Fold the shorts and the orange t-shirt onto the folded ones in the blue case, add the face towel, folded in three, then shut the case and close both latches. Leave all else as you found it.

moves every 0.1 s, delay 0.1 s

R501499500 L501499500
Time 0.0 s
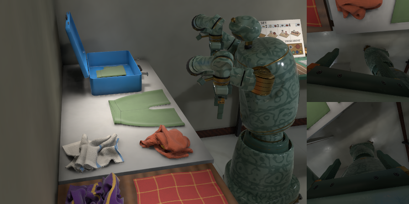C527 R584646660501600500508499600110e573605729 L572662554500600500508500600110e556633619

R501498500 L501498500
R502493500e505491501 L501493500e503494500
R502487500500500501500e510482502 L502487500500500501500e506488501
R503481500e513475503 L503481500e509483501
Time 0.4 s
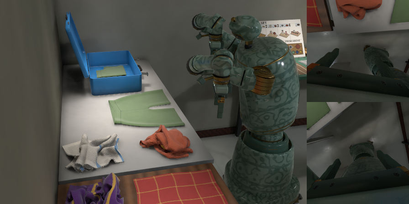C527 R584643660500600500508500600110e575601729 L572659554500600500508500600110e557630619

R502478500e514473502 L502477500e510480501
R501473500e515471502 L501473500e511475501
R501473500e514472501 L501473500e511475501
R501473500e514472501 L501474500e511476501
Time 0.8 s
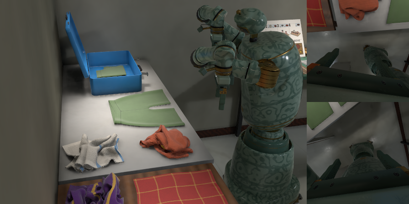C527 R585632660500600500508500600110e581589730 L573649554500600500507500600110e561620619

R501476500500500501500e512474501 L501476500e510478501
R500478500e511476501 L500477500e510479501
R500478500e511476500 L500477500e509479501
R500480500e510478500 L500480500e508482500
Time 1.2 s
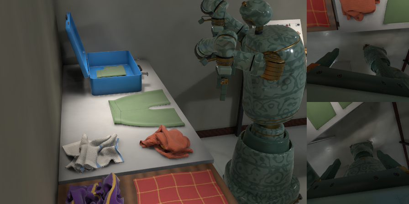C527 R585623660499600500508500600110e586579730 L573639554500600500508500600110e565611620

R501481500e508480500 L501482500e508484500
R500480500e508478500 L500480500e508482500
R500476500e510475500 L500475500e509477500
R501478501e509477500 L501478500e508479501
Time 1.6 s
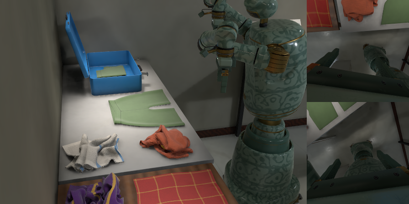C527 R585615660499600500508500600110e588572730 L573632554500600500508500600110e568606620

R500480501e509478500 L501480500e508480500
R499481500e508478499 L500480500e507482500
R500479500e508478499 L500479500e507481500
R501479500500500500500e508478499 L500479500e507481500
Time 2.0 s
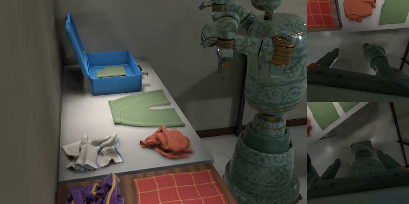C527 R585606660499600500508500600110e593560730 L573622554500600500508500600110e572595620

R500480500e507479499 L500480500e507481500
R499480500e507478499 L499479500e507480500
R499481500e506479499 L500482500e507483500
R500486500500500499500e504482500 L500486500e506487500
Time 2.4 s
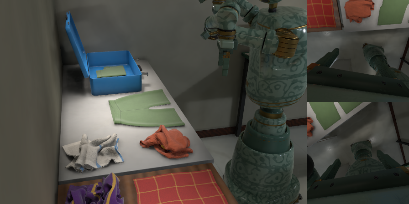C527 R584597660500600500508500600110e596551730 L572614554500600500508500600110e575587620

R500492500e503488500 L500492500
R499498500 L499497500500500499500
hold
hold
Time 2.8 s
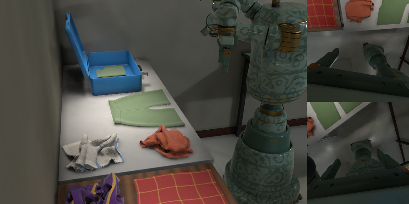C527 R584596660501600500508500600110e596549730 L572612554501600500508500600110e576586620

hold
R502498500
hold
B502499502
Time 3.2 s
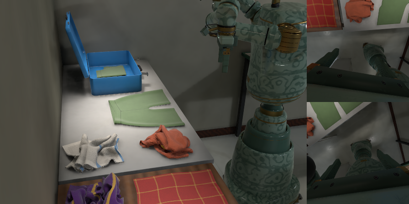C527 R584596660501600500508500600110e597548730 L572612554501600500508500600110e576586620

B506498505
B509496508
B512495511
B515493514
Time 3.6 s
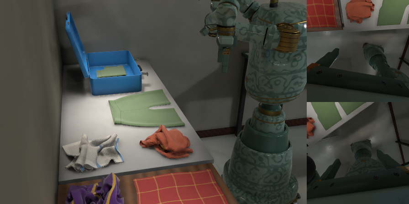C527 R581596660501600500506500600110e592548730 L571612553501600500505500600110e573586619

B519492517
L500500500 B521491519
B523491520
B524490522
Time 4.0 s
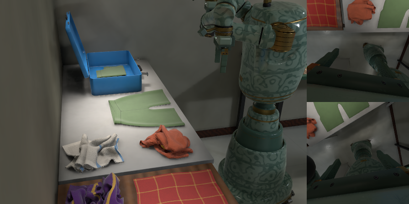C527 R572596659501600500500500600110e580548729 L568612552501600500500500600110e567586618

B525490523
B527489524
B528489525
B527489525
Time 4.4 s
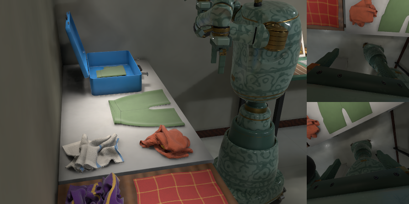C527 R563596658500600500494500600110e568548728 L566612551501600500494500600110e561586617

B526489524
L502499500 B526489523
B525490523
B524491521
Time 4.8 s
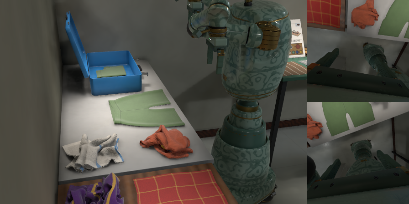C527 R551596655501600500487500599110e549548726 L562612549501600500486500599110e551586614

B521491519
B518492517
B516493514
B513495511
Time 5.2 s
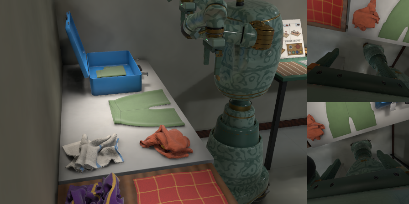C527 R544596653501600501482500598110e538548723 L560612547501600500481500598110e546586612

B510496509
B506497506
hold
hold
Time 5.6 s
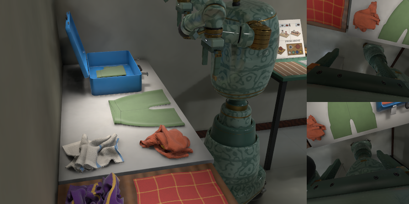C527 R541596652501600501480500598110e534548722 L559612547501600500480500598110e544586611

hold
hold
hold
hold
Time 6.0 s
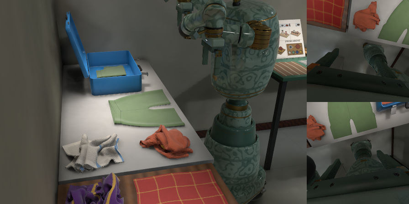C527 R541596652501600501480500598110e534548722 L559612547501600500480500598110e544586611

hold
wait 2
B500499502
B501496509
B502492520
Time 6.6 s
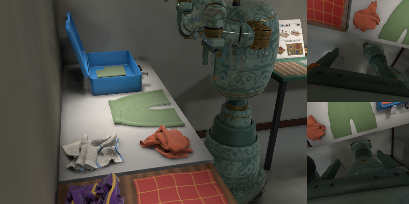C527 R541596652500600501479500598110e533548722 L560612546501600500479500598110e544586611

B504487532
B506482544
B507477554
B508474563
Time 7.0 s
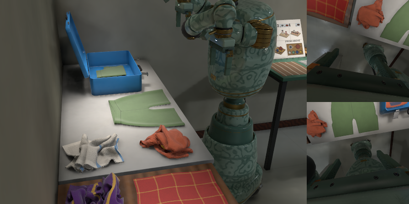C527 R540596649500600501470500595110e527548719 L569612546501600501469500595110e547586609

B509471570
B510469576
B511468580
B512468581
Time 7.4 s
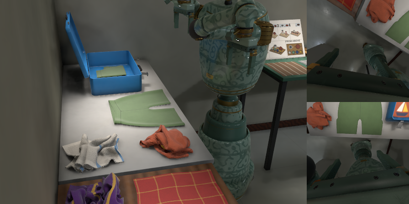C527 R540596642500600501448500585110e510548705 L592612548500600501448500585110e557586604

B511467581
B511468578
B510470574
B509473567
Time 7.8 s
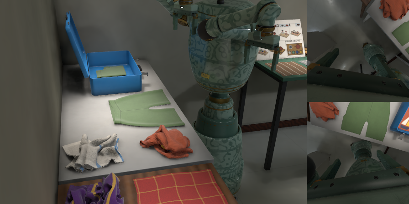C527 R541596635500600501430500572110e497548690 L613612556500600501430500571110e566585602

B507476560
B506480549
B505484539
B504489527
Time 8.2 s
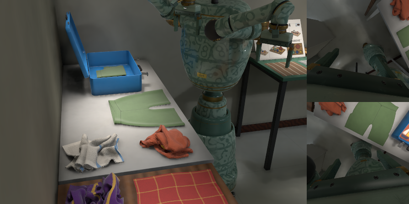C527 R543596630500600501420500560110e491548678 L626612563500600501420500560110e572585601

B502494515
hold
hold
hold
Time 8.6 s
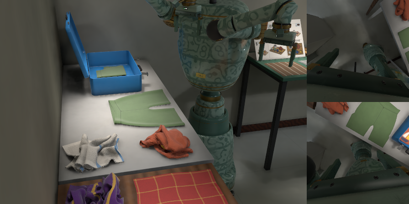C527 R544596629500600501419500558110e490548676 L628612564500600501419500558110e574586601

hold
hold
hold
R503499501500500498500
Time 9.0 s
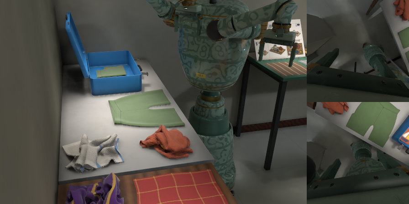C527 R543596629500600501419500558110e490548676 L628612564500600501419500558110e574586601

R508497501500499495500
R513495502500499491500e496504500
R519492503499499487500e493506501
R524488504499498483500e491508501
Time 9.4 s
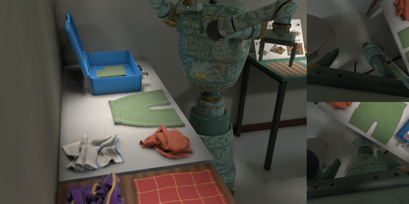C527 R548594630512599500419510557110e489550676 L628612564500600501419500558110e574586601

R528483505500498478500e489512500
R530478505501500475500e488512501
R532472505502502472500e487514501
R532468504504506469500e487516500
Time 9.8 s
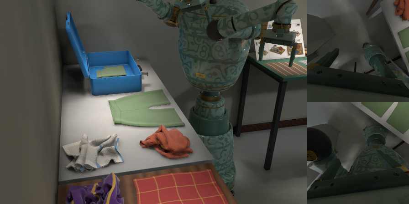C527 R561585631544590500426536557110e484555676 L628612564500600501419500558110e574585601

R531466501509511467500e486519500
R528467495515516467500e488518500
R525471486522522467500e491517498
R520476476530527468500e492518497
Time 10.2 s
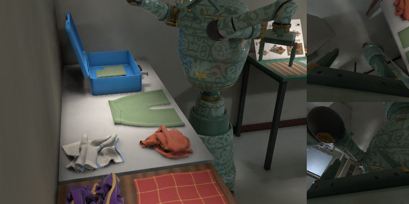C527 R572572629580561500462549578110e480561676 L628612564500600501419500558110e574586601

R514480467537530468500e493517497
R507484458543531467500e494516497
R499489449548533466500e494519496
R489498441552534465500e494520497
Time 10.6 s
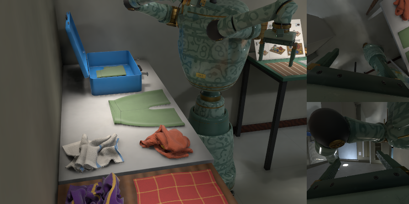C527 R576565613596523485516499599110e478568674 L628612564500600501419500558110e574585601

R479511436556535464500e493519497
R468527432558536463500e493520499
R459545433560538462500
R450565438561540462500
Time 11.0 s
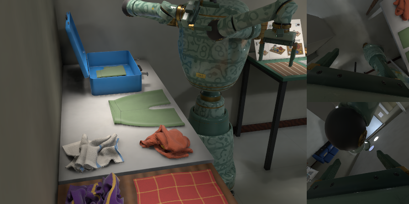C527 R564575586584502446533418548110e476576673 L628612564500600501419500558110e574586601

R442582447560542463500
R436598461558544464500
R432610479556547465500e496521500
R430614497553550468500
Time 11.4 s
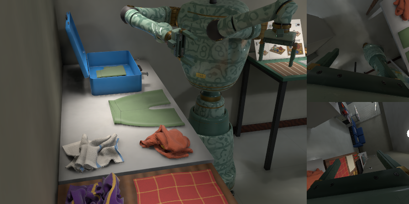C527 R539613569546527415483409462110e473585673 L628612564500600501419500558110e574585601

R426604508548553471500e498517500
R423583512539555473500e500514498
R420555509530558474500e501510498
R419531506521560475500e504508494
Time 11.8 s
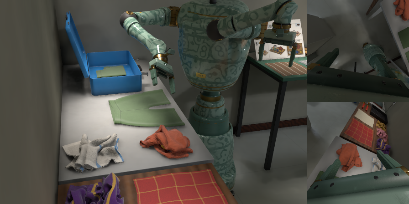C527 R508648572501566425418457461110e473592673 L628612564500600501419500558110e574586601

R424513506515559477500e505507493
R431507510512558478500e505507494
R441505516510555479500e505506494
R451505521509550481500e505505494
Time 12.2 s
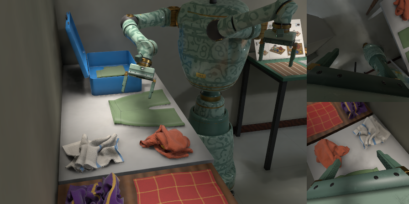C527 R482652575476581447404487524110e474594672 L628612564500600501419500558110e574586601

R461505524508545483500e504505496
R469504525507541485500e503505497
R477505525507536486500e502505498
R483504523507532488500e503504497
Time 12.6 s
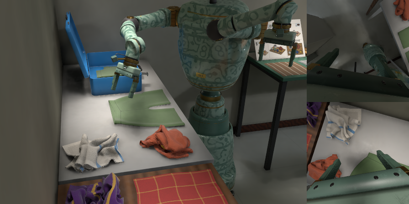C527 R466655586473593477440503580110e475597670 L628612564500600501419500558110e574586601

R488503520507526490500e504503497
R491502517506522492500e504503497
R494501514504517493500e502502497
R496501511503513495500e501502499
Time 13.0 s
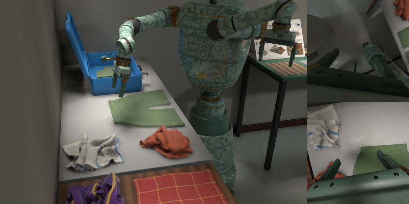C527 R461656593481598492469501595110e476598669 L628612564500600501419500558110e574586601

R497500508502509497500
R499500505502505499500
hold
hold
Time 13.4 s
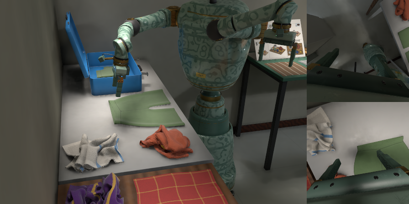C527 R461656596483598496478500598110e477598669 L628612564500600501419500558110e574586601

hold
hold
hold
hold
R500499501
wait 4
L502499500
L504498500499500498500
L507496500499501497500
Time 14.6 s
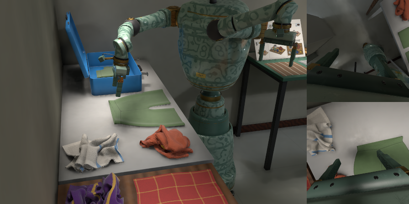C527 R461656596483598496478500597110e476598669 L629612564501600500419501558110e574586601

L510495499499501495500
L514493498499502494500
L517491498498502492500
L520489499498503490500e507512491
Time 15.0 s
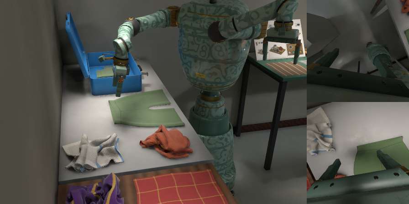C527 R461656596483598496478500597110e476598669 L634609563510600498420509560110e575587599

L522486499498503487500e509514490
L524484498499503485500e509517490
L525480499499504484500e511516489
L526478500500505482500e512518489
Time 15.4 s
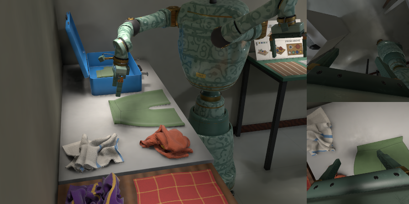C527 R461656596483598496478500597110e476598669 L642603562527596496426523563110e578592596

L526474501501505479500e514519489
L524470501502505477500e515521489
L521466501503506475500e517523489
L518462502505506473500e519525489
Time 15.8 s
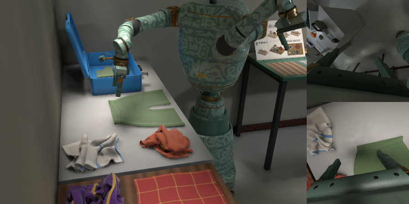C527 R461656596483598496478500597110e476598669 L654590562558581494444545570110e585602590

L512460502507506470500e521526490
L506457502509506468500e523529491
L497455501511506465500e525530493
L488455500513505464500e527530494
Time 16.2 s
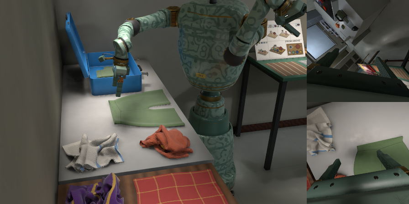C527 R461656596483598496478500597110e476598669 L656572563587549495475554580110e594613586

L477457499515504462500e529531495
L466461497518503459500e532532497
L454468494520501457500e534532500
L442477491521500455500e537531502
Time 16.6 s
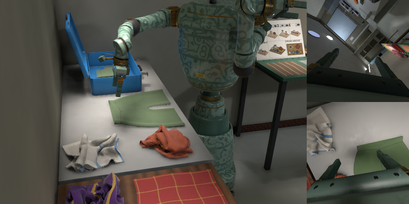C527 R461656596483598496478500597110e476598669 L642557561600494495507538592110e607625585

L432490488522499453500e539530504
L423505486523497451500e542529506
L417523486523494449500e544526507
L415537490520492447500e547520507
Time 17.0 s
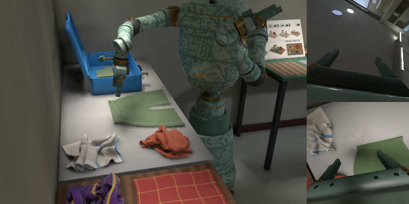C527 R461656596483598496478500597110e476598669 L612558556574435486516497599110e623637587

L416538502511489445500e548508503
L415524527494486443500e547489495
R501499501 L411514556474484439500e544472487
L412521571460483439500e540461484
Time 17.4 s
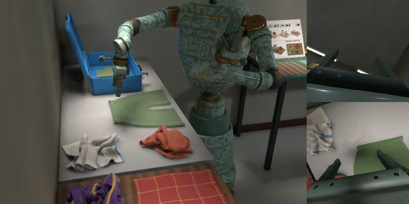C527 R461656596483598496478500597110e476598669 L576570566505400500491500600110e641635586

L420546566455482441500e538457486
L435574547454480444500e537457491
L454594521456477447500e537459496
L471596495462476452500e532464499
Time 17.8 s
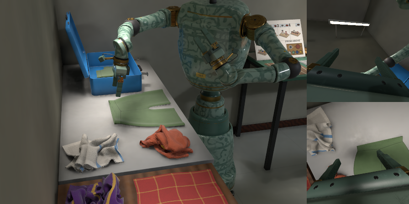C527 R461656596483598496478500597110e476598669 L548597586429444543494566575110e656618582

L478578478474476460500e520472499
L473549472489478470500e503481496
L462521474503480478500
L454504480512482483500
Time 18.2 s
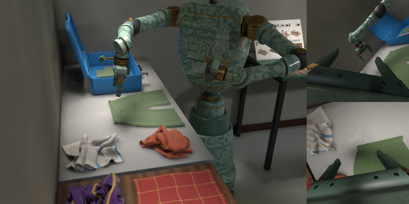C527 R461656596483598496478500597110e476598669 L537620577404491525509579561110e658611580

L452497487517483485500
L455497492519483486500
L459498495519483487500
L464501499518483487500
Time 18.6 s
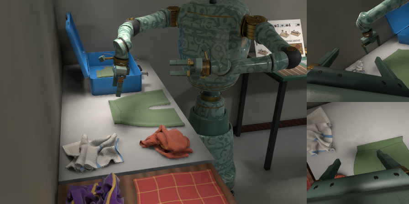C527 R461656596483598496478500597110e476598669 L518621572400508502506559581110e644609576

L470502502516484486500e466491495
L475503506515484486500e466487496
L480504508514484486500e466486497
L486509509513484486500
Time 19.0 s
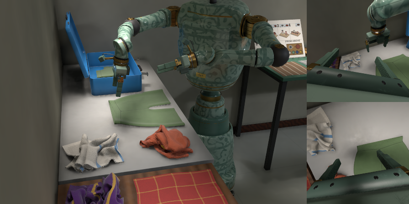C527 R461656596483598496478500597110e476598669 L507623574406530484497539592110e631605575

L492515508512484483500
L499522506512484481500
L507530505512485478500e474490503
L514535504513487477500e480493503
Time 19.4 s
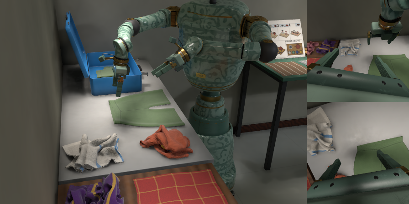C527 R461656596483598496478500597110e476598669 L506633576423557472484525596110e619600575

L518535505513490477500e483493503
L520532507512492478500e485493503
L521528510511494479500e486494503
L522523512510495480500e487495503
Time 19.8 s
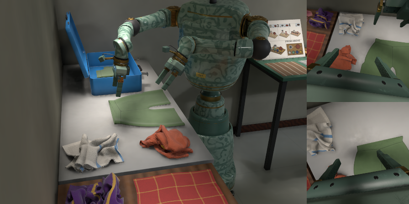C527 R461656596483598496478500597110e476598669 L514646579448582477479514597110e613598577

L522519513509495481500e488495503
L521515513509496482500e488495503
L519512513508498483500e489496503
L518510513507499485500e490497503
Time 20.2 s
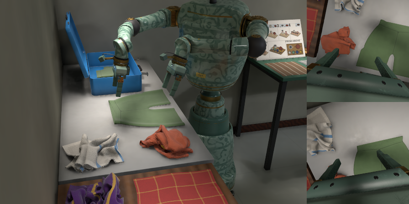C527 R461656596483598496478500597110e476598669 L523653585472595486476507597110e608596578

L516506513507499487500e491497503
L515504511506499488500e491497503
L513503511505500489500
L511502509504500491500
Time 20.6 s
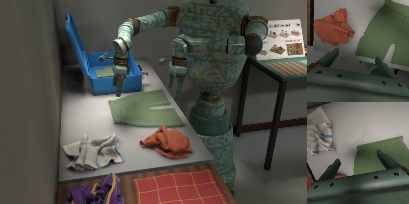C527 R461656596483598496478500597110e476598669 L529656589490599494477503597110e605595579

L510501508504500493500
L508500507503500494500
L506500505502501495500
L504499504502501497500
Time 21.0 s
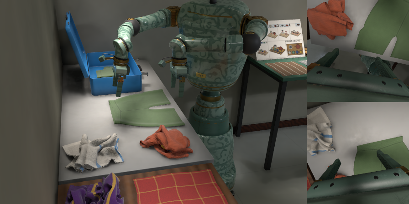C527 R461656596483598496478500597110e476598669 L532656592498600499477501597110e604593580

L502499502501500498500
L501499501
hold
hold
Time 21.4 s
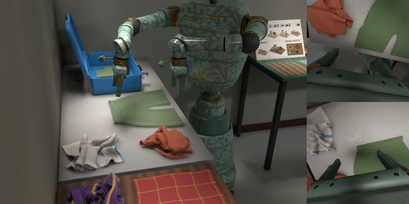C527 R461656596483598496478500597110e476598669 L533656593500600500477500597110e603593580

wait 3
L501499501
hold
hold
L501500500
R500500500
R500505500e498509500 L500505500e500507498
R500513500500500499500e496520500 L500513500501500500500e499512497
R500522500e494529500 L500521500e498517495
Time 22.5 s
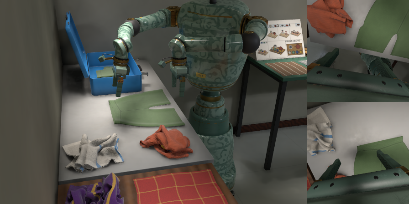C527 R461657596483598496477500597110e476602669 L533658593500600500477500597110e603596579

R500527500e493532500 L500526500e498519494
R501527500e492531500 L500526500e497520494
R500522500e492527499 L500522500e498518493
R500518500e491523499 L500518500e498517493
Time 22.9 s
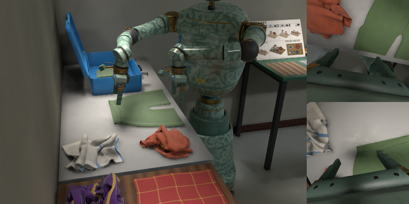C527 R461668596484599496477500597110e473614669 L532668592500600501477499597110e602604577

R500520501e491525500 L501521501e498518493
R501519501e491523500 L500519501e497517493
R500519501e491522499 L500519501e497516493
R500517500e491521499 L501517501e498514493
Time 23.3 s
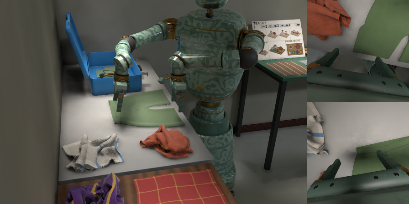C527 R461677596484599496478500597110e469624669 L532677593500600501477499597110e601611574

R501513500e490518499 L501514501e498511493
R501504501e492509500 Le499504495
L501499500499500500500
hold
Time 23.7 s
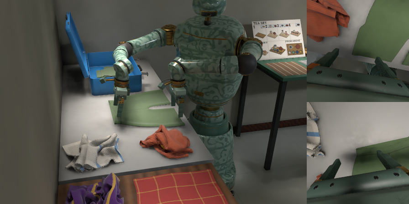C527 R461681596484599496477500597110e465629669 L532681592500600501477500597110e601613572

L501500501
R500501500
R500501500500500501493 L500501500500500500493
R500502501 L501503501
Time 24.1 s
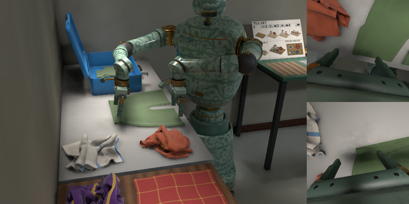C527 R461681596484599496478500597107e466629669 L533681593500600500477500597110e601613572

R500505501500500500485 L502506501500500500483
R500511502 L503511501
R500516502500500500479 L504515500500500500479
R499519502 L506519501
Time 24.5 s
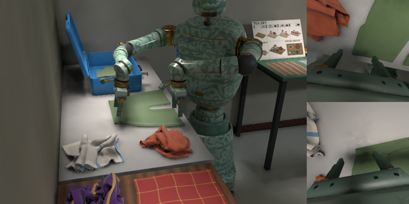C527 R461684596483599497478500597073e466631670 L533684593500600500477500597073e601616571

R499521502499499500485 L506521501501500501485
R499521503 L506521501
R499519503500500500493 L505519501500500500493
R500514502 L504514501
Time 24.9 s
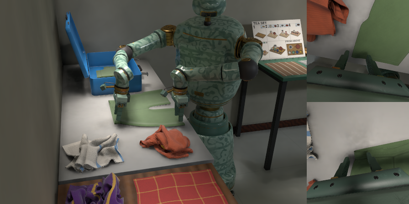C527 R460693597483598496477500597045e466636671 L536693593500600501477499597045e603621571

R500510501 L503510501
R500505501
hold
L500500500
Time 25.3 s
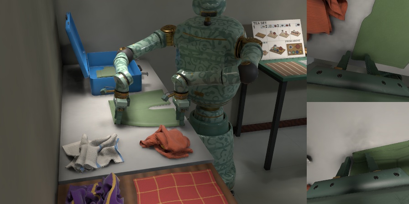C527 R460697597483598496477500597045e466637671 L537697593500600500477500597045e603623571

hold
R501500501
R500502501 L500501501
R499505500 L500504501
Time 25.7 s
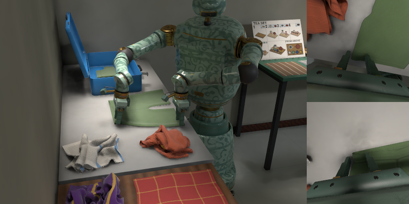C527 R460697597483598496477500597045e466637671 L537697593500600500477500597045e603623571

R499507500 L500507500
R500507500 L500507500
R500505500 L501505501
R500504500 L501503501
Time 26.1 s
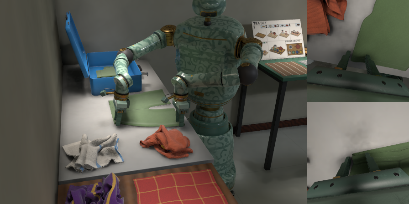C527 R459699597483598496477500597045e467638671 L537699593500600500477500597045e603625571

L500503500
R500503500
L500503500
R500502500
L500502500
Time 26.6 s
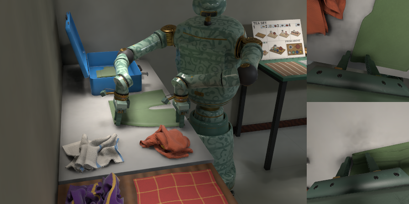C527 R459699597483598496477500597045e467638670 L537700593500600501477499597045e603626571

hold
hold
L500501500
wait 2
R500503501499500500494 L500502500500500500494
R500502502 L500502501
R500502503500500500492 L500501502500500500491
R499503503 L499501502
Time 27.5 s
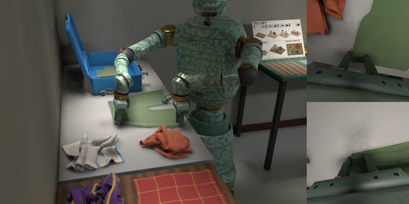C527 R459699598483598496477500597032e466638671 L537700594500600501477499597034e603626571

R499503503500500500495 L499502503499500500492
R499502504
R499502504500500500494 L500502503500500500496
R499503504 L500502504
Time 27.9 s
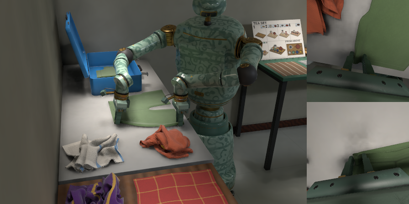C527 R459699599483598496477500597021e466639672 L536700595499600500477499597022e602626571

R499503503500500500495 L500501504500500499493
R499503504 L499502504
R499502504500500500494 L499502503500500500495
R499502504 L500502504
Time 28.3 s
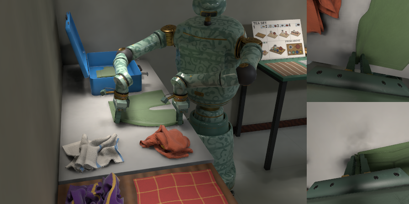C527 R459699600483598496477500597011e465639673 L536700596500600501477499597011e601626571

R498503504500500500496 L500502504500500500496
R498503504 L500502504
R498502504 L500502503500500499495
R499502504 L500502503
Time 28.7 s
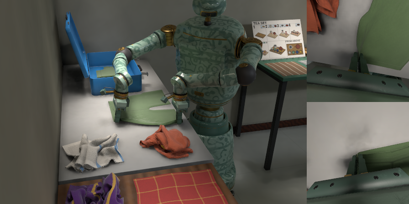C527 R459699601483598496477500597006e464639675 L536700597499600501477499597003e601626572

R499503504 L500502503
hold
R499502502
L501502501500500500500
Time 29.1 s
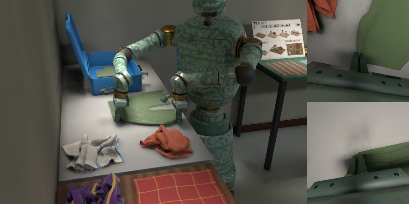C527 R459699602483598496477500597006e464639675 L536700598500600500477500597003e600625572

hold
hold
R499501502 L500498502
R499498502 L500494503
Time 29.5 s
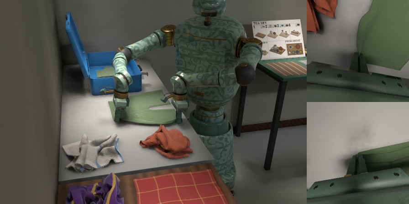C527 R459699602483598496477500597006e464639675 L536700598500600500477499597003e600625572

R499495503 L500488504
R499492503 L500483505
R499490504500500500490 L499478507
R499489504 L498477509
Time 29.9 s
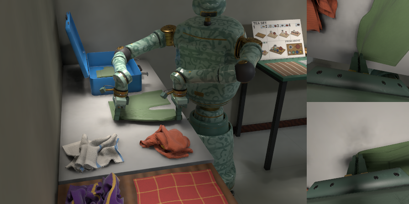C527 R458696603483598496477500597005e463637677 L535694600500600500477500597003e600621572

R499489505 L498477510
R499489505 L498478511
R498490505 L498478512
R499491505 L498479513
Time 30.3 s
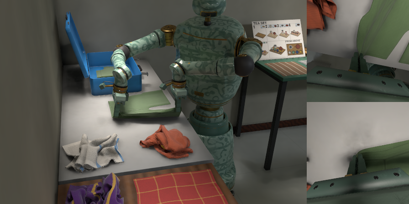C527 R458692605483598496477500597005e461635678 L534684604500600500477499597003e598614573

R499491505 L498481514
R499490506 L497481515
R499491506 L496481516
R499492507 L496482518
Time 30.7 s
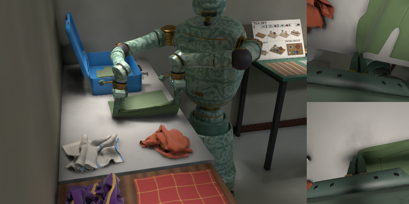C527 R457688607483598496477500597005e459633680 L533676610500600500477499597003e595607575

R499492507 L496483519
R498492507 L496483520
R498492507 L496484521
R498493507 L495484522
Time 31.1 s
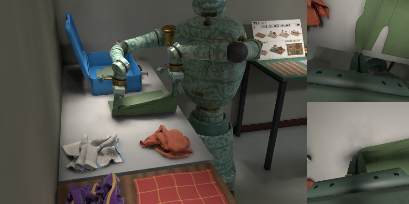C527 R457685610483598496477500597005e458631683 L531669618500600500477500597003e590601579

R498494507 L495486521
R499495507 L496489519
R500496505 L498492515
R499497504 L498494511500500500500
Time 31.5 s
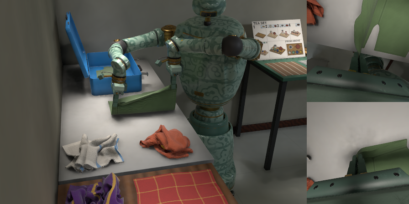C527 R456683612483598496477500597005e457630686 L529664626500600501477500597003e586597583

L499497506
hold
hold
hold
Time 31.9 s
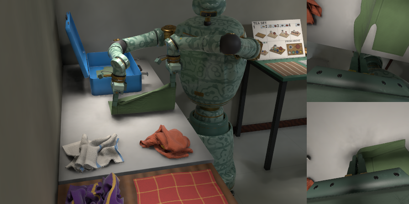C527 R456683613483598496477500597005e457630686 L529664627500600501477499597003e585596583

hold
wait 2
B498498500
B492491500
B484482500
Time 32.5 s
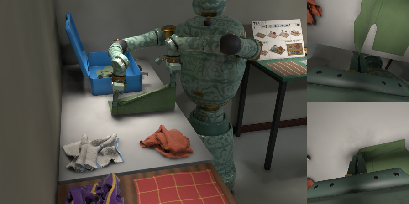C527 R456683613483598496477500597005e456630686 L529664628500600501477499597003e585596584

B477474500
B472469500
B470467500
B471467500
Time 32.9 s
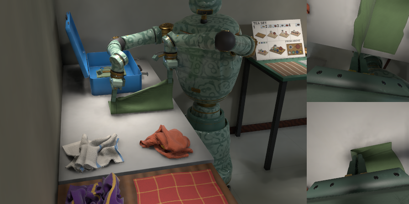C527 R452683630483598496477500597005e453630703 L525664645500600501477499597003e581596601

B475471500
B481478500
R501500499 B489488500
L502500498500500500500
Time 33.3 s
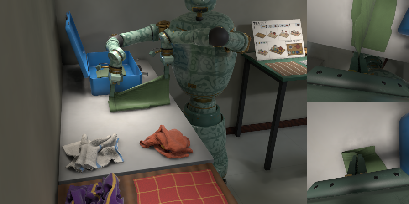C527 R449683643483598496477500597005e450630716 L522664657500600500477500597003e578596613

hold
hold
L500499501
hold
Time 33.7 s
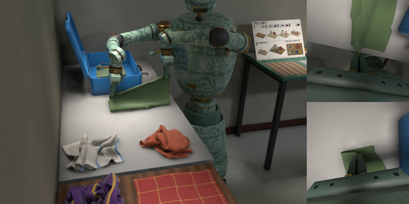C527 R449683642483598496477500597005e450630715 L522664657500600500477500597003e578596613

hold
hold
hold
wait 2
L500501503
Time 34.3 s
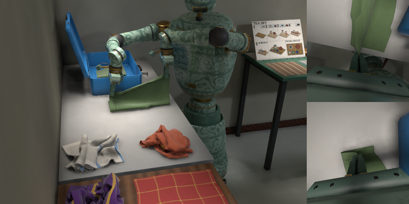C527 R449683642483598496477500597005e450630716 L522664657500600500477500597003e578596613

R500501501 L499503507501500500500
R500502502 L497506512
R501503503 L496509515502500501500
R501504503 L496511517502500501500
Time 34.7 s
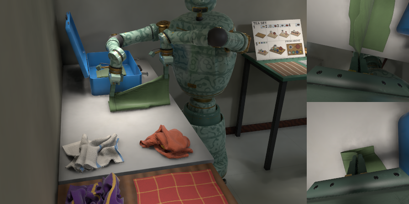C527 R449683643483598496477500597005e450630716 L521666660500600501477499597003e575598615

R501505503 L496513519502500501500
R500505503 L495514520502500501500
R500505504 L495514519503500501500
R500505504 L496515518
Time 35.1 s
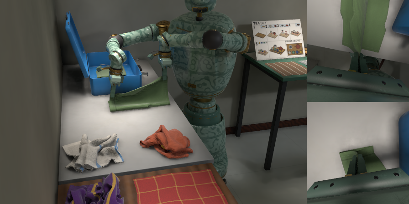C527 R449686644483598496477500597005e449632717 L519671668499600504477496597003e570602617

R500505504 L496515518502500501500
R500505505 L496516518502500501500
R500506505 L496515518503500501500
R500506504 L496516517
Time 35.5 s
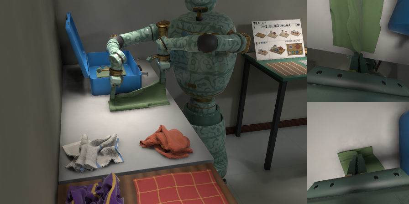C527 R449688646483598496477500597005e449633719 L517678675498600507477493597003e566607620

R500506504 L496517515502500501500
R499506505 L496518515502500501500
R499507505 L496518515502500501500
R500507506 L497518515502500501500
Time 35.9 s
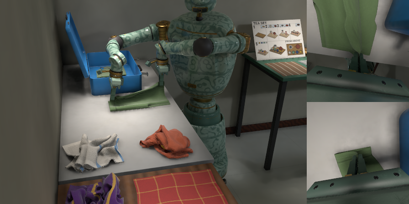C527 R449691647483598496477500597005e449634720 L516684681498599510477490597003e563611622

R500507506 L497519514502500501500
R499506505 L497517512502500500500
R499505504 L498515510502500500500
R500504504 L499512508
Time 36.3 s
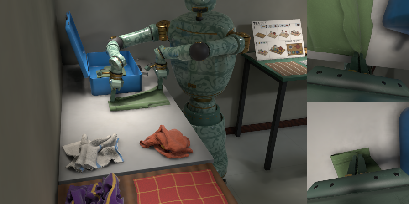C527 R448694649483598496477500597005e448636723 L514693687497599512477487597003e559619626

R500503503 L499508506
L500504503
hold
hold
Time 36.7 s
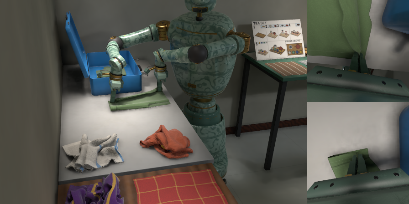C527 R448695650483598496477500597005e448636723 L514696689497599513477487596003e558620627

hold
R500500500 L502500498
R500500500500501500507 L504502496501500500509
R500501501 L505502496
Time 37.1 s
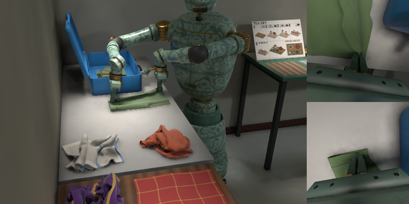C527 R448695650483598496477500597005e448636723 L514696688497599513477486596004e559621626

R500501502500500500525 L505502497501501500526
R499500506500500500500 L502501503
R498499510500500500540 L499499508500500500525
R497498514500500500526 L497497513
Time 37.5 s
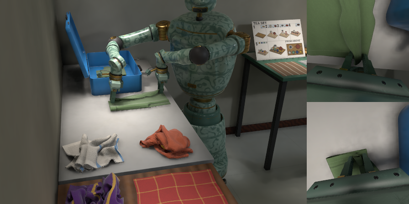C527 R448696652483598496478500597045e448636725 L515697689497599515478485596055e559621626

R497497515 L497496514
R497495513 L497494513
R498492511 L498491511e495498507
R498489509 L499489508
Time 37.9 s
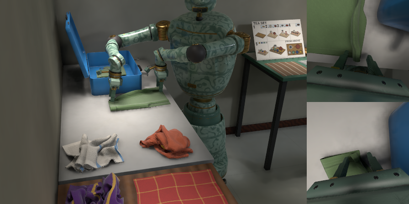C527 R446694658483598496477500597055e446635731 L514695694497599514478486596055e556620630

R499487507 L500489506
R500486503 L500489503
R500487501 L500489501
R500487500 L500489500
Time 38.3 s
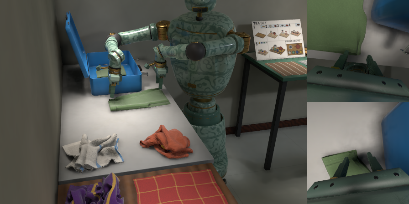C527 R446689660483598496477500597055e445632732 L513690695497599514478485596055e556617630

R500487500 L501489500
R501487500 L501489500
R501486499 L501489499
R501486498 L501489498
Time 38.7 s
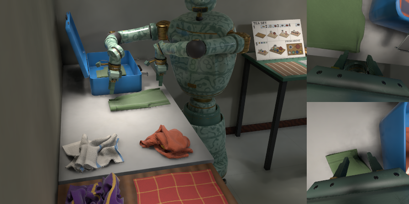C527 R446683659483598496477500597055e445629732 L514686695497599514478485596055e556614630

R501486498 L501489497
R501486498 L501489497
R501485497 L501489496
R501486496 L501490495
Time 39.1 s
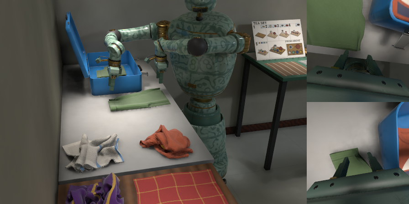C527 R446677658483598496477500597055e445626731 L514681694497599514478485596055e558611629

R501488496 L502491495
R501490497 L502493497
R501493498 L501495498
R501496499
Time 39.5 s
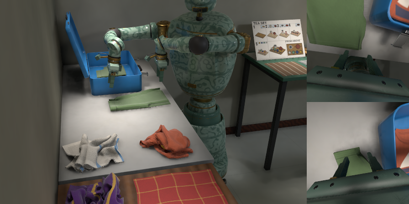C527 R447673657483599496478500597055e445624729 L514678692497599514478485596055e559609627

hold
L501500500
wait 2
R501500500500498500500 L500498500499500500500
R501500499500495500500 L500497499
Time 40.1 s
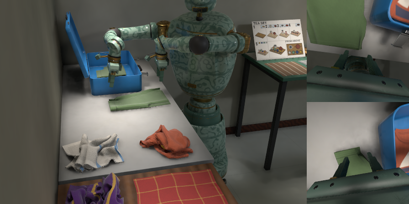C527 R447673657483599496477500597055e445624729 L514678692497599514478485596055e559609627

R501500498501492499500 L501495498499500500500
R501500497502489499500 L502493497499500500500
R501500496502486499500 L502492496498500500500
R501500496502484498500 L503491494498500500500
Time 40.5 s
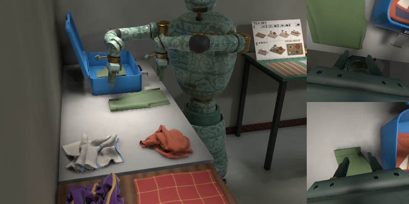C527 R447673655485599496465499594055e445625728 L515676690497599513478487597055e560606627

R502501497502483498500 L504491493498500500500
R502502496502483498500 L504492491498500499500
R502502496501483499500 L505492490498500499500
R501502496501483499497 L505492489498500499500
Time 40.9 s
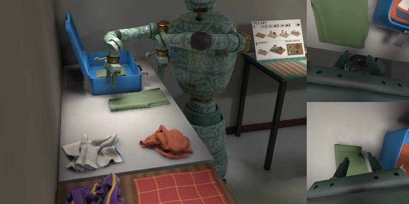C527 R447674654489599495443497582055e446627727 L516673687498599510478490597055e562603626

R501502497502483499500 L506492488498500500500
R502502497502483498500 L506492487498500500500
R502503497502483498500 L506492486498500499500
R501504497502483498500 L507492485498500499500
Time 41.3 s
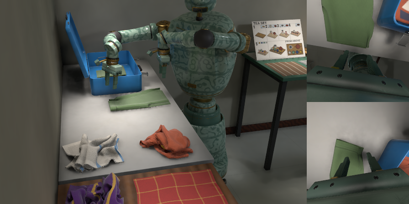C527 R448675652492600495424497566052e446629726 L518669682498600507478492597055e565600623

R501503497502484499500 L507492484498500500500
R502503497502484499500 L508493484498500500500e511496491
R502504498502483499500 L508493484498500499500e511497491
R501505499502483498500 L508493483498500499500e512496491
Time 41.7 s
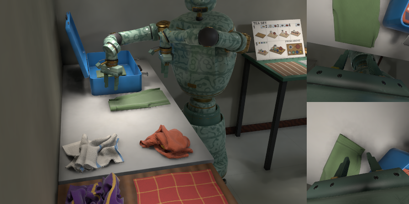C527 R448677651495600496411497545052e447631724 L521667675498600505478495597055e570598619

R501504498501484498500 L508493483498500499500e512495492
R502504498502483499500 L509494482498500499500
R502504498502483499500 L509494481498500500500
R501505499502484499497 L509494481498500500500
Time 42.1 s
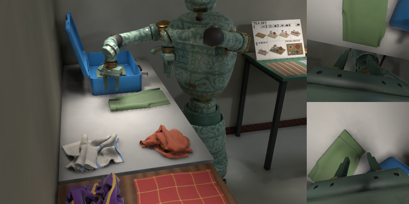C527 R448679650498600498402498522052e448633722 L524664667499600502478498597055e576596615

R501505499501485498500 L510493481498500499500
R501505499501487498500 L510493481
R501507498501490499500 L511494479499500500500
R502508498500492499500 L512495477
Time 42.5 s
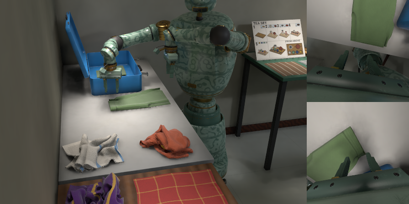C527 R449681649501600500400501502049e449635720 L528661659500600500478500597055e583594611

R502509499500493499500 L513495475
R501511499500494499500e503511498 L515495474
R501513499500494499500 L517495472
R502514499500494499500 L517495470
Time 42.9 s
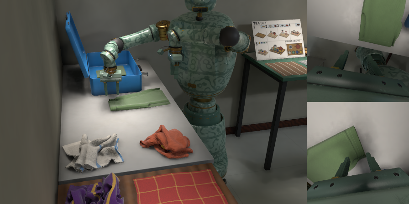C527 R449686648502600500400502492049e450639719 L534660648499600500478500597055e594595606

R501513499500494499500 L518495468
R501514499500494499500 L519495468e532505490
R501514499500494499500 L518496470e529506492
R501512500500495499500 L515496474e525505494
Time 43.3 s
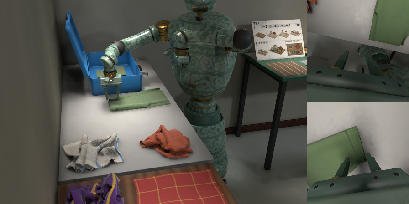C527 R449692648504600501402504483049e451643719 L541658635499600500478500597055e607597601

R501508500500496499500 L511497480e517503497
R501506500500497499500 L508498487e511503498
R500503500 L505499493
hold
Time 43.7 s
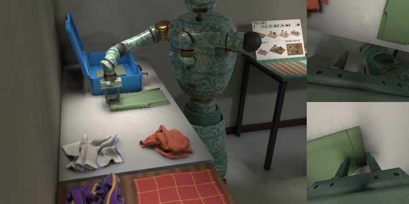C527 R450696648506600501403506477049e452645718 L545657627499600500478500598055e613598600

hold
hold
hold
hold
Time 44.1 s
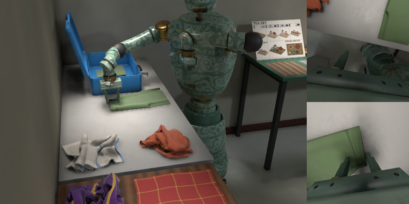C527 R449696648505600501403506477049e452645718 L546657627499600500478500597055e613598600

hold
L499499500
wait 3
R501500500
R501503500
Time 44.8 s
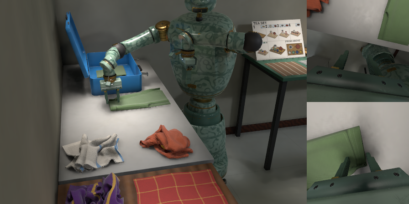C527 R449696648505600501403505478049e452645718 L545657627499600500478500597055e613598600

R501507501
R501509501
R501508501
R500506500
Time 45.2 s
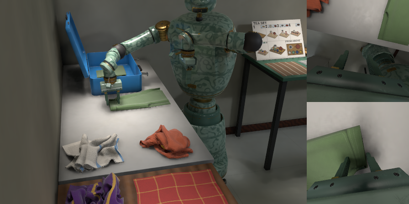C527 R450699648505600501403506478049e453647719 L545657627499600500478500597055e613598600

R500505500
R501504501
R501503501
hold
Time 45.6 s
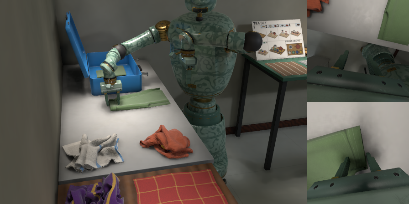C527 R450699648506600501403506477049e453647719 L545657627499600499478500597055e613598600

hold
hold
R500502500
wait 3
R501503501500500501493
R502502501
R502502501500500501495
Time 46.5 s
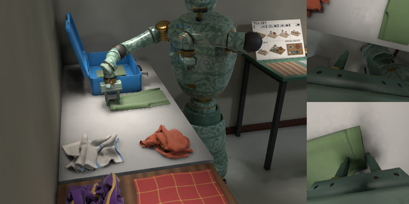C527 R450699648506600501403506477042e453647719 L545657627499600499478500597055e613598600

R503503501
R503503502500500500493
R504502502
R503503501500500501495
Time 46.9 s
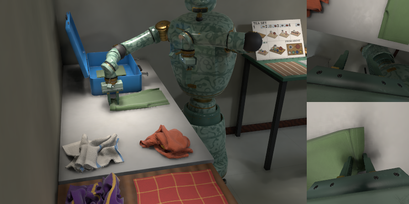C527 R451699648506600501403506477031e452647719 L545657627499600499478500597055e613598600

R503503501
R503502502500500500494
R504503502
R503503502500500500494
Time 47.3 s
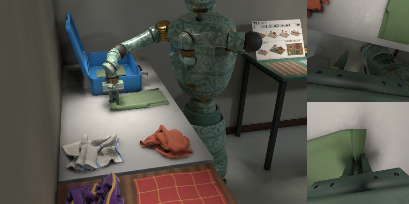C527 R452699648505600500403505477021e452647719 L545657627499600499478500597055e613598600

R504502502
R503503501501500500494
R503503501
R504503501500500500493
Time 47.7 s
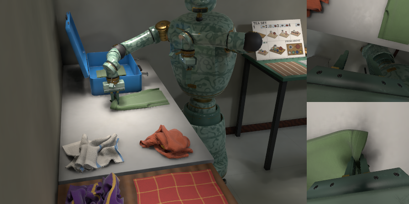C527 R453699648505600501403505477014e452647720 L545657627499600499478500597055e613598600

R504502502
R504503502500500500494
R504503502501500500494
R503502501501500500494
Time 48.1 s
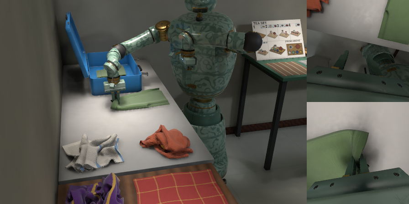C527 R454699649505600500403505478012e452647720 L545657627499600499478500597055e613598600

hold
R502503501
hold
hold
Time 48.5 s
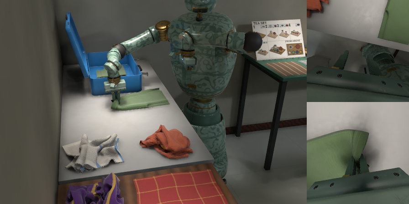C527 R455698649505600501403505478012e452647720 L545657627499600499478500597055e613598600

R501502501
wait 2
R501496501500500501500
R502492501
R503485501500499502500
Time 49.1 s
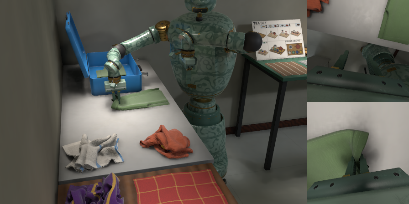C527 R455697649504600501403504478012e452646720 L545657627499600500478500597055e613598600

R504478501499499502500
R504472502499500503500
R504468502500500503500
R504467501
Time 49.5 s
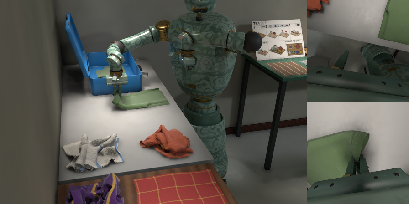C527 R457686650500600500403500477012e450640720 L545657627499600499478500597055e613598600

R505467501
R506467502500500500500
R506467502
R506467502
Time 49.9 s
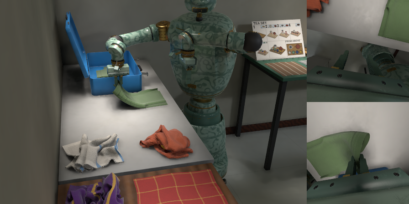C527 R459673650500600500403500477012e448631719 L545657627499600499478500597055e613598600

R505466501
R506466502
R506468502
R505470502
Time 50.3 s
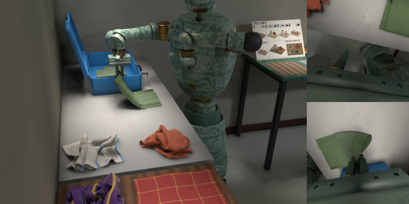C527 R461659651500600500403500477012e448621719 L545657627499600500478500597055e613598600

R505474501
R504480501e501490498
R503486501
hold
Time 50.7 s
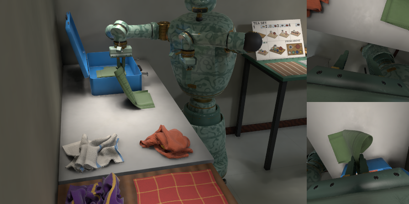C527 R463651651500600500403500477012e448616718 L545657627499600500478500597055e613598600

R501497500
hold
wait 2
R500499501
R500496501e501494502 L501497501e499495502
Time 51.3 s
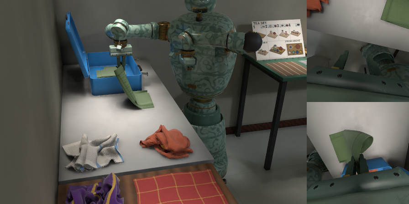C527 R463650651500600500403500477012e448615718 L545657627499600500478500597055e613598600

R501491501e502485504 L501492501e500488504
R501485501499500501500e503478505 L501486502e501482506
R501481502e505475505 L501482502e502478507
R501477501e506471505 L501478501e502474508
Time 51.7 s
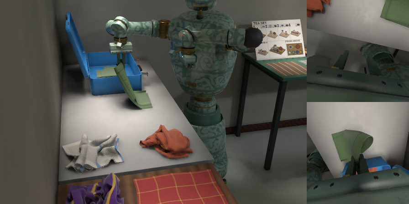C527 R463645651499600500403499477011e449607719 L545652627499600499478500597055e613591602

R501473501e507468503 L501474501e503472509
R501476501e506473502 L501476501499500500500e501476507
R500479501e506477502 L500479500e501479506
R500478500e506475502 L500479500e501477506
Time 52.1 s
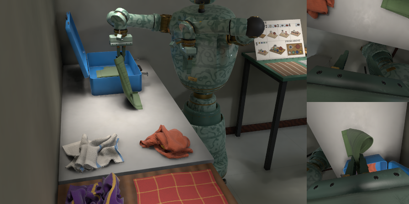C527 R463635651500600500403500477011e452596720 L545642627499600499478501597055e614581606

R501477501e507475502 L501478501e502477507
R501477501e506475502 L501477501e503476506
R500478500e506475502 L500477500e502477506
R500479500e506476502 L500479500e501478506
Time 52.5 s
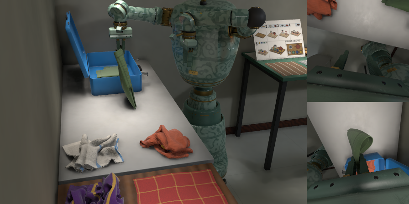C527 R463626651500600500403500477011e455585721 L545633627499600499478501597055e615571608

R500478501e506476502 L500479501e501478506
R501478501e506477501 L501479501e501478506
R501477500e506477501 L501478501e501478506
R500480500e505479501 L500480500e501480505
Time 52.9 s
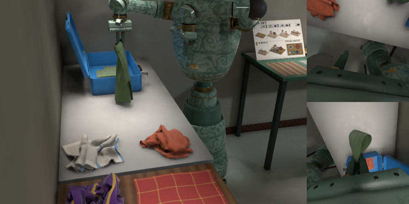C527 R463617651500600500403500477011e458575722 L545624627499600499478501597055e616562611

R500481500e505480501 L500481500e501481504
R500479501e505479501 L500480501e501480504
R501476501e506476501 L500477500500500500500e501477505
R501477501e505476500 L501477500e501477505
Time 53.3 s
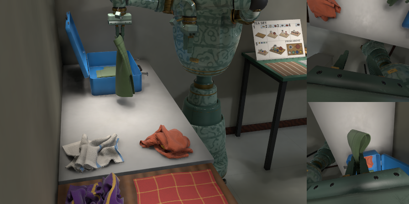C527 R463609651500600500403500477011e460566722 L545616627499600499478501597055e616553613

R501479500e505478500 L501478500e501478504
R500478500e505477500 L500478500e501478504
R500477500e505477500 L500478500e500478504
R500477500e505476500 L501477501e500477504
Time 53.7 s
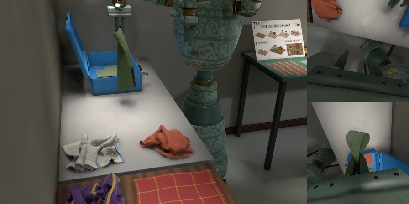C527 R463600651500600500403500477011e462557722 L545606627499600499478501597055e617544614

R500476500e505476500 L501477501e500477504
R501477500e505477500 L500477500501500500500e500477504
R500480501e504479500 L500480500e500480503
R500484501e503482500 L500484500e499482502
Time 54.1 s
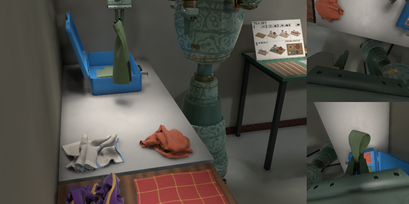C527 R463591651500600500403499477011e463547722 L545597627499600500478500597055e617535616

R500488500e502486499 L500489500e499486501
Re501492500 L500493501
hold
L500499500
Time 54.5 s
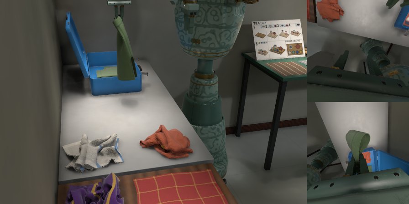C527 R463588651500600499403499477011e464543722 L545595627499600500478500597055e617531616

hold
hold
R501498501501500500500
hold
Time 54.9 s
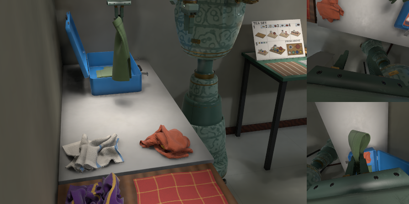C527 R463588651500600500403500477011e464543722 L545595627499600500478500597055e617531616

hold
hold
hold
hold
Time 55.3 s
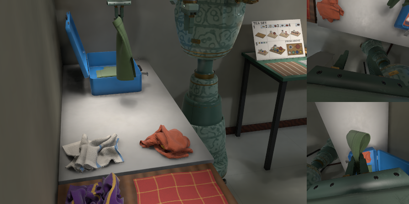C527 R463588651500600500403500477011e464543722 L545595627499600500478500597055e617531616

hold
hold
hold
hold
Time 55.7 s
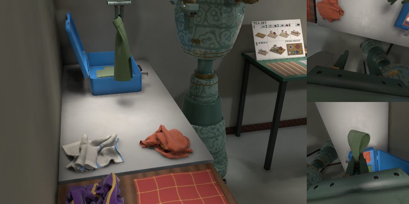C527 R463588651500600500403500477011e464543722 L545595627499600500478500597055e617531616

hold
hold
hold
hold
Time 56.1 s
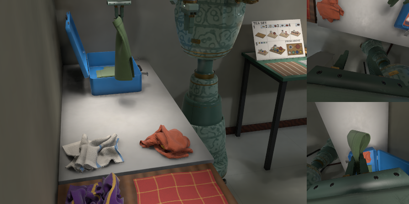C527 R463588651500600500403500477011e464543722 L545595627499600500478500597055e617531616

hold
hold
hold
hold
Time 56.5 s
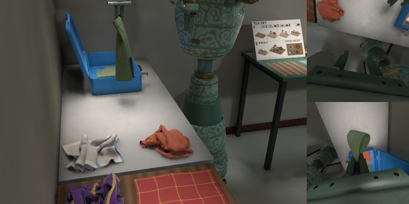C527 R463588651500600500403500477011e464543722 L545595627499600500478500597055e617531616

hold
hold
hold
hold
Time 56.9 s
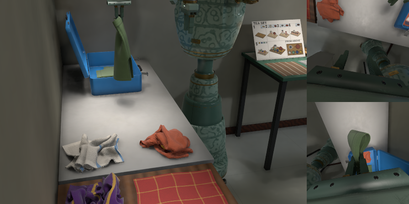C527 R463588651500600500403500477011e464543722 L545595627499600500478500597055e617531616

hold
hold
hold
hold
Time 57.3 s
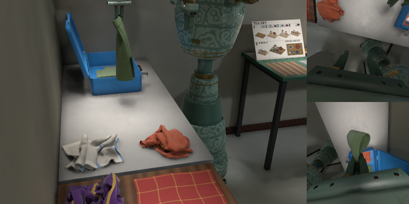C527 R463588651500600500403500477011e464543722 L545595627499600500478500597055e617531616

hold
hold
hold
hold
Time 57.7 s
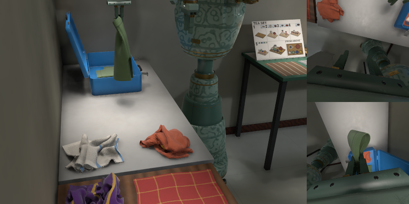C527 R463588651500600500403500477011e464543722 L545594627499600500478500597055e617531616

hold
hold
hold
hold
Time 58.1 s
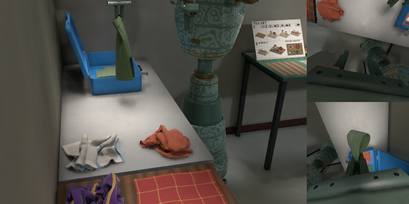C527 R463588651500600500403500477011e464543722 L545594627499600500478500597055e617531616

hold
hold
hold
hold
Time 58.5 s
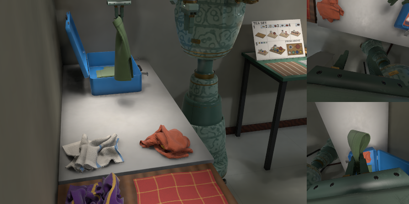C527 R463588651500600500403500477011e464543722 L545594627499600500478500597055e617531616

hold
hold
hold
hold
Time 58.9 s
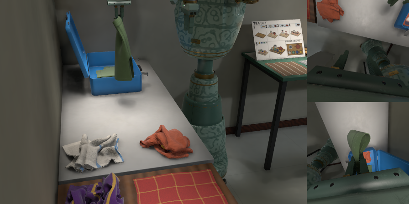C527 R463588651500600500403500477011e464543722 L545594627499600500478500597055e617531616

hold
hold
hold
hold
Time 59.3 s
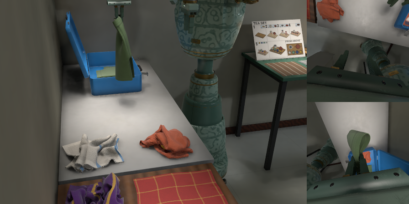C527 R463588651500600500403500477011e464543722 L545594627499600500478500597055e617531616

hold
hold
hold
hold
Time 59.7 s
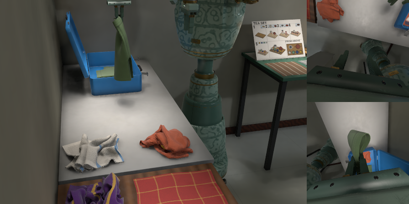C527 R463588651500600500403500477011e464543722 L545594627499600500478500597055e617531616

hold
hold
hold
hold
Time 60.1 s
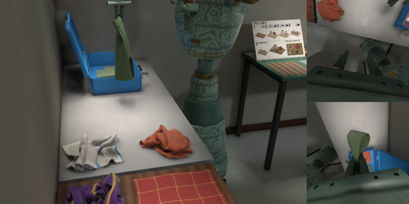C527 R463588651500600500403500477011e464543722 L545594627499600500478500597055e617531616

hold
hold
hold
hold
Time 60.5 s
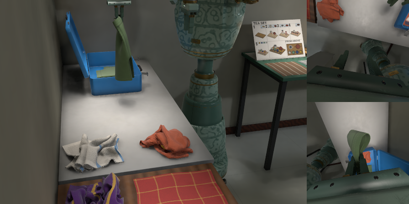C527 R463588651500600500403500477011e464543722 L545594627499600500478500597055e617531616

hold
hold
hold
hold
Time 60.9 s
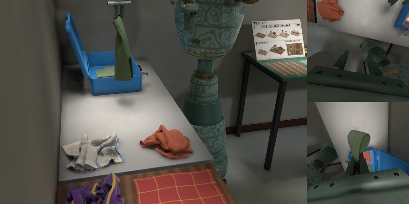C527 R463588651500600500403500477011e464543722 L545594627499600500478500597055e617531616

hold
hold
hold
hold
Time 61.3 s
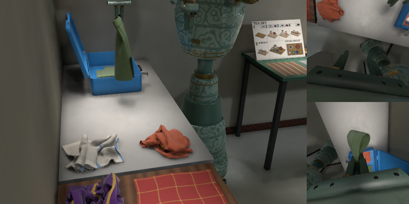C527 R463588651500600500403500477011e464543722 L545594627499600500478500597055e617531616

hold
hold
hold
hold
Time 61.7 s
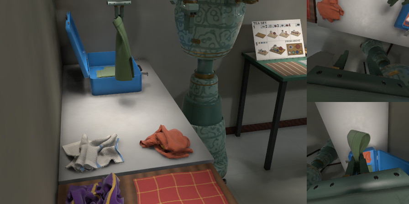C527 R463588651500600500403500477011e464543722 L545594627499600500478500597055e617531616

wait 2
B500500497
B501501490
B502501480
B502502469
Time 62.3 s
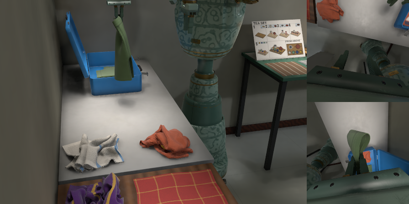C527 R462588653499600500402500479011e464543724 L543594627499600500479500598055e613531615

B503502460
B504503451
B505503443
B505503436
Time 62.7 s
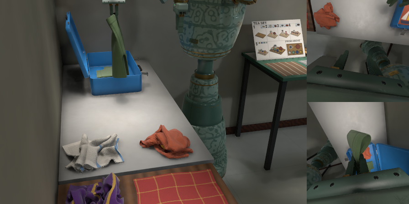C527 R454588665500600500401500489011e464543735 L533594631499600500489500599055e603531612

B506503429
B506504425
B506504421
B506504417
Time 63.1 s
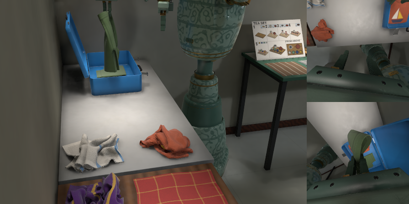C527 R442588693500600500401500512011e468543762 L511595642499600500512500599055e571531608

B507504415
B507504416
B507504417
B507504418
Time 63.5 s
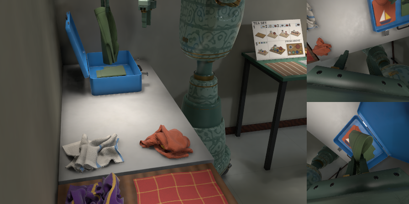C527 R437588726500600500406500535011e479543787 L491595660499600500536500593055e541531612

B506504421
B506504427
B505504432
B505503437
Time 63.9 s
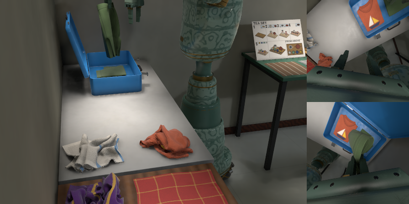C527 R439588756500600500417500555011e493543805 L478594680499600500556500583055e516531621

B504502446
B504502454
B503502463
B502502472
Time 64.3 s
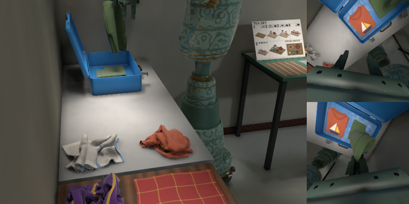C527 R444588774500600500425500566011e502543814 L472594693499600500567500574055e504531629

B501501482
hold
hold
hold
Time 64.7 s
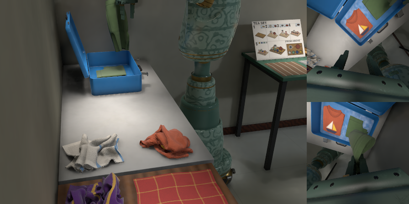C527 R447588782500600501429500571011e507543818 L470594699499600500571500570055e499531633

hold
hold
hold
hold
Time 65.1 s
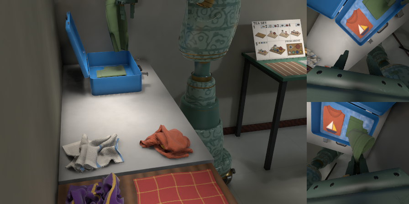C527 R447588781500600501429500570011e507543818 L470594699499600500571500571055e499531633

hold
hold
hold
hold
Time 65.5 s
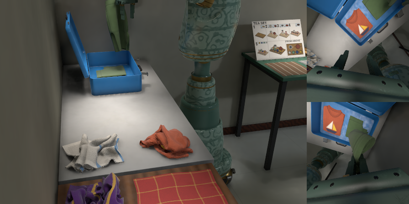C527 R447588781500600501429500570011e507543818 L470594699499600500571500571055e499531633

hold
hold
hold
hold
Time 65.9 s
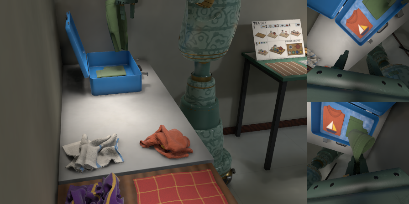C527 R447588781500600501429500570011e507543818 L470594699499600500571500571055e499531633

hold
hold
hold
R501499500500498500500 L499499502501501501500
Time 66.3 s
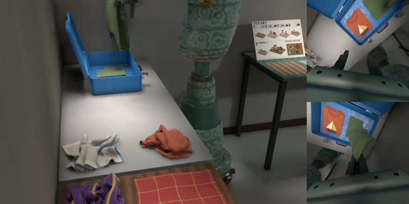C527 R447588781500600501429500570011e507543818 L470594699499600500571500571055e499531633

R501499499500496500500 L498498505502502501500
R500499499500494500500 L496497509504503502500
R500499499500492500500 L495497512506505503503
R500500499500490500500 L493497515507506504500
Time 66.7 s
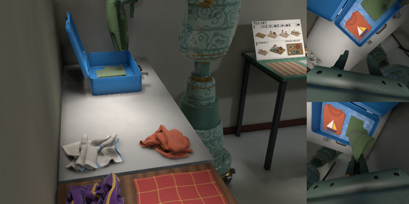C527 R446588781500600501425500566011e507544818 L468594702497600505573499568056e498532633

R500500498500488500500 L493496517507507504500
R500499498500488500500 L492495518508507504500
R500499499500488500500 L492495517508507504500
R501499498500488500500 L492495517508507505500
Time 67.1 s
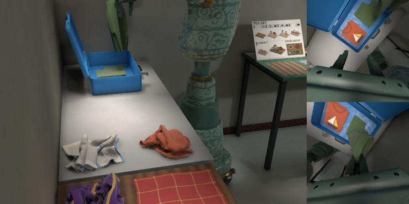C527 R446588781500600501415500553011e507545817 L465592709493598516580496560058e497536633

R501499498500488500500 L493495518508507505504
R500499498500488500500 L493495518509507505500
R500499499500488499500 L493495518509507504500
R500499499500488499500 L492495517508507504500
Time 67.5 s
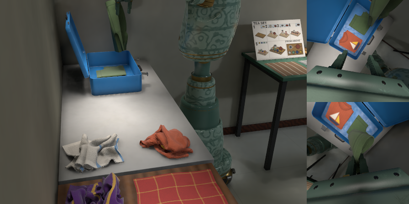C527 R446588780500600501407500537011e506546816 L462590716488595528586495552062e495540634

R500499498500488500500 L492495517508507504500
R500499498500488500500 L493495518508507505500
R501499498500488500500 L493495518508506505504
R501500498500488500500 L493494518508506504500
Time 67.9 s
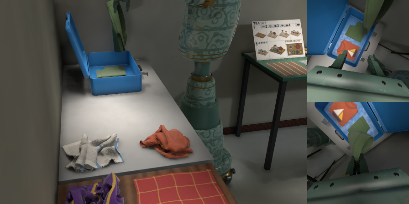C527 R446588779500600501402500520011e506547816 L458588723486591540591495542062e494544635

R500500498500488500500 L493494518508507504503
R500499498499487500500 L493495517508507505500
R500499499500487500500 L493494517508507505500
R501499499500488500500 L493494517508507504500
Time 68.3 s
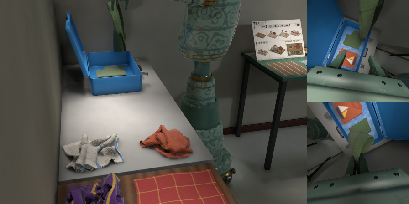C527 R446588779500600500400500502011e505549815 L455586731485585551594497533067e493549638

R500499498500489500500 L493494517508507504503
R500500498500489500500 L494495516508506504500
R500500499500490500500 L495496514507505504500
R501499499500493500500 L496496510505504503500
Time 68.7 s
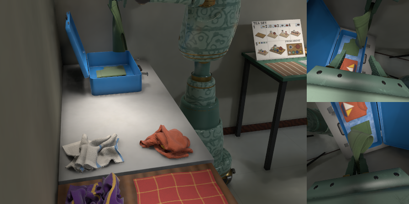C527 R445588778500600500401500486011e505550815 L452584738486577562597499524070e492554640

R501498500500495500500 L498497507503503502500
R501499500 L500498504
L500499501501500500500
hold
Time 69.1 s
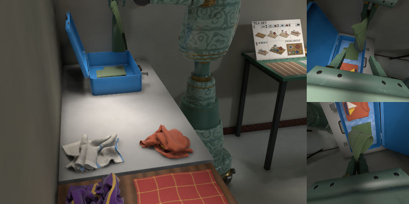C527 R445588778500600500402500480011e505551815 L451583740486575565598500520070e491555642

hold
hold
hold
hold
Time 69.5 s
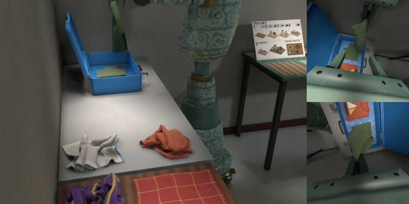C527 R445588778500600500402500480011e505551815 L451583740486574565598500521070e491555641

hold
hold
hold
hold
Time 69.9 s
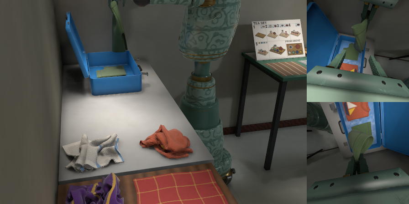C527 R445588778500600500402500480011e505550815 L451583740486574565598500521070e491555641

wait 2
B500502500
B499507502
B497513504
B496519507
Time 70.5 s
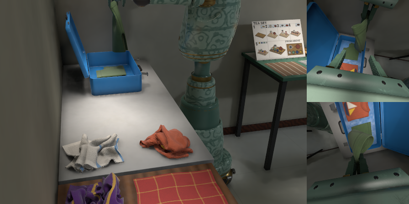C527 R445588777500600500402500479011e505551812 L451584739486575565598500521070e492555638

B495524509
B493530511
B492535512
B491540514
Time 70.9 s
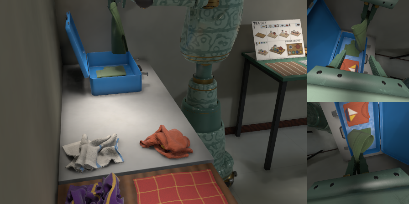C527 R446588762500600500403500477011e504551797 L452584724484575565597500524070e497555624

B490544515
B490547516
B489550518
B488553519
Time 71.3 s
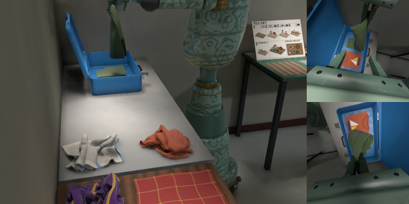C527 R447588737500600500404500473011e503550774 L455583699482574564596500528070e504555600

B487555519
L502499499 B487556519
B487556520
B487557521
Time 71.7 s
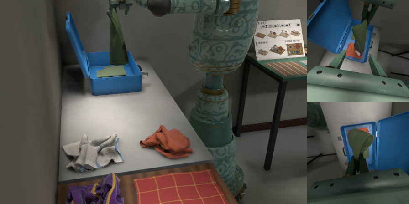C527 R451588706500600500406500467011e505550746 L461583669478574563594500533070e515555573

B488556520
B488555519
B488553518
B489550518
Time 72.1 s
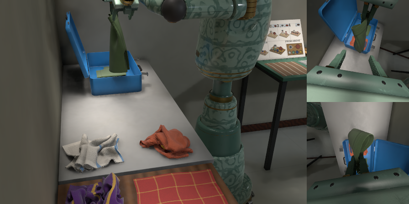C527 R455588675500600500408500462011e507550719 L468583638474574562592500539070e528555546

R501499501 B490547517
B490544515
B491540514
B492535512
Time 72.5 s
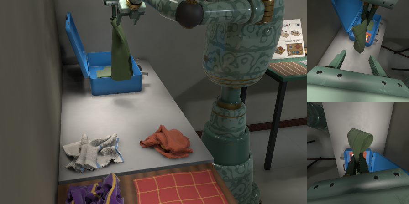C527 R461588649500600500409500457011e510550697 L475584614472574561590500543070e539555525

B494530511
B495525509
B496519507
B497513504
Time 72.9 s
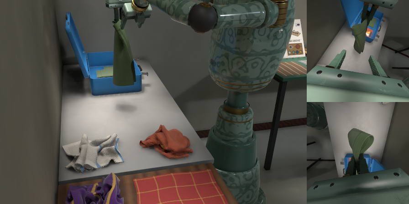C527 R465588634500600500411500455011e513550684 L480583599470574560589500546070e546555513

B498507502
hold
hold
hold
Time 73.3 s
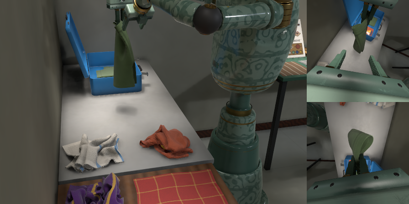C527 R466588631500600500411500454011e513550682 L481583596469574559589500546070e547555512

hold
hold
hold
hold
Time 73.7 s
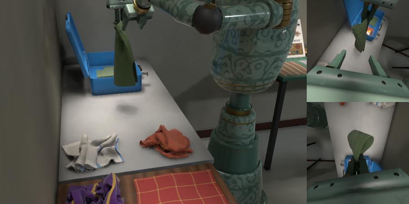C527 R466588631500600500411500454011e513550682 L481583596469574559589500546070e547555512

hold
hold
hold
R501501500 L501501500
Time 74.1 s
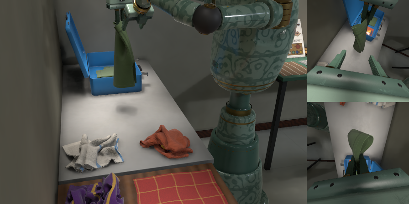C527 R466588631500600500411500454011e513550682 L481583596469574559589500546070e547555512

R500506500e500504501 L500506500e499511500
R500513500e499510502 L500514500e497522501
R500520500e498516502 L500521500e497530500
R500524500e498519503 L500524500e497530499
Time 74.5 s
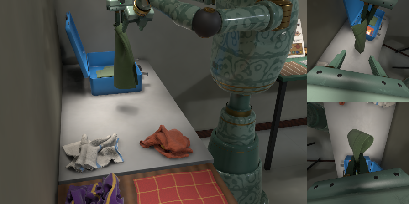C527 R466592631500600500411500454011e513555683 L481588596469574559589500546070e546563512

R501524500e497520503 L501525500e497529499
R501521500e497519502 L501522500e497526499
R501516500e497516502 L500517500e497521499
R500517500e497516502 L500517500e496521499
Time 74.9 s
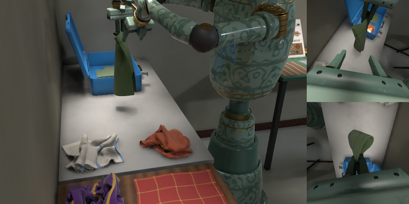C527 R466602631500600500411500454011e512563684 L481598596469574559589500546070e545574511

R500520501e497519502 L501520500e496524498
R500521501e496519502 L501521500e496524498
R501520500e496519503 L500520500e496524498
R501520500e496519502 L501520500e496524498
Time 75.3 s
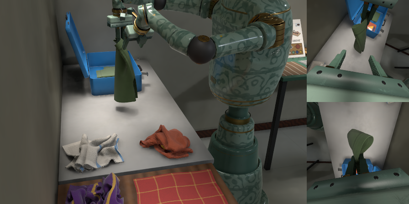C527 R466611631500600500411500454011e510571685 L481606596470574559589500546070e543584510

R501518500e496517502 L501519500e496522498
R501516500e497515503 L501517500e496520498
R502512500e497513503 L501512500e495518498
Re498507502 L502506501e496512498
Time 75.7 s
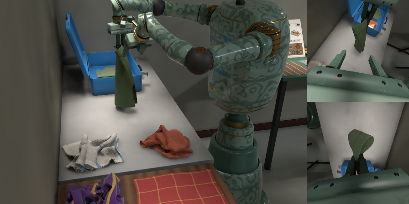C527 R466619631500600500411500454011e509577687 L481614596470575559589500546070e542593509

L502500501
L501498500
hold
hold
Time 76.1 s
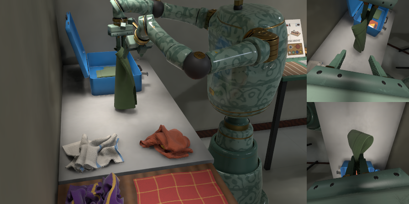C527 R466619631500600500411500454011e509578687 L481614596469574559589500546070e541593509

hold
hold
hold
hold
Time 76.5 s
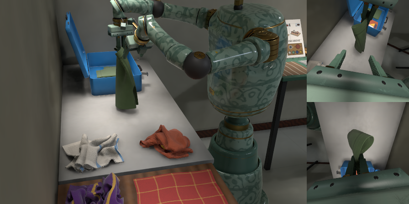C527 R466619631500600500411500454011e509578687 L481615596470574559589500546070e541594509

hold
hold
R505500502 L503501499499500500500
R510500503500501500500 L505502497498501500497
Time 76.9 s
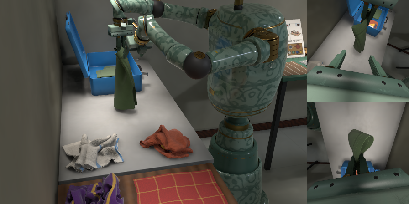C527 R466619631500600500411500454011e509578687 L481615596470575559589500546070e541593509

R515499505500502500500 L508503494497502499500
R519499505500503500500 L511504492497503498497
R524500506500504500500 L513505491496504498500
R527500508500504500500 L514506489495504498497
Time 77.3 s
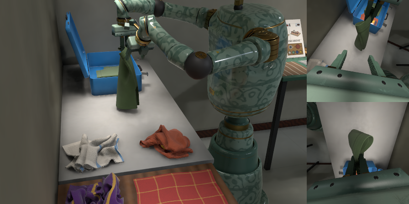C527 R473620633499600500410499457011e511577693 L485616593473577557590500543064e543593507

R529500509500504499500 L515506489494504498500
R529500508500504499500 L515506489494504498500
R529501508500504499500 L515507488494504498500
R528501508500504499500 L515507488494504498495
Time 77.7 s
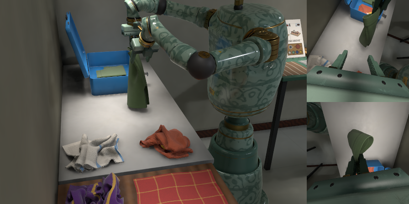C527 R484620636499600500407499463011e515575701 L490619589478582552593501538061e545592503

R528500508500504499500 L514506488494504498500
R528500508500504500500 L514506489495504498497
R529500508500504500500 L515506489495504498500
R529500508500504499500 L515506489494504498500
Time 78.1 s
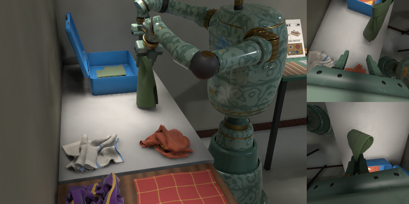C527 R496621639499600500405499468011e518574708 L496622584483587547595501532053e547590500

R529500508501504499500 L514506488494504498500
R528501508501504499500 L514507488494504498495
R528500507500504500500 L514506488494504497500
R528500507500503499500 L515506489494504498500
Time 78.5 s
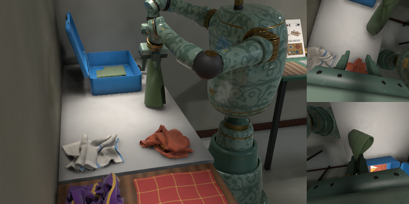C527 R508621642500600500403500474011e522573712 L502625579488591540596501526048e549589498

R526500508500503499500 L513505490495503498500
R522500507500503499500 L511505491496503498497
R517500505500502500500 L508503493497502498500
R512500503500501500500 L507502495498502499500
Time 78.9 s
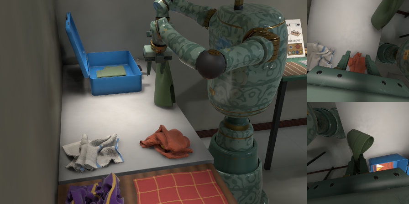C527 R518621645500600500402500478011e525572716 L507627575492593535598500522045e550588496

R507500501500501500500
hold
L500500500
R500499500
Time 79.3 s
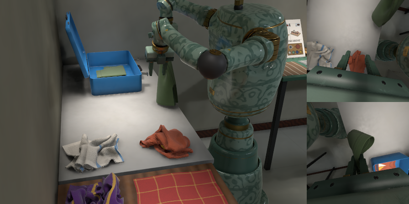C527 R520621645500600500402500479011e526572716 L508627574493594534598500521045e551588496

hold
hold
hold
hold
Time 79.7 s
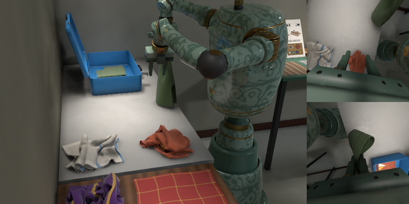C527 R520621645500600500402500479011e526572716 L508627574493594534598500521045e551588496

hold
hold
hold
hold
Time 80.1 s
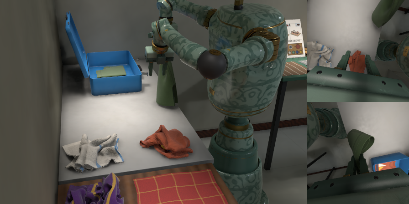C527 R520621645500600500402500479011e526572716 L508627574493594534598500521045e551588496

R499503500
R498507500
R496512499
R494515498
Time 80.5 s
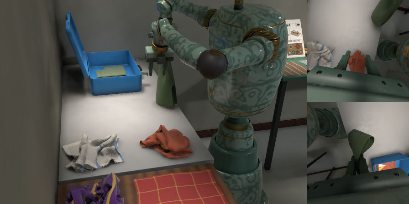C527 R519623645500600500402500479011e525573716 L508627574493594534598500521045e551588496

R491518498500500500500
R489519498
R487519497
R486519496500500500500
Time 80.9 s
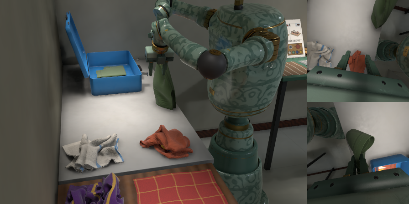C527 R515631644500600500402500479011e523578715 L508627574493594534598500521045e551588496

R484518496
R483517496
R483517496
R482516496
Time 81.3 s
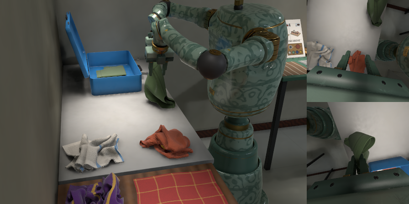C527 R508639643501600500402501480011e520583713 L508627574493594534598500521045e551588496

R481516496
R481515496
R482516496
R482515496
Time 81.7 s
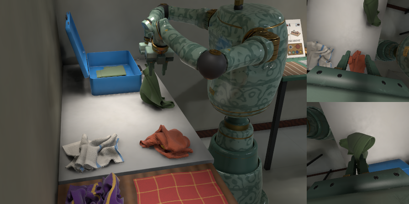C527 R500646641501600500402501479011e518588710 L508627574493594534598500521045e551588496

R482516496
R482516496
R483516496
R482516495
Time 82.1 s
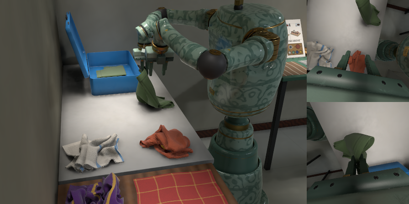C527 R492653640501600500402501479011e516592706 L508627574493594534598500521045e551588496

R483516496
R483516496
R483516496
R483517496
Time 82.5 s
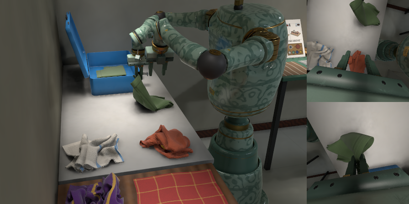C527 R485660638500600500402501480011e514597702 L508627574493594534598500521045e551588496

R482517496
R483516496
R482516496
R483516496
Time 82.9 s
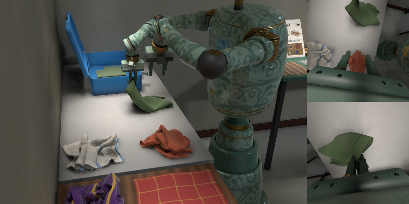C527 R477667636500600500402501479011e512602696 L508627574493594534598500521045e551588496

R482516496
R482516496
R482515495
R482515496500500502500
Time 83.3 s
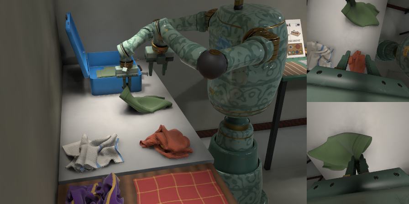C527 R469675635500600500402500480011e511606690 L508627574493594534598500521045e551588496

R481515496499500503500
R481516496499500504500
R481515495499500505500
R481514495499500505500
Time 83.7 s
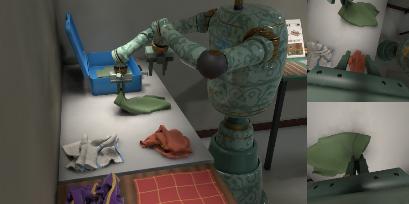C527 R462680633498600500402497480011e510609685 L508627574493594534598500521045e551588496

R480514495499500505500
R480514496499500505500
R482513496499500504500
R484511496499500504500
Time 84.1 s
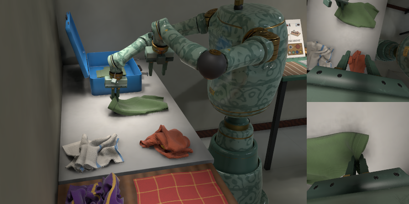C527 R454687632491600499402491480011e510613679 L508627574493594534598500521045e551588496

R488508497499500503500
R493506498499500502500
R496502499
R499500499500500501500
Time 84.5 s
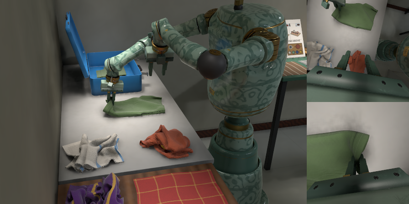C527 R448691630487599497403487480011e510616673 L508627574493594534598500521045e551588496

hold
hold
R500502500
R499506500500500499500
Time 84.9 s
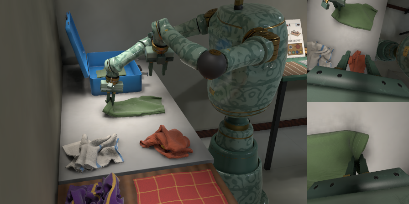C527 R448691630487599497403486480011e510616673 L508627574493594534598500521045e551588496

R498510499500499498500
R497510499500500498516
R494507498500500498500
R490502498501500499533
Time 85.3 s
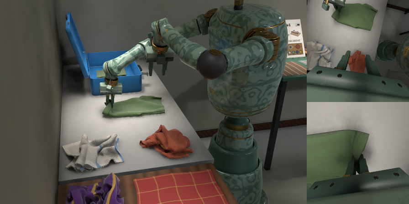C527 R447695630489599497403489480027e511618666 L508627574493594534598500521045e551588496

R488498497500500501500
R487495496499500504500
R487489497499500507500
R489484499499500508500
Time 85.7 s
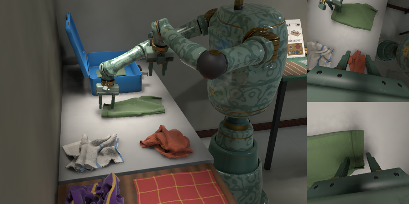C527 R441694629487599497403486479050e511616660 L508627574493594534598500521045e551588496

R494483500499500505500
R499484500499500501497
R502484499500500499497
R503484499501500498500
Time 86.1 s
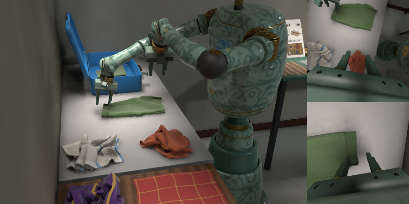C527 R439688628481598496404481480047e509614666 L508627574493594534598500521045e551588496

R503484499501500498500
R504484500500500498500
R506484500500500497500
R507483500501500497500e498489506
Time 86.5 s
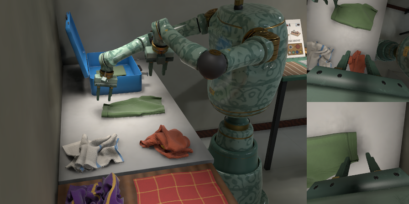C527 R441681628484599496403484480047e508611668 L508627574493594534598500521045e551588496

R509483499e497488509
R511484500501500498497
R512486500500500497497
R512487500 L501500500499500500500
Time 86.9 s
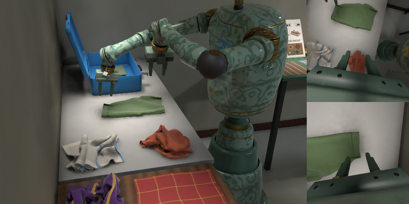C527 R445675628487599498403487479044e508607672 L508627574493594534598500521045e551588496

R510489500500500498500
R507492501
R504496500
L500499500
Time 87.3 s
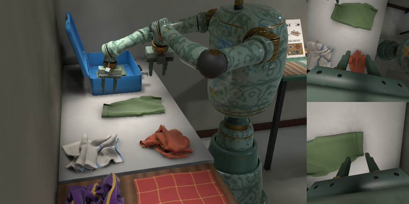C527 R448671628490599497403489480044e508605675 L508627574493594533598500521045e551588496

hold
hold
R501499500
R501494500e503501499 L501494500e502494500
R501485500e506498496 L501485501e504483501
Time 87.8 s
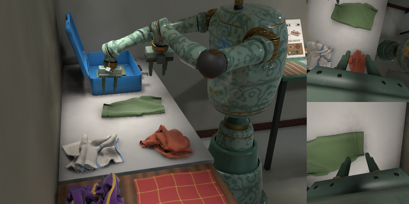C527 R448670628490599498403490479044e508605675 L508627574493594533598500521045e551587496

R501476500e508492494 L502477501500500501500e505474502
R502472500e507488493 L502473501e505471502
R501474500e507487493 L501473499e505472502
R500478500e507487493 L500477500e504475502
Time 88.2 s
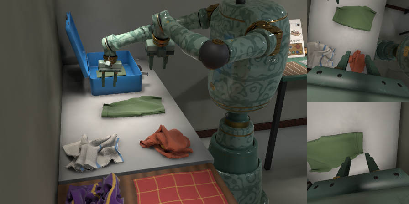C527 R448660628490599497403489480044e511601673 L509617574492594533598501521045e553575497

R500481500e507488492 L500480500e503478502
R501485500e507489490 L500484500e503481502
Re507494490 L500491500500500499500e502488502
Le500496502
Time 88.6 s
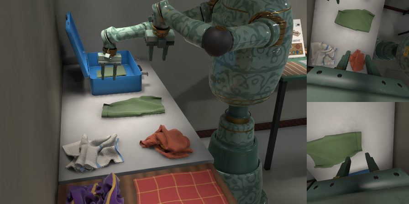C527 R448653628490599497403489479044e514596669 L508610574492594533598501521045e554567498

hold
hold
hold
hold
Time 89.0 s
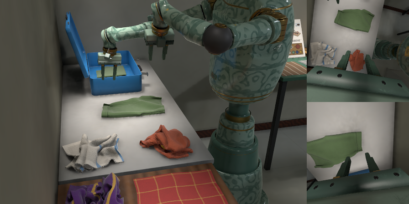C527 R448653628490599498403489479044e514597669 L508610574493594533598500521045e554568498

B502502494
B506506481
B512510465
B517514452
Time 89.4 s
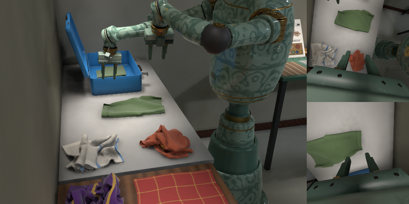C527 R448653632489599498402489483044e515597671 L506609576494594533599500517045e546568498

B520517442
L500500500 B522519435
B523519433
B522518436
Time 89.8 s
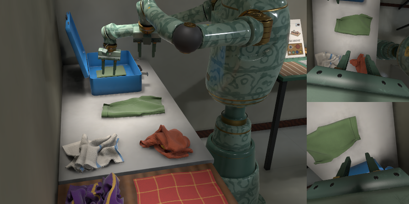C527 R447653650489599500401489500044e520597678 L494610585500594534600500500045e520568503

B520516443
B516514453
B511510467
B506505483
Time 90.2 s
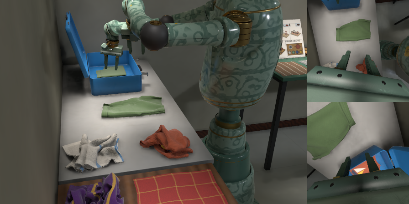C527 R448653668489599501402489515044e525597683 L485610596506594533599500485045e500568509

hold
hold
hold
hold
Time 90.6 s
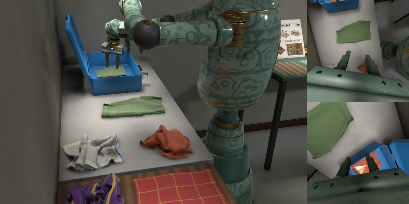C527 R449653670489599502402489517044e525597684 L485610598506594533599500483045e499568510

hold
hold
hold
hold
Re501508495
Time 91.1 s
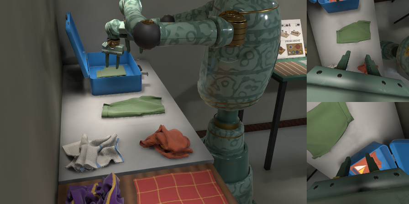C527 R449653670489599502402489517044e525597684 L485610597506594533599500483045e499568510

Re502514491
R501501499e502516488
R501500499e502514487
Re502513486
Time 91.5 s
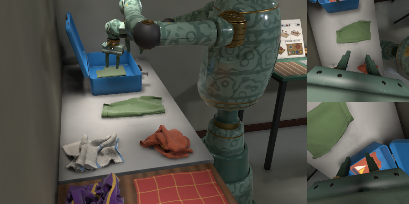C527 R449653670489599501402489517044e526603679 L484610597506594533599500483045e499568510

Re501512485
R501500499500500500500e501512483
Re500509486
hold
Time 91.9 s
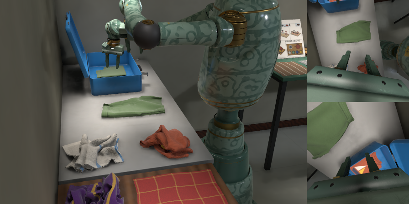C527 R449653670489599501402489517044e526607673 L485610597506594533599500483045e499568510

hold
R501500500 L501500501
R504501498500499500500 L501505503500499500500
R508502497499498499500 L502511506499498500500
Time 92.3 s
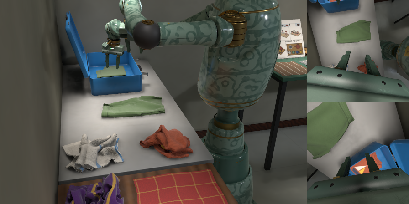C527 R449653670489599502402489517044e527608673 L485610598506594533599500483045e499568510

R513504495499496499500 L502518510499496500500
R517506493498495498503 L503524513498495500500
R520508491498494498500 L504530516498494500500
R522510490497493498500 L503534518498493501503
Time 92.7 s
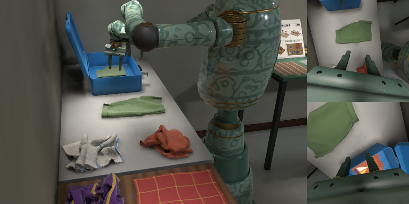C527 R455655667491600499401491511047e531614674 L486619602504595531599499489045e497572515

R522512490497493498500 L503536518498493500500
R521513490497493497500 L503536517498493500500
R521515491497493497500 L503537515497493501500
R520516491497492497500 L503538514497493501500
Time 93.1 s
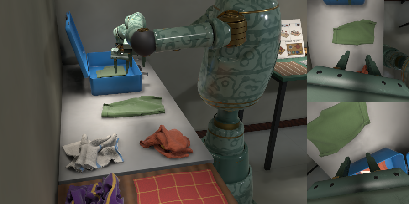C527 R463661663494600494400494501047e537622675 L487634609501596528600499499048e496580524

R518516492497492498500 L502536513498493500500
R517517492497493498503 L502537512498492500500
R516518492498493498500 L501537510498492501500
R516518493498493497500 L501538510498493501503
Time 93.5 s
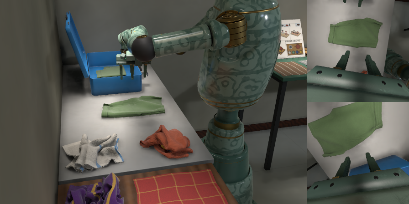C527 R471668659498599490400497491050e542627676 L488650615498597524600499510048e497588531

R514519494497493497500 L501538508498493500500
R513519494497493498500 L500538507498494500500
R512521495 L500538506499496500500
R511522495 L500538506
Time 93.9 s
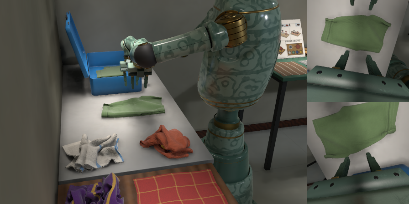C527 R476676657502599487402500480050e546630675 L488666618496598520598500519051e499597538

R510524495 L500539505
R509526496 L500539505
R507524497 L500535504
R506522497 L500530503
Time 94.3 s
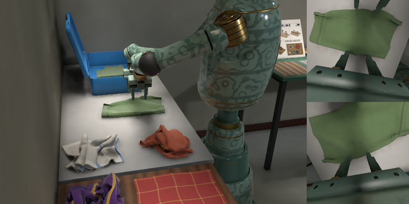C527 R480686655503599487402500480050e550633675 L488683620496598520598500519051e503606542

R504517498500500500500 L500523501
R503512498 L500516500
R501506499 L500508500
hold
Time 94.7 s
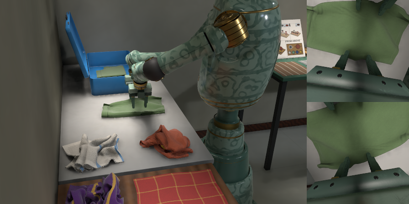C527 R482693654503599487402500480050e551634674 L488692621496598521598500519051e506610544

hold
hold
R500501500 L500503500
R500505501 L500508499
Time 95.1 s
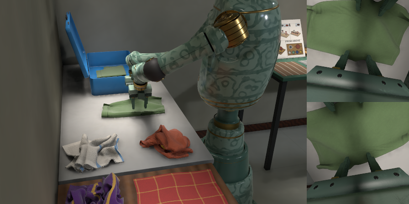C527 R481693654503599487402500480050e551634674 L488692621496598521598500519051e506611545

R500509501 L501511499
R500510501 L501512499
R500508501 L501510499
L500506499
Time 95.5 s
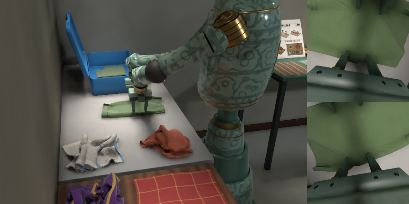C527 R481697655503599487402500480050e550634673 L488697620496598521598500519051e508613546

R501501500 L500503500500500500497
hold
R501501500 L501501500
R500502500 L500501501
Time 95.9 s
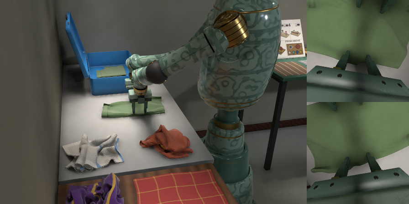C527 R481698655503599487402500480050e550634673 L488698620496598521598500519048e508613546

L500502501
R500501499 L500502501
R501502499 L500502500500500500503
L500502500
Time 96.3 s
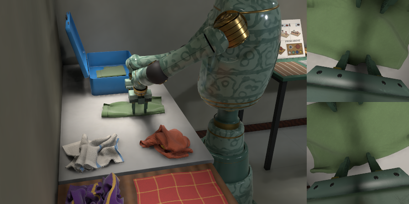C527 R481698655503599487402500480050e550634673 L488699621496598521598500519051e509614547

L500502500
L500501500500500500497
hold
hold
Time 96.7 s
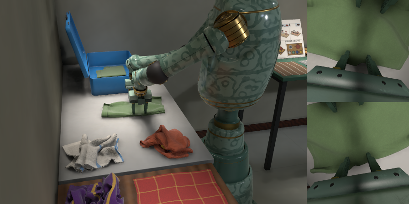C527 R481698655502599487402500480050e550634673 L488699621496598521598500519048e509614547

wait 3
R501501500499500500491 L500501500500500500495
R501502500
R501502500500500499490 L500502501
R500502500500500499503
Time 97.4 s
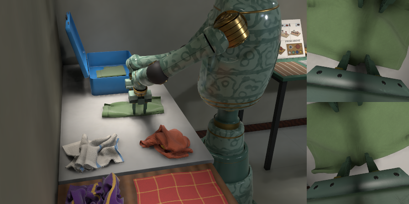C527 R481698655502599486402499480042e550634673 L488699621496598521598500519043e509614547

R500502499500500500500
hold
R501502500500500500492 L501502500500500500494
hold
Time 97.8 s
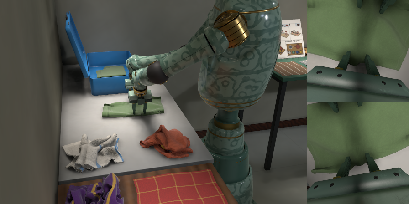C527 R481698655502599487402500480044e550634673 L488699621496598521598500519040e509614547

R501503500
L500502500
R501502500500500500495 L500502500500500500494
hold
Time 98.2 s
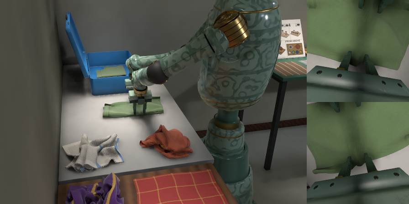C527 R481698655502599487402500480032e550634673 L488699621496598521598500519032e509614547

L500503500
hold
R501503500500500499494 L500502500500500500494
hold
hold
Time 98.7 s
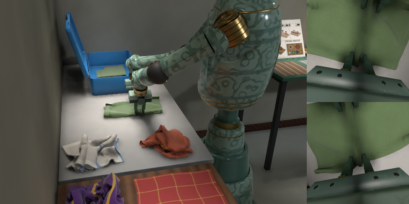C527 R481698655503599487402500480027e550633673 L488700621496598521598500519026e509614547

hold
R501502500500500500493 L500503499500500500494
hold
hold
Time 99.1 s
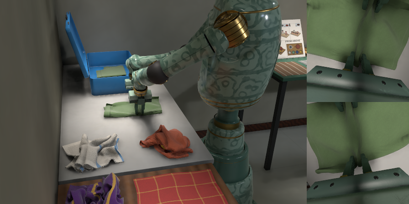C527 R481698655503599487402500480020e550634673 L488700621496598521598500519021e509614547

hold
R500503500500500500495 L500502499499500500494
hold
R500502500 L500503500
hold
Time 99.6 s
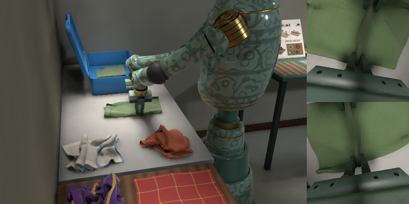C527 R481698655503599487402500480017e550634673 L488699621496598520598500519015e509614547

R500502500500500500493 L500503500500500500494
hold
R501504500499500500494 L500502499
R501503500499501500494
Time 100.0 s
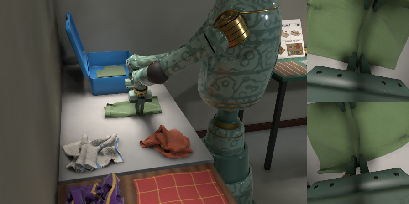C527 R481698655503599487402500480007e550633673 L488700621496598520598501519012e509614547

L500503500500500500494
R500503500 L500503500500500499494
L500503500500500499495
R501502500 L500503500500500500495
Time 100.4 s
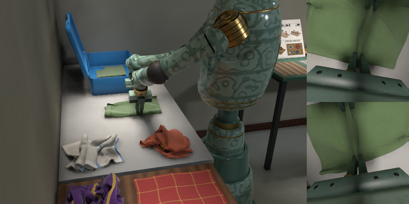C527 R481698655502599486402500481006e550634673 L488700621496598520598500519010e509614548

L500502499500500500495
R500503500
L500503500
hold
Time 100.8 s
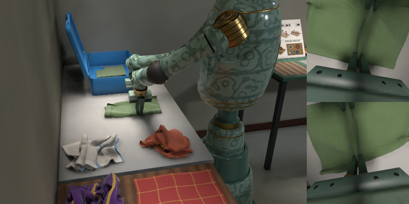C527 R481698655502599486402500481006e550634673 L488699621496598521598500519010e509614547

hold
L500502499
R501502500
L500503500
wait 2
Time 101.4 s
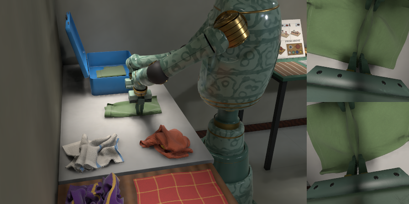C527 R481698655502599486402500481006e550634673 L488699621496598521598500519010e509614547

hold
R500503500
L500502499
hold
L500503500
R501502500
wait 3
L500502499
R500503500
hold
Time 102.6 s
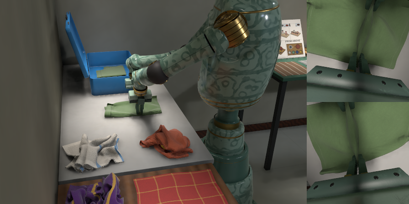C527 R481698655502599486402500481006e550634673 L488699621496598521598500519010e509614547

L500503500
hold
R501502500
hold
hold
R500503500 L500502499
hold
hold
L500503500
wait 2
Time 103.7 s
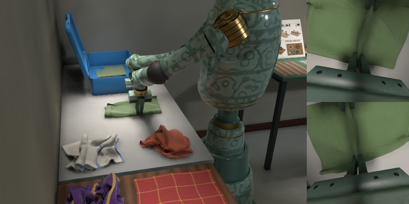C527 R481698655502599486402500481006e550634673 L488699621496598521598500519010e509614547

hold
L500502499
R501502500
L500503500
hold
R500503500
L500502499
hold
L500503500
hold
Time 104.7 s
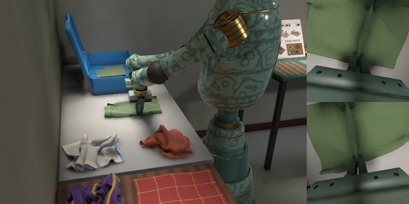C527 R481698655502599486402500481006e550634673 L488699621496598521598500519010e509614547

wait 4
R501502500 L500502499
hold
L500503500
hold
R500503500
hold
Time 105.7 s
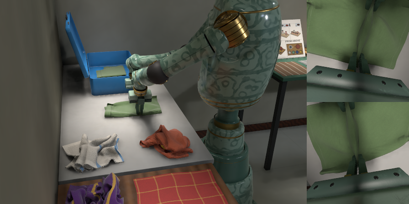C527 R481698655502599486402500481006e550634673 L488699621496598521598500519010e509614547

L500502499
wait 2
R500499500 L500499499
R499495500 L499495499500500501500
R498490500500500501500 L498489499
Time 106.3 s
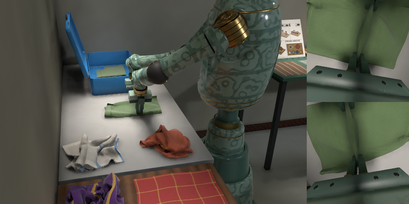C527 R481697655503599486402500481006e550634673 L488699621496598521598500519010e509614547

R498484500500500502500 L498483499499499502500
R498480500500500502500 L498479498499499502500
R497478500500500502500 L498477498499499502500
R496476500499500502500 L497475498500499502500
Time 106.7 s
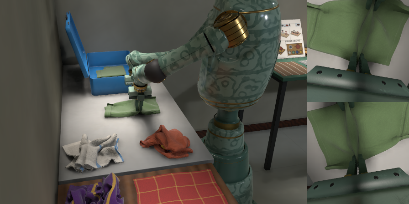C527 R480690655500599486402498481006e551633675 L487692620493598520598503520009e506610544

R496476500499500502500 L497475498499500502500
R496476500500500502500 L497475498499500502500
R496476500500500502500 L498475498499500502500
R496475500500500502500 L497475498499499502500
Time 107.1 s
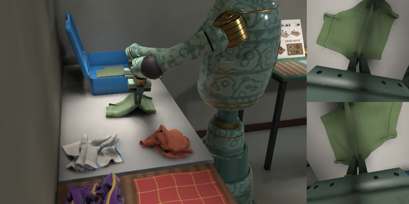C527 R478680654497599486402494481006e550632677 L485681620490598519598506521009e503605541

R496476501499501502500 L497476498499499502500
R496476501499501502500 L497476498500499502500
R496476501500500502500 L497475498500500502500
R496475501500500502500 L497475498499500502500
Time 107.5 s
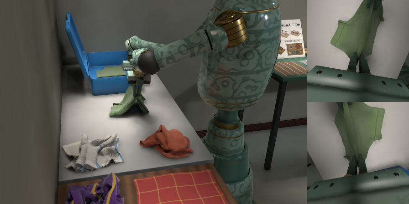C527 R477671654494599484402491482006e549631678 L484671619487597519597509522009e500599539

R496475501500500502500 L497475498499500502500
R496475501500500502500 L496475497499499502500
R495475501500500502500e493494501 L496476497499499502500
R495475501500501502500 L497475497
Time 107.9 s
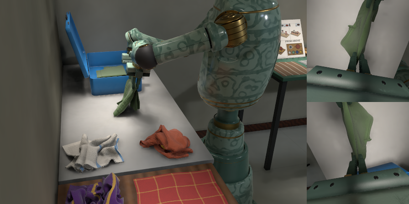C527 R475660654491598484402488481006e546628680 L482661619484597518597512522009e498593538

R496475501500501502500 L497475497499500502500
R495474501501501502500 L497475498499499502500
R495475502501500502500 L496476498499499502500
R496477502500500502500 L497478497
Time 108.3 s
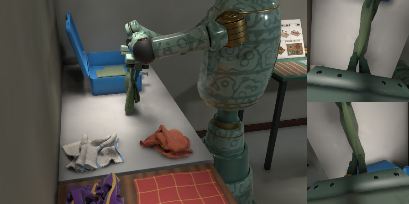C527 R473650653488598484403485482006e542624681 L481651619481597518596515523009e496587537

R497480502 L497481497499500501500
R497484502500501501500e494488510 L498485497499499501500
R498489502e496489511 L498490498499499501500
R499494502501500501500 L499494498499500501500
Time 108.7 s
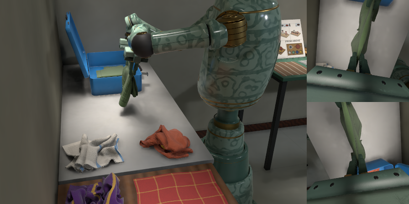C527 R472643653487598483403484483006e540620685 L479643618479596517596516523009e496583537

hold
hold
hold
R500500503
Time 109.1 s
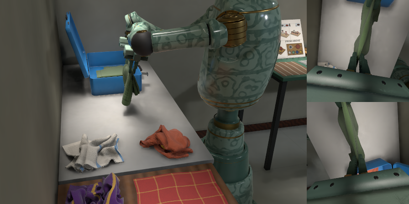C527 R472642653486598483403483482006e540619685 L479642618479596517596517523009e495582537

hold
hold
hold
hold
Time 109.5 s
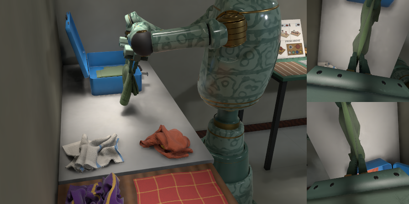C527 R472642653486598483403483482006e540619685 L479642618479596517596517523009e495582537

hold
hold
hold
hold
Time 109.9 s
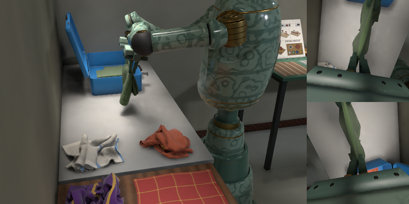C527 R472642653486598483403483482006e540619685 L479642618479596517596517523009e495582537

hold
hold
hold
hold
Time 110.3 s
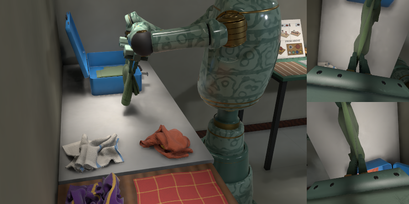C527 R472642653486598483403483482006e540619685 L479642618479596517596517523009e495582537

hold
hold
hold
hold
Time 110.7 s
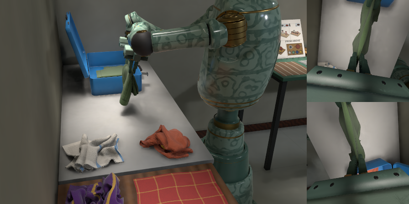C527 R472642653486598483403483482006e540619685 L479642618479596517596517523009e495582537

hold
hold
hold
R498498502 L499498498
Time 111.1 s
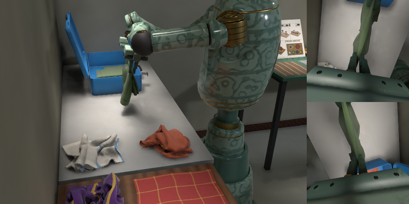C527 R472642653486598483403483482006e540619685 L479642618479596517596517523009e495582537

R495495502501501501500 L496495498
R492491501500501502500 L492492497499499501500
R490489500500501502500 L490489497499499502500
R487486499500501503500 L488486496499499503500
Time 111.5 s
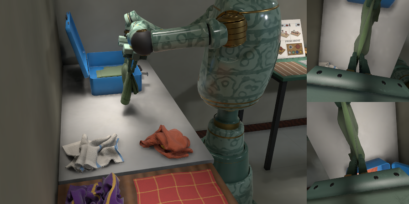C527 R470639652485597482403482483006e538617685 L477640618478596517596518523009e495580537

R486484498500501503500 L486484496498499503500
R485483498500501504500 L485484496498499503500
R485483499 L485483496499499503500
R485484498500501503500 L485484496499499503500
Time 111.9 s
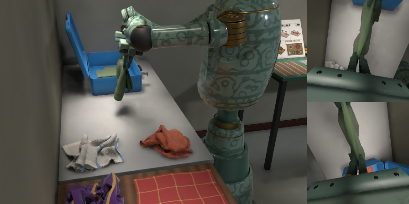C527 R464633651480596482404477484006e533613683 L471634617474595515594522524009e495576537

R485483498500501504500 L484483496499499503500
R485483498500501504500 L485483496499500503500
R485483498500501504500 L485483497499500503500
R486485498500501503500 L487485497499499503500
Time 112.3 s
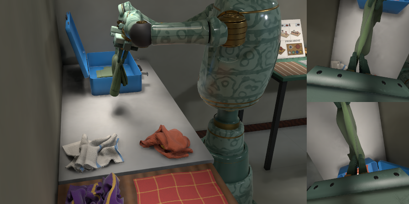C527 R458626650476595482405473485006e529609680 L464627616470594514593526524009e495573537

R488487498500501503500 L488487497499499503500
R491490498e494495492 L491490498
R494492499500500502500 L494492498
R497496500
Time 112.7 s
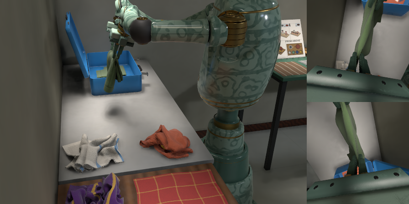C527 R453621649473594481406470486006e527606677 L460623615467593513592530525009e495570537

hold
hold
hold
hold
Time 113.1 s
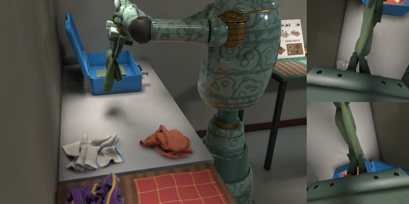C527 R452621649472594481406470486006e527606677 L459622615467593513592530525009e495570537

hold
hold
hold
hold
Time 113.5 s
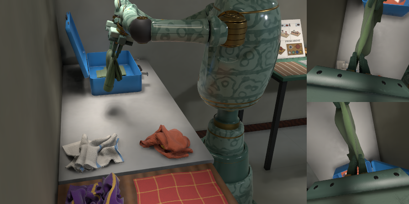C527 R452621649472594481406470486006e527606677 L459622615467593513592530525009e495570537

hold
R500499500
Re500504491
Re500508484
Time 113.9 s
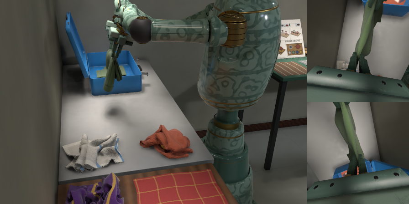C527 R452621649472594481406470486006e526606676 L459622615467593513592530525009e495570537

hold
Re500504493 L500500500
hold
hold
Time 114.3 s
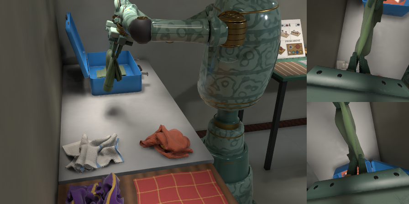C527 R452621649472594481406470486006e526608672 L459622615467593513592530525009e495570537

L501499499500500501500
hold
hold
hold
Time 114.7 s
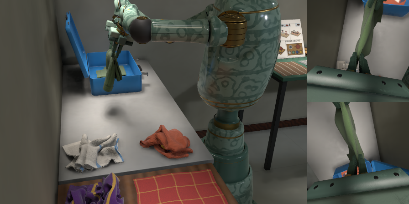C527 R452621649472594481406470486006e526608672 L459622615466593513592530525009e495570537

hold
B500499500
B502494500
B505487500
B508480500
B510473500
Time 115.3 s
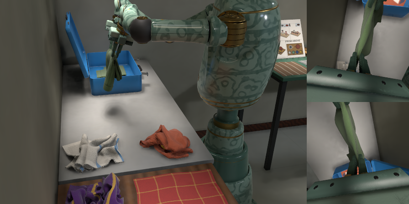C527 R452621652472594482406470486006e525608677 L459622618466593513592530525009e494570542

B513466500
B515459500
B517454500
B519449500
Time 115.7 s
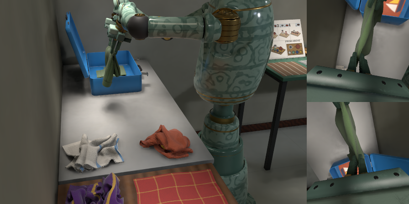C527 R449621668472594482406470486006e522608694 L455622634466593513592530525009e490570559

B521444501
B522440501
B524435500
B525433500
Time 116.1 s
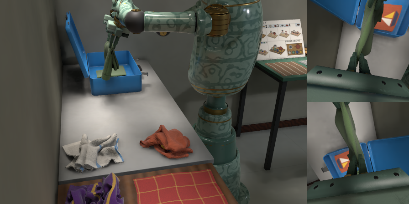C527 R444621693472594482406470486006e517608720 L451622658466593513592530525009e485570585

B525432500
B526430500
R501499500 B526430500
B526430500
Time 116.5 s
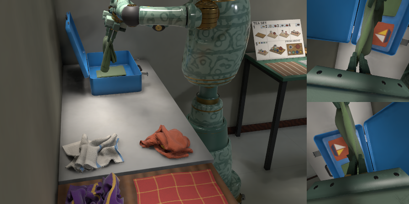C527 R438621723472594482406470486006e511608750 L445622689466593513592530525009e480570615

B525432500
B525433500
B524436501
B523439501
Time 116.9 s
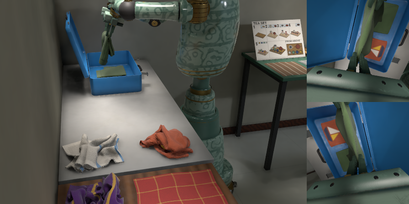C527 R432621753472594481406470486006e505608780 L439622719466593513592530525009e474570645

B521444500
B519448500
B517453500
B515459500
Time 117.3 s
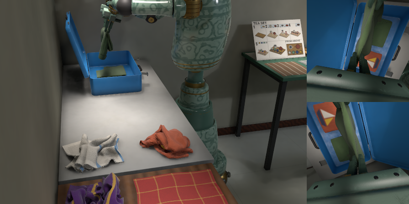C527 R427621777472594481406470486006e501608803 L434622743466593513592530525009e470570668

B513465500
B511472500
B508479500
L501499498 B505486500
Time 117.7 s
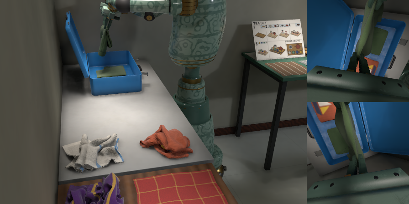C527 R425621791472594481406470486006e499608813 L432622756466593513592530525009e467570678

hold
hold
hold
hold
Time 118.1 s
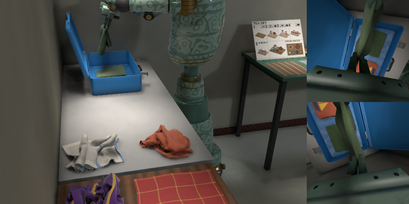C527 R424621794472594481406470486006e498608817 L431622760466593513592530525009e467570682

hold
hold
hold
hold
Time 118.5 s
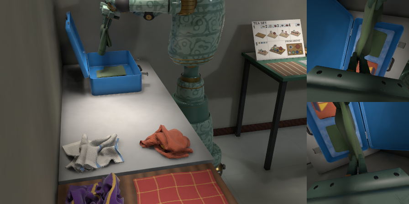C527 R424621794472594481406470486006e498608817 L431622760466593513592530525009e467570682

hold
hold
hold
hold
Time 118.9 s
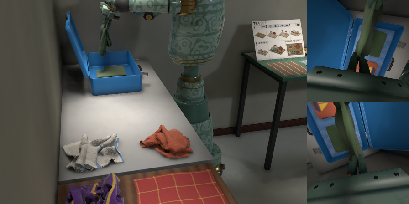C527 R424621794472594481406470486006e498608817 L431622760466593513592530525009e467570682

hold
hold
hold
hold
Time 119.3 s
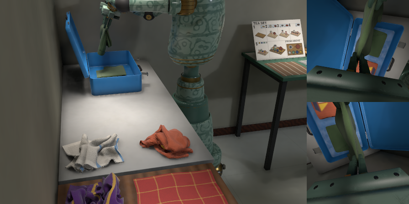C527 R424621794472594481406470486006e498608817 L431622759466593513592530525009e467570682

hold
hold
hold
hold
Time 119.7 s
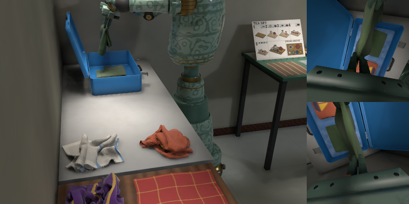C527 R424621794472594481406470486006e498608817 L431622759466593513592530525009e467570682

hold
hold
R499501498 L499501498
R497503495500500501500 L497503496500500501500
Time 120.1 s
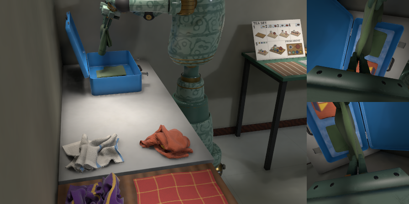C527 R424621794472594481406470486006e498608817 L431622759466593513592530525009e467570682

R494506492500500502500 L495506492500500502500
R492508489499500502500 L494508490
R491510487499501503500 L492510489499499502500
R490512487 L491512488499499503500
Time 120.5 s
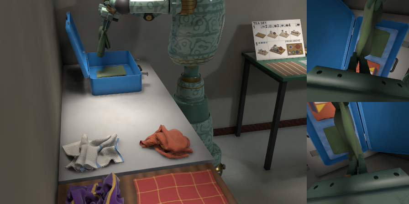C527 R420625790470593481407467486006e498609814 L428626756464592512591533525009e467573679

R490514487499500503500 L492513489500500503500
R490514488499500504500 L492513490500500503500
R492514490499501504500 L493514491500500503500
R493514492499501503500 L494515493499499503500
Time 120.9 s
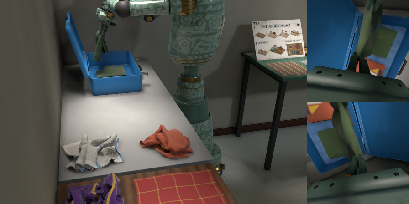C527 R416631785466592480408463487006e498611811 L424632751460591512590536526009e467577676

R494516495499500503500 L494515496499499503500
R494516496500500503500 L495516497500500503500
R495517498500501503500 L495517498500500503500
R496517498 L496517499
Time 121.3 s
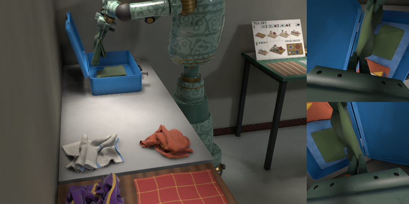C527 R413638783462591480409460488006e499613810 L422639750456589511588540526009e468581675

R497519499 L497518499
R498520499499500501500 L497519500500500501500
R498520499499500502500 L497520499500500502500
R498520500 L498520500500500502500
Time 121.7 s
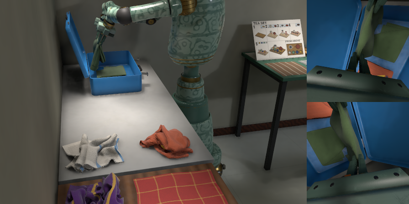C527 R412646783461590479410458489006e501615810 L420647750455589510587542526009e468586676

R499519500500500502500 L499519500
R501518500 L501519500
R503518500 L503518500500500501500
R505519501 L505518501
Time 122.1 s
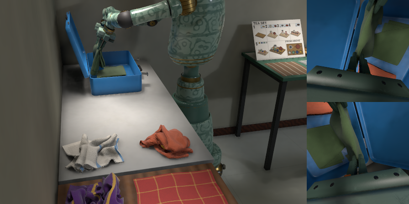C527 R412654783460589479411457488006e503618810 L420656750454588510587543526009e469591677

R508518502 L508518502
R510517502 L510518502
R512517502 L512517502
R513517502 L513516502
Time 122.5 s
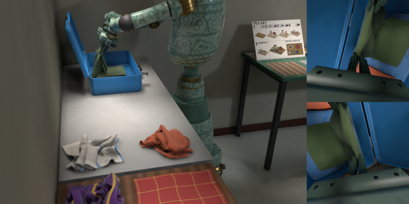C527 R415662784460589480411457488006e507622812 L424663750453588510586543526009e471595678

R513516503 L513516503500500499500
R513516503500500499500 L513515503
R514515503500500498500 L514515503501500498500
R515514503500500497500 L515514503501501497500e502505501
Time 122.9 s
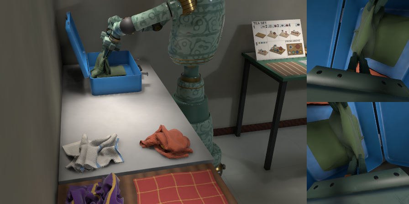C527 R421669785461590480410458488006e512627813 L429670751454588510587542526009e472599679

R515512503501500497500 L515512502501501496500e501503501
R513509503501499497500 L514510502500501497500
R511507502500499497500 L510508502500501497500
R507504501500500498500 L507505502
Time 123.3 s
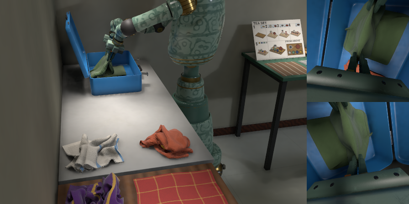C527 R426673786465591480408462487006e515629815 L435674752459590511589537525009e473601679

R504502501 L504502501
hold
R501500500
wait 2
R503500500500500499500 L503500500501500499500
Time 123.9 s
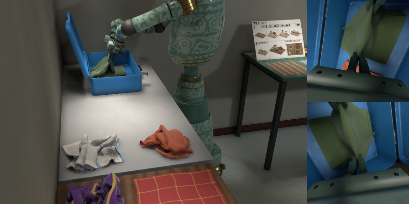C527 R427674786466592480408463487006e516630815 L436675753459591512590537525009e473601680

R506500501500500498500 L506501501501500498500
R509501502501499497500 L509502501501501497500
R512502503501499496500 L512502502501501496500
R514503503501499495500 L514503503501501495500
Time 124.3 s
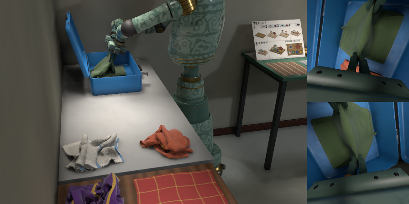C527 R430675787469593481407466486006e517630815 L438676753462592513591534525009e473602679

R515504504501499494500e505504499 L516505503501501494500
R516505503501499494500 L516506503501501493500
R515506503501499494500 L515505503501502493500
R514506503502499493500 L514505503501502493500
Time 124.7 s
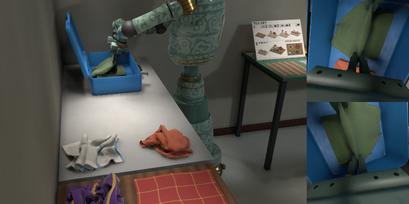C527 R436677788477596482405474485006e518632815 L445678754471595515594525524009e474603679

R514505503502499493500 L514506503502502493500
R514506502502499492500 L513507503502501493500
R513507503502499492500 L513508502501502492500
R512508503502499491500 L513509502501502491500
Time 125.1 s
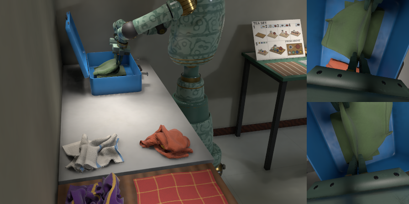C527 R442680789487598484403485483006e518632815 L450680756481597517596515523009e475605679

R512508503502498491500 L512509502502502491500
R512508502501498491500 L511508502502502492500
R511508502502499492500 L511508503502502492500
R510508501502499492500 L510508503502501493500
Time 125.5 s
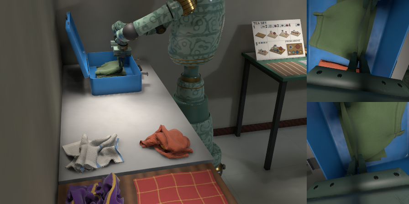C527 R446683790500599485402497481006e517631814 L455684756493598520598503520009e476607679

R508507501501499493490 L509508502501501494500
R506506501501499495500 L506506501501501495500
R504504501501499497500 L505504501501501496500
hold
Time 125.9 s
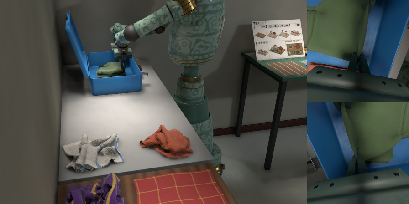C527 R449686791508599487402506480005e515630812 L458687757502598522598494518009e477609680

R502500500500500499500
hold
hold
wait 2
R502500500500500500510 L502500500500500500510
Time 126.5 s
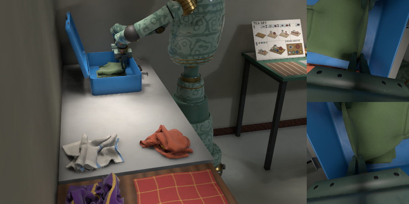C527 R450687791509599488402507480005e515630812 L458688757503597522598493518009e477609680

R503499501500500500527 L503499500500500500523
R503498501 L504498500499501500500
R503495501 L503496500
R502487501 L503487500
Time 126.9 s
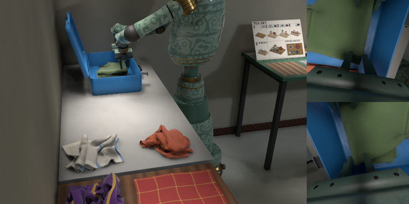C527 R451686791509599488402507480032e516631813 L459687757503598521598493517032e477609680

R501478501500500500503 L502478500500500500503
R500473500 L501473500500500501500
R499473500500501501500 L500474500500499502500
R498474499500501502500 L499475499500499503500
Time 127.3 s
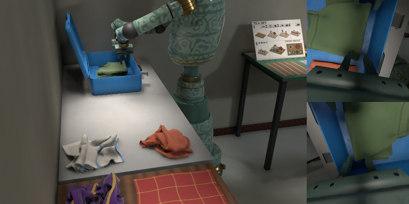C527 R451677791509599488402506480035e516631814 L460678757502598521598494517035e475605678

R497475499499500503504 L498475499499499503504
R497475499499500503500 L497475499499500503500
R497476499499500503504 L496475499499500503504e493482498
R496476499499501503500 L496476499499499503500e494482498
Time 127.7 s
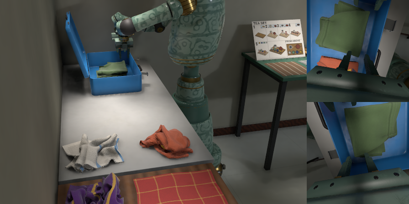C527 R450666791504599487402501480043e515629816 L458667757497598520598499518043e472597676

R495476499499501504504 L496476498499499504505e495483498
R494476498499501504500e493490513 L496476497499499504500
R495477497499500504505e492487517 L496477496499499504504
R494477497500500504500e492487513 L495477495499499504500
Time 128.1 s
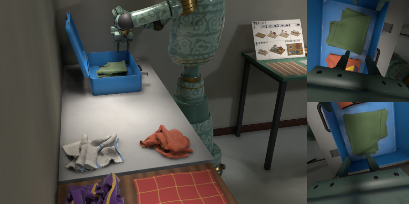C527 R448657790499599486402496482052e513627819 L457658756492598519598504520052e470592675

R494476496499500504504 L494476494500499504504
R494477495499501504500e491488508 L494477492499500504500
R493477495499501504504e490486510 L494477492499500504505
R492477495499501504500 L493477491499499504500
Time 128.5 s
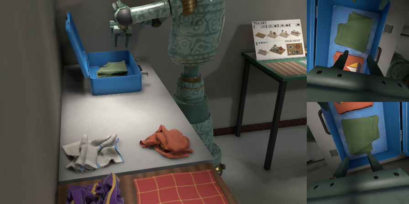C527 R445646788492599485402489482060e509620824 L453647753485597518597511521061e468584672

R491477494499500504505 L493478490499499503504
R491477492499500504500 L492477488499499504500
R491478493499501504503 L492478488499499504503
R492481494499501504500 L493481489499499503500
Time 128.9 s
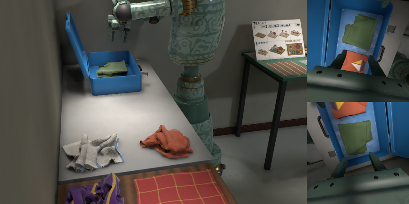C527 R441637785486598484403484484068e505615824 L450638748479596517596517522068e468578668

R493483494499500503500 L494483490499499503500
R495487495499500502500 L495486492
R496490496500500502500 L497491494500500502500
L498495497
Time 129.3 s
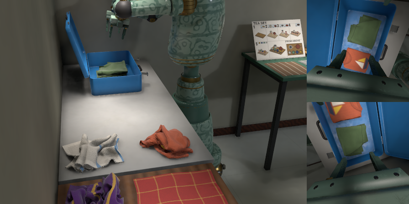C527 R438632783483597483403480484068e503612824 L448633745476596516595520523068e469574665

hold
hold
hold
hold
B499502500
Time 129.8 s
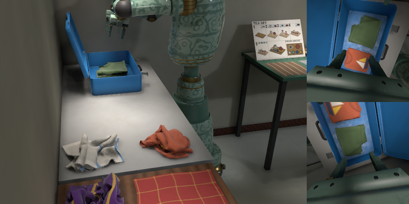C527 R438631783482597483403480484068e502612823 L447632745476596516595520523068e469574664

B498505501
B497509503
B496512504
B495516505
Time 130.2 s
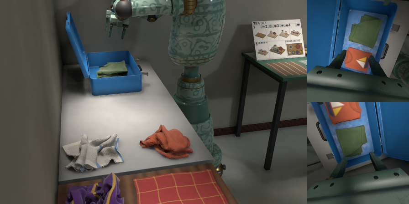C527 R438631780483597483404480483068e502612820 L448632742476596516595520523068e470574660

B493519506
B492523507
B491526508
B490530508
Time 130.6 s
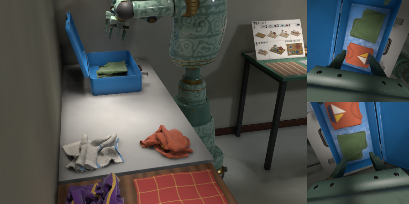C527 R439632771483597483404480482068e503612812 L449632733475596516595520525068e472574652

B489533509
B488536511
B486538512
B485540512
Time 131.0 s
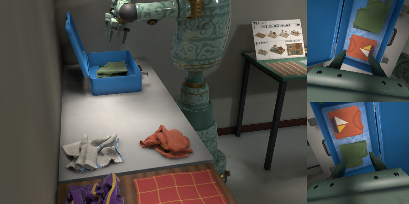C527 R440631751483597482404480479068e503612792 L452632713475596515594520528068e478574631

B484543513
B484545514
B483547514
B483550514
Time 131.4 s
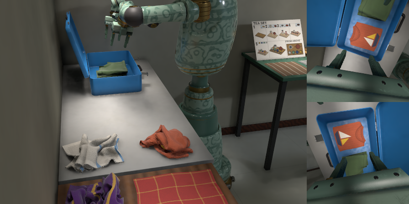C527 R444631727484597481405480475068e505612770 L457632690474596514593520531068e486574608

B482551515
B482552516
B481553516
B481554516
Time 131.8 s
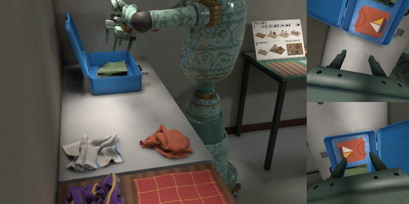C527 R449631699485597481407480471068e508612744 L463632662474596513591520535068e497574582

B480554516
B480555517
B480555517
B481555517
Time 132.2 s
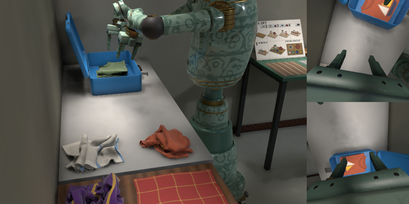C527 R455631670486597480408480467068e512612718 L472632634473596511590520540068e509574555

B481554516
B481553516
B481553516
B482552515
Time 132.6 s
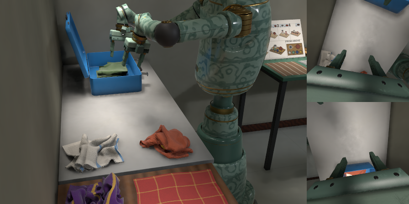C527 R463631641487597479410480462068e518612692 L481632606473596510588520544068e522574529

B482550515
B483548514
B483547514
B484545513
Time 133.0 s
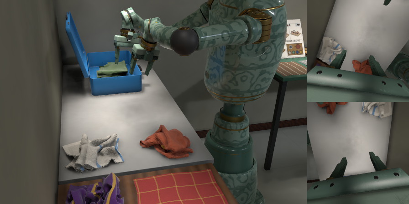C527 R472631615488597479411480458068e524612669 L491632581472596509586520547068e535574506

B485543513
B486540512
B487537511
B488534510
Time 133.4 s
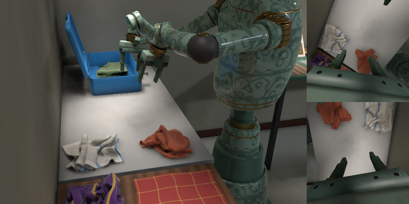C527 R480631593488597479413480455068e530612650 L500632560472596508584520551068e546574488

B489531510
B490528509
B491525508
B492522506
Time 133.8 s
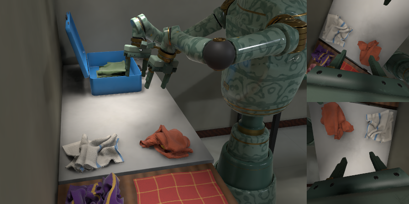C527 R486631578489597478414480453068e534612636 L508632545472596507582520553068e555574475

B494518505
B495515504
B496511504
B498507502
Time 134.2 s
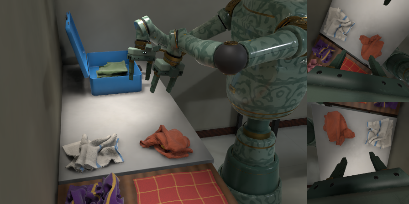C527 R489631570489597478415480452068e536612630 L512632537472596507582520554068e559574469

B499504501
hold
hold
hold
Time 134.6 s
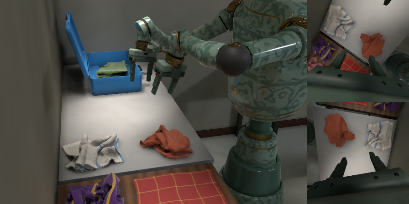C527 R490631568489597478415480451068e537612628 L513632535472596507582520554068e560574467

R501500500500498500500 L502500499500498500500
R501500499500495501503 L504500498501495499500
R501500497501491501500 L507500497501492498500
R501500497501489501500 L510500497501489497497
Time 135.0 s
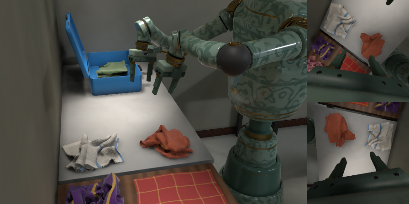C527 R490632567490597478419479446071e537612627 L514632534473596506578519560068e561573466

R501501496501486501500 L512501496501486497500
R501501496501484502500 L513501495502484496500
R501501496501483502500 L513501494502484496500
R502501496501484502500 L513501494502484496497
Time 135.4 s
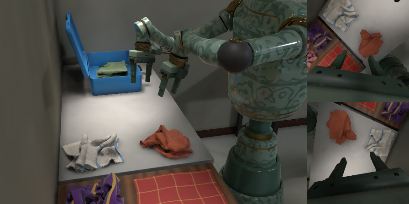C527 R491632566493597478433479429071e537612625 L519633532477597502564514575065e561571466

R502501496501484501500 L513501495501484496500
R501500496501484501500e497495499 L513501495501484496500
R501501497501483502500e497495499 L514501495502484496500
R501501497501483502500 L513501495502484496496
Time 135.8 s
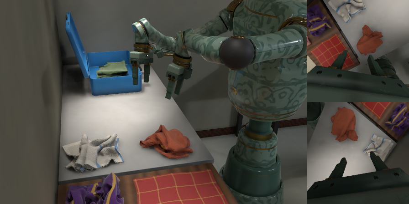C527 R491633564496597478452479415071e536611624 L524633530482598499546509589062e562568465

R502501496501484502500 L513501495502484496500
R501501496501484502500 L514501495502484496500
R501501496501484502500 L514501495502484496500
R501500496501484502503 L513501495501484496496
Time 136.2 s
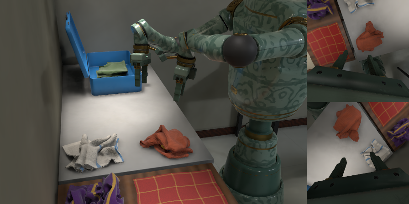C527 R491633562499598479474479406071e536610622 L530634528488599498524504597058e563566463

R502501496502483501500 L513501495501484496500
R502501496502483501500e497494498 L513501496502484496500
R501501496501483502500e497494498 L514501496502484496500
R501500497501484502500 L514500496502484496496
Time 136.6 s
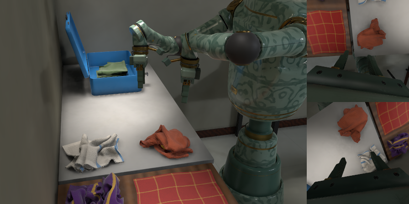C527 R492634561502598481499481402074e535608620 L535634526495600498501502600054e564564461

R501501497501486501500 L512500496502486497500
R501501497501487501500 L511501496501487497500
R501500498500490501500 L508501497501490497500
R501500499500494501500 L505500499501494498500
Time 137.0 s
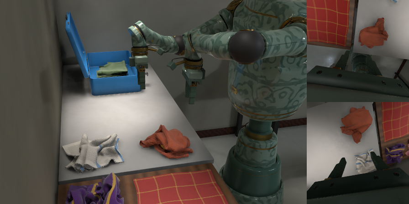C527 R492634559503598483517482403074e535607618 L539635525499600500482500598050e566563460

R501500500500497501500 L503499500500497499500
hold
hold
hold
R500501500 L500502500
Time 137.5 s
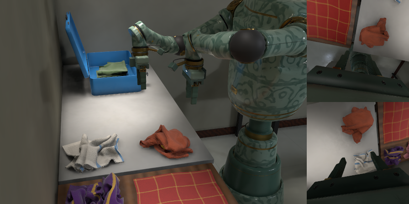C527 R492635559503598483520483404074e535607618 L540635525500600500480500598050e566562460

R500506500e495501506 L500507500e499505499
R500513500e491504511 L500513500e498509499
R499520500e490510512 L500519500e497512500
R499525500500500499500e491514510 L500524500e496516500
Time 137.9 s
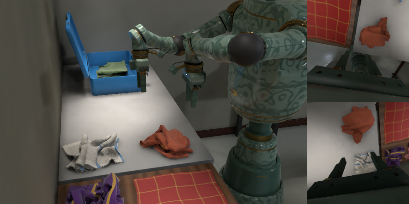C527 R492640559503599483520483404074e533610621 L540640524500600500480500598050e565566460

R500526500e492517509 L500526500e495518500
R501523500e492518508 L501524500e495518499
R500520500e492518507 L501521500e495517499
R500523501e492519507 L501522500e495519499
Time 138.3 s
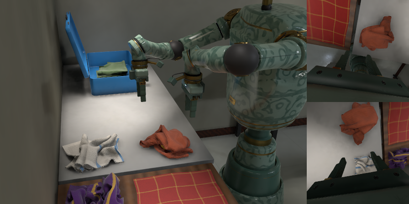C527 R492650559504598483520483404074e529617624 L540650524500600500480500598050e563573459

R500522500e492518507 L500522500e495519499
R501521500e492518506 L500522500e494518499
R500521500e492518506 L500521500e494518499
R500520500e492518506 L500520501e494517499
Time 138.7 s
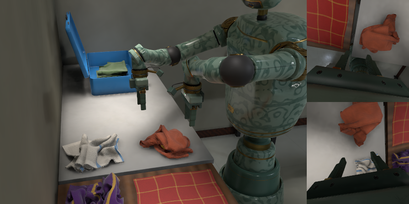C527 R492660559504598483520483404074e526625627 L540660524500600500480500598050e561581459

R500520500e492517506 L501520501e494517499
R501519501e491516506 L501520500e494516499
R501520500e491516507 L501520500e494516499
R501518500e490514507 L501519500e494514499
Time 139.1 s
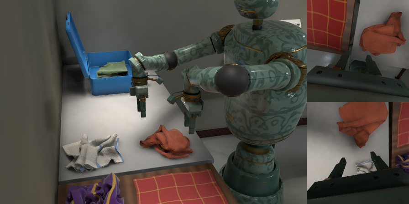C527 R492668559504598483520483404074e522632630 L540668524500600500480500598050e558588459

R500513500500500501500e489511507 L501514500e495511499
R501506500e491503506 L500507500e497503500
R501501501e496498504 L501501500e499498501
hold
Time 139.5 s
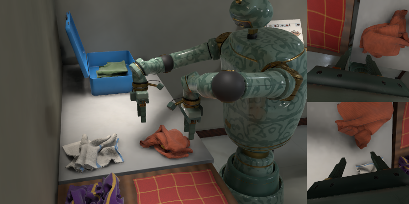C527 R492672559503599483520483404074e519634632 L540672524500600500480500598050e557590459

hold
hold
L500501500
R501501498 L501502501500500500497
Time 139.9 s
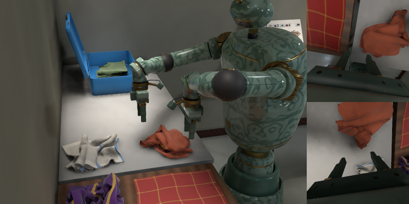C527 R492672559503599483520483404074e519634632 L540672524500600500480500598050e557590459

R502503495502500500500 L501504501
R502507490503500501500 L501508501500500500497
R503510486505500501500 L501512501
R504514484506500501500 L502516502501500500495
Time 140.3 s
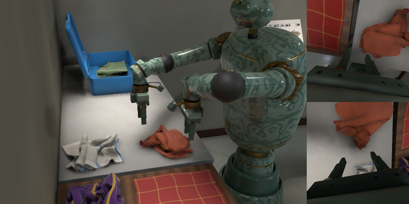C527 R492675555503599487520487403074e519634627 L540675525500600499480501598044e556592460

R504516483507500502500 L502519503
R503519485507500502497 L502521503500500501495
R502521490507500502500 L501522503500500501500
R502522495506500501500 L500522504
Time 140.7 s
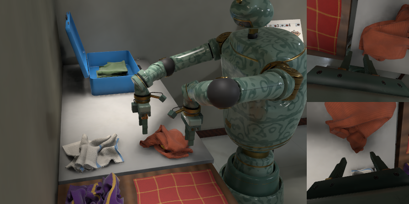C527 R493683550501600498520497402071e520635617 L541684526500600500480500598034e553598461

R502523497 L499523504
R501523498 L499522503
R501522499 L500521502
R501519500 L500517502
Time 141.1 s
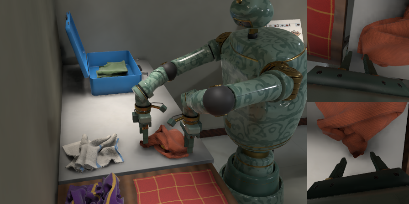C527 R494692549501600500520500402071e522640614 L540693527500600500480500598034e551605463

R501514500 L500513502
R500508500 L500507501
hold
L501500500
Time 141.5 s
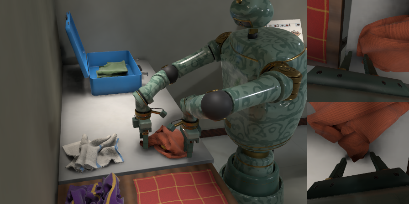C527 R494697548501600500520500402071e523642613 L540697528500600500480500598034e551608464

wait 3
R501500500
L500500500
R501502500 L500502500
R500505500 L500505500
R500507500 L501506500
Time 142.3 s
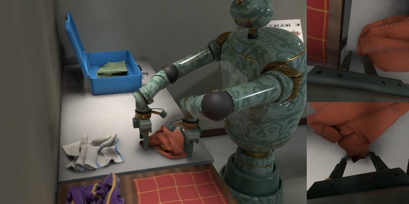C527 R494697548501600500520500402071e523642613 L540698528500600500480500598034e551609464

R500506500 L501505500
R501504500
R501503500 L501502500
R500503500 L501501500
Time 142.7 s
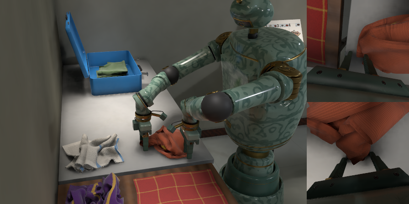C527 R494700548501600500520500402071e524643613 L540699528499600501480499598034e551610464

hold
hold
hold
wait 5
L501501499502500500500
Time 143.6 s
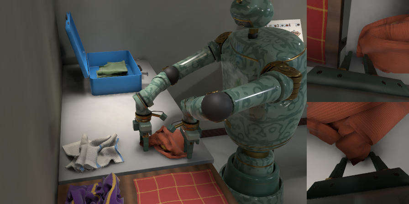C527 R494700548501600500520499402071e524644613 L541698528499600500480499598034e551609464

L502499498504500500500
L503498498505500500500
L503498498505500500500
L502498498505500501500
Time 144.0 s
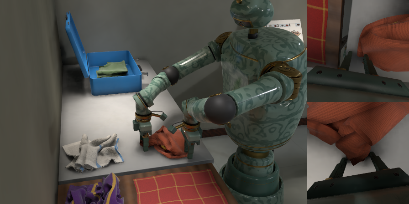C527 R494700548501600500520499402071e524644613 L541698527499600506480494598034e554611459

L502497498505500501500
hold
hold
hold
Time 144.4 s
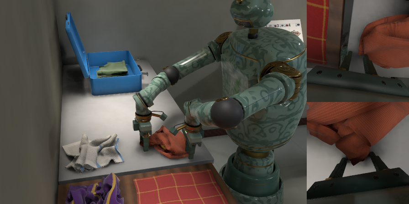C527 R494700548501600500520499402071e524644613 L542697526498599511480488597034e557611456

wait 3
L500502500
L500504501
L500506501
L500506501
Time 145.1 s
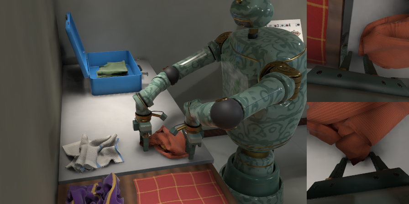C527 R494700548501600500520499402071e524644613 L542698527498599511480489597034e556612456

L500505500
L500503500
hold
hold
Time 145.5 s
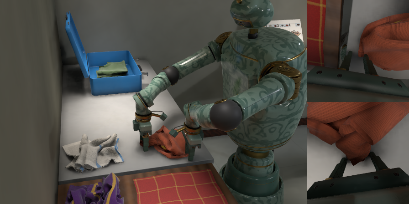C527 R494700548501600500520499402071e524644613 L542700527498599512480488597034e556613457

L501501500
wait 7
R500502500500500500492 L500501500500500499495
hold
R500501500501500500484 L500501501500500500495
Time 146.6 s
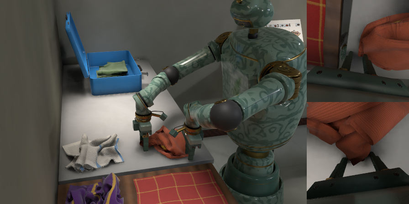C527 R494700549501600499520499402063e524644613 L542700527498599512480488597029e556613456

R500501500 L500501501
R500501500500500500490 L500501502500500500496
R500501500500501500490
R500501501500501500490 L500500502499500500496
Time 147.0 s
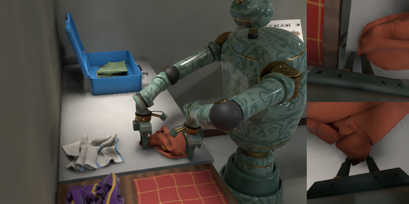C527 R494700548501600500520500402043e524644613 L542700527498599512480488597021e556613457

R500501501500500501490 L500500502
R500501501500500501490 L500501502500500499495
R500501501501500500490 L500501502
R500502501501500500490 L500500502500500500496
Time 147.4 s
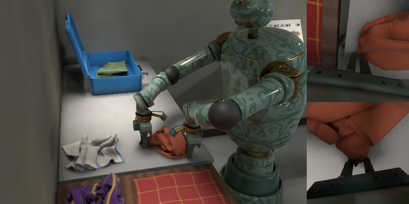C527 R494700548500600500520500402024e524644613 L542700528498599512480488597013e555613458

L500500503
R500501501500500500491 L500500503500500500497
L499501502
R500501501500500500495 L499501502
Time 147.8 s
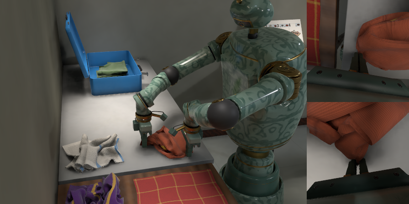C527 R494700548500600499520499402009e524644613 L541700529498599512480488597002e555613459

R499502501501500500495
R500501501 L500500502
hold
R500502501500500500500 L500501501
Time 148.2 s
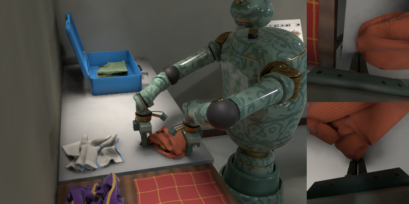C527 R494700548500600500520500402005e524644613 L541700530498599512480488597002e554613459

hold
R500501501
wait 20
R499497502500501500500 L500497500499501500500
R499493504500503500500 L499493499499503500500
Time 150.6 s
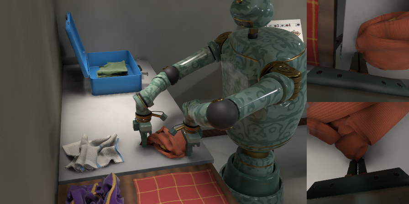C527 R494700548500600500520500402005e524644614 L541700530498599512480488597002e554613459

R499486506500504500500 L499487499499505500500
R499481508500505500500 L499482498499506501500
R498477509500507501500 L498478498498507501500
R498476511501508500500 L496476499498508501500
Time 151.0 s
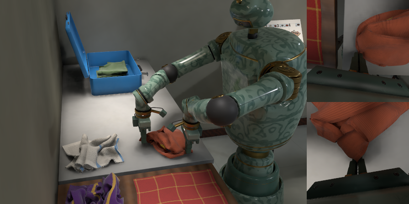C527 R493694551500600500514500401005e522640617 L541694529498599510487489599002e554608459

R497475513501509500500 L496476499498509500500
R497476514500510500500 L496477499498510500500
R498477515500512500500 L495478499498512500500
R499478517500514500500 L494478500498514500500
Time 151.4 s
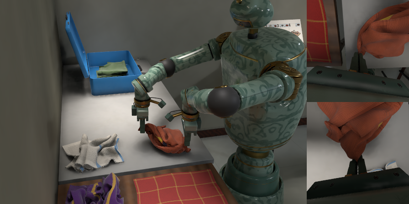C527 R492684556499600500500500400004e519634623 L538684529499600508501492600002e554600459

R500479519500515500500 L493479501497515500500
R500479520500516500500 L492479502497515500500
R501480521500516499500 L491480502498516500500
R502480521500516499500 L491480503498516500500
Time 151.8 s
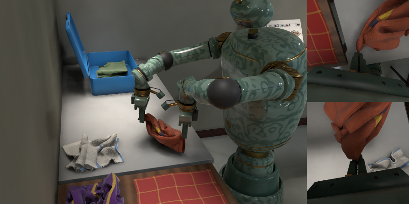C527 R492675564499600500478500402004e517627632 L535675529500600505522495597002e554595461

R503481521501515500500 L491481504498515500500
R503481522501516500500 L490481504498515500500
R503481522500516500500 L490481504498515501500
R503481522500515499500 L490481504497516501500
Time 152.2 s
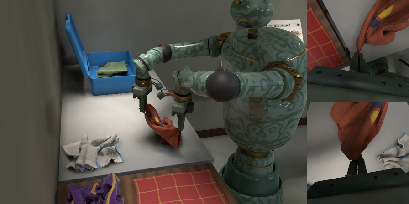C527 R493667573499600500457500410004e517620641 L531667531500600503543497590002e553591464

R504482521500515499500 L490481504497516500500
R504482520500516500500 L491482503498515500500
R504482519500516500500 L491483503499515500500
R504482519500516500500 L491483503499516500500
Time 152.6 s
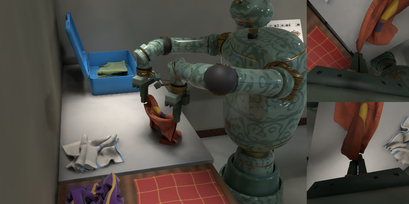C527 R495660582499600500438500422004e519613650 L527660532500600500562500578002e552588466

R504483518500516500500 L491483504499516500500
R504483518500515500500 L492483504499515500500
R505483518500515500500 L492483504500515500500
R505483518500516499500 L492484504500516500500
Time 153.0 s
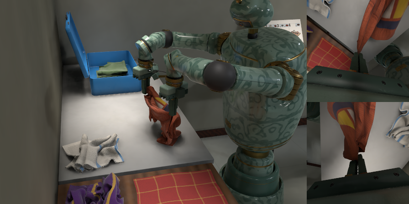C527 R496653589499600500422499438004e521607657 L523653534500600499578500562002e551586469

R506483517500516499500 L492484505500516500500
R506484517501516500500 L492485505500515500500
R506484517501516500500 L492484505499515500500
R506485516500515500500 L492485504499515500500
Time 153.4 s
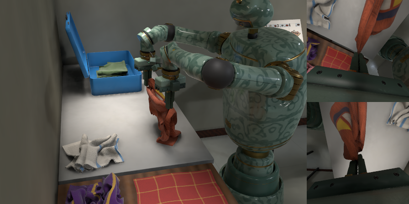C527 R499646596500600500410500457004e525600663 L519646536500600500590500543002e550585471

R506486515500514500500 L493486504500514500500
R506488513500512500500 L494489503500512500500
R505491509500509500500 L495492502500509500500
R503494507500507500500 L497494502500507500500
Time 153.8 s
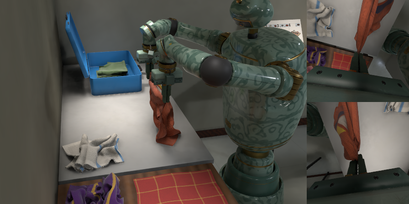C527 R501641602500600500403500475004e528596668 L516641537500600500597500525002e549585473

hold
hold
R501499500
hold
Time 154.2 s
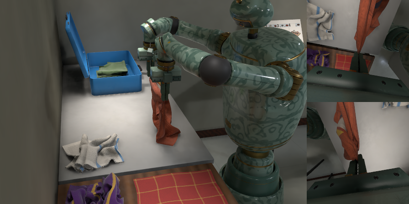C527 R502640603500600500402500480004e529596669 L515640538500600500598500520002e549585474

L500499500
hold
hold
hold
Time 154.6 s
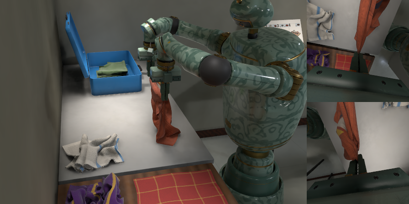C527 R502640603500600500402500479004e529595669 L515640538500600500598500520002e549585474

hold
hold
hold
hold
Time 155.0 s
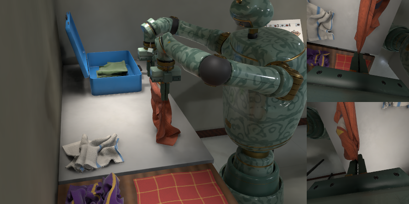C527 R502640603500600500402500479004e529595669 L515640538500600500598500520002e549585474

hold
hold
R501498500 L501498500
R501493500e501495499 L501493500e501493501
R501486500e503487499 L502486500e504486502
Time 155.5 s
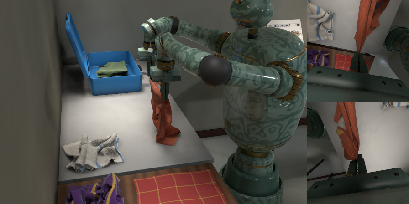C527 R502640603500600500402500479004e529595668 L515640538500600500598500520002e550584474

R502480501e505479499 L502480500e506479503
R502476501e506476499 L502476500e507476504
R501474500e506475498 L501475500e507476504
R500477500e505476498 L501477500e506477504
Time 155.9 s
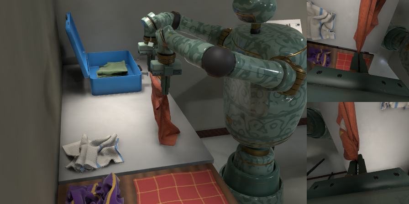C527 R502631604500600500402500479004e531585668 L516631538500600500598500520002e552574475

R501479500e505478498 L501479500e505479503
R501479500500501501500e505478499 L500479500e505480503
R501478500e505477498 L500478500e505479503
R501478500e505477498 L501478500e505478503
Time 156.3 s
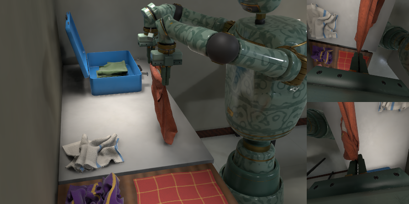C527 R502622604499600500402499480004e533576667 L516622538500600500598500520002e555565477

R500477500e504476498 L501477500499500501500e505477503
R500475500e504475498 L501476500e505476503
R500476500e504475498 L501476500e505477503
R500477500e504476498 L500477500e504478503
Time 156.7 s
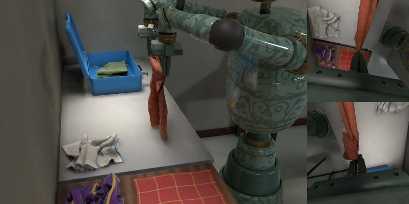C527 R502612604499600500402499480004e535565666 L516612538499600499598501520002e557555478

R501479500e504477498 L500479500e504479503
R501481500e503479498 L500481500e503481502
R500479500e503479498 L501480500e503481502
R500478500e503477498 L500478500e503479502
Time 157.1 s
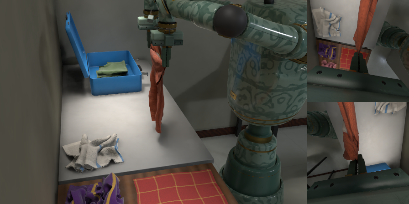C527 R502604604499600500402499480004e537556666 L516604538499600499598501520002e558547479

R501477500500500499500e503476498 L500477499e503478502
R501479500e502477498 L500479499500500499500e503479502
R500482500e502479498 L500482500e502481502
R500488500e502485499 L500488500e501487501
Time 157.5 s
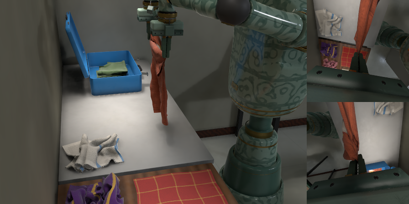C527 R502594603500600500402500480004e538547665 L515595537500600499598500520002e559538480

R500494500 L500494500e501495499
Le501499499
hold
hold
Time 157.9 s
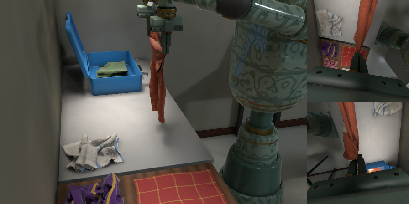C527 R502593603500600500402500480004e538545665 L515593537500600499598500520002e559537480

hold
hold
hold
hold
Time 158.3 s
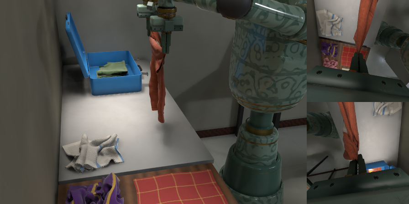C527 R502592603500600500402500480004e538545665 L515593537500600499598500520002e559537480

hold
hold
hold
R499499501 L502499500
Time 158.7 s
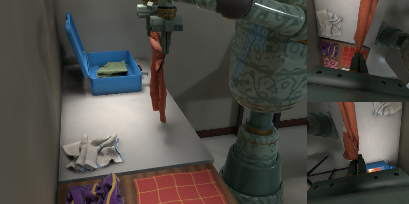C527 R502592603500600500402500480004e538545665 L515593537500600499598500520002e559537480

R497499502500499500500 L503499498500499500500
R496499502500498500500 L505499497500498500500
R495499502500498500500 L505499497500498500500
R495499502500498500500 L505500497500498500500
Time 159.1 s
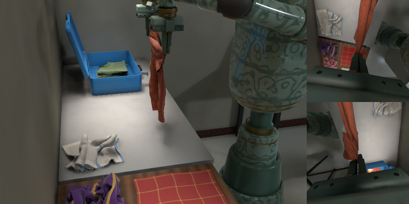C527 R500592604500600500402500478004e538546664 L517592537500600499598500522002e560537479

R495499502500498500500 L505500497501498500500
R495499502500498500500 L505499497500498500500
R495499502500498500500 L505499497500498500500
R495499502500498500500 L505499497500498500500
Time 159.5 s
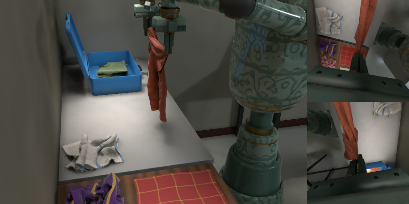C527 R498592605500600500403500475004e537546664 L518593536500600500597500524002e561536477

R495499503500498500500 L505499497500498500500
R495499503500498500500 L505499496500498500500
R495499503500498501500 L505500496500498500500
R495499502500498501500 L505500497500498500500
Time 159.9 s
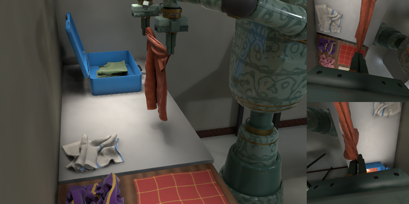C527 R495592606500600500404500472004e537547664 L520592534500600500596500528002e562536475

R495499502501498500500 L505499497500498500500
R501499500500500500500 L500499500500500500500
hold
hold
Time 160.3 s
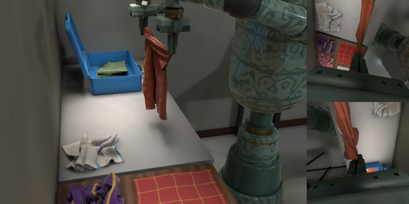C527 R495592606500600500404500471004e537547663 L521592534500600500596500529002e563536475

hold
hold
hold
hold
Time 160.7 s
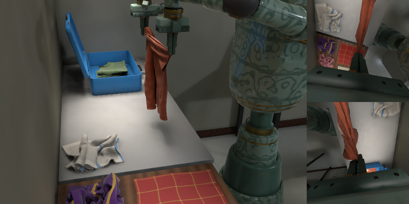C527 R495592606500600500404500471004e537547664 L521592534500600500596500529002e563536475

hold
hold
R501500500
hold
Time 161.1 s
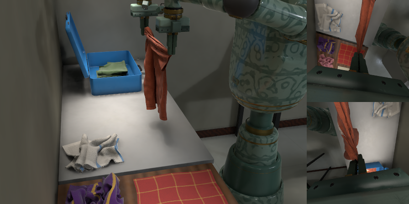C527 R495592606500600500404500471004e537547664 L521592534500600500596500529002e563536475

hold
hold
hold
hold
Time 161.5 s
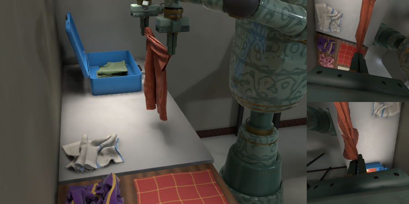C527 R495592606500600500404500471004e537547664 L521592534500600500596500529002e563536475

hold
hold
hold
hold
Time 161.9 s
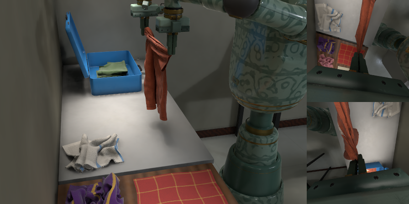C527 R495592606500600500404500471004e537547664 L521592534500600500596500529002e563536475

hold
hold
hold
hold
hold
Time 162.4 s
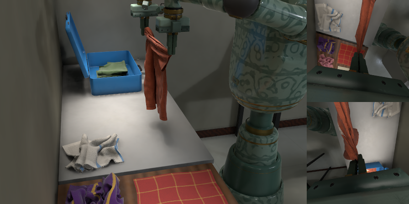C527 R495592606500600500404500471004e537547664 L521592534500600500596500529002e563536475

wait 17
B501498500
B503492500
B506482500
R499500503 B509471501
B513460501
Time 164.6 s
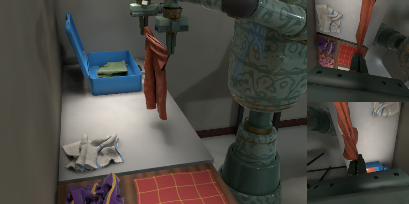C527 R493592610499600500404500471004e533547670 L518592537500600501596500529002e559536481

B516451501
B518444501
B520439501
B521435501
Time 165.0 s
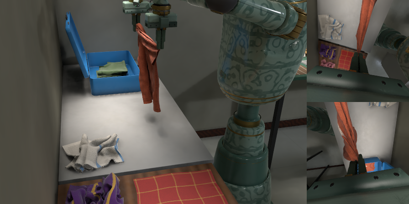C527 R483592626500600500404500471004e525547684 L509592554500600500596500529002e551536495

B521434501
B521434502
B520437502
R501499500501500500500 B519442501
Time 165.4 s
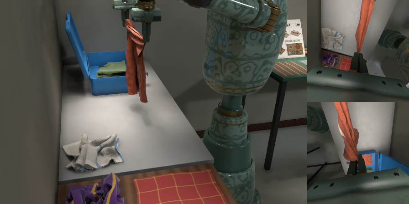C527 R467592654500600500405500470004e507547715 L494592582500600500596500529002e535536526

B517449500
B514457501
B511465501
B508476501
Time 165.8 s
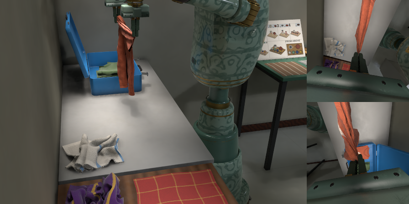C527 R457592673500600500405500470004e497547731 L483593601500600500595500530002e525536543

B504488500
hold
L503499496500500500500
hold
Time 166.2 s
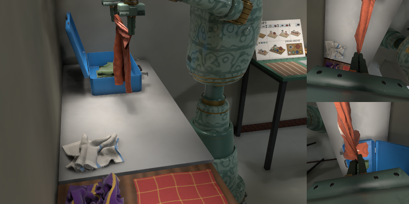C527 R454592677500600500405500470004e496547734 L481592605500600500595500530002e524535546

R500500501
L499500502
hold
hold
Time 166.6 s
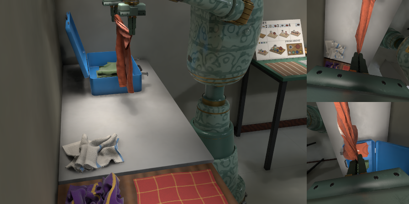C527 R454592677500600500405500470004e496547734 L481592605500600500595500530002e524535546

hold
hold
hold
hold
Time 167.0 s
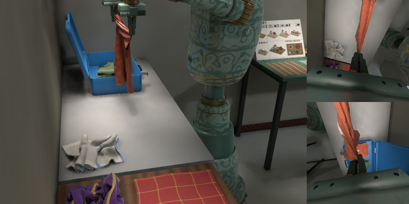C527 R455592676500600500405500470004e496547734 L481592604500600500595500530002e524535546

hold
hold
hold
hold
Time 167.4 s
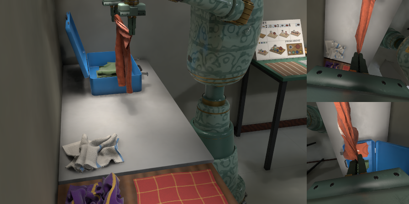C527 R455592676500600500405500470004e496547734 L481592604500600500595500530002e524535546

hold
hold
hold
hold
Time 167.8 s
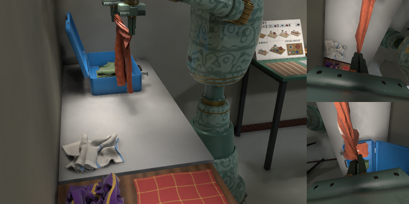C527 R455592676500600500405500470004e496547734 L481592604500600500595500530002e524535546

hold
hold
hold
hold
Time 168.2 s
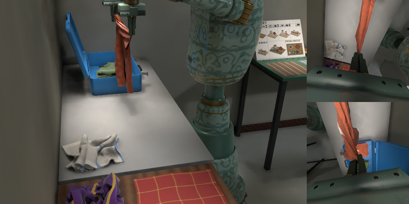C527 R455592676500600500405500470004e496547734 L481592604500600500595500530002e524535546

hold
hold
R501499496500500501500 L499499496500500501500
R500499491499501502500 L497499491499501502500
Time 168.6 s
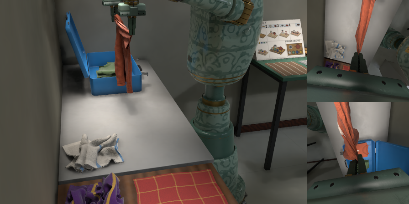C527 R455592676500600500405500470004e496547734 L481592604500600500595500530002e524535546

R500500485499501503500 L494500484499501503500
R499500481499502504500 L492500479499502504500
R498500478499502506500 L489500475499502505500
R496500476498502507500 L487500474498502506500
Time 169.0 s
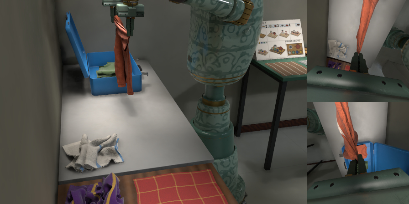C527 R454592670495600499404495472004e494547730 L478592598495600499596505528002e526537540

R495500475498502507500 L486500474498502506500
R493501476498502506500 L485500474498502506500
R491501477498502506500 L484501475498502506500
R490502479498502507500 L483501477498502507500
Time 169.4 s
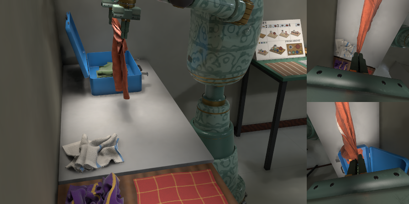C527 R452593661487599497404487474004e492547725 L472593588487599497596513525002e528540536

R489502481498502507500 L482501479498502507500
R488501482498502507500 L482501481498502507500
R487501484498502507500 L481502483498501506500
R486502486498502507500 L480502485498501506500
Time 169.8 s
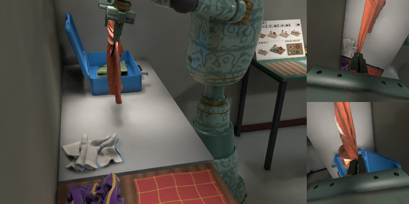C527 R446594652477597495405477478004e489549718 L464594578477597495595523522002e530544532

R485503489497502507500 L479502488498502507500
R484503491498502507500 L479502490498502507500
R482504492498501507500 L478503491498501507500
R480505492498500507500 L477504491498500508500
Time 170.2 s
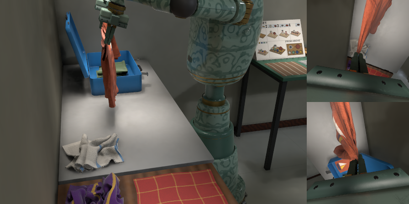C527 R440595647468594494408467481004e488551714 L455595573468595494593532519002e529548532

R478507492498500508500 L476507491498500508500
R476508492498500508500 L476508492498500508500
R475509492498500508500 L475509492498500508500
R474510493498500508500 L475509493498500508500
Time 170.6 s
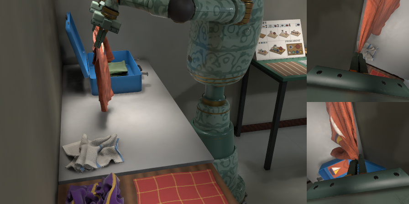C527 R430598644458591491411458482004e487556710 L444598569459591491589542518002e527553534

R475510493499500508500 L477510494499500507500
R477509495499500506500 L480508495499500506500
R483506496499500505500 L484506496499500505500
R488504498499500504500 L489504498499500504500
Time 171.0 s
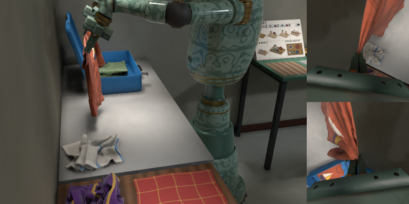C527 R420603641451586490415450482004e487560706 L435602567451586490585550517002e525557536

R494501499 L495502499
hold
hold
hold
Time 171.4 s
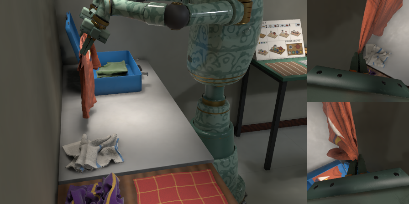C527 R417604640448585489417447483004e486561705 L433604566449585489583552517002e524558537

hold
hold
L501499500500500501500
hold
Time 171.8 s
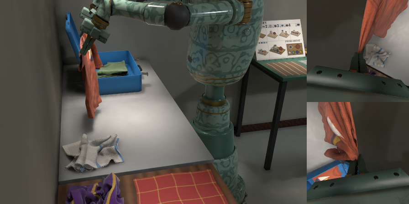C527 R417604640448585489417447483004e486561705 L433603566449585489583553517002e524558537

hold
L501499500
hold
hold
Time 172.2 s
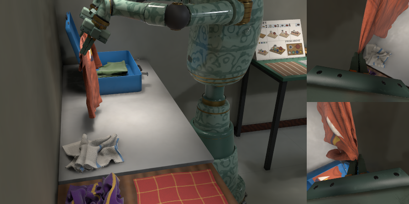C527 R417604640448585489417447483004e486561705 L433603566448585489583553517002e524558536

hold
hold
hold
hold
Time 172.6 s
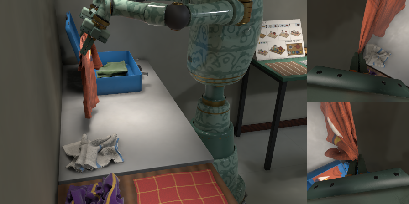C527 R417604640448585489417447483004e486561705 L433603566448585489583553517002e524558536

hold
hold
hold
hold
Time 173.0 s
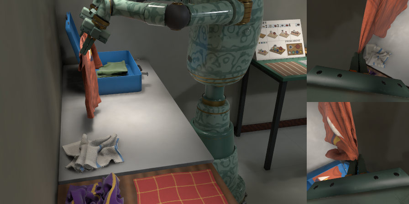C527 R417604640448585489417447483004e486561705 L433603566448585489583553517002e524558536

hold
hold
hold
hold
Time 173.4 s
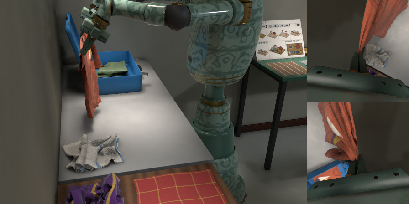C527 R417604640448585489417447483004e486561705 L433603566448585489583553517002e524558536

hold
hold
hold
hold
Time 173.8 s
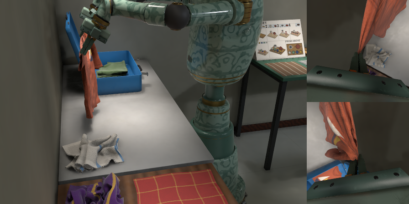C527 R417604640448585489417447483004e486561705 L433603566448585489583553517002e524558536

hold
hold
hold
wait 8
R503504501 L503504501
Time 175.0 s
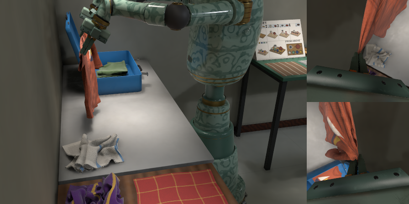C527 R417604640448585489417447483004e486561705 L433603566448585489583553517002e524558536

R506510501 L506510501500499499500
R510518502500500499500 L510518502500499498500
R513523503500500498500 L513524503500500498500
R517528504501500497500 L517529504501500497500
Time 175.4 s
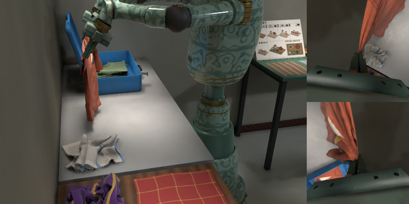C527 R421610641449586489416448483004e487564707 L436610567450586489584551518002e525561535

R521530505501500496500 L521531504501500496500e506509492
R524530505501500495500 L524531504501500495500
R526530506501500495500 L526530505501500495500
R527529506501500495500 L527529506501500495500
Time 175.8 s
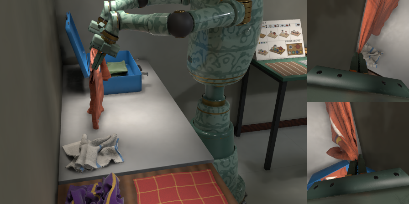C527 R430623643455589491413454482004e488570712 L446623569455589490587546518002e528565531

R528529506501500495500 L528529506501500494500
R529528507501500494500e503508509 L529529506501500494500
R530528507501500494500 L529529506501500494500
R529527506501500494500 L529528506501500495500
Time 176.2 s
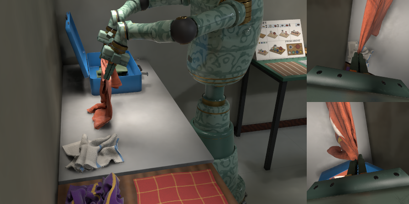C527 R442635645462592492410461482004e489574716 L458635572462592492590538519002e531569529

R529529506501500495500 L529528506501500495500
R528528506501500495500 L529528506502500495500
R529529507501500495500 L528528506501500495500
R529528506501500495500 L528528506501500495500
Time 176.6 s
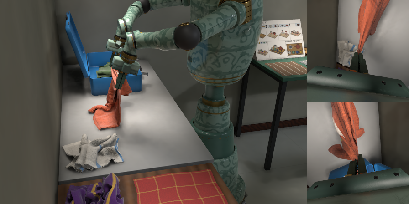C527 R454647648469595493407468481004e491579719 L470647574469595493593532520002e534575527

R528527506501500495500 L528528506501500495500
R528527506502500495500 L529528506501500495500
R528527507502500495500 L529528506501500495500
R529528507501500495500 L529528506501500495500
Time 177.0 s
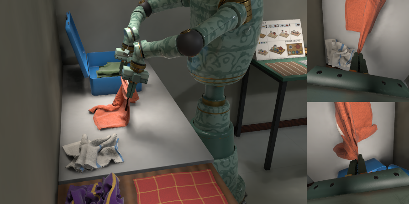C527 R466659650475597495405475480004e493585720 L481659576476597495595525520002e537580526

R529528507501500495500 L529527506501500495500
R530527506501500495500 L529526507501500495500
R530527506501500496500 L529527506501500496500
R529526506500500497500 L528527506501500497500
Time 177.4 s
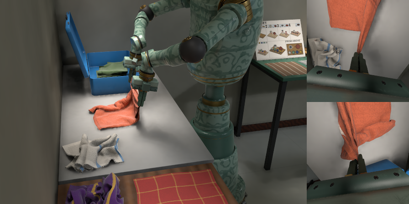C527 R478670653482598496404481480004e496592721 L493670579482598496596518520002e539586526

R529526507 L529527507e507513500
R529527507 L529526507
R529527506 L529526507
R530525506 L529525506
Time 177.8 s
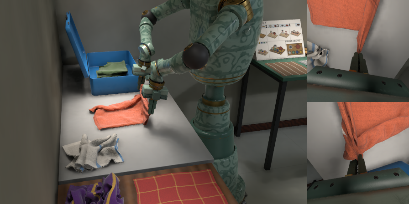C527 R490682655483598496404482480004e500599723 L505681582483599496596517520002e543593526

R530523506 L530524506
R531521507 L531521507
R532518507e510513502 L532518507
R531514507e509511502 L531514507
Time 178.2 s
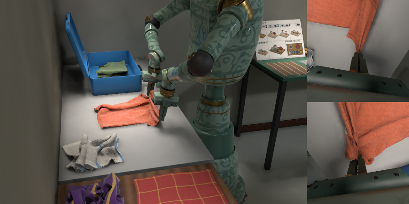C527 R503691658483598496404482480004e505605724 L518690584484599496596517520002e548600527

R528511506 L527511506
R522508505 L521508505
R516505504 L515505503
R508502502 L508503501
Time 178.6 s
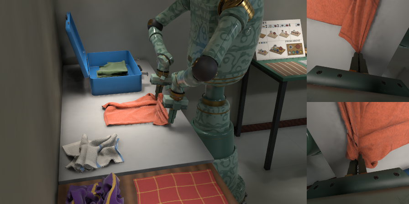C527 R512694660483598496404483480004e508609725 L528694586483599496596517520002e551604527

L503501500
L501500500
R500500500
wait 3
R500501500
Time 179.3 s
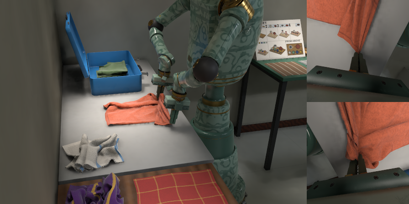C527 R513695660483598496404483480004e509609725 L529694586484599496596517520002e552604527

hold
hold
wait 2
R501499500500500500510
R501499500500500500509
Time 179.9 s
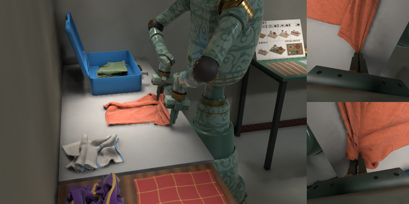C527 R513695660483598496404483480004e509610725 L528694586484599496596517520002e552604527

hold
hold
hold
hold
R500498500500500500522
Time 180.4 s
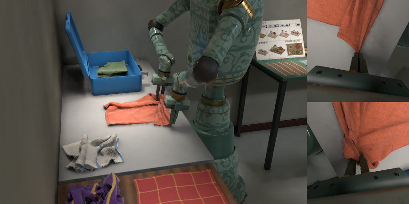C527 R513695660483598496404483480013e509610725 L528694586484599496596517520002e552604527

R500496500
R500488500500500500519
R500476500
R500467500500500500505
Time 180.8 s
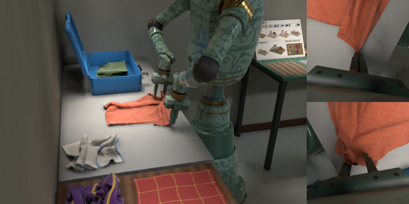C527 R513690660483599496404483480038e508608726 L528694586484599496596517520002e552604527

R500463500
R499465501501500499513
R496468502501500497500
R492471503501500496513e488478504
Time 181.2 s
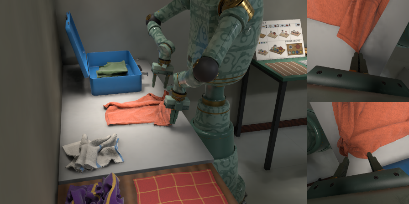C527 R513677660484599496403484480056e505603728 L529694586484599496596517520002e552604527

R488472504502500495500
R484473505502500495513
R480474506501500495500
R476475508501500495514
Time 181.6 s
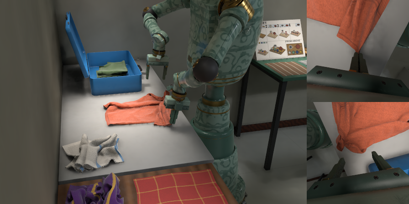C527 R506664662492600498402491480082e500591732 L528694586484599496596517520002e552604527

R471476509501500495500
R470479509501500496510
R472482509501500497500
R476485508501500497504
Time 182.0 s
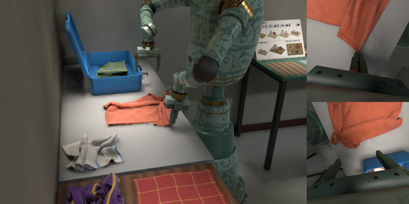C527 R494655666497600499402497479106e499583736 L528694586484599496596517520002e552604527

R482490506
R488494503501500499500
hold
hold
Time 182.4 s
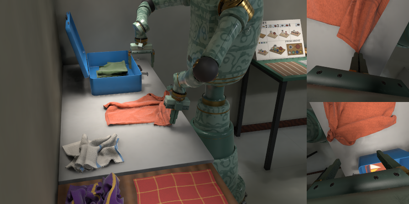C527 R489652667500600500402500479110e498580736 L528694586484599496596517520002e552604527

hold
R503503500
R506507500
R511512499
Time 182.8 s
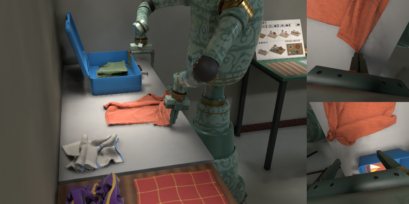C527 R490653667500600500402500479110e498581736 L528694586484599496596517520002e552604527

R514516498
R517520497
R519523497
R520524497
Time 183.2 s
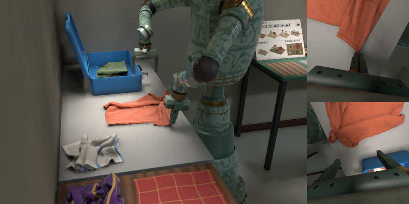C527 R496662666500600500402500479110e499586735 L528694586484599496596517520002e551604527

R520524497499501500500
R518522497
R516518498
R512513498
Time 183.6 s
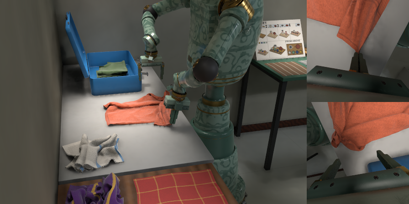C527 R504671665500600500402500480110e502593733 L528694586484599496596517520002e551604527

R508509499
R504505500
R502502500
R500500500
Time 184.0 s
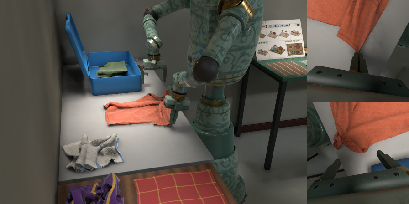C527 R506673665500600500402500480110e502595732 L528694586484599496596517520002e551604527

hold
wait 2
R499503502500500500492
R498507505500500500474
R497512508
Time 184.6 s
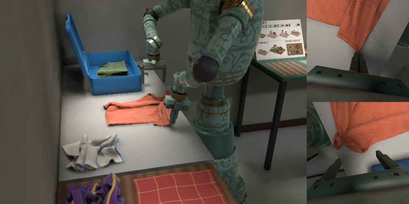C527 R505674665500600500402500480102e502595732 L528694586484599496596517520002e552604527

R497516509500500500477
R496521509
R497524508500499500494
R498525505
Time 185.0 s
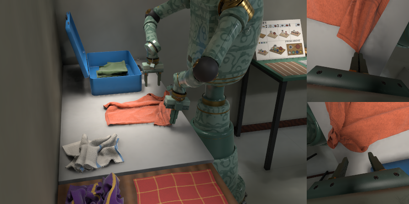C527 R504682669500600500402500480055e505598734 L528694586484599496596517520002e552604527

R499525501
R500523500500500500500
R501521500
R501516500
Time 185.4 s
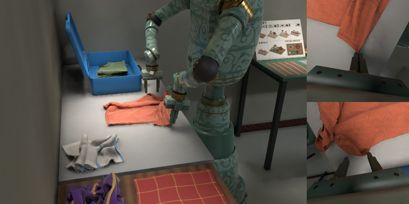C527 R503692670500600500402500479055e507603732 L528694586484599496596517520002e551604527

R501511500
hold
R500501500
hold
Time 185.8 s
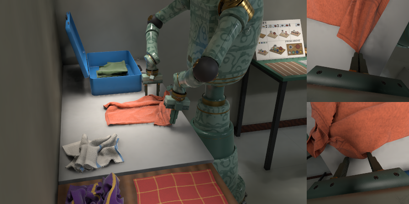C527 R503696670500600500402500479055e508605731 L528694586484599496596517520002e551604527

R500500500
hold
R500502500
R500505500
R501507500
R501506500
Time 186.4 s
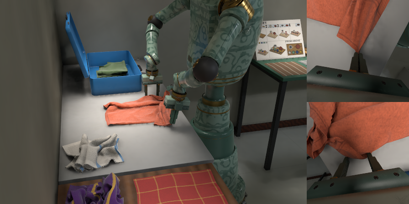C527 R503697670500600500402500479055e508605731 L528694586484599496596517520002e552604527

R500504500
R500502500
R500502500
hold
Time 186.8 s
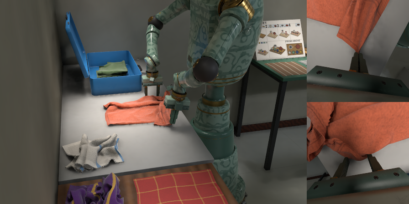C527 R503699669500600500402500479055e508606730 L529694586484599496596517520002e552604527

R500501500
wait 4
R500501500500500500490
R500501500500500500490
R500501500500501500490
hold
hold
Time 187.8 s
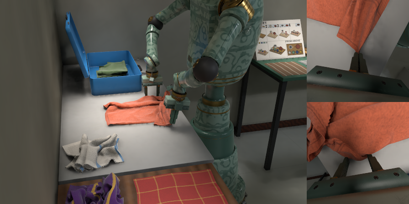C527 R503699669501600500402501480055e508606730 L529694586484599496596517520002e551604527

hold
R500501501500500501503
hold
R500502501500500500490
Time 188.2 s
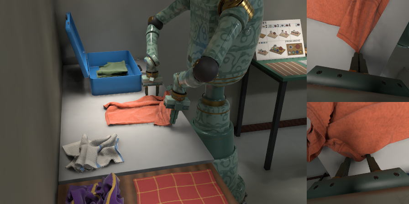C527 R503699669500600500402500480048e508606730 L529694586484599496596517520002e552604527

R500502501500500500490
R500501501
R500501501501500500503
R500501501501500500495
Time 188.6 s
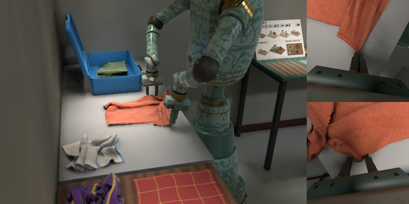C527 R503699669500600500402500480041e508606730 L529694586484599496596517520002e552604527

hold
hold
hold
R500502500500500500492
hold
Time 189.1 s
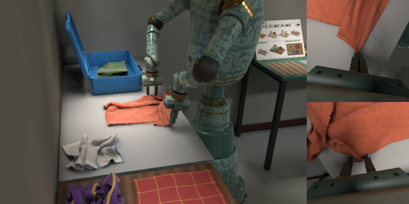C527 R503699669501600500402501479025e508606730 L529694586484599496596517520002e551604527

R500501501
hold
R500501501500500500493
hold
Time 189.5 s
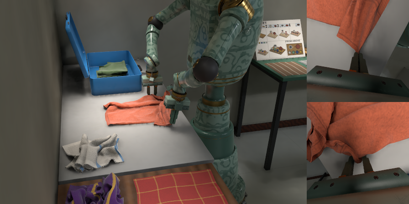C527 R503699669501600500402501479018e508606730 L529694586484599496596517520002e552604527

hold
hold
R500502500500500501493
hold
R500501501
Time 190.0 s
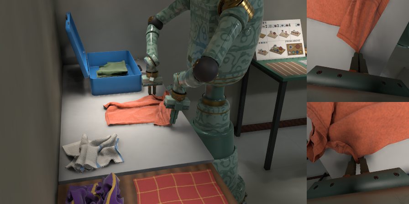C527 R503699669500600499402500479012e509606730 L529694586484599496596517520002e551604527

hold
R500501501501500500495
hold
hold
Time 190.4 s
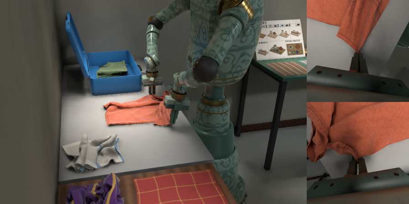C527 R503699669500600500402500479006e508606730 L529694586484599496596517520002e552604527

R500502501
hold
R500501501
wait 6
R500502501
hold
R500501501
hold
hold
hold
hold
R500502501
hold
hold
R500501501
hold
hold
hold
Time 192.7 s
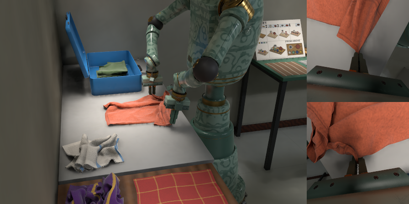C527 R503699669500600500402500479006e508606730 L529694586484599496596517520002e551604527

hold
R500502501
hold
hold
R500501501
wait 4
R500502501
hold
hold
R500501501
hold
hold
hold
R500502501
hold
R500501501
hold
hold
hold
R500502501
hold
hold
R500501501
hold
hold
hold
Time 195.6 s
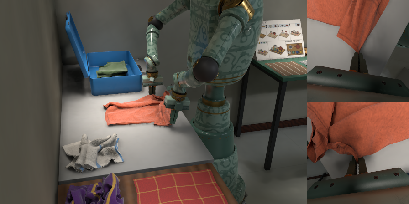C527 R503699669500600500402500479006e508606730 L529694586484599496596517520002e551604527

hold
R500502501
hold
hold
R500501501
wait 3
R500497502
R501493504
R501487506500501500500
R502482507
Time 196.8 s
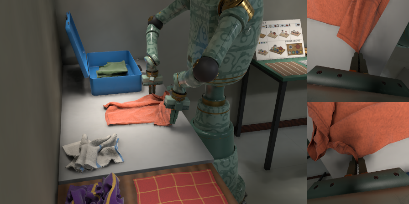C527 R504697670500600500402500479006e508605732 L528694586484599496596517520002e551604527

R503477508
R504474507
R504472505
R504472503
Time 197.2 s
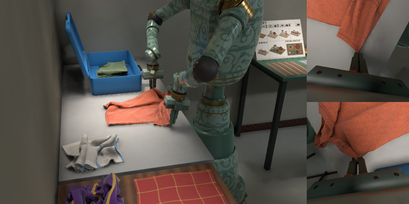C527 R505687673500600500402500480006e508599738 L528694586484599496596517520002e551604527

R504473501
R505473501
R505472501
R505472500
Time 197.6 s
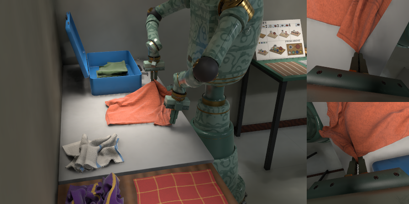C527 R507675674500600500402500480006e507594741 L528694586484599496596517520002e552604527

R506473499
R506473498
R505475497
R505478497
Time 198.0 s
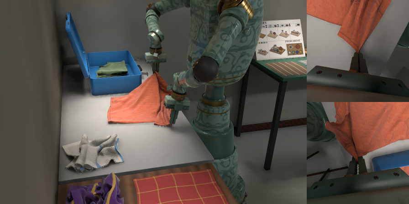C527 R509664673500600500402500480006e505589742 L528694586484599496596517520002e552604527

R504483497
R503488498
R502494499
hold
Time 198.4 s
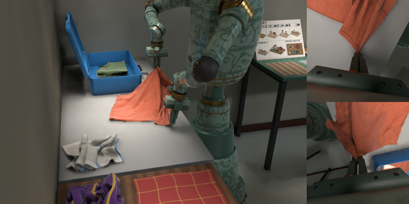C527 R510658672500600500402500480006e504586742 L528694586484599496596517520002e551604527

hold
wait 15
R500503501
R500507503
R499512505
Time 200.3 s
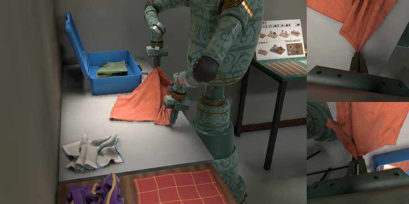C527 R510659672500600500402500480006e504587742 L528694586484599496596517520002e552604527

R499516506 L500500500
R499520506
R500522505 L500500499
R499521504
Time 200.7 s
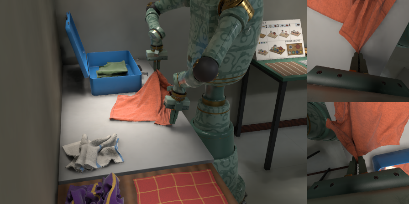C527 R510665674501600500402501480006e506589743 L528694586484599496596517520002e551604527

R500520502 L500500499
R500519501 L500500499
R500518499500500501500 L500500498
R501517496 L501500495
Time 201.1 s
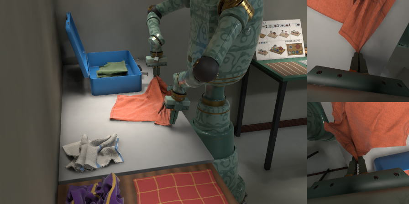C527 R510674676500600500402500480006e508595742 L528695586484599496597517520002e552604527

R502517492 L503500491
R504516487 L504500486
R504515483 L504500483
R505514481 L504500479
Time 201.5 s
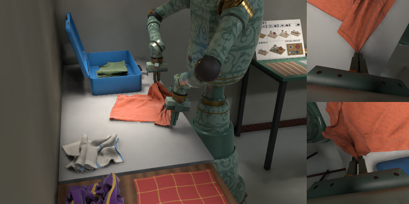C527 R510681673500600500402500480006e508598738 L529695583484599496596517520002e554603525

R505513479 L505500479
R505512479 L505499479
R504511480 L505499480
R504510481 L504500481
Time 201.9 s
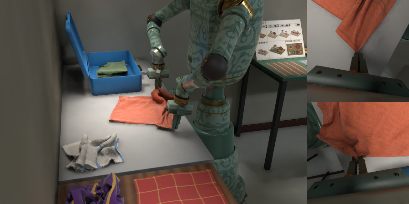C527 R512687663500600501402500480006e507605728 L531695573484599496596517520002e560598518

R504510481 L504500481
R505510481 L504500480
R505509481 L505500480
R504508482 L505500482
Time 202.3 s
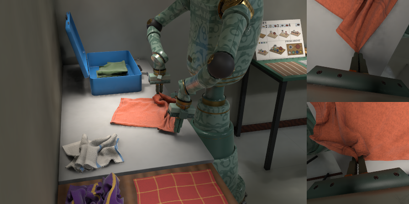C527 R514692655500600501402500480006e507610720 L533695565483599496596517520002e564594515

R503506484 L504500484
R503504488 L502500488
R502503491499500500500 L502500492
L501500496
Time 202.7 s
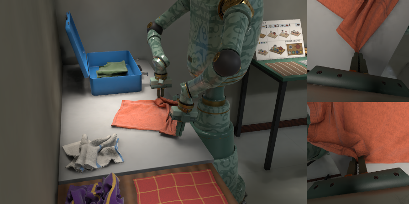C527 R515694649500600501402500480006e507612714 L534695559483599496596517520002e567592512

hold
hold
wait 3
R500500501
R500500504e498497501
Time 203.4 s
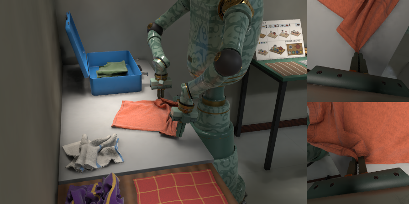C527 R515695649500600500402500480006e507612714 L534695558483599496596517520002e568592512

R500500506
R499499506
R499500506
R499500506
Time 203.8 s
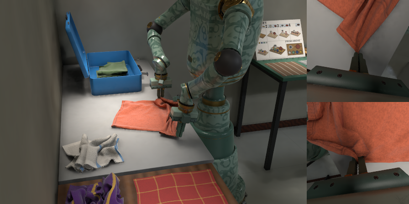C527 R515695651500600500402500480006e507611716 L534695558483599496596517520002e568592512

R499500506
R499500506
R499500506
R499500506
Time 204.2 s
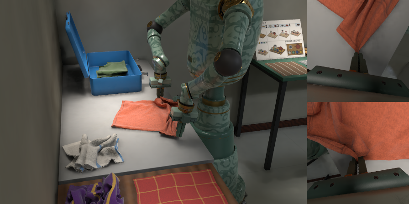C527 R514695653500600500402500480006e507610719 L534695558483599496596517520002e568592512

R499500506
R499499506
R499499506
R499500506
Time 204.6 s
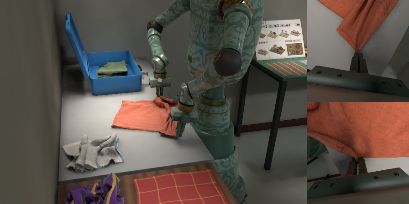C527 R514694656500600500402500480006e507610721 L534695558483599496596517520002e568592512

R499500506
R499500506
R499500506
R499500506
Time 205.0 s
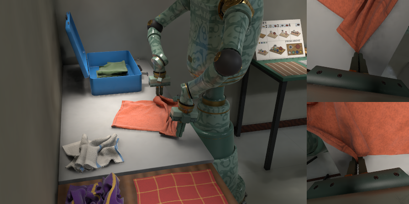C527 R513695658500600500402500480006e508609723 L534695558483599496596517520002e568592512

R499500506
R499500506
R499500506
R499500506
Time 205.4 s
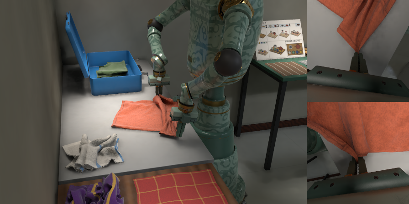C527 R513695660500600500402500480006e508608725 L534695558483599496596517520002e568592512

R499499506
R499499507
R499500506
R499500506
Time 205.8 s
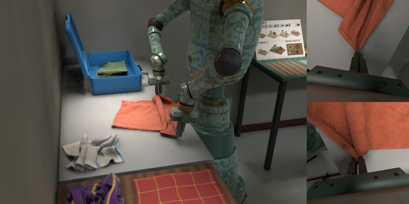C527 R512695663500600500402500480006e508608727 L534695558483599496596517520002e568592512

R499500506
R499500506
R499500506
R499499506
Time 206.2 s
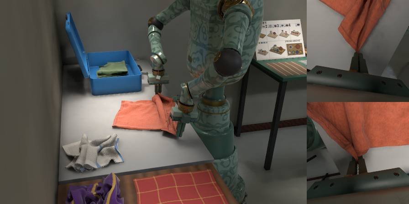C527 R512695665500600500402500480006e509607729 L534695558483599496596517520002e568592512

R499499506
R499500507
R499500507501500500500
R499500506 L501499500
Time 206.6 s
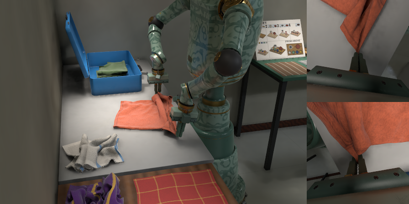C527 R511695668500600500402500480006e509606731 L534695558483599496596517520002e568592512

R499500505
hold
R500500499
hold
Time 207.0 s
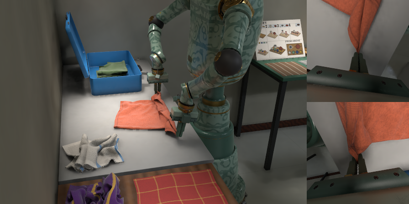C527 R511695669500600500402500480006e509606732 L534695558483599496596517520002e568592512

hold
hold
R501499501
hold
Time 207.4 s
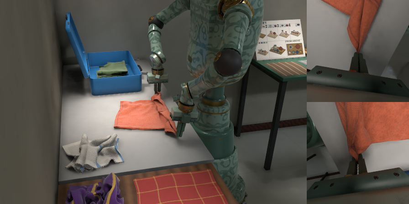C527 R511695669500600500402500480006e509606732 L534695558483599496596517520002e568592512

hold
R500500500
hold
R500500500500500500507
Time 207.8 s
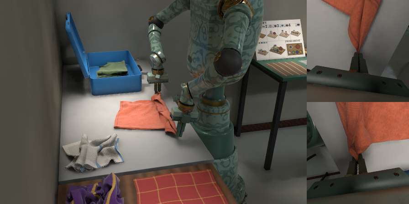C527 R511695669500600500402500480006e509606732 L534695558483599496596517520002e568592512

R500500501
R500499502500500500532
R500498502
R500495502499500500505
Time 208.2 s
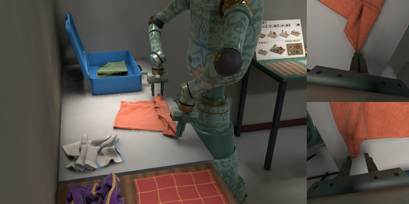C527 R511694669500600500402500480040e510606732 L534695558483599496596517520002e568592512

R499486504
R499476505500500500505
R499467504
R499464502500500500509
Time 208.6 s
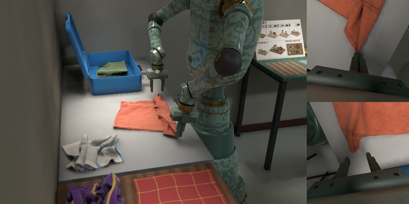C527 R511686671500600500402500480050e509601736 L534695558483599496596517520002e568592512

R499465501
R498469498500500500510
R496471495
R495471491501500500510
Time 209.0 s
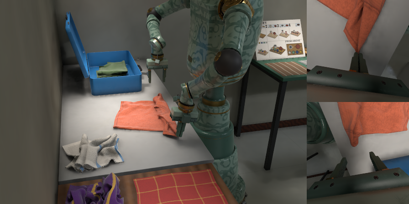C527 R510672670500600499402499480069e506595739 L534695558483599496596517520002e568592512

R493472488
R491473485500500500510
R489474482
R489474479500500500510
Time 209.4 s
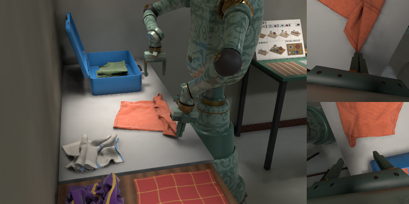C527 R506661664500600500402499480089e500589734 L534695558483599496596517520002e568592512

R487475477
R486476475500500500507
R487479475
R489483478500500500504
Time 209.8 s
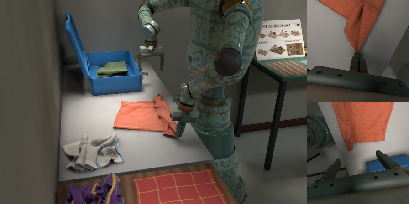C527 R500651654500600500402500480106e494584725 L534695558483599496596517520002e568592512

R491488483
R494491488
R497495494
hold
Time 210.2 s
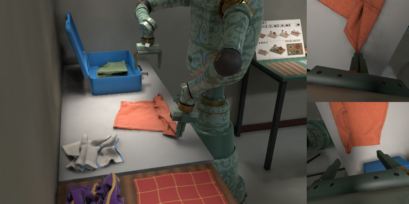C527 R498647649500600500402500480110e492581720 L534695558483599496596517520002e568592512

hold
R502504500 L500499500500500500511
R505509499 L500500499500500500534
R508514498 L501500498
R509516498 L501497498500500500507
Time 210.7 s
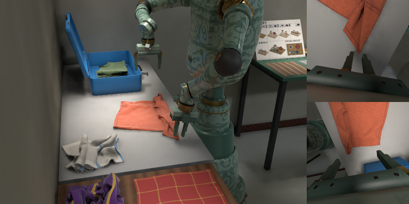C527 R499649649500600500402500480110e492584719 L534695558483599496596517520036e568592512

R509517498 L502487497
R510517498 L501476496500500500507
R509516499 L501467496
R508515500 L501463497500500500511
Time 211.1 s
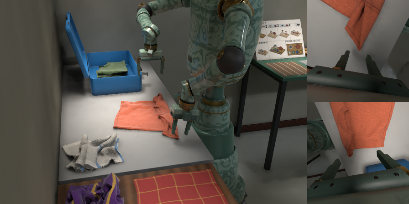C527 R502657648500600500402500480110e494589717 L535688556483599496596517520050e571586509

R507513500 L501467500500500498500
R507512500 L499472504501500496512
R507511499 L496476509501500496500
R507511499 L494477513501500496512
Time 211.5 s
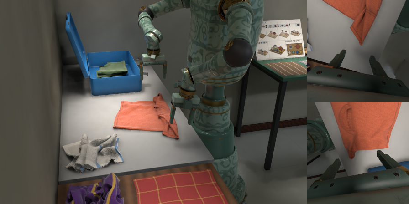C527 R505662648500600500402500480110e495592717 L534675557487599497597514520073e573581507

R505510500 L491479518501500495500
R505510501 L488479522501500495512
R505509501 L485481526501500495500e467498510
R505508500 L484483529501501495509e462497513
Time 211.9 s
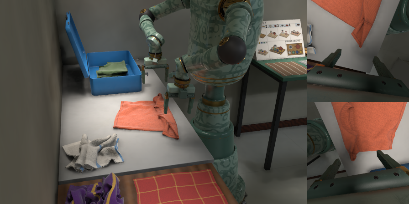C527 R508667648500600500402500480110e496595716 L530666565493600499598507521097e564580509

R504506500 L484486529501501496500
R503505500 L485488528500500497504
R502503500 L488492522500500498500
R501502500 L492495516501500498500
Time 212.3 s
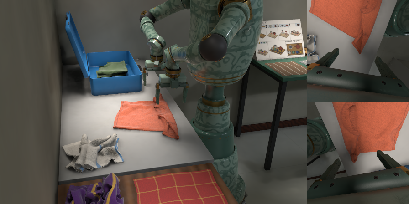C527 R509669648500600500402500480110e497597716 L524660577499600499598502520110e550579516

R501501500 L496497509
hold
hold
hold
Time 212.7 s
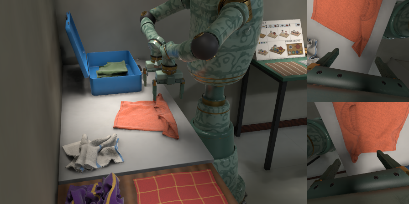C527 R509670648500600500402500480110e497597716 L522660580500600500598500520110e548579517

hold
R496498500500500500497 L495499501500501500497
R491496500500501499489 L488498501500501500489
R484493501500502499500 L480496502499502500500
R479491501500503500491 L474495503499503500491
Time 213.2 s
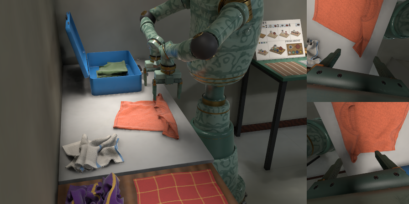C527 R507669647500600500402500481099e497596716 L519659580500600500598500519099e545579518

R474489501500504500500 L467494504500504500500
R471488501500504500490 L463494505500504500490
R470487501500505500500 L461493505500505500500
R470487501500505500490 L460493505500505500490
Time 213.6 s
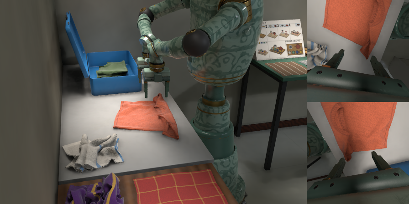C527 R496664648501600500401500486080e495591717 L505657582500600500599500514080e538577524

R470486501500505500500 L461493504500505500500
R470487501500505500490 L462493504500505501490
R470487501500504500500 L461493505500504501500
R470487501500504500491 L461493505500504501491
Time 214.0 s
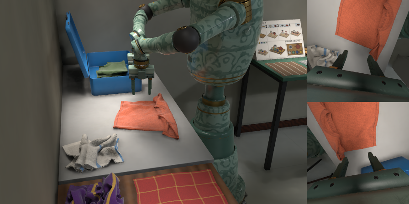C527 R483659648501600500400501494060e493587717 L488655584500600500600500506060e530577532

R470486501500505501500 L461493505499505500500
R471487501500505501492 L462493504499505500493
R473488501500504500500 L465494504500504501500
R477490501500503500497 L470495503500503501496
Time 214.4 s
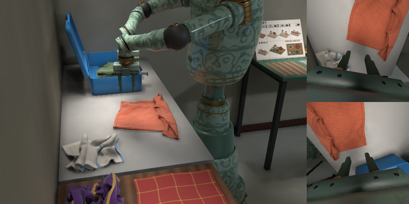C527 R470654649500600500400500500043e491583715 L472652586501600500600499500044e523577542

R483492500500503500500 L478496502500503501500
R488494500 L485497502
R494497500
L498499501
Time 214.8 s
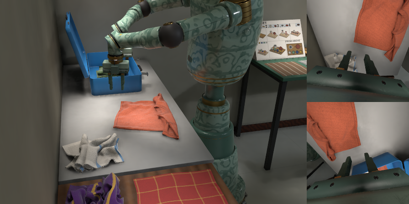C527 R463651649501600500400501503040e491582714 L463651587500600500600500496040e520577547

hold
hold
hold
L500500500
R501503500e500505500 L500504500e500506501
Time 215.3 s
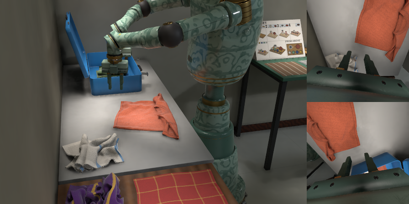C527 R463651649501600500400501503040e491582714 L463651587500600500600500496040e520577547

R501510500e499512501 L500510500e500516500
R500518500e498520501 L501517500e500526498
R500523500e497524501 L500523499e500531498
R500526500e498526501 L500527500e499532499
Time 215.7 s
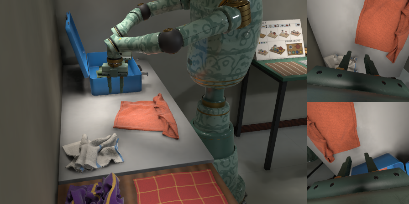C527 R463658649501600500400501503040e490589714 L463658587500600500600500496040e520586546

R500524500e497524501 L500524500e499528499
R500521501e497522501 L501521500500500500500e498526498
R500519501e496521501 L501520500e498524497
R501520500e496521501 L501521500e498525497
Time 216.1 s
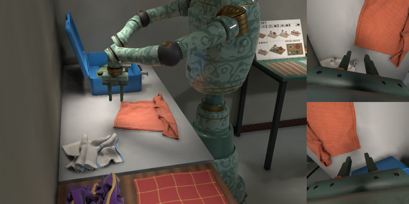C527 R463668649501600500400501503040e489599714 L463668587500600500600500496040e520598545

R501520500e496521501 L500519500e497524497
R500519500e496520501 L500518500e497523497
R500519500e496521501 L500519500e497523497
R501519500e495520501 L501519500e497522496
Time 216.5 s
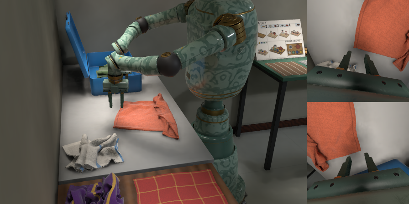C527 R463676649501600500400501503040e487608715 L463676587500600500600500496040e519608544

R501518500e495520502 L501518500e497522496
R500518500e495520502 L500518500e497523496
R500517500e494520502 L500518500e497523496
R500515501e493518503 L500514500e496521494
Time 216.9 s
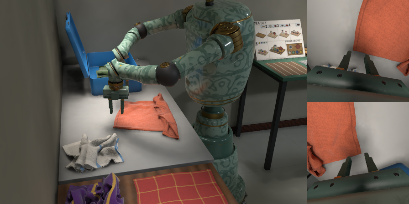C527 R463684649501600500400501503040e485616716 L463684587500600500600500496040e518617542

R501508501e495511502 L500507500e497514495
hold
hold
R501500500
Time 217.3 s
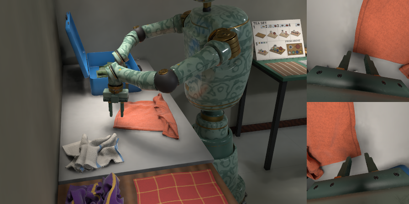C527 R463686649501600500400501503040e484618717 L463685587500600500600500496040e517620541

L501501500
hold
R501501500 L501501500
R501503500 L501503500
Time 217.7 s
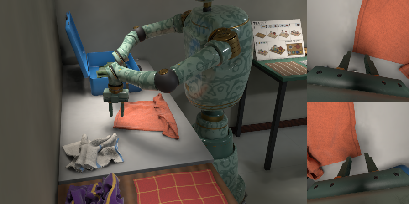C527 R463686649501600500400501503040e484619717 L463686587500600500600500496040e517620541

R500507500 L500507500
R500510500 L499510500
R501512500500501501500 L499513500
R500514500 L499515500
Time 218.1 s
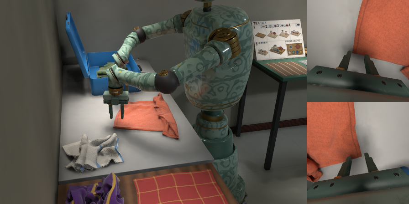C527 R463690649500600500400500504040e485621716 L462690587500600500600500496040e517623542

R500515500 L499516500
R500514500 L499515500
R501511500 L499511500
R501508500 L499508500
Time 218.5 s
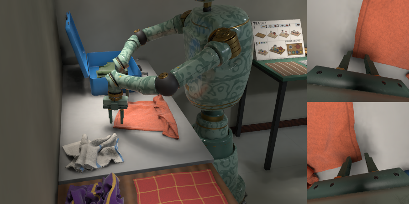C527 R463696649500600500400500504040e486624715 L462696587500600500600500496040e518626544

R500505500 L500505500500501501500
hold
hold
L500500500
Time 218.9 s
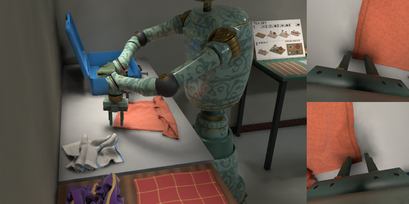C527 R463697649500600500400500504040e486625715 L462698587500600500600500496040e518627544

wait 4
R501502500 L500502500
R501505500 L500505500
R501507500 L501507500
R500507500 L501507500
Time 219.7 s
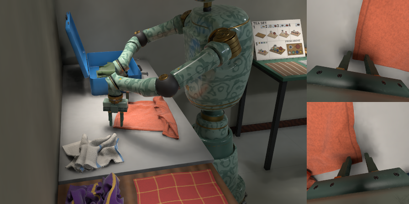C527 R463698649500600500400500504040e486626715 L461699587500600500600500496040e518628545

R500506500 L501505501
L500504501
L500503500
R500503500 L500503499
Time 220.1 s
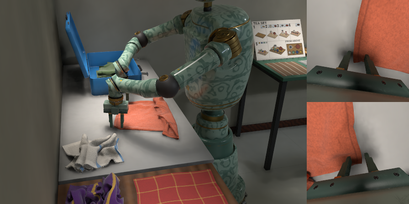C527 R463699649500600500400500504040e486626714 L462701587500600500600500495040e518628545

R500502500
hold
hold
L500502500
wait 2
R501501501500500501495 L500502499500500500495
R502501500 L501502499
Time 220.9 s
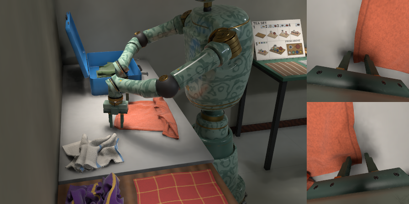C527 R463699649500600500400500504039e486626714 L462701587500600500600500495040e518628545

R502502500500500500495 L502502499500500500492
R503502500 L503502500
R503502501500500500493 L503502500500499501493
R503502501 L503502500
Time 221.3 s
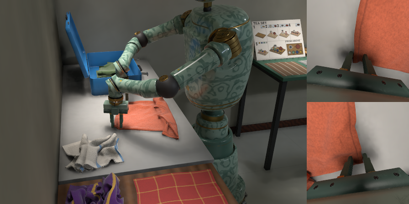C527 R464699649500600500400500504023e486626715 L462701587500600500600500495023e518628545

R503502500501500500496 L503502499500500500496
R503502500 L504502499
R503502500500500500494 L503502500500500500495
R503502501 L503502500
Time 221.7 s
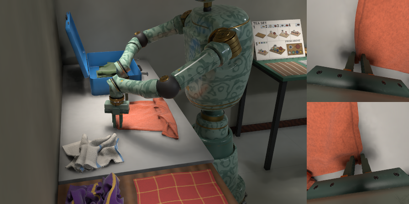C527 R465699649500600500400500504013e486626715 L463701587500600500600500496014e519629544

R503502501500501500497 L503503500499500500496
R504502500 L504502500
R503502500500500500496 L504502500500500500497
R503502500
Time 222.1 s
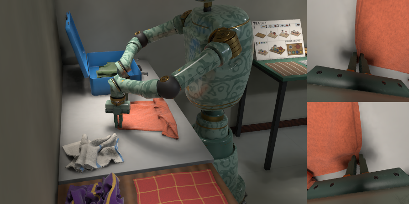C527 R466699649500600500400500505004e487626715 L465701587500600499600500496004e519629543

R503502500 L503502499
R504502500 L504502499
hold
hold
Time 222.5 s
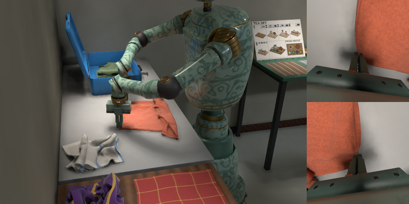C527 R467699649500600500400500504004e487626715 L466701587500600500600500496004e520629542

L501503500
hold
L501502500
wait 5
R503498501 L503498500
R505493501500499500500 L506493500
R507487502500498500500 L509486500500499500500
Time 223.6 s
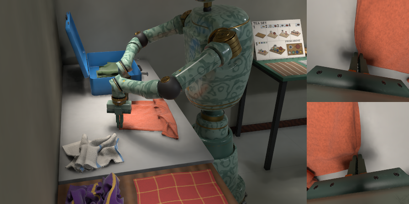C527 R468699649500600500400500504003e487626716 L466700587500600500600500496004e520628541

R509481502500498500500 L512479501500498500500
R511476503501498500500 L514475502500497500500
R511474502501497500500 L516472503500497500500
R512473502500497500500 L518471503500497500500
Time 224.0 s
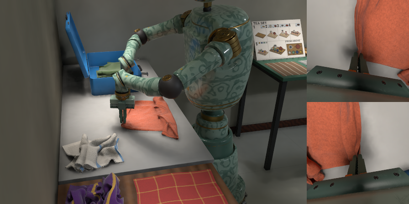C527 R471690650500600500400500501003e485621719 L471691587500600500600500499004e521623536

R513473503500497500500 L518472502500497500500
R514473503500497500500 L519473502500498499500
R513474502501497500500 L519473502500498499500
R513474502501497500500 L519473503500497499500
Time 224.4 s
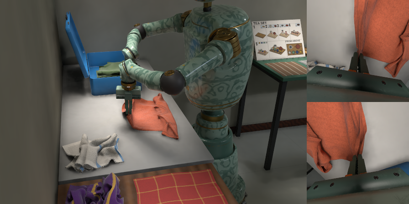C527 R477679651499600500400499497003e484614721 L479679588500600500600500503004e523616531

R514474502500497500500 L520473503500497499500
R514474502500497499500 L521473503500497500500
R514474502500497499500 L521474502500497500500
R515475502500497500500 L521475502500497499500
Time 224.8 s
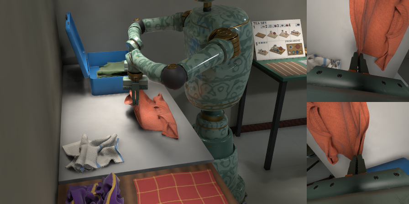C527 R482668651500600500400500492003e483607723 L487668589499600500600501507004e524609527

R515475502500497500500 L521475502500497499500
R515476502501497500500 L522475503500497500500
R516475502501497500500 L523475503500496500500
R516476502500497500500 L523476503500496499500
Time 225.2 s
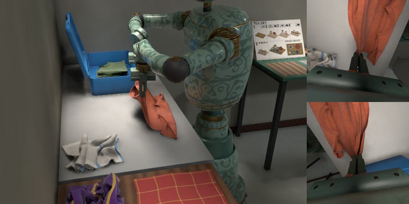C527 R488658652499600501401499488003e483599723 L495658590499600500599501511004e525600524

R516476502500497499500 L523476503500497499500
R517476501500497499500 L524476503500497500500
R517476501500496500500 L524477502500497500500
R516479501500497500500 L523480502500497499500
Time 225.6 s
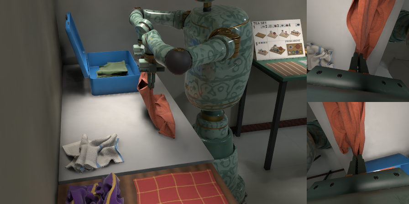C527 R495648653500600500401500484003e483590723 L505648591499600500599501517004e527591522

R513482501500497499500e501487497 L520483502500497499500
R510486500e500493497 L515487502
R507490500500499500500 L510490501
R504495500 L506495501
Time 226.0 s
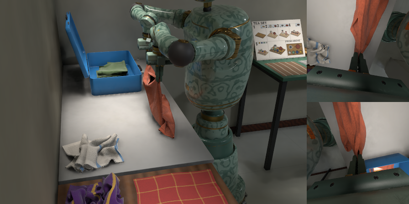C527 R500642653500600500402500480003e483587722 L512642592500600499598500520004e528586522

R502498501
hold
hold
L500499500
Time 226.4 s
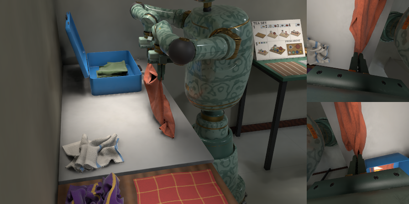C527 R501640653500600500402500480003e483586722 L513640592500600499598500520004e529585522

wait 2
L500500500500499500500
hold
R501497500e501492499 L501497500e502497500
R501491500e504481500 L501491500e504487500
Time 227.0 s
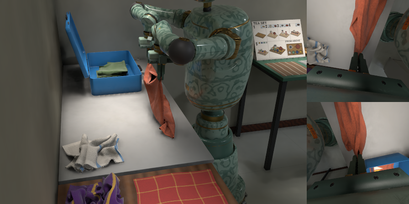C527 R501640653500600500402500480003e483585722 L513640592500600500598500520004e529585522

R501484500e506472500 L502484500e507477501
R501478501e508468501 L502478500500500501500e508471502
R501475500e508467501 L501475501e508469502
R500477500e507471501 L500477500e507472502
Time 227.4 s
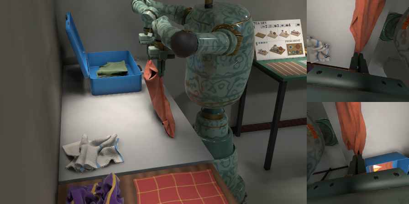C527 R501633653500600500402500480003e486572723 L513633592499600500598501520004e532574522

R500478500e507473500 L500478500e506473502
R501477501e507472500 L501477500e506473502
R501475500e507470500 L501475501e506472502
R500476500e506472500 L501476500e506473502
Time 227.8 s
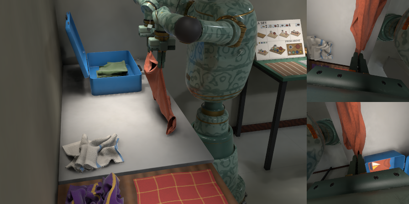C527 R501623653500600500402500480003e489560723 L513623592499600500598501520004e534562523

R500476500e506472500 L500476500e506472502
R500477501e505473500 L500477500e505473502
R500476501e505472500 L500476500e505473502
R501476500e505473499 L501476500e505474502
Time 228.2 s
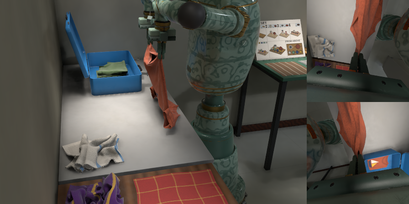C527 R501613653500600500402500480003e492549724 L513613592499600500598501520004e537550524

R501477500e504474499 L500477500e504474502
R500478500e504474499 L500478500e504474502
R500477500e504473499 L500477500e504474502
R500478500e504474499 L500478500e503475502
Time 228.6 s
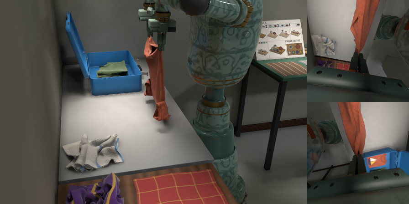C527 R501604653500600500402500480003e494537723 L513604592499600500598501520004e538539525

R500483500501500500500e502478498 L501483500500500499500e502478502
R500490500e502484498 L500490500e501485501
R500496500e501492499 L500496500e500493501
Re501498501 Le500498499
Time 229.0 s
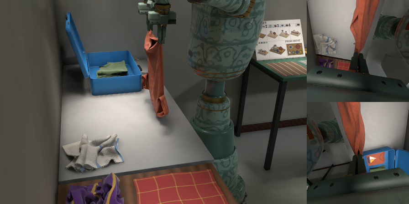C527 R501598653500600501402500480003e494531723 L513598592500600500598500520004e539533525

hold
hold
hold
hold
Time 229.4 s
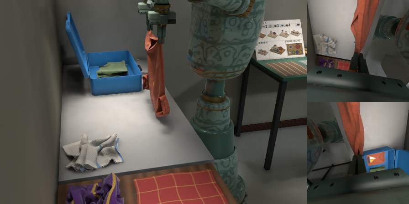C527 R501598653500600501402500480003e494531723 L513598592500600500598500520004e539533525

hold
hold
hold
hold
hold
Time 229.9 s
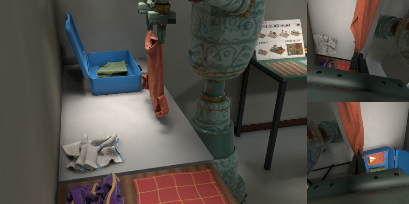C527 R501598653500600501402500480003e494531723 L513598592500600500598500520004e539533525

hold
hold
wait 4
R500499501 L500499499
R500499503 L501499498
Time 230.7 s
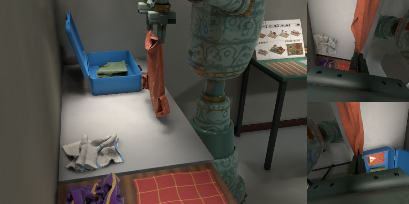C527 R501598653500600501402500480003e494531723 L513598592500600500598500520004e539533525

R500500504 L501499497
R500500505 L502500496
R499500505 L502500496
R499499505 L502500496
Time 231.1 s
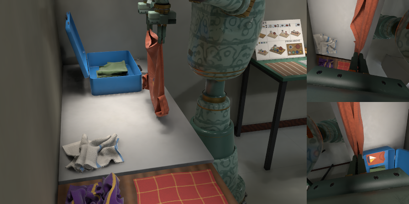C527 R501598655500600501402500480003e495531725 L513598591500600500598500520004e540533524

R499499504499500500500 L501499496
R499499504 L501499495
R501500500500500500500 L500500501
L500500503
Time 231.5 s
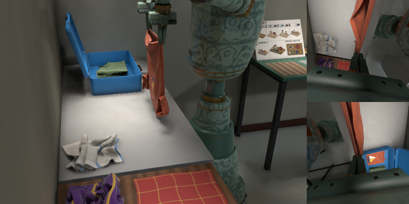C527 R500598656500600500402500480003e495531727 L514598589500600500598500520004e541534523

hold
R500499500
hold
hold
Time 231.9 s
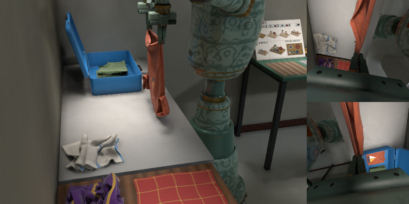C527 R500598656500600500402500480003e495531726 L514598590500600500598500520004e541533524

hold
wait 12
R506500501 L506499501
R512500502 L512500502
R518501504500499500500 L519501504500500501500
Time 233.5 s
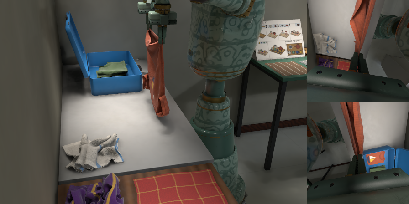C527 R502598656500600500402500480003e495531726 L515598590500600500598500520004e541533523

R521502504 L522503505
R518505504 L518506504
R511510502 L511509503
R504519501 L504518501
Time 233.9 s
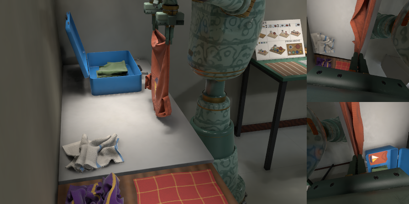C527 R509600657500600500402500479003e495531726 L522600592499600500598501520004e541533523

R499526500 L499526500
R497527499 L496526499
R495522499 L494521499
R489514498 L488514497
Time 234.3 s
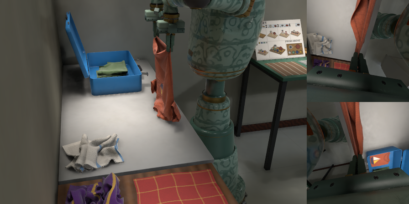C527 R508610657500600500402500479003e493538725 L522610592500600500598500520004e539540523

R482508496 L482508496
R475505494 L475505495
R471505494 L471504494
R470505494 L470505494
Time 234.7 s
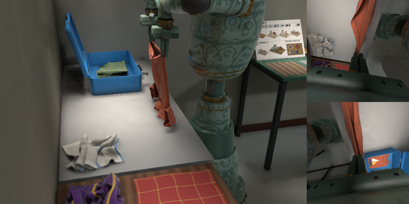C527 R500614655500600500402500479003e492542724 L514613590500600500598500520004e537544524

R471506494 L471505494500500501500
R473507494499500503500 L472506494500500503500
R474508494499500505500 L474508494499500505500
R475508494498500507500 L475509495499500506500
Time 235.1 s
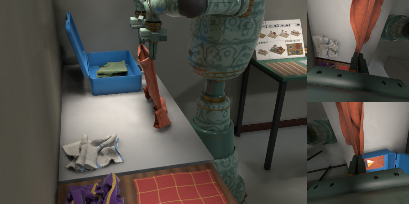C527 R488617653498600500402498479003e491545722 L501616588498600500598502520004e535547525

R476509494498500507500 L475509495499500507500
R478509495499500506500 L477508495499500506500
R480508496499500505500 L481507496499500505500
R485506497499500504500 L486506497499500504500
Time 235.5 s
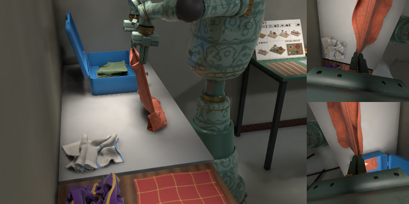C527 R478621651490599498403490479003e490549721 L491620585490599498597510520004e534550526

R491504498499500503500 L490504498499500503500
R496502499
L499500500500500501500
hold
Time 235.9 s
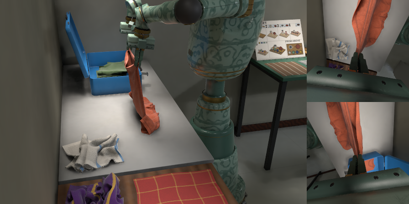C527 R474622650487599497403486480003e490550720 L488622585486599497597514520004e533551527

hold
hold
hold
hold
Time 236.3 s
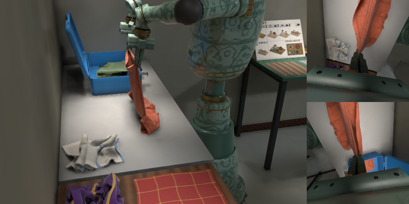C527 R474622650487599497403486479003e490550720 L488622585486599497597514520004e534551527

hold
hold
hold
hold
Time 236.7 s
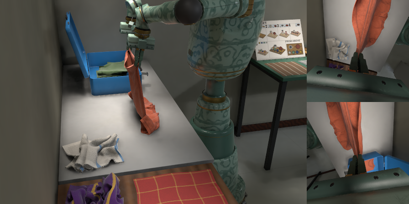C527 R474622650487599497403486479003e490550720 L488622585486599497597514520004e534551527

hold
hold
hold
hold
hold
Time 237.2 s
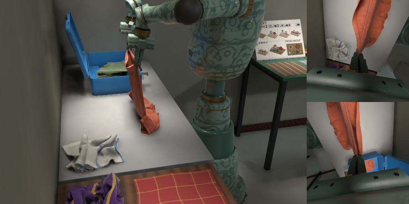C527 R474622650487599497403486480003e490550720 L488622585486599497597514520004e534551527

hold
R497503499500500501500 L497503500500500501500
R493507498500500502500 L493507499
R488513497499500502500 L488513497500500502500
R484517497499500503500 L484517496499500503500
R480521496499500504500 L480520496499500504500
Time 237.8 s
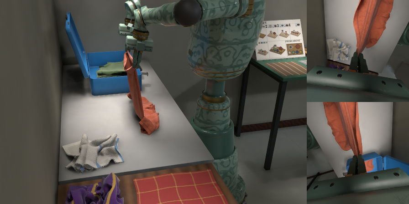C527 R471625649485599497403484480003e490552719 L485625584485599497597516520004e533554527

R478523496499500505500 L478523496499500505500
R477524495499500505500 L477524495499500505500
R477524495499500505500 L477525495499500505500
R477524495499500505500 L476524495499500505500
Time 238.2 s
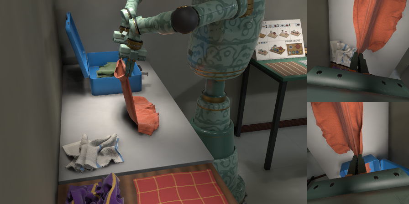C527 R461636647478598496405478480003e489561715 L475636582478597495596522519004e530562531

R477524495499500505500 L477524495499500505500
R479522495499500505500 L479522496499500505500
R482519496499500504500 L482519496500500504500
R486514497499500504500 L486514497500500504500
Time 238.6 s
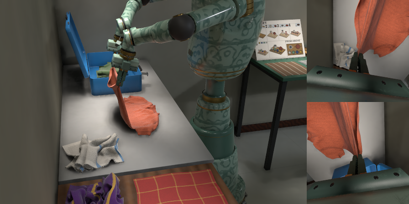C527 R452646645472596495406472480003e490568711 L465646580472596494594528519004e528569535

R490509498 L491509498
R496505499 L496505500
R499501500
hold
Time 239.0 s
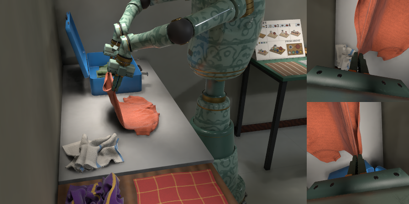C527 R448650645470595494407469480003e490571709 L462650579470595494593531519004e528571537

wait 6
R500499500 L500499500
hold
Re499502502 L501498500e500501498
R501499500e498503503 Le499503497
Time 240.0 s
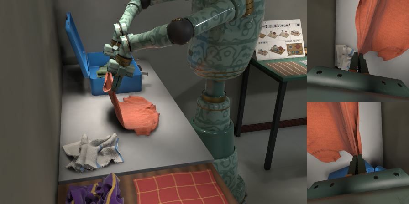C527 R448649645470595494407469480003e490571710 L462650579470595494593531519004e528571536

Re498504504 Le499504497
Re498504504 Le499504497
Re497505504 Le499505496
R500499500e497505504 Le499507496
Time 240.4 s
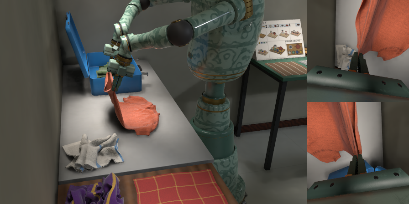C527 R448649645470595494407469480003e489572711 L462649579470595494593531519004e528573535

Re497506504 Le499507495
R500498500e496507504 Le498507495
Re496508505 Le498509495
Re496508505 Le498509495
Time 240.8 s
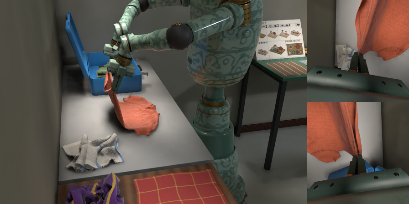C527 R449649645470595494407469480003e487576713 L462649579470595494593531519004e527577533

Re496508504 Le498509495
Re496508504 L501499500e498509495
Re496508504 Le498509495
Re496508504 Le498509495
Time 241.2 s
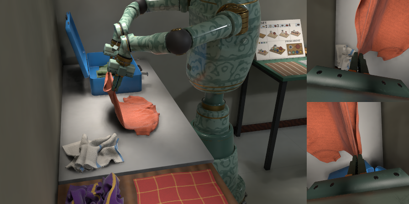C527 R448649645470595494407469480003e486579714 L462649579470595494593531519004e526580531

Re496508504 Le498509495
Re496508504 Le497509496
Re496509503 L501500500e497509496
Re496509503 Le497509496
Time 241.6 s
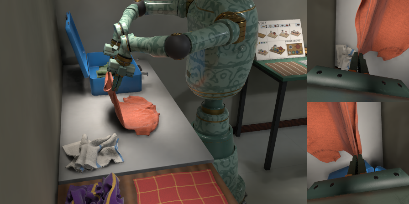C527 R448649645470595494407469480003e484583716 L462649579470595494593531519004e525584529

Re496508503 Le497509496
Re496509503 Le497510496
Re496508503 Le497509496
Re496508503 L501499500e497509496
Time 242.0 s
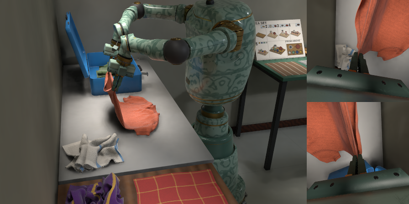C527 R448649645470595494407469480003e482586717 L462649579470595494593531519004e524587527

Re496509502 L501500500e497509497
R500500500e496508502 Le497508497
R500500501500501500500e496508502 L501500500e496509497
Re496509502 Le496510497
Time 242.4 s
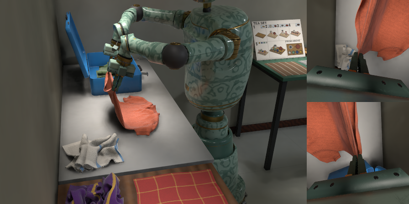C527 R448649645470595494407469480003e480590718 L462649579470595494593531519004e523592525

Re496508502 Le497508498
Re497506501 Le497506499
R501500500 L501500500
Re499503500 Le498504500
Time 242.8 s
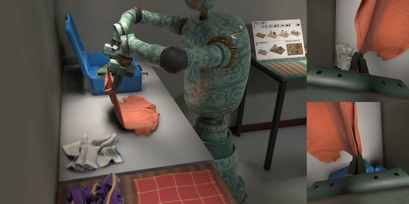C527 R448649645470595494407469481003e479593718 L462649579470595494593531519004e522595525

R501501500e499503500 L500501500e498503500
Le498503500
hold
hold
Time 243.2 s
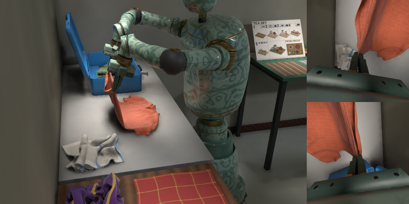C527 R448650645470595494407469481003e479594718 L462650579470595494593531519004e522596524

L501499500499500501500
hold
hold
hold
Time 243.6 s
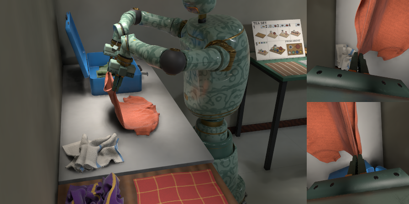C527 R448649645470595494407469481003e479594718 L462649579469595494593532519004e522595524

hold
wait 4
R498502499 L499503500
R495506499 L496506499
R492511498 L492510498
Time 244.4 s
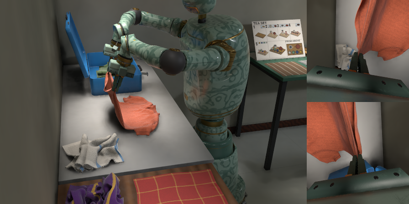C527 R448650644470595494407469481003e478595718 L461650579469595494593531519004e521596525

R489514498 L488513497
R486517497 L486517497
R485519497 L485519497
R484520496 L484521497
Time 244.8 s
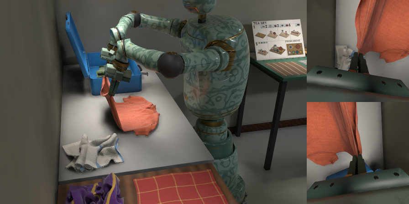C527 R443657643470595494407469481003e477600715 L456656578470595494593531519004e519601526

R485520496 L484520497
R485520497 L484520496500500500500
R485520497 L485520497
R484520496 L485520497
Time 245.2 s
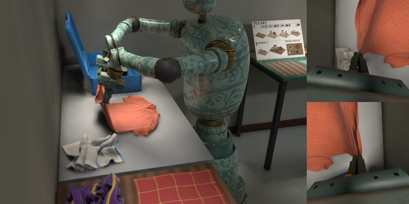C527 R436665642470595494407469481003e476606712 L449665577470595494593531519004e516607529

R485521496 L484520497
R485520497 L484520497501500500500
R485520497 L485520497
R485520497500499500500 L485520497500500500500
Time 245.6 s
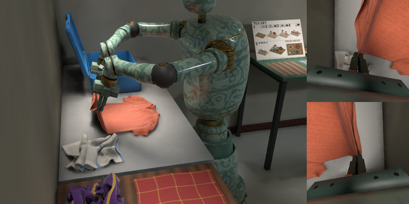C527 R429674641470595494407469481003e475612708 L443674575470595494593530519004e513613532

R486521496 L485520497500500499500
R485521497500500499500 L486521497
R486521496500500499500 L486521497500500499500
R486520496500500498500 L486520497500500499500
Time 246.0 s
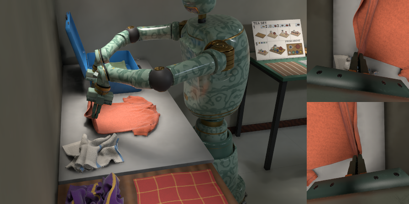C527 R422683639472596494406471480003e475619702 L437683574472596494594529519004e510619538

R487520497 L486520497501500498500
R488519497500500499500 L487519497
R490516498500500499500 L489516498500500499500
R492511498 L492512499
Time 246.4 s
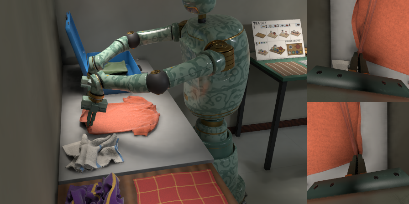C527 R417691638474596495406473480003e475623696 L431691573474597495595526520004e508623543

R495508499 L495508499
R498504499500500500500 L498504499500499500500
hold
L500499500500500500500
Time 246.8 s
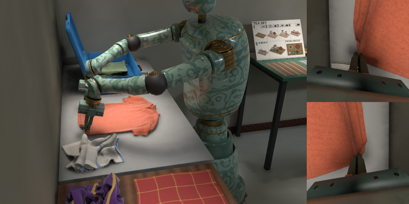C527 R415695637475597494405474480003e476625692 L429695572475597495595525520004e507625547

hold
hold
R499502501501500498500 L500502501500500499500
R498504501501500496519 L498503500501500497519
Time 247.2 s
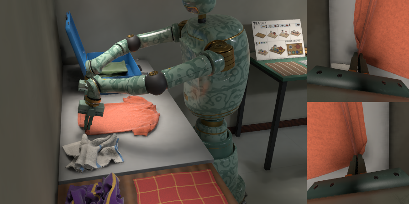C527 R415695638475597495405475480003e476626691 L429695572476597495595525520004e507625547

R496504499501500496500 L495503499501500496500
R493501498501500498540 L492500499500500498535
R489494497500500501523 L488494498499500501500
R487487497499500504504 L486487497499500504503
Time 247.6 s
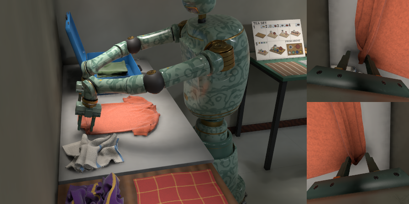C527 R412696637479598496404479480045e477627686 L426696572479598496596521520045e505626552

R490478499499500505500 L491478497499500505500
R497471500499500504504 L498471499499500504504
R506467504e494479523 L508467499
R514468507500500501505 L516468499500500500504
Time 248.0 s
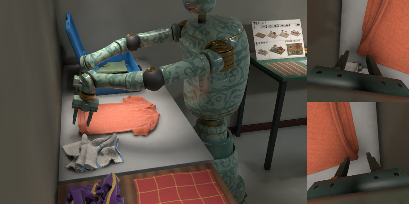C527 R410685637473596494406473480051e475621690 L424685571473596494594527520052e505621549

R519471510 L522471498e511480472
R522472512500500499504 L525473499500500499504
R523474513 L527474499
R524475512500500498507 L528475500501500499507
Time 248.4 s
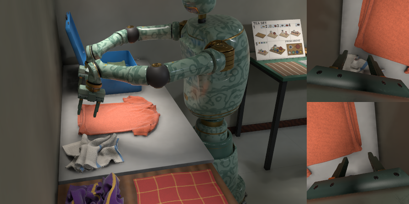C527 R418673641473596494406473480060e474613702 L433673571474596494594527520060e510613538

R525477511501500497500 L528477499501500497500
R524478511501500495507 L527479500501500495507
R524479511501500494500 L527480500501500494500
R525480511501500494507 L528480501501500494507
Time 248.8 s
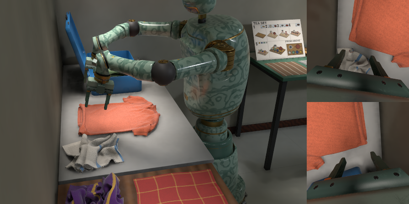C527 R428664646478598495405478480074e475607710 L444664571478598496596522520074e514607531

R527480511502500494500 L530480501501500494500
R528480512502500495507 L531481501501500494507
R529481512502500495500 L531482500501500495500
R529482512501500494507 L531482501501500495507
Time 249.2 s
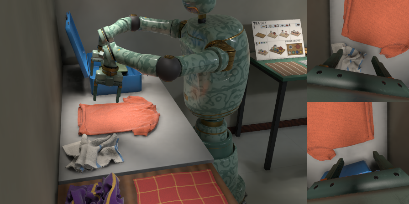C527 R439656650485599497403485480088e477600717 L456656571485599497597515520088e519601526

R530483512501500494500 L533483501501500494500
R531484513501500494507 L534484502501500494508
R532485513502500494500 L535485502501500494500
R532486513502501494505 L534486502501500494505
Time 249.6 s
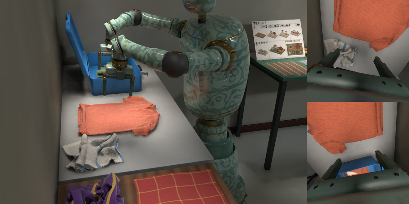C527 R452649655493600498402492479102e480595723 L469649571492600498598508520103e525596521

R530488512501500495500 L532489501501500494500
R526490511501500495503 L529491501501500495500
R521493508501500496500 L523493502501500496500
R515495505501500497500 L516495501
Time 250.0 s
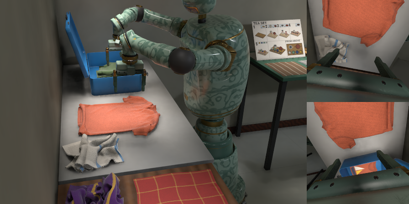C527 R462645659498600500402498480110e483591728 L481645572498600500598502520108e530592518

R508497503 L509498500
L503499500500500499500
hold
hold
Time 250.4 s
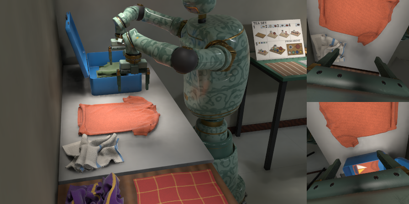C527 R464645660500600500402500480110e484590729 L483645572500600500598500520108e531591517

R501500500 B500500501
B500498507
B499494519
B498490534
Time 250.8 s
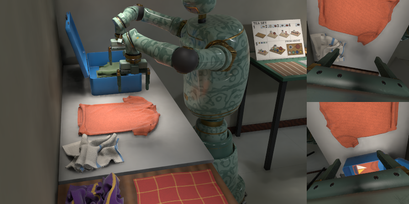C527 R464645658500600500403500477110e481590727 L484645570500600500597500522108e533591517

B497486547
B496482558
B496479568
B496477574
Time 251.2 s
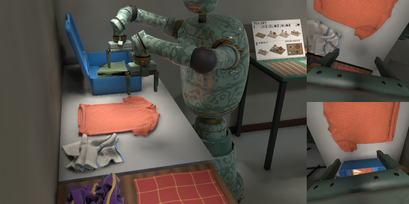C527 R463645646500600500408500462110e469590717 L497645562500600500593500538108e554591518

B497476578
B497476578
B496477576
B496479570
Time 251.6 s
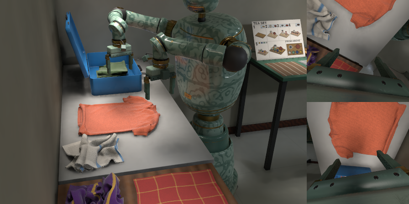C527 R464645628500600500418500442110e454590699 L516645554500600500582500557108e581591524

B497481563
B497484552
B498488540
B498492527
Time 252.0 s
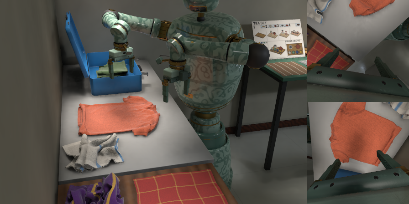C527 R467645616500600500428500430110e447590685 L530645552500600500572500569108e600591531

B499497512
hold
hold
hold
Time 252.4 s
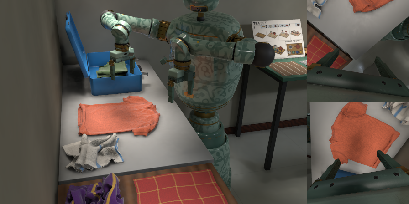C527 R468645614500600500430500429110e446590682 L532645551500600500571500571108e602591532

hold
hold
R498500497500498501497 L498500501500498500500
R495501493500496503490 L495500502500496501492
R491502487500493504500 L492501503500493502500
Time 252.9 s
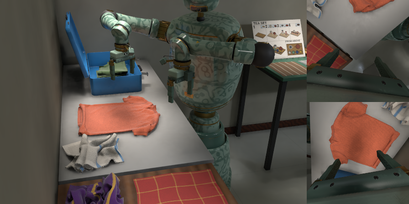C527 R467645614499600500431499428100e446590681 L532645551500600500569500572107e601591533

R488503483500490506491 L489501504500490502491
R485505479501488507500 L486503505500488502500
R483508477501486508490 L484505506500486502491
R482509476500486508500 L484507506501486503500
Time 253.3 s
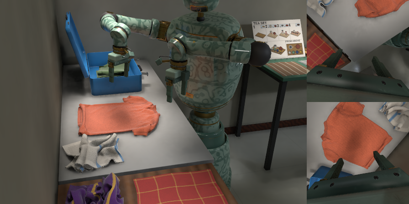C527 R463646607492600500441495420091e447592676 L527646553498600500560502580091e598591533

R482510476500486508491 L483508507500486503490
R482511476500486509500 L483510507500486503500
R482513477500486509491 L483511508500486503491
R483514477500485508500 L483512508501485503500
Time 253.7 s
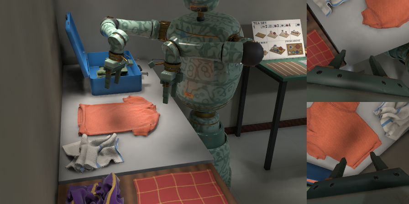C527 R454652596479598498462490408063e449598666 L519650556494600499539503592063e590591534

R483514477500486508494 L482512508501485503494
R482515477500486508500 L482513508500486503500
R483517478501487507496 L482515509500487504496
R483519478502488507500 L481518509501488504500
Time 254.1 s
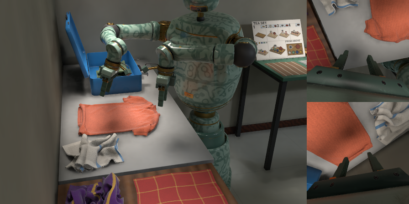C527 R446658587470595494482488402053e451606659 L512656559491600498519504598053e583593536

R483521479503488507496 L481521510501488505496
R484524479503488506500 L480525511501488505500
R484526479503488506496 L480529511501488505496
R483528479503488506500 L480532511501488504500
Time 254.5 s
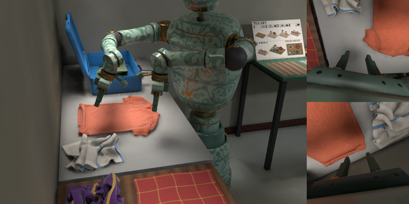C527 R439668578463593493500493400045e455614652 L504665563486599497501503600045e576599537

R484529480503488507496 L481532511501488504497
R485528482502489506500 L482531511501489504500
R487525485502491505500 L484529510501490504500
R490519489501493504500 L488522508501493503500
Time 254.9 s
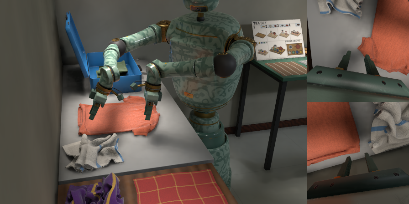C527 R432679570457590491516498401041e461621645 L496679568482598496484501599042e568607540

R494514492501495503500 L492515505500495502500
R497507495 L496507503
L499503501500499501500
hold
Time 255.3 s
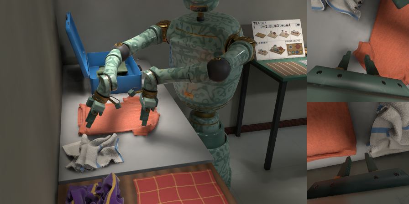C527 R430685567454588490522501402041e464624643 L493685570480598495478500598042e566609542

hold
hold
hold
R500501501 L501501500
R499504501 L502504500
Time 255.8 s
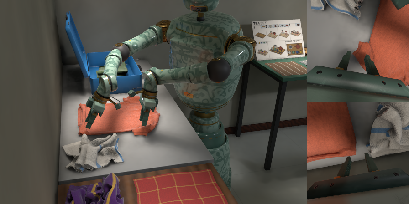C527 R430685567454588490522500402041e464624643 L493685570480598496478500598042e566610542

R497508501 L504509500
R496510501 L504512501
R495513502 L505515500
R495515502499499501500 L505516500500500500503
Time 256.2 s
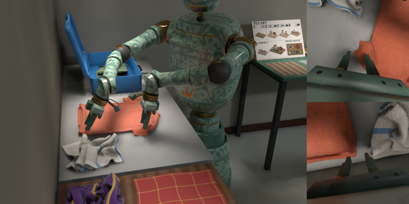C527 R428689568454588490522500402041e465626642 L494690570480598496478500598042e567613541

R495514502 L505515500
R496512502 L504513501
R497509501500500500500 L504510501
R498506501 L503507500
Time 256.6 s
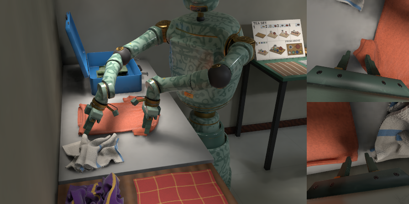C527 R426695568454588489522500402041e465629642 L496696570480598496478500598045e568616541

R499502500 L501503500
hold
hold
hold
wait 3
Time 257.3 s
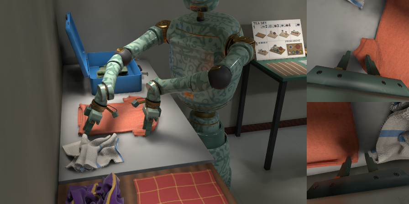C527 R426696568454588489522500403041e466629642 L496696570480598496478500598045e568617541

hold
R500500500 L501501500
R499502500 L500504500
R498505500 L499506500
R497506500 L499507500
R497505500 L499506500
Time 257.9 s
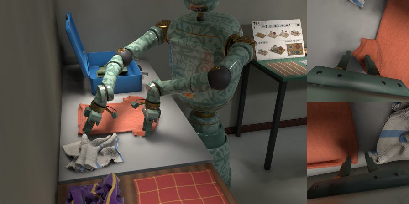C527 R425697568454588489522500403041e467630641 L496699569480598496478500598045e567618542

R498503500
R499502500 L500502500
R499502500 L500502500
R499502500
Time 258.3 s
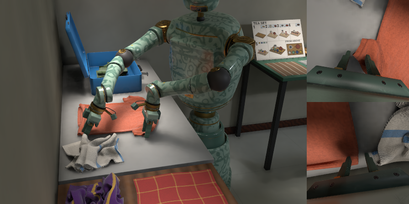C527 R424698568454588489522500403041e468631640 L496700569480598496478500598045e567619542

hold
R500502500
hold
L500502500
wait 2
R499503501500500499494 L500502500500500500494
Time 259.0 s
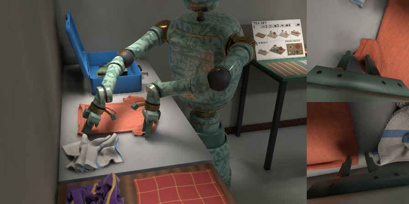C527 R424698568453588489522500403041e469631640 L496700569480598496478500598045e567619542

R499502502 L500502501
R500502502499500500495 L499502502499500500494
R499502503 L499502503
R499503503500500500495 L500502503499500500492
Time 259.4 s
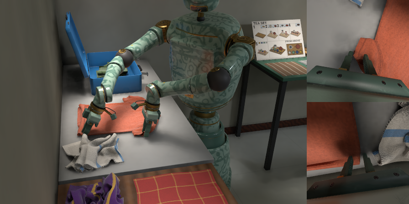C527 R424698568453588489522500403030e468631641 L495700570479598496478500598033e567619542

R499503503 L500502503
R499503503500500499493 L500502502500500500496
R499503504 L499502503
R499503504500500499496 L499502503500500499494
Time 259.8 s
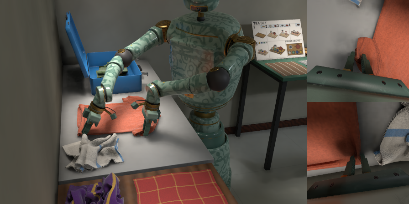C527 R424698569454588489522500403018e466631642 L495700571479598496478500598020e566619542

R499503504 L500502503
R499503503500500500496 L500502503500500500496
R499502504 L499502504
R499503504500500500497 L499502503500500500496
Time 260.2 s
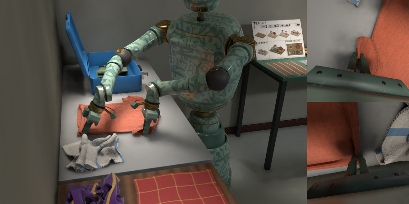C527 R423698570454588489523500403010e465631644 L495700572479598496478500598011e566619543

R499503504 L499502503
R499503503500500499495 L500502503
R499503504 L500502504
hold
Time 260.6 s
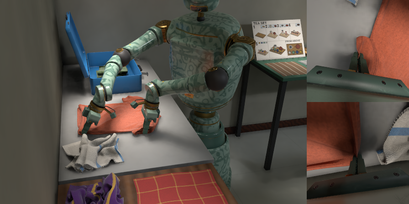C527 R423698571454588489523499403002e464631645 L495700573479598496478500598005e565619543

hold
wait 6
R499501502 L500499502
R499499502501501500500 L499495503
R499496503 L499489504
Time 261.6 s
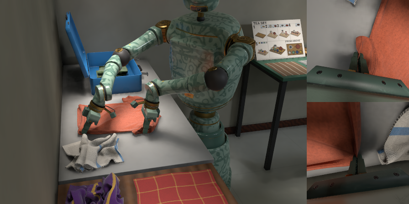C527 R423698572454588489522500402002e464631645 L494699574480598496478500598005e565619543

R500493503 L499483505
R499491504 L499480508
R500490504 L498480510
R499491505501500500500 L498482512
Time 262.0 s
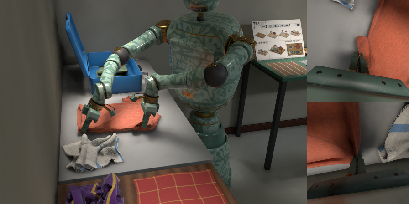C527 R423695573454588490522500402002e462629647 L494692577479598496478500598005e563614543

R499492506 L498483513499501499500
R499493506 L497484516
R498494508 L496485518500500500500
R498494510 L496487520
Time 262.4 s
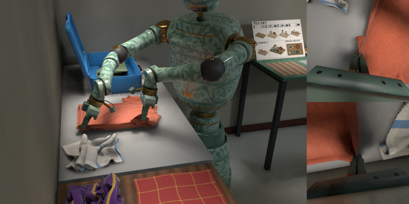C527 R422693575454588490522501402002e460628649 L493686582480598495479501598005e561610545

R498495510 L496488521
R498495511 L496489522
R498496511 L495491523
R498497510 L495493523
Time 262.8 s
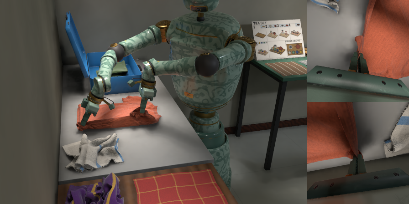C527 R421690580454588490522501402002e456627655 L490680592480598495478500598005e555606550

R497498509 L495496522
R498500509 L496500522
R498501509 L496503522
R499502509 L495506523
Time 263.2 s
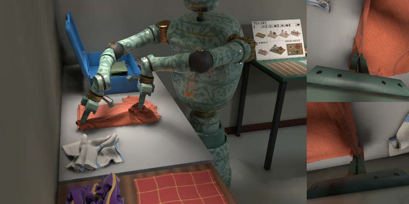C527 R420690583454588490522501402002e454627658 L489680600480598495478500598005e551605554

R498502508 L495508523
R499503508 L495509523
R499503507 L496510521
R499503507 L496511519
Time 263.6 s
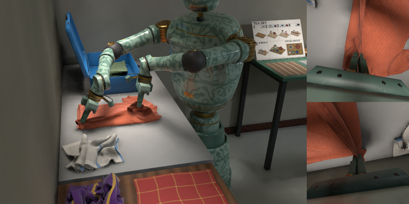C527 R420692587454588490522501402002e452627662 L486684611480598495478500598005e544608562

R499504506 L497513517
R499505506 L497515515
R499505505 L497516512
R499505505 L498517510
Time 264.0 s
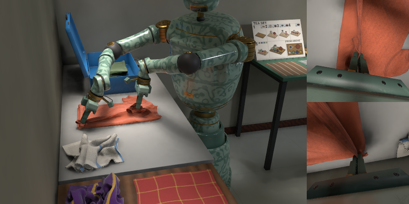C527 R419694589454588491522501402002e451628664 L485690617480598495478500598005e540612567

R500505504 L499516508
R500504502 L500514506
R500503501 L500509504
L500505502
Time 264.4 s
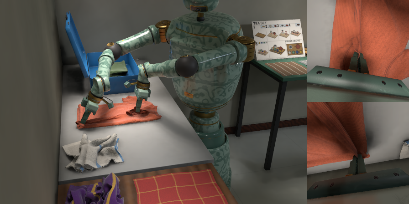C527 R419696590454588491522501402002e451629664 L484696620480598495478500598005e539617570

hold
hold
hold
R499500503500500500511 L500499503500500500509
R498500505499500500538 L499499506500500500535
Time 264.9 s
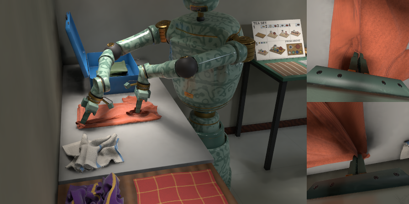C527 R419696590454588491522501402002e451629664 L484696620480598495478500598005e539617570

R496499509 L498499510
R495498511 L498499513500500501500
R492499515 L497499516
R490500517 L496499517
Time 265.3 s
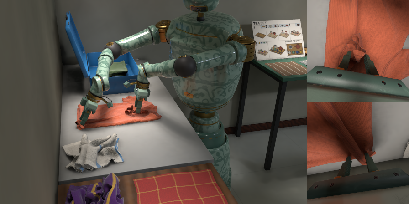C527 R417696594454588490522500402040e449629670 L483696624479598495478500598040e537617574

R490500519 L496498517
R491498518 L497497516
R493494517 L498494514
R495490515e494491515 L498490512
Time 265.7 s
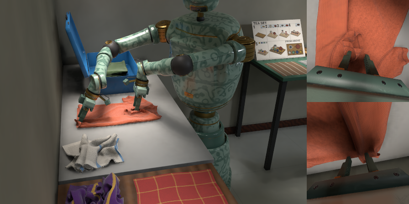C527 R413695602454588490522500402040e447628677 L482695631480598495478500598040e534617579

R497485513 L498484510
R498481510 L499480508
R499479506 L500479505
R501481502 L500481502500500500503
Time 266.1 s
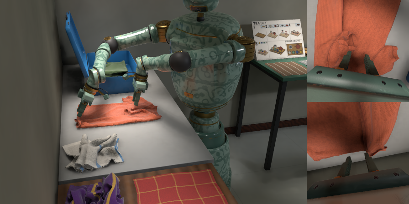C527 R412689606454588489522500402040e445624682 L481689635479598496478500598040e533612581

R502481501 L500481500
R504481500 L501481499
R505480499 L501481499
R507480499 L501481499
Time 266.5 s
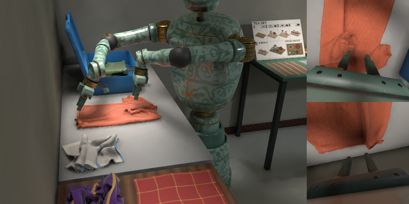C527 R413681607454588490522500402040e444620683 L481681635479598496478500598043e534607580

R508480498 L501481498
R509480498 L501480497
R509482497 L502482496
R508484496 L502484497
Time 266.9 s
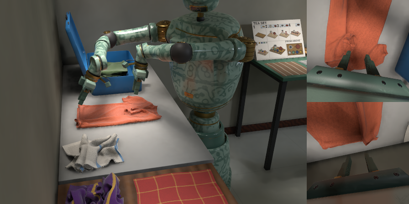C527 R416673606454588490522500402040e444617683 L481673633479598496478500598043e535602579

R507488496 L501488497
R505490497 L501491498
L501495499
hold
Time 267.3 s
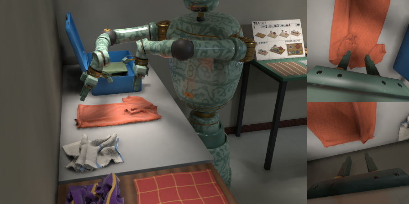C527 R418669604454588490522500402040e444615681 L482669632479598496478500598043e535600578

hold
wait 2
B499498500
B495493500
B490485500
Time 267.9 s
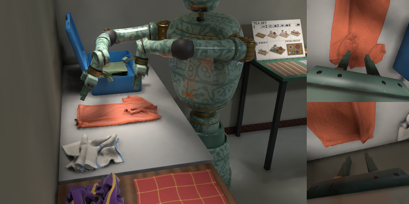C527 R418668605454588490522500402040e444615683 L482668633479598496478500598043e535600579

B485477501
B482471501
B478466501
B476462501
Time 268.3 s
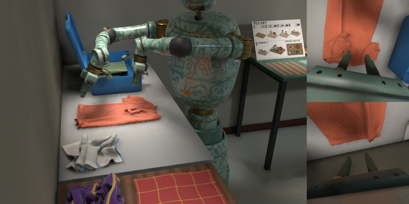C527 R416668616454588490522500402040e441615695 L479668644479598496478500598043e532600592

B475461501
B475461501
B477464501
B479468501
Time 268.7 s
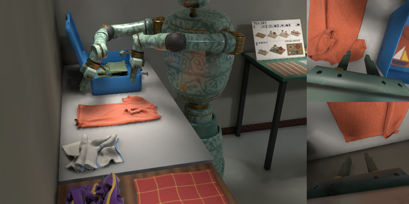C527 R412668635454588490522500402040e437615714 L475668663480598496478500598043e528600611

B483474500
B488481500
B493488500
hold
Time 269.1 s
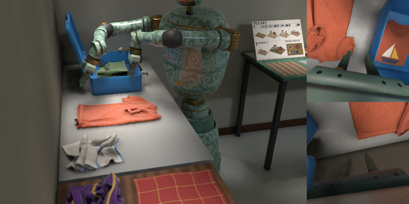C527 R409668646454588489522500403040e434615723 L472668675480598495478500597043e526600620

hold
hold
hold
hold
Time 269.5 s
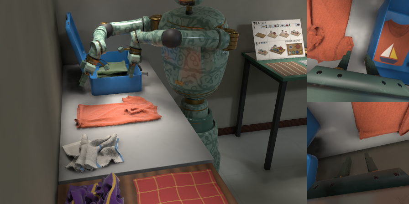C527 R409668646454588490522500403040e434615724 L472668675479598496478500597043e526600621

hold
hold
R501503499 L501503499
R501507498 L501507497
R502512496 L502512495
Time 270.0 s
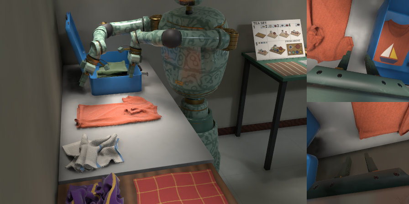C527 R409669646454588489522500403040e434616723 L472669675480598496478500598043e526600620

R502516495 L502516493
R503520494 L503521492
R504522494 L503522491
R503520494 L503521492
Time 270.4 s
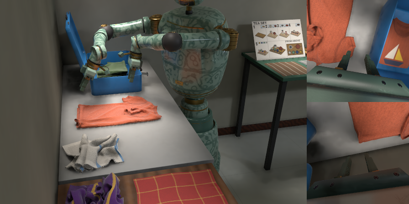C527 R410677644454588490522500403040e435620720 L473677672480598496478500598043e527605618

R503518494 L502518493
R502514495 L502514494
R502510497 L501510496
R501504499 L501505498
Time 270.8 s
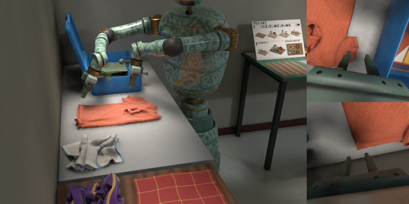C527 R411684642454588490522500403040e437623718 L474684669480598496478500597043e528610616

hold
hold
hold
R500502500 L501502501
R499504500500501500500 L502505501500501500500
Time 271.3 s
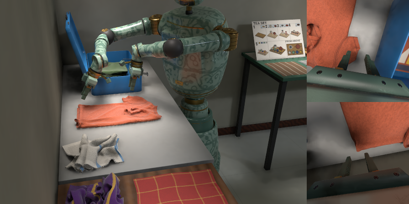C527 R411685641454588490522500403040e437623717 L474685668479598495478500597043e528610616

R499508499 L504508500
R498510498 L505511499
R497513498 L506515500
R497514498 L506516501
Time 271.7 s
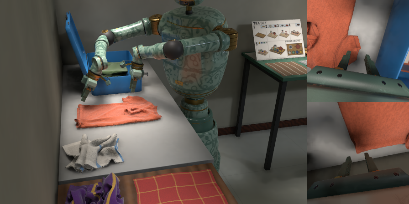C527 R410689641454588490521500402040e437626716 L475689668479598496479500598043e528613615

R497514499 L506515500
R498512499 L506513500
R498509499 L505510500
R499506499 L503507501
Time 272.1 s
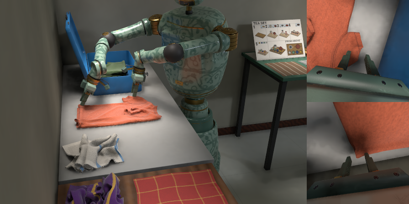C527 R408694640454588490521500402040e439628715 L478695668480598496479500598043e529616615

R500503500 L501503500
hold
hold
hold
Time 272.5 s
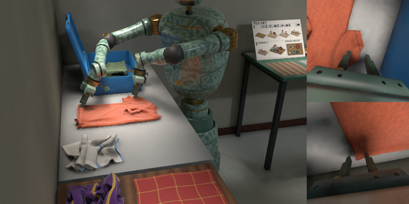C527 R408696640454588490521500402040e439629715 L478697668480598496479500598043e529617615

R500501500 L500501500
R498503500 L500504500
R497505499 L499506500
R497506499 L499506500
R498505499 L499505500
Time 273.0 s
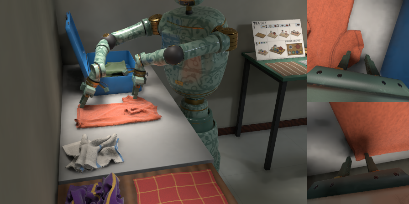C527 R407697640454588490521500402040e439630714 L478698668480598496479500598043e529619615

R499503500 L500504500
R499502501 L500502500
L500502500
hold
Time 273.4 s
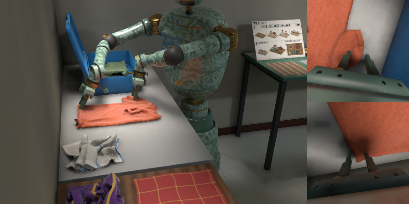C527 R407698639454588490522500402040e439630714 L478700668479598495479500598043e529619616

L500502500
hold
R499503500
hold
hold
R500503501
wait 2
R500503500501500500495 L500501500500500500494
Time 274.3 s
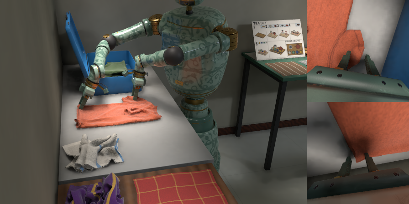C527 R407698639454588489522499402040e439630714 L478700668480598495479500598043e528619616

L500502499
R500503499501500500494 L500502498501500500495
R501503499 L501501497
R501503498500500499495 L501502497500500500492
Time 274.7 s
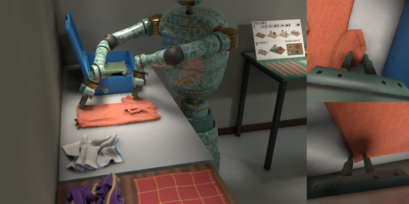C527 R407698639454588490522500402030e440630713 L478700667480598495479500598032e529619615

R501503498 L501502497500500500500
R501503498501500500493 L500502497500500500496
R501502498501500500500 L500502496
R501503498500500500496 L501502496500500500494
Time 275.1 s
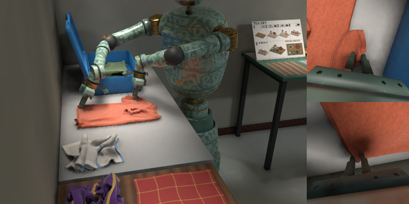C527 R407698638454588490522500402018e440631712 L478700666479598495479500598020e529619615

R501503497 L501502496
R501503498500500499496 L501502497500500500496
R501503497 L501502496
R501503498501500500497 L501502497501500499497
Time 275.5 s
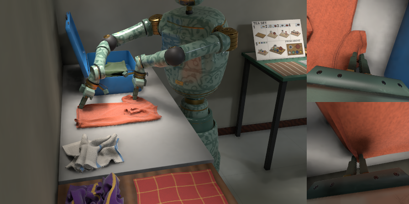C527 R407698637454588489522499402010e440631711 L478700665479598495479500598009e530619614

R501502497 L501502497
R501503498500500500495 L501502497500500500500
R501503498 L501502496
R501503498
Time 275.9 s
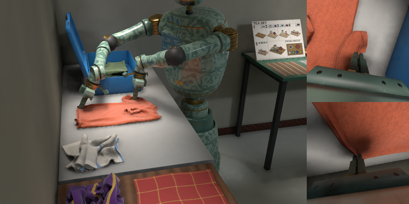C527 R407698636453588490521500402003e441631710 L479700664479598495479500598005e530619613

L500502498
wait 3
R501502500
hold
hold
R500501500 L500498498
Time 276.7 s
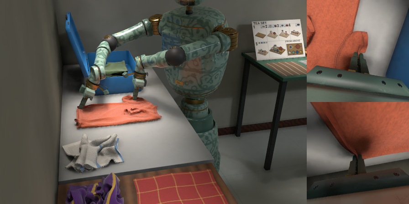C527 R407698635453588490521500402003e441631710 L478700664480598495479500598005e530619612

R500498500501500499500 L501494497
R501495500 L501488496
R501492499 L502484496
R501490499 L502481494500499500500
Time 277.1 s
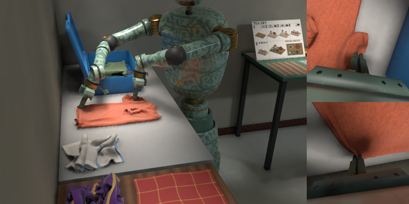C527 R408697635454588490522500402003e441630709 L479696663480598495479500598005e531616611

R501490498 L503480491
R501491497500500499500 L503482488
R502493495 L504484487
R502494494 L504485484
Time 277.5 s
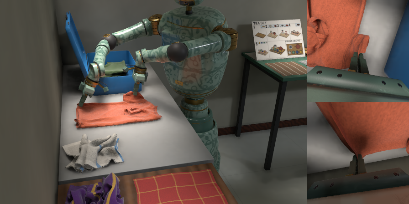C527 R408693634455589490521500402003e441628709 L480689659480598495478500598005e533610606

R502494492 L505486481
R502494490 L505487479
R503495489 L506489478
R503497490 L506492478
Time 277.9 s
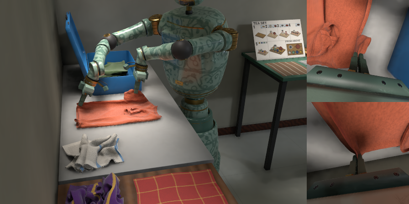C527 R408691630455589490522500402003e442628705 L481683651480598496478500598005e539607600

R503498491 L505494478
R503499491 L505498478
R502500491 L506502478500500499500
R503501491 L506506478
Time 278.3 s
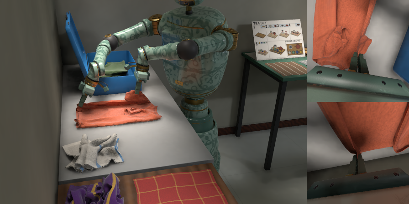C527 R409691626455589490521500402003e444628701 L483681641479598495478500598005e544606594

R503502492 L506509478
R503502492 L505510479
R502503492 L505512481
R502504493 L504513483
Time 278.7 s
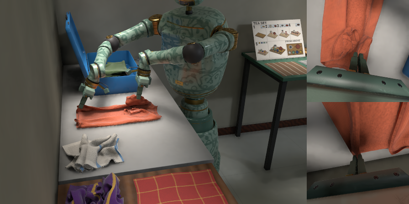C527 R410692623455589490521500402003e447628697 L485685632480598496478500598005e550610590

R502505495 L504515486
R501506496 L503516489
R501507496 L502515491
R501506498 L502512494
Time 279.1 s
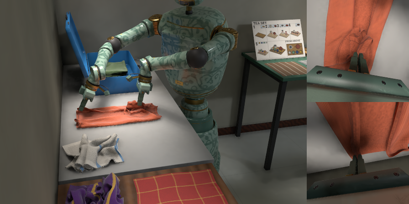C527 R411694620455589490521500402003e449630694 L487692626480598496478500598005e553614588

R501504499 L501509497
L501505499
R501500500
hold
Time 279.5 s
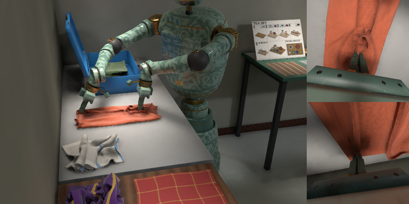C527 R411696620455589490521500402003e449630694 L487695625480598495478500598005e553616587

hold
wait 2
R501499498500500500510 L501499498500500500509
R501499495500500501533 L501498495500500500536
R502498491 L502497491
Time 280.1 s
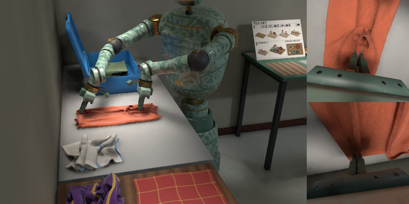C527 R411696619455589490522500402027e450630693 L487695624480598495478500598028e554616587

R504498488 L503496488500500501500
R505498482 L505496483
R506498479 L506496480
R506496482 L505493482
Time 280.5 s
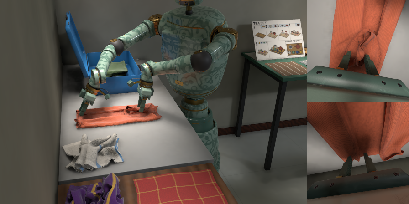C527 R412696614454588490521500402036e454630688 L488694619479598495478500598041e557615585

R505492487499500501504 L503489485
R505484492 L503482489
R505479495 L503478492
R505477497 L502478494
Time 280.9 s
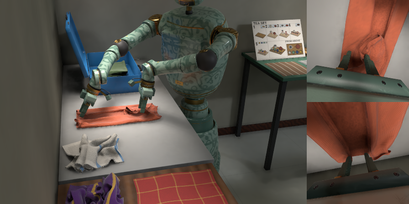C527 R414691608454588490522500402040e459628681 L490689612479598496478500598041e562611582

R505479500 L501480496
R506480501 L501482497
R508481501500500500503 L502482497
R508481501e494488503 L502483497
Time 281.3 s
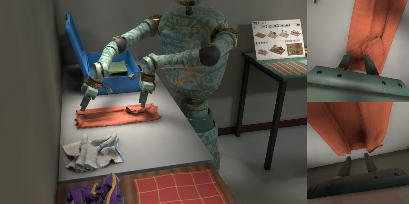C527 R417683607454588489522500402040e456624683 L490680610479598496478500598041e564606581

R509480501 L501483497
R510480502 L501483498
R511480502 L501483498500500499503
R511480502 L501484498
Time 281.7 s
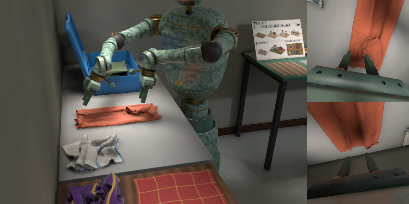C527 R421675608454588490522500402043e453620685 L491673609479598496478500598041e566602581

R512480502 L501485498
R513480503 L501485499
R514480503 L501485499
R515480504 L501486499
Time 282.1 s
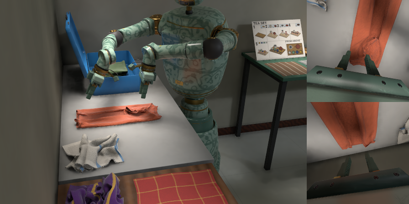C527 R426667609454588490522500402043e452616686 L491667608480598496478500598044e567598581

R516480504 L501487499
R515482503 L501489500
R513483503 L500490500
R510488503 L500493500
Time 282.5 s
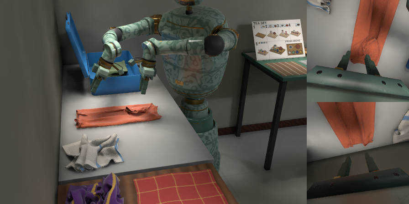C527 R432659610454588490522500402043e451612687 L491662608480598496478500598044e567596581

R507492502 L500495500
R504496501
hold
hold
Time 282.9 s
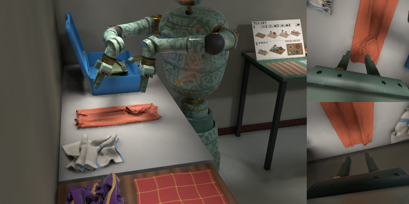C527 R434656610454588490522500402043e451611687 L491661608480598496478500598044e567595581

hold
L501499501 B501502497
B503510487
B507520474
R501499499 B512531459
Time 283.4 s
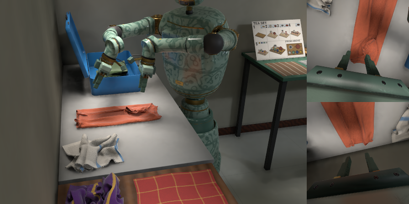C527 R432656612454588491518500402043e452611688 L489660607480598496482500598044e565595577

B516540447
B519548437
B521553430
B524557424
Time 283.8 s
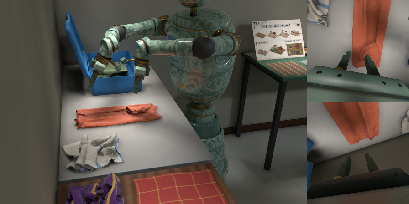C527 R425656618453588500501500400043e457611689 L480660604479598500499500600044e549595561

B525559422
B524558423
B523555427
B521550433
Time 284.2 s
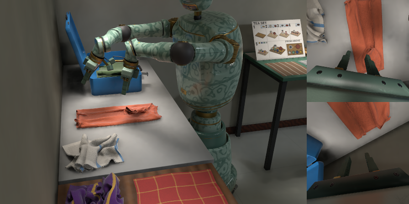C527 R418656626454588509481500402043e463611690 L470661601480598504519500598044e532595548

B518545441
B514536452
B509526466
B505515480
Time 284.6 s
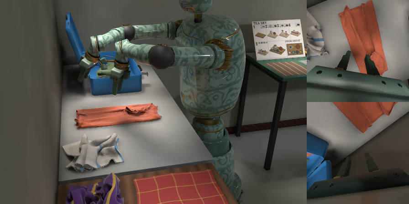C527 R414656634456588517465500406043e469611690 L460661601481598508535500594044e509595538

hold
hold
hold
hold
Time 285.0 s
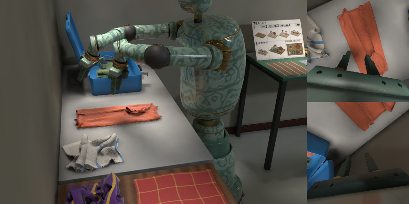C527 R414656636456588517464500407043e470611690 L459661602481598508536500593044e508595537

hold
R502499501498502500500 L500499498
R504499502497505500503 L499499497500500501500
R505500502495508500500 L498499494
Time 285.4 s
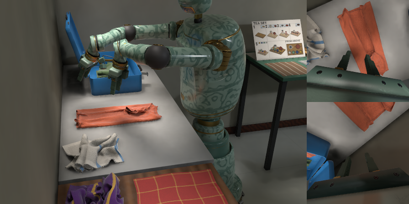C527 R414656636457589517461498408045e470611691 L459660601481598508536500593044e508595537

R507501502493510500500 L497500492501501502503
R508501503491513499500 L495500490501501502500
R508501503490515499500 L495500490501500502500
R507501503489516499500 L494499490501500502500
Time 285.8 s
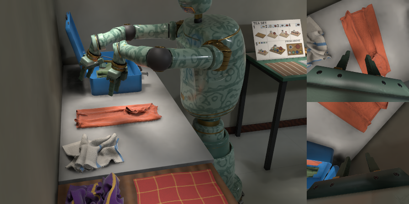C527 R417656637460591513445488418046e470610694 L457661597478597509537500593047e510596534

R507501502489516499500 L493499490501500503500
R506502502489515499500 L492500490501501503500
R505502501490515500500 L492500491
R504503502490516500500 L491500491501500502500
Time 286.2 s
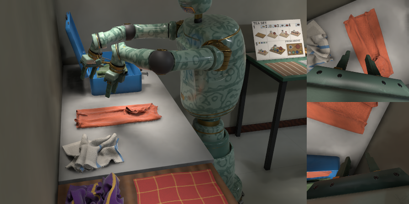C527 R419657638463593508428477435046e470611698 L454661593475596510537500593047e512598531

R504503501489516499503 L491500492501500503500
R503503500489515499500 L491500493501501503500
R503502500489515499500 L490500493501501503503
R502503500489516500500 L489500493
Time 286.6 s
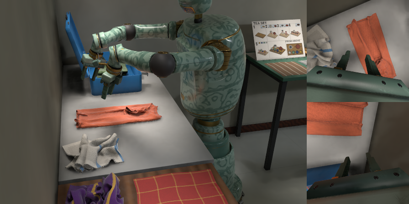C527 R421659638465594502415469457049e470612702 L450661590471595512538500592048e513600529

R502504500489516500500 L489500494501500502500
R501504500490515499500 L489500495501500503500
R501504499490515499500 L489501495
R501504498489515499500 L488501495501501503500
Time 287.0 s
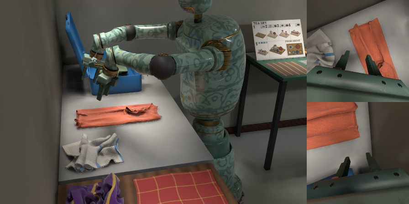C527 R421660637465594495408465483049e470614705 L445662587469594513538500592050e513602529

R501504499489516499500 L488501497501501503500
R500505500489515499500 L488501497501501503500
R500506499489515498500 L487502498501501503500
R499507497489514497500 L486504498501501503500
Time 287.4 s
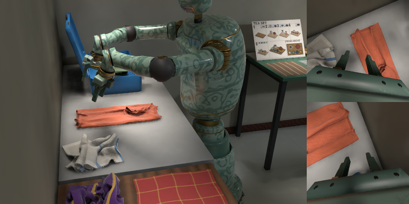C527 R421663637465593488406466509049e470616708 L439662586465592515540500592050e512605530

R498509495488514496500 L485507498501501503500
R496513494487513496500 L485511499501501503500
R493515493487513495500 L484513500502501503500
R492517492488513495500 L483516500502501504500
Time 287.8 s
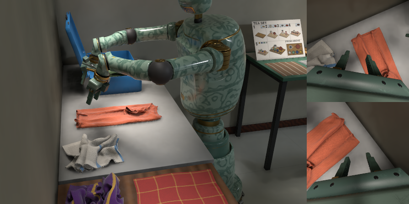C527 R419668635468592478409476533049e471621709 L433667586462591518541500591050e510609532

R491518490488513495500 L482519499502501504500
R489520489487514496500 L482521500501501504500
R489520490488513496500 L481521501501501503500
R489519490489512496500 L483520502501501503500
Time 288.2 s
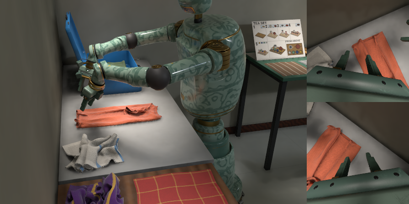C527 R414676630469590469416489553049e472628706 L425676586458588520542500591050e508616535

R490516491490510497500 L485517502501501503500
R493513493492508498500 L489513502501501503500
R495509495495506499500 L492509501
R497504497497503499500
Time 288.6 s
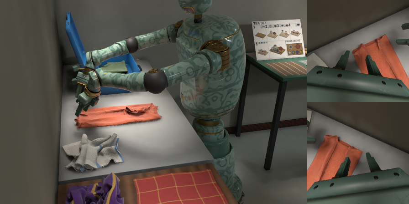C527 R410682627468587462423499564049e473632704 L419682586455587522544500590050e506621539

hold
R501499501 L500499500
hold
hold
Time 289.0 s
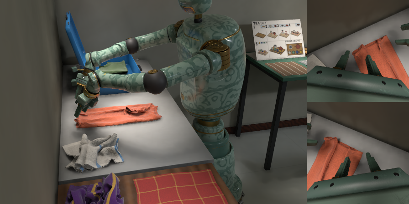C527 R410682627468587462423500564049e473633704 L419682586455587522544500590050e506621540

R500502499 L501502500
R500505498 L501505501
R499510498 L500510501
R498513497 L499513501
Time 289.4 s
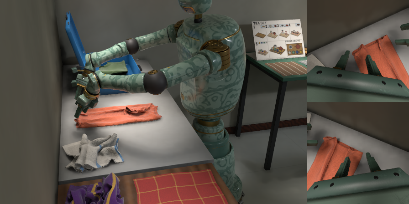C527 R410685627468587462423500564049e474634702 L419685586455587522544500590050e506622540

R498515496 L499516502
R498517496 L499518502
R498517496 L500517502
R498514496 L500515501500501501500e499505504
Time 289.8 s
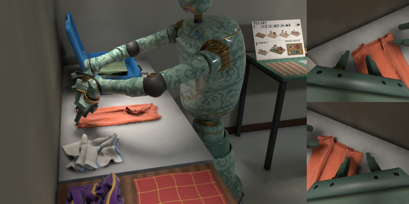C527 R409691625468587462423500564049e474636700 L419691587455587522543500590050e505625542

R498510498 L500511501
R499507498 L500507501
hold
hold
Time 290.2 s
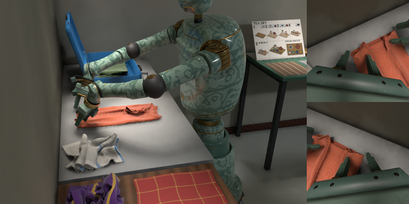C527 R408695624468587462423500564049e475638696 L418696587455586522544500590050e505628544

hold
R501500500 L500500500
R500502499 L499502501
R499504498 L498505502
R498505498 L497506501
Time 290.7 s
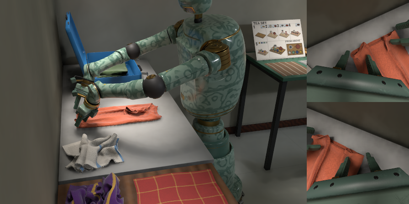C527 R408696624468587462423500564049e475638695 L418697588455586522544500590050e505628545

R499505498 L497505502
R499504498 L498503502
L499502501
R500502499 L499502500
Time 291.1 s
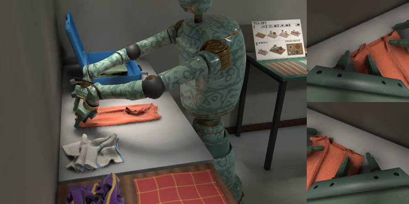C527 R407697623468587462423500564049e476639693 L417698588455586522544500590050e504630547

R500502500 L499502500
R500502500 L499502501
L499502501
hold
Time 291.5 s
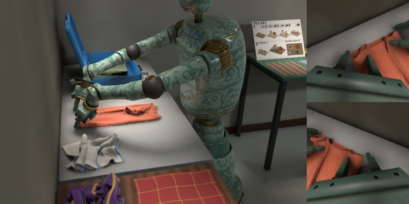C527 R407697623468587461423500564049e476639693 L416699588455586522544500590049e504630547

L500502500
R500503500
L500502500
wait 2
R500503499501500501496 L500503501500500499493
R501502499 L500503502
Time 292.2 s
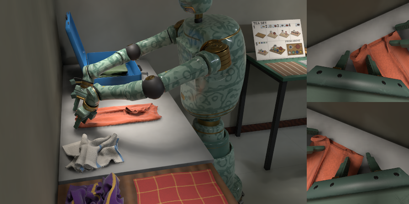C527 R407698623468586461423500564045e476639693 L416699588455586523544500590049e504630548

R502502499501500500494 L501502503500500500490
R502503498 L501502502499500500495
R502503498500500500492 L501503502499500500490
R503503498 L501503503500500500494
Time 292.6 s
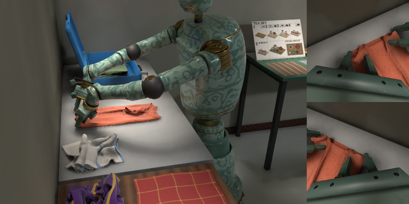C527 R408698622468586461423500564031e476639693 L417699590455586523544500590029e504630548

R503503499500500500496 L501503502500500500497
R503503498501500500500 L502503503
R503503498501500500494 L502503502499500500494
R503503497 L502503503
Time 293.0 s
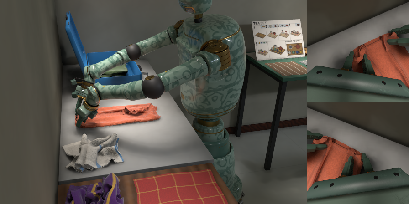C527 R409697621468586462423500564020e476639693 L417699591455586523544500590020e504630548

R502503498500500500495 L501503503499500499495
R503503498 L502503503
R503503498501500500494 L501503503500500500494
R503503498 L502503503
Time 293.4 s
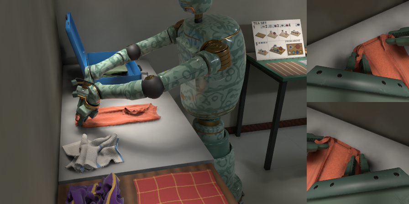C527 R409698620467586462424500564009e476639693 L418699592455586522544500590009e504630548

R503504498500500500497 L502503502500500500497
R503504498 L502504503
R503503498 L502504503
R503503498 L502503503
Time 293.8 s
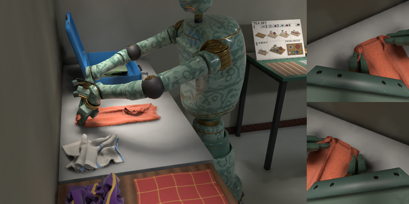C527 R410698620467586461424500565005e476640693 L418699593454586523544500590006e504630548

R503504498 L502503503
L501504502
hold
L501503500
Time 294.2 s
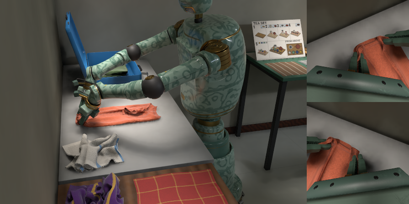C527 R411698619467586461424500564005e476640693 L418699593454586523544500590006e504630548

hold
hold
hold
L500504501
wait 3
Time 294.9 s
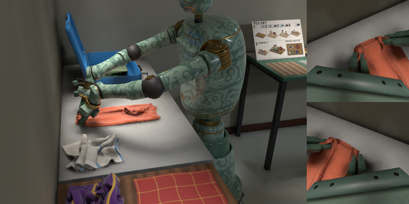C527 R411698619467586461424500564005e476640693 L418699593454586523544500590006e504630548

R502499500501500499500 L502499500
R504495501 L504494500
R506487502 L506487500
R508480503 L508480501
R510476504 L511475502499499499500
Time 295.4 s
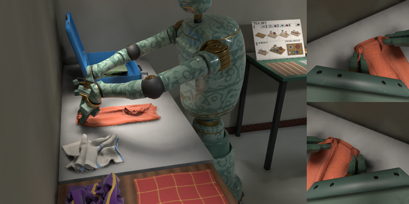C527 R412694620468587462424500565005e475638697 L420696593455586522544500590006e505627545

R512475504 L514474503
R514475504 L515474502
R516476504500500499500 L516476503
R518476503 L518476504
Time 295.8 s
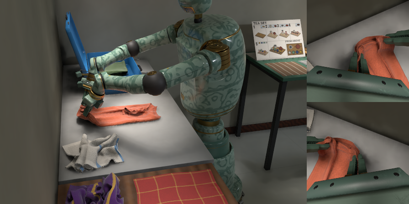C527 R418684621468587462424500564005e474634703 L425685594455587521543500590006e506621539

R519477504 L520477504
R521477505 L522478505
R522478505 L523479505e506483488
R524480505 L524480505
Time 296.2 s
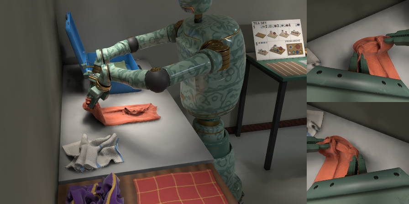C527 R426674623468587462424500565005e473631709 L434676596455587522544500590006e509615533

R524482505 L525482505
R525485506 L526485506
R526487506 L526488506
R527490506 L527490507
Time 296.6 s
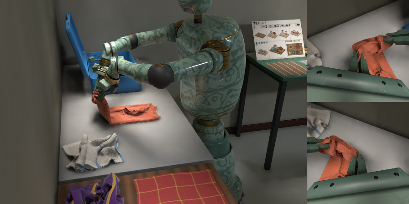C527 R435668625468587462424500565005e473628713 L442669598455587522544500590006e511611530

R528491506 L528491506500500500500
R529493506 L529493506
R530493506 L530494506
R530495507 L530496507
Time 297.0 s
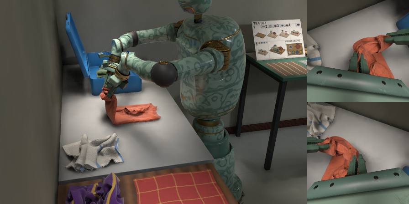C527 R448664628468587462424500564005e474626719 L455665601455587522544500590006e515607526

R530497507 L530497507
R529500507 L529500507
R528503506 L528503507
R528507506 L528508506
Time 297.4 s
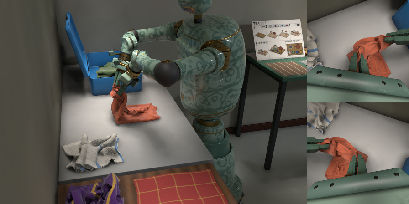C527 R460663630468587462424500564005e475625722 L468664604455587522544500590006e517607524

R528511506 L528511506
R528514506 L528514506500500500500
R527516506 L527516506
R525517506 L525517506
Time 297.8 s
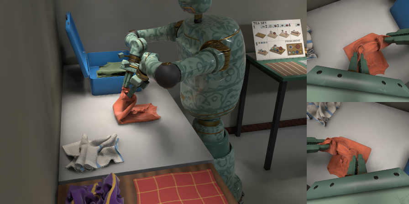C527 R472668633469587462423501564005e476628724 L479669606456587522544500590006e517610524

R524517505 L523517506
R523518505 L522518505
R522519504 L522519505
R520521504 L520521505e498517505
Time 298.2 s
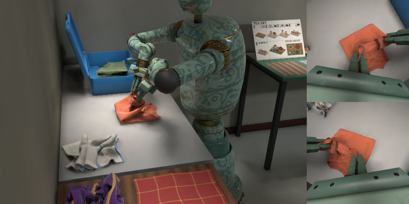C527 R481676635469587462423501564005e478634724 L489677608456587521544500590006e516617525

R519522504 L519522504e499518505
R517522504500500501500 L516522503e500519505
R514520504 L514520503
R510515503 L510515502
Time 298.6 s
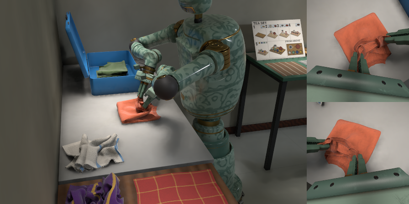C527 R489685636468587462423500564005e481641724 L496686610456587521544500590006e516624527

R507511502 L507511502
R504506500 L504506501
hold
hold
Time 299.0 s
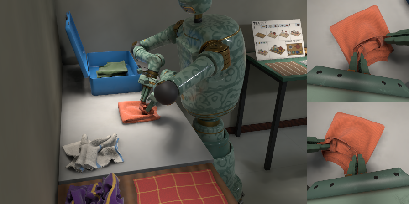C527 R491689637468587462424500564005e483644724 L499690610456587521544500590006e516627528

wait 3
R500500501
hold
R500500501
hold
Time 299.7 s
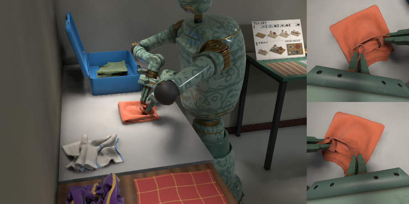C527 R491689637468587462423500564005e483644725 L499690610456587521544500590006e516627528

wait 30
L500500500
R499499500 L499500500 B499500500
R497499499 L497500499 B497500500
R495500499 L495499499 B495500500
R494500499 L494499499 B493500500
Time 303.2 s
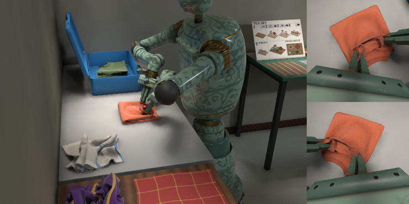C527 R491689637468587462424500564005e484643725 L498690610456587521544500590006e517627528

R492499498 L492499498 B491500500
R490499498 L490499498 B490500500
R489499498 L489499498 B489500500
R488500498 L488500498 B487500500
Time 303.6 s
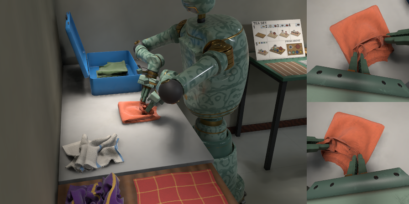C527 R491689637468587462424500564005e487642726 L498690610456587521544500590006e522626528

R487499497 L487500497 B486500500
R486499497 L487499497 B485500500
R485499497 L485499497 B484500500
R484500497 L484499497 B484500500
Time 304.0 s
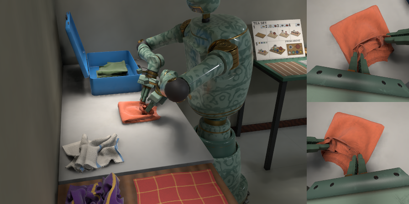C527 R490689637468587462423500564005e493641728 L498690610456587521544500590006e528624529

R484499497e497493499 L484499497e499493499 B483500500
R484499497 L483499496e499493500 B483500500
R484500497 L484500496e499495500 B483500500
R484500497 L484499497 B483500500
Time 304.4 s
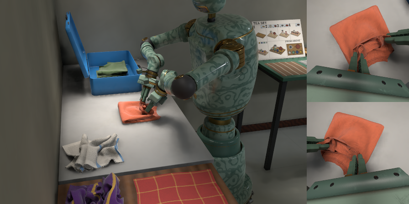C527 R490689637468587462424500564005e499638729 L498690610456587521544500590006e534622530

R484500497 L484499497 B483500500
R484499496 L484499497 B484500501
R485499497 L486500497 B485500501
R486499497 L486500497 B485500500
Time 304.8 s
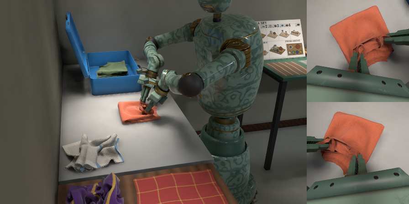C527 R490689637468587462423500564005e504637729 L498690610456587521544500590006e541621532

R488499498 L487499497 B486500500
R489499498 L489499498 B488500500
R490500498 L490499498 B489500500
R490500498 L490500498 B490500500
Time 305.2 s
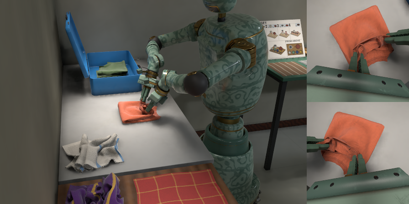C527 R490689637468587462423500564005e509637729 L498690610456587522544500590006e545620533

R492499499 L493499498 B492500500
R495499499 L495499499 B494500500
R496500499 L495499499 B496500500
B497500500
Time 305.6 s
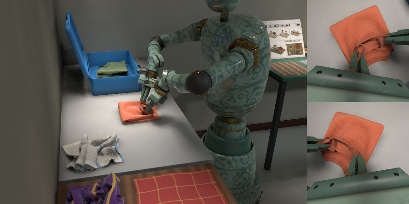C527 R491689637468587462423500564005e511637729 L498690610456587522544500590006e547620534

hold
hold
hold
hold
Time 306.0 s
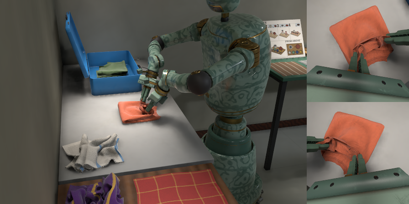C527 R491689637468587462423500564005e512637729 L498690610456587522544500590006e548620534

hold
R502498500499500501500 L502498500501500501500
R502497501497501502500 L503497500501499503500
R503496501496501504500 L504496499502499505500
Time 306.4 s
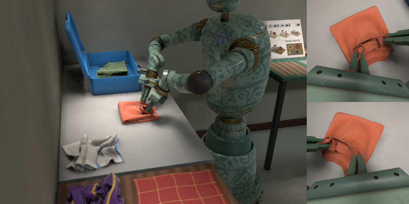C527 R491688637467586461424500565005e512637730 L499689610454586522543500590006e548620533

R505495502495501505500 L506495499503499507500
R507495502493502506500 L507495499504498508500
R507495503492502506500 L507495499504498510500
R507496503492502507500 L508496499505498510500
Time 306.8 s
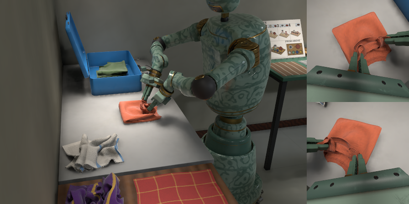C527 R493687638459579454425500566005e515640735 L501688610444579525541500591006e553624530

R506497503492502507500 L508497499505498510500
R505498503493502506500 L507498498504498509500
R504499504494502506500 L505498499503498508500
R504499503495502505500 L504499500502498506500
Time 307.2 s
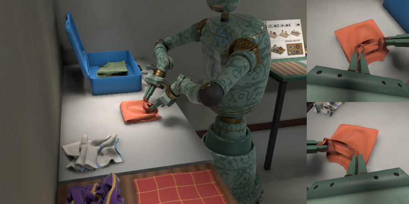C527 R495686640451570448427500569005e520644740 L504687609434570528539500592006e559630526

R503500502497501503500 L503499500502499504500
R502500501498501501500
hold
hold
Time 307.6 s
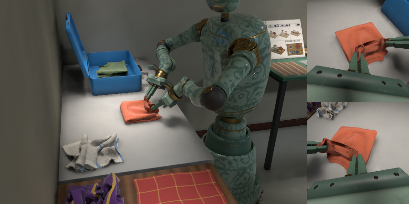C527 R496686640448567446428500570005e522646741 L505687609431567528538500593006e561632526

hold
hold
hold
R500499500
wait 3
R501501501500500500508 L501501499500499501507
R502502502500499500521 L503503499500499500519
R505504503501499500500 L506504499
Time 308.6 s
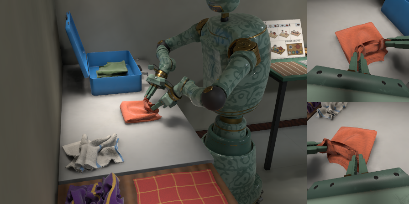C527 R496686640449567446428500569025e522646741 L505687609431567528537500593024e561633526

R509505504502500499505 L510505500499500499506
R515506507503500498500 L517506500498500497500
R520506509504500497503 L522507500498500494503e500500500
R522505510506500495500 L525505501497500492500e498497500
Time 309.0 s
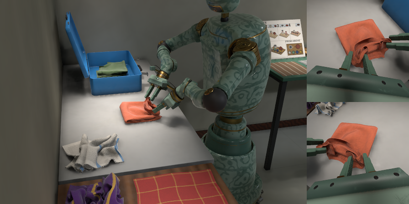C527 R501688642450570448428500569034e524647742 L510689609433570527537500593034e562634526

R521503510507500493503 L523503500496500492500e496496501
R517498509508497493500 L519498499496503491500
R512493508508494493500 L515494498495506490505
R508486507508492493500 L511487497495508490500
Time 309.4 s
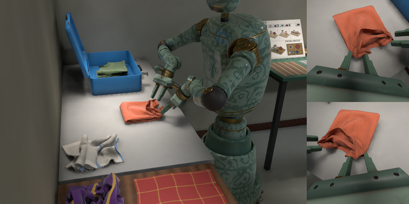C527 R509689646458579454426499567037e522644742 L519690609443578524540500592039e561630525

R505482507508492494504 L509483496495508490500
R504480506508492495500 L506481496495508491500
R502481504507492495500 L503482497496508493503
R499483502506491496500e489476496 L500483498496508494500
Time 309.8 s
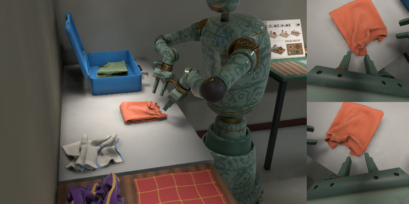C527 R511682649470586459418499558041e517635742 L522683607456587525550501586042e559619524

R497484501506491497503 L498484497496508495500
R495484501506492498500 L496484497495508496500
R493483500506492498500 L494484496496508496503
R490483500506492498500 L491483496496508495500
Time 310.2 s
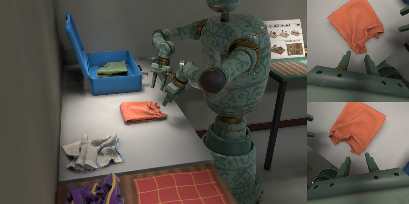C527 R510676649478590463413498549044e514629741 L521677606464590524559502581042e558613524

R488484499505492497503 L489484495496508495500
R486484499505492497500 L487484495496508495500
R485483498505492498500 L486484495496508496503
R482483498506492498500 L483483495496508496500
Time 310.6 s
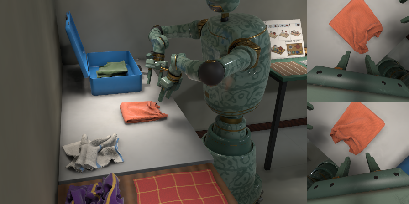C527 R504668649486594469407498536047e510620737 L516669604474594523569501572048e556604525

R481484497506492498503 L482484494496508496500
R481486497505493498500 L481485494496507496500
R482487497504494498500 L483487495497506496500
R486490498503496499500 L486490497498505497500
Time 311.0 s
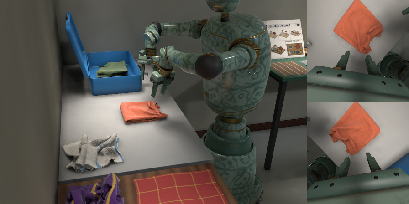C527 R496662648492596475403499526050e507615732 L508663602482596520577501564048e553599529

R490492498502497499500 L490493498498503498503
R495496499501498500500 L495496498
hold
hold
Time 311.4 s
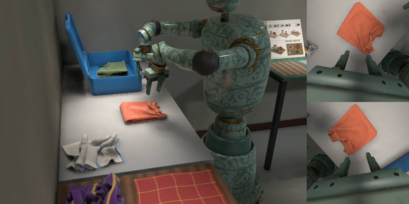C527 R492660647495597477402500522050e507613730 L504661601486597519579500561051e552598530

hold
hold
hold
R495502498501498500500 L495501500500503500500
R489504495501496500500 L489503499499505501500
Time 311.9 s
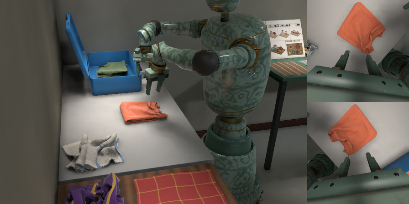C527 R492660647494597477402500522050e506614730 L504661601485597519579500561051e551599530

R482507492502494500500 L481507498499507501500
R476510491503492501500 L475510498499509500500
R473515489503489502500 L471514499498511500500
R471518488503488502500 L469518499498512501500
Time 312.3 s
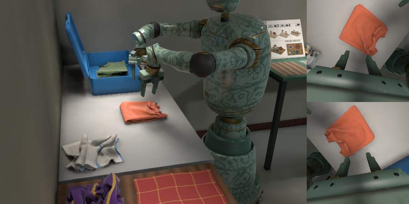C527 R484663644496598480401499512050e505617722 L495664600487597520586501551051e547603534

R472521488504487501500 L470520499498513501500
R473523487504487501500 L471522499498514501500
R476525487503488501500 L473524501499513500500
R478526487502490500500 L476526502499511499500
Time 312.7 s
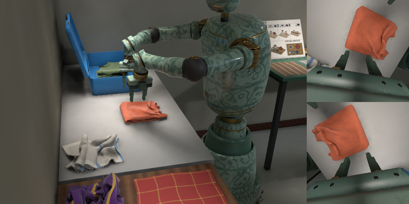C527 R472673639499599484400498493050e504622710 L483673600490598519594503534051e541611542

R480529487502492498500 L478528504500508498500
R483531488501493496500 L480531504501507497500
R489531492501494497500 L487531503501506497500
R496528496500496498500 L494528502500504498500e494514516
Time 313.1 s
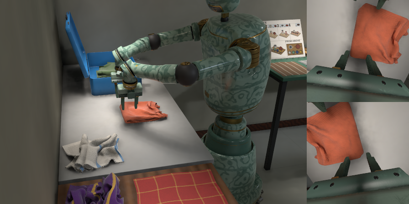C527 R464685634505599487402503481050e505628697 L474686601497598521598498522051e536620552

R499521499 L498521501
R500516500 L500515500
R500508500 L500508500
hold
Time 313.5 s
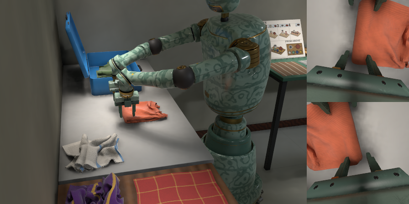C527 R463694633507599487402504479050e506632695 L473694601499598521598497520051e535623555

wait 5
R501499500
hold
hold
R501502499 L501502501
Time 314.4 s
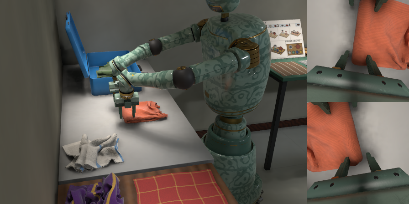C527 R463694633506599487402503479050e506632695 L473695601499598521598497520051e535623555

R501506499 L501506502
R501509499 L501509502
R501510499 L500510502
R501509499 L500508502
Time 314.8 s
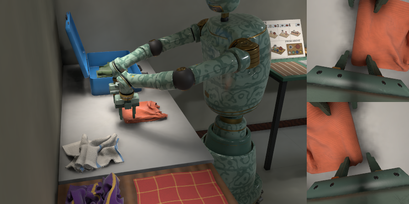C527 R463696633506599487402503479050e507633693 L473697602499598521598497520051e535625556

R501506499 L500505502
R501502500
L501501500
hold
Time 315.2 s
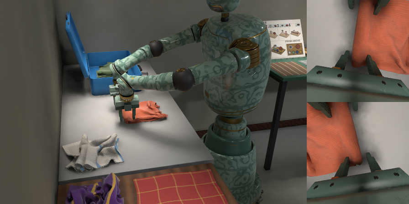C527 R463698633506599487402503479050e507634693 L473699602499598521598497520051e535626557

L500502500
hold
hold
hold
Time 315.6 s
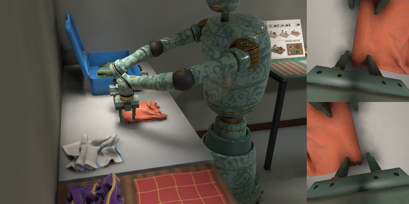C527 R463698633506599487402503479050e507634693 L473699602499598521598497520051e535626557

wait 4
R501502500500500500494 L501502501500500500493
R502502500 L502502501
R502502501500500500494 L503502501500500500486
R502502501 L503501500
R502502501500500500490 L503502500500500501490
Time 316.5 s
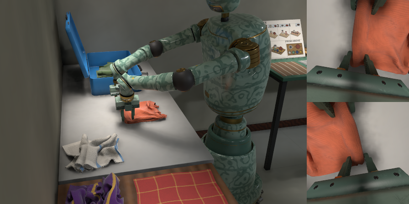C527 R464698633507599487402504479038e507634693 L474699603499598521598497520037e535626556

R503502501500500501490 L503502501
R503502501500500501495 L503502501500500500496
R503502501 L503502500
R503502501500500500493 L503502500500500500492
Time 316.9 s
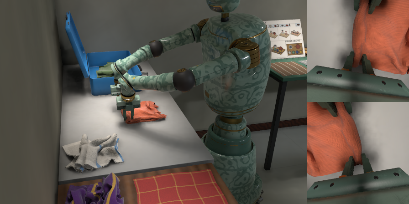C527 R465698633506599487402503479024e507634695 L475699603499598521598497520024e535626555

R503502501 L504502500
R503503501500500500493 L503502500500500500494
R503502501 L503503500
R503502502501500500495 L503502501500500500495
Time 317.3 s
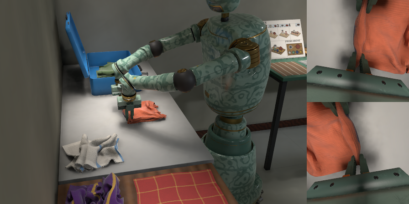C527 R466698633506599487402503479012e507634696 L476699603498598521598497520012e536626554

R503503502 L504502501
R503503502 L504503501
R504502502 L504502500
L504502500
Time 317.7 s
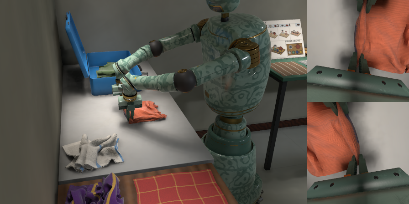C527 R467697633506599487402503479008e507634697 L477699603498598521598498520008e536625553

hold
hold
R501503501 L501503500
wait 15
R501498501500500500500 L501498500
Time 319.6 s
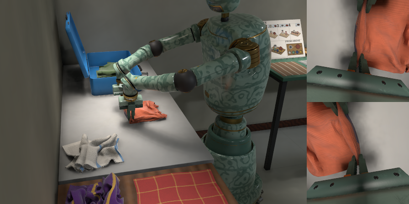C527 R467697633506599487402503479008e507635697 L477699603498598521598498520008e536625553

R502492501 L502492499499500500500
R502485502500501501500 L502484499499500501500
R503477502500501502500 L502476500499499502500
R504471502499500503500 L503470501499499503500
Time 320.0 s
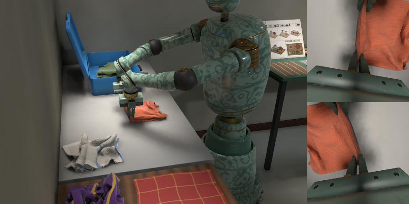C527 R468692634504599487402501479008e506632700 L478693603497598520598499520008e537622551

R504467501499500504500 L504467501499499503500
R504467501499501504500 L504466501500499503500
R504466501499501503500 L504466501500499504500
R503466501499501503500 L504466500499499504500
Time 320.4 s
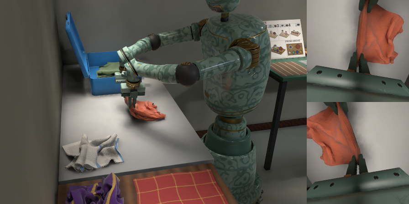C527 R470678634499599485402496480008e504626706 L479679604492598519598504522008e538614546

R501466500499501504500 L502466500499499504500
R499466500499501505500 L500466500499499504500
R499466500499501505500 L499466500499499505500e503477496
R498468500499500505500 L499469500499499505500
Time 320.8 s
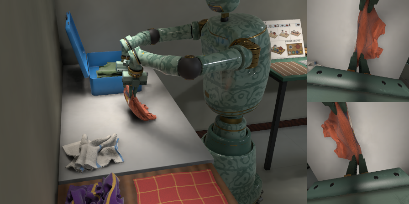C527 R470664634492598484402489482008e503618708 L479665604485597518597511523008e539605544

R498473500500500505500 L499473500499499504500
R499479499 L499479500499500503500
R499486499500501502500 L499486500499500503500
R499492500 L500493500
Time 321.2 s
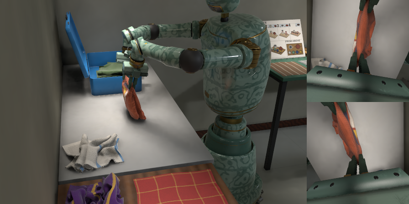C527 R469656634487598484403484482008e502613708 L479657604480597517596515523008e540601543

R500497500499500501500 L500497500
hold
hold
hold
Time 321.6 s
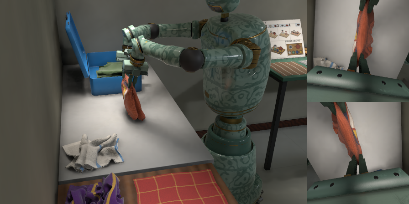C527 R469654634486598483403483482008e502613709 L478655604479596516596517523008e540600543

hold
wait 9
R501498501 L501498500
R501493501e502492500 L501493500e501498501
R501486500e504484499 L501486500e503494502
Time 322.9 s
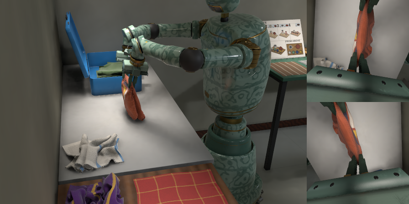C527 R469654634486598483403483482008e503612709 L478655604479597516596517523008e541599543

R502479500500500501500e506477498 L501479501e504488504
R502475500e507475498 L502475501e505484504
R501470500e507473497 L501470500500500501500e505480504
R501473500e507475497 L501474500e505481504
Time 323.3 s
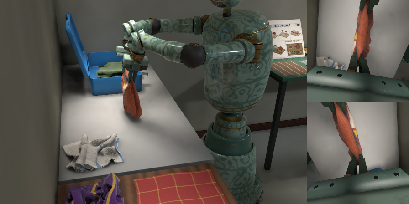C527 R469645634486597483403483482008e505601708 L479646604479596516596517523008e542593545

R501476500e507476498 L500476500e504481505
R500478501e506478498 L500477500e504482505
R500479501e506480498 L501479500e503483505
R501480500e506480497 L501479500e504483505
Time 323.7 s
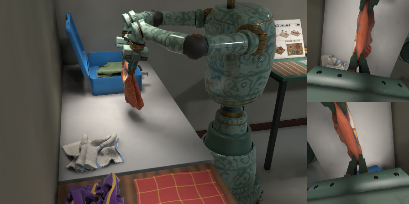C527 R469635634486598483403483482008e508592707 L479636604479596516596517523008e544585547

R501478500e506478497 L501478500e504481505
R501476500e506477497 L500477500e503480505
R500477500e506478497 L500478500e503482505
R500478500e505479497 L500477500e503482505
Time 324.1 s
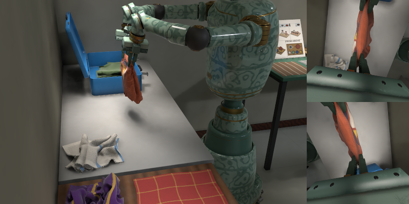C527 R469626634486598483403483482008e510582705 L479627604479596516596517523008e546577549

R500479500e505480497 L500478501e503483505
R501481500e505482497 L501481500e502484505
R501486500e505484497 L501486500e502487504
R500492500e503491497 L500492500500499500500e501494503
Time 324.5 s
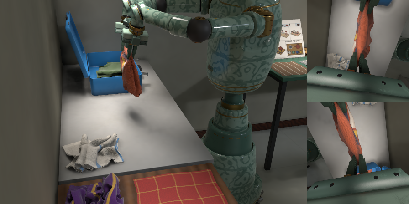C527 R469618634486598483403483482008e513575704 L478619604479596516596517523008e547571550

Re501499498 Le500501501
hold
R500498500500500500500
hold
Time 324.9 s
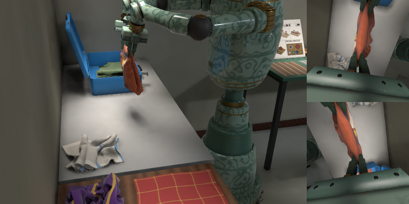C527 R469617634486598483403483482008e513575704 L478618604479596516596517524008e547571551

hold
hold
hold
hold
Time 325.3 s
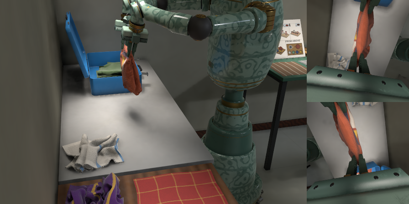C527 R469617634486598483403483482008e513574704 L478618604479596516596517524008e547571551

hold
hold
hold
hold
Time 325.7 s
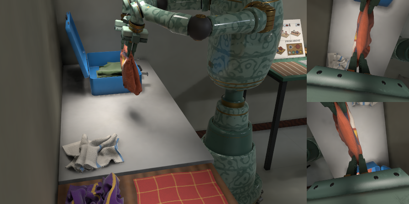C527 R469617634486598483403483482008e513574704 L478618604479596516596517524008e547571551

hold
hold
hold
hold
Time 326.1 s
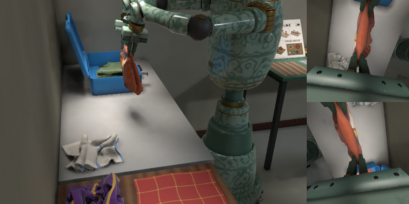C527 R469617634486598483403483482008e513574704 L478618604479596516596517524008e547571551

hold
hold
B500499500
B502494500
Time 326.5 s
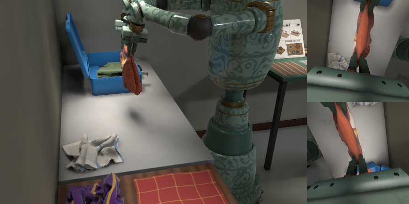C527 R469617634486598483403483482008e513574704 L478618604479596516596517524008e547571551

B506486500
B510475500
B513465500
B516457500
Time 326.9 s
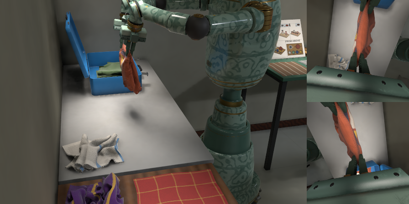C527 R465616640486598483403483482008e507574712 L474617610479596516596517524008e541571559

L500499502 B519451500
B521445500
B522442500
B523440500
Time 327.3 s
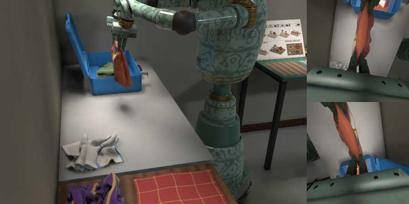C527 R453616659486598483403483482008e495574732 L462618629479596516596517524008e529571579

B523439500
B523441500
B521445500
R501499499 B519449500
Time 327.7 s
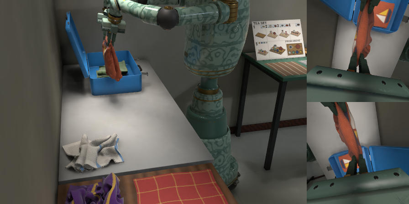C527 R438616682486598483403483482008e480574754 L447617652479596516596517524008e515571601

B516456500
B514464500
B510474500
B506484500
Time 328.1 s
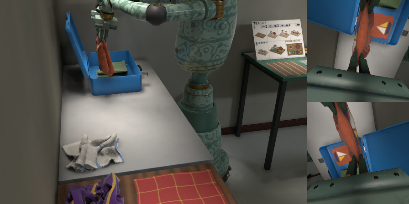C527 R428617698486598483403483482008e472574768 L437618668479597516596517524008e506571615

hold
hold
hold
hold
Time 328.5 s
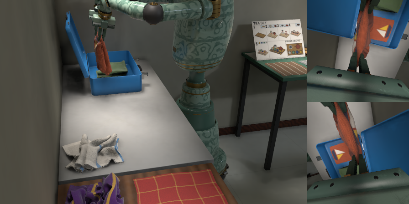C527 R427616700486598483403483482008e471574770 L436617669479596516596517524008e505571617

hold
hold
hold
hold
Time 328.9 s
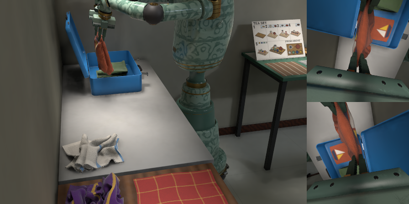C527 R427617700486598483403483482008e471574770 L436618670479596516596517524008e505571617

hold
hold
hold
hold
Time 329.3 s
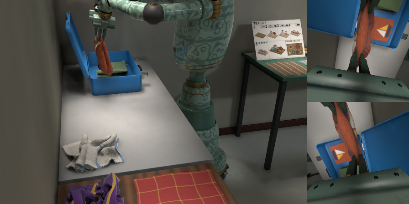C527 R427617700486598483403483482008e471574770 L436618669479596516596517524008e505571617

hold
hold
hold
hold
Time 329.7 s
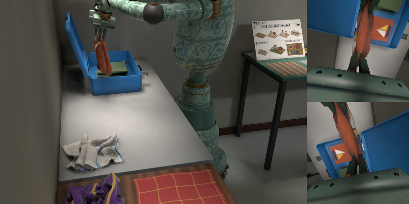C527 R427617700486598483403483482008e471574770 L436618669479596516596517524008e505571617

hold
hold
hold
hold
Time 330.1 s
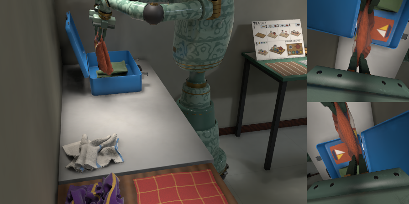C527 R427616700486598483403483482008e471574770 L436618669479596516596517524008e505571617

hold
hold
hold
hold
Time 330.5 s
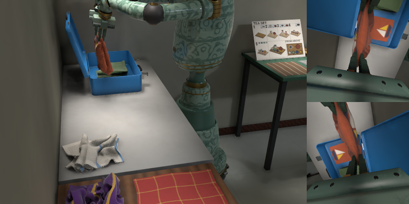C527 R427616700486598483403483482008e471574770 L436618669479596516596517524008e505571617

hold
hold
hold
hold
R499500505500500501500 L500499505500500501500
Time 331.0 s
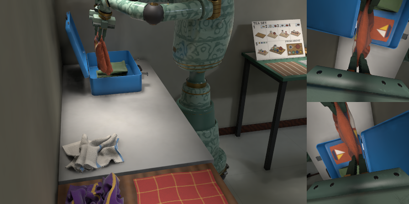C527 R427616700486598483403483482008e471574770 L436618669479596516596517524008e505571617

R498500510499500502500 L498500510500500502500
R496501516499501504500 L496501516499499504500
R495502521499501505500 L494502521499499505500
R493504524499501505500 L493503524499499506500
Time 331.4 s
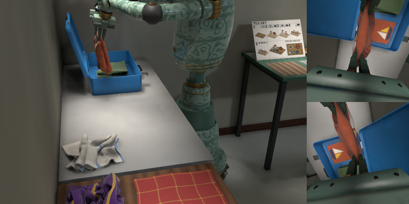C527 R425617706481597482404478483008e471576776 L434618675474595515595521525008e503571620

R492505526498501506500 L492505526499499507500
R490508527498501507500 L491508527499498507500
R489511528498501507500 L490511527499498507500
R488515527499501507500 L488515527499499507500
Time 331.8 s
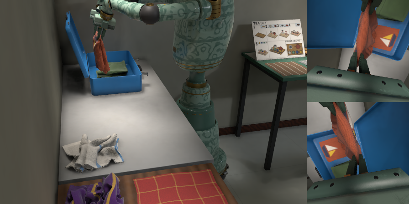C527 R421621717472594480406469485008e473580788 L431622686466593513592530526008e500574628

R488519524499501507500 L488518524499499508500
R490521516499501507500 L490520516499498507500
R492522508498501506500 L492521508499498507500
R494523502499501505500 L494524502499499506500
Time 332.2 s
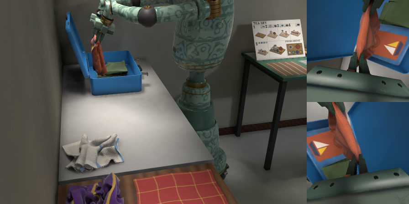C527 R417629724463591479409460486008e476586795 L426630694457590510588539528008e498579634

R496526500499501505500 L496526500499500505500
R497526499499501504500 L496525499499499504500
R498524500499500503500 L497523499499499503500
R499518500500500503500 L498518500
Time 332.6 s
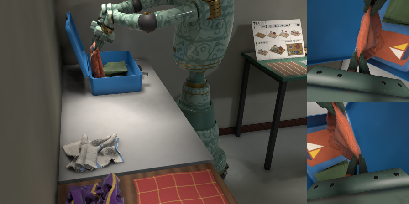C527 R415640724458588478411455488008e478593795 L424641694452587509585544528008e499586635

R500513500 L500513500500500502500
R500507499 L501506500
L501502499
hold
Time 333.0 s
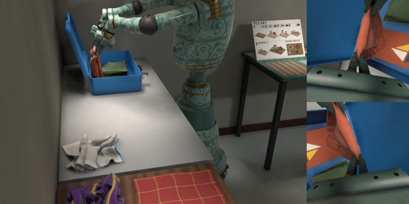C527 R415644724457588479412454488008e478595795 L424645694450586509584546528008e500588636

L500499500
hold
hold
hold
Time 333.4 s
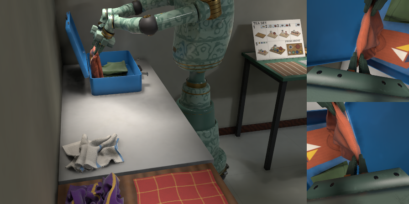C527 R415644724457588479412454488008e478595795 L424645693450586509584546528008e500588636

hold
hold
hold
hold
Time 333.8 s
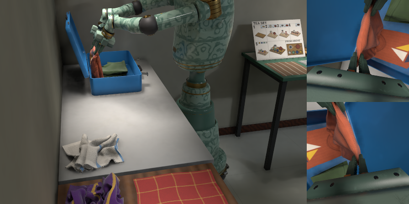C527 R415644724457588479412454488008e478595795 L424645694450586509584546528008e500588636

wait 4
R501502501499500501500 L501502500
R501505501 L501506501
R503509501 L502510501
R505511501 L504511502
R509512502 L509512502
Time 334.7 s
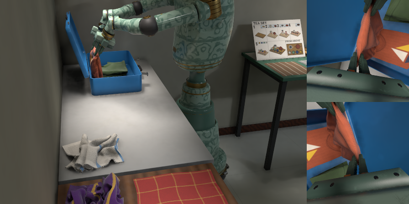C527 R415647724456587478412453488008e479597796 L425648694450586509584546528008e500590636

R513511503 L513511503
R516511504 L516510503e502503494
R517510504 L517510503
R517510504 L517511503
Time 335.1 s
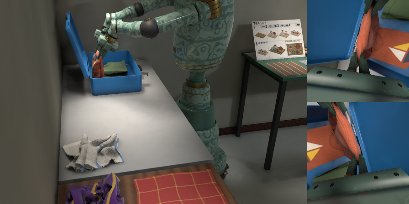C527 R421651725456587478413453488008e481599799 L430652695450586508584546528008e501592634

R516511503500500499500 L516511504
R516512503 L516512503500500499500
R515512504500500499500 L515512503
R515513503500500499500 L515513503500500499500
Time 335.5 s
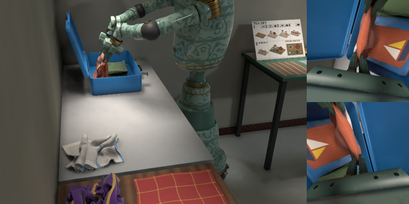C527 R426655727457588478412454488008e483601802 L436657696451587509585545528008e502594633

R514513503500500498500 L515513503500500499500
R515513503 L515513503500501498500
R514513503501500498500 L514513503500501498500
R515514503501500498500 L514514503501500497500
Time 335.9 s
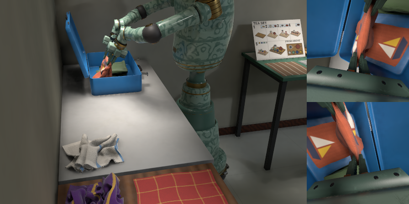C527 R433662728459589478411456488008e486604804 L443663698453588509586543527008e504598632

R514514503500500497500 L514514503501500497500
R514514503500499497500 L514514503501501497500
R515514503501499497500 L515514503501501497500
R515514503501499496500 L515514503501501496500
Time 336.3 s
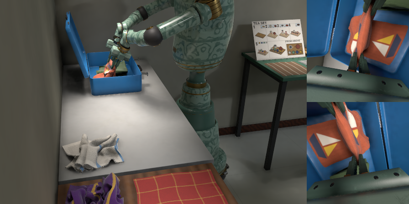C527 R439668729463590478409460487008e488607806 L448669699457590510588539527008e505601631

R515513503501500495500 L514514503501501495500
R514513503501500495500 L513513503501501495500
R512511503501499496500 L512511502501501496500
R509508502501499497500 L510508502500501497500
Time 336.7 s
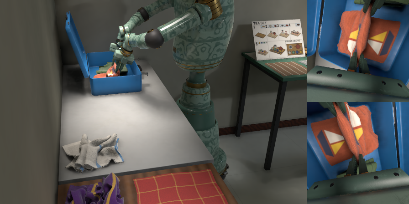C527 R445674730469593480407466486008e489608806 L454674700463592512591533526008e507604632

R506505501501500497500 L507506501500500498500
R503502500 L503502501500500499500
L501500500
R501500500
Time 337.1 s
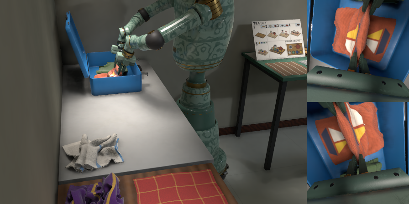C527 R447676731472594480406469485008e489609806 L456677701465593512592531526008e507605632

hold
hold
hold
hold
hold
L501500500
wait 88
R503500501500499499500 L502500500500500499500
R505501501500499498500 L505502501501501498500
R508503502501499497500 L508503502501501496500
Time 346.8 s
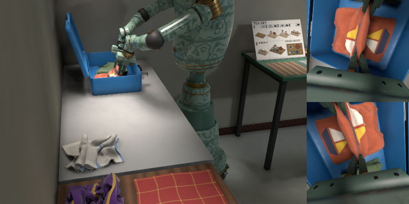C527 R448676731473594480406470484008e489609806 L457677701466593513592530526008e507605632

R511505503501499496500 L511505502501501495500
R514507503502499495500 L513506502501501495500
R515508504502499493500 L515508503502502494500
R515509503502499492500 L516509503502502492500
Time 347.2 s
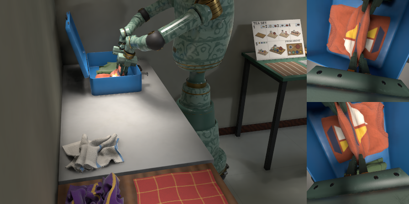C527 R452678732479596482404476483008e490609806 L461679702473595515594523525008e508606631

R515509503502499492500 L515509503502502491500
R516510503502499491500 L515510503502502491500
R515510504502499491500 L514510503502502491500
R513510503502498491500 L513510503502502492500
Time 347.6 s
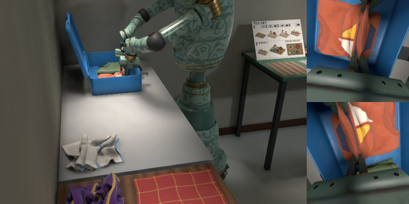C527 R458682733490598484403487481008e490610806 L467683703483597518597512523008e508607632

R510508502502499492500 L511508503501501493500
R508506501501499494500 L508507502501501494500
R506504501501499496500 L506505501501501495500
hold
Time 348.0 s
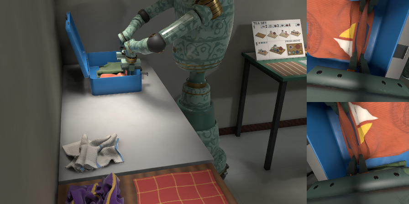C527 R462686734501599486402498479008e490611804 L471687704495598520598501521008e509609633

R501501500500500499500
R500500500
hold
hold
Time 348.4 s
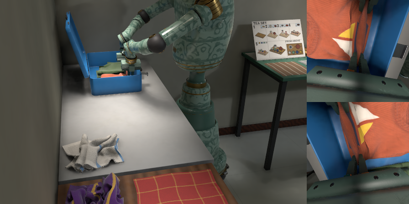C527 R463686734503599486402500479008e489611804 L472687704496598521598500521008e509610633

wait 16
R502500501500500500505 L502500500500500500505
R502500501501500500520 L503500501500500500520
R503496501 L504497501
R503491500 L504492501e497493498
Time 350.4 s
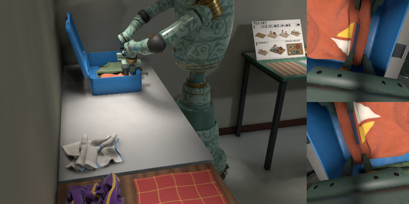C527 R463686734503599487402500479028e489610804 L473687704496598521598500521028e509610633

R503484501 L503484500499500500500
R502477501500501500500 L502477500
R501473500 L500474500500500501500
R499472499500500501507 L500473500500500501507
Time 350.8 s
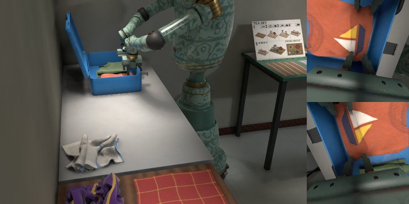C527 R464677735502599487402500480028e488606806 L474679704495598520598500521028e507604631

R498473499499500502500 L499473499499500502500
R498473499499500503504 L498473499499499503509
R496473499499501504500 L497473500499499504500
R495473499499501504507 L495473499499499504507
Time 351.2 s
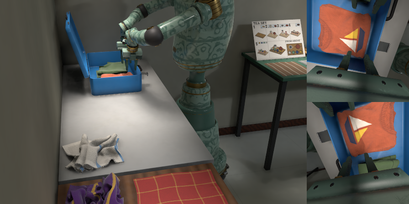C527 R463666734498599486402495480039e487601809 L472667704491598519598505521039e505598628

R494474499499500503500 L494474499500499503500
R494475499500500503507 L494475498500499503507
R493474498500501503500 L493474498499500503500
R491475498499501503505 L492475498499500503505
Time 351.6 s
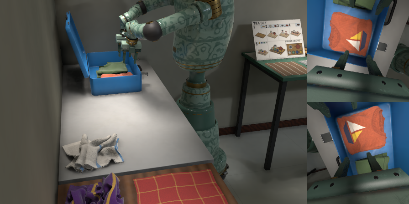C527 R460655734493599485402490481053e485596810 L470657703486597518597510522053e503591627

R491478498499500503500 L491478499499499503500
R491481498 L491480499
R493485498500500502500 L493485499500500502500
R495489498 L495490499
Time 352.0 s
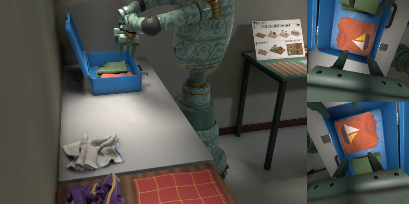C527 R457648733490598484403487481058e484593810 L466649703483597517596513523058e502587627

R498494499 L498494499500500501500
R499498500500500500503 L500497500500500500503
L501500500
R501500500
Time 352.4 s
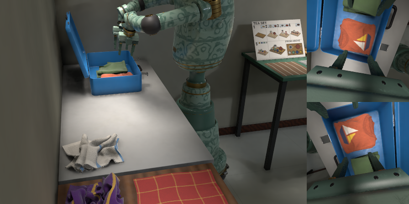C527 R455646733489598484403486481061e483591810 L465647702482597518596514523061e502585626

hold
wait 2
B500502501
B502510505
B504520510
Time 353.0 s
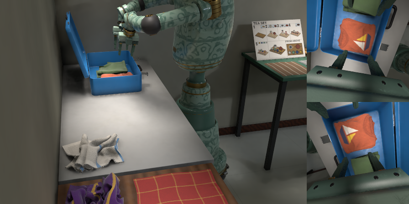C527 R456646732489598484403486481061e483591808 L465647702482597517596513523061e503585624

B505531516
B506541521
B508550525
B509557528
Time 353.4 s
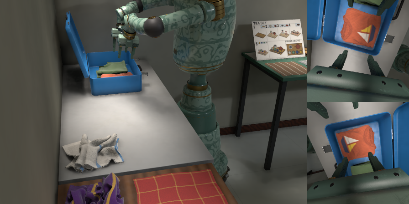C527 R456646712490598483404486476061e479591786 L467647682481597516595513528061e509585605

B510563532
B510567534
B511569535
B511569534
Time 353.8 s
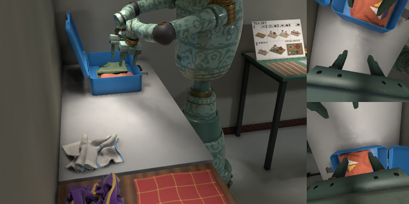C527 R458646674492598483406486467061e474591749 L472647646480597515592513537061e522585571

B510568534
B509564532
B509559530
B508551526
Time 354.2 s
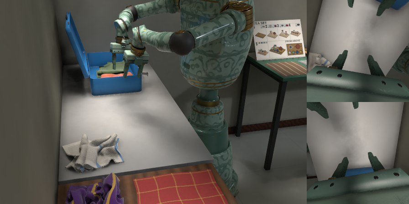C527 R465646635493598482410486459061e473591713 L482647608479597513588513545061e537585540

L499499502499500500500 B507544522
B506535518
B505524513
L501500502 B502513507
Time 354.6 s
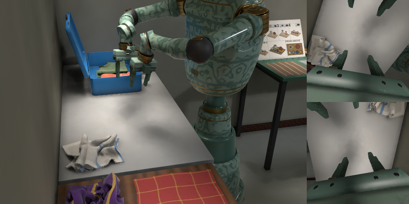C527 R471646611494598482413486453061e474591692 L489647585478597511585514551061e547585523

L500500503
hold
hold
hold
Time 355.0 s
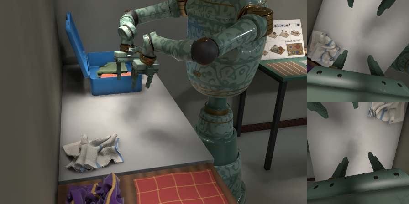C527 R472646610495598482413486453061e475591691 L490647584478597511585514551061e548585522

hold
hold
hold
hold
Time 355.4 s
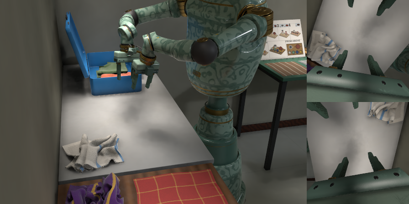C527 R472646609495598482413486453061e475591691 L490647583478597511585514551061e548585522

R500503500e499503500 L500504500e499503500
R500510500e498509500 L500510500e498509499
R500517500e497516500 L500517500e497516498
R500523500e497521499 L500522500e497521497
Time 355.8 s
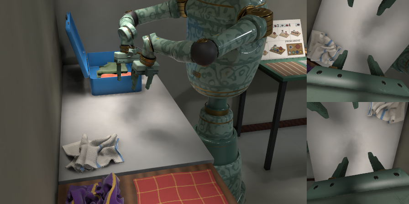C527 R472649609495598482413486453061e474595691 L490650583478597511585514551061e548589522

R500527500e497524499 L500527500e497525497
R500525500e496523499 L500525500e496524497
R501523500e496523499 L501524500e496523497
R501521500e496522499 L501522500e496521497
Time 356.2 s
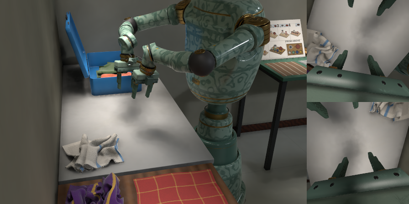C527 R472660609495598482413486453061e473605691 L490661583478597511585514551061e546599521

R500520500e496521500 L501520500e496520497
R500520500e495520500 L500519500e495520497
R500520500e495520500 L500520500e495520496
R500521501e495522500 L500522500e495521496
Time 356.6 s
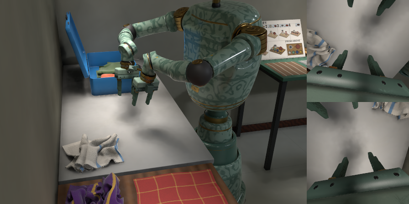C527 R472668609495598482413486452061e471611691 L490669583478597511585514551061e545605520

R500521501e495522500 L500521500e495521496
R501520500e495521499 L501520500e494520496
R501519500e494521499 L501519500e494519496
R501518500e494520499 L500517500e493518496
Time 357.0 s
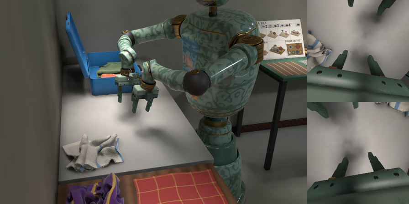C527 R472678609495598482413486453061e469623691 L490679583478597511585514551061e542616518

R500514500e493518499 L500514500e493515495
R500507500e495510500 L501507500e495507497
R501501501 Le498500499
hold
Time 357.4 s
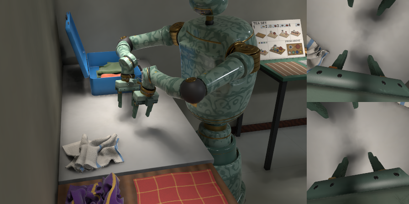C527 R472683609495598482413486453061e467627690 L490684583478597511585514551061e540619516

L501500501
hold
hold
R501498496500501500500 L500498495
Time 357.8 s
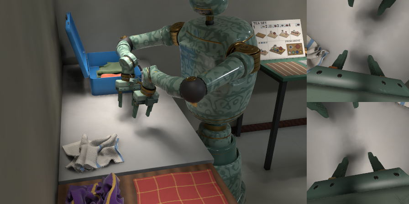C527 R472682609495598482413487453061e467627691 L490683583478597511585514551061e540619516

R501495491500501500497 L500495489500501500497
R501493484500502500500 L499493481501503499500
R501492479500503500497 L498492476501504499500
R500492475500504501500 L497491470501504499500
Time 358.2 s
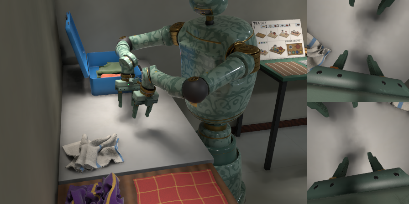C527 R472680605495598482412487454056e465626684 L490681578479597512586513549058e544618512

R500491472500504501500 L496490465501504499496
R500492470500504501500 L495491464501504499500
R499493469500505500496 L494492464501504499500
R498494469500505500500 L493495464500504499500
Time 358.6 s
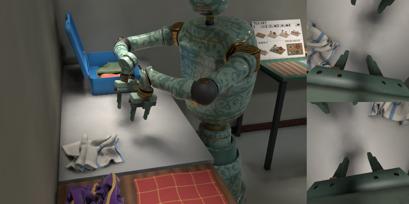C527 R472677593493598483409486460052e464624671 L488678564481597515589511544054e551616505

R498495470500504500500 L493496465500505499496
R498497469500504501500 L493497465501505499500
R498498468500505500496 L492498465501505499500
R498500468500505500500 L491500465500505499500
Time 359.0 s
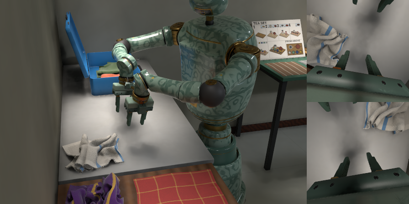C527 R470676580491598484407486466048e464623658 L484676549483597518592509538050e556617501

R497501467499505499500 L490502466499505500497
R496502467499506499500 L489503466499505500500
R495503467499506499500 L488504466499505500500
R495504469499505499500 L488505469499505500500
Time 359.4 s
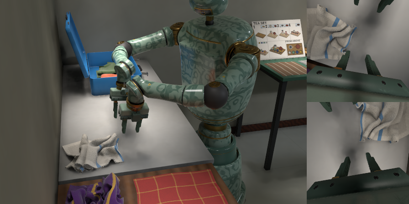C527 R469676568492598484405488472048e467623647 L480677536485597518595509531047e556618501

R495505473499504499497 L490506474499505501500
R496504480499503499500 L492505480499504501500
R497503486499503500500 L494503486
R499502493 L497501493499501500500
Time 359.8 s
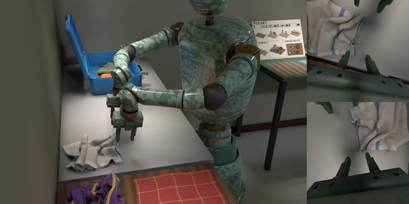C527 R466678556493599484403490479045e472624635 L475680524485597519597510524047e554620503

R500501498500500500500
hold
hold
hold
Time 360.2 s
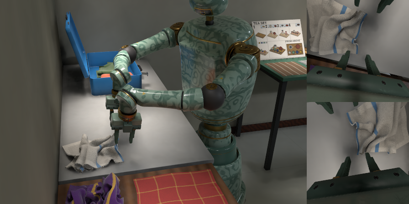C527 R466679554493599484403490480045e473624635 L475680523486597518597510524047e554620503

hold
L499503500499500499497
L498507499498500498494
L497513499496500497500
L496517498495500496497
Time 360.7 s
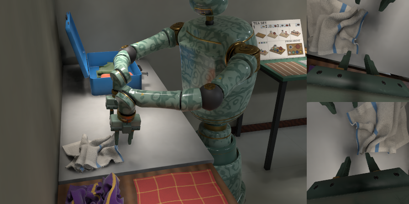C527 R466679554493599484403490480045e473624635 L474683522488598515597508523041e552621505

L496521498494501495500
L497524498494501495500
L498523498
L499520499
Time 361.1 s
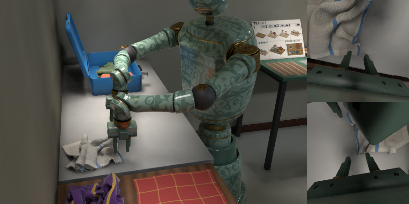C527 R466679554493599484403490480045e473624635 L473693521495600508598503522038e547624510

L500515500
L500510500
L500505500
hold
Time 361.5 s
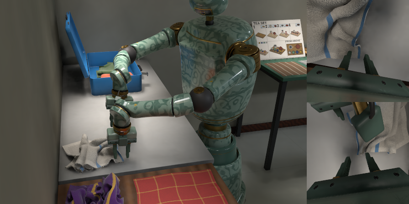C527 R466679554493599484403490480045e473624635 L473698521495600508598504522038e546627512

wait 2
L500500501
L500503501
L500506501
L500507501
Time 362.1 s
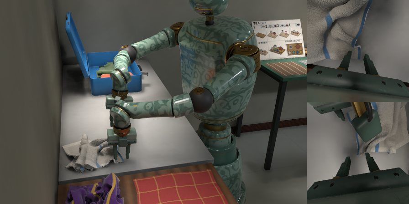C527 R466679554493599484403490480045e473624635 L472699521494600508597504522038e546628512

L500506501
L500504501
L501503501
L501503501
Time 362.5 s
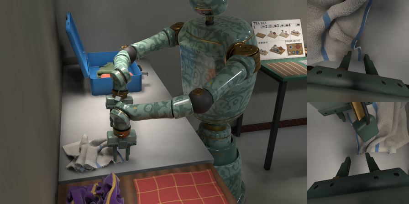C527 R466679554493599484403490480045e473624635 L472701521494599508597504522038e546629513

hold
hold
L501502500500500499500
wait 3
L500502501500500500496
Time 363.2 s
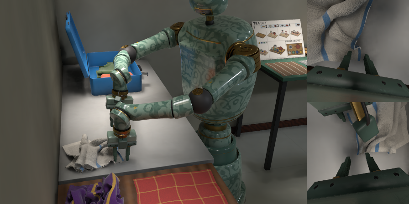C527 R466679555493599484403490480045e473624635 L472701521494600508597504522038e546629513

L500502500
L499502500500500499495
L499502500
L499502500500500499493
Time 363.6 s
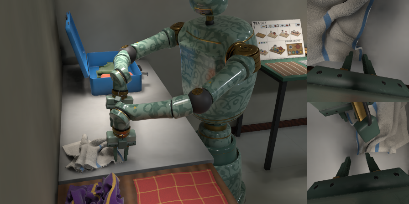C527 R466679555493599484403490480045e473624635 L472701521494600508597504522029e545629514

L499502499
L499502499500500500496
L498502500
L499502500500500499495
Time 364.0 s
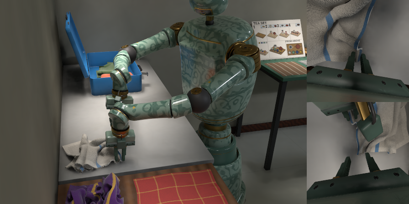C527 R466679555493599484403490480045e473624635 L471701521494600508597504522018e544629514

L498502500
L499502499500500500496
L499502499
L499502499500500500497
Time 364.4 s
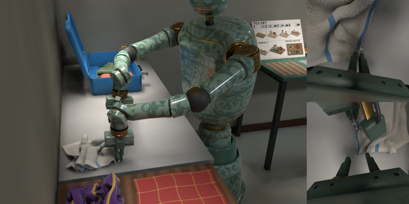C527 R466679555493599484403490480045e473624635 L470701521494599508597504522008e543629515

L498502499
hold
L499502500
L499502500
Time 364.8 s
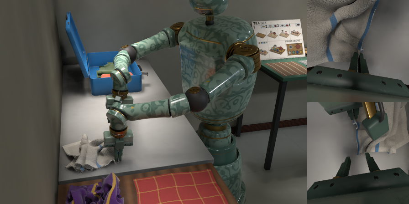C527 R466679554493599484403490480045e473624635 L469701521494600508597504522004e543629516

L499502500500500500490
hold
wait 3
R502502499 L502501498
R504504499501500499495 L503498496501500499500
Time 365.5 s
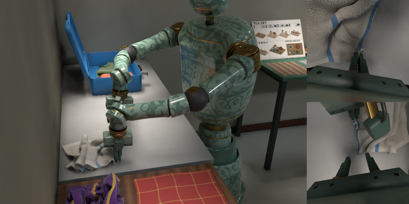C527 R466679554493599484403490480045e473624634 L469701521494600508597504522004e542629517

R506508498502500498500 L504495493502500500500
R508511497502500498496 L505493491502500500500
R509514496502500498500 L506492490503500500500
R508516496503500498500 L506493490503500500500
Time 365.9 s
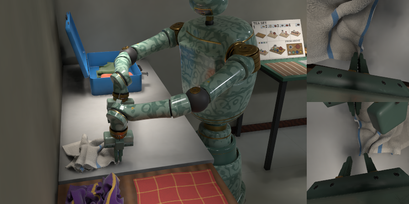C527 R469683553495599487402493479036e475626632 L470699518494599510597503522004e544628514

R507517496503500498500 L506495490
R507517495502500499500 L506497490501500500500
R506516495501500500500 L506497492501500500500
R504514496502500500500 L505498494501500500500
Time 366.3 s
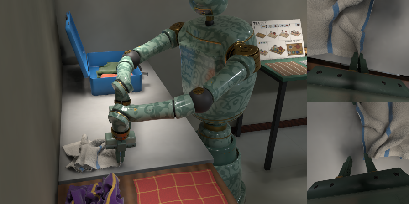C527 R471690551498600490402496479036e479630627 L472697513494599513597503522004e547628512

R503510498 L504499495
R502507498 L503500496501500500500
hold
hold
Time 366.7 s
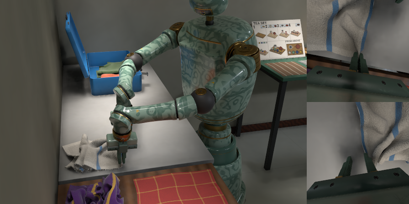C527 R472695550498600492402496479036e481631625 L474697511494599515597503522004e548628511

hold
R498500501
R496500501
R494500501
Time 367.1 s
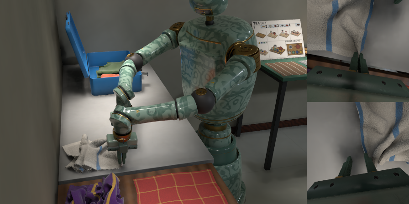C527 R471695550498600492402496479036e481631625 L474697511494599515598503522004e548628511

R493500500500499499500
R491501500
R490502501501500500500
R490502501
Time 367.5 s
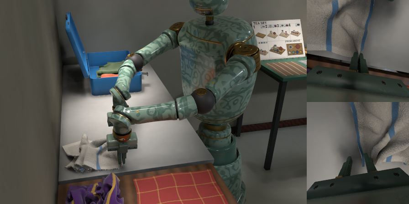C527 R468695550499600492402497478036e482631624 L474697511494599515598503522004e548628511

R492502500
R494501500
R496501500
hold
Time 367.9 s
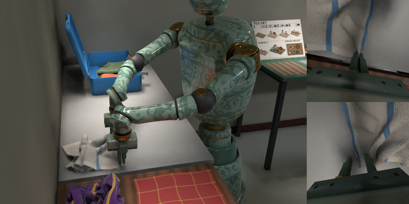C527 R465696550498600493402497479036e483631623 L474697511494599515598503522004e548628511

R500500500
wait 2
R500502500
R500505500
R501507500
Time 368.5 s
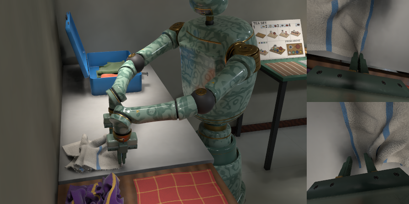C527 R465697550498600493402497479036e483631623 L474697511494599515598503522004e547628511

R501507500
R500506500
R500504500
hold
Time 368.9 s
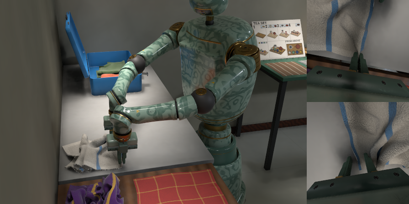C527 R465699550498600493402496479036e484632622 L474697511494599514598503522004e547628511

hold
R500502500
hold
R501501500
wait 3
R500501500500499499495
R499502500
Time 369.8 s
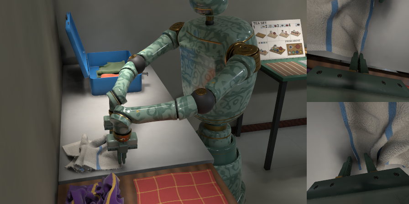C527 R465699550498600493402496479036e484632622 L474697511494599515598503522004e547628511

R499502500500500499496
R499501500
R499501500500500500495
R498501500
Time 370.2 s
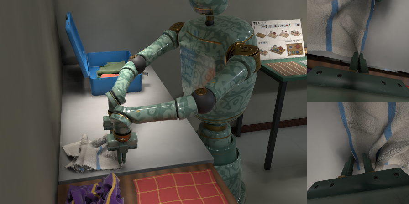C527 R464699550498600493402497478023e484632622 L474697511494599515598503522004e548628511

R498502500500500500494
R498502500
R498501500499500499496
R498501500
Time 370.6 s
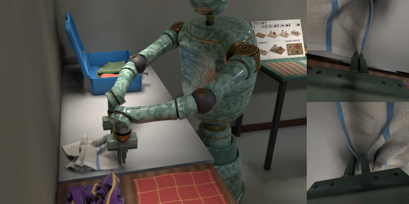C527 R463699549498600493403496478012e485632621 L474697511494599515598503522004e548628511

R498502500500500500497
R498501500
R498501500500500500497
R498502500
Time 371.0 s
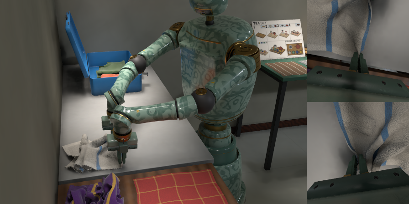C527 R462699549498600493403497478004e485632621 L474697511494599515598503522004e548628511

R498501500
R498501500
hold
R499502500
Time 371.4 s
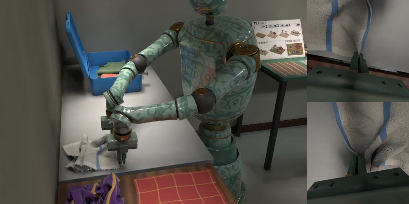C527 R462699549498600492403497478004e485631620 L474697511494599515598503522004e548628511

hold
R500501501
hold
hold
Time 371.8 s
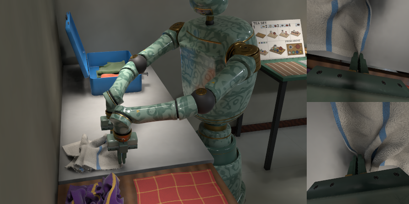C527 R461699549498600492403497478004e485631620 L474697511494599515598503522004e548628511

hold
R501497501 L502497501499499501500
R503492503500501501500 L503493502
R505484504500501503500 L504489503498499502500
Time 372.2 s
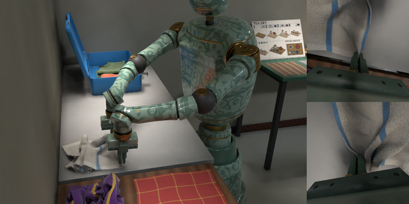C527 R462698549498600492402496478003e484631621 L474696511493599513597504523004e549627509

R507477506499501504500 L504485505498500503500
R509472507499501504500 L506480506497500505500
R509470509499501505500 L507475507497499506500
R509469511499500507500 L509472509498499507500
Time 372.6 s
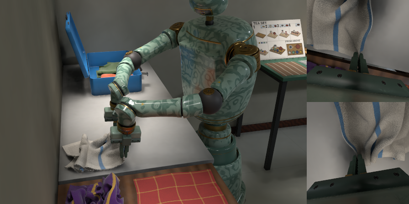C527 R465687552491599491403490480003e478628628 L476688514487599509597511523004e555624503

R509468512498500508500 L510470511499499507500
R508468512498501507500 L509468512499499508500
R507467512499501507500 L509467512498499508500
R506467511499500507500 L507466511498499507500e513483490
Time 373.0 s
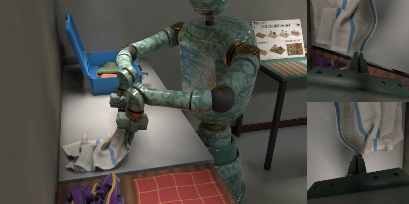C527 R469674557480597489404479481003e472621634 L480675518476597507595522524004e563619497

R505467511499500507500 L506467510499499507500e511483492
R503467511499501507500 L504467510499499507500
R502467510499501507500 L503467510499499507500
R503466509499500507500 L503467509498499507500
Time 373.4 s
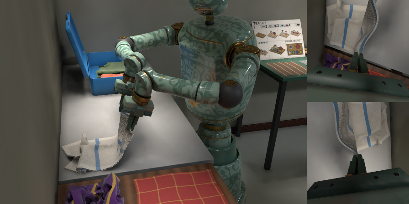C527 R470661561470595487407468482003e469611638 L482661522467594504592531525004e568612494

R502467509499500506500 L502467509498500507500
R501469509499501506500 L501469508499500506500
R500473507499501505500 L501473507499499505500
R500479505499500504500 L500480505499499504500
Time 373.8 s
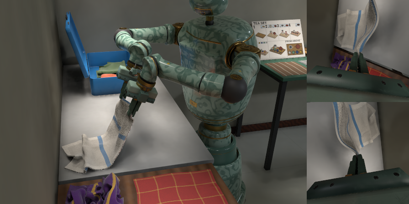C527 R471648565462592486410460483003e468601640 L482648525459591502588539525004e569607493

R500485504 L500485504499500503500
R500493502500500501500 L500492502500500502500
R500497500
hold
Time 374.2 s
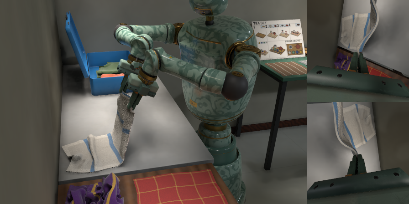C527 R470644566460591485411458483003e468599641 L482645526456590501587542525004e570605493

hold
hold
hold
hold
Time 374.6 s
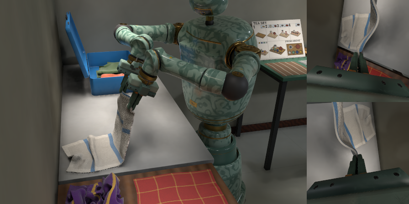C527 R470644566460591485411458483003e468598641 L482645526456590502587542525004e570606493

hold
hold
hold
hold
hold
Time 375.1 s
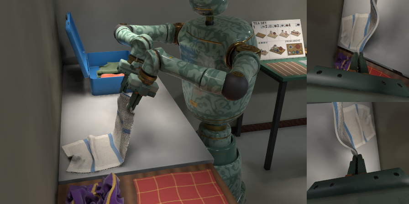C527 R470644565460591485411458483003e468599641 L482645526456590502587542525004e570606493

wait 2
R499496502499499501500 L500495502499499501500
R496491504499498502500 L499491503499498502500
R494485506499497503500 L499485505499497503500
R492480508499496503500 L499481506499496504500
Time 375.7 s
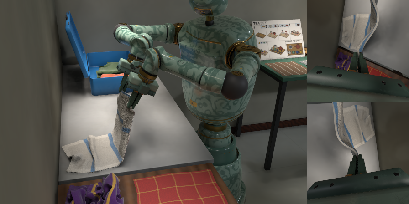C527 R469642566459590484412457482003e467597643 L482642527455589500586543527004e569604493

R490476509499495504500 L499477507499494505500
R488473509499494504500 L498474508499493505500
R487472509499494504500 L497472508498493505500
R486471509498495505500 L496472508498493505500
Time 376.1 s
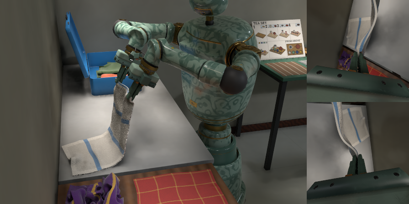C527 R465632570456587479416452476003e466593649 L481633530450586495581549533004e568598495

R487471508498495505500 L495472508498494505500
R486471508498495505500 L495471507498494505500
R486471507498495505500 L495471506498495505500
R486472506498496504500 L494471506498495505500
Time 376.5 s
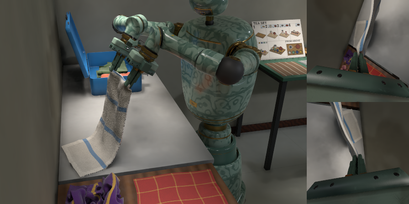C527 R459620573452583473421445471003e465590655 L479621533445583488574555538004e565590497

R486472505498496504500 L494471506498494505500
R487471505498496505500e499498508 L495471506498494505500
R488470505498496505500 L495470505498495505500
R489470504498497505500 L495470505498496505500
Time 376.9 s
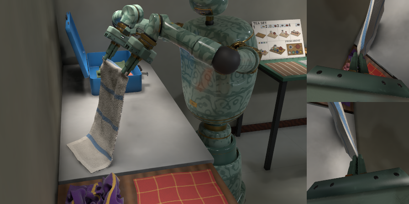C527 R453608575448579468427440468003e465588659 L476609535442579481568560542004e562583501

R490472502498498505500 L496472504497496505500
R492476502498498504500 L497475503498496505500
R495481502498498503500 L498480502498498504500
R497486501 L499486501499498503500
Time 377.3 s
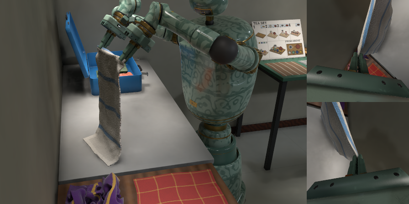C527 R449597576445575463432435468003e465585660 L474598537438575476562565544004e560577504

R498493500499500502500 L500493500
R499498500500500501500
hold
hold
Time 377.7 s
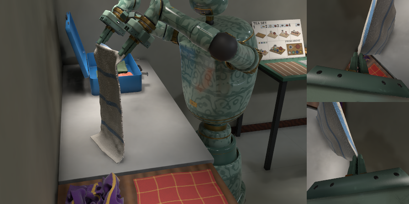C527 R448595576444574462433433468003e466585660 L474596537437573475560567544004e560576505

R501499501 L501499501
hold
hold
hold
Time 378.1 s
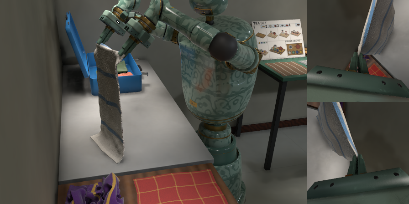C527 R449595576444574462433433468003e466585660 L474596537437573475560567544004e560576505

hold
hold
hold
hold
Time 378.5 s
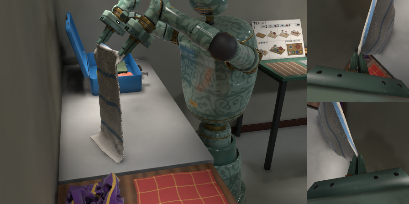C527 R449595576444574462433433468003e466585660 L474596537437573475560567544004e560576505

hold
hold
hold
hold
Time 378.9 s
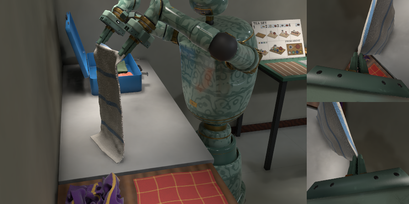C527 R449595576444574462433433468003e466585660 L474596537437573475560567544004e560576505

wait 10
R503494500 L503497500500500500500
R506488500501500499500 L505495500500500499500
R510484500 L509493501500500498500
R514485502502500498500 L513495503501500497500
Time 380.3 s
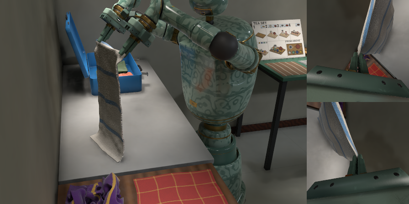C527 R451591576445575463432434467003e467581659 L476594537438575475561566544004e561575505

R517496507502500497500 L517504507502500496500
R520509510502499496500 L520512511503500496500
R522519513503499495500 L522519513503501496500
R523523514503500495500 L523524513503501495500
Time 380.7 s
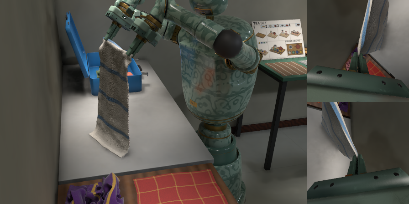C527 R458594580450579465429439464003e468578662 L483598541442578478565561545004e565574504

R523524513503500495500 L523526512503500495500
R522524513503500495500 L522525512503500495500
R521524513503499495500 L521524512503501495500
R520524512503499495500e497506507 L520524512503501495500
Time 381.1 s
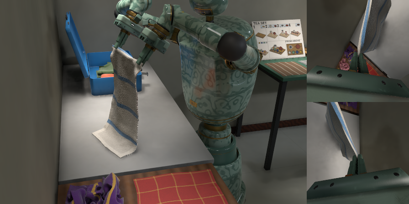C527 R468604585455583468425445462003e467579666 L492609546447583482569555547004e567576501

R520524511503500495500e497507504 L520525511503500495500
R519525512503500495500e497508504 L520525511503500494500
R520525512503500495500 L520525511503501494500
R520524512503499495500 L520525511503501495500
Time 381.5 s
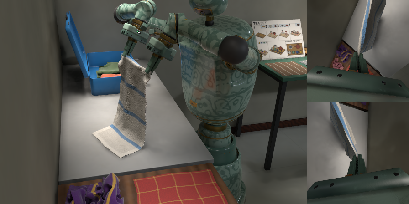C527 R476615589461587471422452460003e466582668 L501620550453587485574548548004e568578500

R520524512503499495500 L521525511503501495500
R521525512503500494500 L521524512503501494500
R520524512504500495500 L521524512503501494500
R520524512504500495500 L521525512503500494500
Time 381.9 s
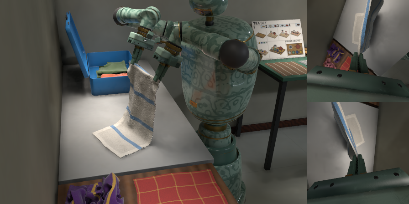C527 R484625594468591475419460457003e465584668 L509630555459591489577540549004e568581499

R521524512503499495500 L521525511503500494500
R521524513503499494500 L520524511503501494500
R520524513503500494500e497515497 L520524512503501495500
R520524512503500495500e497514496 L520524512503501495500
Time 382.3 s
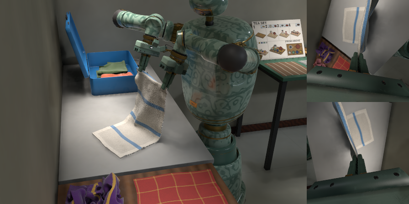C527 R493635599475594478417468455003e464589668 L518640560466594493580533550004e567584498

R519522510503499495500 L519522510503501495500
R516519509503499496500 L517519509503501495500
R512514507502500497500 L512514507502500496500
R509510506501500498500 L507509505501500497500
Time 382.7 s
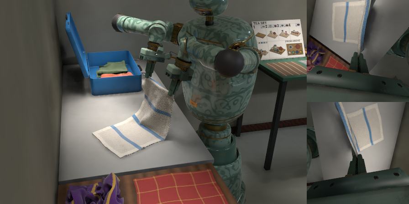C527 R499643603481596482415474454003e463593667 L524648564472596497582526550004e565588498

R504505504501500498500
R501501502 L502501501
L501500500
hold
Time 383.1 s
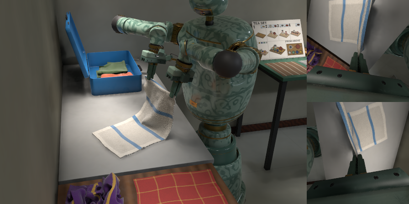C527 R500645604482597482415476453003e463594667 L525649564473596497583525550004e564588498

hold
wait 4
R499502500500499499500 L501503502501499499500
R498506501501498498500 L502506504502499498500
R496511502502497497500 L503510505503498496500
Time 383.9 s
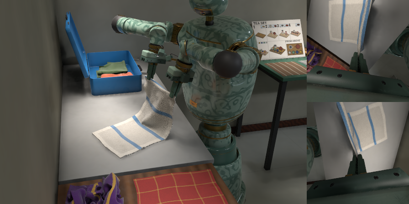C527 R500645604483597482415477453003e462595668 L525650565474596498583524551004e563589498

R495514502503496496500 L503513506503497495500
R494517501504495495500 L502517507504496494500
R493519501505494494500 L500519508505495494500
R493520501505494493500 L500520507505495494500
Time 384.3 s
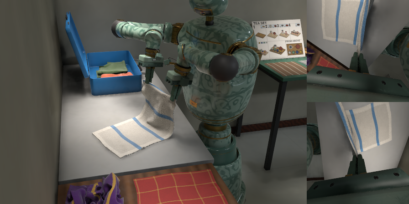C527 R498652604491599486417484446003e462603670 L526656567481598502582515556004e560594499

R493520501504495493500 L500519505505497494500
R493520501504497494500 L498519504505499494500
R493520501504499495500 L496520502505500494500
R494520500504500495500 L495520501504501494500
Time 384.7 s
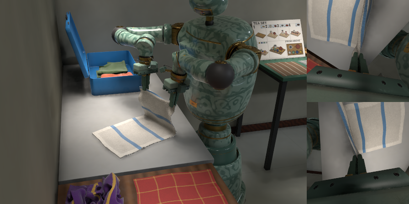C527 R495659604500600491420495441003e462610672 L525664569488599507580506560004e559599499

R494520499504500495500e502519500 L495519500504501494500
R494520498504500495500 L495518499504501494500
R494519497504500495500 L495518497504501494500
R493519495504499495500 L495517496504500495500
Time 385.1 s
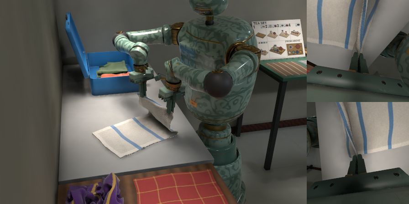C527 R492669604509600498420506441003e462618672 L523673569498599513581494558004e558609499

R493518494504499495500 L495516496504500495500
R492517494504500495500 L494515495504501495500
R491517494504500495500 L494515495504501495500
R490517493504500495500 L493514494504501495500
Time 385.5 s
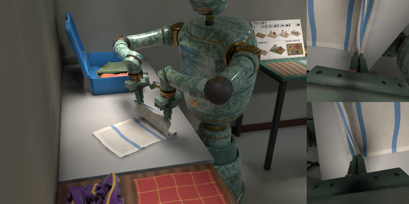C527 R489676601517599504421516441003e463623668 L520680567505598519581485557004e559614499

R491516493503499495500 L493514494504501495500
R491516493503500496500 L492514494504501495500
R491516493503500496500 L492514495503501495500
R490516493503500496500 L492514494503501495500
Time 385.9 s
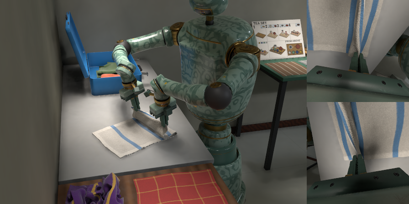C527 R485684598524597509423524441003e465627664 L517686565512596524580476555004e558619500

R490515493503499496500 L492513494503500496500
R491514493503500497500 L493511494503500496500
R492512494503500497500 L494509495503501497500
R494509496 L496507496502501497500
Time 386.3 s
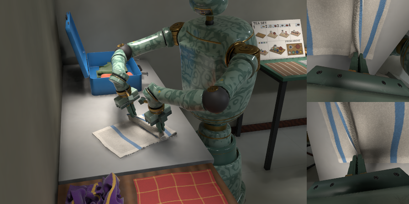C527 R480690595529595513425531442003e466630658 L513692562518594528579469553004e557623502

R496506497501500499500 L497505497501500498500
L498502499
R500501500
R500500500500500500500
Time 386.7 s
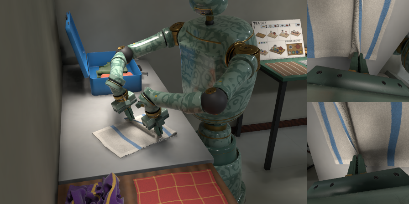C527 R479692594531594515425534443003e467631657 L512694561520593530578466553004e556624502

hold
hold
R501499501 L498499498501500499500
R501499501501499499500 L495499496501501498500
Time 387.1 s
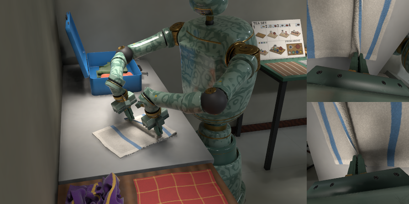C527 R479692594531594515425534443003e467631656 L512694561520593530578466552004e556624502

R500500501501499498500 L491500494501501497500
R500501500501499498523 L489500492501500498523
R499502500501500498500 L490500493501500499500
R499500499501500499524 L492499494501500499517
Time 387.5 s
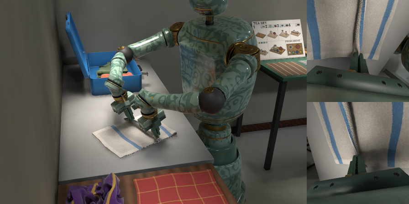C527 R479693594533593516427536442023e467632655 L508694558523592531577463552027e554624504

R496494498499500502500 L493494493499500501500
R494486497497500504503 L494487492497499504503
R492482497496500505500 L494483492496499505500
R491481496496501505500 L492483493496499505500
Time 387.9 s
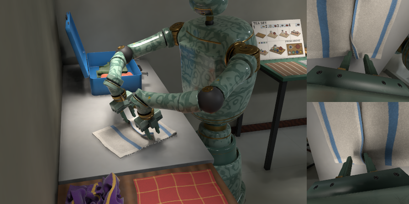C527 R477690593531594514426533442036e466629656 L505690555520593529578466553036e554621503

R488484495496501505500 L490485493495500505500
R487486494496500505500 L489486492495500505500
R486487493496500505500 L488487491495499504500
R485487492497501505500 L488488491496499504500
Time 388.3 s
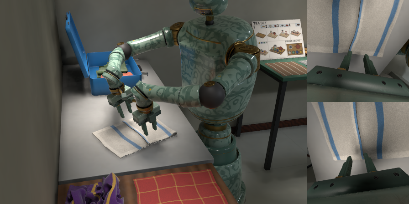C527 R472684591524596509424525441036e465626657 L501685553515596524580474555036e554617503

R482489492497501505500 L486489491495499504500
R482490491496500505503 L485490491495499505503
R483492491496500504500 L486492492496500504500
R484494492497500504500 L487493493497500504500
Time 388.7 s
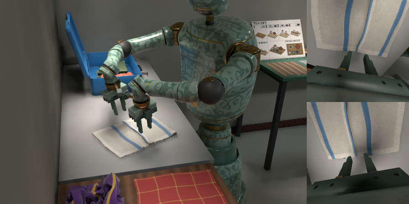C527 R464679587517598504422516440039e465623656 L495680548508598517580484557039e552613504

R487496493498500503500 L490495494497500503500
R491497495498500503500 L493497496
R496498498 L497499498499500501500
R499499500 L499499499
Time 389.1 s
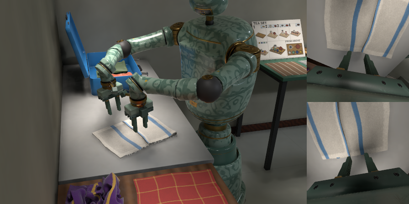C527 R459677585513599501421511440039e465623655 L491679546505599514581488558039e551613504

hold
hold
R496500497 L496500497
R491500494499501501500 L491500493499499501500
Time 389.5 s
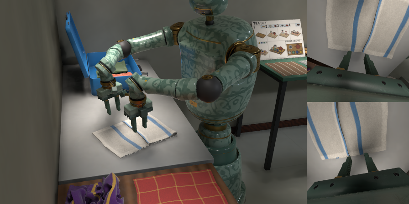C527 R458677584513599501421510440039e465623654 L490679545504599514581489558039e551613504

R485502490 L486502488498499501500
R481504488499500502500 L482504484498499502500
R478508486498500503500 L479507482497500503500
R476511484497501504500 L477509481497500503500
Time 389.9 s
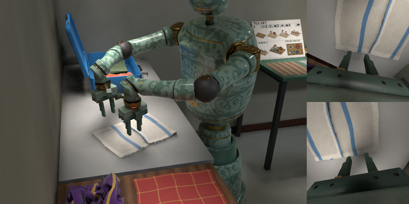C527 R450679579510599499420507440039e467624648 L483681539502599511580492559039e548614507

R477513484497501503500 L478511482497500503500
R479515485498501503500 L479514483497499503500
R481518486 L481518485
R483521487499500502500 L482521487
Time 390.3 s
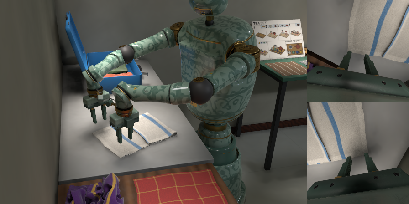C527 R441686573507600496419503441039e471626638 L474687532498600507580497560039e544619512

R489523491 L487523491499500501500
R494523495 L493522496
R498518498 L498517499
R500513500 L500512500
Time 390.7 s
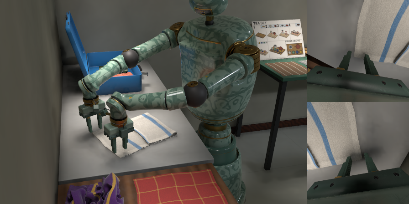C527 R438695571506600496419502441039e476628630 L470696529498600507580498560039e541624516

L500506500
R500502500
hold
hold
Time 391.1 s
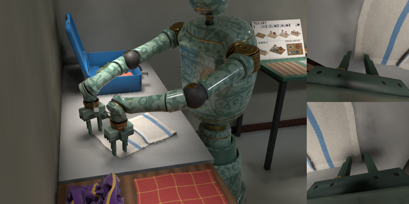C527 R437697571506600496419502441039e477629630 L470698529498600506580498560039e541625517

L501500500
R501502500 L500502500
R501505500 L500505501
R501507500 L500507501
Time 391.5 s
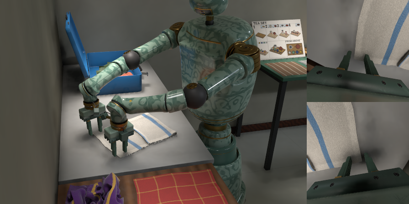C527 R438698570506600496419502441039e477630629 L470699529498600506580498560039e541626517

R501506500 L500507501
R501505500 L500505501
L501503501500500500497
R500502500
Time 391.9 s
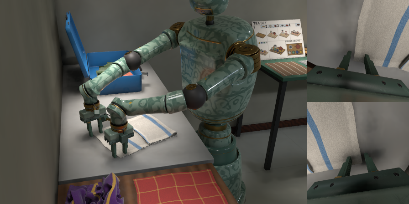C527 R438699570506600496419502441039e478630628 L470700530498600506580498560036e541627518

L500502500
hold
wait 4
R501502501500500500494 L501502500500500501496
L501502501
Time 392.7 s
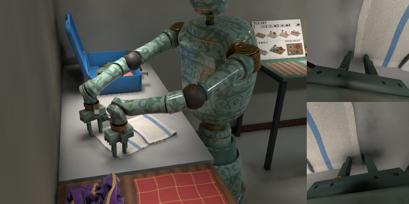C527 R438699570506600496419502441039e478630628 L470701530498600507580498560036e541627518

R501502501500500500495 L502502501500500500496
R502502502 L502502502500500500494
R502503502499500500493 L502503502500500500493
R502502502 L503502502
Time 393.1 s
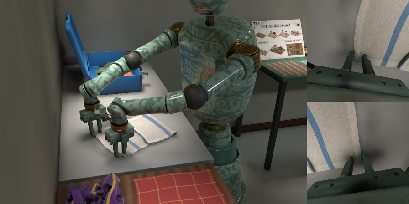C527 R438699571506600496420502441021e477631630 L471700530497600507580498560021e541627517

R502502502500500500497 L503502501500500500497
R502503502 L503502501
R502503502500500500495 L502503501499500500494
R502502503 L503503502
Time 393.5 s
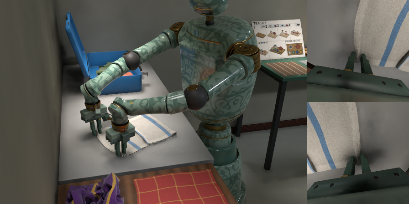C527 R439699571506600496420502441013e476631632 L471700531497600507580498560012e542627516

R502502502500500500497 L503502502500500500497
R502503502
R502503502500500500497 L502502501500500500497
R503502503 L503502502
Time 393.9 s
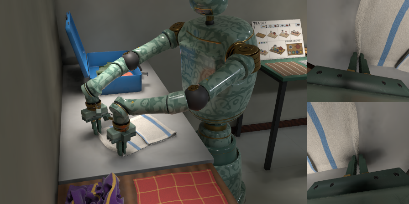C527 R440699572506600495420502441005e476632634 L472700531497600507580498560005e542627516

hold
R502502502 L503503502
R502502502
L502502501500500500490
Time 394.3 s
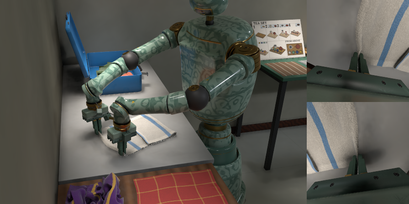C527 R440699572506600495420502441005e475632635 L473700532497600506580499560005e543627515

hold
hold
R501503501
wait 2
R501499502 L501498500
R502494502 L502494501
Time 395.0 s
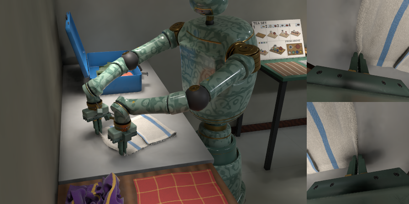C527 R441699572506600495420502441005e475632636 L473700532497600506580499560004e543627515

R502488502500500501500 L503487502
R504481503 L504481504
R506478504499500502500 L506477505499501501500
R507477505498501502500 L508477506
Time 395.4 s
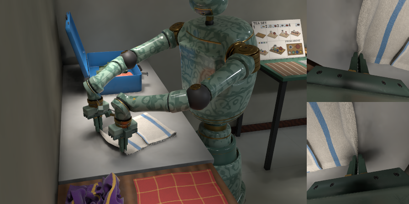C527 R442693573505600495420501441005e471630641 L474695533497600506580499560004e545623512

R509477507498501502500 L510476507499500502500
R511476509498500503500 L511477508498499503500
R513477510498500503500 L513478510497500503500
R515479511498500503500 L515480511498500503500
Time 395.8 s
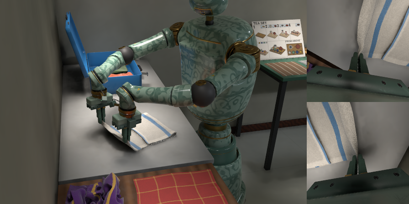C527 R446684576500600492419495441005e467628650 L478685536493600503580504560004e549617507

R516483512498500503500 L516483511498500503500
R516485512497500503500 L517485512498499504500
R517487513497500503500 L517487513497500504500
R518488514497500503500 L518487513497500504500
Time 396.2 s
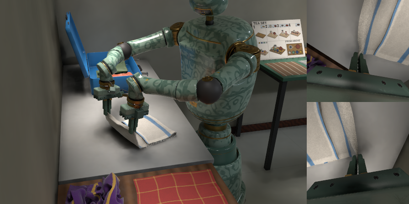C527 R453677581495599488420489442005e465625660 L485678541488599500580510560004e553613503

R520489514497501504500 L519489514497500504500
R520490515497501504500 L520490515497499504500
R520493515497500504500 L520493515497499504500
R520496515497500503500 L520496515497500504500
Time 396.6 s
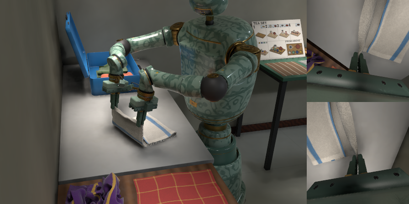C527 R461672587489598484420482443005e464624668 L492673546482598496578517560004e556609501

R520500515498500503500 L519499514497500504500
R520502516498500503500 L519503515497500503500
R520505516498500503500 L519505515497500503500
R520507516497501503500 L519507515497500503500
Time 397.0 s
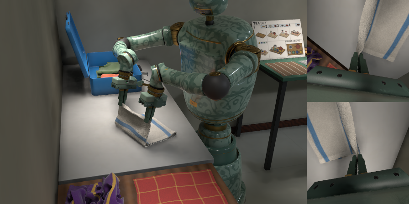C527 R469672593484597480421476444005e464625675 L500674552477597492577523559004e556608500

R520509516497501504500 L518509515498500504500
R519511515498500504500 L517511514498499504500
R517512514498500503500 L516512513498499503500
R516513513498500503500 L516512513497500503500
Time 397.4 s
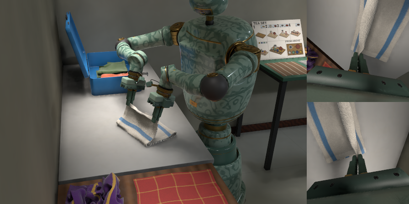C527 R476676599480595477422470445005e465627679 L507677558473596489576529559004e555610501

R516515513498500503500 L514514512497500503500
R516517512498500503500 L514517511498500503500
R515518512498500503500 L514518511498500503500
R514518511498500503500 L513518510498500504500
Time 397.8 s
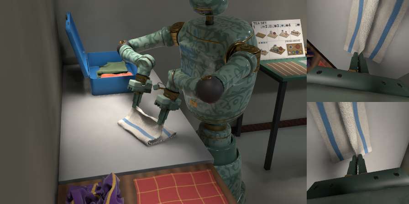C527 R484683605475593474423465446005e467633684 L514684563469594485574534558004e551616505

R513517510498501502500 L511517509498500504500
R512515508498500502500 L510515507498500503500
R509511506498500502500 L508511506498500502500
R506508505 L505507504
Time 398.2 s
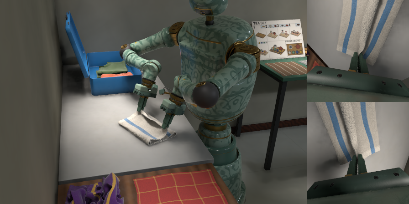C527 R489690609472592472424461447005e470639687 L519691567465592482573539557004e549621508

R503504503 L503504502
L501501501
R500499500500500501500
hold
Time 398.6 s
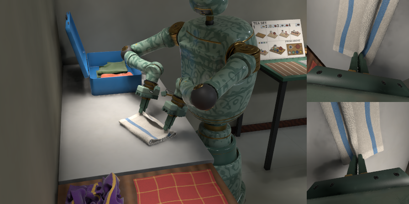C527 R490692609471591471425460448005e471640688 L520692567464592482573539556004e548622508

hold
R503501502501500498508 L503501502501500499510
R506502504502500496523 L505502504502499498524
R509501506504500494500 L508503506503500496500
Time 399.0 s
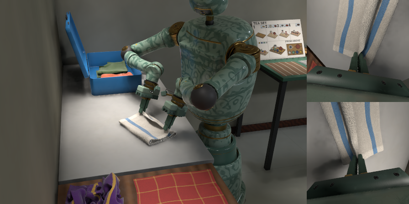C527 R491692610473592472424462448025e471640688 L520693568465592483573538557026e549623508

R510500508505499493505 L510501508505500493505
R510498507506499491500 L512498508507501491500
R509494506507499490506 L510494507507501491506
R505486503507499491500 L506487504506501491500
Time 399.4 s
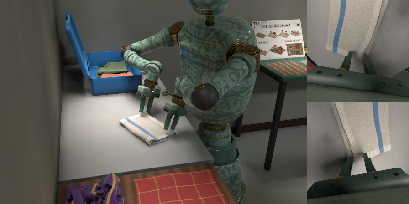C527 R495692613483596479421474445039e469637687 L524693571475596490576526559039e550622507

R500480501506499493503 L502481501505500492503
R496480498504499495500 L499480499504500495500
R494483495503500496500 L497483498503500496500
R491486492502500497500 L494486495502501497500
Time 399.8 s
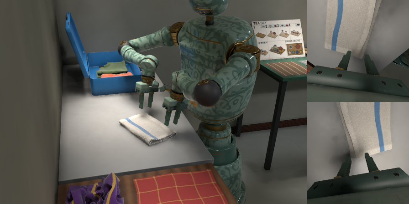C527 R494684613493599486420486442042e466630684 L525685571484599497579515560042e551615504

R487487490502500498505 L489487492502500498505
R485488489502500498500 L486489489502500498500
R483489487502500498500 L485490487501500498500
R482492486501500498500 L483492487501500498500
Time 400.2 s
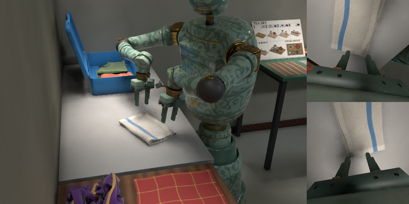C527 R489679608496599489419490442047e465626681 L520680568488599500579510560047e554612502

R482495486501500498504 L483494487501500498504
R482497487502500498500 L484496487501500498500
R483498488502499498500 L484498488502500498500
R484499488502499498500 L484500488502500498500
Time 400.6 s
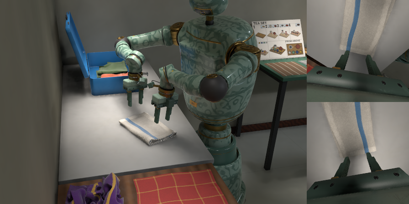C527 R481677603500600491419495441051e464624676 L513678562490600502580507560051e556611501

R484501488501500498503 L485501488502500497503
R486502489501500498500 L485501489
R488502491501500498500 L487502490501501498500
R491502493501500499500 L490502492501501498500
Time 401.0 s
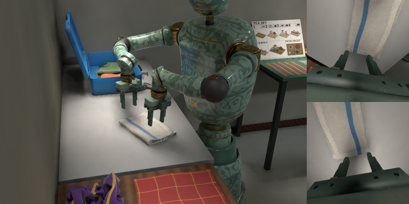C527 R475678598503600493419499441054e464624672 L506679558494600504580502560054e555612501

R493501495501500500500 L494501495501500499500
R497501497 L497500498
R499500499500500500500
hold
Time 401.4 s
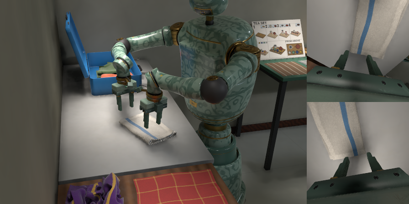C527 R472678596504600494420500441054e464624670 L504680556496600505580500560054e555612501

hold
R505499503 L503500503
R509499505 L507500506
R515500508499500501500 L512500510499500501500
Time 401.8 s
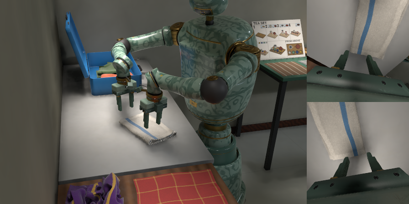C527 R473679597504600494419500441054e464624671 L504680556495600505580500560054e555612501

R519501510499500502500 L515501513499500502500
R523502513498500502500 L518502516499500502500
R524503514498500502500 L520503517499500502500
R524504514498500502500 L520504517498500502500
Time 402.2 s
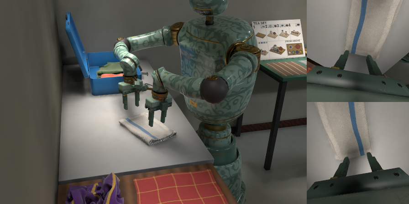C527 R481679601502600492419497441054e464625676 L511680562493600504580503560054e555612501

R523505514499500502500 L519505516498500502500
R522506514499500501500 L519507515
R520509515e503510509 L519509515500500501500
R520514515500500500500e504514508 L519514514
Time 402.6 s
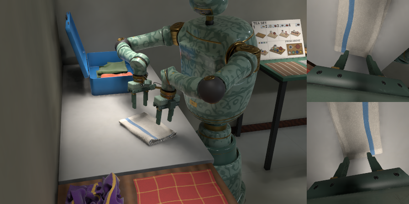C527 R490682607499599490419493441054e465628679 L519683568491600502580507560054e553614503

R518518513 L516518513
R512520509 L511520509
R506519505 L506519505
R503516502 L503516501
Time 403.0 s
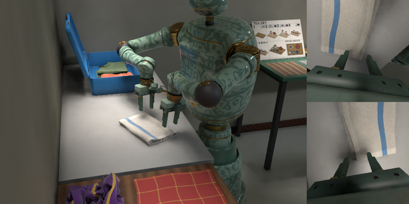C527 R496688611499600490419493441054e466632681 L524689573490600502580507560054e552619504

R502512501 L501512500
R501507500
L500502500
hold
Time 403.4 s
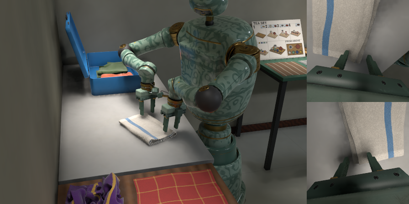C527 R497694612499600490419494441054e468636682 L525695573490600502580507560054e552623505

hold
hold
R500503500 L500504501
R500508499 L499508501
R500510499 L499510501
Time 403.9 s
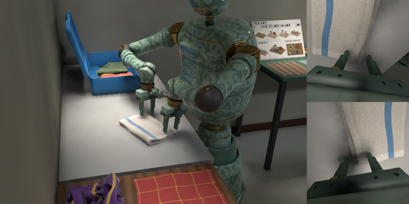C527 R497695611499600490419494441054e468637682 L525697573490600502580507560054e552624505

R500509499 L499509500
R501507500 L500507500
hold
hold
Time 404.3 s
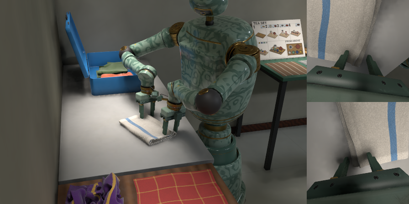C527 R497698611499599490419493441054e469638682 L525699573490599501580507560054e552626506

R500501500500500500500
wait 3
R501502500 L500501500
hold
hold
R500501500
hold
hold
R500501500500500500493 L500501500500500500493
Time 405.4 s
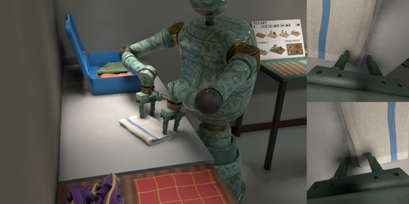C527 R497698611498599490419493441054e469639682 L524699573490599501580507560054e552626506

R499501499 L499501499
R499501499501500499494 L498501498500500499492
R498501499 L498501498
R498501499500500499491 L498502499501500500492
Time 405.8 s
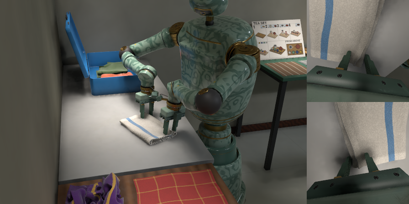C527 R496698611498600490419493441041e469638682 L524699572490600501580507560041e552626506

R498501498 L498501498
R498502498500500500496 L498501498500500500495
R497501498 L497502498
R497501498501500500493 L498501498500500499494
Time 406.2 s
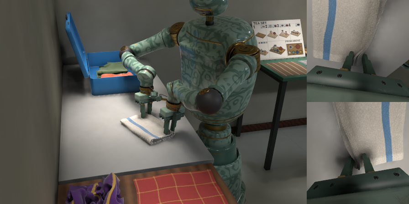C527 R495698610498599490419492441028e469638681 L523699572490599501580508560028e553626505

R497501498 L497501498
R498501499500500500494 L498502498500500500493
R498502499 L498501498500500500500
R498502499500500499493 L499502498500500499494
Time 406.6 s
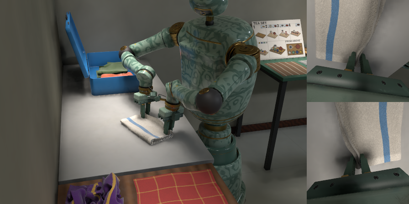C527 R495698609498599490419492441016e469638681 L522699571490599501580508560016e553625505

R497501498 L498502497
R497501498501500500495 L498501497500500500495
R497502498 L497502497
R497502498500500500495 L498502497500500500495
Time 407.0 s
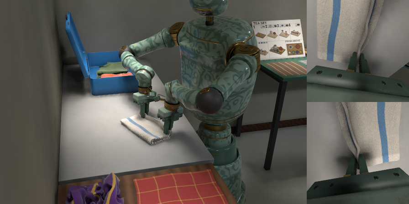C527 R494697608499600490419493441009e468638680 L521699571490599502580507560009e553625505

R497501499500500500495 L498501497500500499495
R497501499
L499502498
R498502500
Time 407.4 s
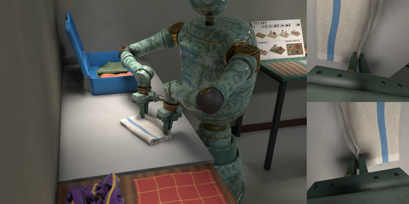C527 R493697608499599490419493441008e468638680 L520698570490600502580507559008e553625505

hold
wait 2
R498498500 L499497498
R497492499 L497492497
R494486497 L495486496
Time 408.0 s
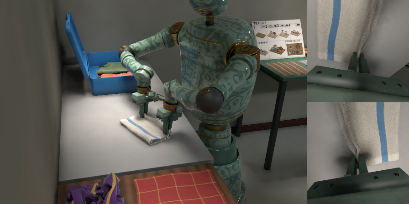C527 R492696608499599490419493441008e468637680 L520697570490600502580507560008e553624504

R493481495501500501500 L495481495
R490477493 L492476493499500501500
R488475491500500502500 L489475491498500501500
R485474489499500502500 L486475489498499501500
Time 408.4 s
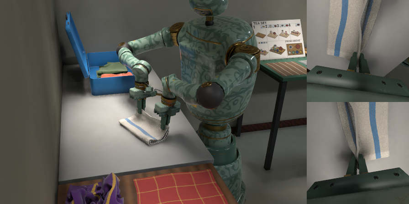C527 R489688605498600490419493441008e466632678 L517689567489599501580508560008e553619503

R483475488498500502500 L485476488498499502500
R482477487498500502500 L484477487498500502500
R482478486499500503500 L483477487498500502500
R481477486499500503500 L483477487498500503500
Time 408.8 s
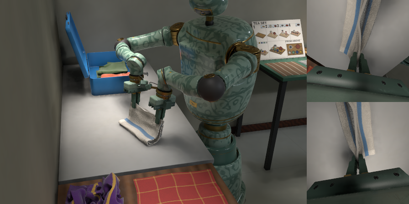C527 R481677599495599488420489442008e463624674 L509678562487599499579511560008e553609502

R481476487498500504500 L483477488497500503500
R481477488497500504500 L483476488497499504500
R480477488497500504500 L482476489497499504500
R479479488497501504500 L481479488497500504500
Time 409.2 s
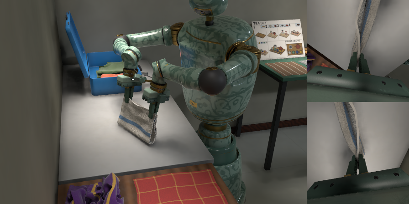C527 R473668594491598485420484442008e462619672 L501669557482598496578517560008e554603502

R478481488497501504500 L480481489496500504500
R478485491497500504500 L480485491496499504500
R479489494497500505500 L480488494496500504500
R483493497 L484493497497500504500
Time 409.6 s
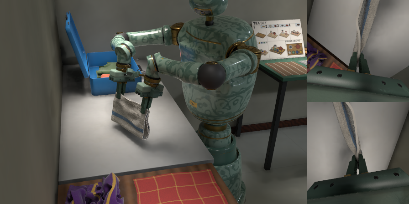C527 R464661590486597481421478443008e462616670 L493663553478597491577523559008e552600504

R487496498498500503500 L488495498
R493498499
L498499500499500501500
R500499501
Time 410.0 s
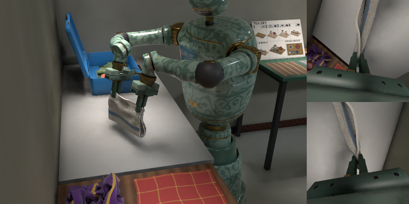C527 R460660589484597479421475444008e462616671 L489661553476597490577525559008e551599505

hold
hold
hold
hold
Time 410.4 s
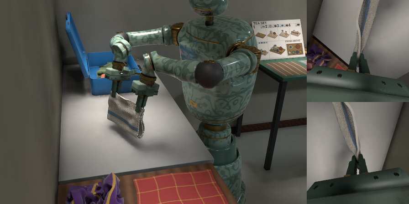C527 R460660589484597479421475444008e462616671 L489662553476597490577525559008e551599505

hold
hold
hold
hold
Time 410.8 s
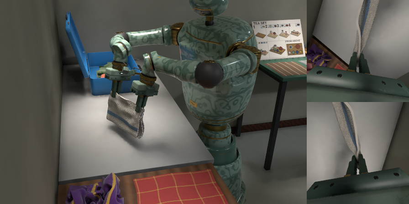C527 R460660589484597479421475444008e462616671 L489662553476597490577525559008e551600505

hold
hold
hold
hold
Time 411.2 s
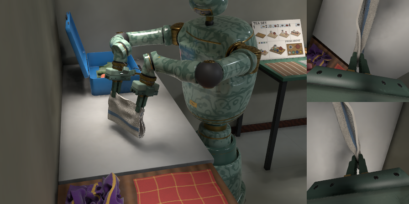C527 R460660589484597479421475444008e462616671 L489662553476597490577525559008e551600505

hold
hold
hold
hold
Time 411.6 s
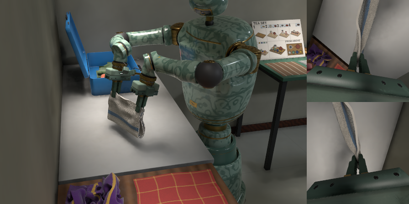C527 R460660589484597479421475444008e462616671 L489662553476597490577525559008e551600505

hold
hold
hold
hold
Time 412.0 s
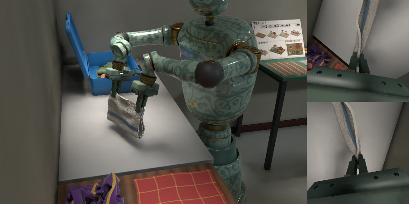C527 R460660589484597479421475444008e462616671 L489662553476597490577525559008e551600505

R500495500e501496500 L501495500499500501500e501496501
R500488501500500502500e503487501 L501488500e503488502
R501480501e505477501 L501481500e505480504
R501475501e506471502 L502475500e506474505
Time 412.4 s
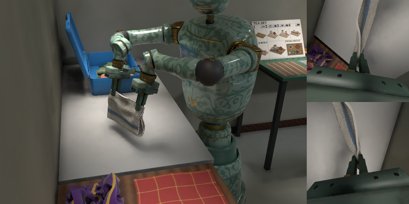C527 R460656589483596480422474444008e463611671 L489657553475596490577526559008e552595505

R501472501e506468501 L501471500e506471505
R500472500e505469501 L501472500e505472505
R500477500e505475501 L500477500e504476504
R500479500e505478501 L501479500e504479504
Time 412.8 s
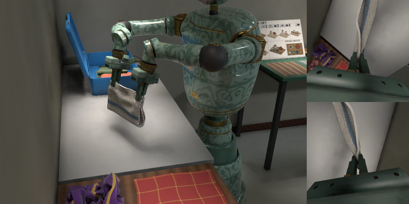C527 R460646589483596480422474444008e465601671 L490647553475596490577526559008e553586507

R500479501e505478501 L501479500e504479504
R500480501e505478501 L501480500e504480504
R501479501e505478501 L500479500e504479504
R500479500e505477501 L500479499e504478504
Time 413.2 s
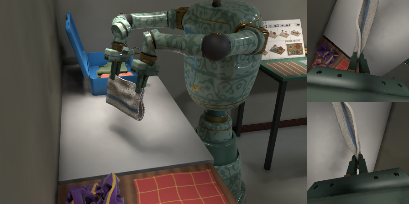C527 R460636589483596480422474444008e467589672 L490637553475596490577526559008e555575509

R500479500e505477501 L501479500e504478503
R500478500e505477501 L501478500e504478503
R500478501e505476501 L500477500e503478504
R500481501e505477501 L500480500e503480504
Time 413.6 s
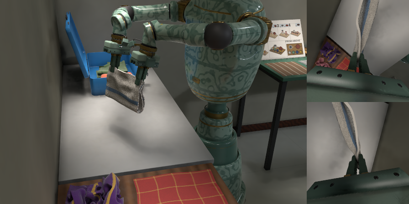C527 R460627589483596479421474444008e469579672 L489628553475596490577526559008e557566511

R500487501500500500500e504483500 L500487500e502485503
R500494500
hold
hold
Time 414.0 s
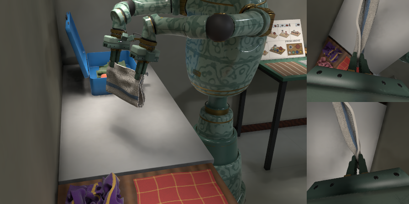C527 R460624589484597480421475444008e471575672 L489626553475596490577526559008e557562512

hold
hold
hold
hold
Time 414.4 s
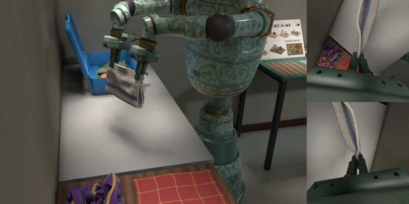C527 R460624589483596480421475444008e471575672 L489625553475596490576526559008e557562511

hold
B500499499
B499495496
B499488490
B498480484
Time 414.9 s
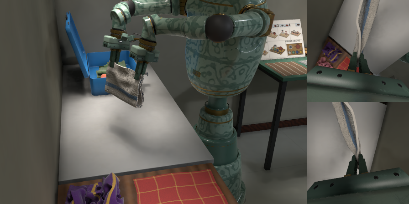C527 R460624591483597480421475444008e470575675 L489625554475596490577526559008e555562514

B497472477
B495466472
B494459466
B494455463
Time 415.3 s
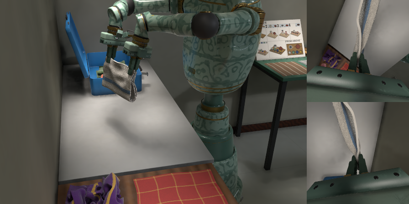C527 R453624612482597481417475450008e469575697 L479625573474596492581526553008e541562529

B493450459
B492447456
B492444454
B492444454
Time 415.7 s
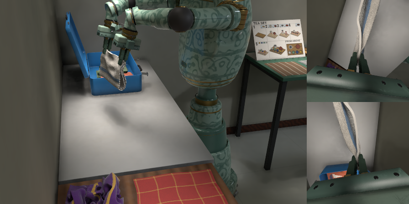C527 R444624648480596483412474460008e471575732 L465625607473596495586526543008e522562557

B492444454
B492446455
B492448457
B493452461
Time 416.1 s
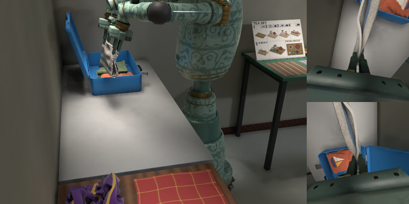C527 R440624689477596486408474472008e478575768 L456625645473596498591526531008e505562588

B494457464
B495463468
B496469474
B497476481
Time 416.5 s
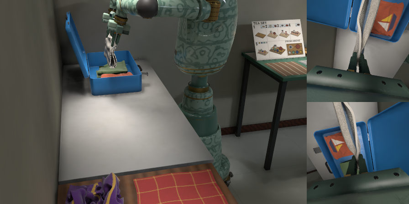C527 R441624717476596488405474480008e484575788 L452625672473596501594526523008e497562606

B498483487
B499491493
hold
hold
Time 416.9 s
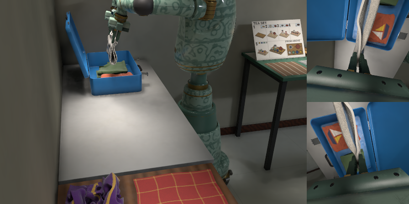C527 R442624731476596489405474484008e488575800 L452625685473596502595527519008e494562617

hold
hold
R500499502500501500500
hold
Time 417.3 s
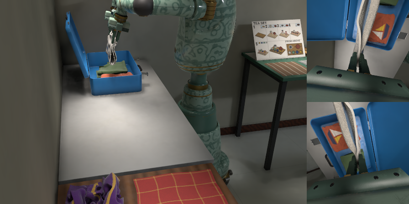C527 R442624730476596489405474484008e488575799 L452625685473596502595526519008e494562617

hold
R501499500500500500500 L501500500500500500500
hold
L501499500
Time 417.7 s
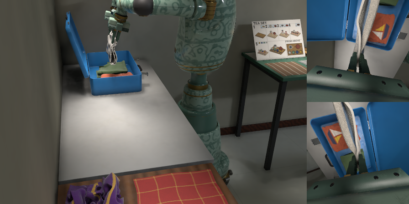C527 R442624730476596489405474484008e488575799 L452625685473596502594526520008e494562617

R500500500
hold
hold
hold
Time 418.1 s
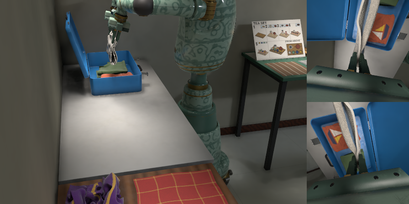C527 R442624730476596489405475484008e488575799 L452625685473596502594526520008e494562617

hold
hold
hold
hold
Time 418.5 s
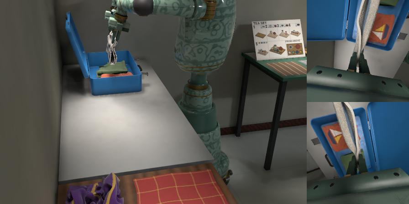C527 R442624730476596489405475484008e488575799 L452625685473596502594526520008e494562617

hold
R498500504 L499500504
R495501508500500501500 L496501508499500501500
R492503514499500502500 L493503514499500502500
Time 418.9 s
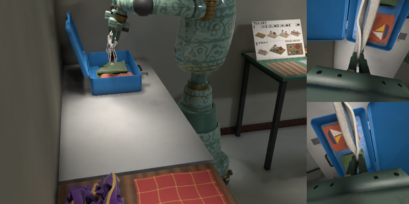C527 R441624731476596489405474484008e488576800 L451625686473596502594526520008e493562619

R489506517499500503500 L491505518499500503500
R487508519499500504500 L490507520499499504500
R486510519499500504500 L489510520500499504500
R486512518499500504500 L488512518500499504500
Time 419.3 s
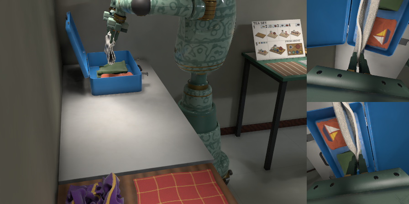C527 R436627738472595488406470483008e491579805 L447628693469595500593530521008e490564627

R486514515499499505500 L488513516499500504500
R486516513499500505500 L487515514499500505500
R486518511499500505500 L487518512499500505500
R487520510499501504500 L486520510499500505500
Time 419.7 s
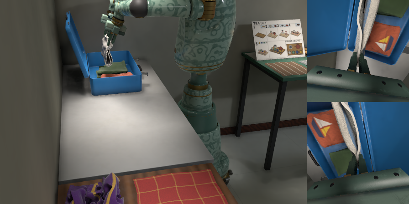C527 R430633744467593486408465483008e494584808 L442635700465594499591535522008e488569635

R488523509499501504500 L487523508499500505500
R490525507499501505500 L489524506499500505500
R493526504499500505500 L493525504499500505500
R497526501499500504500 L496527502499500505500
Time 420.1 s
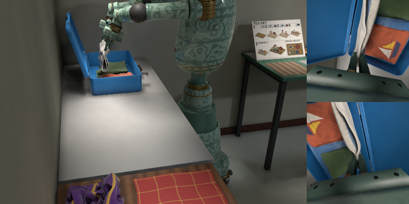C527 R425644748462591485410460484008e495591808 L437645703460591498589540522008e488577640

R499526500500501504500 L498527501
R501526500500501503500 L500526500500500503500
R503524500499500503500 L502524500500500503500
R510520502 L510520502
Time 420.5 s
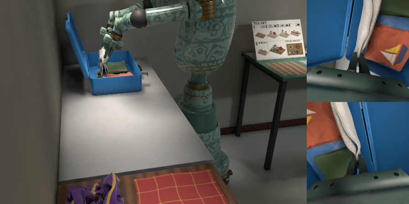C527 R425655748458590485411456485008e497596807 L436656703456590497587543522008e489584642

R518516504 L518516504
R523515505500501500500 L523516504
R523515505 L523516504500500500500
R522517505501500498500 L522517504500500499500
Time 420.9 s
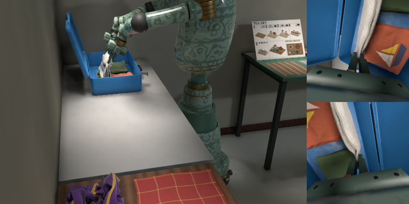C527 R432662749458589485412455485007e502600812 L444663705455589497587544522008e490588642

R521518505 L521517505500501498500
R521518505501500497500 L521518505500501497500e502507503
R521519504501500495500 L520519504501500496500
R520519504501500494500 L520520504501500495500
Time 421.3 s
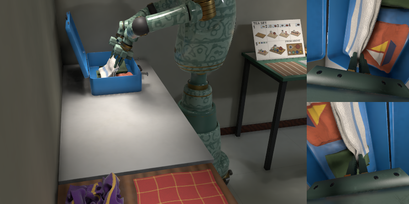C527 R441670751461591486410459484007e505602814 L453671706459591498589541521008e490592643

R519520504501500494500 L519520504501501494500
R518518504501499493500 L518518504501501493500
R516516504502499492500 L516516503502501492500
R512512503502500493500 L512512502502501493500
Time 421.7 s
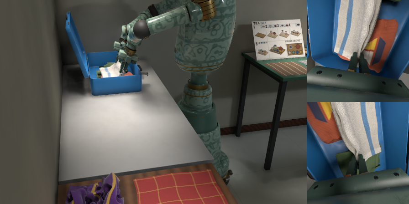C527 R448677752469594486407467483007e506604814 L459678708466594499592534521008e492595644

R509509501501500495500 L509509501501500494500
R505504501501500497500
L502501501
L501500500500501499500
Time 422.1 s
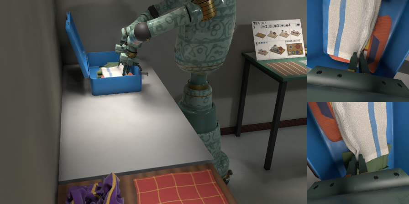C527 R452681753476596488405474482007e506605814 L463682709473596501594527522008e492598644

hold
hold
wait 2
L501499500501500499500
hold
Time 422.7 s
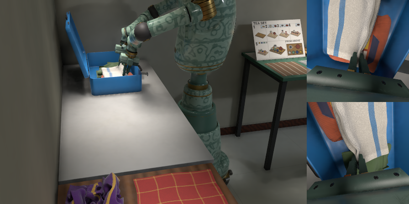C527 R452681753476596488405474482007e506605813 L463682709473596501594526521008e492598644

R501500500500500499510 L502500500500500499510
R504501501500500498506 L504501500500500499505
R507501501501499497512 L507501501501500497513
R511500502501499495500 L510500502502500494500
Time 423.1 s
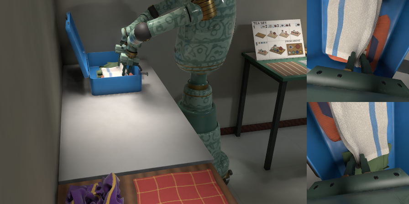C527 R452681754477597488405476482015e506605814 L464682709474597502594525522015e493598644

R511496502502499493505 L511496502502500492505
R510489503502500491500 L511489502502501491500
R508482502502500491500 L508482501501501492500
R504475501501500493500 L505476500501501493500
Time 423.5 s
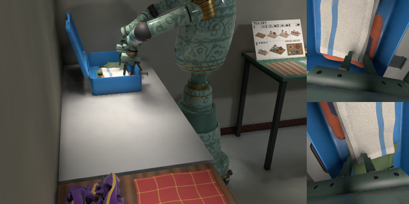C527 R457678754488599490403486481033e505602814 L468679710485599505597513522033e492596642

R501472500501499496507 L502472500501500495507
R499471500 L498471500
R497472500500500499506 L497473499500500500506
R495473499 L495473498
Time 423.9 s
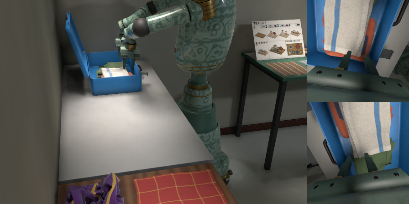C527 R457667755493599491402491480046e503596815 L468668710491599506597508522046e490589640

R493474498500500500505 L494473498500500500505
R493474498 L493474498
R493474498500500500506 L493474498499500500506
R492473498500500501500 L492474498499500501500
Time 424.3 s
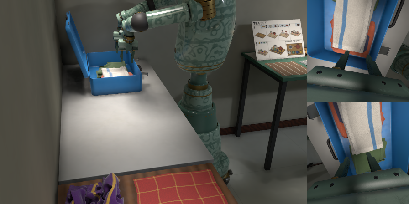C527 R454656754493599491402491480057e501591815 L465657709490599506597508521057e489582638

R491474498500500502506 L491475498499500502506
R490474497500500502500 L491475498499500502500
R490476497500500502505 L491475498500500502505
R491478498499500502500 L490478498500500502500
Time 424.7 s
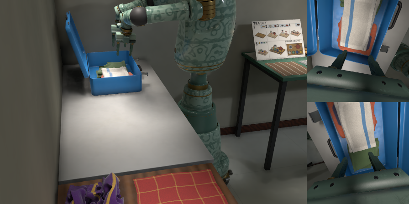C527 R450645753490599491403489480068e499586814 L462647708488599505597511521068e488575637

R492483499 L492483497500500502500
R494487499500501501500 L494486498
R496492499 L496491499
R498495499500500501500
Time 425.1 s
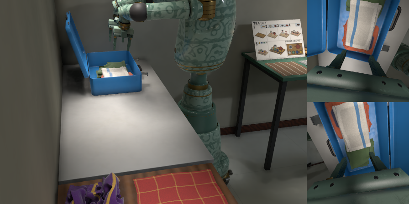C527 R447639752489599490403487481068e497583814 L458640707486599505597513521068e488572637

R500498500500500501503 L500499500499500501503
R501500500500500500500
R501500500 L501500500500500500500
hold
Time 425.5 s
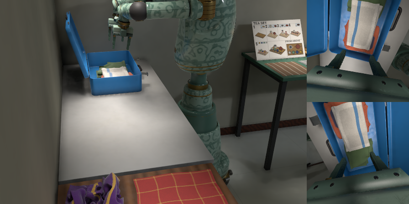C527 R447638752488599490403486481071e497583814 L458640707485599504597514521071e488572637

hold
hold
L503499495500500500495
L505499489500500501487
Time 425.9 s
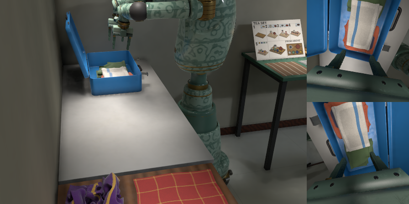C527 R447638752488599490403487481071e497583814 L458640707486599505597513521070e488572636

L508498481501499501500
L511498476502500501488
L513498470502500502500
L515498466501500502489
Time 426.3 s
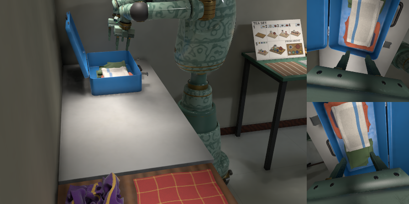C527 R447638752488599490403487481071e497583814 L461639699484598506597515522046e491571625

L516498465501500502500
L516498465502500502489
L515498464
L515498464501499501488
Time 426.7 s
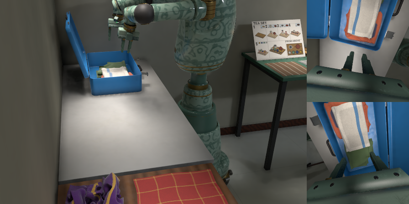C527 R447638752488599490403487481071e497583814 L468638684480598509596517522024e498571608

L515497465501499502500
L516497465502500502495
L514498468
L512499472501500501495
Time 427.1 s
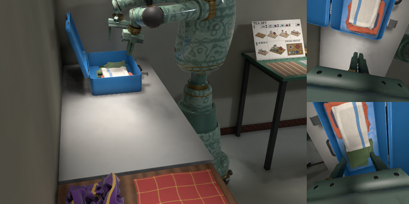C527 R447638752488599490403487481071e497583814 L474637669477597511595520523004e509571594

L509499479
L507499486501500501500
L504499493
hold
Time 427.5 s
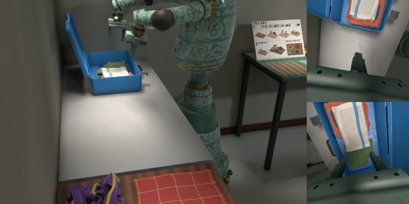C527 R447638752488599490403487481071e497583814 L477637661476596513595521524000e515572587

hold
hold
L500500500
hold
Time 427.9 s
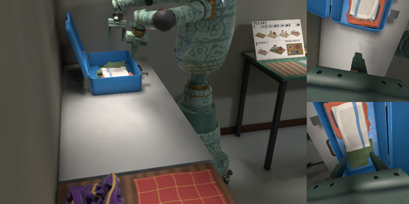C527 R447638752488599490403487481071e497583814 L477637661476596513595521524000e515572587

L500500500
L499500500
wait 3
R499499500500501501500
R494496498499504502500
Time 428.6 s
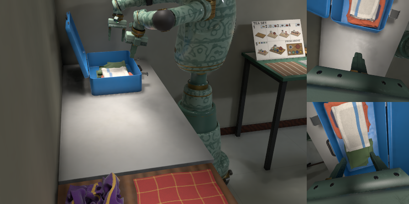C527 R447638752488599490403486481071e497583814 L477637661476596513595521524000e515572587

R486491495497511505500
R475484492495519509500
R466476489492527512500
R458469487489533514500
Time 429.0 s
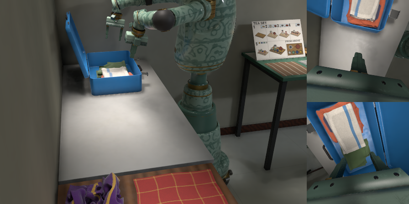C527 R439634750477597489403477501071e495581811 L477637661476596513595521524000e515572587

R453461485484537516500
R452455483480538517500
R453449483476538518500
R456445484473537518500
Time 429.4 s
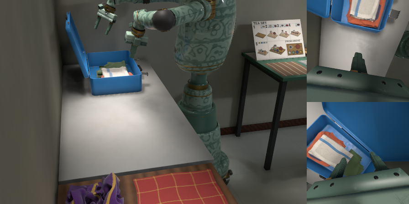C527 R419617744450586486425465556071e491578805 L477637661476596513595521524000e515572587

R461445485471533516500
R467448487471528514500e494492489
R473453489474523513500e495492490
R480461491478517511500e496494492
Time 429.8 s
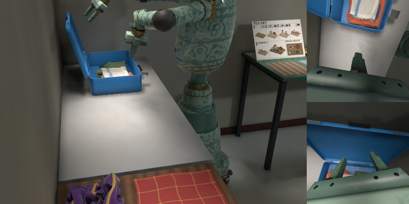C527 R404596738427566484465484592071e488574800 L477637661476596513595521524000e515572587

R487472494484511507500e497496494
R494484497491506504500 L501500500
R498493499
R500498500499501501500
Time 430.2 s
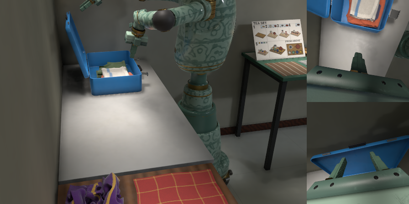C527 R399586736419557483479500598071e487573798 L477637661476596513595521524000e515572587

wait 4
R501500500
hold
hold
hold
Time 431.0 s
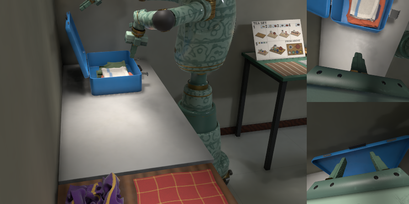C527 R399586736419556483480500598071e487573798 L477637661476596513595521524000e515572587

Re500507498
Re500519495
R501500500e499527490
Re499529487
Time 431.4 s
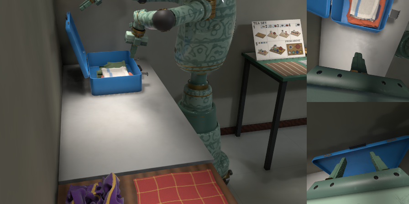C527 R399586736419556483480500598071e487580796 L477637661476596513595521524000e515572587

R500500500500500500500e500529484
R501500500e500529481
R501500500500500500500e501527480
Re501524480
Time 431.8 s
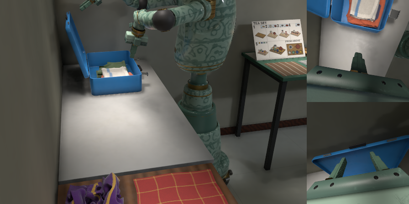C527 R399586736419556483479500598071e487591789 L477637661476596513595521524000e515572587

R500500500
hold
hold
hold
R498501499500500500503
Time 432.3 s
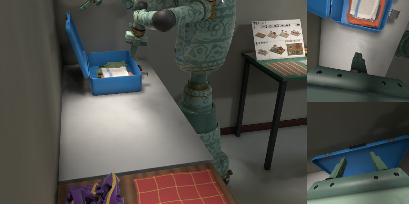C527 R399586736419556483480500598071e487595786 L477637661476596513595521524000e515572587

R495502499500500500510
R491503498
R488503497500500501510
R485504496
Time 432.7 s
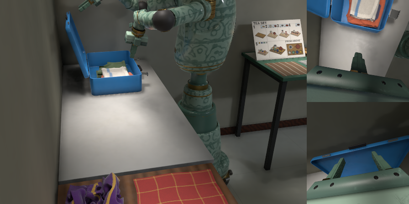C527 R396587736419556483480500598091e487594784 L477637661476596513595521524000e515572587

R483506496500500501509
R482507496
R483508497499500501504
R484508496
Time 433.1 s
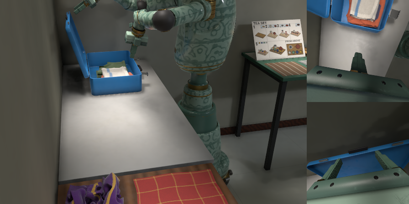C527 R389589734418555483480500598100e486592781 L477637661476596513595521524000e515572587

R484509497500500501500
R484509496
R485510496
R487510496
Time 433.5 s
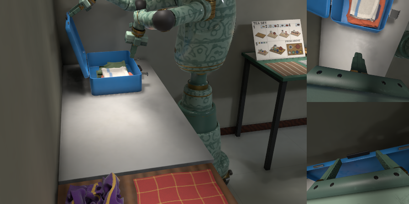C527 R381594733418555483480500598104e484590775 L477637661476596513595521524000e515572587

R489509498
R492507498
R495505499
R497502499
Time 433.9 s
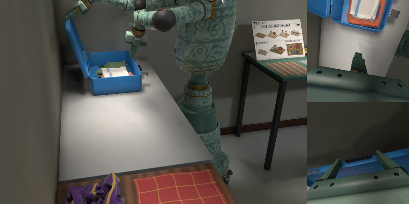C527 R377598732418554483480500598104e483588772 L477637661476596513595521524000e515572587

R499501500
hold
hold
R501500501500500500494
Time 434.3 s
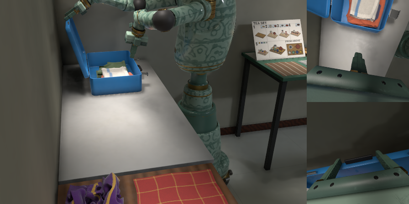C527 R376598731418554483480500598104e483588771 L477637661476596513595521524000e515572587

hold
R501500500500500500494
hold
hold
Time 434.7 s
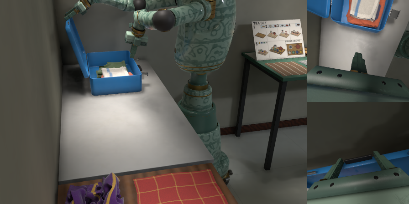C527 R376598732417554483480500598092e483588771 L477637661476596513595521524000e515572587

hold
R501501500500500499494
hold
R500501501500500500494
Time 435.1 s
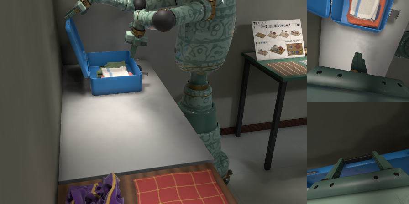C527 R376598731418554483480500598086e483588771 L477637661476596513595521524000e515572587

hold
R500501500500500500494
hold
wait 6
R503500500500500499500
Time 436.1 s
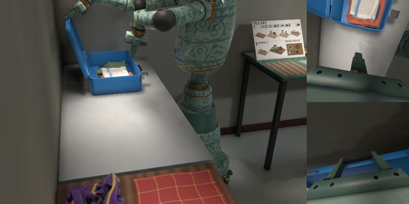C527 R376598732417554483480500598080e483588772 L477637661476596513595521524000e515572587

R507498501
R512496502
R517495504500500498500
R520494504
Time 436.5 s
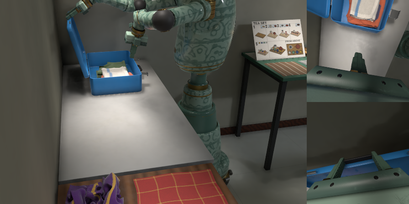C527 R380596733418554483480500598080e484591775 L477637661476596513595521524000e515572587

R522494505
R523494505500500498500
R523495505
R523495505
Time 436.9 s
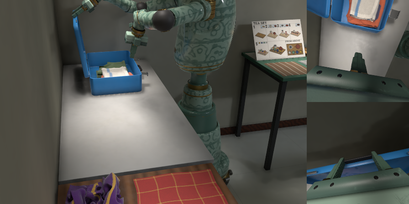C527 R389595734418555483479500598080e487596781 L477637661476596513595521524000e515572587

R523496505
R523497505500500498500
R523497505
R524498505
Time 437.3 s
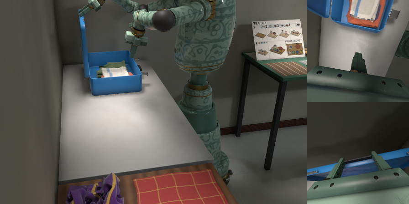C527 R399594736419556482479500598080e489600787 L477637661476596513595521524000e515572587

R524498505501501499500
R524499505
R524499505501501498500
R524500505
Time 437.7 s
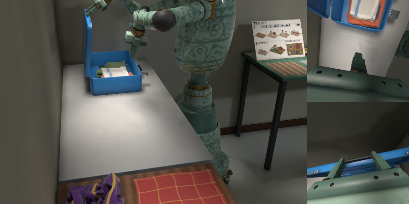C527 R407594738420557482479500598080e492603790 L477637661476596513595521524000e515572587

R524500505501501498500e506502511
R524501505501501497500
R524502505501501497500
R524503505501500497500
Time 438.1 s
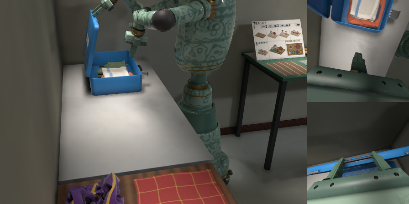C527 R416596740422560483479500598080e495605795 L476637661476596513595521524000e515572587

R524503505501500497500
R522503504501500497500
R519503504501501497500
R515502503
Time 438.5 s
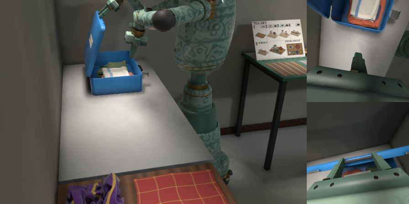C527 R426598742424563484479500598080e498607799 L477637661476596513595521524000e515572587

R511502502
R507500501
hold
hold
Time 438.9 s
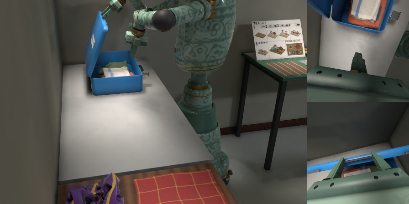C527 R429599743424564484480500598080e499608800 L477637661476596513595521524000e515572587

R501499500
R502499500
R504500501501499498500
R508502502
R512504503501499497500
R516506504501499497500
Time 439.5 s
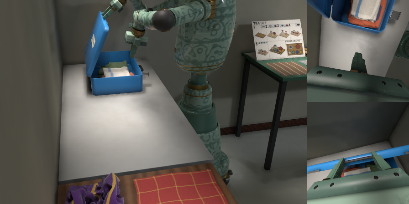C527 R431600743425565485480500598080e499608801 L477637661476596513595521524000e515572587

R519508504501499496500
R521509505501500495500
R522510505501500495500
R522511505501500495500
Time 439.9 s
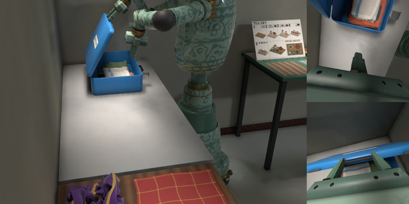C527 R439604745429569485480500598080e502608805 L477637661476596513595521524000e515572587

R522512505501500495500
R521512505501500495500
R520512505501500495500
R520513505501500494500
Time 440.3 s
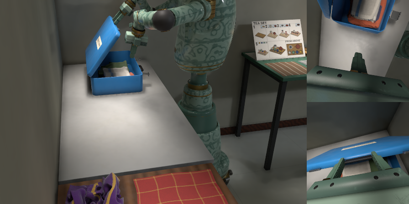C527 R448610746434574486480500598080e506609810 L477637661476596513595521524000e515572587

R520514505501500494500
R520514505501500494500
R520515505501500494500
R519515505502500494500e508504506
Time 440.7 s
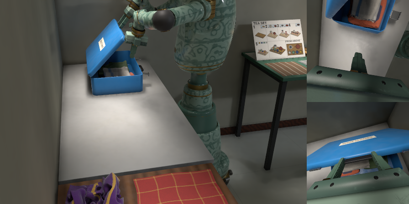C527 R456616748440579487479500598080e509609813 L477637661476596513595521524000e515572587

R518516505501500494500e509505505
R517517504501500494500e508504506
R517518504502500494500
R516518504501500494500
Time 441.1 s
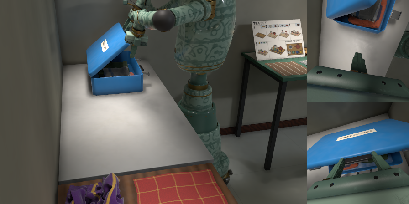C527 R462622750445583488479500598080e512611815 L477637661476596513595521524000e515572587

R516519504501500494500
R515519504501500495500
R514521503501500495500
R514520503501500494500
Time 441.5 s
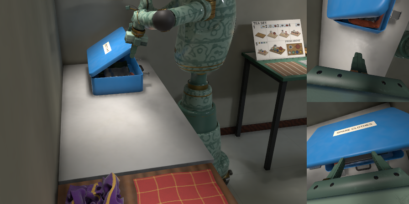C527 R468631751451586490479500598080e518614818 L477637661476596513595521524000e515572587

R513521503502500494500
R512522503502500494500
R511522503501500494500
R510522503501500494500
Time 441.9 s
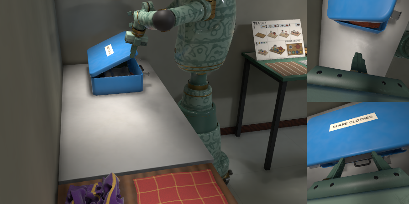C527 R473639752456589491479500598080e521616819 L477637661476596513595521524000e515572587

R509522502501500494500e510509499
R509523502502500494500
R508523502501500495500
R507523502501500495500
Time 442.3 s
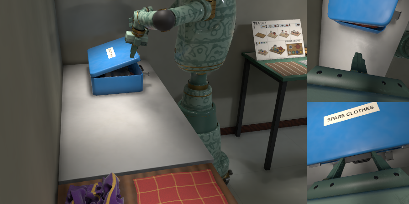C527 R477650753463593492479500598080e527620819 L477637661476596513595521524000e515572587

R506523502501500495500
R505522501501500495500
R505521501501500496500
R504518501501500497500
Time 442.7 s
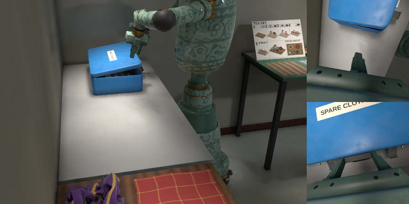C527 R479659753468594493479500598080e530622819 L477637661476596513595521524000e515572587

R503513501
R502509500501500498500
hold
R501501500
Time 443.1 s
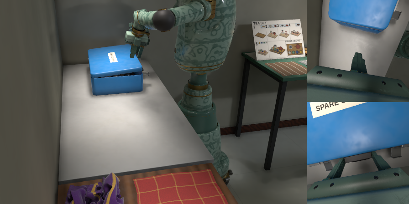C527 R480663754470595494479500598080e532623818 L477637661476596513595521524000e515572587

hold
hold
R501500500
R501502500
R501503500
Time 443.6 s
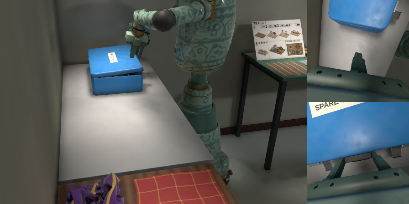C527 R480664754470595494479500598080e532624818 L477637661476596513595521524000e515572587

R501503500
R501504500
R501504500
R501504500
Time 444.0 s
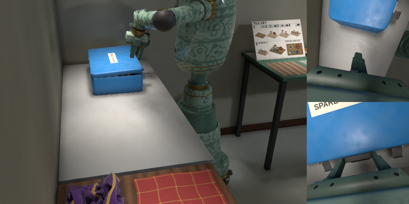C527 R480666754469595494479500598080e533624818 L477637661476596513595521524000e515572587

R501504500
R501504500
R501503500
R501503500
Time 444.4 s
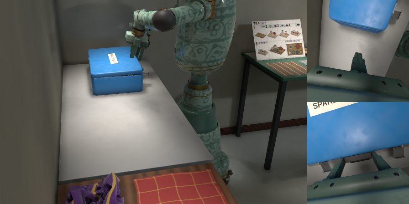C527 R480667754469595494479500598080e533624818 L477637661476596513595521524000e515572587

R501503500
R501504500
R501504500
R501503500
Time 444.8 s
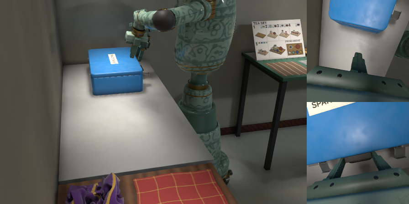C527 R480669754469595494479500598080e534625818 L477637661476596513595521524000e515572587

R500498500500500500500
hold
hold
hold
hold
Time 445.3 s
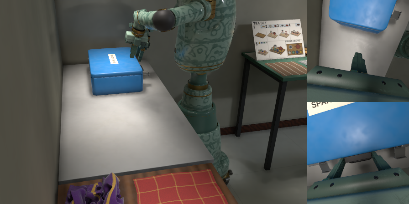C527 R480669754470595494479500598080e534625818 L477637661476596513595521524000e515572587

R501499500500500500500
R500500500500500499516
hold
hold
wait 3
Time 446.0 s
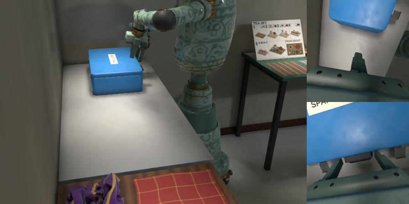C527 R480669754471595494479500598096e534625818 L477637661476596513595521524000e515572587

R509497502500500501500
R517494504500501503500
R521492505499501503500
R519493505499500503500
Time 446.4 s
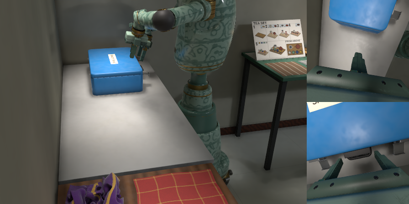C527 R486667755468594493480500598096e537623821 L477637661476596513595521524000e515572587

R512496503
hold
hold
hold
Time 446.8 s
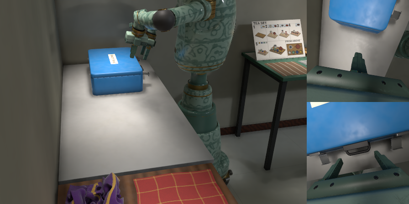C527 R489666755466594493479500598096e539622823 L477637661476596513595521524000e515572587

hold
R499499499 B499500499
R497499497 B498499499
R496500496 B497498498
R495500495500499500500 B495497496
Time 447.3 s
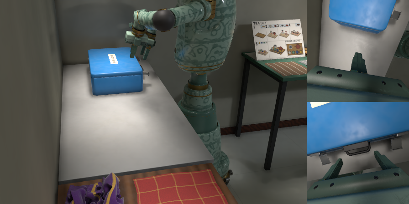C527 R488666755466594493480500598096e539623822 L477637661476596513595521523000e515572588

R493500493 B493496495
R491499491500499500500 B492495494
R490499490500499500500 B491495494
R489500489500498500500 B490494493
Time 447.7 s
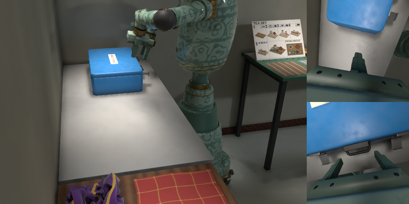C527 R488666755466594493480500598096e541625821 L479637665476596513595521522000e517572591

R487500487 B489493492
R486499487500498500500 B488493491
R485499486500498501500 B487493490
R485499484500498501500 B487492490
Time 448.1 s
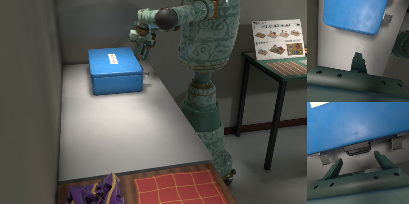C527 R488666755467594493480500598096e543628819 L483637670477596513596521520000e518572595

R484499484500498500500 B486492490
R483499485500498500500 B486492489
R483499484500497500500 B485491489
R483499483 B485491489
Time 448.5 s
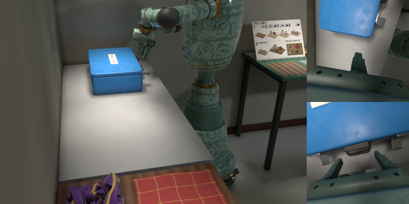C527 R488666755466594494480499598096e546630817 L487637676477596514596521517000e521572601

R483499483499498500500 B485491489
R483499483500498500500 B485492489
R483499484500497501500 B485492490
R484499484 B486492490
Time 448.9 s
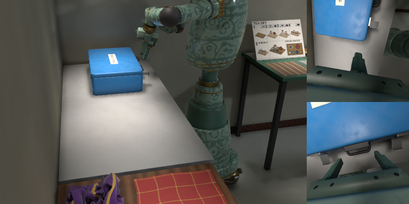C527 R488666755467594493480500598096e549630814 L492637683477596515597521514000e523572606

R486499485500498500500 B487492490
R486500487500498500500 B488493490
R486499487 B488493491
R488499488500498500500 B489494492
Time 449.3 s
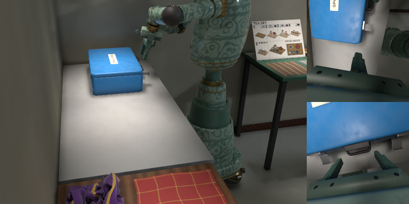C527 R488666755466594494480499598096e552630812 L497637689478596516597521511000e526572611

R490499490 B491495494
R491500491 B492495494
R492500492499499500500 B493496495
R494499494 B494497496
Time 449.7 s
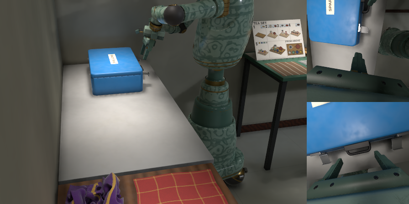C527 R488666755467594494480500598096e553629811 L500637693478596516597521509000e527572614

R496499496500499501500 B496498497
R497499497 B497498498
R498500498
hold
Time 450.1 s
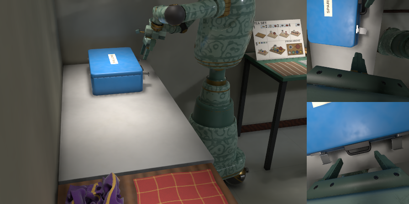C527 R488666755466594493479500598096e554629811 L502637694478596516597521508000e528572615

hold
R502500499500500501497 L498500501501498500510
R504500499499499502491 L496501504501495501500
R507502499499498503500 L492503508501492501500
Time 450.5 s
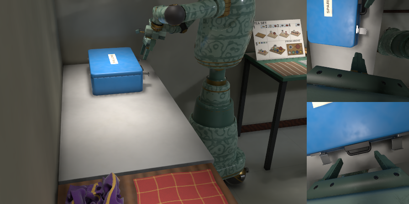C527 R489666755465594493479500598087e555629811 L501637694478596516597521510010e528572616

R510503499499498504492 L489504510502490501507
R511503498499498505500 L486505512503488501500
R512503495498498505491 L484505514504486502508
R512505494498497505500 L483506516504486502500
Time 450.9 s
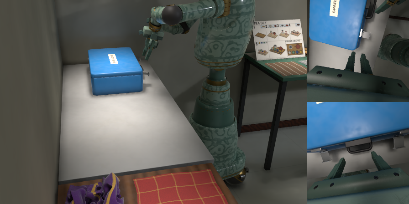C527 R493667754460591490476500597070e560631814 L496639699474595515594521526025e523574621

R512506494498497506492 L483506517503486502508
R510506493499497506500 L482506517503485502500
R510507492499497506492 L481507517503485502508
R508507491498497506500 L481507518504485502500
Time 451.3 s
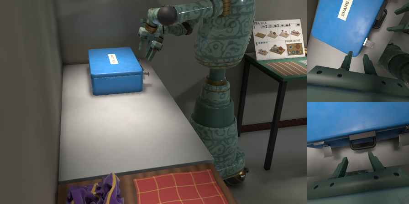C527 R497669751453587487472500596054e565634815 L489642706469594513586522546041e518576630

R507508491498497506491 L481507519504486502508
R506508489498497506500 L481506520504487502500
R506508488498496506489 L480507521505489502509
R505508487497496506500 L479507522506491502500
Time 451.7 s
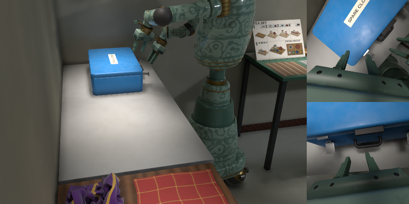C527 R500673747447583482468500595034e569636816 L481645714464593511574521563058e514579640

R505510486497496506490 L478507524507492502508
R505511485497496507500 L477506526508492502500
R505511483497496507490 L477507527508492502508
R505512482497495507500 L477507528508493502500
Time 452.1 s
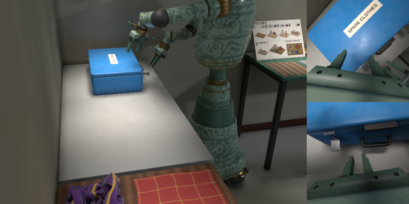C527 R502677741440576476462500593014e572638815 L471649724461591516565515574074e512584649

R505513481497495507493 L477507527507493502508
R505513481497496507500 L477509526507493501500
R505514480497496507495 L477510526508493502503
R503514479496495507500 L478512524507493502500
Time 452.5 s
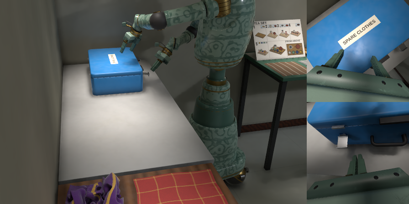C527 R503683733435569469457500590000e575640811 L461653736458588520557508582085e512589661

R502514478496495507500 L478513522507494502500
R502513479496495506500 L481514519506496501500
R501511480497495506500 L484515516505497501500
R500509484498496504500 L488512511503498501500
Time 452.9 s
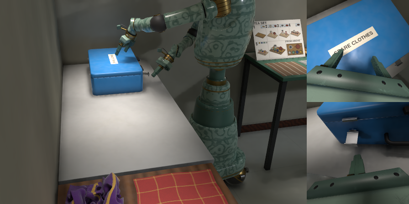C527 R504689724431561460450500587000e576642806 L453659744455586524550502587085e513594672

R500506489498498503500 L492509507502498501500
R500503494 L496504503
hold
L500499500
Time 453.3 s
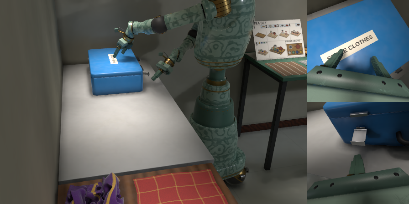C527 R504691720430558457448500585000e576643803 L450662747454585525547500588085e514596675

hold
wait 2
L500502500
L500507500
L501512500
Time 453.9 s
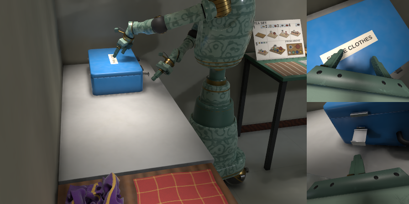C527 R504691720430558457448500585000e576643804 L450663747453585525547500588085e514597676

L501513500
L500513500
L500513500
L500514500
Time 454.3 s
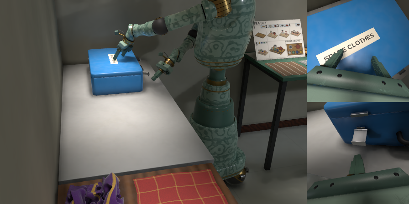C527 R504691720430558457448500585000e576643804 L450666747453584526547499588085e515599677

hold
L500513499
hold
L500512500
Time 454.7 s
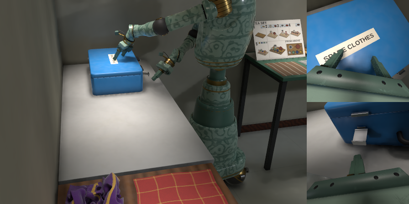C527 R504691720430558457448500585000e576643803 L450666747453584527547499588085e515599676

hold
hold
L500511500
hold
L500512500
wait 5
L500511500
hold
hold
R498500501
R497500501
R495501500 L500512500
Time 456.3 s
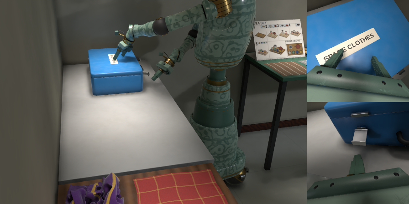C527 R504691720430558457448500585000e576643804 L450666747453584527547499588085e515599676

R494501500e493498500
R493500500
R492500500
R493501499
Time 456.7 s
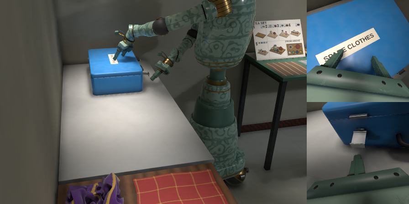C527 R502691719430557457448500585000e574642803 L450666747453584527547499588085e515599676

R493501499
R493500500
R493499499
R493499499
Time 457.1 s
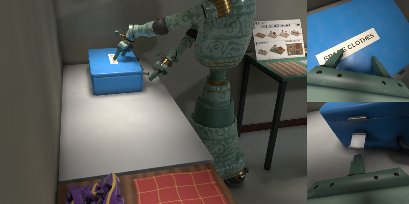C527 R499691719430558457448500585000e572642802 L450666747453584527547499588085e515599676

R494498499
R494497500
R495496500
R496496500
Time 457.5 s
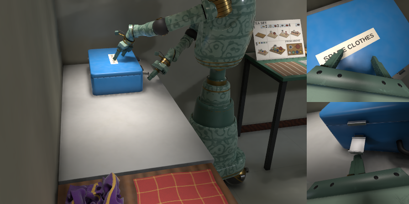C527 R497690719430558457448500585000e570641802 L450666747453584527547499588085e515599676

R498495500
R499494501
R499494501
R498494501
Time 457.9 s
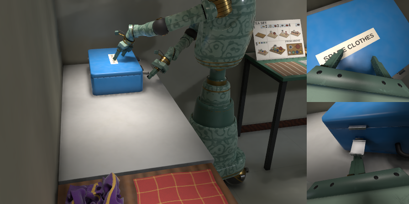C527 R497687719430558457448500585000e570641803 L450666747453584527547499588085e515599676

R497495500
R497494500
R497494500
R497494500
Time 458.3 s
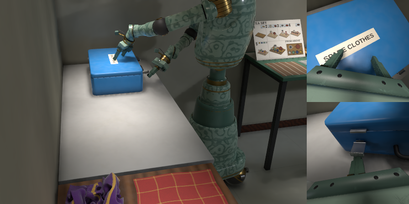C527 R497685719430558457448500585000e570640803 L450666747453584527547499588085e515599676

R497495500
R497495500
R498495501
R498494501
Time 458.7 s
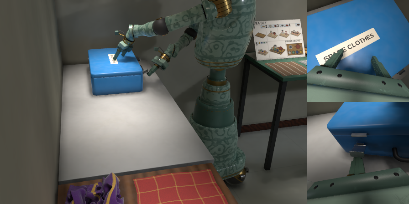C527 R497682719430557457448500585000e569640804 L450666747453584527547499588085e515599676

R498495500
R497495500e495497503
R497495500
R497495500
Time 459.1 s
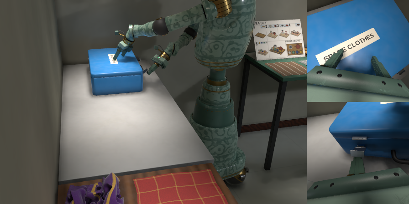C527 R496680718430557457448500585000e568639804 L450666747453584527547499588085e515599676

R497495500
R496495500
R495495500
R495495500
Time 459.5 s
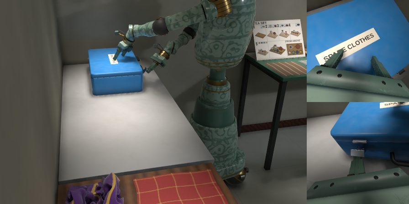C527 R495678718430558457448500585000e567639804 L450666747453584527547499588085e515599676

R495496500
R495497500
R495498500
R495498500
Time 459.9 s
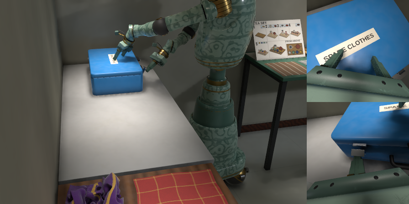C527 R494676718430557457448500585000e566638804 L450666747453584527547499588085e515599676

hold
hold
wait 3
R498502501
R497502501
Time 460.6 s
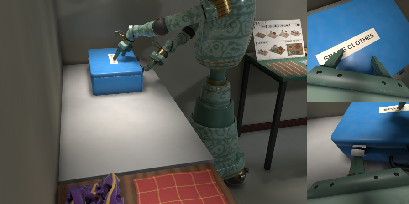C527 R493676718430557457448500585000e565638804 L450666747453584527547499588085e515599676

hold
hold
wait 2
R498500500
R497499499
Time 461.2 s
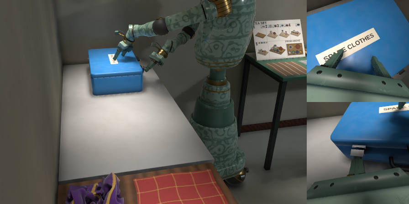C527 R493676718430557457448500585000e565638804 L450666747453584527547499588085e515599676

hold
R497499499499499500500
hold
R497500500
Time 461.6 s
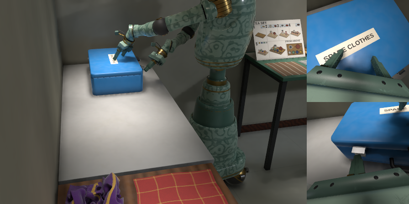C527 R492675717430557456447500585000e564638804 L450666747453584527547499588085e515599676

R497500500
R496500500
R496500500
hold
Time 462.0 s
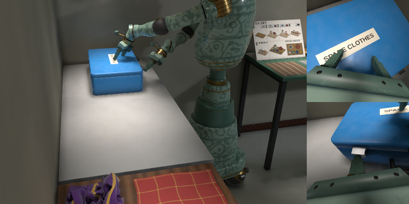C527 R491675717430557456447500585000e564637804 L450666747453584527547499588085e515599676

R497500500
R496500500
R496500500
R495500500
R494500499
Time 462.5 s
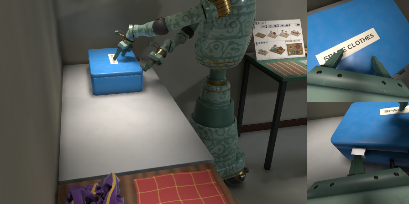C527 R491675717431557456447500585000e563637803 L450666747453584527547499588085e515599676

R494500499
R493500500
R493500500
R492500500 L501513500498500499500
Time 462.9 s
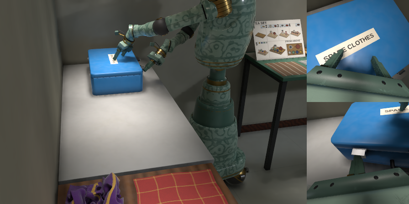C527 R491675717431557456447501585000e563637803 L450666747453584527548499588085e515599676

R492500499
R492499500
R492499500
R492500500
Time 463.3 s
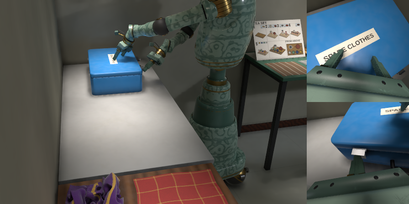C527 R490675717431558456447501585000e562637803 L450666747452584527548499588084e515599676

hold
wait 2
L502514500
L502516500
L502517500
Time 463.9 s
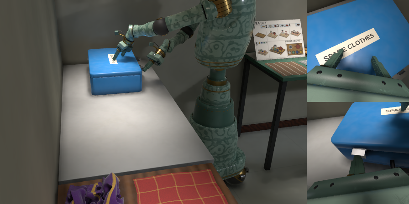C527 R490675717431558456447501585000e562637803 L449666747452583527548499588084e515599676

L502518499
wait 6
R492500501
R491499500
R490499500
R489499500
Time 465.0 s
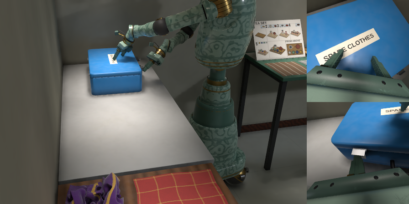C527 R490675716431558456447501585000e562637802 L449666747452583527548499588084e515599676

hold
R489499500
R489499500
R489499500
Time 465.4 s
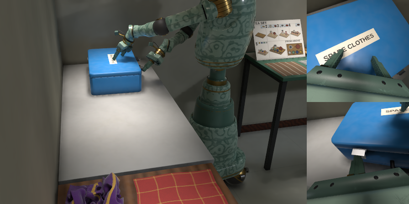C527 R489675716431558456447501585000e561636802 L449666747451583528548499588084e515599676

R490499500 L505519500
R489499500
R488499500
R488499500
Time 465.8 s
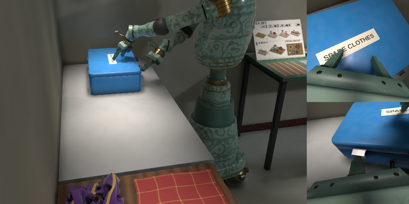C527 R488675716431558456447501585000e561636802 L449666747451583527547499588084e515599676

R489499500
R489498500
hold
hold
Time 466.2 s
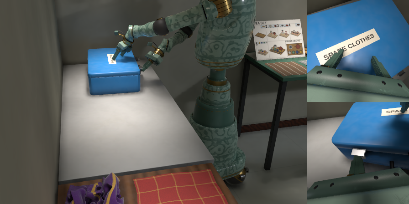C527 R488674716431558456447501585000e560636802 L448666747451583527547499588084e515599676

hold
R492500501
R494500501
R496501501
R498501501
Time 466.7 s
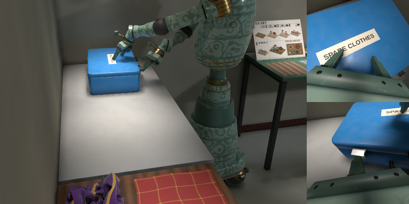C527 R488674716431558456447501585000e561636802 L448666747451583527547499588084e515599676

R500501502
R501501502
R502501502
R504502502 L506518500
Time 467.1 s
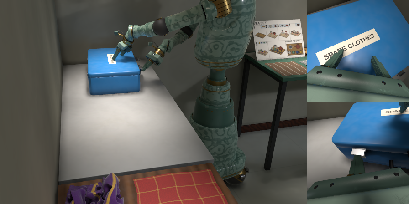C527 R488674717430557456447500585000e562637802 L448666747451583527547499588084e515599676

R505502502
R504502502e502500503
R504501501e501499502
R504501501e502500502
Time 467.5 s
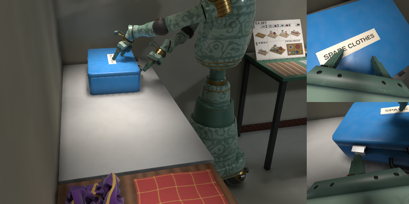C527 R490675717430557456447500585000e563637803 L448666747451583527547499588084e515599676

hold
hold
hold
hold
R500500501499501501500 L508514499496501496500
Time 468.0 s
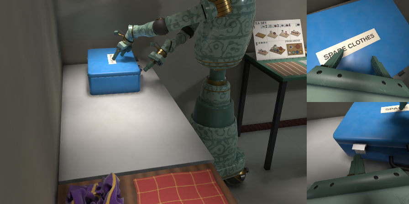C527 R492675717430557456447500585000e564637804 L448666747451583527547499588084e515599677

R501499501498502503500 L509509497
R503497500498503504500 L509505494495502496500
R504496500497504505500 L507501490495501496500
R503496500497504506500 L506499484
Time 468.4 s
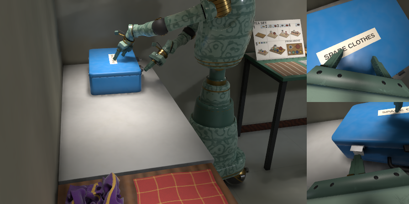C527 R492674718426552458451500587000e568640803 L451666746455586525548499588085e515598675

R502497500497503507500 L504498479498499499500
R501497500497503507500 L504497476499498500500
R501497501497503506500 L504497473499497500500
R501497501496503506500 L504498471499497500500
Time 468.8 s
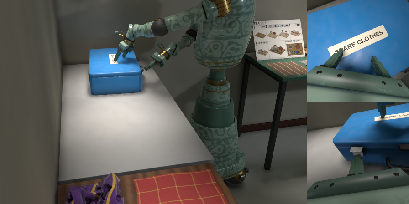C527 R493673718420543459454500589000e573642801 L453665736455587522545501589085e514598665

R501497501497503506500 L504499469
R500497500497502506500 L505499469500498500500
R500497500497502506500 L505499470500497500500e503495472
R499497501497503506500 L505500472
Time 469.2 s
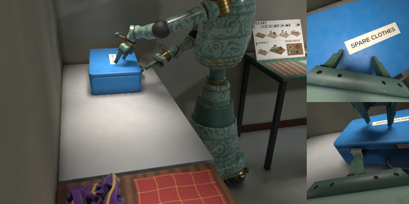C527 R493672718415534460457500590000e578644800 L454665723454586520542501591085e515597653

R500498500497502506500 L505502474
R499498500497502505500 L505505477500499500500
R499499500498501504500 L504507481
R499498500499501503500 L503507486
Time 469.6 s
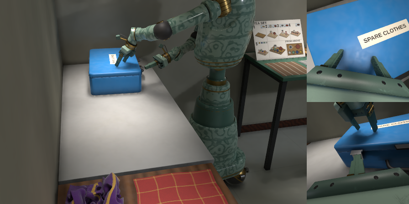C527 R492671718412527461460500592000e581645797 L456666714453586519540501591085e517597644

R499499499499501502500 L503506490
L503507492
R500500499500500501500
R500500500
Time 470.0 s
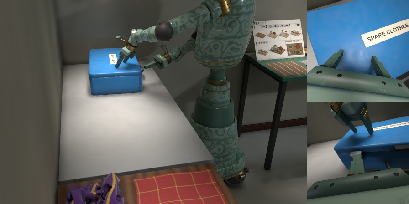C527 R492670718411524462461500592000e582645796 L456666712453586521540499592085e518597642

L501506496497501499500
hold
hold
hold
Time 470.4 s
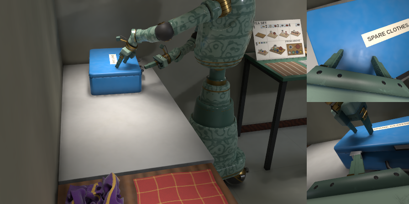C527 R492671718411524462460500592000e582646797 L456666712454586521540499591085e518597641

hold
R500499499
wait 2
R500499499
hold
R500500499
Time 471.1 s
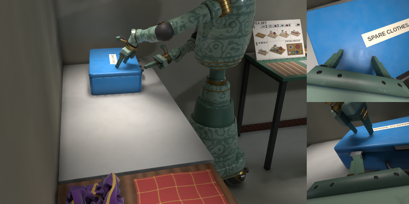C527 R492670718411524462460500592000e582646796 L456666712454586521540499591085e518597641

L501509496
L501514496
L501518496
L501521496
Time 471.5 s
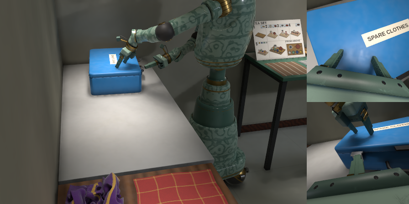C527 R493670718411524462460500592000e582645796 L457666712453585522540499591085e519597641

L501522496
R498501500 L501521496
L501520496
hold
L501519496
hold
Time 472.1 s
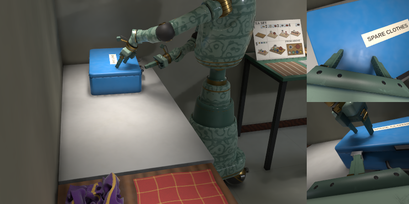C527 R493670718411524462460500592000e582646796 L457666712452585522540499591085e519598641

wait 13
R497501499
R496501499
R495501499
R496501499
R496501499
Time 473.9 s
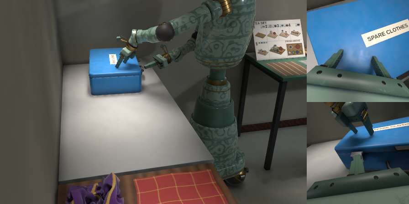C527 R492670717411524462460500592000e581645796 L457666712452585522540499591085e519598641

R496501499
R496501499
R496501499
R496501499
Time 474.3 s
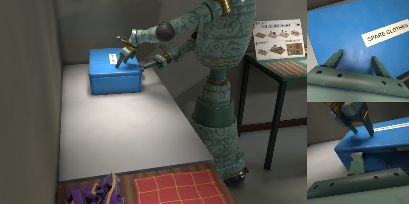C527 R491670717411524462460500592000e580645795 L457666712452585522540499591085e519598641

R495501499
R494501499
R494501499
R494501499
R493501499
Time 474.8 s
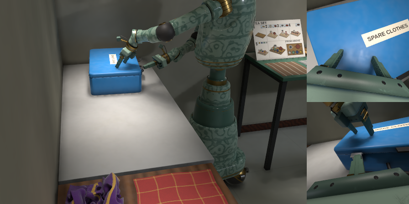C527 R491670717411524462460500592000e580645795 L457666712452585522540499591085e519598641

R492502498
R491502498
R491502498
R490502498 L501520496
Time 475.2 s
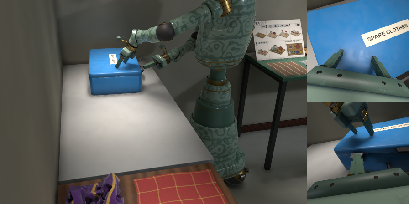C527 R491670717411524462460500592000e580645795 L457666712452585522540499591085e519598641

R489502497
R488502497
R487502497
L502521497
R487502498
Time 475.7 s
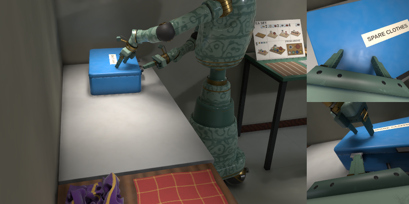C527 R490670717411524461460500592000e580645795 L456666711452585522541499591085e519598641

R487502498
R486503498
R487503497
R486503497
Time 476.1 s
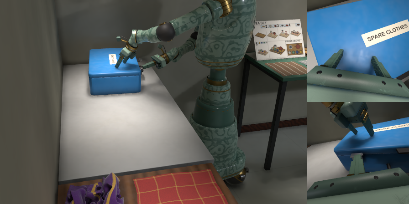C527 R489670716411524461460500592000e579645794 L456666711451585522540499591085e519598641

hold
hold
R497502499
R497502500
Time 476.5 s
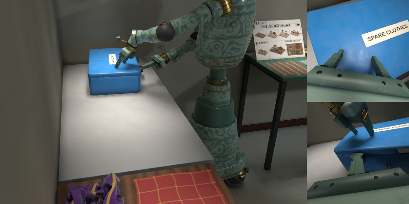C527 R489670716411524461460500592000e579645794 L456666711451584522540499592084e519598641

hold
hold
hold
hold
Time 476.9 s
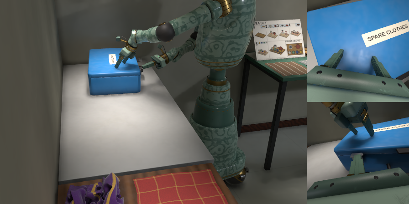C527 R489670716411524462460500592000e579645794 L456666711451585522540499592084e519598641

R497503501 L504519498
R499503502 L504516498
R502503503 L504511498
R505503504 L504506498
R508500503 L504499499
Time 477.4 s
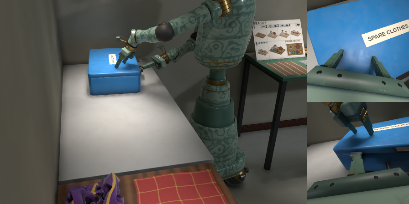C527 R490671717411524462460500592000e581646795 L456666711453586521540499592085e519597641

R511499503 L504493499
R511500503 L502487500
R509500503 L500486501
R506500502 L500490501
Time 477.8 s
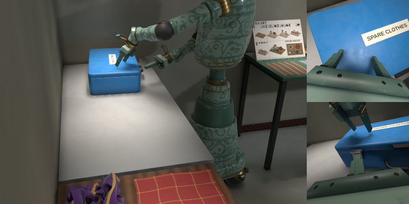C527 R494670718411524462460500592000e584646797 L457662711454587520541501591085e518595641

R505500501 L500493501
hold
hold
hold
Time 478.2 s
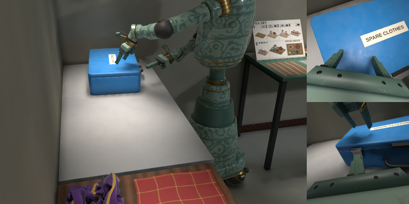C527 R495670719411524462460500592000e585646797 L456660711454587519541501591085e518594641

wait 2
B500499495
B500495481
B499490462
B498486448
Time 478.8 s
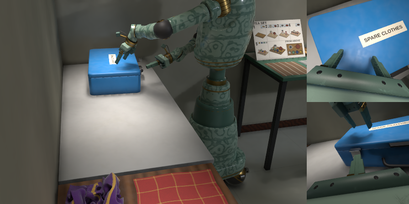C527 R495670723410524465464500593000e589646800 L456660717455587521544501590085e514594647

B498485443
L501499500 B498487448
B499491461
B499495481
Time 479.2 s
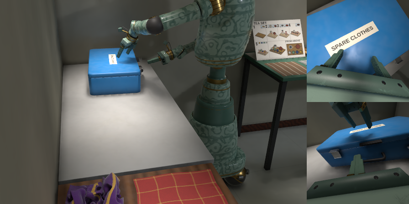C527 R498671746405524479478500598000e601646807 L458660746458587527557502582085e505594666

hold
hold
hold
hold
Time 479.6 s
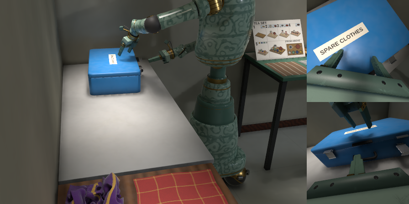C527 R498670748405524480480500598000e602646807 L459660749459587528559501581085e504594667

hold
R500501504500500499500 L500499503
R500503508500501498500 L499499505
R500505514501502497500 L497499510501501501500
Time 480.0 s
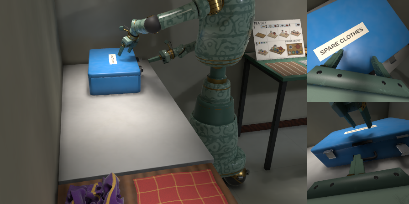C527 R498671749405525481480500598000e602646808 L459660750459587528559501581085e504594669

R500507518501502496500 L496500513
R500509522501502495500 L496500516501501501500
R499510524501503495500 L496500517501501501500
R498511526501503494500 L495500518502501501500
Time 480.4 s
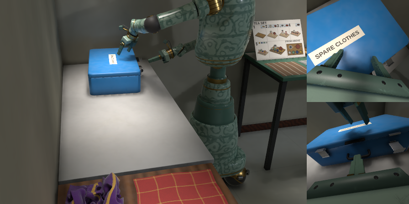C527 R498674757406531484483500599000e603645813 L457660755458586530560501580085e504595674

R498512526501503494500e496495516 L495500518502501501500
R497512525501503494500 L495500519501501502500
R497512525501503494500 L494500519501501502500
R497512525500503494500 L494500518
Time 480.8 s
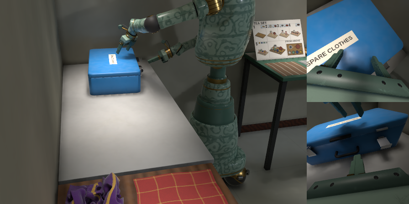C527 R497679768409539489488500599000e602643819 L455661763457584532561501579085e504596681

R496512525500503494500 L494500517501501501500
R495512524501503494500 L495501518
R495513524501503493500 L495502519
R494513524501503493500 L494503518
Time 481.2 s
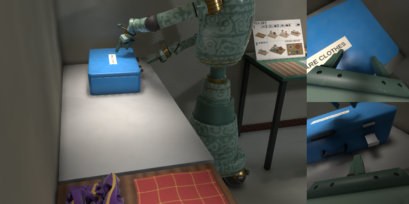C527 R495684778412547493492500600000e600641823 L452661771457584534562500579085e505597690

R494512523501503494500e489493510 L494504518501501501500
R495512521500503494500 L495504516
R495510518500503495500 L496503514
R496508513500502496500 L497502510
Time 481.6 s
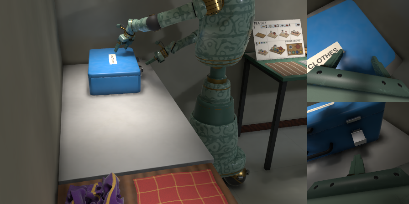C527 R493689788416555497496500600000e596639826 L450663778457583535562500578085e508598699

R497506509500501497500 L498502507
hold
R500500501 L500500501
hold
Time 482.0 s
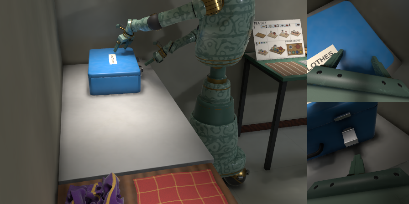C527 R491691791418557498498500600000e595638827 L449664780456583535562500578085e509598702

hold
L500500500
L500505500
L500510500
L500513500
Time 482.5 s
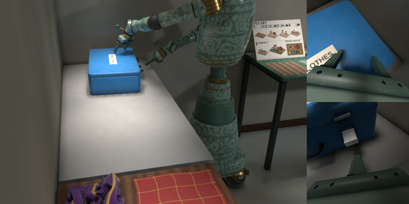C527 R491691791418557498498500600000e595638827 L449666780456583535562500578085e509599703

L501512500
L501514500
L501515500
L500516500
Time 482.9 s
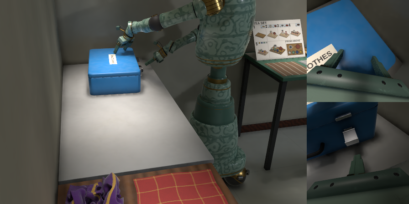C527 R492691791418557498498500600000e595638827 L449666780456582536562499578085e510600703

R498501501 L500517500
hold
hold
hold
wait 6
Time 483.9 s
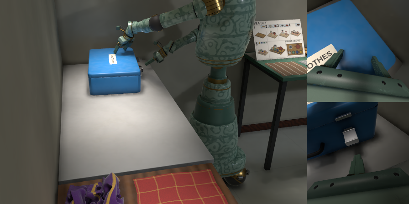C527 R492691791418557498498500600000e595638827 L449666780456582536562499578085e510600703

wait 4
R497501501
R494501501
R492502500500500499500
R492502500
R493502500
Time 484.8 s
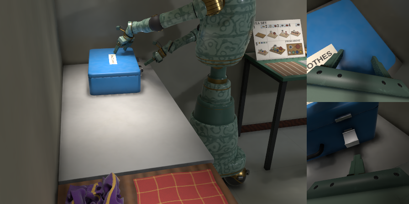C527 R490691790418557498498500600000e593638826 L449666780456582536562499578085e510600703

R492501500
R492501500
R492501500
R493502500
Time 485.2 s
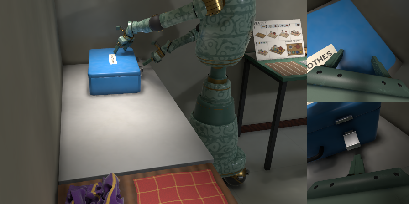C527 R488691790418557498498500600000e591637825 L449666780456582536562499578085e510600703

R493501500
R493499500
R493498500
R494498500
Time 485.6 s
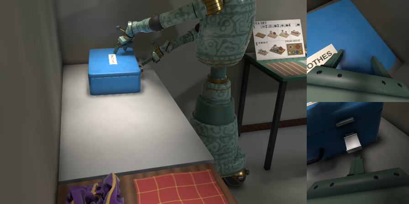C527 R485690790418557498498500600000e589637825 L449666780456582536562499578085e510600703

R495498501
R497497501
R498496501500500501500
R498495501
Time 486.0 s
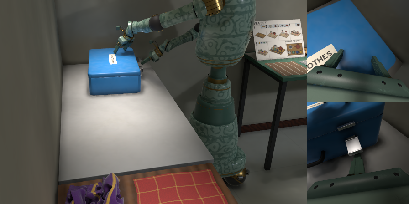C527 R485688789418557498498500600000e589637825 L449666780456582536562499578085e510600703

R498496501500500501500
R497496502
R498496501500500501500
R497494501
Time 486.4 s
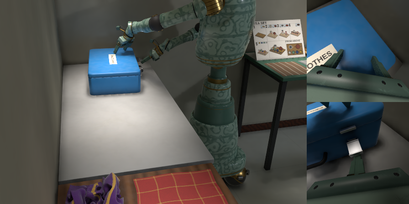C527 R485686790417556498498500600000e589637826 L449666780456582536562499578085e510600703

R497494501500500502500
R496494501500500503500
R497495500500499504500
R497495500499499504500
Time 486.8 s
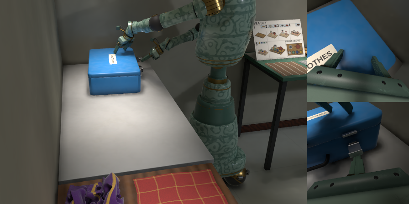C527 R484683789415552498497499600000e591637826 L449666780456582536562499578085e510600703

R497495501499499503500
R496495501500500503500
R496495502500500504500
R497495501500499504500e503500502
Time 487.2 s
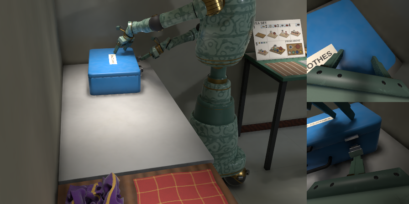C527 R484680789412548497497500600000e592638826 L449666780456582536562499578085e510600703

R497495501499499505500e503500503
R497495501499499505500e504501500
R497495501500499504500
R497494501500499504500
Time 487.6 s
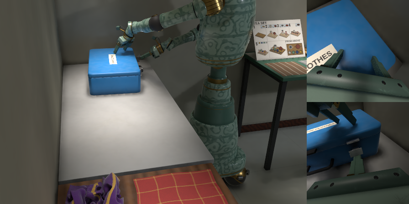C527 R483677789409541496495500600000e593638826 L449666780456582536562499578085e510600703

R497496501499500505500
R497496501499500505500
R497495501500499504500
R497495501500499504500
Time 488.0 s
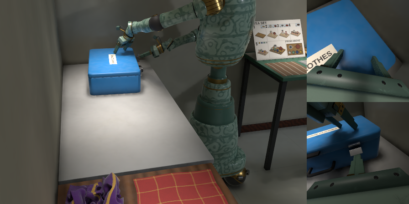C527 R483675789407535495494500600000e595639825 L449666780456582536562499578085e510600703

R497496502499499505500
R497496501499500505500
R497496501500500504500
R497496500500499504500
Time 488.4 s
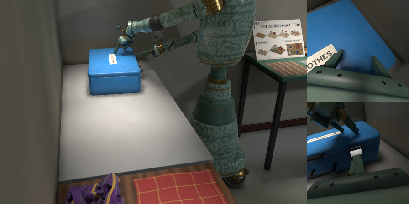C527 R483673789404529494493500600000e597640823 L449666780456582536562499578085e510600703

R495497501
R494498501499500502500
R493498501
R493499500
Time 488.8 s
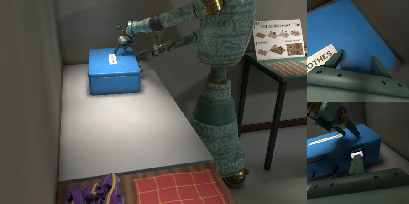C527 R482671789404525493493500600000e598641822 L449666780456582536562499578085e510600703

R493499500500500500500
hold
R496501501500500500500
R497501501
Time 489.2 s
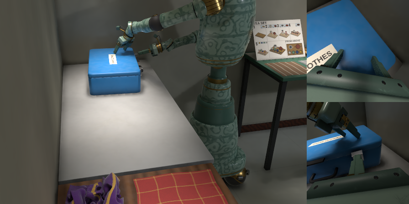C527 R480670789403525493493500600000e596641822 L449666780456582536562499578085e510600703

hold
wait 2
R497503502
R496504503
hold
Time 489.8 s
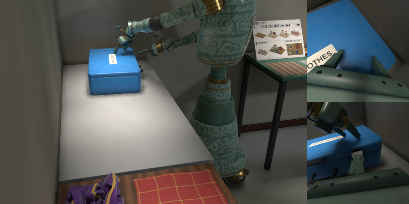C527 R480670789403525493493500600000e596641821 L449666780456582536562499578085e510600703

hold
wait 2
R497502501
R496502500
R495501500
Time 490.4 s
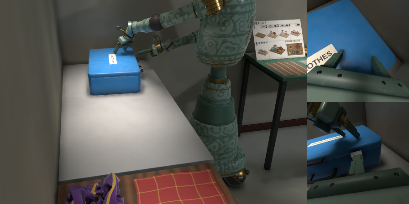C527 R479671789403525493493500600000e596641821 L449666780456582536562499578085e510600703

R495501501
R496502501
R496502501
R495502501
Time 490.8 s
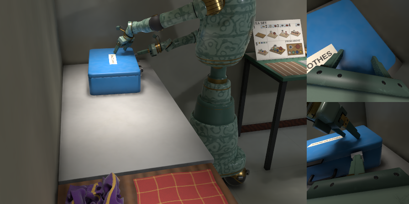C527 R479670789403525493493500600000e595641821 L449666780456582536562499578085e510600703

R494502501
R494502500 L501517500
R493502500 L501518500
R492502500
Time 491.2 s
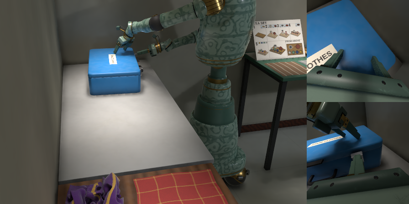C527 R478670789403525493493500600000e595641820 L449666780455582537562499578085e510600703

R492502500
R491502500
R491502500
R491502500
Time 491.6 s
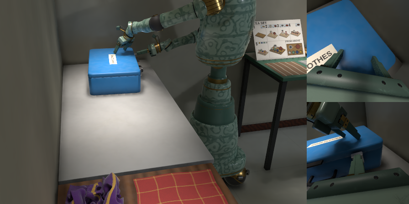C527 R478670789403524493493500600000e594641820 L449666780455582537562499578085e510600703

R490502500
hold
R489502499
R488502499 L501519500
R487502499
R487502499
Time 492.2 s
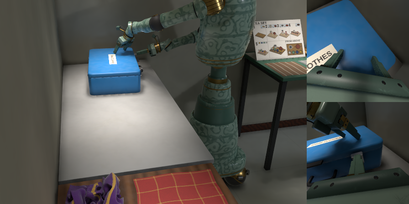C527 R477670789403525493493499600000e594640820 L448666780455581537562499578085e510600703

R487501499
R486501498 L502519500497501498500
R485501498
R485501498
hold
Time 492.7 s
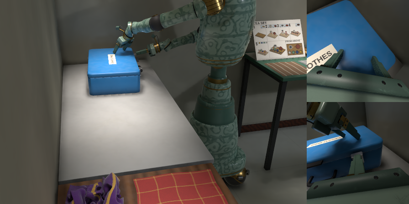C527 R476670789403525493493499600000e593640820 L447666780454581537562499579084e510600703

R497502500
hold
hold
hold
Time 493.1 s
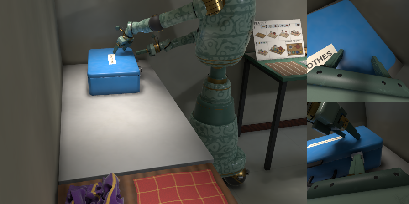C527 R476670789403525493493499600000e593641820 L447666780454581537562499579084e510600703

hold
hold
R501502500 L505513500
R506502501 L506507500
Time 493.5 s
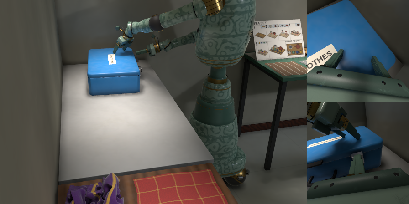C527 R477670789403525493493500600000e594641820 L447666780455581537562499579084e510600703

R514501503 L506496501
R521499504500500500510 L505484501
R524498504500500500506 L501473501
R523498502500500500505 L501471499499500500503
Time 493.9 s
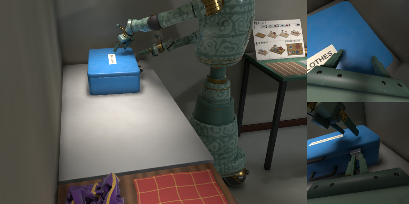C527 R484670790403525493493500600002e601641823 L449661781456583535562500578085e508597701

R520498501 L502475498
R517498500500501500515 L503479496499499499505
R516498499500501499500 L506481493499499499500
R516498498500501499512e510498506 L509480491499499499500
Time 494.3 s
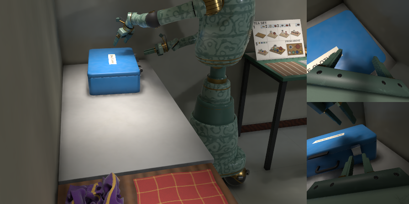C527 R491669790404525494493500600026e606642824 L450652780457583534562500579091e506594698

R515497497e510498506 L512482488499499499500
R514496496500501499512 L513483485499499499505e493489479
R514496495 L516484482499499499500
R514495495500501499512 L519484480499498499503
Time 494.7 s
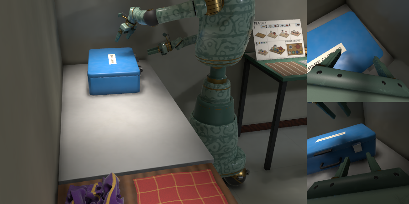C527 R498668789404527495495500600050e612641827 L455644774457584532561500580096e503589688

R513496494 L521485478
R512495493500500499512 L523486475499499499500
R511494491500500499500 L525487472499499499500
R511494490500501499511 L527488470499499499505
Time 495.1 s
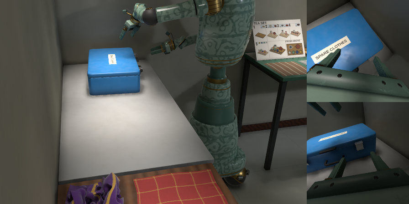C527 R503666786404529495495500600074e615641826 L464637764457585531559501581099e501586676

R510494490500501499500 L530490468499499499500
R509493490500501499512 L532492466499499499503
R508493488 L534493464499499499500
R507492487500501499509 L535494462499499499500e507489465
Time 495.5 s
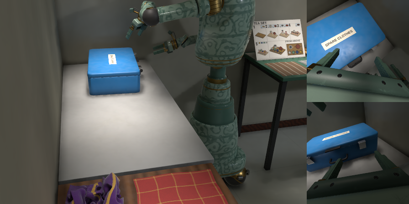C527 R506663782405530497496500600097e617642825 L475633752457585529558501581107e502584665

R506492488 L534495464499499498500e508490468
R505494490500500499504 L531497468499499498503
R503495492 L524499475499499499500
R502497494 L517500482
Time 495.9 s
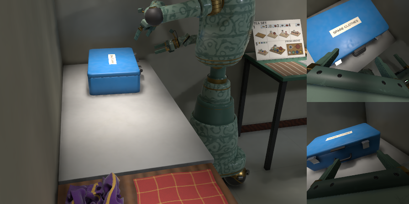C527 R508660777405531497497500600110e618643821 L490631736458586528557501582110e506580649

R501498496500501500500 L509500490
hold
hold
hold
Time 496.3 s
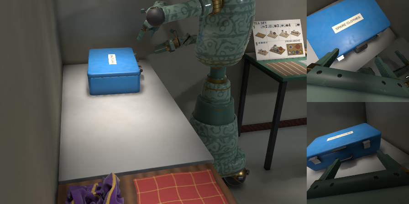C527 R508660776405531498498500600110e618644820 L492631734458586528557501582110e507580647

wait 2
R502499499
R502498499
hold
R501499500
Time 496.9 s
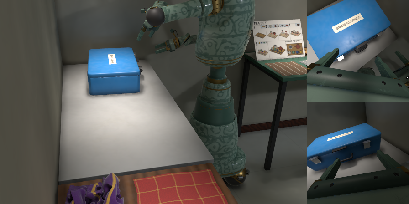C527 R509659776405531498498500600110e618644820 L492631734458586527557501582110e507580647

hold
hold
hold
hold
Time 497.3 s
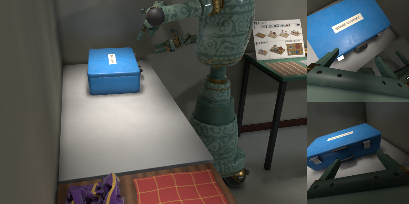C527 R509659776405531498498500600110e618644820 L492631734458586527557501582110e507580647

hold
hold
hold
hold
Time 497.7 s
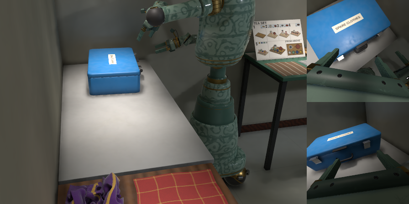C527 R509659776405531498498500600110e618644820 L492631734458586527557501582110e507580647

done
